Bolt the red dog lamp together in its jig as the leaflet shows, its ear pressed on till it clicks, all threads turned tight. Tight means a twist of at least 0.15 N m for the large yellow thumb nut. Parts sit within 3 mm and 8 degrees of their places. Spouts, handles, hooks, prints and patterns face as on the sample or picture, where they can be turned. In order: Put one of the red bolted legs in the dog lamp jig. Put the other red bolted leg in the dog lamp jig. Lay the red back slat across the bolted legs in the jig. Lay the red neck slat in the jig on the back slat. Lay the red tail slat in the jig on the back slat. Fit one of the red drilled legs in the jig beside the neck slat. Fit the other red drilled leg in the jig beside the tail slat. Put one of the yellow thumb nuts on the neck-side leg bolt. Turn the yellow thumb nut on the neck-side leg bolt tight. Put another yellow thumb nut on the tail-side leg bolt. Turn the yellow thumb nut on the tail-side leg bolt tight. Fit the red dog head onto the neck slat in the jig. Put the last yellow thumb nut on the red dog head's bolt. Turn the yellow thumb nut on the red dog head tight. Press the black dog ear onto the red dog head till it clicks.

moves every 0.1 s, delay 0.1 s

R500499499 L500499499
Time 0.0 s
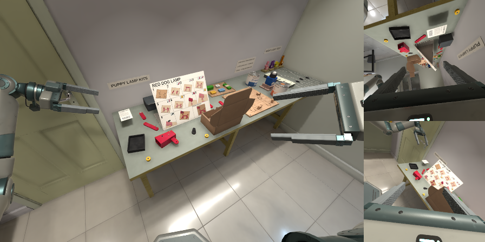C544 R567563328426550545530465589128e648603271 L405585376579548539459493591128e363599280

R500497499 L500497499
R500493499e500493500 L500493499e501493501
R500486499e500486500 L500485499e501486501
R500478498e500478500 L500477499e501478501
R500470498e502471501 L500470499e500472502
R500466498e503466502 L500466499e500469503
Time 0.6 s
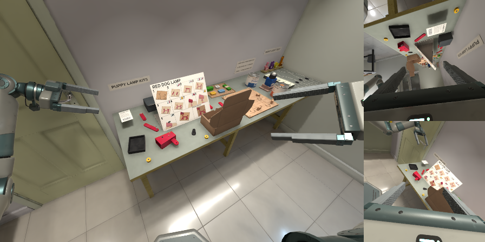C544 R567562328426550545530466589128e649602271 L405585376579548539459493591128e363599280

R500465499e503465502 L500466499e500469503
R500467499e501468502 L500467499e500470502
R500471499e500472501 L500471499e501472501
R500472499e500473501 L500471499e501472501
R500473499e499474500 L500473499e501473501
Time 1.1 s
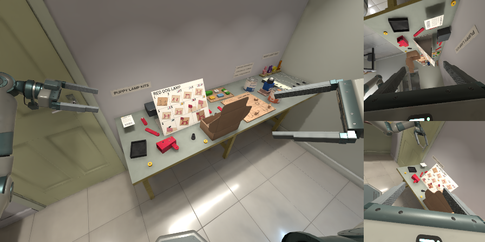C544 R567561328426550545530466589128e650601271 L405583376578548539459493591128e363598280

R500472499e499473500 L500472499e501472501
R500470499e500471500 L500470498e501471501
R499471499e500471500 L500471498e501471501
R499470499e500471500 L500470498e501471501
R500471499e500471500 L500471499e501471501
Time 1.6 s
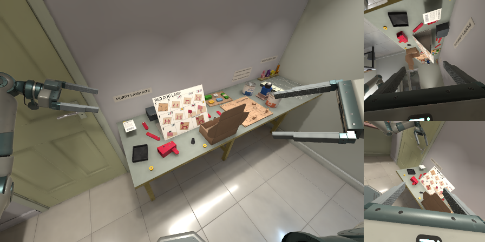C544 R567561328426550545530466589128e649601271 L405583376578548539459493591128e363599280

R500471499e500471500 L499470499e501471501
R500472498e499473500 L500472499e501472501
R500476498e497478499 L500476499e501474499
R500483498e496485498 L500483499e501481499
hold
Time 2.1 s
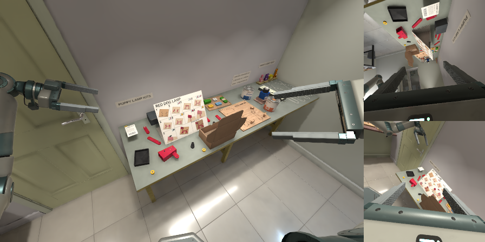C544 R567562328426550545530465589128e649602271 L405585376579548539459493591128e363599280

hold
hold
hold
hold
L497500495500499505493
L493502492500498511476
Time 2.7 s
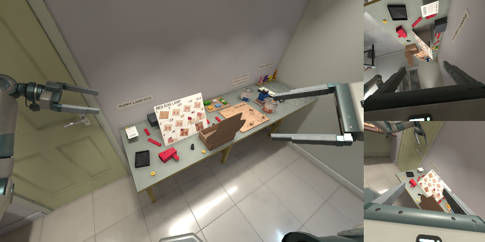C544 R567563328426550545530466589128e648603270 L405585376578549539459493591126e363599279

L487505486499497521500
L481507480499496530481
L475509474498496537500
L470511469498495542481
L466511464497495545500e473462483
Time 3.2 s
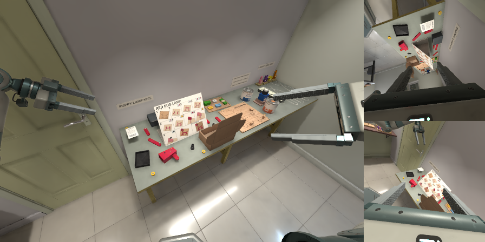C544 R567563328426550545530465589128e649603270 L398589369552575541460479589066e355591275

L462511460497496546484e472458480
L459511455497497545500e470452474
L456512450496498543491e471454469
L454513444496500538500e472462460
L452516439495502532500
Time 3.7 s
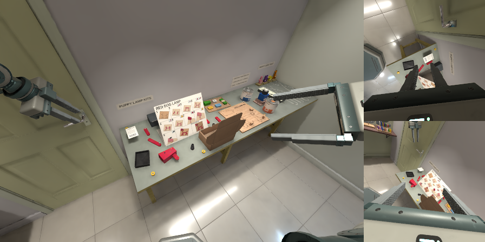C544 R567563328426550545530466589128e648603271 L384593354503592539472463589041e344574264

L452519435494504524500
L453522433493505518500
L454524433493506513500
L457525434493506510497
L461525439493506507500
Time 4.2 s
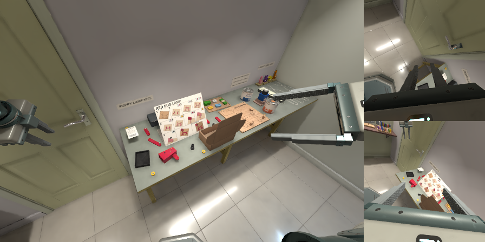C544 R567563328426550545530466589128e649603271 L365603327476591532490464593039e335564237

L465523445493506506500
L472519456494505504500
L478515466495504503500
L486510477497502502500
L492505485
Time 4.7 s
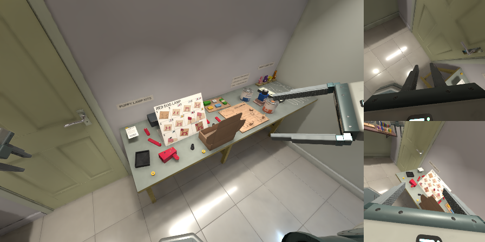C544 R567563328426550545530465589128e649603271 L354610311472592528498471596038e334549216

L496502492
hold
hold
hold
hold
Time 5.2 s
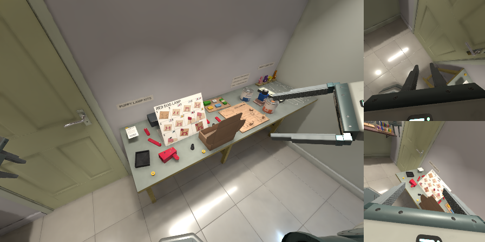C544 R567563328426550545530465589128e649603271 L353611308472592527498472596038e334547214

hold
hold
L501498498
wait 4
B501499499
B505495498
B510489496
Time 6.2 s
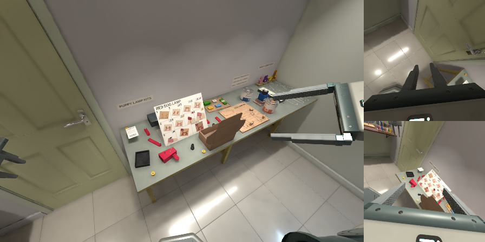C544 R567563328426550545530465589128e649603271 L353611308472592527498472596038e335547214

B516483494
B521478491
B527472488
B531467486
B536462484
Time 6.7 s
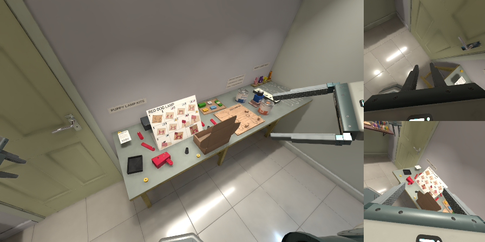C544 R568563328426550545530465589128e649603271 L353611308472592527498471596038e335547214

B539458483
B543454481
B545451480
B548449479
B550447478
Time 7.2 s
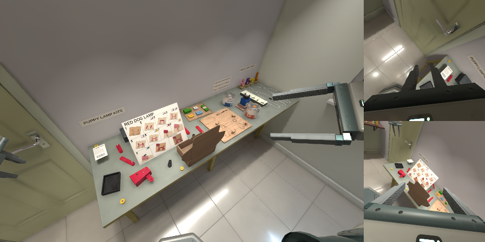C544 R567563328426550545530465589128e652603273 L353611308472592527498472596038e337547218

B551445477
B552444477
B552444477
B551445478
B550446478
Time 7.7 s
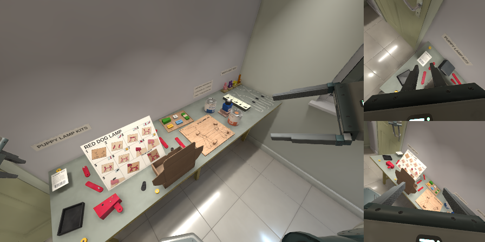C544 R567563328426550545530466589128e651603273 L353611308472592527498472596038e337547218

R500499498 B549448479
B546450479
B543453481
B540457482
B537462484
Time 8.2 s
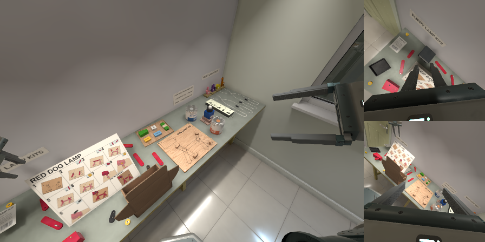C544 R567563328426550545530466589128e650603272 L353611307472592527498472596038e336547216

B532466486
B527471488
B522476490
B517482492
B512488495
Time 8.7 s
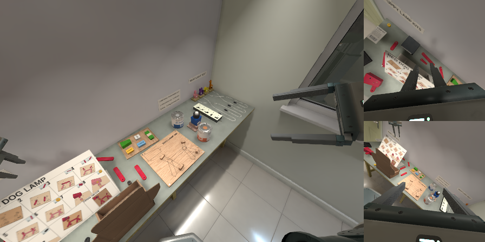C544 R567563328426550545530466589128e648603270 L353611307472592527498472596038e334547213

B506494497
hold
hold
hold
hold
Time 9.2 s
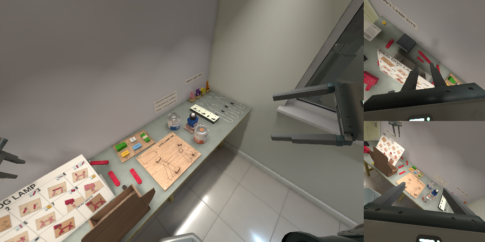C544 R567563328426550545530465589128e649603271 L353611308472592527498472596038e334547213

hold
hold
hold
hold
L491499497499499501500
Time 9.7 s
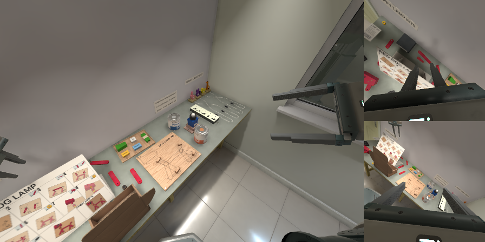C544 R567563328426550545530465589128e649603271 L353611308472592527498472596038e334547213

L479499495497499502500
L461500490493498503500
L446502483490499504500
L436507471487500505500
L434511460485503504500
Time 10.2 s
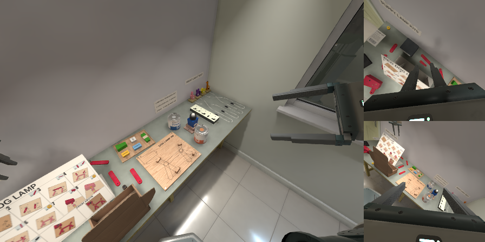C544 R567563328426550545530466589128e649603271 L338612304468593518498481598038e335543210

L438516448484506502500
L445520440484509498500
L452521434485511491500
L457520432486511484500e512468472
L461515433488511475500e509481479
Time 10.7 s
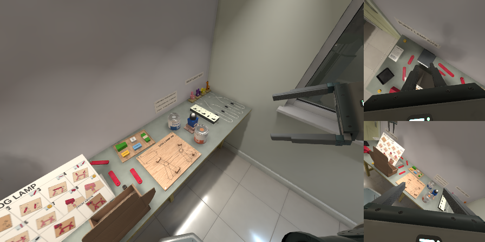C544 R567563328426550545530465589128e649603271 L317620281475597501509501600038e339529200

L465512437490510468500
L471510444493508463500
L478512451496506462500
L490520461498504466500
L502530469499503472500
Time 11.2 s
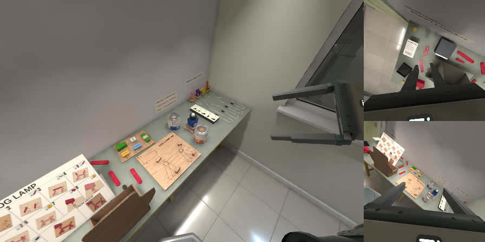C544 R567563328426550545530465589128e649603271 L306625261516598492520505598038e338532199

L513542476500501481500
L521552480500500488500
L526557484
L528560487
L529560489
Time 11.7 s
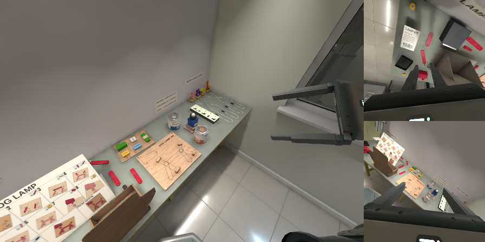C544 R567563328426550545530465589128e649603271 L313645252538592492522499598038e337539204

L529559490500499500500
L527555490
L525550491
L521542493
L518534494
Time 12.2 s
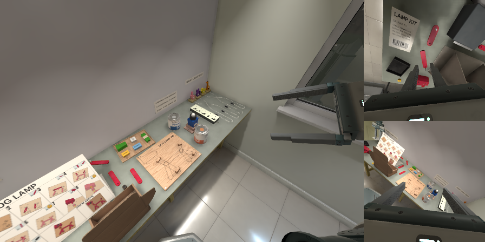C544 R567563328426550545530465589128e649603271 L323667249539592492521499598038e335545207

L514526496
L510518497
L506512498
L504507498
L502503499
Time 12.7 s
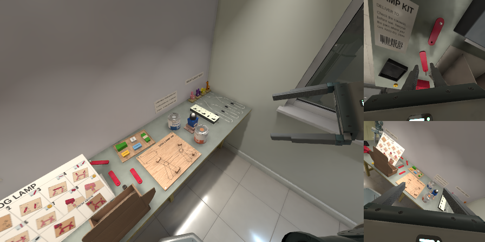C544 R567563328426550545530465589128e649603271 L327674248539592492521499598038e335549209

hold
hold
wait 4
L503505499
L506511498
L509519497499500501500
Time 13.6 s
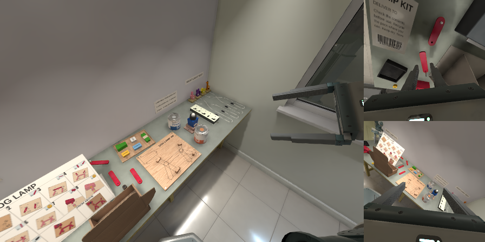C544 R567563328426550545530465589128e649603271 L328677248539592492521499598038e335549209

L510523497
L510521497
L508516498
L505510498
L504507499
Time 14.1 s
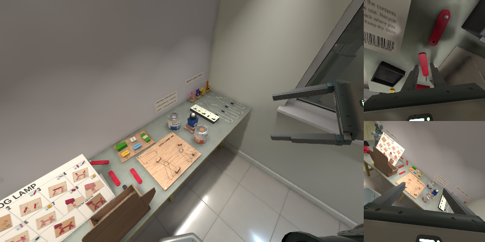C544 R567563328426550545530465589128e649603271 L331684247538592491521501598038e335554211

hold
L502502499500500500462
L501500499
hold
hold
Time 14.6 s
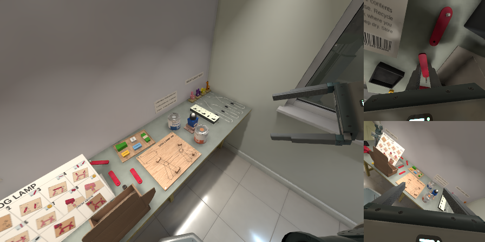C544 R567563328426550545530465589128e649603271 L331685247538592491521501598023e335554212

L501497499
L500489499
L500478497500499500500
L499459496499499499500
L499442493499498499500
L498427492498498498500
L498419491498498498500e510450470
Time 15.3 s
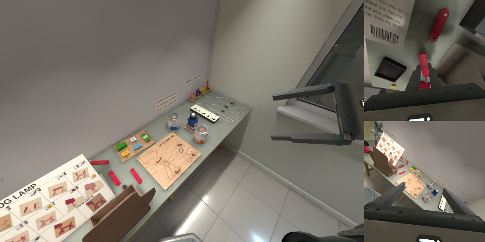C544 R567563328426550545530465589128e649603271 L331673246538592491520501598024e336543206

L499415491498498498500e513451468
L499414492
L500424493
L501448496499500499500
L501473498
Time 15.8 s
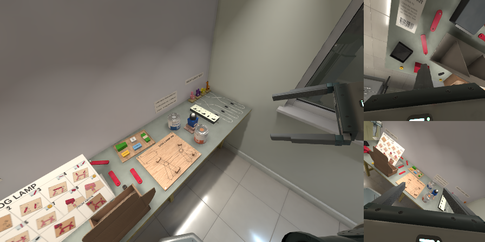C544 R567563328426550545530465589128e649603271 L330640243539591490518503598000e341525195

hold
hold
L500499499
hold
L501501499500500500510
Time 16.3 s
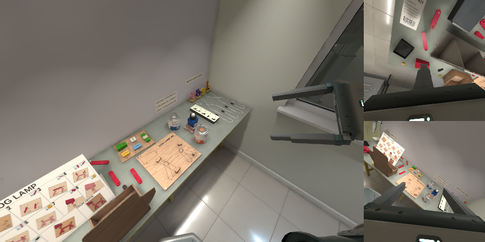C544 R567563328426550545530465589128e649603271 L330638243540591489518504598000e342525194

L499508500501500500508
L496519502501499501509
L492534504
L490547505502499501512
L489556506502499501500
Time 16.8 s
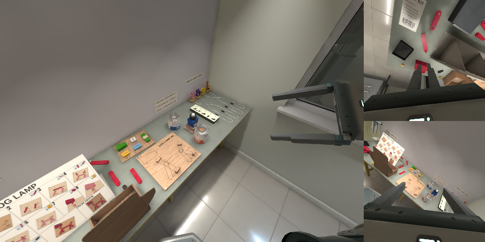C544 R567563328426550545530466589128e649603271 L328646244540591491517503598029e339530197

L490559505503498502507
L492556504
L495550503
L499541502
L502532501501499501500
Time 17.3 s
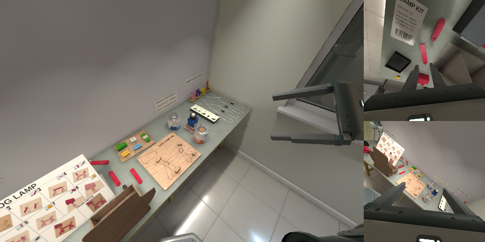C544 R567563328426550545530465589128e649603271 L325666246539592494515500599036e336543205

L504523500
L505517499501499501503
L504511499
L503506499
hold
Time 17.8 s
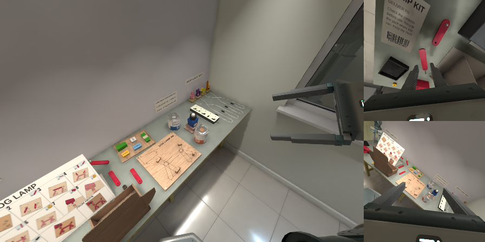C544 R567563328426550545530465589128e649603271 L326675246538592495514500599039e335547207

hold
hold
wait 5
L503505499500501500500
L506512498
L509520498
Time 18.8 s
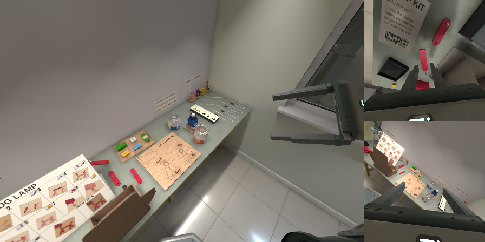C544 R567563328426550545530465589128e649603271 L327676246538592495515500599039e335548208

L510524497
L509521497
L507516498
L506510499
L504507499
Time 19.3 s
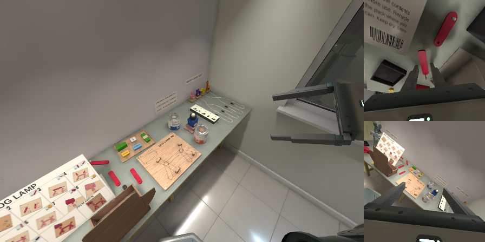C544 R567563328426550545530465589128e649603271 L330684245538592494515500599039e335553210

hold
L502502499499500500461
hold
hold
hold
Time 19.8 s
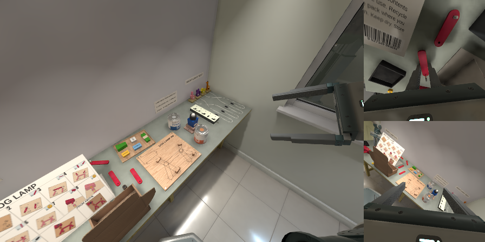C544 R567563328426550545530465589128e649603271 L330685245538592494515501599023e335554211

L501498499
L500490498
L500478498
L498459497
L498443496
L498428494499500500500
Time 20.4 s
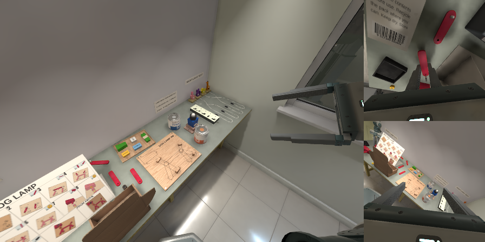C544 R567563328426550545530465589128e649603271 L330676244538592494515501599023e336546207

L498420493
L497416493e514450468
L497415494499500499500
L498414496500501499500
L500415499501502500500
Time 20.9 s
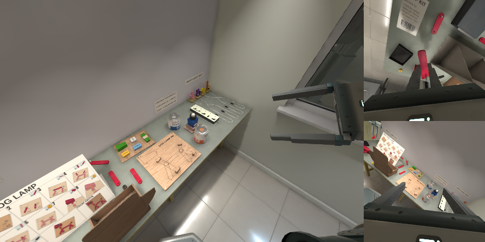C544 R567563328426550545530465589128e649603271 L328641242538592492516502599023e341526195

L503419507504506502500
L507426516507511504500
L513439530512518507500
L518452544516524510500
L524467555519531513500
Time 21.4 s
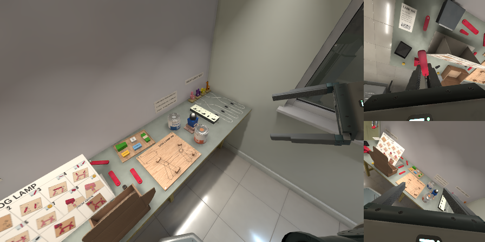C544 R567563328426550545530465589128e649603271 L332616252528596498535492593023e348513187

L529478564520535516500
L535486567520538517500
L539491569519540518500
L543494568517541519500
L547495567515542519500e481529526
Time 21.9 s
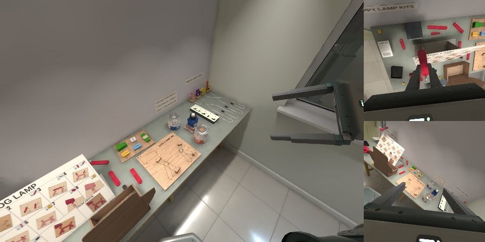C544 R567563328426550545530465589128e649603271 L345611278507599512580487559023e346516189

L551496565513542519500
L555496563512542518500
L559497560510542518500
L562497557508541517500
L563499551506539516500
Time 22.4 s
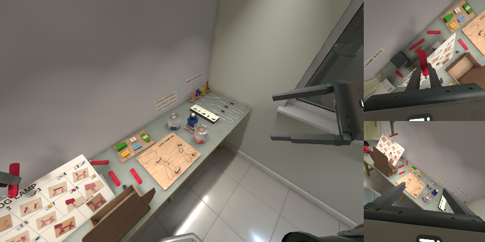C544 R567563328426550545530465589128e648603271 L367610303493597525600505505023e336536206

L563499546504537514500
L565500541503536513500e505599591
L570501538502536512500e518587599
L576502535501536511500e525566600
L580502533500537510500e528538598
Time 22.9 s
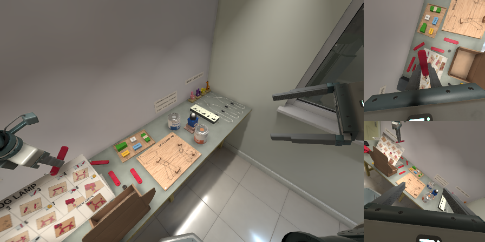C544 R567563328426550545530465589128e649603271 L390611317491594532590521463023e337572241

L582504530500537508500e530515591
L583505527500537508500e531501586
L583508523499537507500e535495581
L582511522500538508500e538491577
L580515521500539509500e545492574
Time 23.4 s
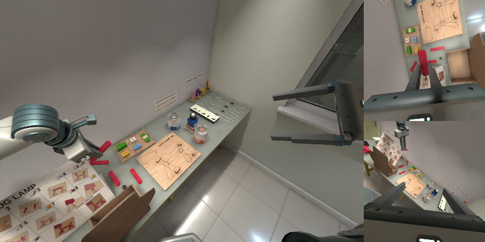C544 R567563328426550545530465589128e648603271 L425614330497594534554530421023e349576275

L579519521500541511500
L576522520500542512500
L572526519501544514500
L566529518501544515500
L560533517501544517500
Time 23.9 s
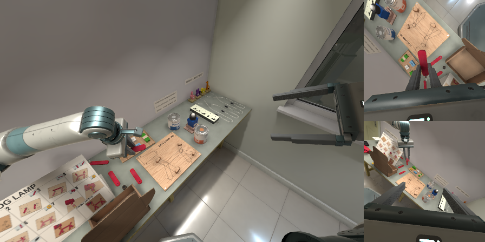C544 R567563328426550545530466589128e648603270 L454624338499594534496534406023e370577300

L553536515501544518500
L547539514501543519500
L540543512500543521500
L534547510499542522500
L528551509498541522500
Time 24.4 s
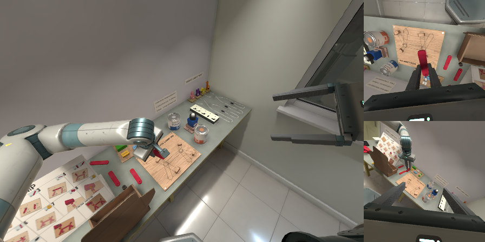C544 R567563328426550545530466589128e648603270 L471641344493593535437523426023e389580314

L523554508498538521500
L518555506497533518500
L514555504497527516500
L510551503498520512500
L506545501499514508500
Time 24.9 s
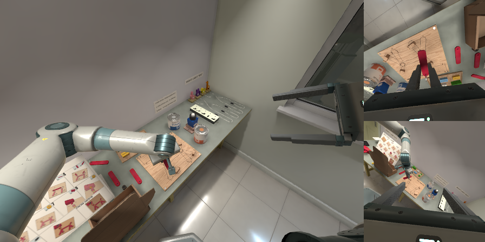C544 R567563328426550545530466589128e648603270 L477662347485592535410503456023e403584319

L503536500
L501527499500504502500
L500520499
L500514499500501500500
L500509499
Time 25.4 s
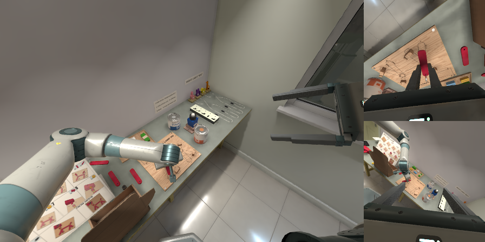C544 R567563328426550545530466589128e648603270 L478672347485592536408500461023e406590318

L500506499
hold
L499501499
hold
hold
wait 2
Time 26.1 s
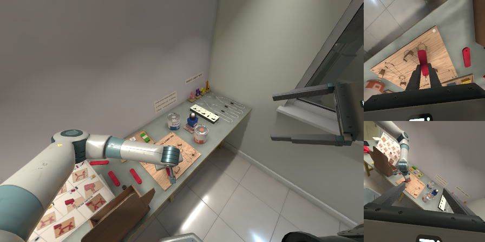C544 R567563328426550545530466589128e648603270 L478674347485592536408500461023e406591318

hold
L499499499
hold
hold
L499499499
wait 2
L500504498
L500510496
L500516496500501501500
L500518497
L500516499
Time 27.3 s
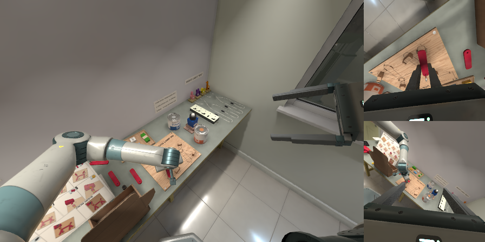C544 R567563328426550545530466589128e648603270 L478678346484592536408499462023e407593317

L499513499
L499510499
L499508499
L499505499
hold
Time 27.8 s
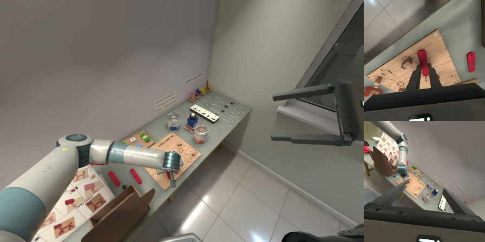C544 R567563328426550545530465589128e648603271 L478682346484592536408499462023e407595316

hold
L499501499501500500512
hold
hold
hold
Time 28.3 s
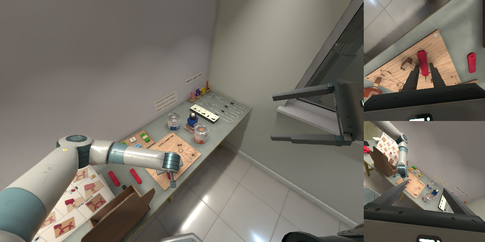C544 R567563328426550545530466589128e648603271 L478682346485592536408500462035e407596316

L499498499
L499491499
L498480500500499499500
L494463501500498498500e488478506
L487450502501496496500e478470505
L476441503502492492500
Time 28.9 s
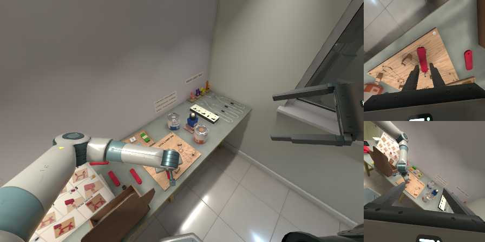C544 R567563328426550545530466589128e648603270 L477674346486592536408501460035e404591317

L464439506503488489503
L454439509504484487500
L447441512505482487500
L443445517507479489500
L440451521508476492500
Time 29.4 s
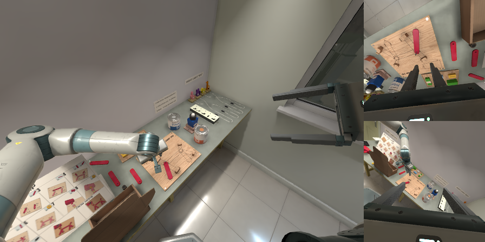C544 R567563328426550545530465589128e648603270 L460651350493592540419518444038e382578310

L438461526509473496500
L436472528510470498500
L433489528509468498500
L431504526507467496500
L429520520502467492500
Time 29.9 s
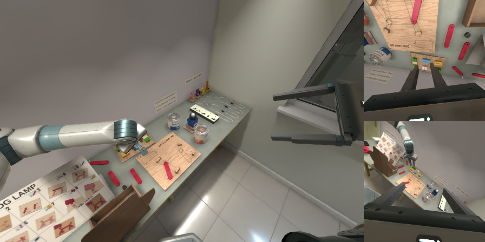C544 R567563328426550545530466589128e648603270 L436641360481587545448529420038e369574301

L428530514498468487500
L429538508495468483500e469511462
L430541504492469480500e471509462
L431542501490470480500e476507467
L432542498487473481500
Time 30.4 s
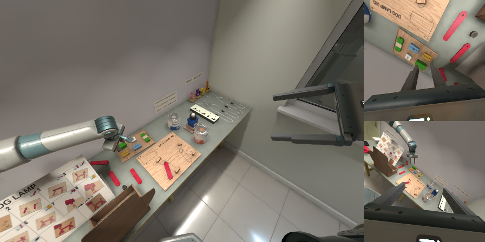C544 R567563328426550545530466589128e648603270 L408656364484594529493529404038e358579287

L434540494486478485500
L436535490485484490500
L442528485485493497500
L449521483485501502500
L460516484488506505500
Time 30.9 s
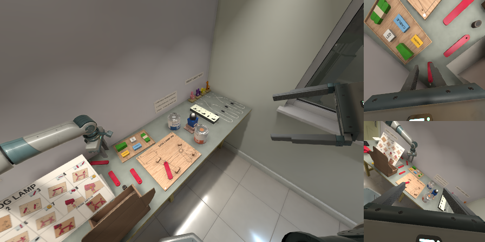C544 R567563328426550545530465589128e648603270 L383670360491599505514507401038e355580281

L470512487491508506500
L481511490494507505500
L488509494
L494508497
L497506498
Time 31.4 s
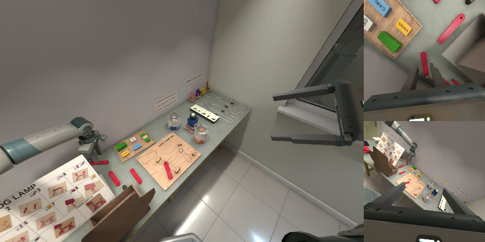C544 R567563328426550545530465589128e648603270 L376674357487599499507500400038e355581282

L499503499500501501500
L500501499
hold
hold
hold
hold
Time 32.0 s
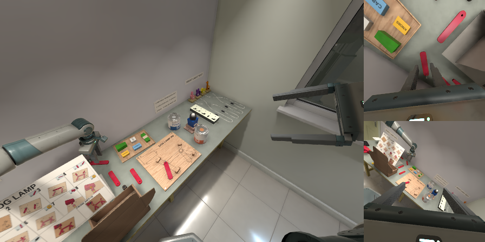C544 R567563328426550545530466589128e648603270 L376675357486599499506500400038e356582282

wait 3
L499506499500499500500
L498513499
L497522498
L497526498
L497523498
L497517499
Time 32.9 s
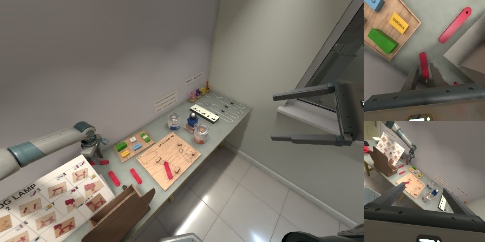C544 R567563328426550545530466589128e648603270 L375683357486599499507500400038e357585282

L498511499
L499507499
hold
L500502499500500500462
hold
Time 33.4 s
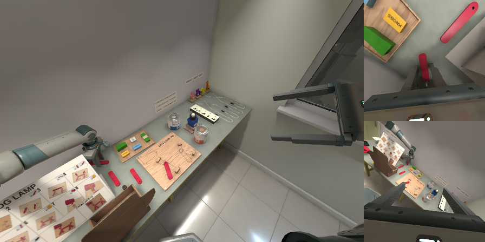C544 R567563328426550545530465589128e648603270 L375686357486599499507500400024e358587282

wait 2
L500499499
L499491500501499501500
L499480500502498501500e495489500
L500462502503496503500e491480498
L503448504505495504500e489476498
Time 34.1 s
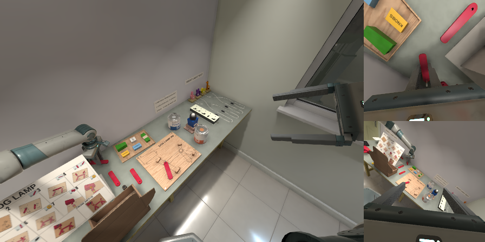C544 R567563328426550545530466589128e648603270 L375681357485599500509502400023e357584282

L514441509509497504500e490476499
L528443516513500504500
L546454522516505502500
L559466527517509501500
L570476528517513499500
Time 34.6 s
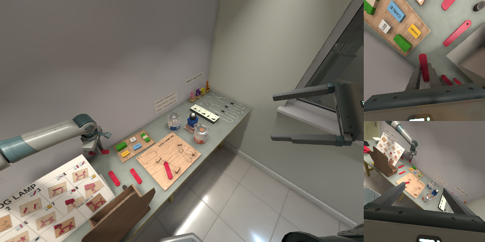C544 R567563328426550545530465589128e648603271 L386662364480597517507518402023e355578282

L576481527516515499500
L579483524514517499500e521507524
L581484520512518499500e524506527
L582485515509519499500e527504530
L583487510506520499500
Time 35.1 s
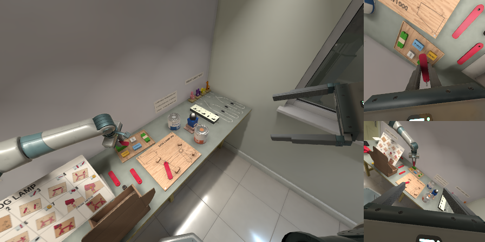C544 R567563328426550545530466589128e648603270 L419655374488591539484537408023e362580292

L583490506503521500500
L583492502500521501500
L583497498497521502500
L582501495495521503500
L581507493493520504500
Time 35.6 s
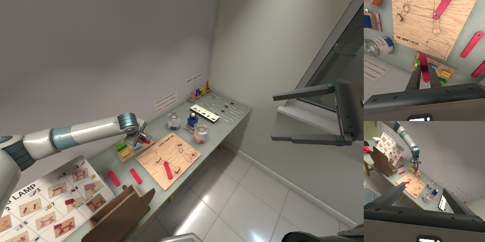C544 R567563328426550545530466589128e648603270 L448653375497592540461535415023e378582306

L580511492492519506500
L579516490490519507500
L577519489489518507500e576503535
L575522488488518508500
L572523488488517507500
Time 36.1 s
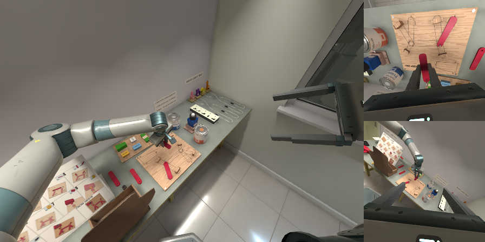C544 R567563328426550545530466589128e648603270 L482660372496597526436517425023e404583320

L566524488488515507500
L558523489489513506500
L547521491490511505500
L537518493493509504500
L525515494495506502500
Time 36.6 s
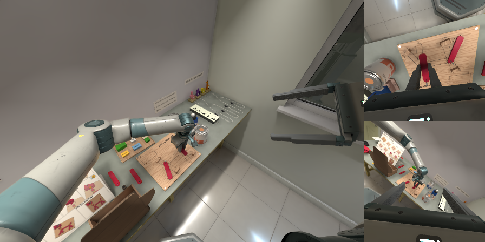C544 R567563328426550545530466589128e648603270 L501669369492599513424503435023e430586325

L515514496497504501500
L507511497
L502510499
L501507499
hold
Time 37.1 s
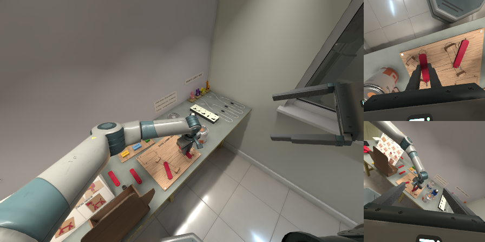C544 R567563328426550545530466589128e648603270 L505674368491599511422500438023e436589324

L500502499
hold
hold
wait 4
L499504498
L499510497501500501500
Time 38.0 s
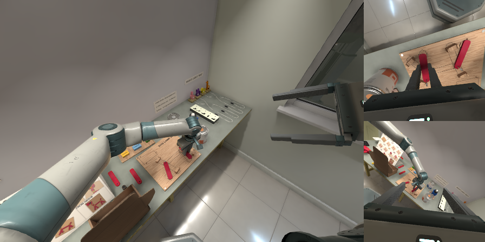C544 R567563328426550545530466589128e648603270 L505674368491599511422500438023e436589324

L498516497
L499518498
L499515500
L499512500
L499509499
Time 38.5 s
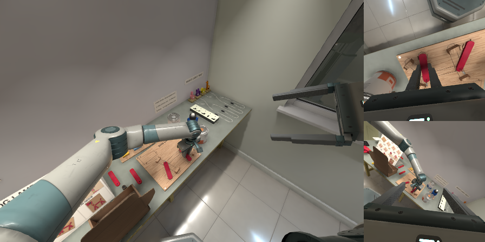C544 R567563328426550545530466589128e648603270 L505681368491599511422500438023e438593323

L499508499
L499505499
hold
hold
hold
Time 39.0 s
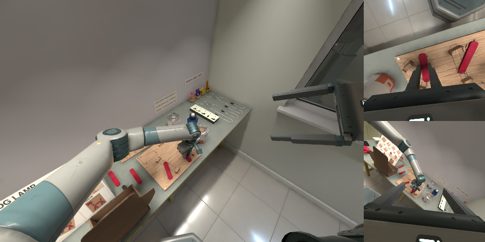C544 R567563328426550545530465589128e648603271 L505683368491599511422500438023e438594323

L499501499500500500512
hold
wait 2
L499494499
L499485499
L498469499500499500500
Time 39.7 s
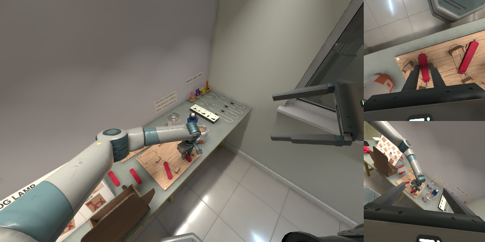C544 R567563328426550545530466589128e648603270 L505683368491599511422500438035e438594323

L497451499e490474510
L494436497501498500500e485465513
L491425496502498499500e479457514
L486420494503496499500e475457512
L480418493503495499500
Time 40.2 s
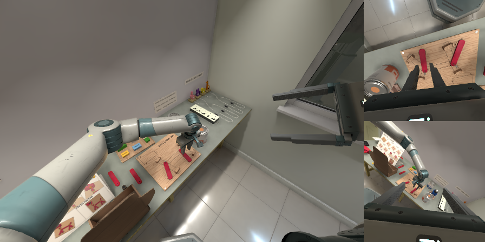C544 R567563328426550545530466589128e648603270 L504662367491599513423501436035e430581327

L475419491504494499500
L470421490505493498500
L464423489506491498503
L459426488506490497500
L454428487507489497500
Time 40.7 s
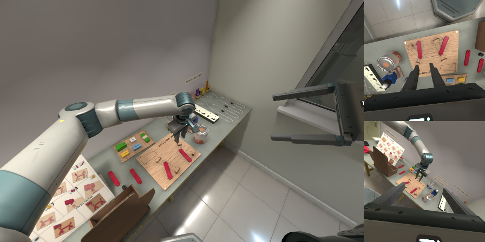C544 R567563328426550545530466589128e648603270 L492629364492598520430509429038e415565328

L449431488507489497500
L444435489507489498500e447460485
L440438492507489498500e445448480
L437442495506490499500e445448476
L433446499506491500500
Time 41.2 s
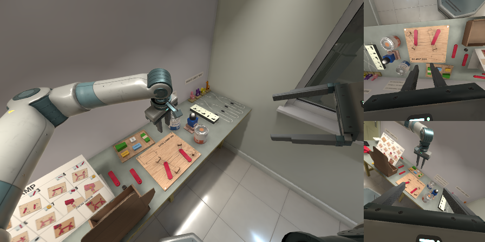C544 R567563328426550545530466589128e648603270 L473606360492596528440518422038e394548321

L429453503505492502500
L425460508504493503500
L422468512502495505500
L420477516501496506500
L418487518500496507500
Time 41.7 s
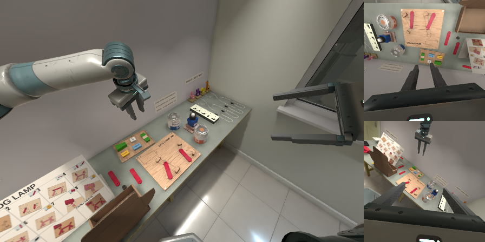C544 R567563328426550545530466589128e648603271 L446589363487594532447521418038e375539309

L417497518498495508500
L417508514497493508500
L418517508496491508500e473507475
L420527499495487507500e475510476
L422535491494484507500
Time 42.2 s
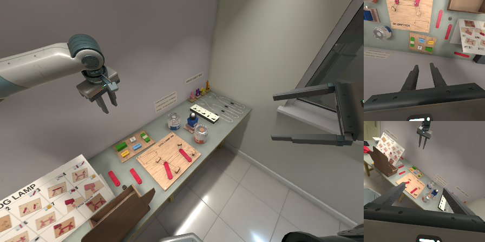C544 R567563328426550545530466589128e648603270 L414590368475593527453513413038e363540298

L426541484494481506500
L430547478494478505500
L435550472495476505500
L439553467495475505500
L443555464496474506500
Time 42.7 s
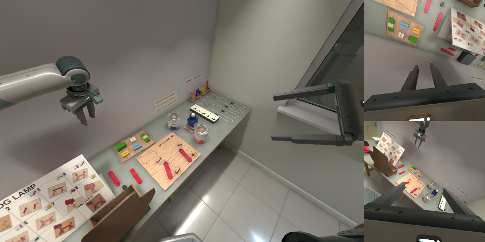C544 R567563328426550545530466589128e648603270 L386607362464592511478503403038e355549289

L446556462496473506500
L450557461497474507500e490524484
L453557461497474507500
L457557463498476507500
L461558467499478506500
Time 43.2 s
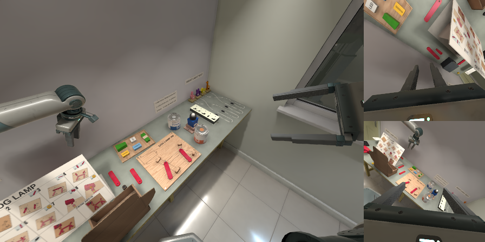C544 R567563328426550545530465589128e648603271 L365632346455589490516497401038e350559281

L465558471499481505500
L469557476500484505500
L473556480500487504500
L477555485501490503500
L480553489502492501500e504522499
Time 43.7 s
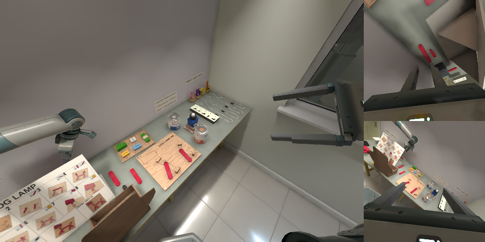C544 R567563328426550545530466589128e648603271 L353652337453586480537498407038e350569278

L484550492502494500500
L487544495502495500500
L490538496502497499500
L493530497
L495523498
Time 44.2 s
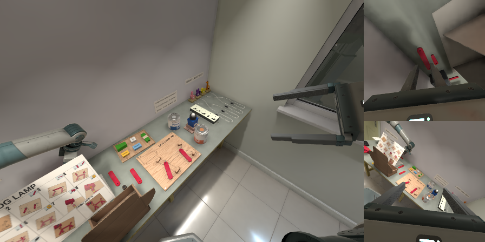C544 R567563328426550545530466589128e648603271 L348671335455586477544500410038e351576278

L497516499
L498510499
L499506499
hold
hold
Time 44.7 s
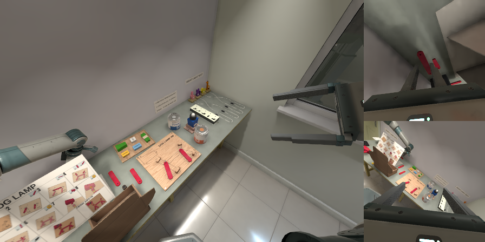C544 R567563328426550545530465589128e648603271 L347677334455587478544500410038e352579278

hold
L500499499
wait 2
L496507497500499500500
L493514495
L490519494
L490519494
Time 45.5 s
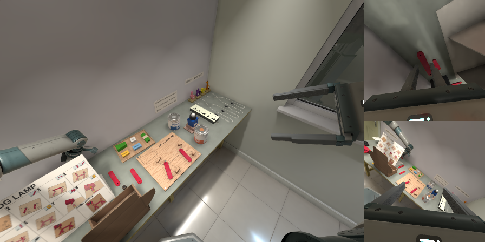C544 R567563328426550545530466589128e648603271 L345679334455587478545500411038e352580277

L492515496
L494511496
hold
L498502498500500500462
L499500499
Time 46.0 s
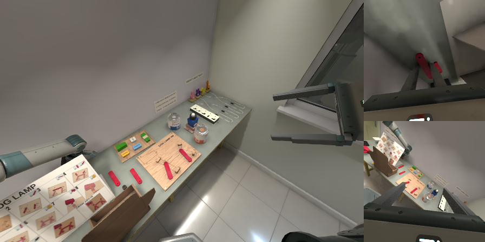C544 R567563328426550545530465589128e648603271 L343685332455587478545500411038e353583277

hold
hold
L501498500
L504492503
L510483507501500500500
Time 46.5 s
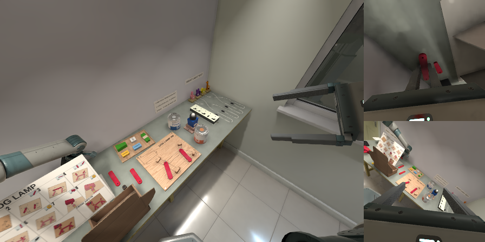C544 R567563328426550545530466589128e649603271 L343684333455587477545500411023e353582277

L518468514
L526456519502500499500e502481514
L532444524
L537438528502500499500
L539435530502501498500
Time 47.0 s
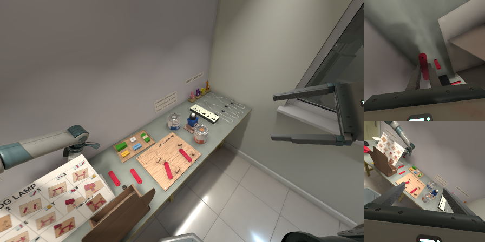C544 R567563328426550545530465589128e648603271 L352668340456587480545502410023e353576281

L542434530502503497500
L543437530504506495500
L546441528505510494500e506474516
L547450526508517491500
L549458524509523489500
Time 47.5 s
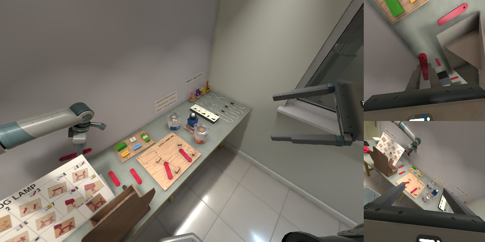C544 R567563328426550545530466589128e648603270 L369645352460591489536504407023e355566287

L550467522511530488500
L552473520512534489500
L553478517513537491500
L555481515513539493500
L556484514511541496500
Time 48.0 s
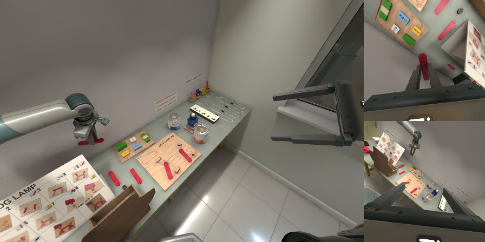C544 R567563328426550545530466589128e648603270 L389634361474595518494517402023e352562284

L557486512510542499500e500495501
L558488511508542502500
L560490509506542504500
L561493507503543507500
L562497505502543509500
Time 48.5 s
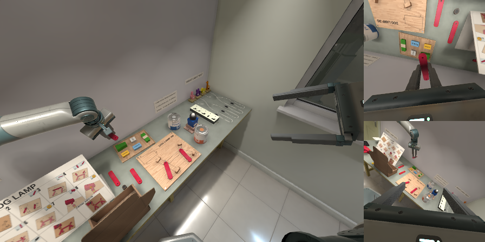C544 R567563328426550545530466589128e648603271 L414629366490591539437524427023e354560286

L563501503500543510500
L564506501500543510500
L565512498499543510500
L566518497500543509500
L567525495500543508500
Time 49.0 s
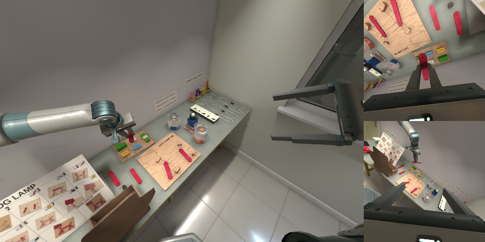C544 R567563328426550545530466589128e648603271 L440633366501591542404513474023e363561298

L568530494501543507500e532511528
L568536492502542506500e532515526
L568539491504541504500e533518524
L567542490505540502500e533522521
L566543490505539501500e532526518
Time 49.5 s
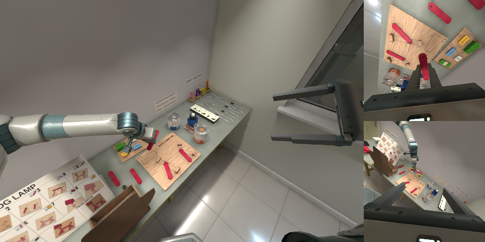C544 R567563328426550545530466589128e648603270 L464646364515590540403505525023e376566308

L561540490506536501500e530526515
L555535490507532500500e529524513
L546527492507526499500
L536520493506521499500
L525515495504514499500
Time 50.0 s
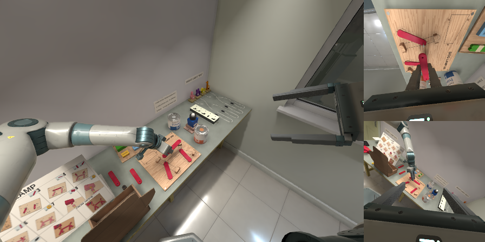C544 R567563328426550545530466589128e648603270 L485660362531587537422501562023e386575314

L515511496502509500500
L508510497
L503508499501502500500
L500507499
L499504499
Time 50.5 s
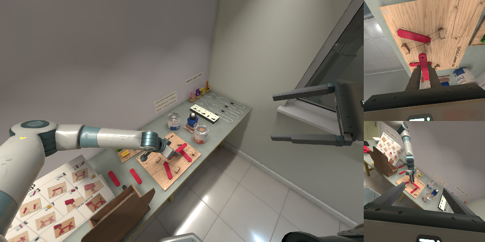C544 R567563328426550545530466589128e648603270 L489665361534587537427500569023e389578315

L499502499
hold
hold
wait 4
L494503500
L489506501
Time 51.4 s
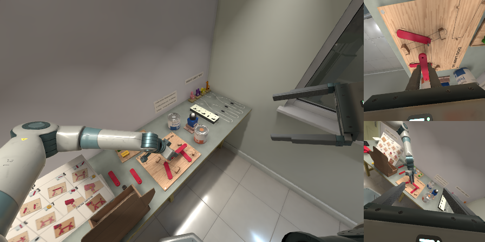C544 R567563328426550545530466589128e648603270 L488666361534587537427500568023e389578314

L482511503500499500500
L480513503
L483515503500499499500
L489514501
L494512500
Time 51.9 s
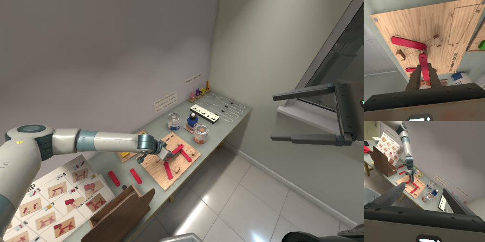C544 R567563328426550545530466589128e648603270 L483671362534586537427500568023e385580312

L497510500
L498508500
L499507499
L499507499
L500505499
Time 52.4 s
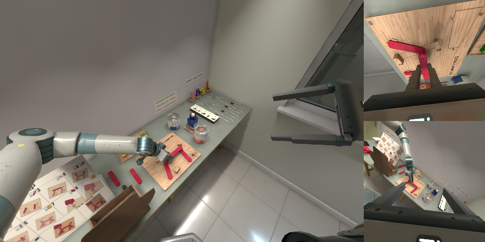C544 R567563328426550545530466589128e648603270 L482675363534586537426500568023e385582311

L499503499
L499501500
L498501499
L498500498
L499500497
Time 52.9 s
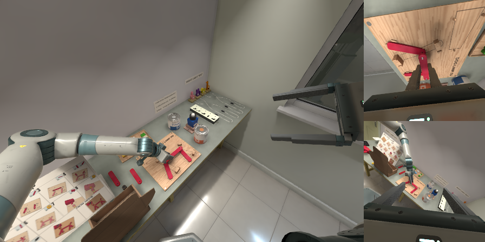C544 R567563328426550545530466589128e648603270 L482675363534586537426500568023e386583311

L501500497
L502501498
L502500500
L500500501
L498500500500500500500
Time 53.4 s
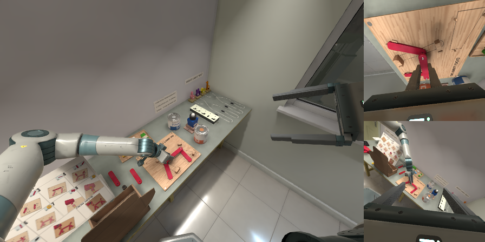C544 R567563328426550545530466589128e648603270 L483676363534586537426500568023e386583311

L498501499
L498501499
hold
hold
hold
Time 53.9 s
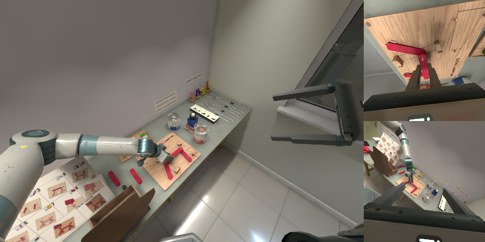C544 R567563328426550545530466589128e648603270 L482677363534586537426500568023e386584311

L499499499501500499500
L499498499502500498500
L500497499503500498500
L500497499503500497500
L500498499
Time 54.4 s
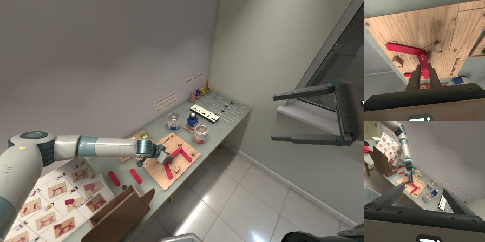C544 R567563328426550545530466589128e648603270 L482676363536585539426500568023e385585309

L500500499
L500501499
hold
L499501499
L499501499
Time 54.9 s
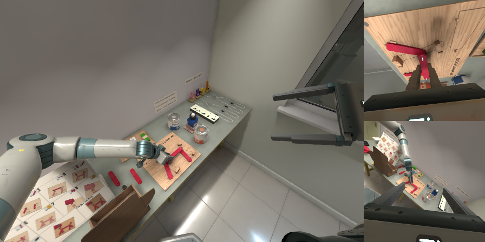C544 R567563328426550545530466589128e648603270 L482677363537584539426501568023e384586309

L499501499
hold
hold
hold
L500501499
L500503499
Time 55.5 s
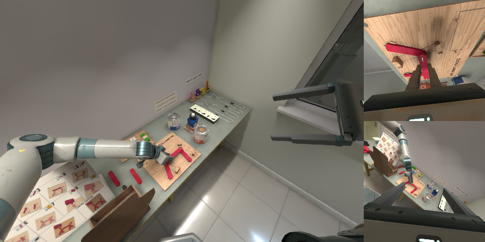C544 R567563328426550545530466589128e648603270 L482677363537584539426501568023e384586309

L500505499
L499506499
L499506499
L499506499500500500512
hold
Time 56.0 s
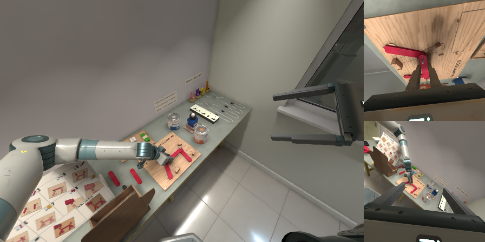C544 R567563328426550545530466589128e648603270 L482680363537584539426501568023e385588308

hold
hold
L500498499
L500489499
L499478499
L497462499500499500500
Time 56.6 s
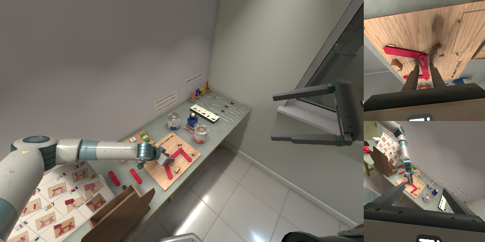C544 R567563328426550545530466589128e648603270 L482679363537584539426501568035e385587309

L495449499
L489439498500497501500
L480435498500494502500e480460499
L466437496499490503500
L452442495499486504500
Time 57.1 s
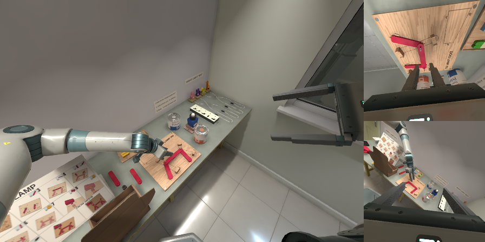C544 R567563328426550545530466589128e648603270 L477656362533585541423499564035e378573309

L439448495499483505500
L430454493500481505500
L423459492500479505500
L420463490500478505500
L417466488500478505500
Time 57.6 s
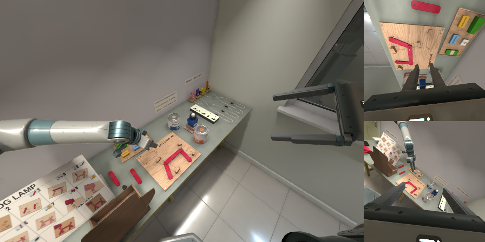C544 R567563328426550545530466589128e648603270 L454640360519586547411495545035e363560298

L417468486501478504503
L416470484501478504500
L416472482501478503500
L416475479501479503500
L416478477501480503500
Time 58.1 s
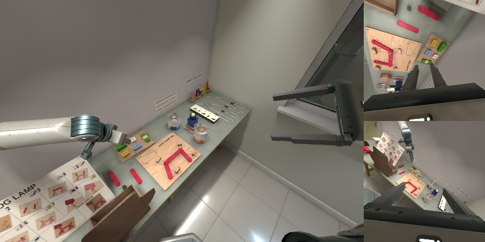C544 R567563328426550545530466589128e648603271 L422628354500586550402490517038e348553278

L416482474500481502500
L417485472500482502500
L418489468499482501500e475494432
L419492465499483501500e479496431
L420496462498484500500e482498430
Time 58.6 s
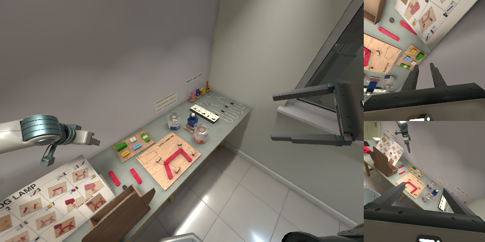C544 R567563328426550545530466589128e648604271 L387622343485586548401488490038e337550252

L421500459497485499500e487501430
L423503457495486498500
L425504455495486498500
L427506452494485497500
L428507450494485496500
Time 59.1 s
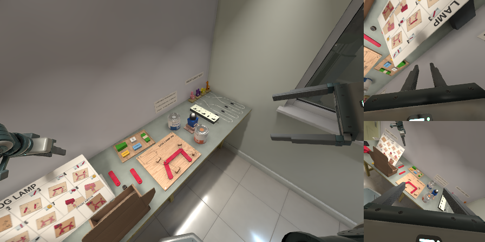C544 R567563328426550545530465589128e648603271 L360622328479589541404489473038e334551224

L429507448493484495500
L431507446493484493500
L433507444492484492500e508503453
L435507442492483491500e508505458
L438507440491482490500e507505465
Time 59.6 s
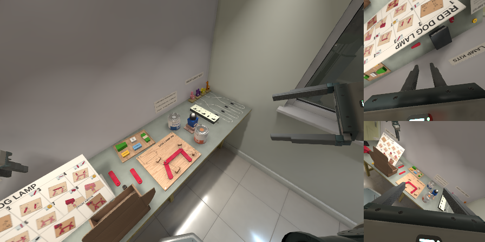C544 R567563328426550545530465589128e648603271 L333625308480594528411494454038e336552204

L441509437490481490500e507504470
L445513437490481489500e506502476
L451518437490482489500e505502482
L459528441491483490500e504501486
L469539446492485492500e503500490
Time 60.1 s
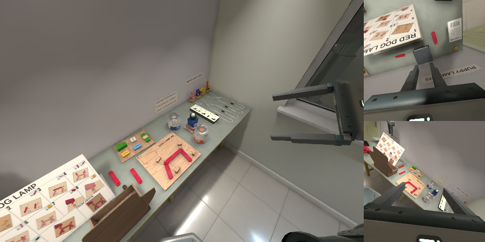C544 R567563328426550545530465589128e649603271 L309632281491599510426500433038e338553194

L480550455493487494500e502501495
L489558463495490497500
L498563472497493499500
L504565478499495500500
L508562484501497500500
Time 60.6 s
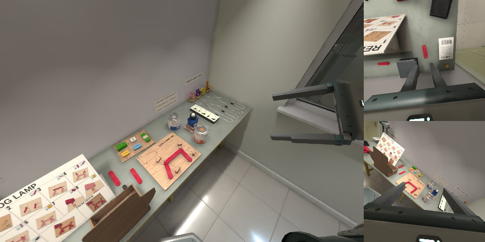C544 R567563328426550545530465589128e649603271 L305654267496600503436499423038e339553194

L509557487502498501500
L509548491
L508539494
L506529496
L504521498
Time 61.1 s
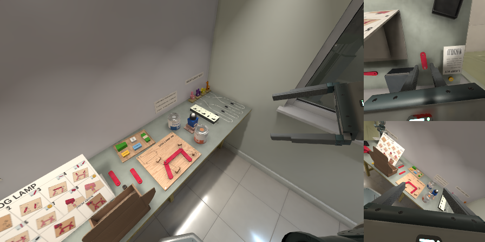C544 R567563328426550545530465589128e649603271 L308673264495600504437500422038e337553199

L502513499
L501508499
hold
hold
hold
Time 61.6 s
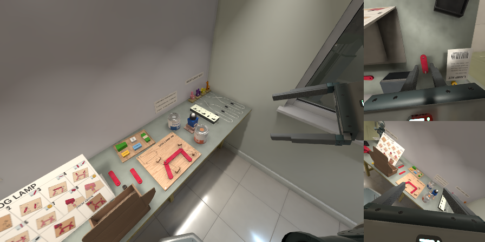C544 R567563328426550545530465589128e649603271 L308677264495600504437500422038e336554202

hold
hold
hold
L502499500
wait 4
L500507499
L499515500501500501500
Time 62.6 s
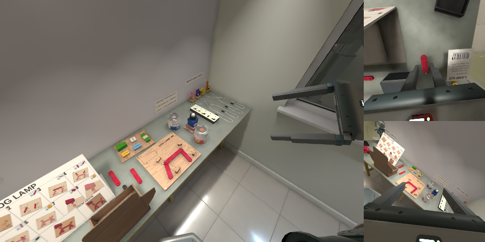C544 R567563328426550545530465589128e649603271 L308677264495600504437500422038e336554202

L499521500
L499521500
L500517500
L500511499
L501506500
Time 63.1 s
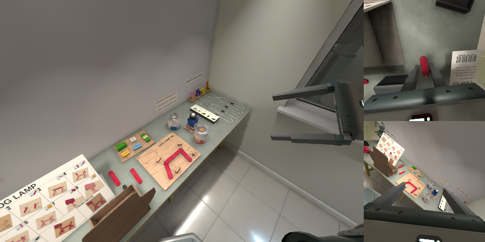C544 R567563328426550545530465589128e649603271 L308685264494600505437500422038e335555208

L500502499500499500462
hold
hold
hold
L501498499
L500490499500499500500
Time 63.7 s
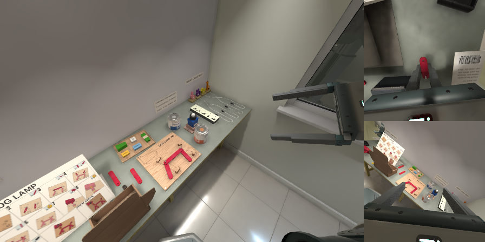C544 R567563328426550545530465589128e649603271 L308686264494600505438500422023e335555209

L500479499500498499500
L499460499500495499500
L499444499499493498500
L499430499499491498500
L499422499499490497500
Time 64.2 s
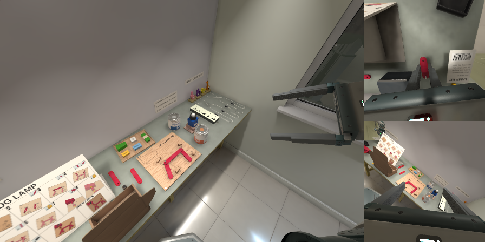C544 R567563328426550545530465589128e649603271 L307674264495600504442501419023e337553199

L499418499499489497500
L499416499499488497500
L500415500498488498500
L501416501498488498500
L506420507499489499500
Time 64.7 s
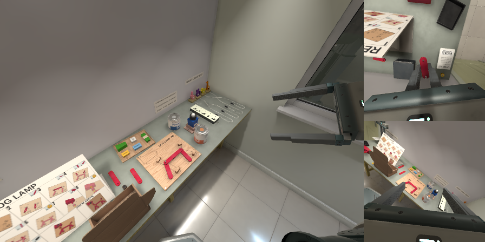C544 R567563328426550545530465589128e649603271 L307643264498600503455501411023e341549188

L513428514500489500500e500500498
L523441525502491502500
L533456535503492503500
L543473546505494505500
L551485552506496505500
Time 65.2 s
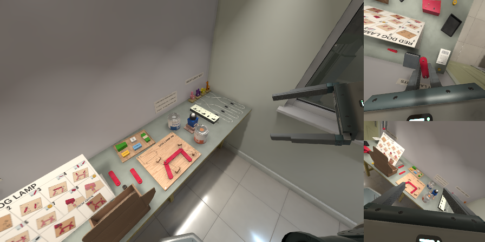C544 R567563328426550545530465589128e649603271 L315618274495600504468502405023e340549189

L557493555506498506500
L561497556506500505500
L563498555506501504500
L565498554506502503500
L566497553505503502500
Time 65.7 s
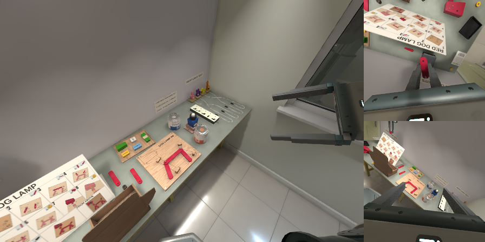C544 R567563328426550545530465589128e649603271 L335616294488599511469507405023e336549204

L568495551505505501500
L569493549504506500500
L570491547503507499500e498502567
L572490545503508498500e501500570
L573489543502509497500e505498572
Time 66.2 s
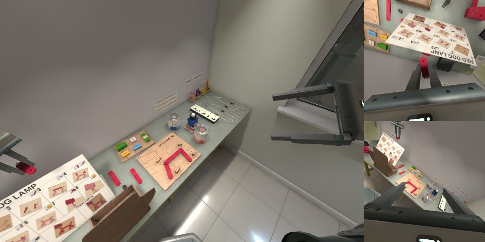C544 R567563328426550545530465589128e648603271 L361614314487598517462511408023e334550229

L574489541502509497500e508498572
L574490539501510496500e513498573
L575493538501510496500e517499573
L576498537500509495500e521500573
L576505536500508495500e527502574
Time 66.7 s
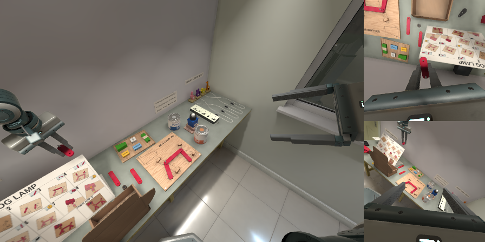C544 R567563328426550545530465589128e648604271 L390611331494598520452514414023e338550257

L575512534499506496500e531504573
L573520532499505497500
L571527530498503498500
L568535528497501498500
L566541526497500499500
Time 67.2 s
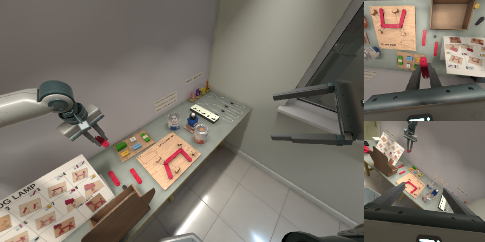C544 R567563328426550545530466589128e649603271 L421618346499599517446514417023e352553285

L562547523497499500500
L560552521496498500500
L556555519496496501500
L553558518496495501500
L549559515496494502500e554534536
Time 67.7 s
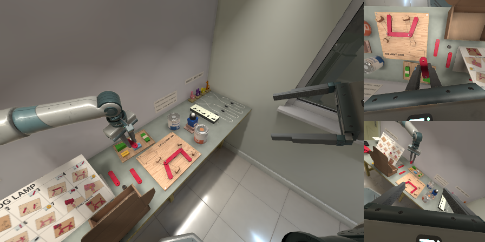C544 R567563328426550545530466589128e648603271 L444638355498599511449508414023e371565305

L546559514496494502500e554534531
L542556512496495502500e552532526
L537552511497495502500
L530545508497496502500
L523537506498496501500
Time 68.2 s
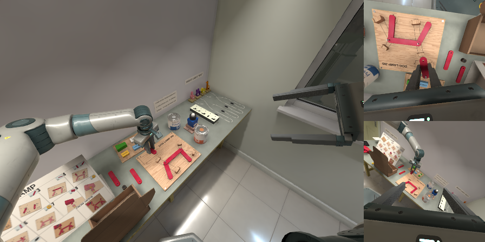C544 R567563328426550545530466589128e648603270 L459659360495600505455502411023e391578316

L515528504499498501500
L509522502
L504516501
L502512500
L500508500
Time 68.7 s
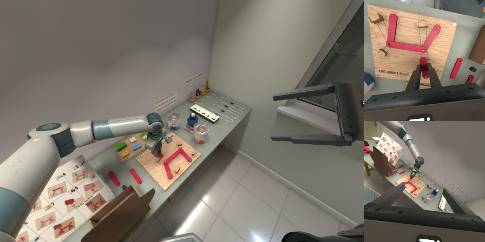C544 R567563328426550545530466589128e648603270 L464670361493600503457500410023e397583317

hold
L499502499
hold
hold
hold
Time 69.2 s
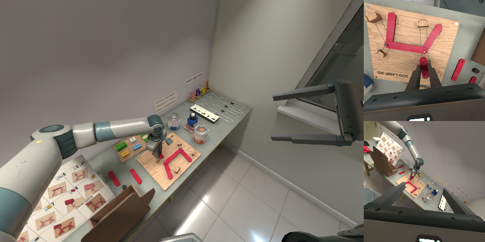C544 R567563328426550545530466589128e648603270 L464672361494600503457500410023e397584317

hold
hold
hold
L498499499
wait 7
L506499493
L512500488
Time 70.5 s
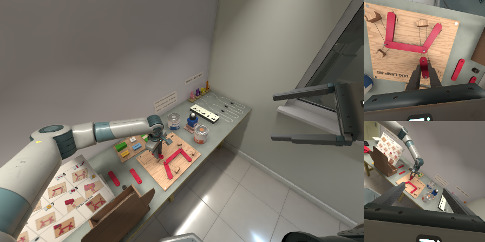C544 R567563328426550545530466589128e648603270 L464672361494600503457500410023e397584317

L516503485
L515506486
L510508490
L505508494
L501507497
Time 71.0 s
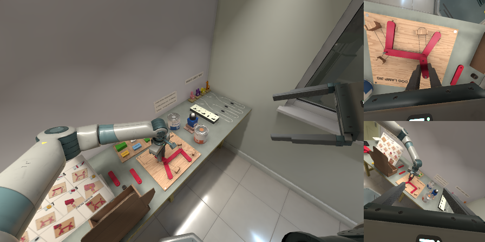C544 R567563328426550545530466589128e648603270 L469674357493600503457500410023e400587317

L500507499
L500506499
L500505499
L499503500
L498502500
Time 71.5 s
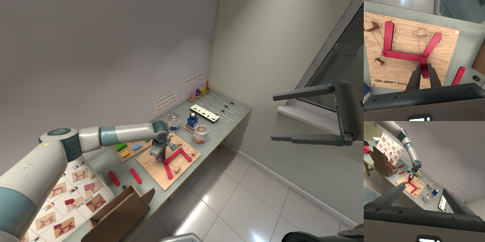C544 R567563328426550545530466589128e648603270 L470676357494600503457500410023e400588317

L498501499
L498501498
L499500497
L501500497
L502500499
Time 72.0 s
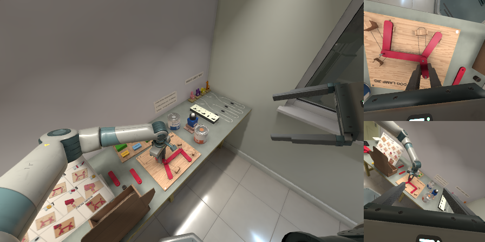C544 R567563328426550545530466589128e648603270 L469677357494600503457500410023e400588316

L502500500
L500500500
L499500499
L498501499
hold
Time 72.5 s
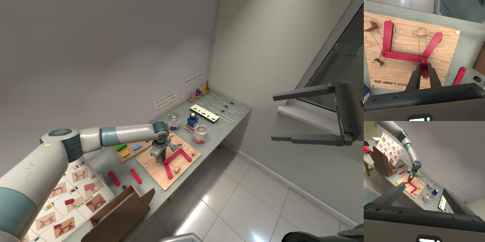C544 R567563328426550545530466589128e648603270 L470677357494600503457500410023e401589316

hold
L499500499
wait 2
L499501499
L499503499
L499505499
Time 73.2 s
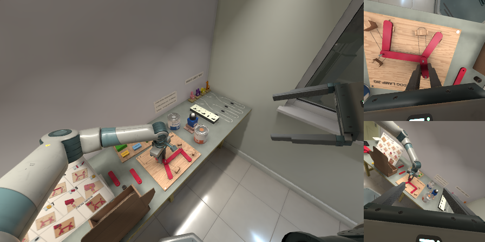C544 R567563328426550545530466589128e648603270 L469678357494600503457500410023e401589316

L500505499500500500512
L500504499
hold
hold
hold
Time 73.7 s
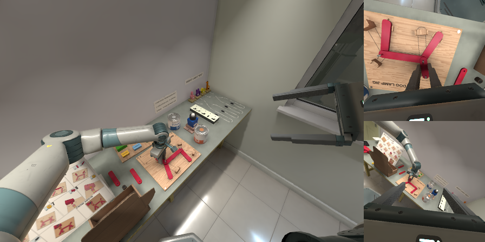C544 R567563328426550545530465589128e648603271 L469679357493600503457500410023e401590317

hold
hold
hold
L499496499
L496489499500499500500
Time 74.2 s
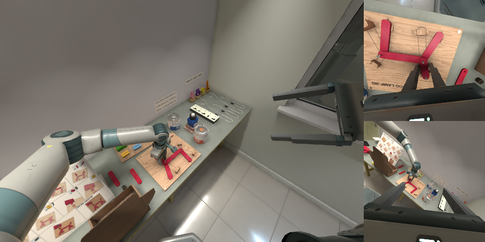C544 R567563328426550545530466589128e648603270 L469680357493600503457500410035e401590316

L491480500501498500500e491486502
L480468502503495501500
L467459504505493501500
L453453506507489502500
L443451508508487501500
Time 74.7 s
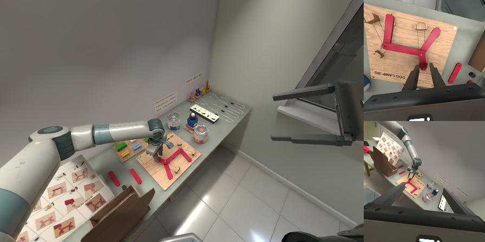C544 R567563328426550545530466589128e648603270 L461669358492599507463504407035e392583315

L436450509509485502500
L432451509510484501500
L429452508510483502500
L428452506511483501500
L427452504511482501500e452471465
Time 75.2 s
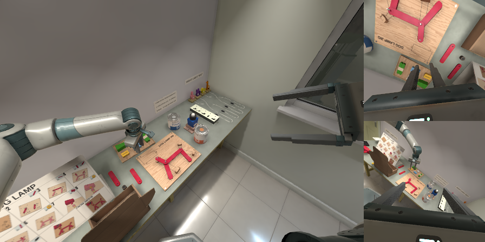C544 R567563328426550545530466589128e648603270 L433648362487597519486517403035e372572305

L427452501511481500500e454472462
L427453498510478500500e455472459
L427454493510477499500
L428455487510474499500
L430456480510472498500
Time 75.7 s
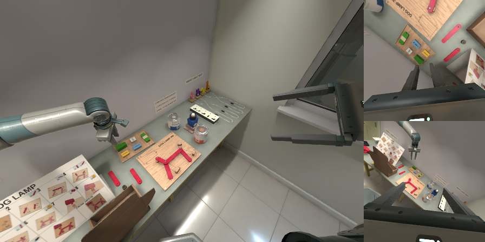C544 R567563328426550545530466589128e648603270 L405630360481594528515531406035e355561288

L432461470508469498500
L433466461506467497500
L434474453503466496500
L434482448499466496500
L433492447494469495500
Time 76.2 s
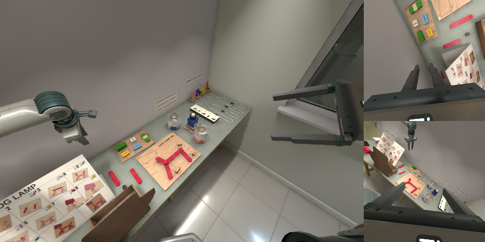C544 R567563328426550545530466589128e648603271 L381619346474593525551535422035e342556266

L433500447490472494500e482492451
L432508450486477493500e486493457
L433515453483481493500
L438525458482486492500
L444535463483490493500
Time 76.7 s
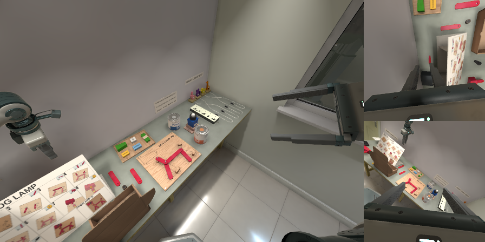C544 R567563328426550545530465589128e648603271 L356623327478598500576517437035e336555249

L455545471486496493500
L466554478490500495500
L477561484495504496500
L485565488498506496500
L491567491501507497500
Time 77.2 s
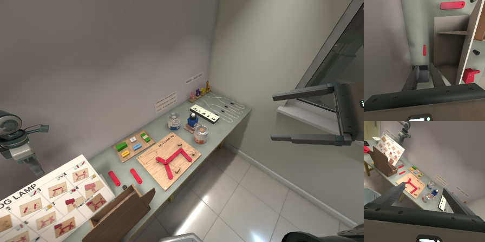C544 R567563328426550545530466589128e648603271 L342644318487598486577502437035e336560246

L493566493502508497500e502516502
L495562494502508497500
L496556495502507498500
L497547495502506498500
L498539496
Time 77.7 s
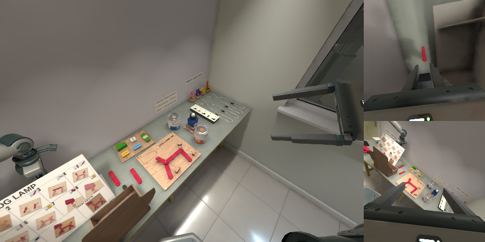C544 R567563328426550545530466589128e649603271 L340669316490599489571500429035e337566247

L498529497502503499500
L499521498
L499513498
L500508499
L500503499
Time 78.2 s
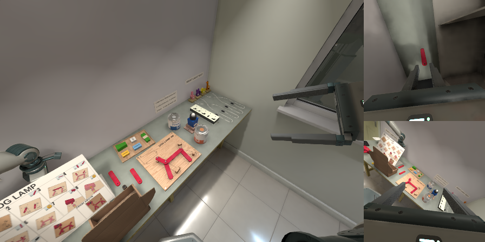C544 R567563328426550545530465589128e649603271 L339676316490599491569500428035e338569247

hold
hold
L500499499
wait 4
L501499500
hold
hold
L500508498
L499516497
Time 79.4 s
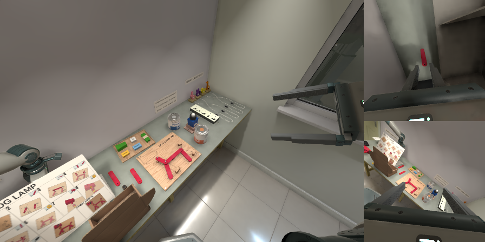C544 R567563328426550545530465589128e649603271 L339677316490599491569500428035e338569247

L499522496499500500500
L499521497
L499517498
L499512498
hold
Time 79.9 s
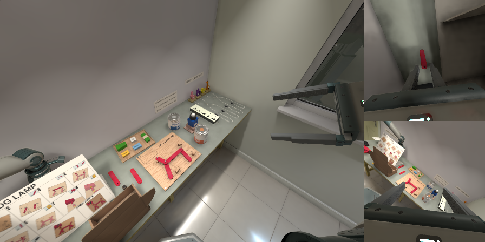C544 R567563328426550545530466589128e649603271 L339685315490599490569499428035e339573250

L500502499501500501465
L500500499
hold
L500499499500500500500
L500498500
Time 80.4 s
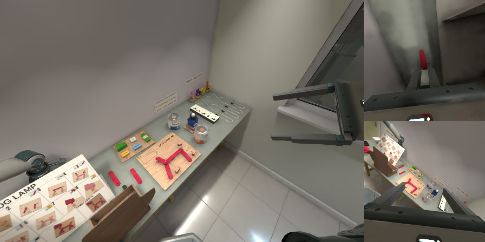C544 R567563328426550545530465589128e649603271 L339686315489599490569500428020e339573249

L502490501
L504479503500499500500
L507460505500498500500
L509444508500497499500e494476493
L511430510500496499500
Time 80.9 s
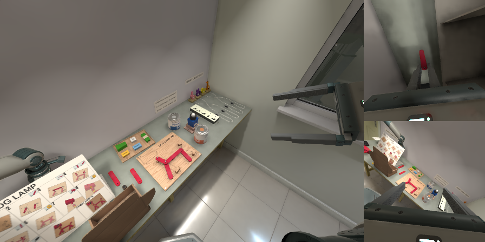C544 R567563328426550545530465589128e649603271 L340676316490599490570500429020e338570248

L512422512500496499500
L513418512500496499500
L514416513500496499500
L516417513501496499500
L519418514502495499500
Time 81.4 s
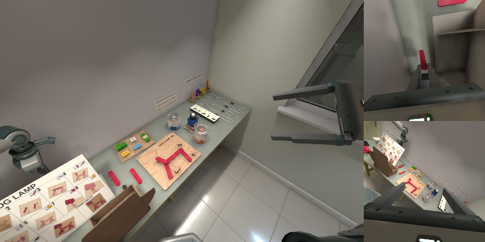C544 R567563328426550545530465589128e649603271 L345645322492599491574500433020e336560246

L525424516504495500500e500479507
L533432518507494500500
L545446522511493501500
L556461526516492502500
L566477530519491502500
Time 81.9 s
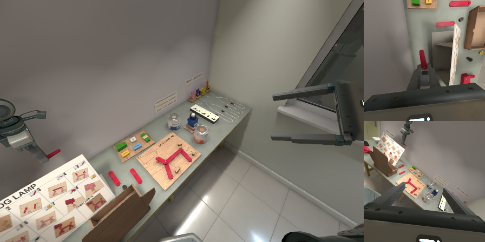C544 R567563328426550545530465589128e649603271 L356622328491600499579506439020e336554249

L573489532521491501500
L578497533521490499500
L580501534520490498500e513508540
L580502534519489496500
L580502535517488495500
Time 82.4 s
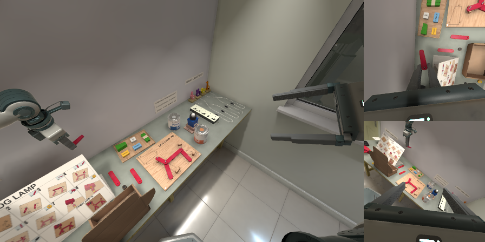C544 R567563328426550545530465589128e649603271 L388618343488596526586523455020e340556261

L580503535514488493500
L580504535511488492500
L579506535508487490500
L579507535505487489500e544518562
L579510533502486489500e550517562
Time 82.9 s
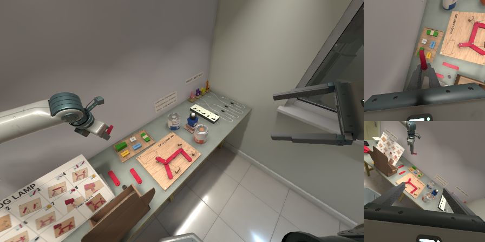C544 R567563328426550545530466589128e649603271 L418620358492592538595519474020e353563285

L579513532499487489500
L578518529496487490500
L578521527493487491500
L577526524489487492500
L576529522487487493500e574519547
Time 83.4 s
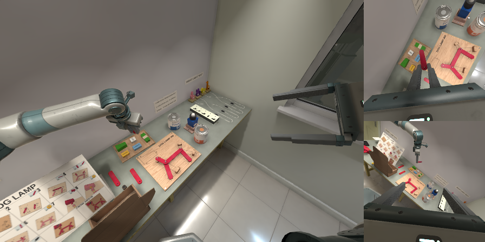C544 R567563328426550545530466589128e648603270 L449628370497595531599506491020e376570308

L575531520485487493500e577518542
L574534517483487494500e581518537
L571537515482488496500e584519531
L568539513481489497500e588519526
L562542511482490498500e586518519
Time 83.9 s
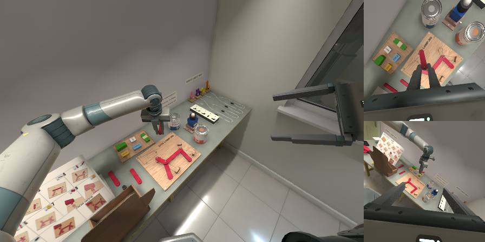C544 R567563328426550545530466589128e648603270 L475640377500599510600499507020e407577323

L555545509484491498500
L544547507487493499500
L534547505490494499500
L522544503493496500500
L513539502496497500500
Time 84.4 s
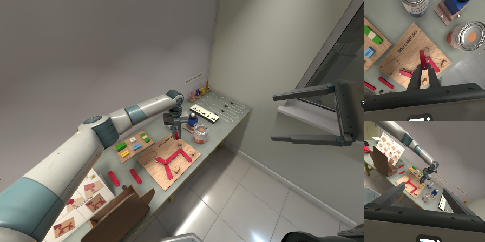C544 R567563328426550545530466589128e648603270 L494658381502599489598500518020e435584326

L506532501
L503524500
L501517499
L500513499
L499508499
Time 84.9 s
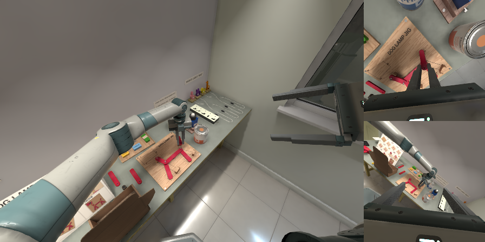C544 R567563328426550545530466589128e648603270 L497670381503599487598500520020e442589324

L499505499
hold
hold
hold
hold
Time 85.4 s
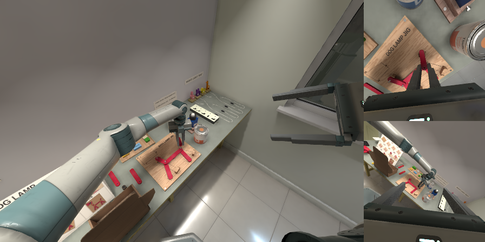C544 R567563328426550545530466589128e648603270 L497671381502599487598500520020e443590324

hold
hold
L498499498
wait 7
L500499495499501500500
L500499491
L501502489499502499500
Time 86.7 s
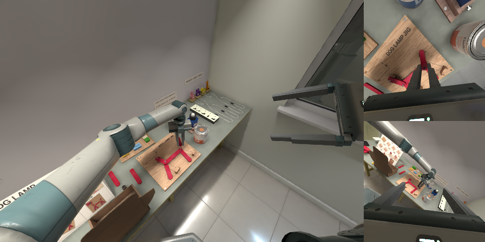C544 R567563328426550545530466589128e648603270 L497672380502599486598500519020e442590324

L500505491
L499507494
L499507497
L499507499
L500507499
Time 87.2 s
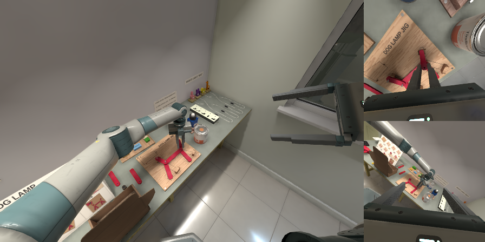C544 R567563328426550545530466589128e648603270 L497674378503599485598500518020e441592323

L499506499
L499506499
L499505499
L499505498
hold
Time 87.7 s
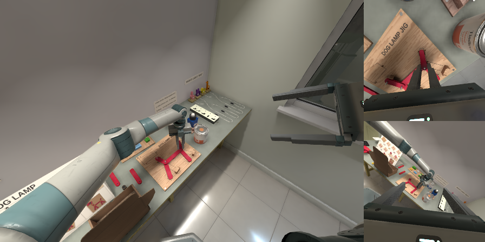C544 R567563328426550545530465589128e648603271 L497676379503599486598500518020e442593323

hold
hold
L500501498
L499499498
L499498499
L498496499
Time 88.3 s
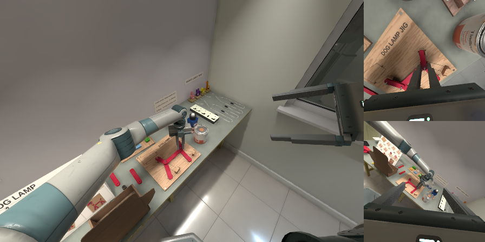C544 R567563328426550545530466589128e648603270 L497677378503599486598500518020e442593323

L498497498
L499498497
L501499497
L502499499
L501500501
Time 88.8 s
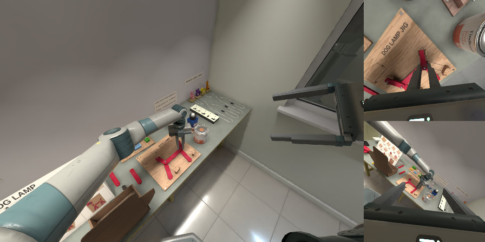C544 R567563328426550545530466589128e648603270 L497677378503599486598500518020e442593323

L500499502
L499500501
L498500498
L498501498
L498502498
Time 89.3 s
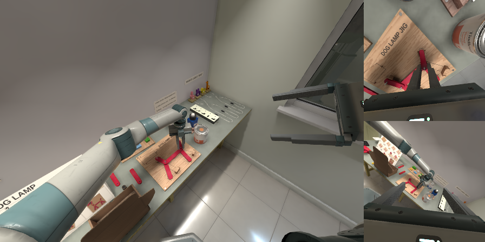C544 R567563328426550545530466589128e648603270 L497677379503599486598500518020e443593323

hold
hold
hold
hold
L499501498
L499503498
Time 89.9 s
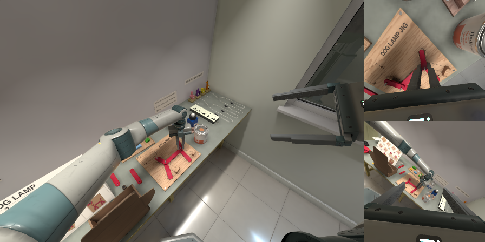C544 R567563328426550545530466589128e648603270 L497678379503599486598500518020e443593323

L499505498e505499500
L499505499500500500512
hold
hold
hold
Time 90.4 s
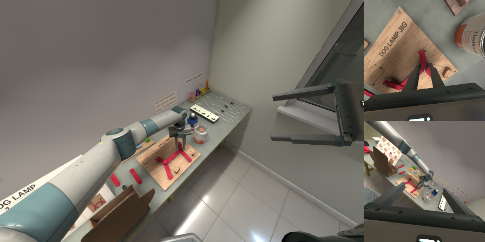C544 R567563328426550545530466589128e648603270 L497680379503599485598500518032e444593322

L500498499
L500490499
L499480498501500500500
L496465497503504499500
L492457495507508498503
L485462491513517497500
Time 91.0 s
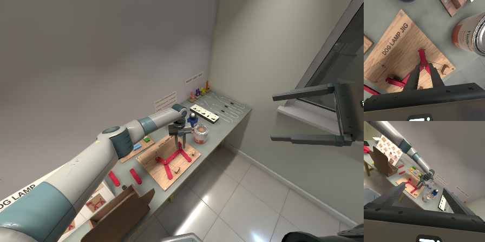C544 R567563328426550545530466589128e648603270 L496670378503599490599498513035e437591323

L479474486519526496500e430495495
L474486482523533497500
L472491479524537499500
L471492477523539501500
L470493475522540504503
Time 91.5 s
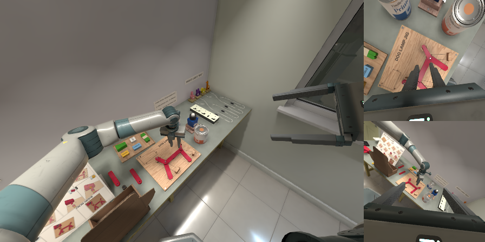C544 R567563328426550545530466589128e648603270 L487664372506599516596498473035e410590319

L469494475521540507500
L467494474519540509500
L466495473516541512500e456483485
L465496471513541514500e459479486
L465498470510541517500e465475489
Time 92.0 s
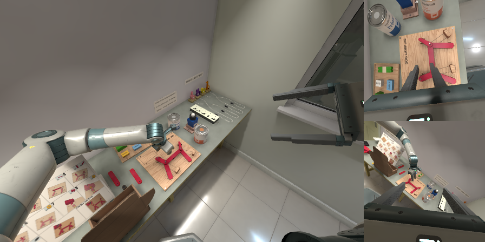C544 R567563328426550545530466589128e648603271 L475663363508593536567522429038e390585312

L464499469507541519500e470474491
L464500468504541521500e476472494
L463501468502541523500e479470496
L462502468500540525500e486468500
L461503468498539526500
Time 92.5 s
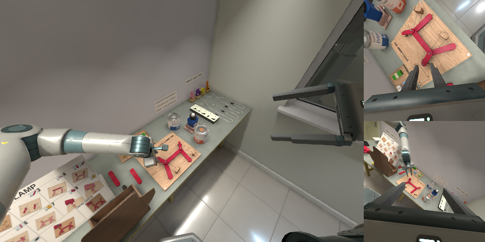C544 R567563328426550545530466589128e648603271 L461663351504592539511539408038e379574309

L461505468495539528500
L461506469493538529500
L462508470491537529500
L462511472490535528500
L464515476490531526500
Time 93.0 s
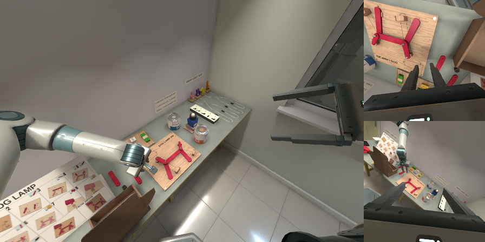C544 R567563328426550545530466589128e648603271 L445666338485593533447521417038e380564312

L467518481491526523500e509502506
L473520488492519518500e505512502
L478521494494513512500e499520496
L485519498496508507500e497521494
L490516500e495521492
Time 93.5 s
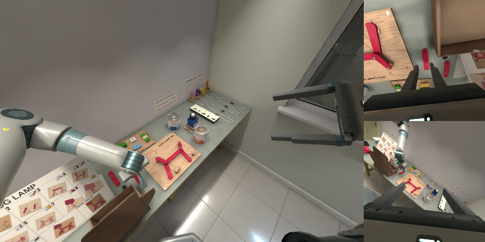C544 R567563328426550545530466589128e648603271 L437673334474592529428501431038e382567313

L494512501e496515494
L497508501e497510496
hold
hold
hold
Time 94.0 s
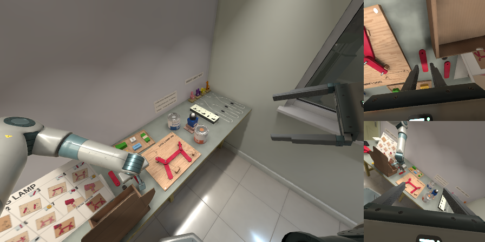C544 R567563328426550545530466589128e648603271 L435677335473592529427500432038e381571311

hold
L497507502
L495515504
L493521506
L493521506
L494516505
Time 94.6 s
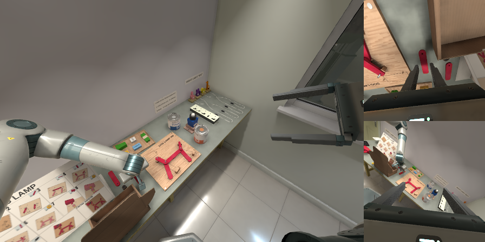C544 R567563328426550545530466589128e648603271 L434682337473592528427500431038e381574311

L496511503
hold
L499503499500499500462
hold
hold
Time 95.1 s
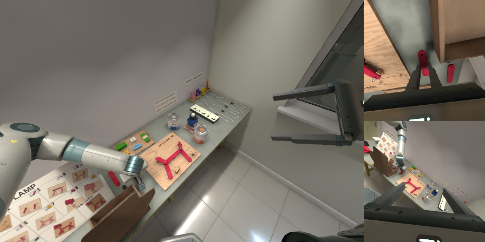C544 R567563328426550545530466589128e648603271 L433685338473592528428500431023e381576310

hold
L499498499
L499490499
L499479500
L500462500501500499500
L501449500501498499500
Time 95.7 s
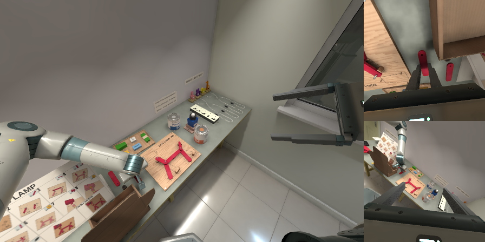C544 R567563328426550545530466589128e648603270 L433680338473592528428500431023e380573310

L504440500502493496500
L507439500503486492500e487466496
L513450501505477487500e488479494
L517464501506469483500e488492492
L521478502506463480500e489506491
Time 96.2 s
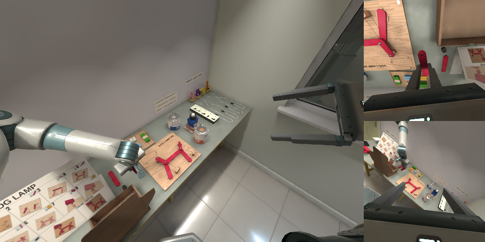C544 R567563328426550545530466589128e648603271 L437659338479594528448514415023e374562308

L523486502506460478500e490514490
L524490503506458478500e492518491
L524492502505458478500e495519492
L524493502503457479500
L524494502502457479500
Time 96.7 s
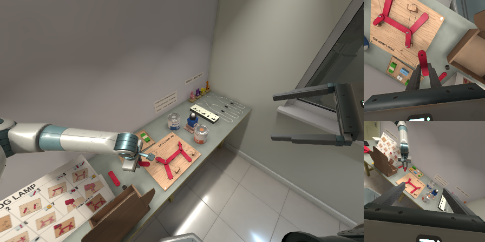C544 R567563328426550545530466589128e648603271 L446655340490596526501526404023e372568305

L524495503500456480500
L524496503499456481500
L524496503498456482500
L524497502497455482500
L524498502496455483500e508522499
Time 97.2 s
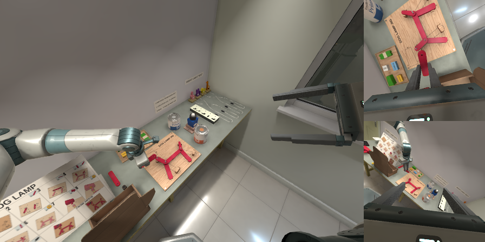C544 R567563328426550545530466589128e648603270 L455654341501597523561517423023e373577304

L523499501495455484500e510522500
L523500502493455485500e511521501
L523501501492456485500e512523500
L523502501490456486500e513522501
L524502500488456486500e514522501
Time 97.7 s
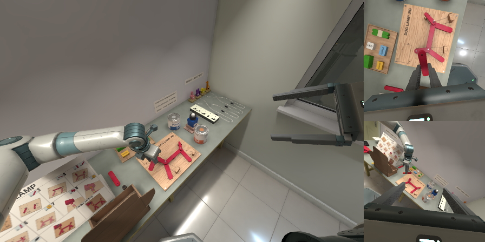C544 R567563328426550545530466589128e648603271 L465654342509598517596496471023e378586304

L523503500486456487500e515521501
L523504500484456488500
L523505500482457489500
L523506499480458490500
L523507499478459491500
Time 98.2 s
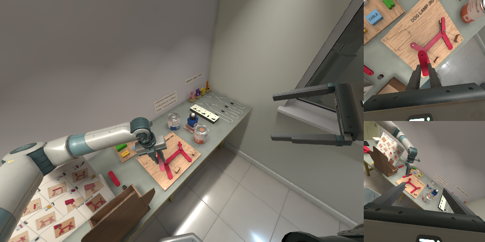C544 R567563328426550545530466589128e648603271 L475656342520598501591481538023e384594305

L522509498476460492500
L521511498476462494500
L519513498477466496500
L516515498481472497500
L513516499485478498500
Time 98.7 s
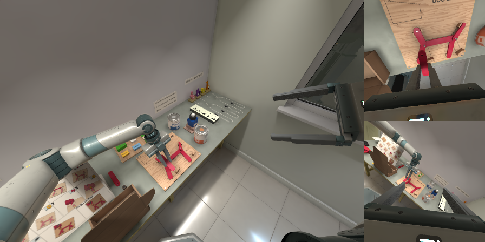C544 R567563328426550545530466589128e648603270 L483661342531594484561494579023e391602305

L508516499490485499500
L505515499494491500500
L502513499497495500500
L501511499e503502500
L499507499e502500501
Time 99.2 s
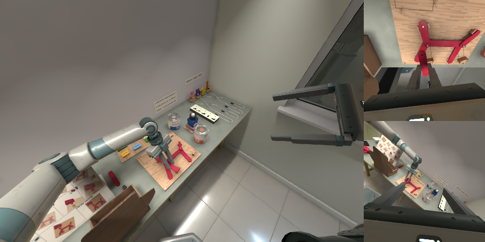C544 R567563328426550545530466589128e648603270 L485667342533592480552500585023e394606304

L499504499
L499502499
L499501499500500500500
hold
hold
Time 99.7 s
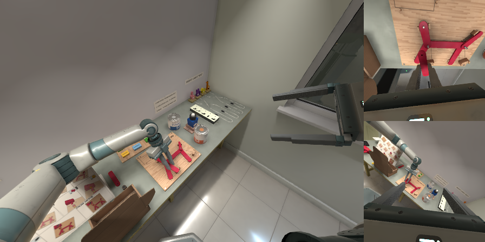C544 R567563328426550545530466589128e648603270 L484668342533592480552500585023e394606304

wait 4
L502502507
L503505514
L504510517
L503512514500501500500
L501513508
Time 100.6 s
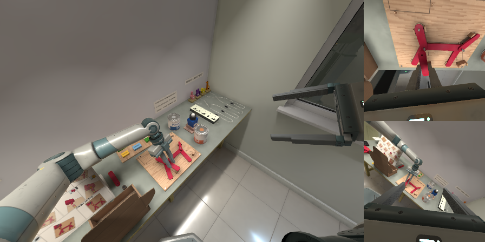C544 R567563328426550545530466589128e648603270 L485671347533592479552500585023e398606305

L500510504
L499509501
L499507500
L499506499
L499505499
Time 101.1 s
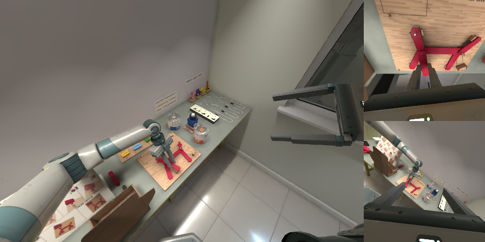C544 R567563328426550545530466589128e648603270 L486675348533592479553500585023e400608305

L499503500
L499502500
L498501499
L498500498
L499500497
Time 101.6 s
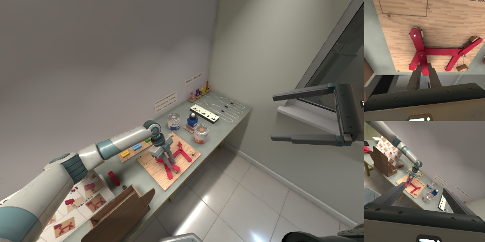C544 R567563328426550545530466589128e648603271 L485676348533592480553500585023e400608305

L501501497
L502501498
L502501500
L501501500
L499500500
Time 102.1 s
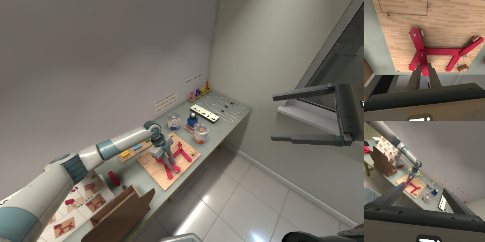C544 R567563328426550545530466589128e648603270 L486676348533592479553500585023e400608305

L498501499
L498501499
L499501499
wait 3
R499499500500500499500
R498500502
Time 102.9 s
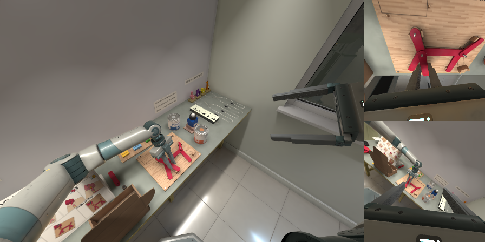C544 R567563328426550545530466589128e648603271 L486677348533592480553500585023e400609305

R498501505499500497500e503492506
R498502508499500495500e504488510
R498502511498500493500e506483513
R499504514498500492500e506480514
R499505517498500491500e507476515
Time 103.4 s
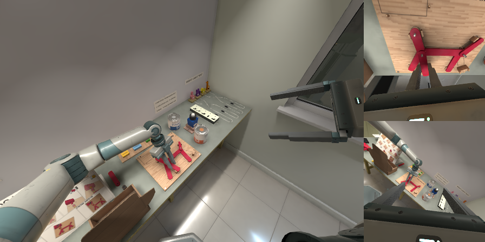C544 R567564331429556544528465590128e650598274 L486677348533592480553500585023e400609305

R501507519497501489500e509473515
R503508521497502488500e509469515
R507509523497503486500e509465515
R511510524497504485500e509463513
R516512525496506483500e510460512
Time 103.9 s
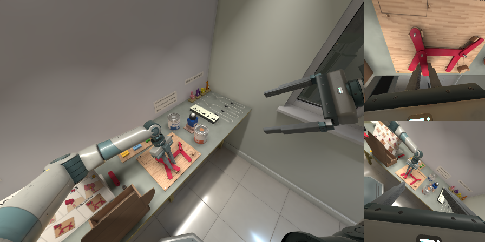C544 R568568340440568542524465591128e653586280 L486677348533592480553500585023e400609305

R521513524496507482500e511458507
R527513524496508482500e511456503
R533513523496510481500
R540514521496511481500e509459498
R546514518496512481500e510460492
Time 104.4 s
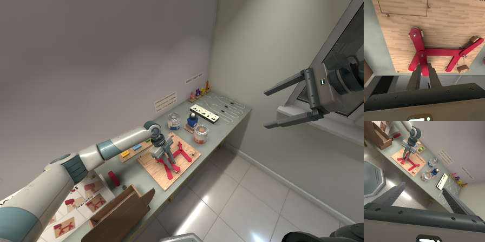C544 R577573349461581543525464590128e657569281 L486677348533592480553500585023e400609305

R551513515496513482500e508462490
R555511512496514482500e510464485
R558510508496515483500e508467485
R559509504496515484500e508470483
R559508500496514485500e507476482
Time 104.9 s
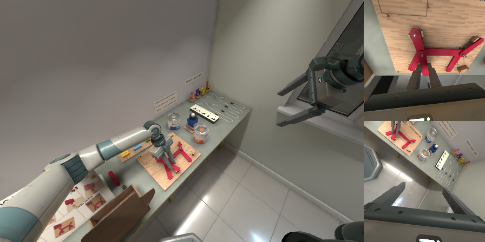C544 R598578355489590542532463587128e661555275 L486677348533592480553500585023e400609305

R557507497496514486500e505480482
R554506494496513488500e505484483
R550506492497512489500e504486483
R544505491497511491500e503488485
R538504491498509492500e504491487
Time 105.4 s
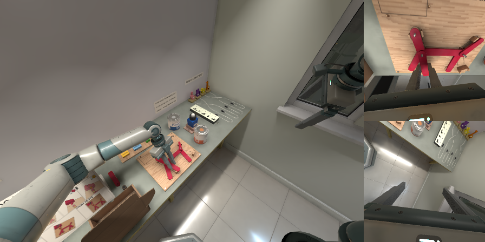C544 R619582355512592537540461583128e663547267 L486677348533592480553500585023e400609305

R530502492498507494500e503494491
R522501493499505495500e502497493
R514500495499504497500
hold
hold
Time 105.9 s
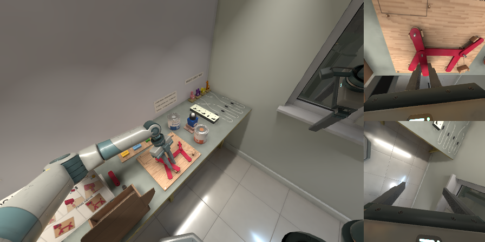C544 R630582352522592534545460580128e664544264 L486676348533592480553500585023e400608305

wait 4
R499498498
R498498497
hold
hold
hold
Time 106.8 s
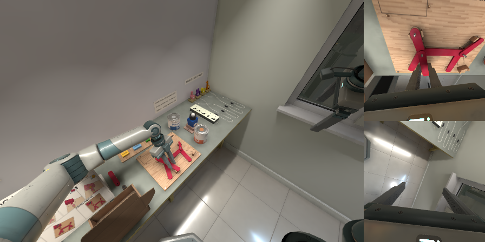C544 R630582352522592533545460580128e664544264 L486676348533592480553500585023e400608305

hold
L499501499500500500512
hold
hold
hold
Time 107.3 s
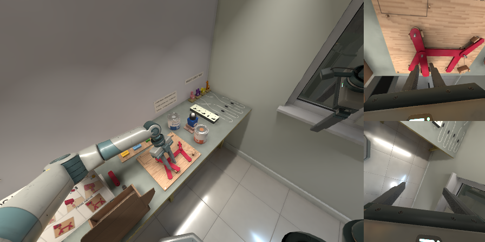C544 R630582352522592533545460580128e664544264 L486677348533592479553500585035e400609305

R498503499500498499485 L500494499
R496511499499496499500 L500485499
R493526500498491497466 L498472500502501500500
R489542501497486496500 L495458502505505500500
R487553502497483495465 L490449506512512501500e485471510
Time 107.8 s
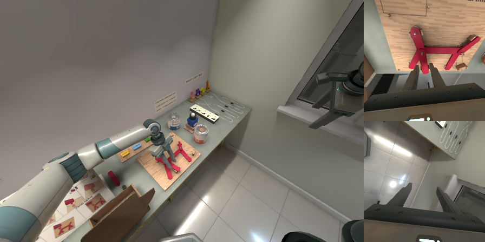C544 R629588352522592533538460584079e664544263 L485670348533593481554499584035e398606306

R485558502497481495500e500506503 L485445512520521502500e480465511
R486553501497483495486 L481445516525529503500e478461510
R488542501498486496500 L478446518528534505500
R492529500498490497497 L477446519528537507500
R494518499 L475446519527538509500
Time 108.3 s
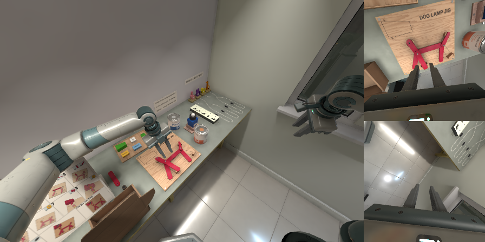C544 R624609353521592534517462591032e664546264 L479650354524597501580479556035e390592309

R497509499 L475446519525539510500
L475446519523539512500
R499500499500499500500 L475446519522539513500
L475446518520539515500
L476447518519539516500e487453504
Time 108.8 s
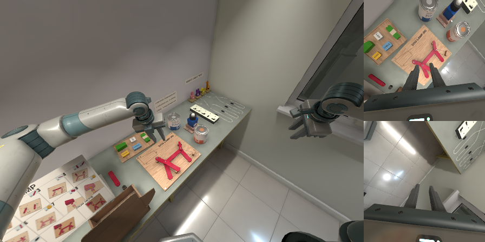C544 R624611353520592534514463592033e664546264 L469629362515596522599485501035e383576311

L475448518518538517500
R499499499 L476451517517536517500
L478454515515533517500
L481461513512528516500
L485469510509523513500
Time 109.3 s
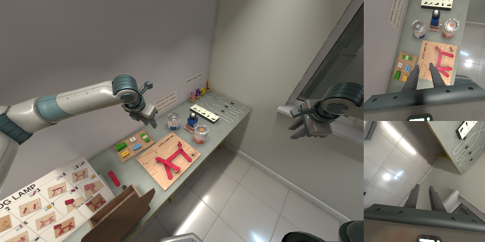C544 R624611353520592534514463592033e664546264 L460610369507592537588512454035e377559311

L489478507507516510500
L493485505504510506500
L496492502503505504500
hold
hold
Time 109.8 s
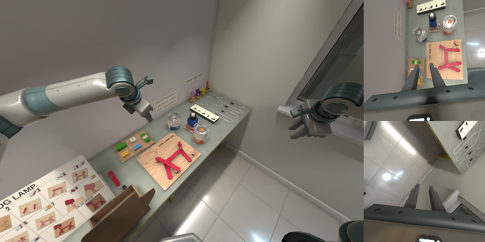C544 R624611353520592534514463592033e664547264 L458605371504590542578523442035e376555311

L499499499
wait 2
B500502502
B499509510
B498520521
B497532533
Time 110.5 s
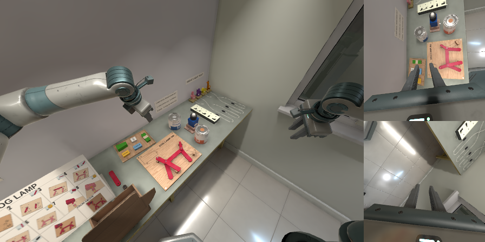C544 R623612353520592534514463592033e660546265 L457604371504590542578524443035e372554309

B496543543
B494551553
B493558561
B491563567
B491568571
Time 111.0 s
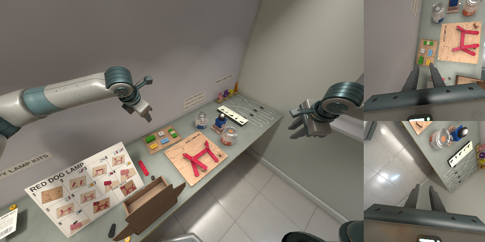C544 R623611353520592534514463592033e659546267 L457605371504590542579523443035e370554306

B490570574
B490571575
B490569573
B491566570
B492561565
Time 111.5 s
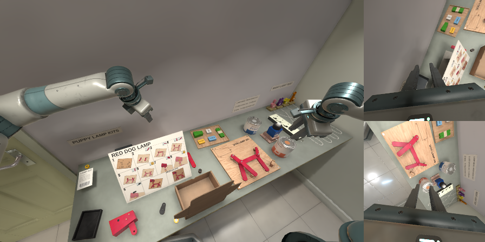C544 R624611353520592534514463592033e660546267 L458605371504590542579523443035e372554306

B493555558
B494547550
B496538540
B497528530
B499517518
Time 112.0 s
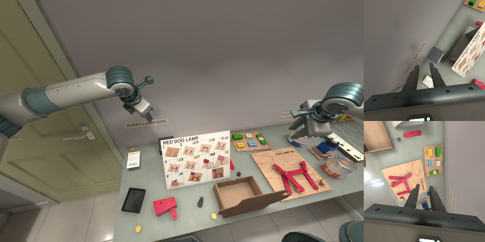C544 R624611353521592534514463592033e666547265 L458605371505590543579523442035e378555311

hold
hold
hold
hold
L497499498
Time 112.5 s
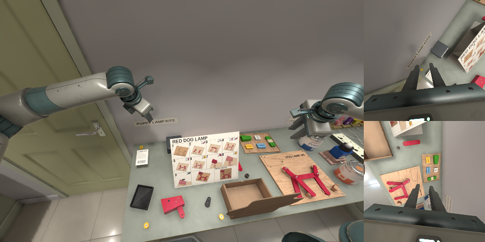C544 R624612353520592534514463592033e663546264 L458605371504590542578523443035e376555311

hold
hold
hold
hold
hold
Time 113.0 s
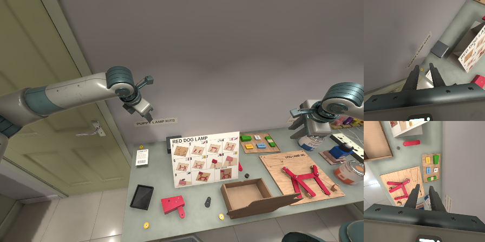C544 R624611353520592534514463592033e664546264 L458605371504590543578523443035e377555311

hold
hold
R493504502497497500500
R485511507494493500500
R473523515489487501500
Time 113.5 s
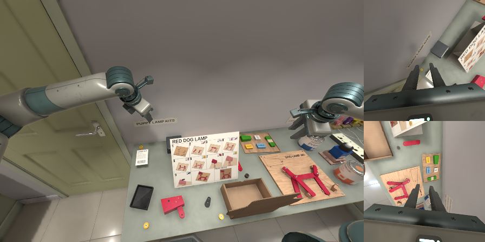C544 R622612354519593533512465593033e664548267 L458604371504590543578523443035e376555311

R462532522484482502500
R452540527481476502500
R445544530479471503500
R442545531479467503500
R441544530479464504500
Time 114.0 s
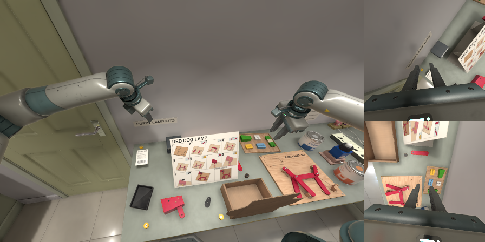C544 R605628364509599513482489598033e653569290 L458605371504590542578523443035e376555310

R443542528480462505500
R446541525481460505500
R453540519482459507500
R460539511482459508500
R471538500481460510500
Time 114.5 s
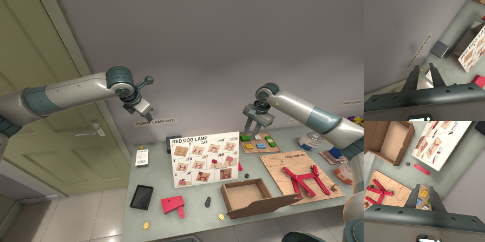C544 R587643373501600490439508579033e634583312 L458605371504590543578523443035e377554310

R480538490480461512500
R490539481479462513500e473509521
R497540475480462514500e477508517
R503540471482463514500e482508512
R506538469485464513500e485507510
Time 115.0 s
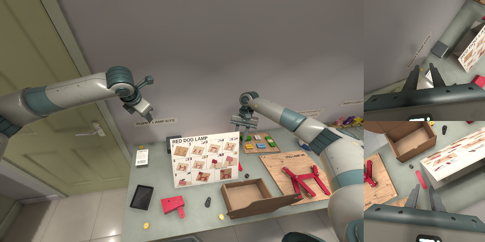C544 R581660367498592460405510529033e624588320 L458604371504590543578523443035e377554310

R508536470488467511500e489507505
R508532473492470508500
R507527478496476506500
R506522482498483503500
R505517486499489502500
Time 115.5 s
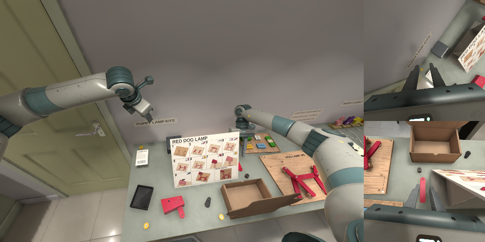C544 R584673357505587450400500490033e622591320 L458605371504590543578523443035e377554310

R503513490
R501509493500497500500
R500505495
R500502497
hold
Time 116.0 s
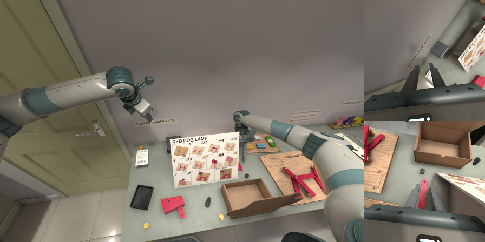C544 R585677355508586450401500485033e622593319 L458605371504590543578523443035e377555310

hold
hold
hold
R500506495
R501514490501501500500
R501519487
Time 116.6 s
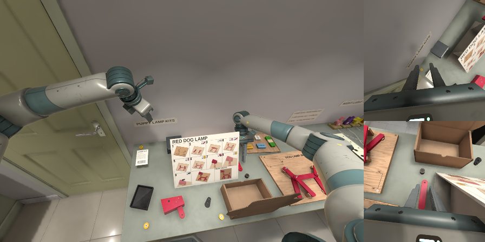C544 R585680353508587450401500485033e622593318 L458605371504590543578523443035e377555310

R501518487
R500514490
R500510493
R500506495
R500502497500500501468
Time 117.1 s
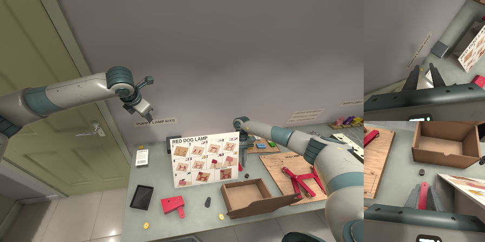C544 R586685350507587451401500486028e623596316 L458605371504590543578523443035e377555310

hold
hold
hold
R499498500
R498491504501501500500
R497481510501502500500
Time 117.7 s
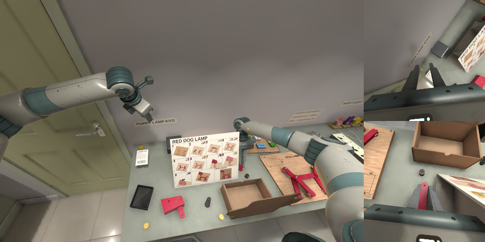C544 R586685350507587451401499486023e623596316 L458605371504590543578523443035e377555310

R495466520501504501500
R494452528502506502500
R492440536502508503500
R493434539504510502500
R497435534508514500500
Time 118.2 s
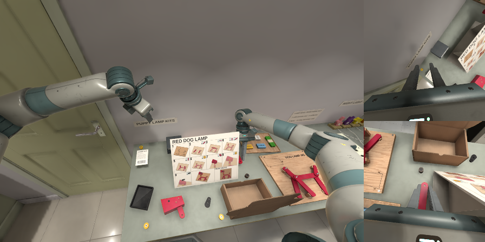C544 R584667361500588453400497494023e623588320 L458605371504590543578523443035e377555310

R502440526513517497500
R510452513519521493500
R517464501523525491500
R524478489527529489500
R528486481529531489500
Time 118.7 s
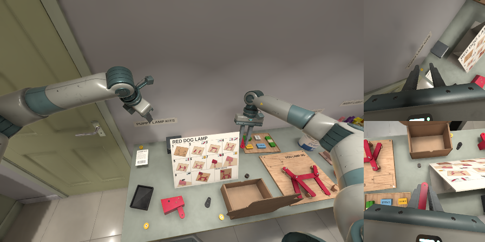C544 R588650367498597477403504522023e636578312 L458605370504590543578523443035e377554310

R532491475530533491500
R534492472529535493500
R537492470528537496500
R539491469526538498500
R543492468523539501500
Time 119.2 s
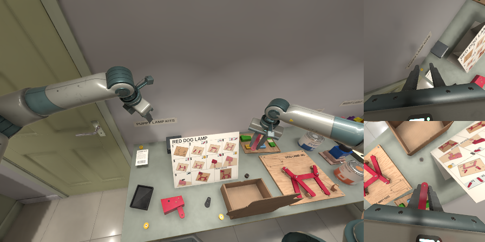C544 R602647358507599515424495565023e655568287 L458605371504590543578523443035e376555310

R546492467520540503500
R550494467516542506500
R554496466513543508500
R560499467510543511500
R564502469508543513500
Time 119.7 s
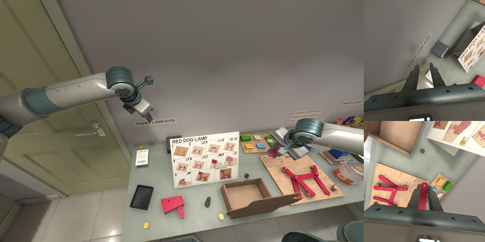C544 R619646347513594531465475590023e664550265 L458605371504590543578523443035e376555311

R569506472506542516500e504456457
R572509475506540519500e501463460
R574513478505537522500
R574515482505534524500
R569515487504529523500e500491482
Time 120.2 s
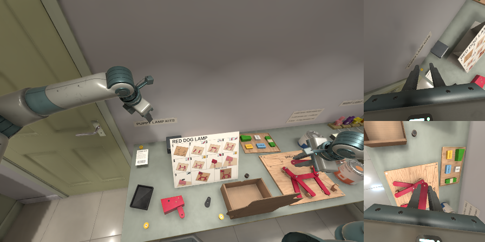C544 R649650336504595532529468590023e665535249 L458604371504590543578523443035e376554311

R562514491504525520500
R555513494503521519500
R551514495502519518500
R549514496501517518500
R548515497501516519500
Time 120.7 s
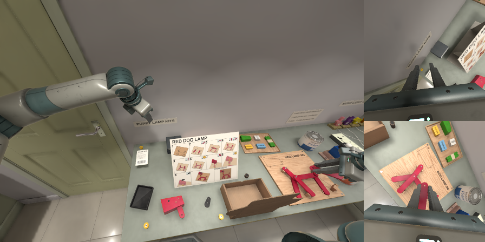C544 R672657334489593535561479576023e665538247 L457605371504590543578523443035e376555311

R548517497501515520500
R548519498501515520500
R542519499501513517500
R534518501501510513500
R522516501501507508500
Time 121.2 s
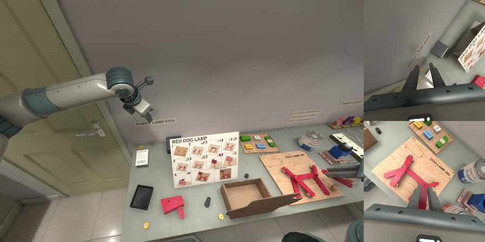C544 R688664333473589538577496564023e665551257 L457605371504590543578523443035e376555311

R513514501500504505500
R506511500
R503509499
R501506499
R500504499500501499500
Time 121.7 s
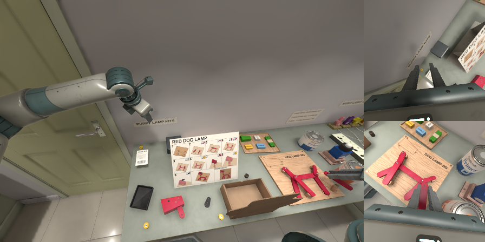C544 R693670333469587539580501561023e664557264 L457605371504590543578523443035e376555310

hold
hold
R499499499501500500500
hold
hold
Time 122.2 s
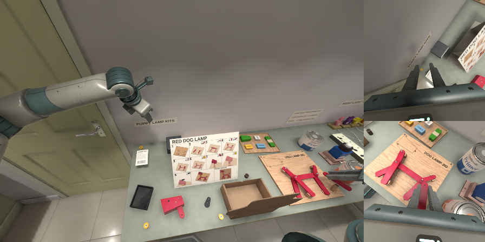C544 R693671333470587540580500560023e664557264 L457605371504590543578523443035e376555310

hold
R499498499
hold
hold
hold
R499497499
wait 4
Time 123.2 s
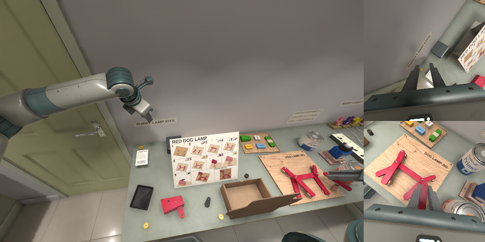C544 R693671333470587540580500560023e664557264 L457605371504590543578523443035e376555310

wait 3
R492498504
R485499508500501500500
R482502510
R483506509
R489507505
R494508502
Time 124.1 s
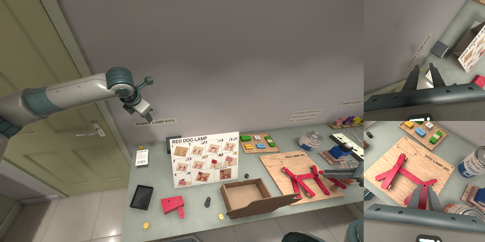C544 R688672337470587540580500559023e664556264 L457605371504590543578523443035e376555310

R497507500
R498506499
R499505500
R499504499
R500503500
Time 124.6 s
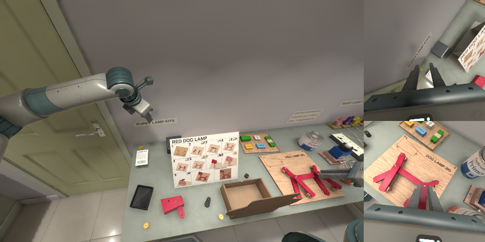C544 R687675337470587540580500559023e663558266 L457605371504590543578523443035e376555310

hold
R498500500
R497499499
R498500498
R499500497
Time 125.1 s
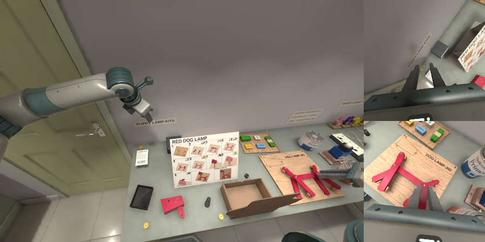C544 R687676337470587540581500559023e663558266 L457605371504590543578523443035e376555311

R501500497
R502500499
R501500500
R499500500
R498501500
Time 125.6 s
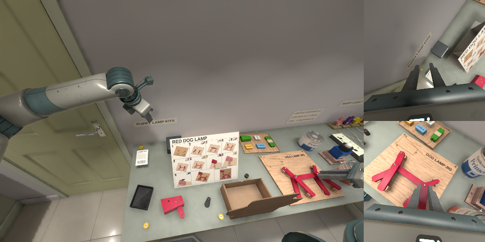C544 R687677337470587540581500559023e663559267 L457605371504590542578523443035e376555310

hold
hold
R499500499
hold
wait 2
R499500499500500500512
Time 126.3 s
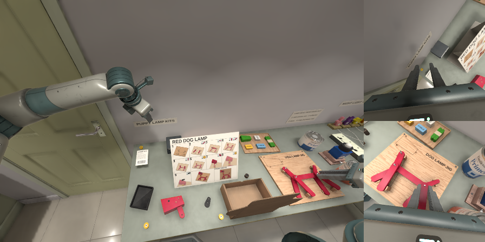C544 R687677337470587540580500559023e663559267 L457605371504590543578523443035e376555311

hold
hold
hold
R499493499
R499484499
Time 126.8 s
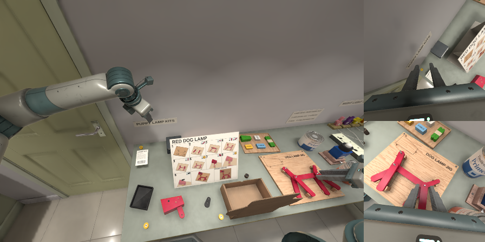C544 R687677337470587540580500559035e663559267 L457605371504590543578523443035e376555310

R497469499500499499500
R492454498499498498500
R480450495497493494500
R462454492495486490500
R444464491493479485500
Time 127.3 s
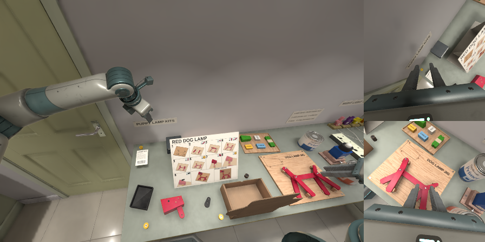C544 R680662335473590534575498566035e665549255 L457605371504590543578523443035e376555311

R432472491492473483500
R425478491491469482500
R422481490490467483500
R420484490489466485500
R420484491489466487500
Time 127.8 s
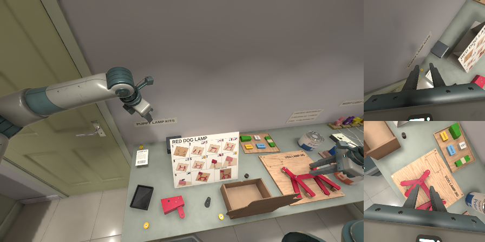C544 R651654332484598513541494591035e665541251 L457605371504590542578523443035e376555311

R419485492489466489500
R418484494489466491500
R418484495489465493500
R418484496489465495500
R418484498490465498500
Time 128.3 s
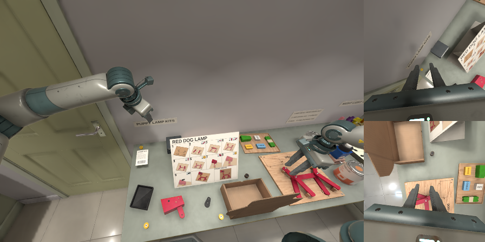C544 R622649329493600495500505600035e664549263 L457605371504590543578523443035e376555311

R417484500490465500500
R416484502492465502500
R416485504493466504500e471539569
R416485507495466506500e466536569
R416485510497466508500e462531568
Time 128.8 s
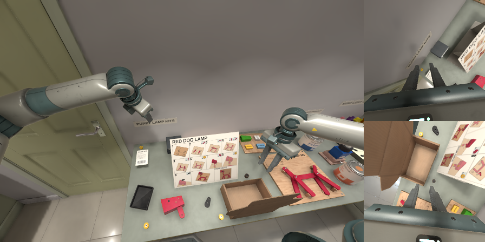C544 R590643330497598482455514588035e656565287 L458605371504590543578523443035e376555310

R415485511498466509500e458530566
R415486511500467510500e455526563
R414487508501469511500
R414487504502471511500
R415487498503473510500
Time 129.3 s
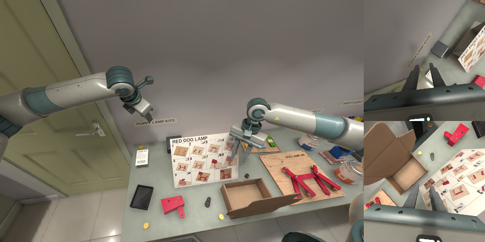C544 R557638334493598479420507560035e638575311 L458604371504590543578523443035e377554310

R415487491503475509500
R417488482503478507500
R419488474502481506500
R422488467502484504500e433512542
R426489460501487503500e428509539
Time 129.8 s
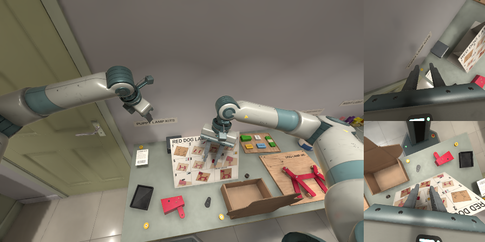C544 R522633326490597480405497532035e615582329 L458604371504590543578523443035e377554310

R429489454501490501500e425509536
R433491448500493500500
R436493445500495498500
R440496443500498497500
R443502444500500497500
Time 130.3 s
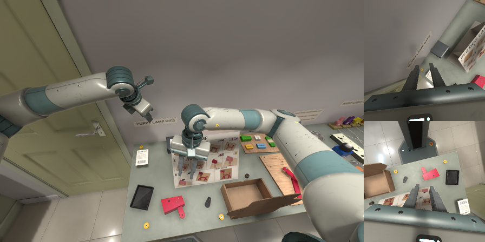C544 R499630308493598480403498524035e583586341 L458605371504590542578523443035e377554310

R446509446501502497500e418507510
R450518450502503497500e424501506
R454527457503504496500e429505500
R459535463504505497500e438514492
R463541469505506497500
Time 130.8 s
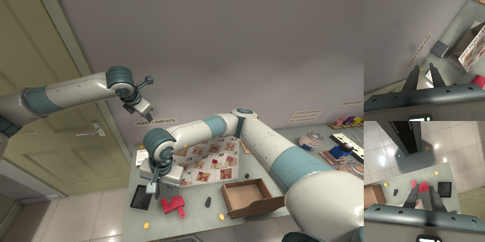C544 R478639288498599483404503528035e553588343 L458605371504590543579523443035e377554310

R467544475506507498500
R470546480507507498500
R473548484507507499500
R475548487507507499500
R478547489507506500500
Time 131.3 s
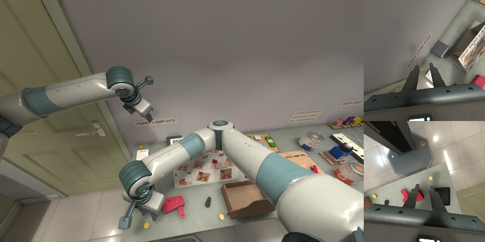C544 R468656282500600491407503536035e536599336 L458605371504590543579523443035e377554310

R481544491507506500500
R484540493506505500500
R488535495505505500500
R492530497
R495523498
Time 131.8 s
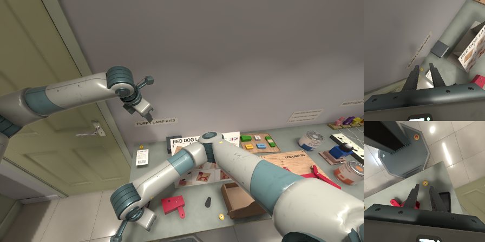C544 R461673279500600499410501543035e530607329 L458605371504590543579523443035e378555311

R498517499501501501500
R499511499
R500506499
R501503499501500500500
hold
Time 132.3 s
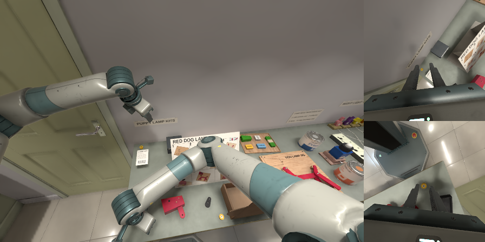C544 R460677279500600500410500544035e530609327 L458605371504590543579523443035e377555311

hold
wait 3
R502499500
R503500500
hold
hold
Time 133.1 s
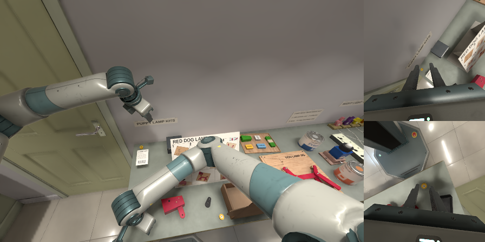C544 R461677279500600500410500544035e530609327 L458605371504590543579523443035e377555311

hold
hold
R501502500500505500500
R501506500500509500500
R502513501500515500500
R502518501500518500500
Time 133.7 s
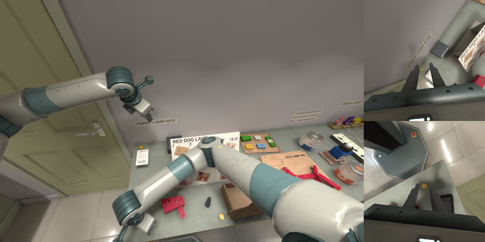C544 R461679279500600500414500550035e531611327 L458605371504590543579523443035e377555311

R502519500500516500500
R501517500500511501500
R501513499
R501510500
R501505500500501500500
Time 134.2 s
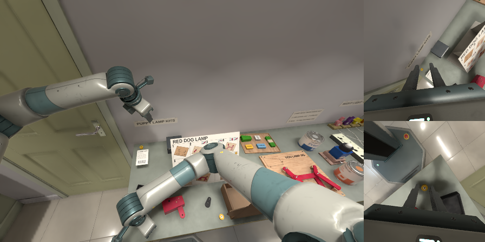C544 R461685280500600500422500562035e534616324 L458605371504590543579523443035e377555311

R501502499500501500465
R501500499
R501500499500500500500
hold
R501498499
R501490499
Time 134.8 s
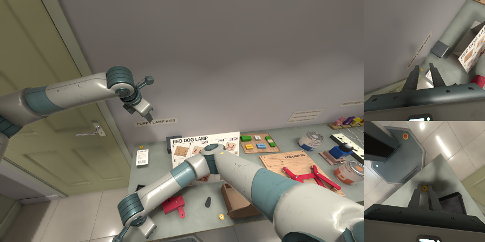C544 R462686280500600500422500563022e534616323 L458605371504590543579523443035e377555311

R501479500
R501463501e497488509
R503450503
R508442510502499501500
R515441519504498502500e507460529
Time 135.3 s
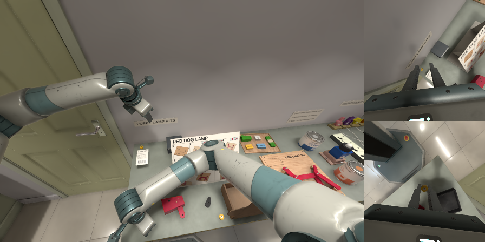C544 R462670281499600501422499563022e533611327 L458605371504590543579523443035e377554311

R526451534506496503500e523450537
R536463546507495504500e542450538
R545475554508494504500
R552483558509494505500
R557487558510494504500
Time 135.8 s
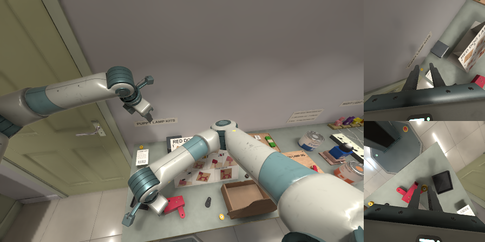C544 R477658300493599510418488556022e548594340 L458605371504590543579523443035e377554310

R562490557510494503500
R565491553509494502500
R569493549509494500500
R572494544508494499500e593478488
R575495540507494498500
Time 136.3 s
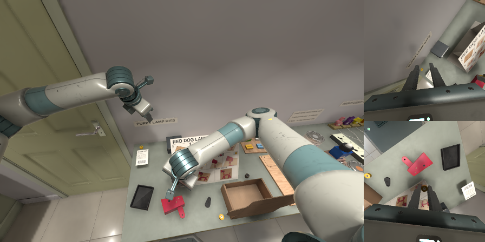C544 R499655319489597520415480548022e582584342 L458605371504590543578523443035e377554310

R578495535506494497500
R579495531506494496500
R581496525505495494500
R582497522504496493500
R584497518503496492500e573471455
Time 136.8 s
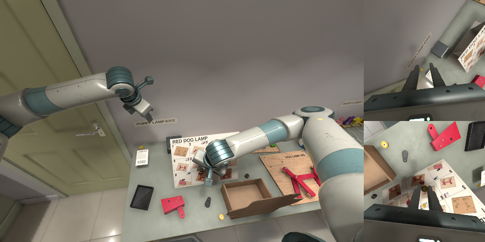C544 R533654333493596527410482540022e616574331 L458605371504590543578523443035e377555310

R585498514502496492500e569471450
R585498511502496492500e565473445
R586499508501496491500e561475441
R586499507501496491500e555476438
R586500505500496492500
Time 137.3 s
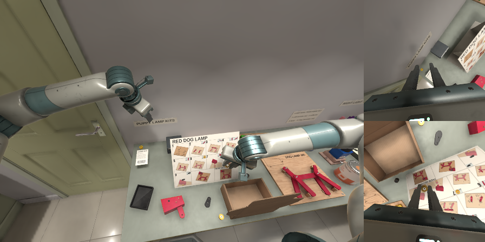C544 R566654338502596529406492534022e643563309 L458604371504590543578523443035e377554310

R585500505499496492500
R585501504498496493500
R585501503497496493500
R585502502496495494500
R584503501495495495500
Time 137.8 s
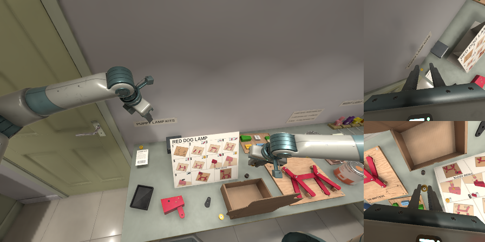C544 R600655340508596525404501528022e658557283 L458605371504590543578523443035e376555311

R584504499494494497500
R583505497492494499500
R582507495490493501500
R578509493489493502500
R574512493488493504500
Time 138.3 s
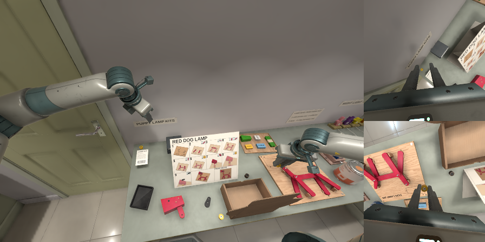C544 R629658339507599515402504521022e664553264 L458605371504590543578523443035e376555311

R567515492489493504500
R558518493490494504500
R546520494492495503500
R534521495494496502500
R521520496496497501500
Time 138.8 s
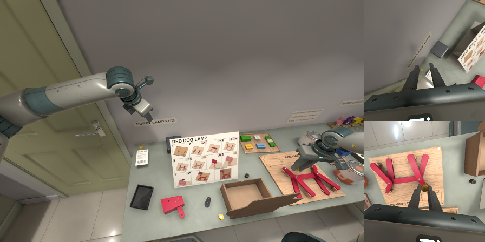C544 R652666337500600502401500512022e664553264 L457605371504590543578523443035e376555310

R512518498
R505515498499499500500
R502511498
R500507499
R499504499
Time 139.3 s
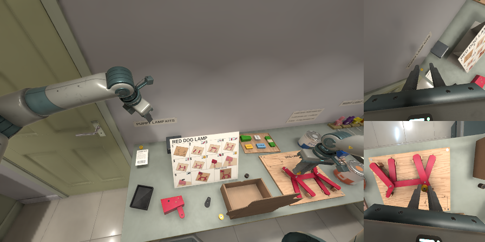C544 R654671337500600500401500511022e663555267 L457605371504590543578523443035e376555310

hold
hold
hold
R499499499
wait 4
R498498499
hold
hold
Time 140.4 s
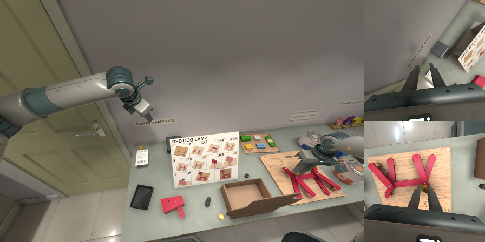C544 R654672337500600500401500511022e663555268 L457605371504590543578523443035e376555310

hold
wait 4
R499499494
R499499489
R499502488
R499505490
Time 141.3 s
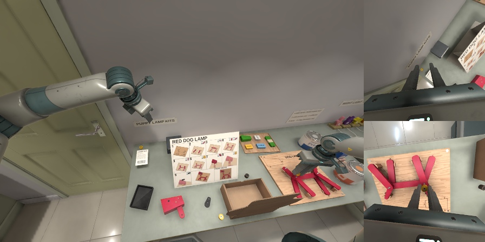C544 R654672335500600500401500511022e664555266 L457605371504590542578523443035e376555310

R499506494
R499506496499500500500
R500505498
hold
R500503499
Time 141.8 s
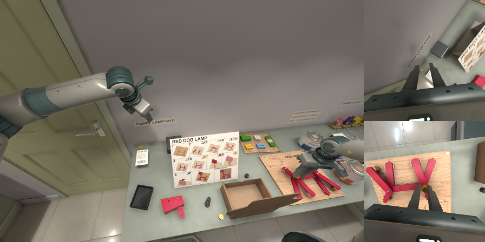C544 R654675333500600499401500511022e663555267 L457605371504590542578523443035e376555310

R499502499500503500500
R499502499500513500500
R499500499500527500500
R500500499500544500500
R500500499500558500500
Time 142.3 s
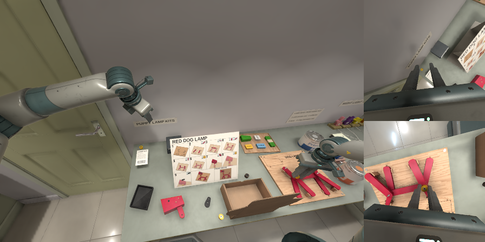C544 R654676333500600499408500540022e663555267 L457605371504590543578523443035e376555311

R500500499500566500500
R500500498500570500500
R500500498500572500500
R499500498500572500500
R499500498500572500500
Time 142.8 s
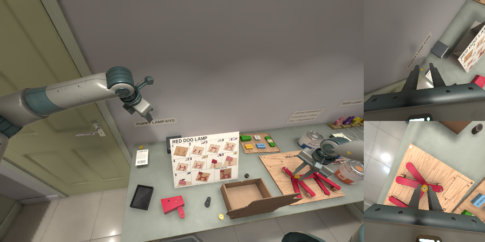C544 R654676333499600500478500598022e663555267 L458605371504590543578523443035e376555311

R499500498500572499500
R499500498500572500500
R499500499500572500500
R499500499500572500500
R499500499500572500500
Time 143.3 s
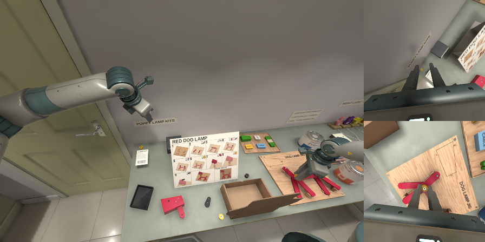C544 R654676333500600500568500574022e663555267 L458605371504590543578523443035e376555311

R499500499500573500500
R499500499500573500500
R499500499500572500500
R499500499500572500500
R499500499500572500500
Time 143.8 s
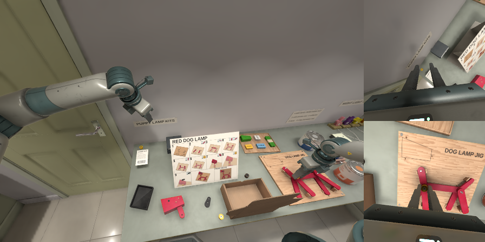C544 R654676333500600500600500495022e663555267 L458605371504590543578523443035e376555311

R499500499500572500500
R499500499500572500500
R499500500499572500500
R499500500499572500500
R499500500499572500500
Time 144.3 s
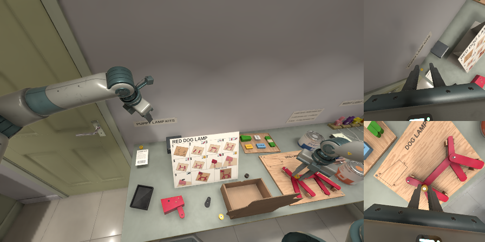C544 R654676333499600500545500410022e663555267 L458605371504590543578523443035e376555311

R499500500500572499500
R499500499500573499500
R499500499500573499500
R499500499500571500500
R500499499500563500500
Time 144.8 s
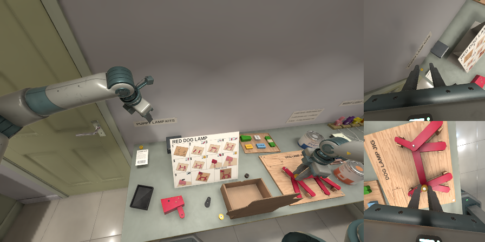C544 R653676333500600500460500408022e663555267 L458605371504590543578523443035e376555311

R500499499500553500500
R499499499500535500500
R499499499500520500500
hold
hold
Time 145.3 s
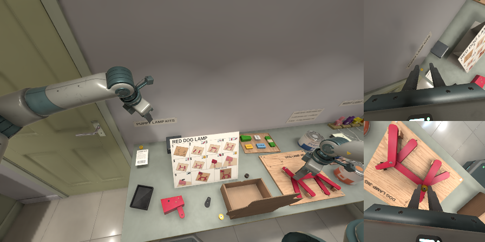C544 R653676333500600500422500438022e663555267 L457605371504590543578523443035e376555310

hold
hold
R499499499500500500510
hold
hold
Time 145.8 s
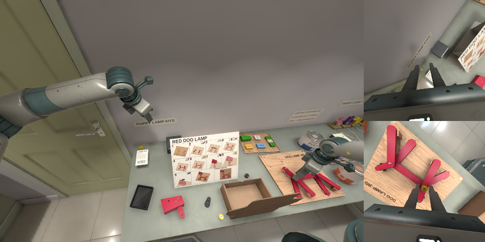C544 R653676333500600500421500438032e663555267 L457605371504590543578523443035e376555310

R500499499
R500499499500497500500
R500499499500487500500
R499499499500473500500
R499498499500456500500
R499498499500442500500
R500498499501434500500
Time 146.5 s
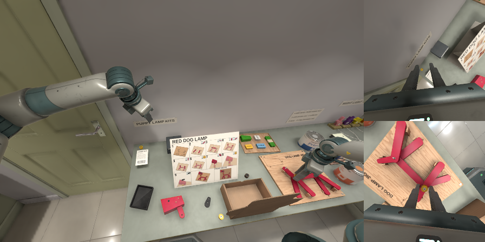C544 R653676333500600499443499418032e663556267 L457605371504590543578523443035e376555310

R500498499501430500500
R500499499501429500500
R499499499500428500500
R499499499500428500500
R499498500500428500500
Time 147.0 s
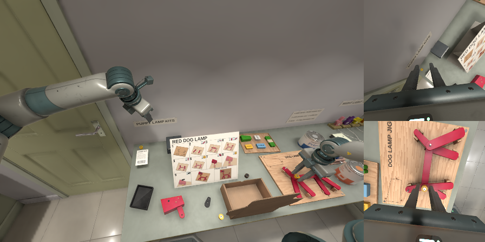C544 R654676333500600500533500406032e663555267 L457605371504590543578523443035e376555311

R499498500500428500500
R500498499500428500500
R500499499500428500500
R500499499500428500500
R499498499500428501500
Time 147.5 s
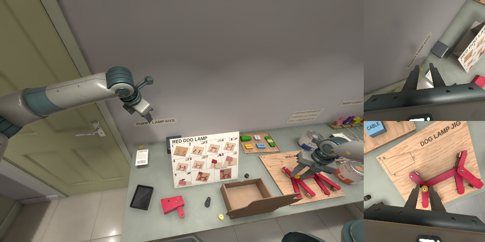C544 R654676333500600499597500474032e663556267 L457605371504590543578523443035e376555310

R499498499500428501500
R499498499500428501500
R500499499501428500500
R499499499501428500500
R499499499501428500500
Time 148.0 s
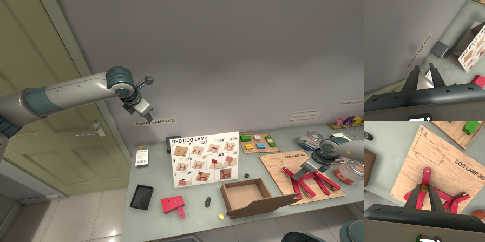C544 R654676333500600500576500565032e663555267 L457605371504590543578523443035e376555310

R499498499500428500500
R500498499500428500500
R500498499500428500500
R499499499500429500500
R499499499500429500500
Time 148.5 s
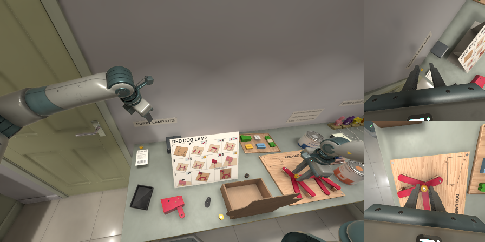C544 R654676333500600500490500599032e663555267 L457605371504590543578523443035e376555310

R499499499500428500500
R499498499500428500500
R500498499500429500500
R500498499500437500500
R500499498500447500500
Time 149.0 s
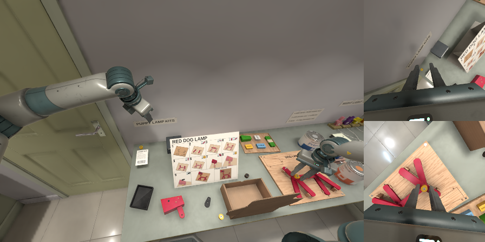C544 R654676333500600500409500541032e663555267 L457605371504590543578523443035e376555310

R499499499500465500500
hold
hold
R499498499
hold
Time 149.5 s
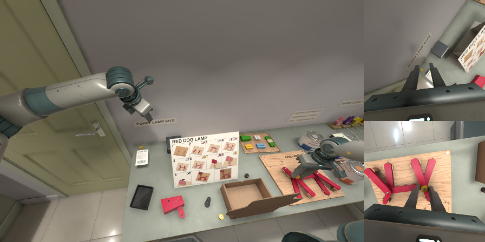C544 R654676333500600499401500512032e663556267 L457605371504590543578523443035e376555310

R500498499500500500492
hold
R500499499500500500492
R499499499
R499499499501502500500
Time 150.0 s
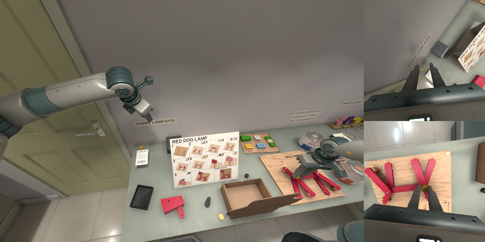C544 R654676333500600499401500512022e663555267 L457605371504590543578523443035e376555310

R499499499500513500500
R499499499500527500492
R499499499500544500500
R499499499500557500500
R499499499500566500500
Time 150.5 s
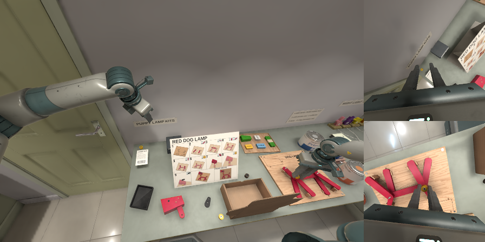C544 R654676333500600500412500548022e663555267 L457605371504590543578523443035e376555310

R499499499500570500500
R499499499500571500500
R499499499500572500500
R499499499500572500500
R499499499500572500500
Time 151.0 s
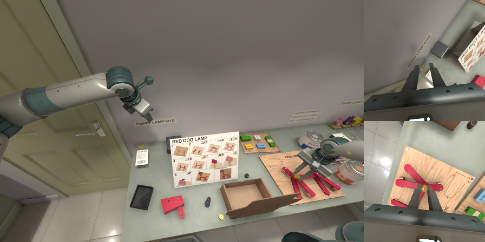C544 R654676333500600500488500599022e663555267 L457605371504590543578523443035e376555311

R499499499500572500500
R499499499500572500500
R499499499500572500500
R499499499500572500500
R499499499500572500500
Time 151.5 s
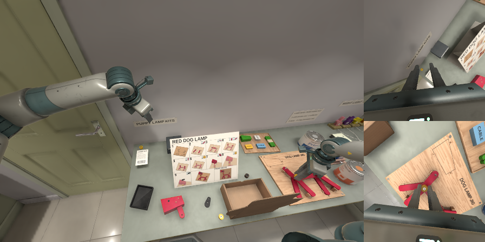C544 R654676333500600500568500573022e663555267 L457605371504590543578523443035e376555310

R499499499499572500500
R499499499499572500500
R499499499499572500500
R499499499500572499500
R499499499500572499500
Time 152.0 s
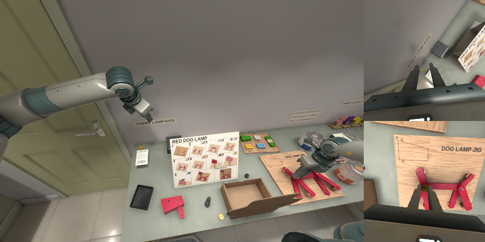C544 R654676333500600500597500476022e663555267 L457605371504590543578523443035e376555310

R499499499500572500500
R500499499500572500500
R500499499500572500500
R500499499500572500500
R500499499500572500500
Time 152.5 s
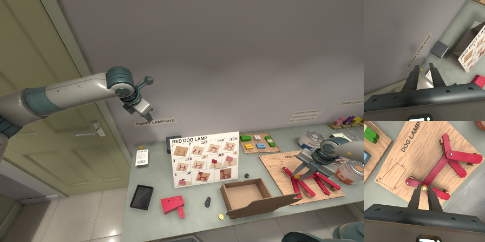C544 R654676333500600500535500406022e663555267 L457605371504590543578523443035e376555311

R500499499500572500500
R499499499499572500500
R499499499499570500500
R499499499499563500500
R499499499500553500500
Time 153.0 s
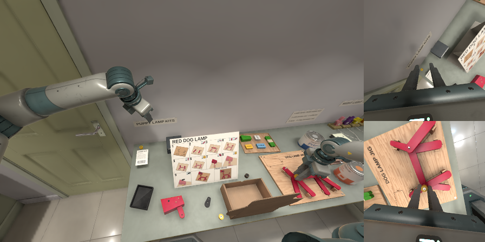C544 R654676333500600500452500413022e663555267 L457605371504590543578523443035e376555310

R499499499500535500500
R499499499500519500500
hold
hold
hold
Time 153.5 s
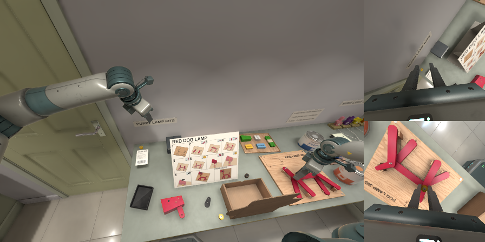C544 R654676333500600500422499438022e663555267 L457605371504590543578523443035e376555310

hold
R499499499500500500510
R499499499500500500509
hold
hold
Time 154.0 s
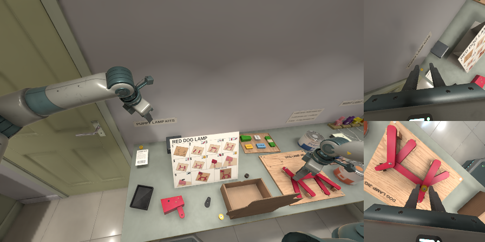C544 R654676333499600500422499438031e663556267 L457605371504590543578523443035e376555310

R500499499500498500500
R500499499500487500500
R499499499500473500500
R499498499501456500500
R499498499501442500500
R500498499501434500500
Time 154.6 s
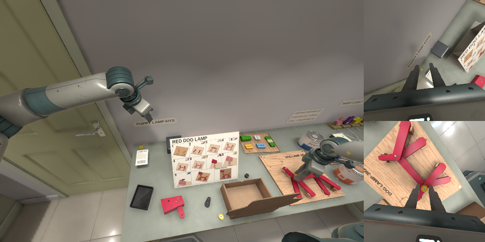C544 R654676333499600500459500409031e663555267 L457605371504590543578523443035e376555310

R499499499500430500500
R499499499500429500500
R499499500500428500500
R500498500501428500500
R500498499501428500500
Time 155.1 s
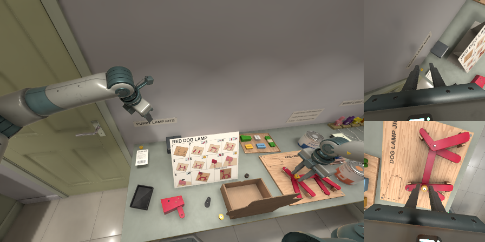C544 R653676333500600499542500409031e663556267 L457605371504590543578523443035e376555310

R500498499501428500500
R499499498500428500500
R499499499500428500500
R499499499500428500500
R499498500500428500500
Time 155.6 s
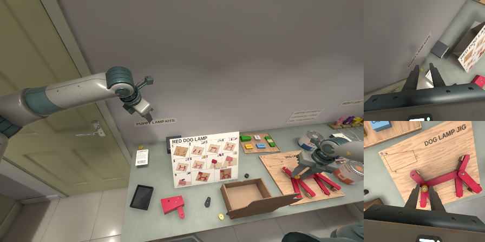C544 R654676333500600500599500483031e663556267 L457605371504590543578523443035e376555310

R499498499500428500500
R499498499500428500500
R500499499500428501500
R500499499500428501500
R500499499500429501500
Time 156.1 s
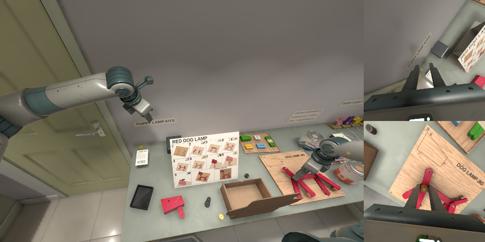C544 R654676333500600499562501578031e663556267 L457605371504590543578523443035e376555310

R499499499501429500500
R499498499501428500500
R499498499501428500500
R499498499500428500500
R499499499500428500500
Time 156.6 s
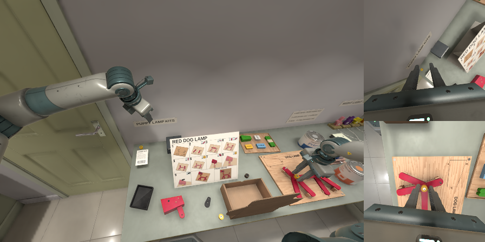C544 R654676333500600500480500598031e663555267 L457605371504590543578523443035e376555311

R499499499500428500500
R500499499500428500500
R500499499500430500500
R500499499500437500500
R499499499500447500500
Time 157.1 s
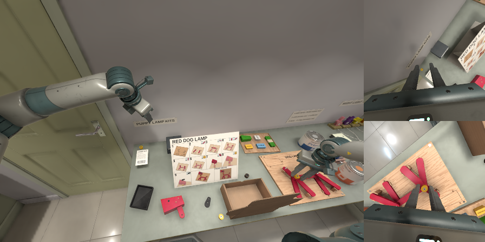C544 R654676333500600500409500541031e663556267 L457605371504590543578523443035e376555310

R499498499500465500500
R499498499500481500500
hold
hold
hold
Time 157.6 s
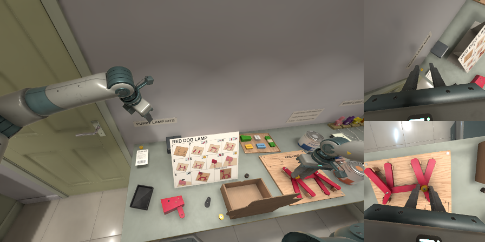C544 R654676333500600499401500512031e663556267 L457605371504590543578523443035e376555310

R500499499500500500492
hold
hold
hold
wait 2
R499498499501500500492
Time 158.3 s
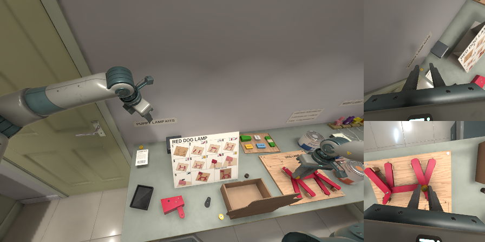C544 R654676333500600499401500512023e663556267 L457605371504590543578523443035e376555310

hold
R499498499500502500500
R499499499500513500500
R499499499500527500500
R499499499500544499500
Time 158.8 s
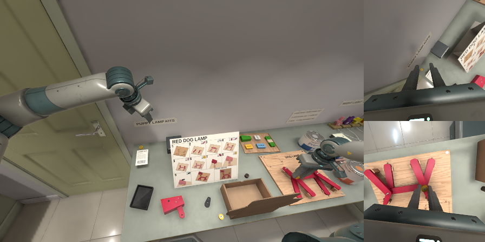C544 R654676333499600500402500522022e663556267 L457605371504590543578523443035e376555310

R499499499500557499500
R499499499500566500500
R499499499500570500500
R500499499500571500500
R500499499500572500500
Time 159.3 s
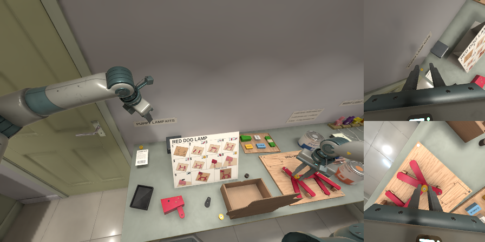C544 R654676333500600500451500587022e663556267 L457605371504590543578523443035e376555310

R500499499500572500500
R500499499500572499500
R499499499500572499500
R499499499500572499500
R499499499500572500500
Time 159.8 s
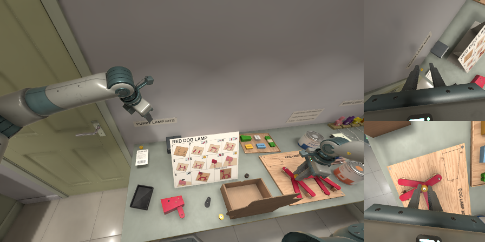C544 R654676333500600500544500590022e663556267 L457605371504590543578523443035e376555311

R499499499500572500500
R499499499500572500500
R499499499500572500500
R499499499500572500500
R499499499500572500500
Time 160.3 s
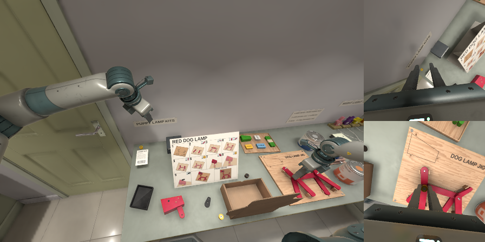C544 R654676333500600500600500505022e663556267 L457605371504590543578523443035e376555311

R499499499500572500500
R499499499500572500500
R499499499500572500500
R499499499500572500500
R499499499500572500500
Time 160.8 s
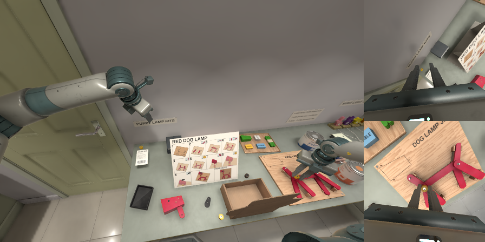C544 R654676333500600500568500426022e663556267 L457605371504590543578523443035e376555310

R499499499500572500500
R499499499500572500500
R500499499500572500500
R500499499500572500500
R500499499500570500500
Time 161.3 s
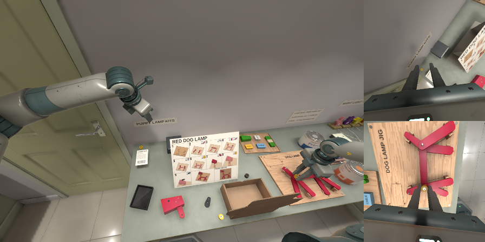C544 R654676333500600500478500402022e663556267 L457605371504590543578523443035e376555311

R499499499500563500500
R499499499500553500500
R499499499500536500500
hold
R499499499500509500492
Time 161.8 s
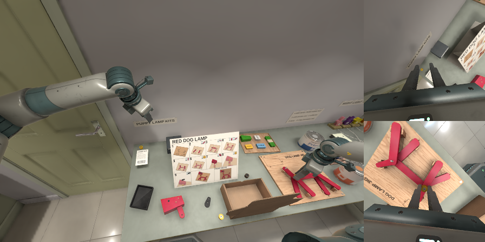C544 R654676333500600500423500436020e663556267 L457605371504590543578523443035e376555310

hold
hold
hold
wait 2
R499499499500500500511
hold
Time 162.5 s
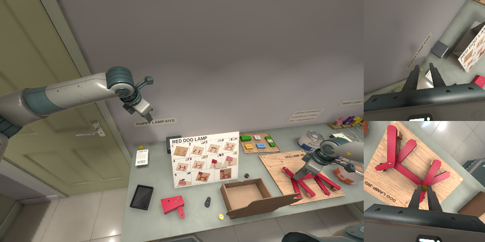C544 R654676333500600500422500438022e663556267 L457605371504590543578523443035e376555310

hold
hold
R500498499500494500500
R500498499500481500500
R500498499500464500500
R500498499500449500500
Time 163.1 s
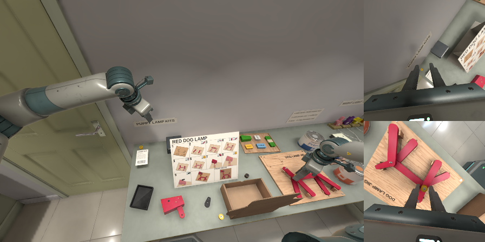C544 R654676333500600500429500430031e663556267 L457605371504590543578523443035e376555310

R499499499500438500500
R499499499500432500500
R499499499500429500500
R499498500500428500500
R500498500501428500500
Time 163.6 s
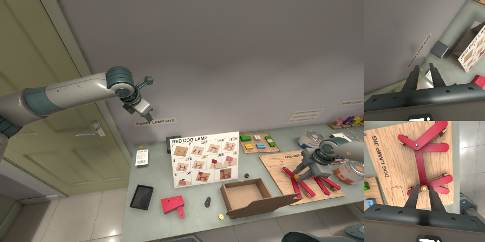C544 R654676333500600499505499400031e663556267 L457605371504590543578523443035e376555310

R499498500501428500500
R500499499501428500500
R499499499500428500500
R500499498500428500500
R499499499500428500500
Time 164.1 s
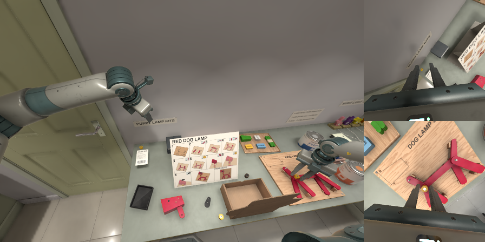C544 R654676333500600500585500447031e663556267 L457605371504590543578523443035e376555311

R500499499500428500500
R499498499500428500500
R499498499500428500500
R499498499500428500500
R500498499500428501500
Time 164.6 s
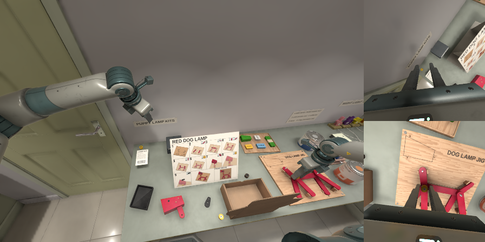C544 R654676333500600500587500549031e663556267 L457605371504590543578523443035e376555310

R500499499500428501500
R500499499500428500500
R499499499500428500500
R499498499500428500500
R499498499500429500500
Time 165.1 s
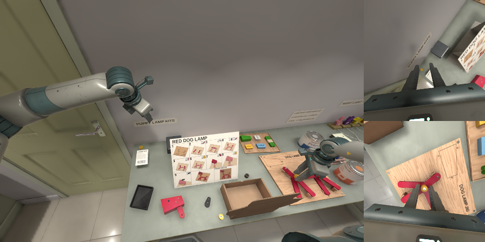C544 R654676333500600500509500600031e663556267 L457605371504590543578523443035e376555310

R499499499500429500500
R499499499500428500500
R499499499500428500500
R499499499500428501500
R500498499500433501500
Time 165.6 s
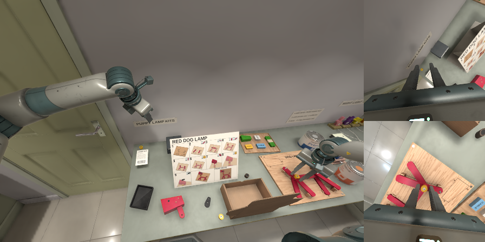C544 R653676333500600500423500564031e663556267 L457605371504590543578523443035e376555310

R500498499500441500500
R500498499501456500500
R499498499501473500500
hold
R499499499
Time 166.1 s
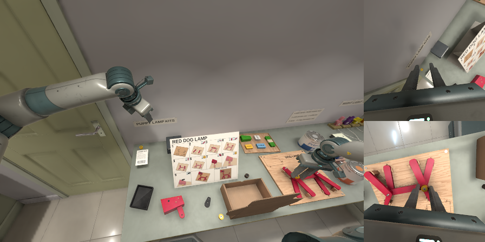C544 R654676333500600500401500513031e663556267 L457605371504590543578523443035e376555310

hold
hold
R499499499500500500492
hold
R499498499500500500492
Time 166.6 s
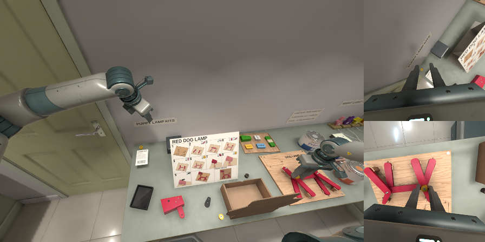C544 R654676333499600500401499511023e663556267 L457605371504590543578523443035e376555310

hold
hold
hold
R499498499500507500492
R499498499500518500500
R499499499500534500500
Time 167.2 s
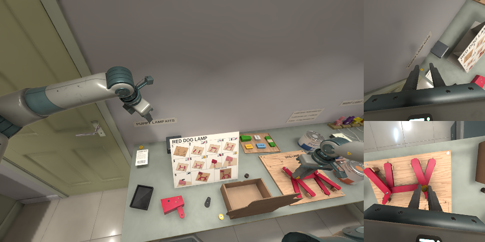C544 R654676333500600500401500516020e663556267 L457605371504590543578523443035e376555310

R499499499500548500500
R499499499500554500500
R499499499500552500500
R499499499500541500500
R499499499500526500500
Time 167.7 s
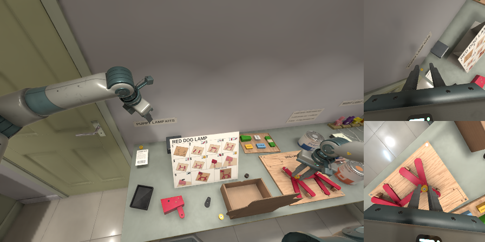C544 R654676333500600500429500571022e663556267 L457605371504590543578523443035e376555310

hold
hold
hold
hold
hold
R499499499500500500512
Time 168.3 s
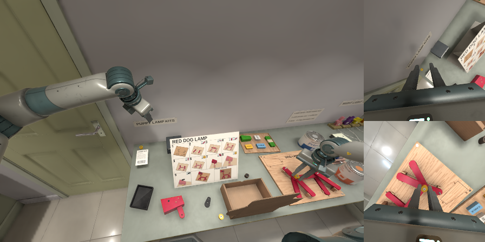C544 R654676333500600500438500578021e663556267 L457605371504590543578523443035e376555311

hold
hold
R500498499
R500493499 L498501499500503501500
R500485499 L496506499500507504500
R500473500501505499500 L492513500501514508500
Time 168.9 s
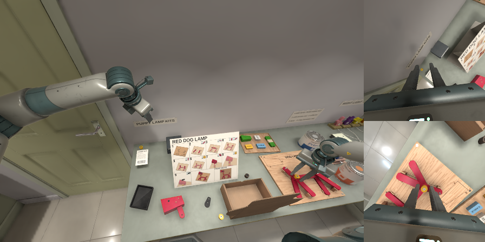C544 R654675333500600500438500578033e663555266 L457605371504590542577524441035e376555310

R500460500503514497500 L488522502501523513500
R500454501505525496500e503468486 L485529503501531517500
R501455501507534495500 L482534504500536520500
R501459501509540495500 L481537503500539522500
R502463501510543495500 L481539504500541523500
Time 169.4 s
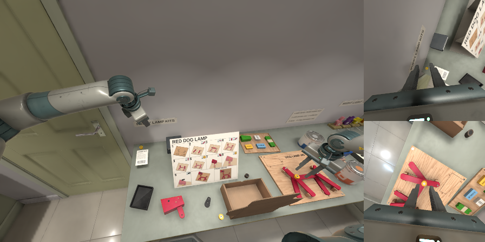C544 R654660334506600505465497594033e664543262 L452616373501591542542538417035e374557309

R502464501512543496500 L480540504500542523500
R501464501513543497500 L480541504499542523500e496503497
R501464501514543498500 L480542503498542523500e497502498
R501464501515543498500 L480542503498542523500e500502500
R502465501516543499500 L480542504497542523500e503503502
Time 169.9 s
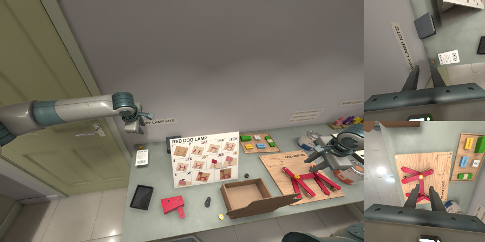C544 R655647335515598515516483597033e664532256 L445631374496591541485540410035e373558308

R502465501516542500500 L480542504497542523500e503504502
R502467501516539501500 L480544504496542523500e506505504
R501469501516536502500 L480545504496541522500e507504505
R501474501514530502500 L480548505495539521500e509507506
R500478500512524502500 L481550507495536520500
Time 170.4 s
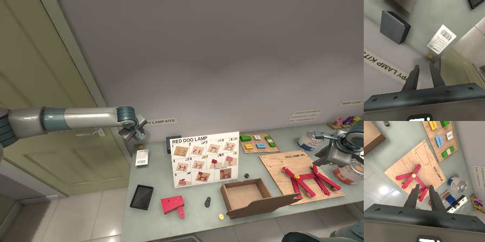C544 R656635335526594524562465570033e663526250 L438649376491591540429522433035e375559309

R501484500508517501500 L483551508496532517500
R500490500506511501500 L486550509497525514500
R500494499503507500500 L488546509498518510500
L491539509499511506500
L493531508499506503500
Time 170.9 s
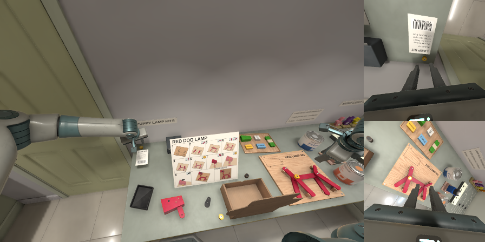C544 R656630336530591528576460552033e663525248 L432670380486591539406501465035e380567312

L495523506500503501500
L497516504
L498510502
L499505501
L499502500500500500500
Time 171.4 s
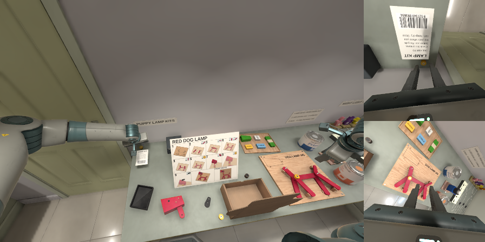C544 R656630336530591528576460551033e663525248 L431677382486591539406500467035e382571312

hold
hold
hold
L500507502500496500500
L500515506500492500500
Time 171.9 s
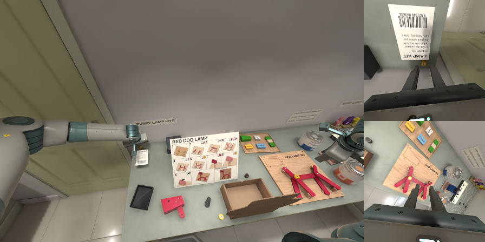C544 R656630336530591528576460551033e663525248 L430678383486591539406500466035e382571312

L499520508500491500500
L498520509500493500500
L498516507
L498512504
hold
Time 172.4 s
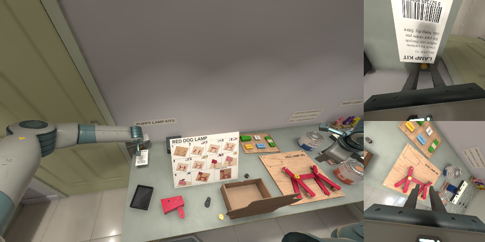C544 R656630336530591528576460551033e663525248 L430685386483591537409500459035e387577314

L499502500500500500465
hold
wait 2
L499498499
L499490499
L499480499
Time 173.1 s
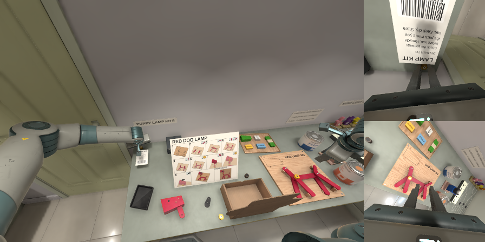C544 R656630336530591528576460551033e663525248 L430685386483591537409499459020e387577314

L501464498501499498500e490476501
L503450496501498497500
L508439493502495494500
L512433489503492492500
L518431485504489488500
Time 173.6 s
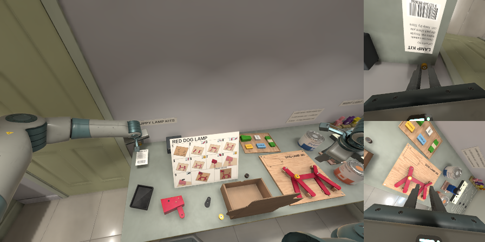C544 R656630336530591528576460552033e663525248 L431669385485591538410504456020e381565313

L522431482504486485500
L524436480504485484500
L524441480504485484500e484478490
L521452483503488486500
L516463486502490489500
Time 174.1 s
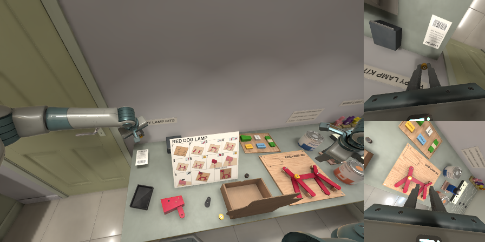C544 R656630336530591528576460551033e663525248 L441642378496591542424525440020e373556308

L511475491501494492500
L506485494501496495500
L503492497
hold
hold
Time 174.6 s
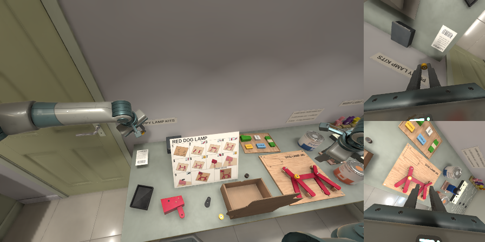C544 R656630336530591528576460551033e663525248 L444636376500590543429531436020e372554307

hold
hold
B500497500
B500492500
B500485500
B500478500
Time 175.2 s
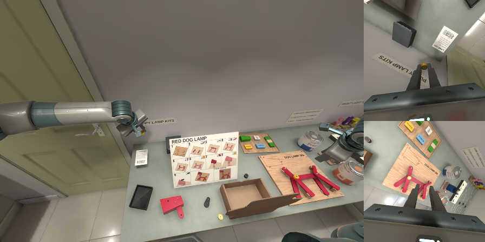C544 R657629336530591528576459551033e663525248 L445636376501590543429531436020e371554307

B500472500
B500466500
B500461500
B500455500
B500450500
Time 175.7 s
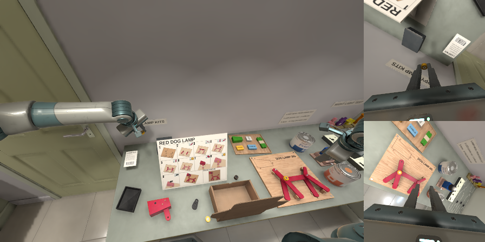C544 R657630336530591528576460551033e664525248 L445636376500590543429531436020e372554307

B500446499
B500442499
B500438499
B500434500
B500432500
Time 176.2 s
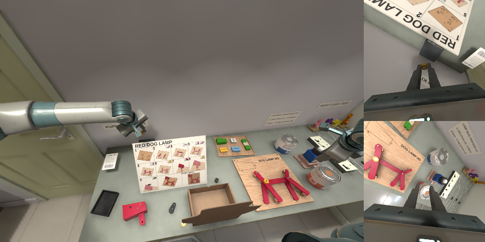C544 R656630336530591528576460551033e663525248 L444636376500590543429531436020e372554307

B500429500
B500428500
B500426500
B499426499
B499426499
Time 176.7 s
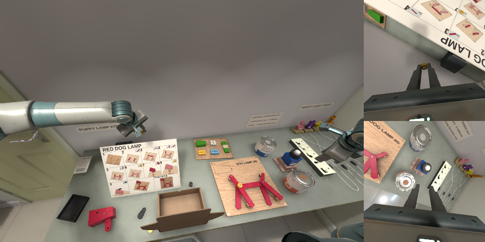C544 R656630336530591528576460551033e659525248 L444636376500590543429531436020e368554306

B500427500
B500428500
B500429500
B500432499
B500434500
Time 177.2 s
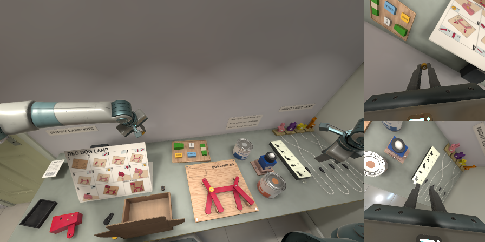C544 R656630336530591528576460551033e659525248 L444636376500590543429531436020e368554306

B500438500
B500441500
B500446499
B500450499
B500455500
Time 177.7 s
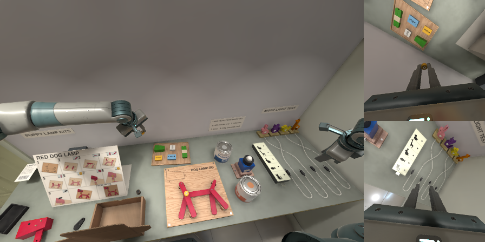C544 R656630336530591528576460551033e660525248 L444636376500590543429531436020e369554306

B500461500
B500467500
B500472500
B500478500
B500485500
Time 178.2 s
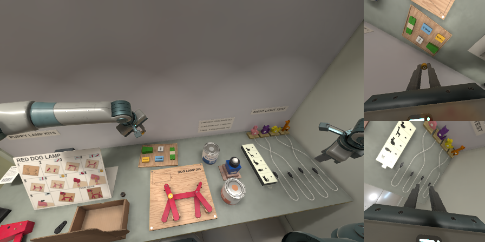C544 R656630336530591528576460552033e662525248 L444636376500590543429531436020e370554306

B500491500
R498498499
hold
hold
hold
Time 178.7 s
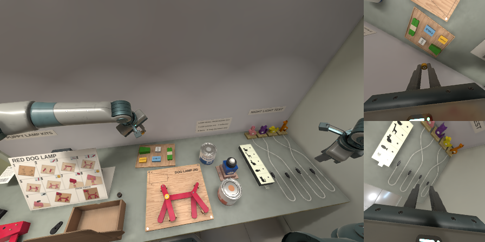C544 R656630336530591528576460551033e663525248 L444636376500590543429531436020e372554307

hold
L506500494500495497500
L513501487499490494500
L525503476499481488500
L537504467498473483500
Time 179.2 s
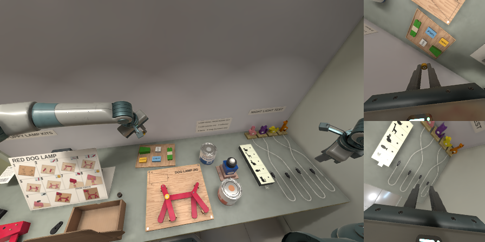C544 R656630336530591528576460551033e663525248 L449637372502590543440535428020e372556307

L546506459497466480500
L552509454495462477500
L555511452494459476500
L556512451494458476500
L555513450493458476500
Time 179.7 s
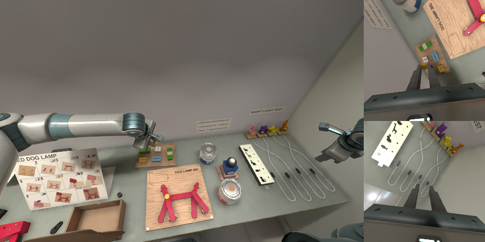C544 R656630336530591528576460551033e663525248 L469641354508591540496540409020e380570311

L555515450491458477500e538548509
L554517450488458479500
L553518451485458482500
L550520450481459487500
L548521451478460492500
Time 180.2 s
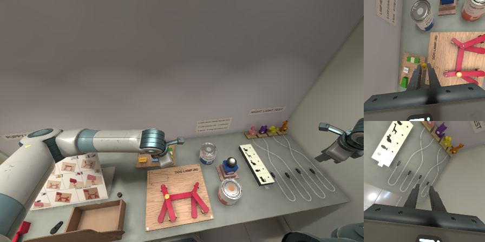C544 R656630336530591528576460551033e663525249 L488647338512594531550521416020e396589314

L544521452474462497500
L540521454471464502500e562532505
L536520456469466507500e561516509
L533520458468468511500e558502513
L529520460469472514500e555495513
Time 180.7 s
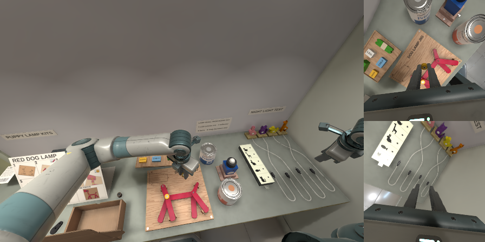C544 R656630336530591528576460551033e663525249 L504656320502600497584497447020e419600317

L526520464471475515500e550494510
L521520471476479513500e542495507
L516519478482484511500e534500503
L510518485488489508500e524505499
L506517490493494505500e516507497
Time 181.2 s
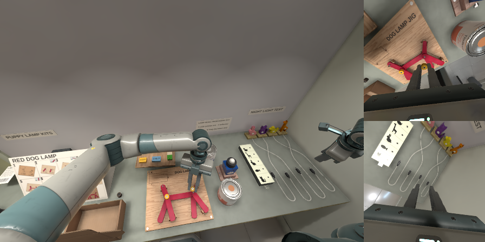C544 R656630336530591528576460551033e663525248 L513664309490592463596500474020e435599320

L502514494e509508496
L501512497e505506497
L500508498
L500505499
hold
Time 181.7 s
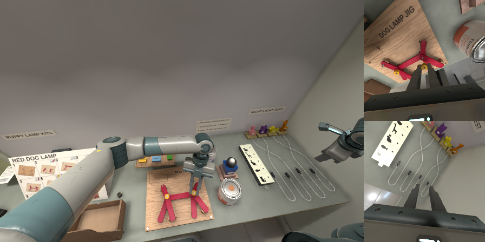C544 R656630336530591528576460551033e663525248 L514668308489591461597501475020e437601319

L499501500
hold
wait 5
L500502503
L500505508500499499500
L500509509
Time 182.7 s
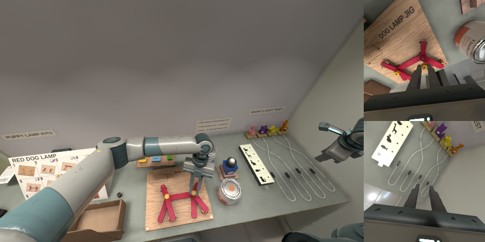C544 R656630336530591528576460551033e663525248 L514669309489591461597501475020e437601319

L499511507
L499510503
L499508501500500500500
L499505500
L499504500
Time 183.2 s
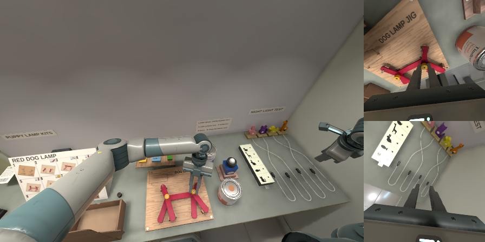C544 R656630336530591528576460551033e663525248 L514673311490591461597500476020e438603318

L499503499
L499503499
hold
hold
hold
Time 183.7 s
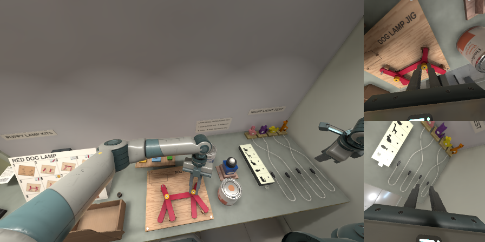C544 R656630336530591528576460551033e663525248 L514674312490591460597500476020e438603318

hold
hold
L500500499500500500511
hold
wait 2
L499498499501499500500
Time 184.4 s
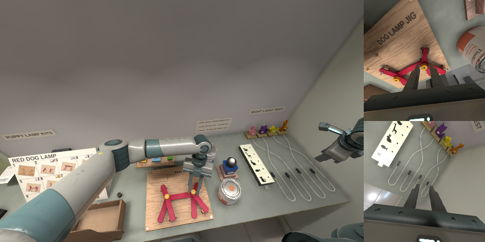C544 R656630336530591528576460551033e663525248 L514675311490591460597500476031e438603318

L499497499502497501500
L499496500504493502500
L499497500506489503500
L499498499508485504500
L500499499509482504500
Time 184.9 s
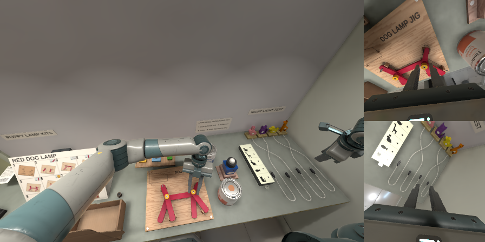C544 R656630336530591528576460551033e663525248 L514674312491593465599505488031e436603318

L500500499510480504500
L500500499511479504500
L499500499511479504500
L499500499511478503500
L499500499510478503500
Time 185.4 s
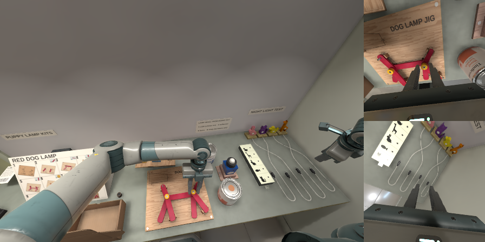C544 R656630336530591528576460551033e663525248 L514674312494597476599510514031e433605317

L500499499510478502500
L500499500510478502500e495503497
L499499500510478501500
L499500500510478500500
L499500499510478500500
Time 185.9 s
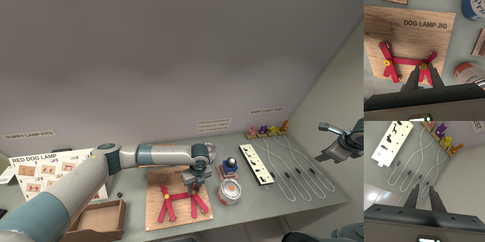C544 R656630336530591528576460551033e663525249 L514674312497599488589508544031e431607315

L500500499509478499500
L500500499508479499500
L499501499507482499500
L499502499505487499500
L499502499504492499500
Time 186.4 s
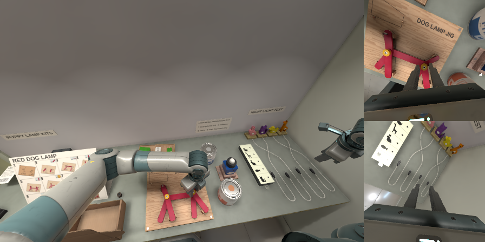C544 R656630336530591528576460551033e663525249 L514675312500600498575501567031e429611312

hold
L499500499501498500500
L500500499
hold
hold
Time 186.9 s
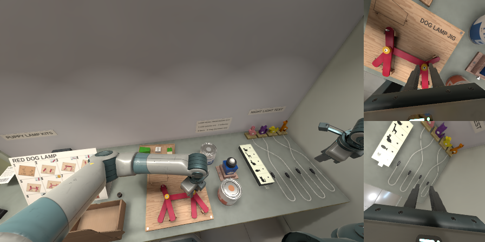C544 R656630336530591528576460551033e663525249 L514676312500600500572500570031e429612311

L499499499500500500492
hold
L499499499500500500492
hold
hold
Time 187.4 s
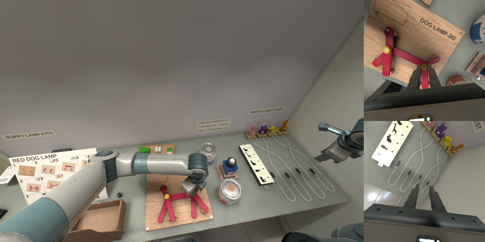C544 R656630336530591528576460551033e663525249 L514676312500600500572500570021e429612311

hold
L499499500500507500492
L499499500500520500500e501488509
L499499500500536500500
L499499499501552500500
L499499499501562500500e503469519
L499499499501568500500
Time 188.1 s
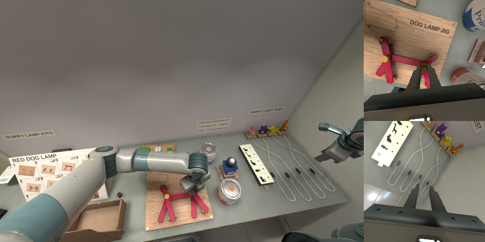C544 R656630336530591528576460551033e663525249 L514675312500600500596500529021e429605316

L499499499500571500500
L500499500500572500500
L500499500500572500500e508467517
L500499499500572500500
L499499499500571500500
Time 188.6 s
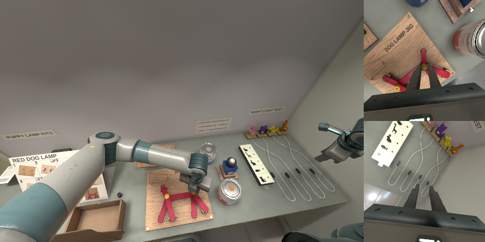C544 R656630336530591528576460551033e663525249 L514675312500600500578500438021e431593323

L499499499500571500500e510468513
L500499499500572499500
L500499499500572499500
L500499499500572499500
L500499499500572500500e514471509
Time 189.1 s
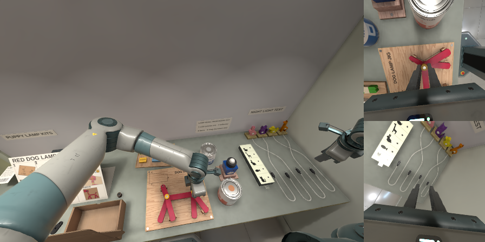C544 R656630336530591528576460551033e663525248 L514676312500600500503500400021e434581327

L500499499501572500500
L499499499501572500500
L499500499501572499500
L499500499500572499500
L499500499500572500500e517475504
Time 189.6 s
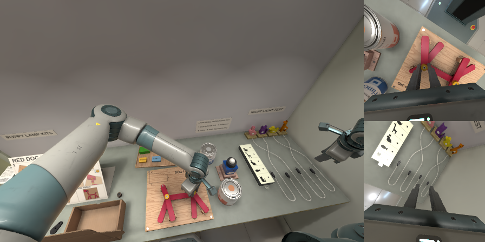C544 R656630336530591528576460551033e663525248 L514676312500600500419500441021e439571330

L499499499500571500500
L499499499501572500500
L499499499501571500500
L499499499501571499500e517475502
L499500499500570500500
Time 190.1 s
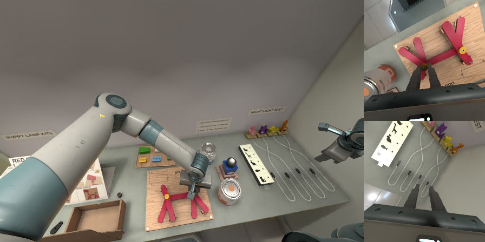C544 R656630336530591528576460551033e663525248 L514676312500600500405500532021e445561331

L499500499500570500500e509492500
L499499499500569500500
L499499499500566500500e499502500
L499499500500558500500e496505500
L499500499500546500500
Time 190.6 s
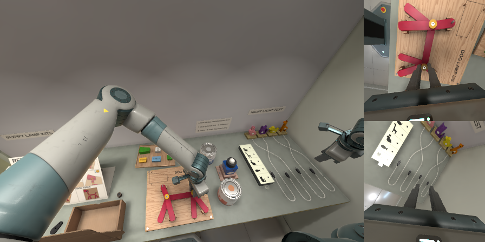C544 R656630336530591528576460551033e663525248 L514676312500600500469500595021e448558331

L499499500500530500500
hold
hold
hold
hold
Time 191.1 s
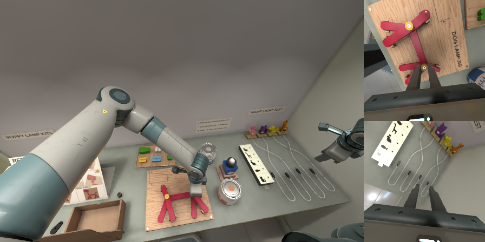C544 R656630336530591528576460551033e663525248 L514676312500600500502500600021e447559331

hold
L499499499500500500510
hold
hold
hold
L500500499501495500500
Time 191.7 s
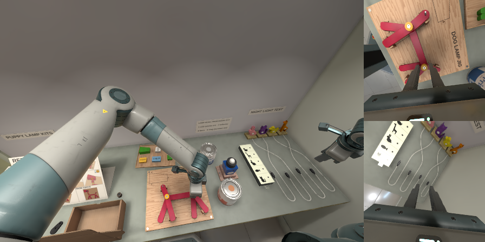C544 R656630336530591528576460551033e663525248 L514676312500600500502500600031e447559331

L500500499501483500500
L500500498500468500500
L499499499500451500500
L499499499500439500500
L499499499500432500500
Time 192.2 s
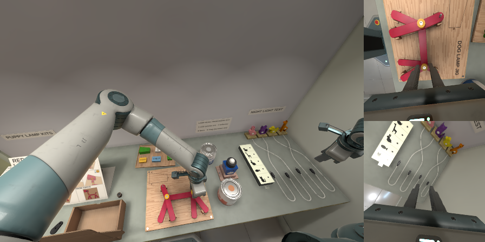C544 R656630336530591528576460551033e663525248 L514676312500600500460500591031e444563331

L499499499500429500500
L499499499500429500500
L499499499500428500500
L500499499501428500500
L500500499501428500500
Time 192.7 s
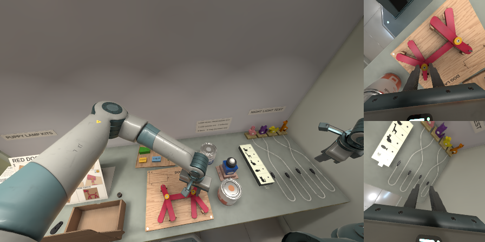C544 R656630336530591528576460551033e663525248 L514676312500600500400500510031e438573330

L499500499500428500500
L499500499500428500500e489526493
L499500499500428500500
L499499499500429500500
L500499499500429500500
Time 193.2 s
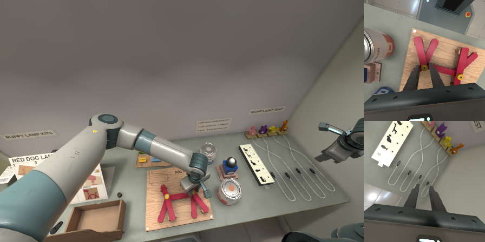C544 R656630336530591528576460551033e663525248 L514675312500600500435500424031e434583327

L499499499500428500500
L499500499500428500500
L499499499500428501500
L499499499500428501500
L499499499500428500500e496529485
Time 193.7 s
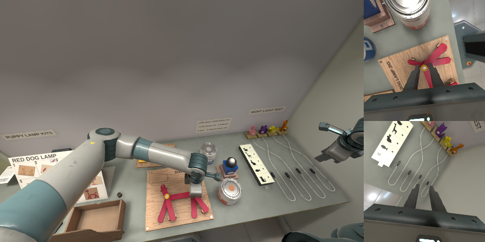C544 R656630336530591528576460551033e663525248 L514675312500600500517500401031e430596321

L499500499500428500500
L499500499500428500500
L500500499500428500500
L499499499500428500500
L499499499500429500500
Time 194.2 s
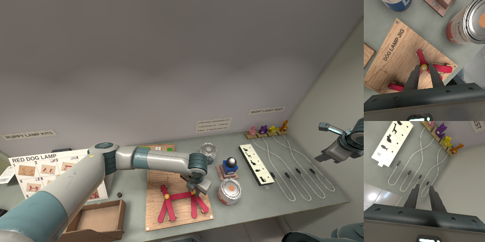C544 R656630336530591528576460551033e663525248 L514676312500600500594499467031e429608314

L499499499500429500500e503532477
L499500499500429501500
L499500499500431501500e506525480
L499500499500439501500e505515488
L499499499501452500500
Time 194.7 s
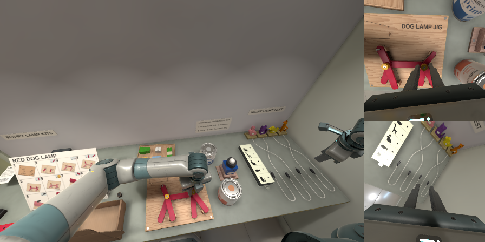C544 R656630336530591528576460551033e663525249 L514676312500600499588500548031e430620306

L500499500501470500500
hold
hold
hold
L499499499
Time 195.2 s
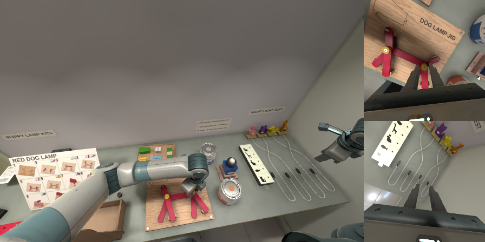C544 R656630336530591528576460551033e663525249 L514676312500600500572500569031e430621304

L499499499500500500492
hold
L499499499500500500492
hold
hold
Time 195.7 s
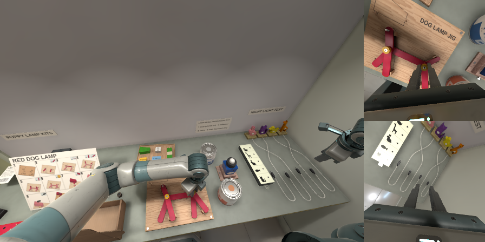C544 R656630336530591528576460551033e663525249 L514676312500600500572500569021e430621304

hold
L499499499500505500492
L499499499500517500500e499490509
L500499499500532500500
L500499499500549500500
L499499499500560500500e497469524
L499499499500568500500
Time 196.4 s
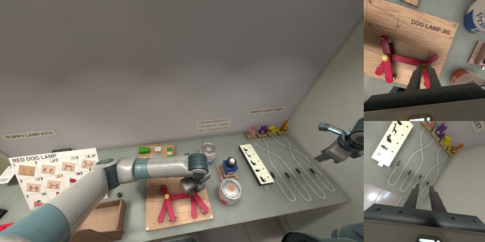C544 R656630336530591528576460551033e663525249 L514676312500600500592500540021e429615309

L499499499500570499500
L499499499500571500500
L499499499500571500500e503465521
L499499499500572500500
L499499499500572500500
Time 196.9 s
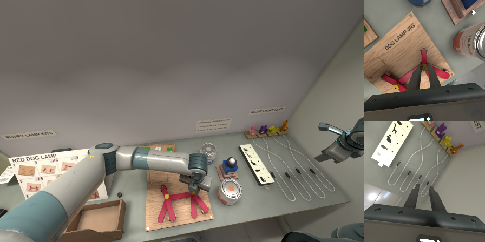C544 R656630336530591528576460551033e663525249 L514676312500600500586500450021e429602318

L499499499500572500500
L500499499500572500500
L500499499500572500500e509468515
L499499500500572500500
L499499500500572499500
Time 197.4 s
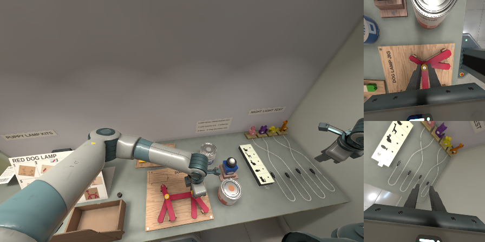C544 R656630336530591528576460551033e663525249 L514676312500600500507500400021e432590324

L499499500500572500500
L499499499500571500500e512469511
L499499499501571500500
L499499499500571500500
L500499499500572500500
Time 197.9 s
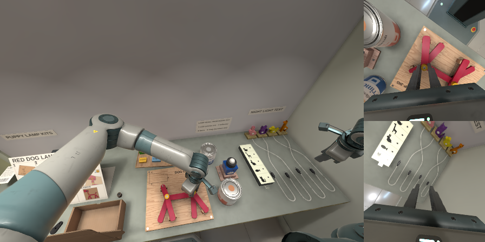C544 R656630336530591528576460551033e663525248 L514676312500600500422500437021e436578328

L499500499500572500500
L499499499500572499500
L499499499500572499500e515473505
L499499499500572499500
L500499499501572500500
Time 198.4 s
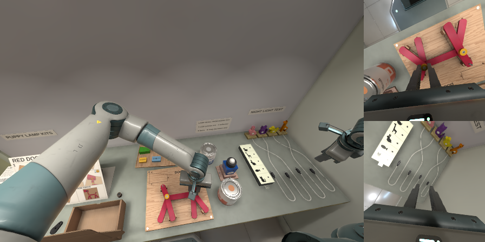C544 R656630336530591528576460551033e663525248 L514676312500600500407500538021e441568331

L500499499501572500500
L499499499500572500500
L499500500500569500500e512484501
L499499500500561500500e504497500
L499499499500547500500
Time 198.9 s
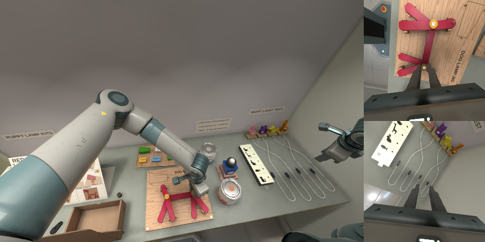C544 R656630336530591528576460551033e663525248 L514676312500600500468500595021e446560331

L499499499500530500500
hold
hold
hold
hold
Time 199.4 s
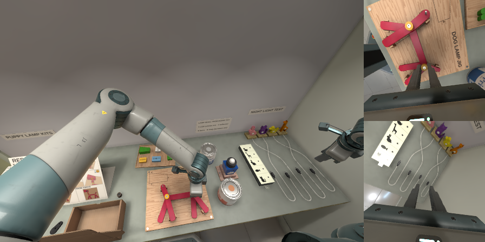C544 R656630336530591528576460551033e663525248 L514676312500600500502500600021e446560331

hold
L499499499500500500510
hold
hold
hold
L500500499500495500500
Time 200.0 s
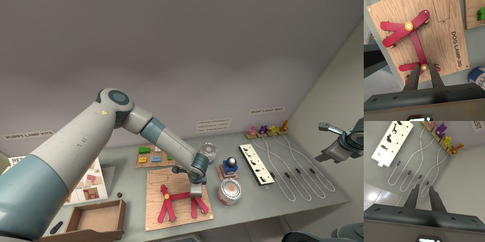C544 R656630336530591528576460551033e663525248 L514676312500600500502500600031e446560331

L500500499500483500500
L500500499500468500500
L499499499500451500500
L499499499500439500500
L499499499501432500500
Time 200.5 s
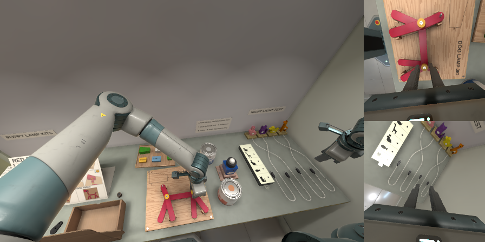C544 R656630336530591528576460551033e663525248 L514676312500600499451501587031e443564331

L499499499501430500500
L500499499501429500500
L499499499500428500500
L499500499500428500500
L499500500500428500500
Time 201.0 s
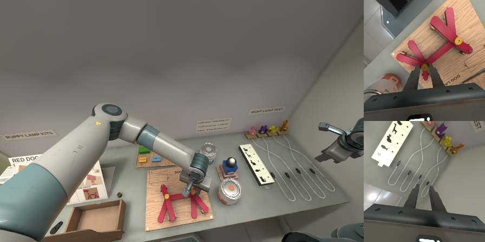C544 R656630336530591528576460551033e663525248 L514676312500600500400500510031e437575329

L499500500500428500500
L499499499500428500500
L499499499500428500500
L500499499501428500500e492527490
L499499499500428500500
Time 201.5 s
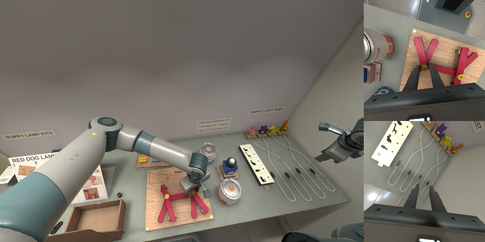C544 R656630336530591528576460551033e663525248 L514676312500600500435500424031e432586325

L499499499500428500500
L499500499500428500500
L499500499500429501500
L499500499500429501500
L500499499500428500500e497530484
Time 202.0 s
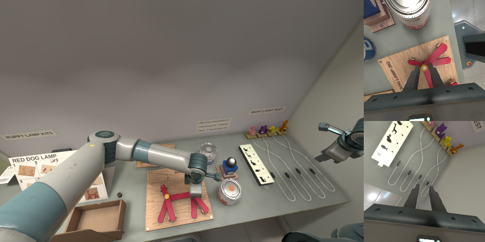C544 R656630336530591528576460551033e663525249 L514676312500600500526500403031e430598320

L500499499500428500500
L500499499500428500500
L499500499500428500500
L499500499500428500500
L499500499500428500500e502533477
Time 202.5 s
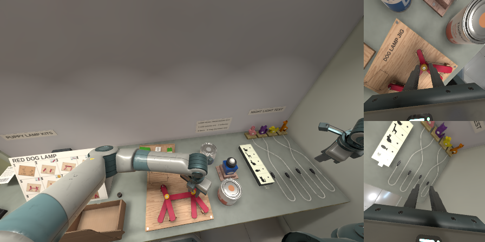C544 R656630336530591528576460551033e663525249 L514676312500600500594499467031e429611312

L499499499500428500500
L499499499500429501500
L499499499500432501500e507527478
L499500499500440501500e504511491
L499500499501452500500e500496503
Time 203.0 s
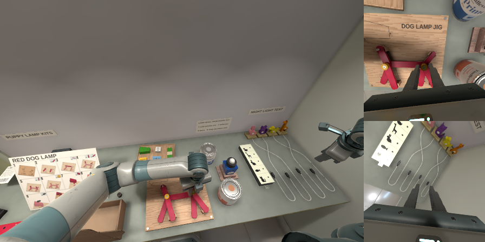C544 R656630336530591528576460551033e663525249 L514676312500600499588500548031e430622304

L499499500501470500500
hold
L499499499
hold
hold
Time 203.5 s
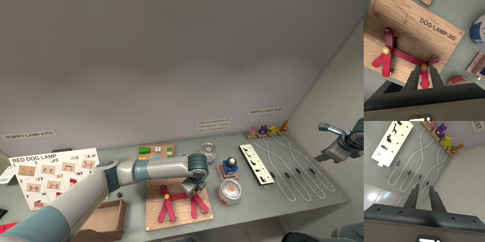C544 R656630336530591528576460551033e663525249 L514676312500600500572500569031e430620305

L499499499500500500492
hold
L499499499500500500492
hold
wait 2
L500499499500505500492
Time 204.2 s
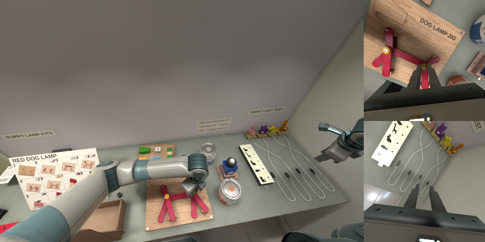C544 R656630336530591528576460551033e663525249 L514676312500600500572500569021e430620305

L500499499500517500500
L500499499500532500500e499483514
L500499499500548499500
L499499500500560499500
L499499500500567500500e499466525
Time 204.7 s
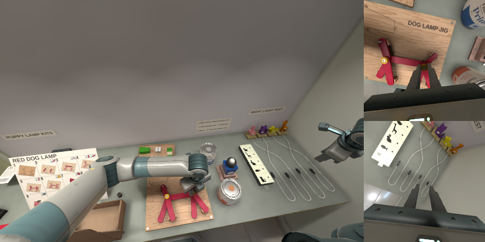C544 R656630336530591528576460551033e663525249 L514676312500600500595500532021e429614310

L499499500500571500500
L499499499500572500500
L499499499500572500500
L499499499500571500500e505466519
L499499499500571500500
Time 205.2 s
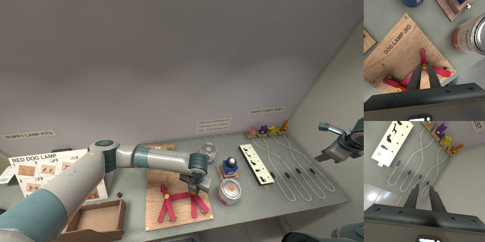C544 R656630336530591528576460551033e663525248 L514676312500600500575500434021e429601318

L500499499500572500500
L500499499500572499500
L499499499500572499500e509469514
L499499499500572499500
L499499499501572500500
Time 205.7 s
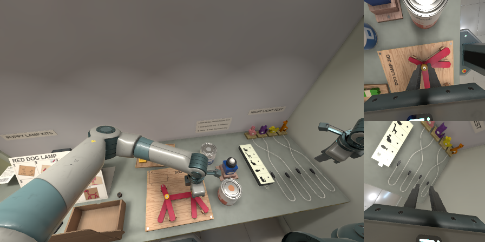C544 R656630336530591528576460551033e663525249 L514676312500600500497500400021e432589324

L499499499501572500500
L499499499500571500500e515470510
L499499500500571500500
L500499500500572500500
L500499500500572500500
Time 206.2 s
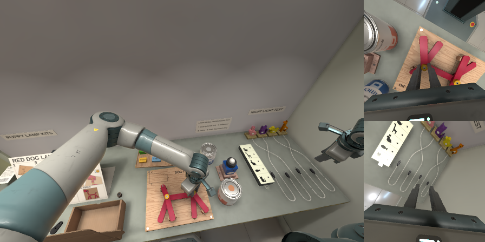C544 R656630336530591528576460551033e663525248 L514676312500600500416500445021e437577328

L499499499500572500500
L499499499500572499500e514472506
L499499499500572499500
L499499499500572499500
L499499499501572500500
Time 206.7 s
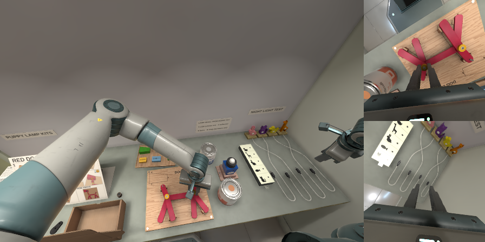C544 R656630336530591528576460551033e663525248 L514676312500600500412500547020e442566331

L499499499501572500500
L499499499501572500500
L499500499500568500500e511484501
L499499499500561500500e504496500
L499499499500548500500
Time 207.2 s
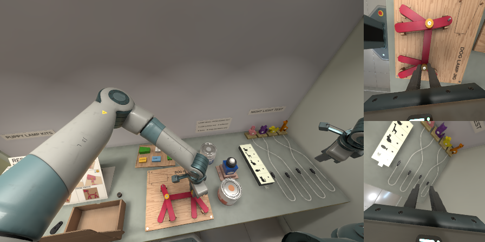C544 R656630336530591528576460551033e662525248 L514676312500600500482500598020e447560331

L499499499500531500500
hold
hold
hold
hold
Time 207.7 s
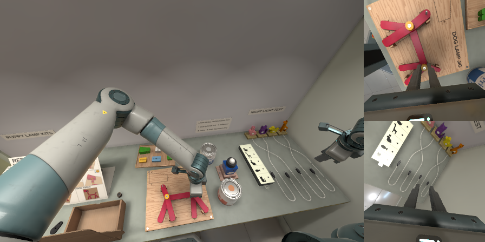C544 R656630336530591528576460551033e663525248 L514676312500600500501500600020e447560331

hold
L499499499500501500510
hold
hold
hold
L500500499500495500500
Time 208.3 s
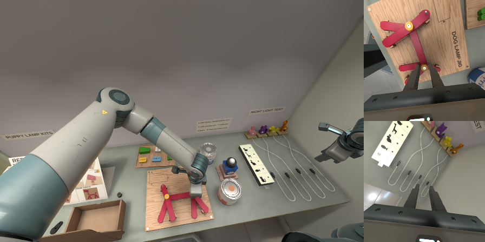C544 R656630336530591528576460551033e663525248 L514676312500600500502500600030e447560331

L500500499500484500500
L500500499500469500500
L499499499500453500500
L499499499500441500500
L499499500500435500500
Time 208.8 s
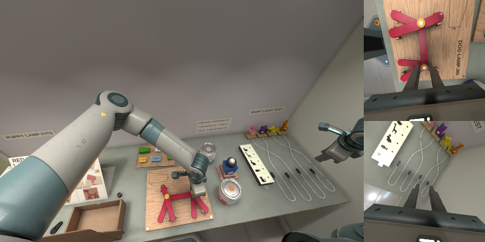C544 R656630336530591528576460551033e663525248 L514676312500600500453500588030e444564331

L499499499500432500500
L499499500500431500500
L499499499500434500500
L499499499501441500500
L499499499501454500500
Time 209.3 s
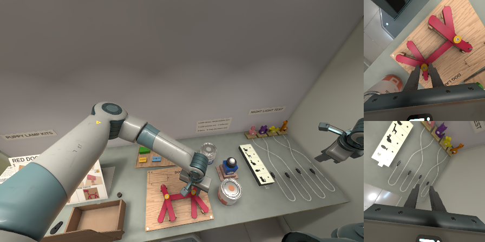C544 R656630336530591528576460551033e663525248 L514676312500600500402500520030e438573329

L499500499500471500500
hold
L500500499500495500500
hold
hold
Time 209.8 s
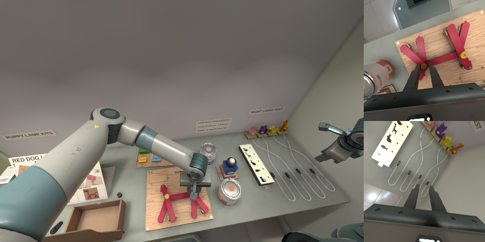C544 R656630336530591528576460551033e663525248 L514676312500600500400500502030e437576329

L499499499500500500492
hold
L499499499500500500492
hold
hold
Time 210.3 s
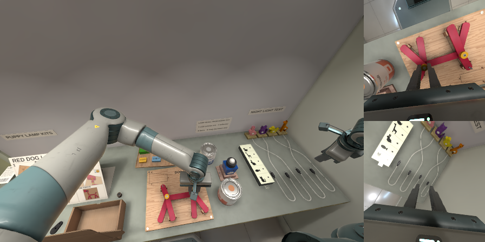C544 R656630336530591528576460551033e663525248 L514676312500600500400500502020e437576329

hold
L499499499500505500492
L499499499500516500500
L499499499500530500500
L499499499501546500500
L499499499501554500500
L499499499501554500500
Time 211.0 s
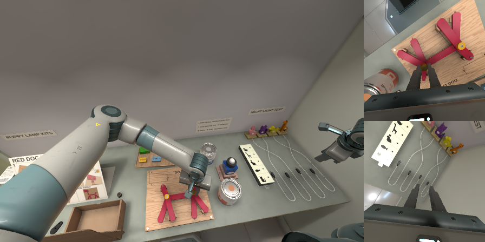C544 R656630336530591528576460551033e663525248 L514676312500600500412500547022e439572330

L499499499500544500500
L499499499500528500500
hold
L499499500500505500500
hold
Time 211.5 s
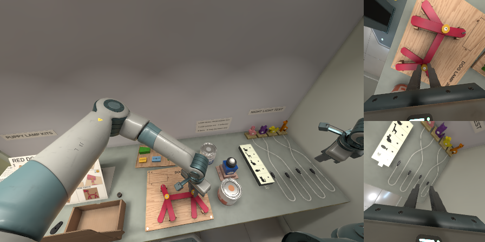C544 R656630336530591528576460551033e663525248 L514676312500600500431500572021e441568330

hold
L500499499
L500499499500504500500e503495501
L500499499500515500500
L500499499500529500500
L499499499500545500500
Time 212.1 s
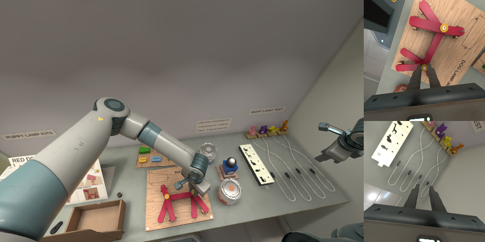C544 R656630336530591528576460551033e663525248 L514676312500600500440500580020e443566331

L499499499500554500500
L499499499500554500500
L499499499500544500500
L499499499500528500500
hold
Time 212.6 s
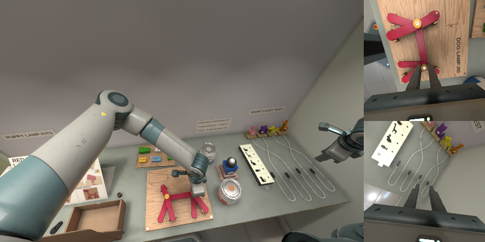C544 R656630336530591528576460551033e663525248 L514676312500600500494500600022e446561331

hold
hold
hold
L500499499500500500512
hold
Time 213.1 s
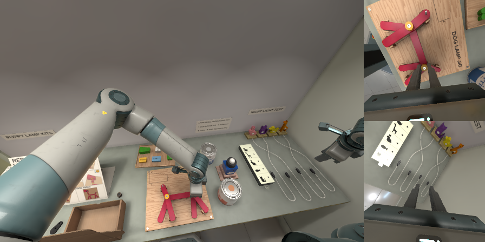C544 R656630336530591528576460551033e663525248 L514676312500600500502500600021e447560331

hold
L499499499
hold
L499492499
L498483499501500499500
L488474503503497499500
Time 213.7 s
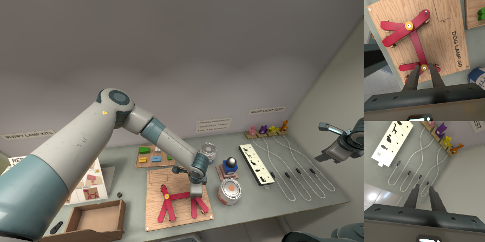C544 R656630336530591528576460551033e663525248 L514675312500600499502501600033e446559331

L474470507505492498503
L454473512508485497500
L437480515509480496500
L426486515510476496500
L420489514510475496500
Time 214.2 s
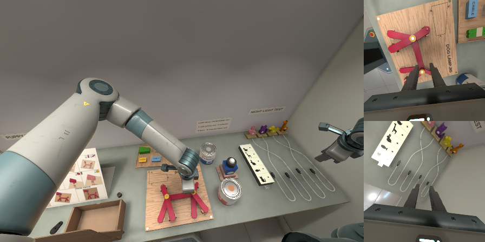C544 R656630336530591528576460551033e662525248 L500666316503600508486492599036e427551331

L419490511509475496500
L418491508508475496500
L417491504507476497500
L417491501507476497500
L416492497506477498500
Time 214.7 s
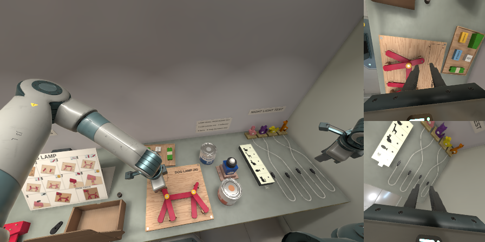C544 R656630336530591528576460551033e663525248 L465662320503598522451482586036e394550321

L417492493505477498503
L416492490503477499500
L417492487502478500500e426496439
L419493484501479500500e426505427
L421494481501480501500e424520413
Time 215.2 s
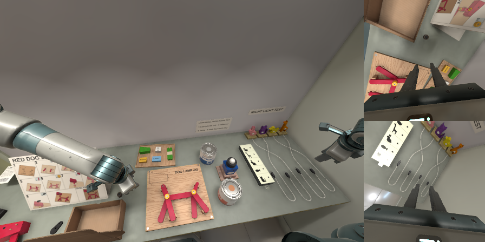C544 R656630336530591528576460551033e663525249 L436659317498596526429480568039e363549299

L421495478501480502500e428531401
L419495475501479502500e438527396
L417496473501479503500e449519396
L418496471501479502500e460508398
L419497469501479502500e468500400
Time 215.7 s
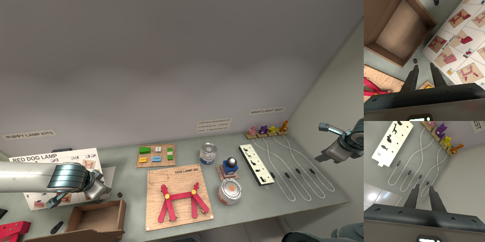C544 R656630336530591528576460551033e664525249 L403658307488596525413478544039e339558260

L421498467502479501500
L422500465503478500500
L424502464505478499500
L425504461506477498500
L427505459507477497500
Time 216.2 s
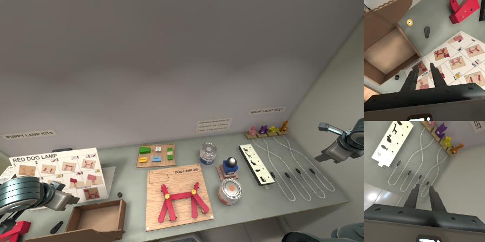C544 R656630336530591528576460551033e664525249 L373658294482595525404478515039e334556221

L429507457507477495500e512492410
L432509455508477494500e517493414
L435512453509477493500e521494419
L439514452510478492500e523493427
L444515454510479491500e523494439
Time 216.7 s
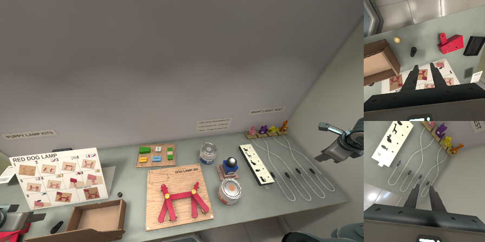C544 R656630336530591528576460551033e664526249 L347662277482594529402486483039e340553188

L449516457510482491500
L458516465509485493500
L466517474508489495500e507492485
L476515484506493497500e502493498
L484514492504496499500
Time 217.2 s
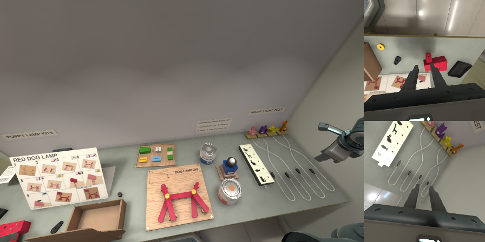C544 R656630337530591528576460551033e664526250 L331668265484592536407498464039e345550176

L491511498
L496507500
L498504500
hold
hold
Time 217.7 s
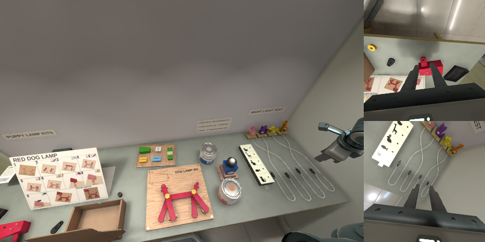C544 R656630336530591528576460551033e664526250 L328672263484591538408500462039e345550178

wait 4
L501500500
hold
hold
hold
L500505503
L499511506500500499500
L498518509e489503525
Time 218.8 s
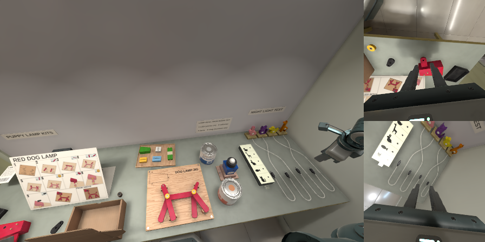C544 R656630336530591528576460551033e663526250 L328673264484591538408500462039e344551179

L497522510e487503531
L497520508e488501530
L499516506
L499510504
L500507502
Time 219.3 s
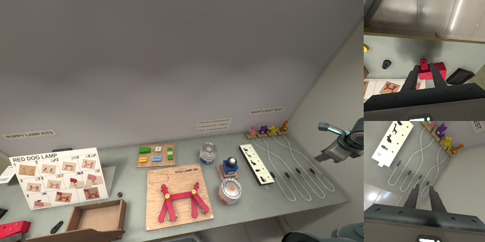C544 R656630336530591528576460551033e664526249 L327680267485591538408500462039e340552189

hold
L499502500500500500461
L500500500
hold
hold
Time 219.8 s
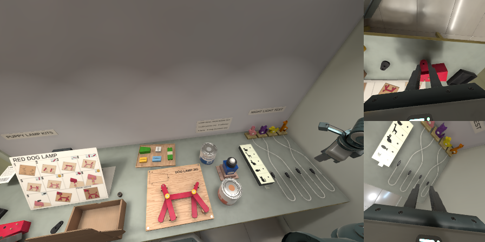C544 R656630336530591528576460551033e664526249 L327681268485591538408500462023e339553190

L500498500
L501490500e499492500
Re500499500 L502479501500499500500e501485496
L504464503501497499500
L506451505502496499500
L508441508502495499500
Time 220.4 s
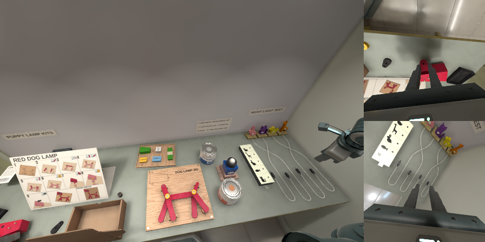C544 R656630336530591528576460551033e664526249 L328673269485591538408501460023e341547187

L510436510502496499500e513475472
L512434513501496499500
L515434516501497499500
L518435522500497500500e507486488
L521437527499498501500e503494495
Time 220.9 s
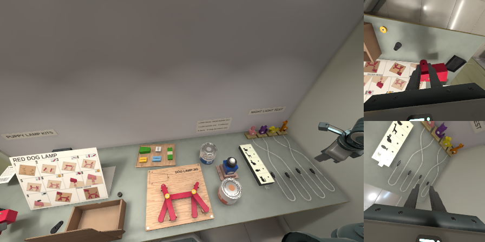C544 R656630336530591528576460551033e664526250 L333648274483591538411503455023e345538179

L526441535498500502500
L530445541497502502500
L536451548495503503500
L541456552494504503500
L546460554494505503500
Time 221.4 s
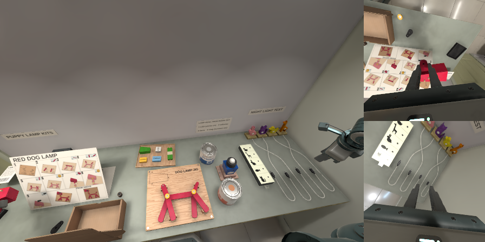C544 R656630336530591528576460551033e664526250 L343629289481592535410499456023e340541188

L550463554494506502500
L553465552495506502500
L557467550495507501500
L561470547496507500500
L564472545496507500500e500519595
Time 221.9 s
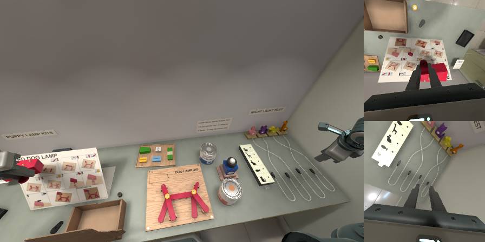C544 R656630336530591528576460551033e664526249 L362615309481594529407493463023e334551219

L568475542497507499500e507511595
L571477540497507498500e512505593
L573480537498507497500
L575483533498507496500
L578486530499508496500
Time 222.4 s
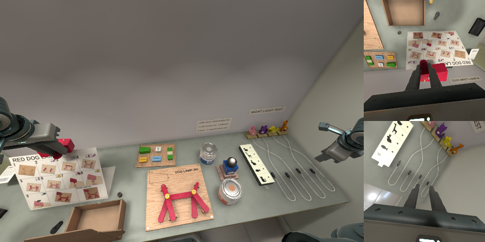C544 R656630336530591528576460551033e663525249 L389605326486596526404493472023e338554255

L580489527500508495500
L582492524501507495500
L582495521501507495500
L583500518502507495500
L583504516503507495500
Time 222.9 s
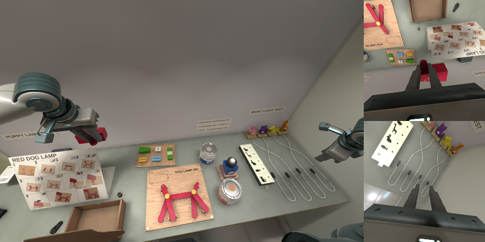C544 R656630336530591528576460551033e663525249 L420602337494596527402499482023e352555284

L582511512503506495500e548510558
L580518508504505496500
L575527502504503497500
L570536496505502499500
L560545489505501500500
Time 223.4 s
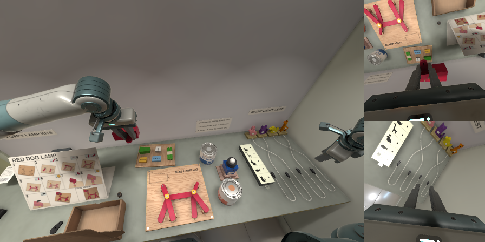C544 R656630336530591528576460551033e663525248 L454610341500595531401504489023e371561306

L551553483506499501500
L539560479506498502500
L529564477505497503500e538542513
L520566478505497503500
L514565481504497503500
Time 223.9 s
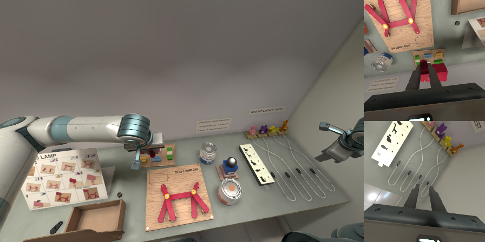C544 R656630336530591528576460551033e663525248 L470633335496592538401501487023e388577314

L509564485
L505561489502499501500
L503557491501499501500
L501553494
L500546495
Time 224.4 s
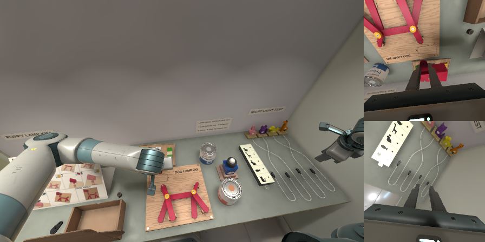C544 R656630336530591528576460551033e663525249 L473657330493591540401500484023e393593311

L500539497501500500500
L499531498
L499524499
L499517499
L499512499
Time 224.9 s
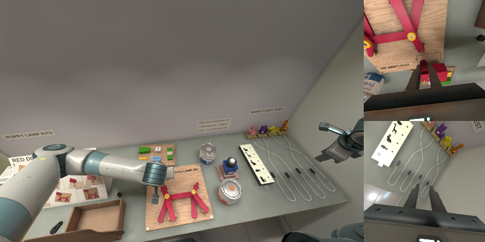C544 R656630336530591528576460551033e663525249 L473669330493591541401500484023e393599308

L499508499
hold
L500502499
hold
hold
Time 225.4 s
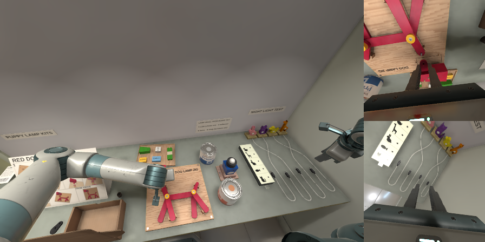C544 R656630336530591528576460551033e663525249 L473673330493591541401500484023e393601307

hold
hold
L499499499
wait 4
L499499499
hold
hold
L500499492
L502499486
L503502483
L503505484
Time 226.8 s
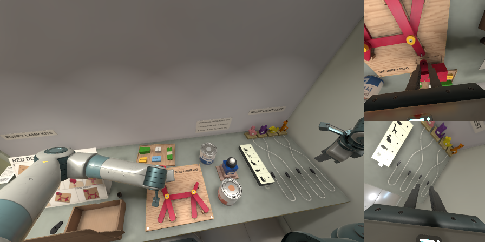C544 R656630336530591528576460551033e663525249 L473673327493591541401500484023e394602306

L502507489499500500500
L501507493
L500507497
L500507498500500499500
L500509498
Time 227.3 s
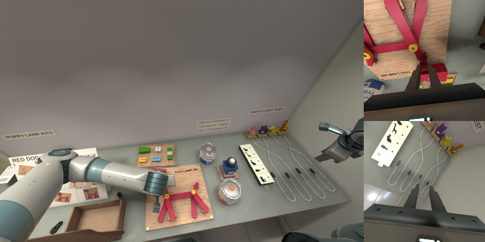C544 R656630336530591528576460551033e663525249 L474674325493591540401500484023e394604306

L500512498
L500513498
L500514498
hold
hold
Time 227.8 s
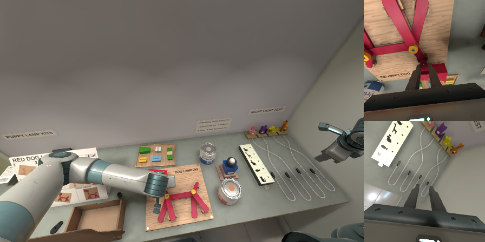C544 R656630336530591528576460551033e663525249 L474677325494591541401500484024e394605305

hold
R499498499
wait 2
L498501499
L498500499
hold
L497500500
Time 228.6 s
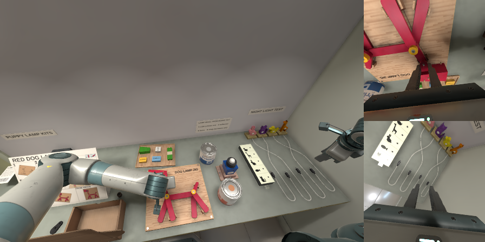C544 R656630336530591528576460551033e663525249 L474678325494591541401501484023e394605304

L497500499
L497500498
L499501497
L501501497
L501501498
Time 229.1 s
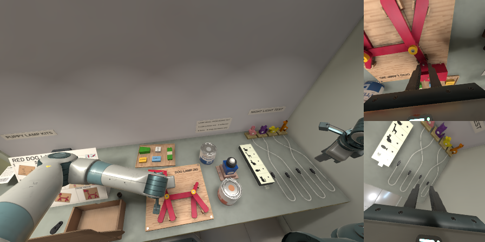C544 R656630336530591528576460551033e663525249 L474678325494591541401501484023e394605304

L501501500
hold
L499502499
hold
hold
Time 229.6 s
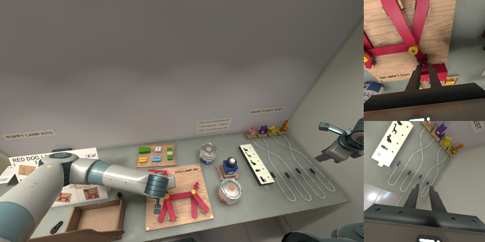C544 R656630336530591528576460551033e663525249 L474678325494591541401501484023e394605305

hold
L499502498499500500512
hold
hold
hold
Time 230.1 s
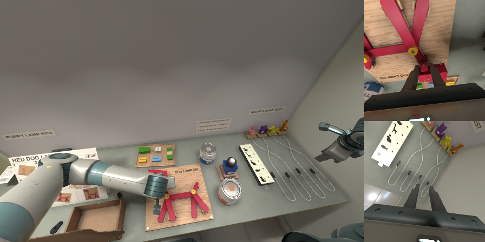C544 R656630336530591528576460551033e663525249 L474679325494591541401501484035e394606304

L499494499
L499485500500499500500
L496471501500496499500
L492455504500492497500
L485445509500484493500
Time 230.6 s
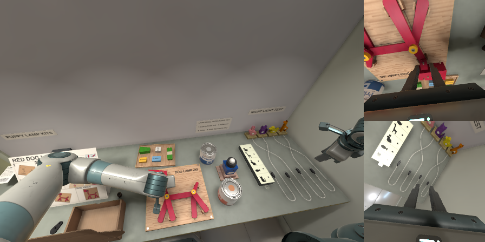C544 R656630336530591528576460551033e663525249 L474674325494591540402501482035e393603306

L476441514500474489500
L469443519500465486500
L463446521500460485500
L460451520500458485500
L458454519501457485500e466473490
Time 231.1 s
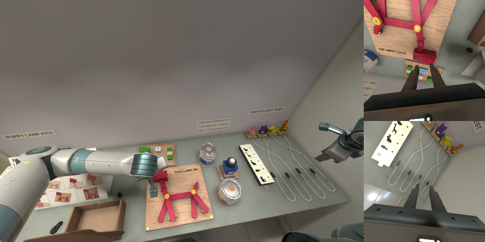C544 R656630336530591528576460551033e663525249 L464652331493592538417516446035e383595303

L456458516501456485500e465469489
L454459514502456485500e463460489
L452462511502456485500e463466483
L449464508502456486500e465472479
L447467505502455487500e464472476
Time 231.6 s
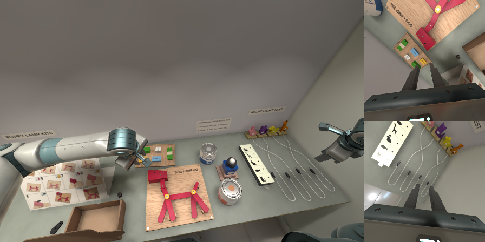C544 R656630336530591528576460551033e663525249 L444635337491594534471530409035e368583297

L444470501502455488500e463471472
L442472497503455488500e463473467
L439475493503455489500
L436478489504455489500
L433482485504455490500
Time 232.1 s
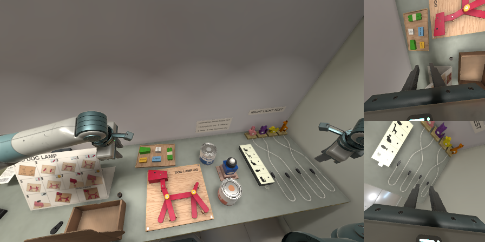C544 R656630336530591528576460551033e663525249 L422624337487594531533533412035e354574283

L431486480504455490500
L431490475504455490500
L432495471503455490500
L435499468503456489500
L439504464502456487500
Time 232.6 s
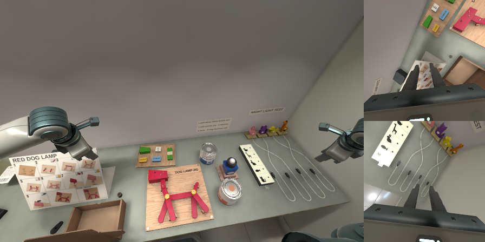C544 R656630336530591528576460551033e663525249 L399621329483595526578529445035e341569259

L444507462502456486500
L450511459500456484500
L456515457499456483500
L462519455497457482500
L467522453495457481500
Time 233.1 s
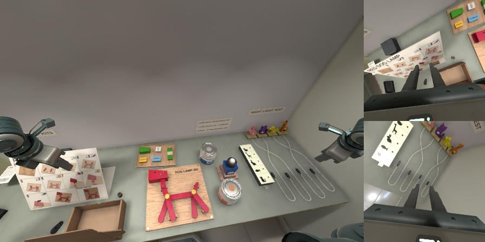C544 R656630336530591528576460551033e663525249 L377626312491598518599508506035e334560231

L471524452493458480500
L476526451491458480500
L480528450488459480500
L484530449486459479500
L487533448484460479500
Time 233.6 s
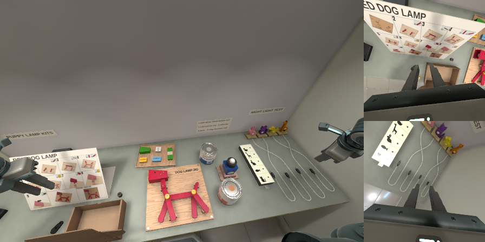C544 R656630336530591528576460551033e664525249 L369635295509599507583489554035e334548212

L490536448482461480500
L494539449481464481500
L497542451480467482500
L500546455482471484500
L502549461484476486500
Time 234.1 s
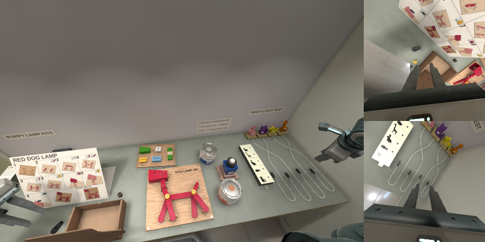C544 R656630336530591528576460551033e664526249 L366650276536593494543489590035e335545207

L504550468487481489500
L506548475491486492500
L507543481494491494500
L507537487497494496500
L506530491
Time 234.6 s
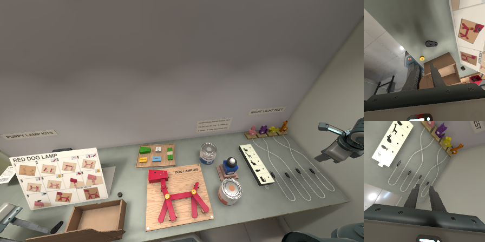C544 R656630336530591528576460551033e664526249 L368669265550586490521499598035e334552211

L505523495
L504516497
L503510499
L501506499
L501503499
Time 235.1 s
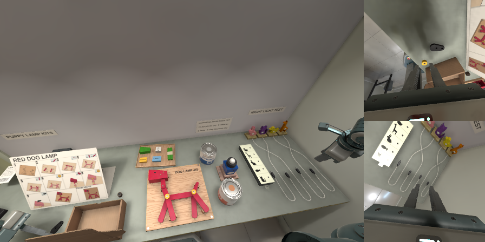C544 R656630336530591528576460551033e664526249 L370677263552585491519499598035e334556213

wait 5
L501499500
hold
hold
hold
L502502499500504500500
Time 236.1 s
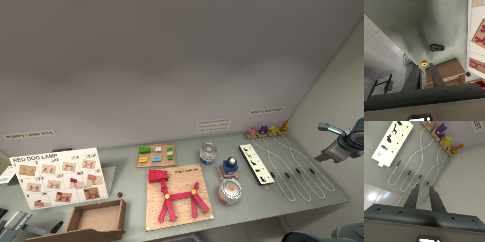C544 R656630336530591528576460551033e664526249 L370678263552585491519499598035e334556214

L504505499500508500500
L508510499500515500500
L511513499499518500500
L512515498499517500500
L511515497499512500500
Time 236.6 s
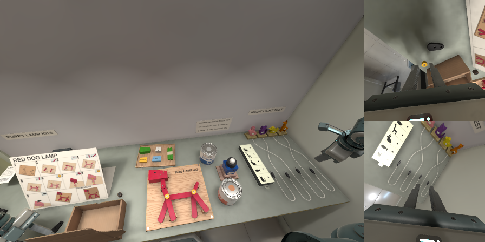C544 R656630336530591528576460551033e664526249 L373682263549585480537500593035e334562218

L508512497500507500500
L506509496
hold
L502503498500500500465
hold
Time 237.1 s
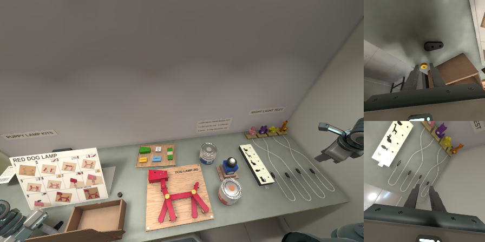C544 R656630336530591528576460551033e664525249 L375685262548585478541500591021e335565220

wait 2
L499499500
L496492502
L492482505
L484465510500499500500
L478450515
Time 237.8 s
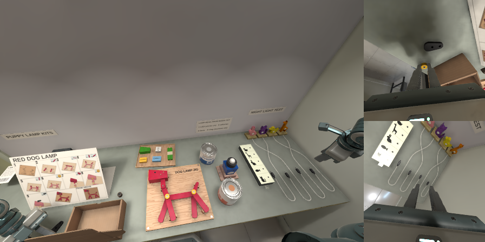C544 R656630336530591528576460551033e664525249 L374682263548585478541500591020e335563219

L472438519500498499500
L469431521500497499500
L467427522
L467426522500497500500
L466425523
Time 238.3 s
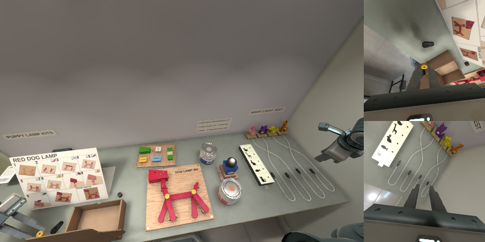C544 R656630336530591528576460551033e664525249 L362658271549585480538500593020e334553214

L466425523501498500500
L467425526502498501500
L470427528503498503500
L475433533507500507500
L483441538511502512500
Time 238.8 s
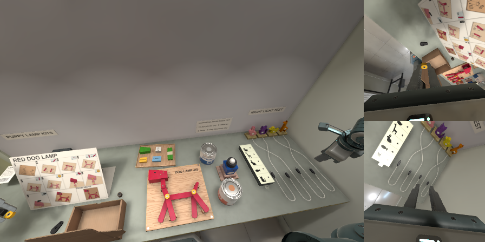C544 R656630336530591528576460551033e664526249 L350630281548586483535499594020e334548212

L496454545516505518500
L509468551520507524500
L524481557523510527500
L536490560524512529500
L547494561523513527500
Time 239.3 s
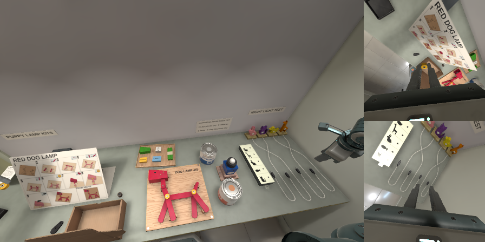C544 R656630336530591528576460551033e664525249 L352615302517598504547489588020e334549215

L555496560521513524500e498524544
L561496557518512519500e501527556
L565496554515511514500
L569495550511510509500
L572496546509509504500
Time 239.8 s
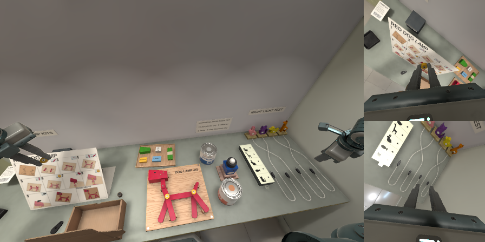C544 R656630336530591528576460551033e664525249 L372613323494597524562485577020e334559236

L575498540505509500500
L577500535503508497500
L580503529500508495500
L582507523497508494500e532521572
L583513514493507492500
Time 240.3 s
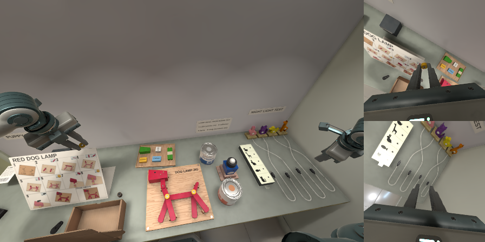C544 R656630336530591528576460551033e663525249 L401613338498595530570480568020e343570265

L583518506490507492500
L582523497487507491500
L581528489484507490500
L578532480481506490500
L575535474479506490500
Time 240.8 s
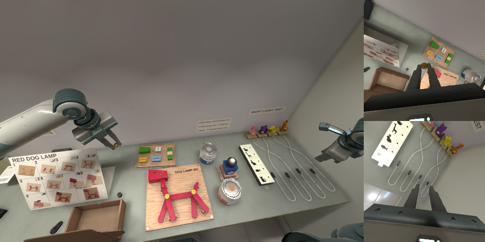C544 R656630336530591528576460551033e663525249 L436623339512599511575483564020e358579287

L572538468477505490500
L568540465476505490500
L563542463476504490500
L557544463477504491500
L550546466480504492500
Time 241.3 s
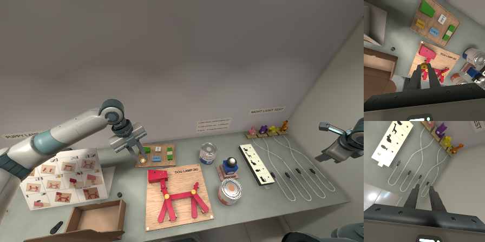C544 R656630336530591528576460551033e663525248 L463639326525595479577494563020e375594298

L542548470482503493500
L533548476486502494500
L525547481489502495500
L517544487493501497500
L511539491496501498500
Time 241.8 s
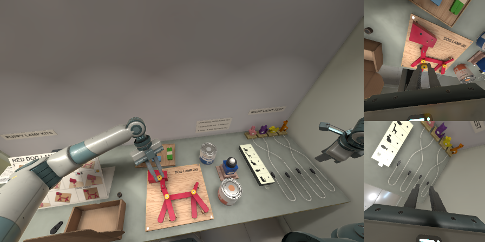C544 R656630336530591528576460551033e663525248 L476656318530587461579500561020e385608297

L506531495498500499500
L502524497
L501517498
L500513499
L499508499
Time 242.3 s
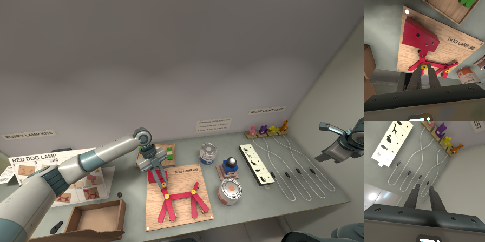C544 R656630336530591528576460551033e663525248 L478668316532585458580500561020e388612295

L499505499
L499503499
L499501499
hold
hold
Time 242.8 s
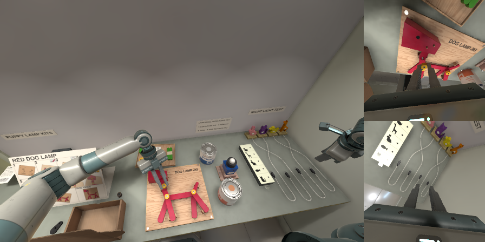C544 R656630336530591528576460551033e663525248 L478669316531585458580500561020e388613294

hold
hold
L499499499
L498499499
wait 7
L496501503500500499500
L493503506
L492506508
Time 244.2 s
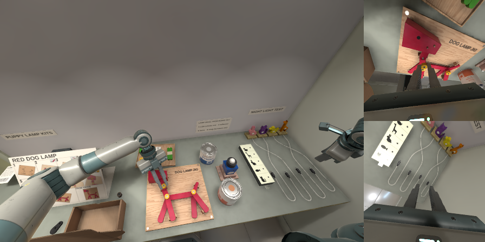C544 R656630336530591528576460551033e663525249 L477669317532585458580500561020e387613294

L494509506
L497509503
L499508501
L499506500
L499504499
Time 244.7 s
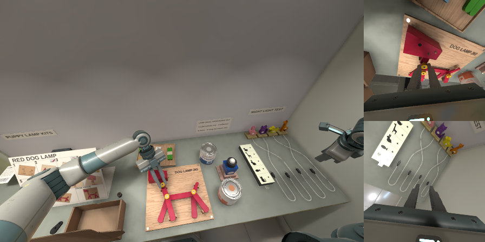C544 R656630336530591528576460551033e663525249 L476673319532585458580500561020e388613294

L499504499
L499503499
hold
hold
L500501499500500500511
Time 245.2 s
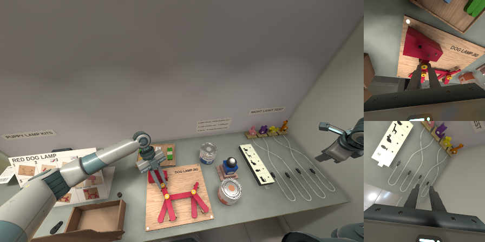C544 R656630336530591528576460551033e663525249 L475674319532585458580500561020e388614293

hold
hold
L499499499
hold
L499497499501499501500
L499496499502497503500
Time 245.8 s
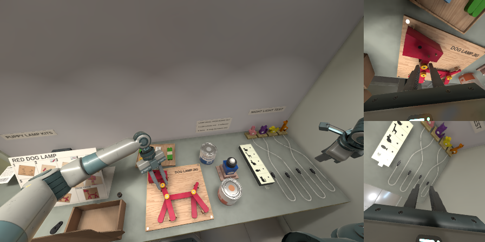C544 R656630336530591528576460551033e663525249 L476674319532585458579500561031e388614293

L499497500505494507500
L499498499507492511500
L500500500510489514500e500494505
L500500500511487515500
L500501500512486515500
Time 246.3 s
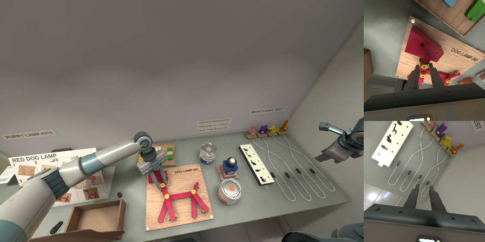C544 R656630336530591528576460551033e663525249 L475674319525591468573504568031e388612294

L499501500513486515500
L498501500513486515500
L498500500514485514500
L499499500514486513500
L499499500513487511500
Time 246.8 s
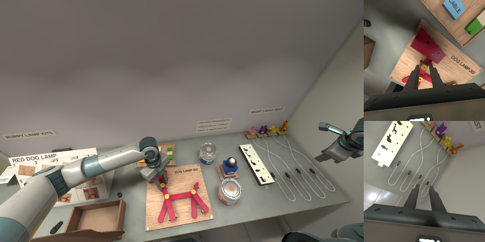C544 R656630336530591528576460551033e663525249 L475675319510599487557505582031e390613296

L500501500510490509500
L499503500507492506500
hold
hold
hold
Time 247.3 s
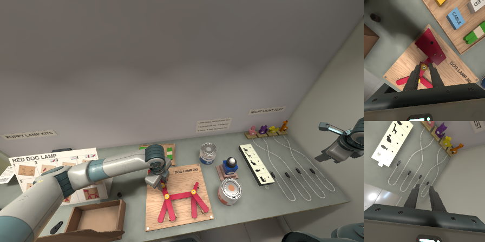C544 R656630336530591528576460551033e663525249 L475675320500600499547500588031e393615296

L499500498501500500500
L499500498501500500492
hold
L499499499500500500492
hold
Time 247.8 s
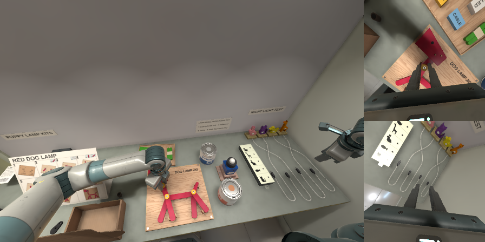C544 R656630336530591528576460551033e663525249 L475675319500600500546500589022e393615296

L500499499500502500500
L500499499500513500500
L500499499500527500492
L499499499500545500500e497478516
L499499499500558500500
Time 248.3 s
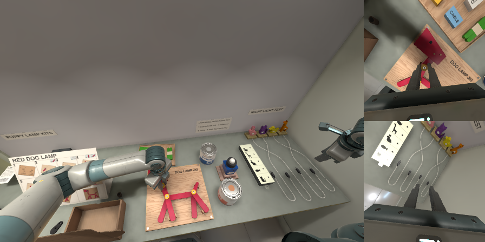C544 R656630336530591528576460551033e663525249 L475675319500600500565500576021e393613298

L499499499500566500500
L499499499500570500500
L499499499500571500500e499469520
L499499499500571500500
L499500499500571500500
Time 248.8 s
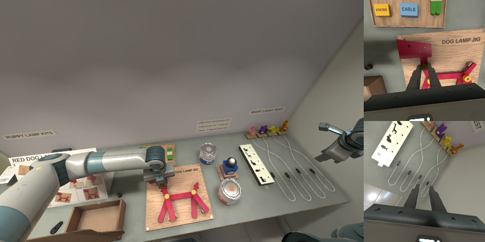C544 R656630336530591528576460551033e663525249 L475676319500600500600500494021e391601305

L499500499500572500500
L499499499501572500500e504469519
L499499499501572500500
L499499499500572500500
L499499499500572500500
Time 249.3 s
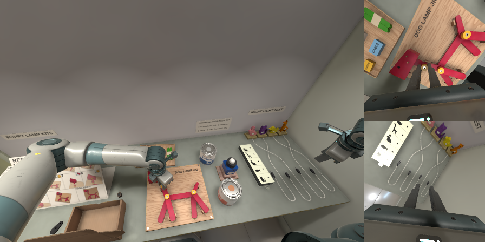C544 R656630336530591528576460551033e663525249 L475676319500600500560500420021e392590312

L499499499500572500500
L499499499501572500500
L500500499500572500500e510471515
L500500499500571500500
L500499499500571500500
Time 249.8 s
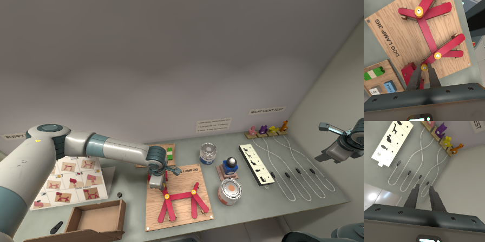C544 R656630336530591528576460551033e663525248 L475676319500600500468500405021e395579318

L499499499500572500500
L499499499500572499500e514470513
L499500499500572499500
L499499499500572500500
L499499499500572500500
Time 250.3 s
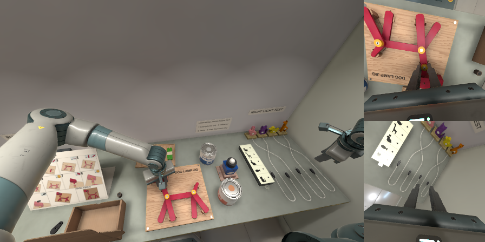C544 R656630336530591528576460551033e663525248 L475676319500600500402500482021e400567323

L499499499500572500500
L499500499500571499500
L499500499500571500500
L499499499500570500500
L499499499500563500500e512485505
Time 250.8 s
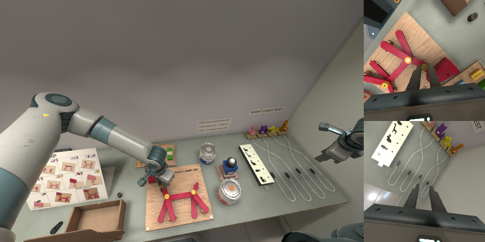C544 R656630336530591528576460551033e663525249 L475676319500600500429500570021e408557327

L499499499500553500500
L499499499500535499500e502499500
L499499499500520500500
hold
hold
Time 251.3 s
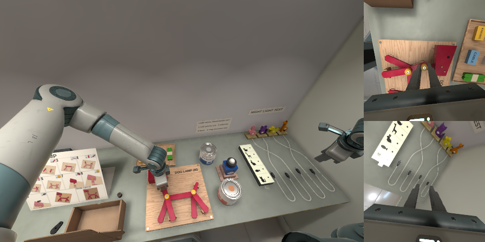C544 R656630336530591528576460551033e663525249 L475676319500600500470500595021e409556327

hold
hold
L500499499500500500510
hold
hold
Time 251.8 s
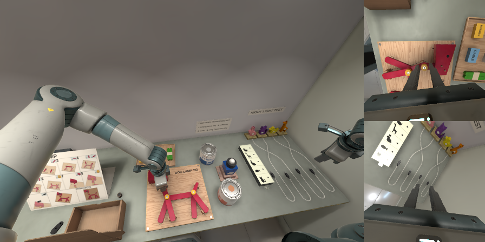C544 R656631336530591528576460551033e663525249 L475676319500600500471500596031e409556327

hold
L499500499500497499500
L499500499500487499500
L499500499500473500500
L499499499500456500500
L499499499500442500500
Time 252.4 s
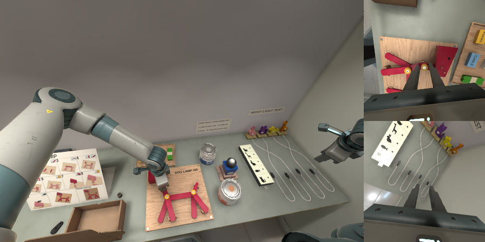C544 R656631336530591528576460551033e663525249 L475677319500600500444500583031e407558326

L499499499500434500500
L499499499500430500500
L499500499500429500500
L499500499500428500500
L499500499500428500500
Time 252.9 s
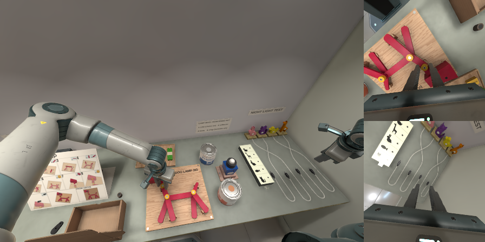C544 R656631336530591528576460551033e663525249 L475677319500600499401500513031e400569322

L499499499500428500500e489528489
L499499499500428501500
L500499499500428501500
L500499499500428500500
L500500499501428500500
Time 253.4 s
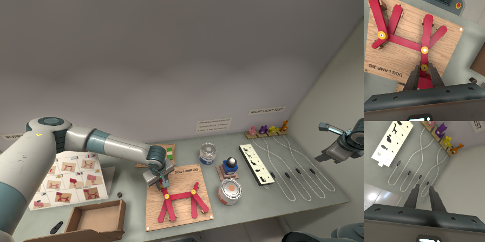C544 R656630336530591528576460552033e663525248 L475676319500600499441500419031e395579317

L499500499501428500500e493527487
L499500499500428500500
L499499499500428500500
L499499499500429500500
L499500499500429500500
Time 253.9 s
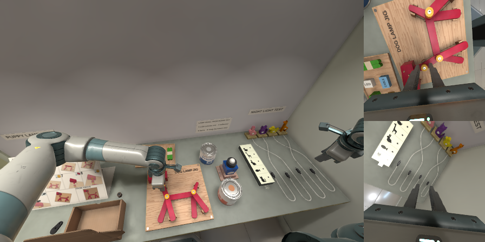C544 R656630336530591528576460551033e663525248 L475675319500600500523500403031e392590312

L499500499500428500500
L499500499500428500500e499528484
L499500499500428500500
L499499499500428500500
L500499499500428500500
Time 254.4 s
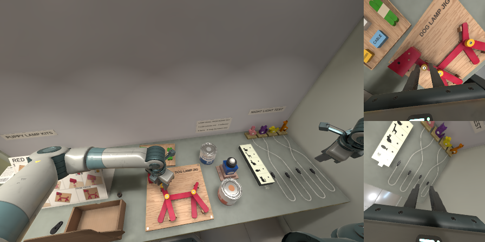C544 R656630336530591528576460551033e663525249 L475676319500600500596500473031e391602305

L500499499500428500500e504528482
L500500499500428500500
L499500499500429500500
L499500499500430500500
L499499499500437500500e508526482
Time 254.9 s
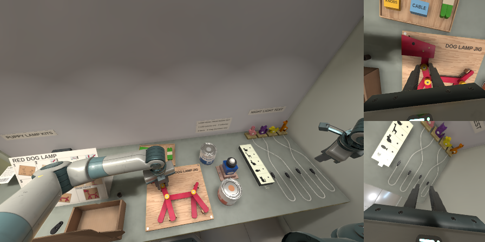C544 R656630336530591528576460551033e663525249 L475676319500600500577500564031e393614297

L499499499500447500500
L499499499500465500500
hold
L499500500
L499500500501498501500
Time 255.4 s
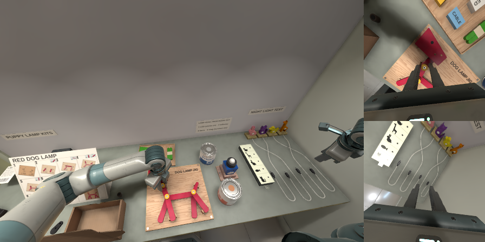C544 R656630336530591528576460551033e663525249 L475676319501600500547500588031e395619293

hold
L500499499500500500492
L500499499500500500500
L500499499500500500492
hold
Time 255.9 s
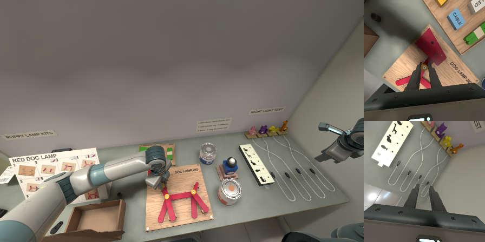C544 R656630336530591528576460551033e663525249 L475676320500600500547500588022e395619293

L499499499500502500500
L499499499500513500500
L499499499500527500492
L499499499500545500500e494479516
L499499499500558500500
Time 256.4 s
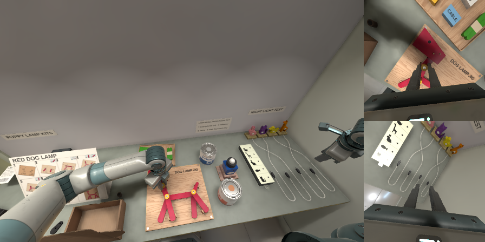C544 R656630336530591528576460551033e663525249 L475676320500600500565500576021e394617295

L499499499500566500500
L499500499500569500500
L499499499500571500500e496469521
L499500499500571500500
L499500499500572500500
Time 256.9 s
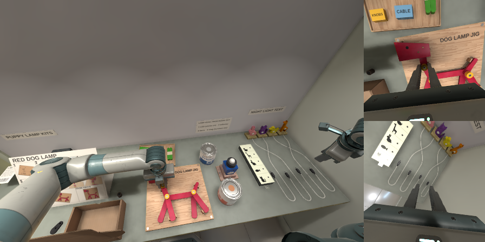C544 R656630336530591528576460551033e663525249 L475676319500600500599500485021e392605303

L499500499500572500500
L499499499500572500500e501470519
L500499499500572500500
L500500499500572500500
L500500499500572500500
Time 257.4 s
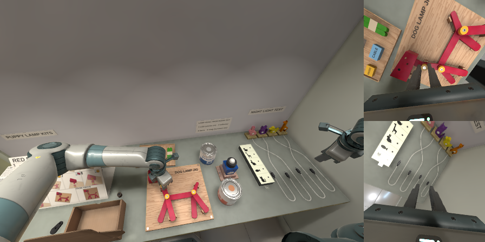C544 R656630336530591528576460551033e663525249 L475676319500600500543500410021e392594310

L500500499500572500500e506470517
L500499499500571500500
L500499499500571500500
L500499499500572500500
L500500499500572500500
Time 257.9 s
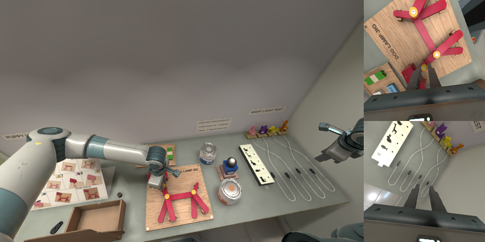C544 R656630336530591528576460551033e663525249 L475676319500600500459500409021e394583316

L499500499500572500500
L499500499500572500500e512470514
L499500499500572500500
L499500499500572500500
L499500499500571500500
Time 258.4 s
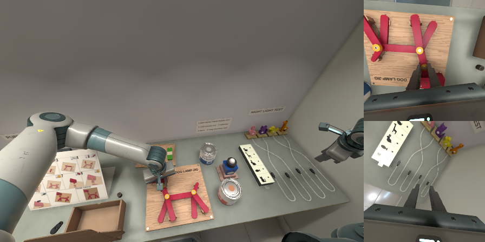C544 R656630336530591528576460551033e663525249 L475676320500600500402500482021e398572321

L499500499500572500500
L499500499500572500500
L499500499500572500500
L499500499500570500500
L499500499500563500500
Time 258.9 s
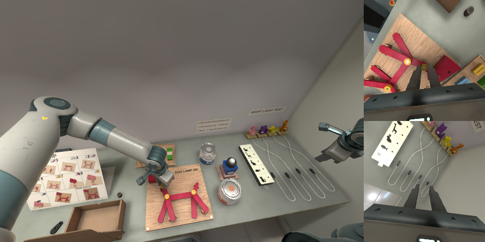C544 R656630336530591528576460551033e663525249 L475676320500600500429500571021e405561325

L499500499500553500500
L499499499500535500500
hold
hold
hold
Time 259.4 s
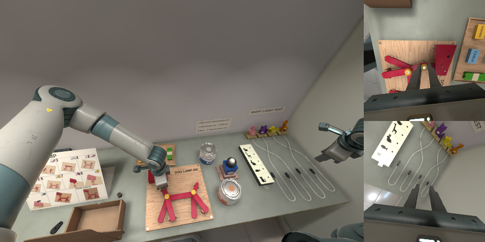C544 R656630336530591528576460551033e663525248 L475676319500600500470500595021e409556327

hold
hold
L499500499500500500510
hold
hold
hold
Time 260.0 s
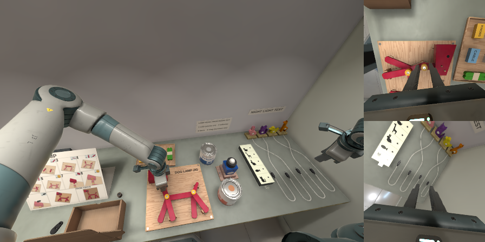C544 R656630336530591528576460551033e663525248 L475676319500600500470500595031e409556327

L500499499500493500500
L500499499500481500500
L500499499500465500500e483522493
L499499499500449500500e478533489
L499499499500437500500
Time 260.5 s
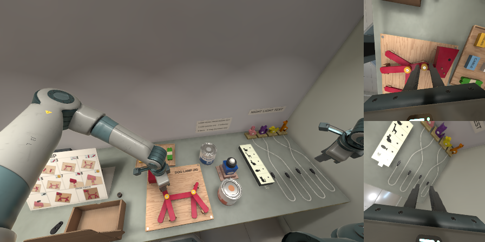C544 R656630336530591528576460551033e663525248 L475676319500600499437500578031e405561325

L499499499501431500500
L499499499501429500500
L499500499501429500500
L499500499500428500500
L499500499500428500500
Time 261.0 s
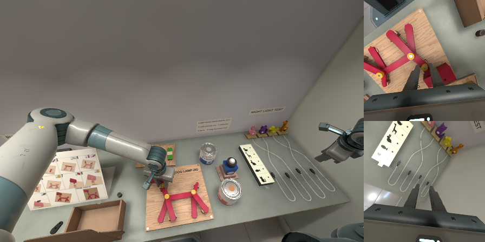C544 R656630336530591528576460551033e663525248 L475676319500600500400500503031e398573320

L499500499500428500500
L499499499500428500500
L499499500500428500500
L499499499500428500500
L499500499500428500500e495526487
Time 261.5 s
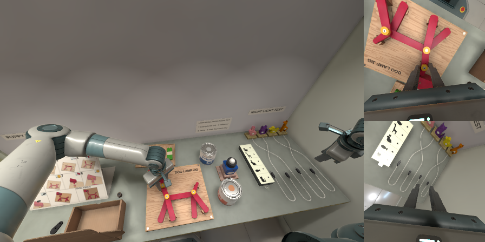C544 R656630336530591528576460551033e663525249 L475676319500600500449500414031e393585315

L500500499500429500500
L500500499500429500500
L500499499500428500500
L499499499500428501500
L499499499500428501500
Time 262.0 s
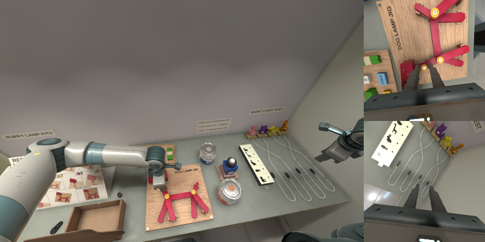C544 R656630336530591528576460551033e663525249 L475676319500600500533500406031e391596309

L499500499500429500500
L499500499500430500500e501521487
L499500499500430500500
L499499499500430500500
L499499499500429500500e504525484
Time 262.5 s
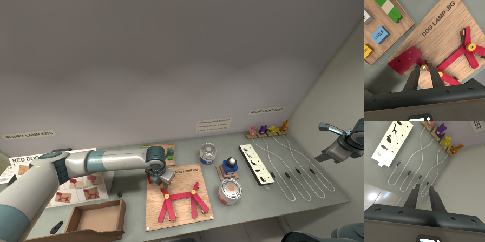C544 R656630336530591528576460551033e663525249 L475676319500600500596500472031e392605303

L499499500500429500500
L500499499500428500500
L500500499500428500500
L500500499500432501500e510528481
L499500499500440501500
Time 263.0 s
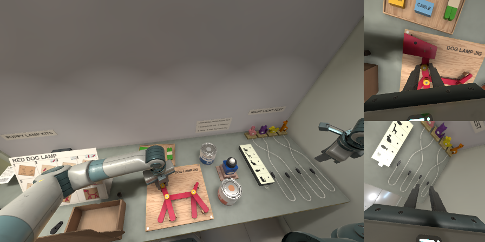C544 R656630336530591528576460551033e663525249 L475676319500600499578500562031e394617295

L499500499501454500500
L499500499501472500500
hold
hold
hold
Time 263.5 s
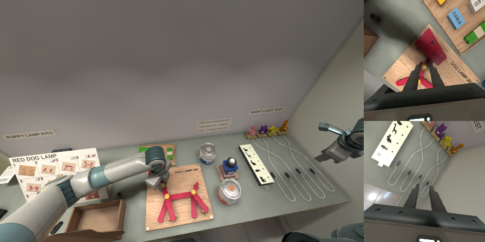C544 R656630336530591528576460551033e663525249 L475676319500600500547500588031e396622291

hold
L499499499500500500492
hold
L499499499500500500492
hold
hold
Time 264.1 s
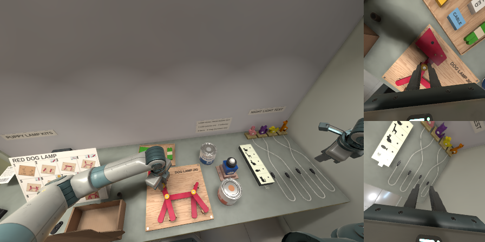C544 R656630336530591528576460551033e663525249 L475676319500600500547500588022e396622291

hold
L499499499500506500492
L499499499500518500500
L499499499500534500500
L499499499500550500500e493477519
L499499499500561500500
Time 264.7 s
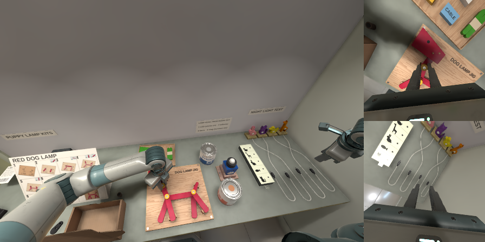C544 R656630336530591528576460551033e663525249 L475676319500600500575500566021e394618294

L499499500500568500500
L500499500500570500500
L500499500500572500500e496468522
L499499499500572500500
L499499499500572500500
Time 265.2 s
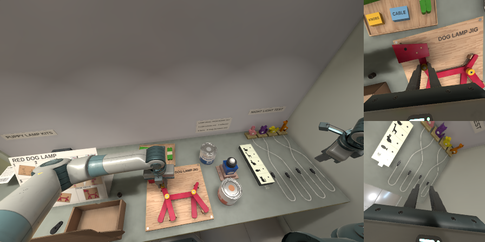C544 R656630336530591528576460551033e663525249 L475676320500600500599500486021e392606302

L499499499500572500500
L499499499500572500500e501469520
L499499499500572500500
L500499499500571500500
L500499499500571500500
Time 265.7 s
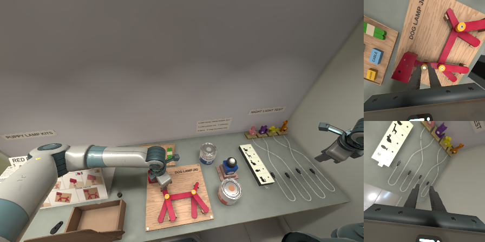C544 R656630336530591528576460551033e663525249 L475676319500600500536500407021e392595309

L500499499500571500500
L500499499500572499500e506470516
L500499499500572499500
L500499499500572500500
L500499499500572500500
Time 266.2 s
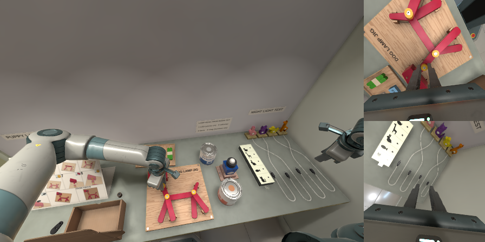C544 R656630336530591528576460551033e663525249 L475676320500600500444500417021e394584315

L500499499500572500500
L499499499500572499500e512470514
L499499499500572500500
L499499499500572500500
L499499499500572500500
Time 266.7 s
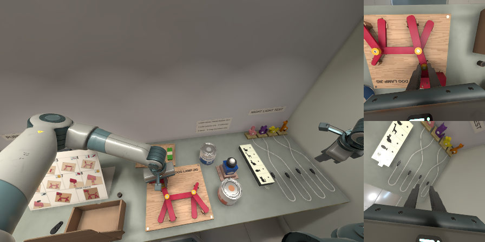C544 R656630336530591528576460551033e663525249 L475676319500600500400500500021e398572321

L499499499500571500500
L499499499500572500500
L499500499500572500500
L499500499500568500500
L499499499500560500500
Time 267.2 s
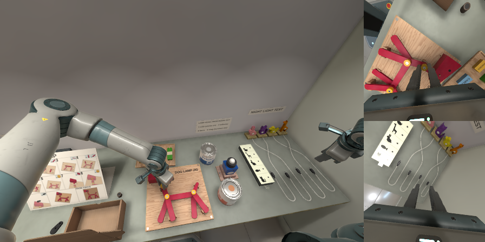C544 R656630336530591528576460551033e663525249 L475676319500600500441500581022e404562325

L499499499500546500500
L499499499500529500500
hold
hold
hold
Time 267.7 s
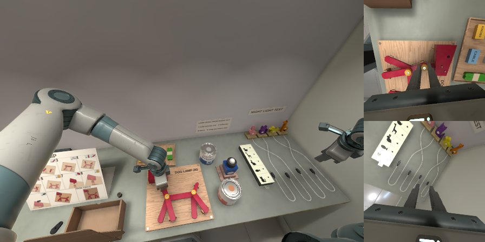C544 R656630336530591528576460551033e663525248 L475676319500600500470500595020e408558327

hold
hold
L499499499500500500513
hold
hold
hold
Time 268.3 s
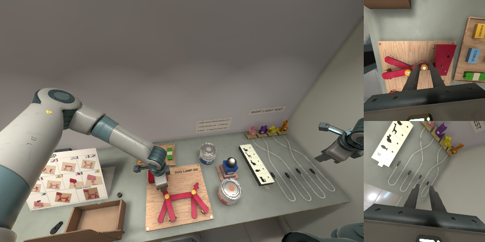C544 R656630336530591528576460551033e663525248 L475676319500600500470500595033e408558327

L500495499
L500486499
L500473499
L499458499
L497447501501499500500
L493440504501497500500e488449494
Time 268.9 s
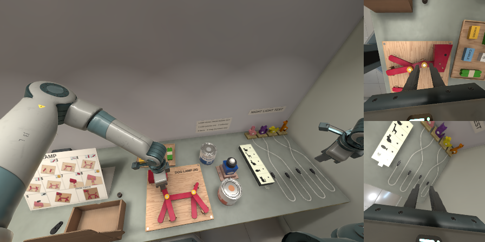C544 R656630336530591528576460551033e663525248 L475666319500600500470500595033e406549326

L485440512502493501507e482448490
L471447522502486502500e474452485
L459455532504479503506
L448464540505472503500
L441469544506467503506
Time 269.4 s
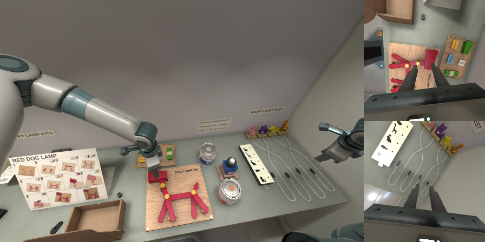C544 R656630336530591528576460551033e663525249 L462645330497600504448494585053e395531320

L436470545506463503500
L434469542506461504505
L434465538506459504500e459490471
L435461532505457504504e460491470
L438456524505455503500e465488470
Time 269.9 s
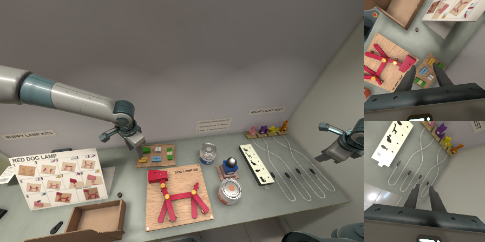C544 R656630336530591528576460551033e663525248 L439633345489599508415487551062e378525309

L442452515504454503500e473478471
L446449505504454504500
L450449495503454504500
L452453484503455504500
L452463474502455503500
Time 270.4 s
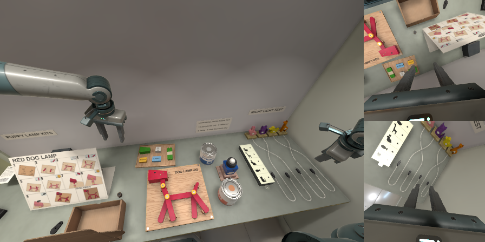C544 R656630336530591528576460551033e663525248 L417613346481598503403482485062e368516296

L450478464503456502500e465501461
L448495457503458502500e459513457
L448512452504461501500e455526453
L449526450504466500500e454539450
L452538448504470499500e456544447
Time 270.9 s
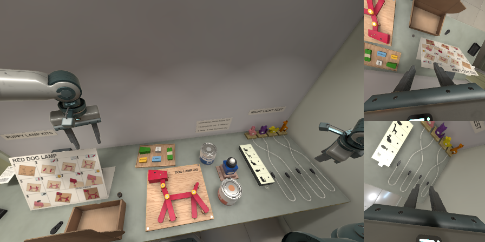C544 R656630336530591528576460551033e663525249 L397614329480598497424483437062e352520278

L454546449503473498500e458550443
L457551450503476498500e462551440
L459555451503479497500e469548440
L461557452504481497500e475548439
L462559453504483497500e479544437
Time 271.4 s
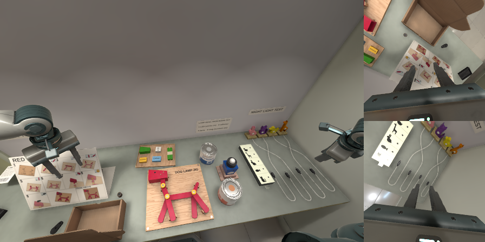C544 R656630336530591528576460551033e663525249 L381634311485599496447489416062e338539255

L464560454504485497500
L465559454503487496500
L467558455503489496500
L469555456502491496500
L473551457502495495500
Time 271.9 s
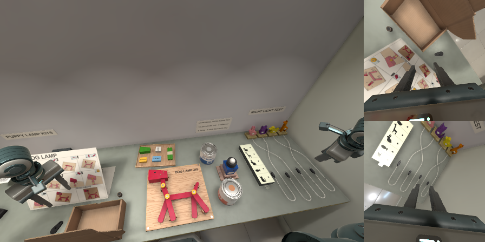C544 R656629336530591528576460551033e663525249 L370655295491600498460494408062e334552232

L476546458502499495500
L480540461502502494500
L484534465502504495500
L487528473502504496500
L491523480501504497500
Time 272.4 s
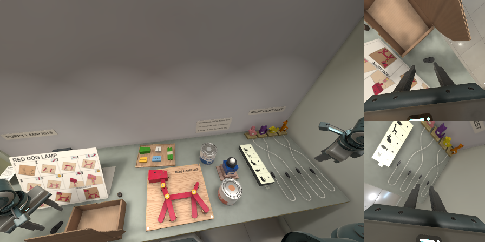C544 R656629336530591528576460551033e664525249 L362671281498600500459499409062e334555218

L495519487
L498514493
L499509496
L499505498
L500502499
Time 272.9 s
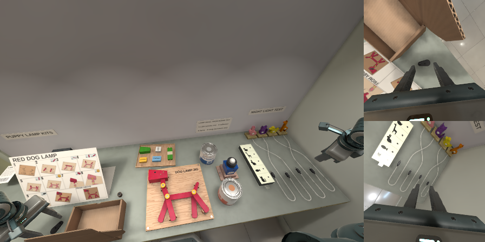C544 R656630336530591528576460551033e664525249 L360677278499600500457500410062e334556217

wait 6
L501500499
hold
hold
hold
L500508500500501499500
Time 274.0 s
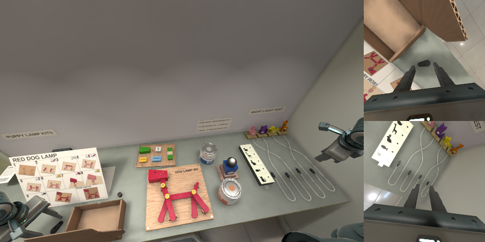C544 R656630336530591528576460551033e663525249 L361677278499600500457500410062e334556218

L501516500
L501522500e501508516
L501522500e501510515
L501518500
L500512499
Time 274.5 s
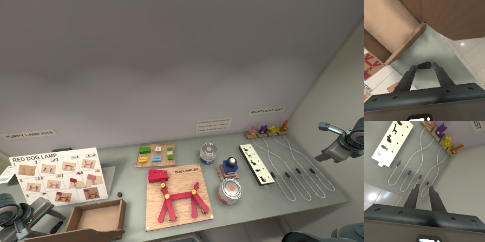C544 R656630336530591528576460551033e664525249 L361685278500600500456500410062e334558222

L500507499
L500503499500500500460
L500501499500500500460
L500500499500500500460
L500500499500500500490
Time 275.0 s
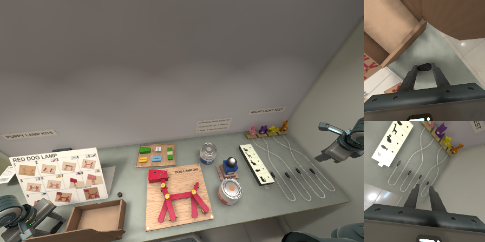C544 R656630336530591528576460551033e663525249 L361687278500600500456500410048e334559224

L500498499500500500490
L500490498500501500490
L501479497500503500500
L502460496500506500500
L504444496500508499500
L506430497500510499500
L509423499500511499500
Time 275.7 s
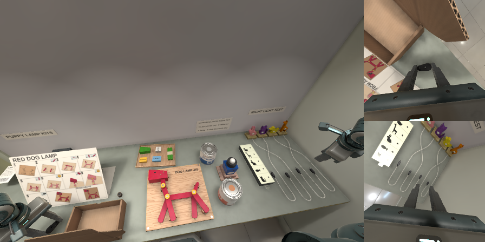C544 R656630336530591528576460551033e664525249 L362672277500600500450500414048e334555213

L514421506501512500500
L519424513502512500500
L527432525504512500500
L533443535506511499500
L540459547507509499500
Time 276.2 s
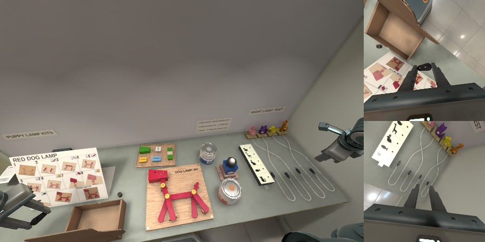C544 R656630336530591528576460551033e663526250 L368646282500600503438503422048e335552207

L545473556509507499500
L551486561510505499500e496502570
L555494563511504499500e500501577
L560499561511504499500
L563501558510504499500
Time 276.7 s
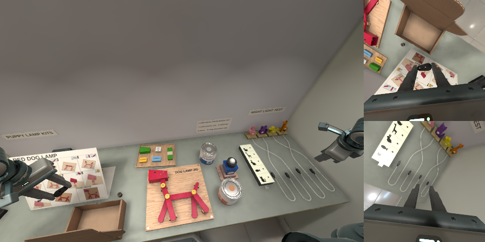C544 R656630336530591528576460551033e664526249 L386637304502599515432512428048e334553232

L567501554510504498500
L571501549509504497500
L575500542508505496500
L578500535506505496500e529510578
L581500527505505495500e535511576
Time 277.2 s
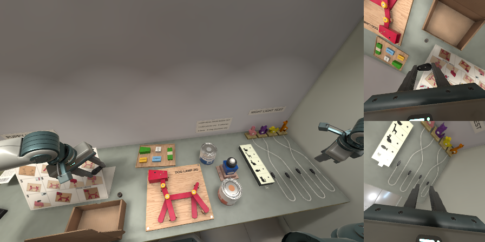C544 R656630336530591528576460551033e663525249 L416638326506596527428522435048e341556264

L583501520504505495500e541511575
L584502513502505495500
L585504507501505495500
L583508503498504496500
L581514500495503498500
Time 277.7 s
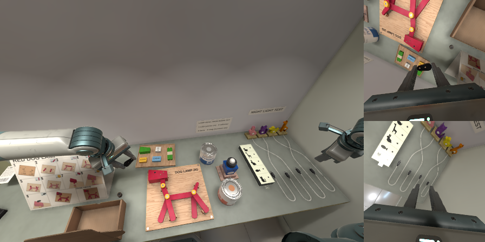C544 R656630336530591528576460551033e663525249 L448639332513595528425528440048e358561293

L573525497490500502500
L563535496486498505500
L547545494483495508500
L532550494483494509500
L518548494485494509500
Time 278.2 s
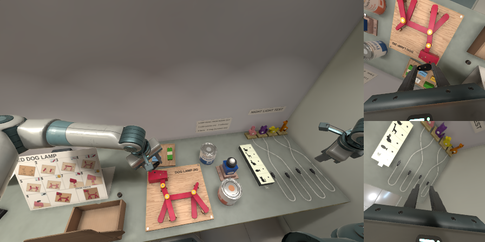C544 R656630336530591528576460551033e663525248 L471651331508599513425514435048e384571314

L508543495489496507500e533521513
L502534496
L500526498497499502500
L499518499499499501500
L499513499
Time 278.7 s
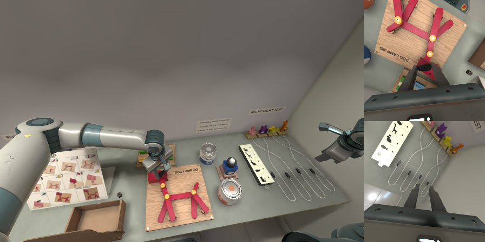C544 R656630336530591528576460551033e663525248 L474666330500600501428500431048e393578317

L500508499
L500505500
hold
L499501499
hold
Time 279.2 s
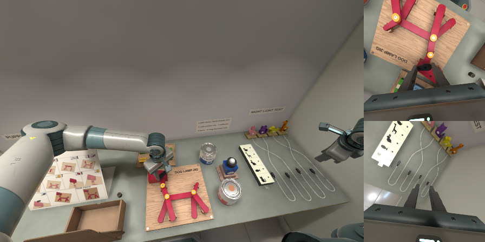C544 R656630336530591528576460551033e663525248 L474669330499600500428500430048e393579317

hold
hold
hold
hold
hold
L499499499
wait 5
L496499503
L493499506500501499500
L491502508
L492504507500502499500
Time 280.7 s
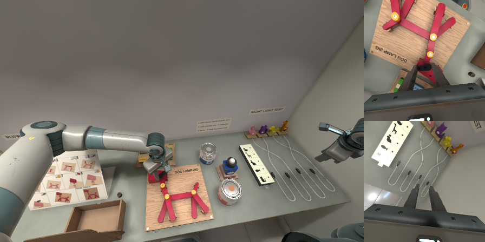C544 R656630336530591528576460551033e663525248 L473669331500600500428500431048e392579316

L495506504
L497506502
L499506500
L499505499
L499504499
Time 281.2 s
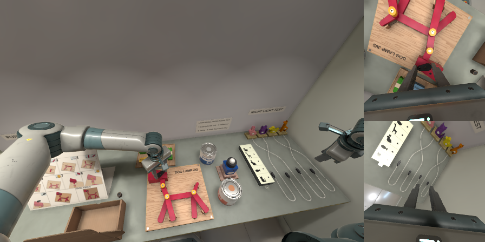C544 R656630336530591528576460551033e663525248 L471672333500600500427500432048e391580315

L499503499
hold
hold
L499504499
L499506499
L499509499
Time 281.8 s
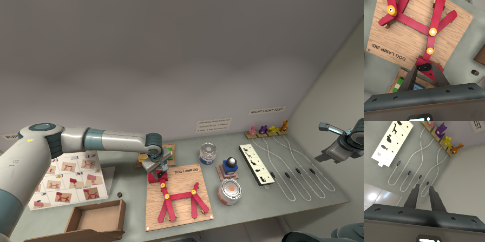C544 R656630336530591528576460551033e663525249 L471673333501600501427501432048e391581315

L499511499
L499513499
L499515499
hold
L499515499
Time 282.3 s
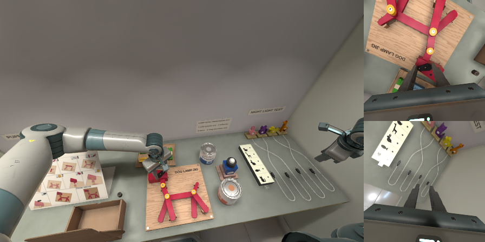C544 R656630336530591528576460551033e663526250 L471673334500600500427500432048e392581316

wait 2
L499511499
L499507499
L499504499
L499500499
L499498499
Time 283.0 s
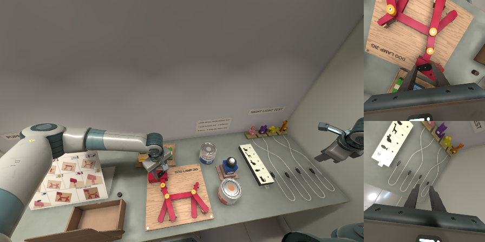C544 R656630336530591528576460551033e663525249 L471673333500600500427500432048e392581316

L499497499
hold
hold
hold
hold
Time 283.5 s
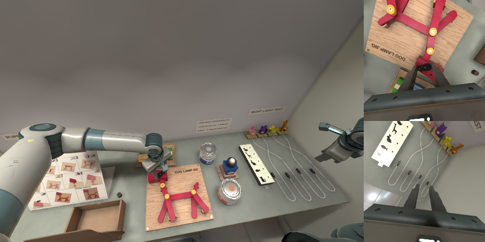C544 R656630336530591528576460551033e663525248 L471673333500600500427500432048e392581315

hold
L500496499
L499495499
L499495499
L499496499
hold
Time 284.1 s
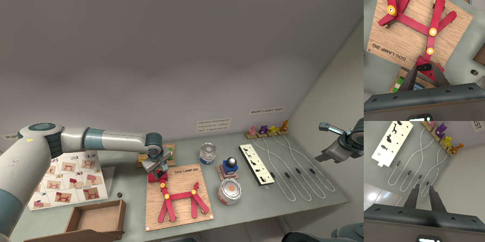C544 R656630336530591528576460551033e663525248 L471672333500600501427500432048e391580315

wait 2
L499500500
L499501500
L499503500
L499503500500500500514
L499503499
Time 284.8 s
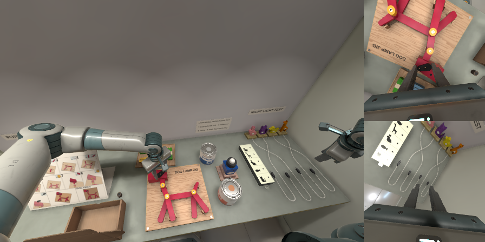C544 R656630336530591528576460551033e663525248 L471672333500600500427500432062e391581315

hold
hold
L500498499
L500490499
L500478499501500500504
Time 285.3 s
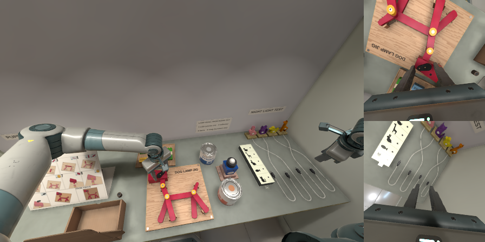C544 R656630336530591528576460551033e663525248 L471672333500600500427500432062e391581315

L499459498506500498500
L499443497512500497504
L498433495517500496500
L499432495519500495500e480464497
L499443496516500495500
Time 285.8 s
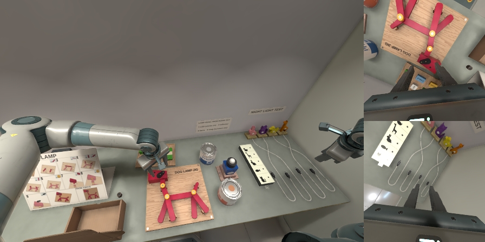C544 R656630336530591528576460551033e663525248 L471652332504599516427513433071e385570315

L499457497513500496500
L499472497508500498500
L499483498505500499500
L499491498
hold
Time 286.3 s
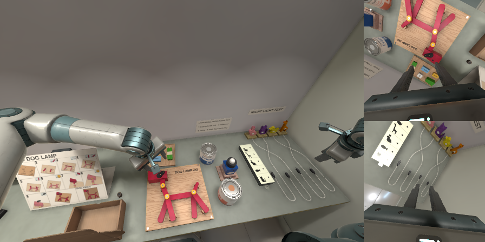C544 R656630336530591528576460551033e663525249 L471640332507596528428524435071e382564314

L499498499
hold
hold
hold
hold
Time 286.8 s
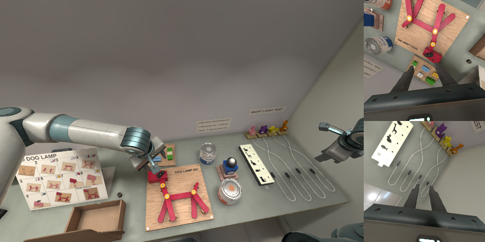C544 R656630336530591528576460551033e663525249 L471640332507596528428524435071e382564314

hold
hold
hold
hold
hold
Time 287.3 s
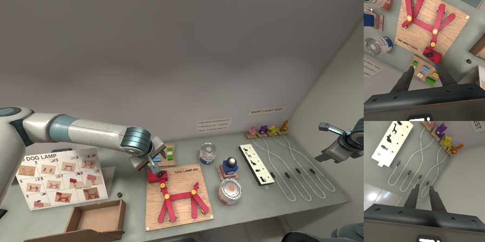C544 R656630336530591528576460551033e663525249 L471640332507596528428524435071e382564314

done
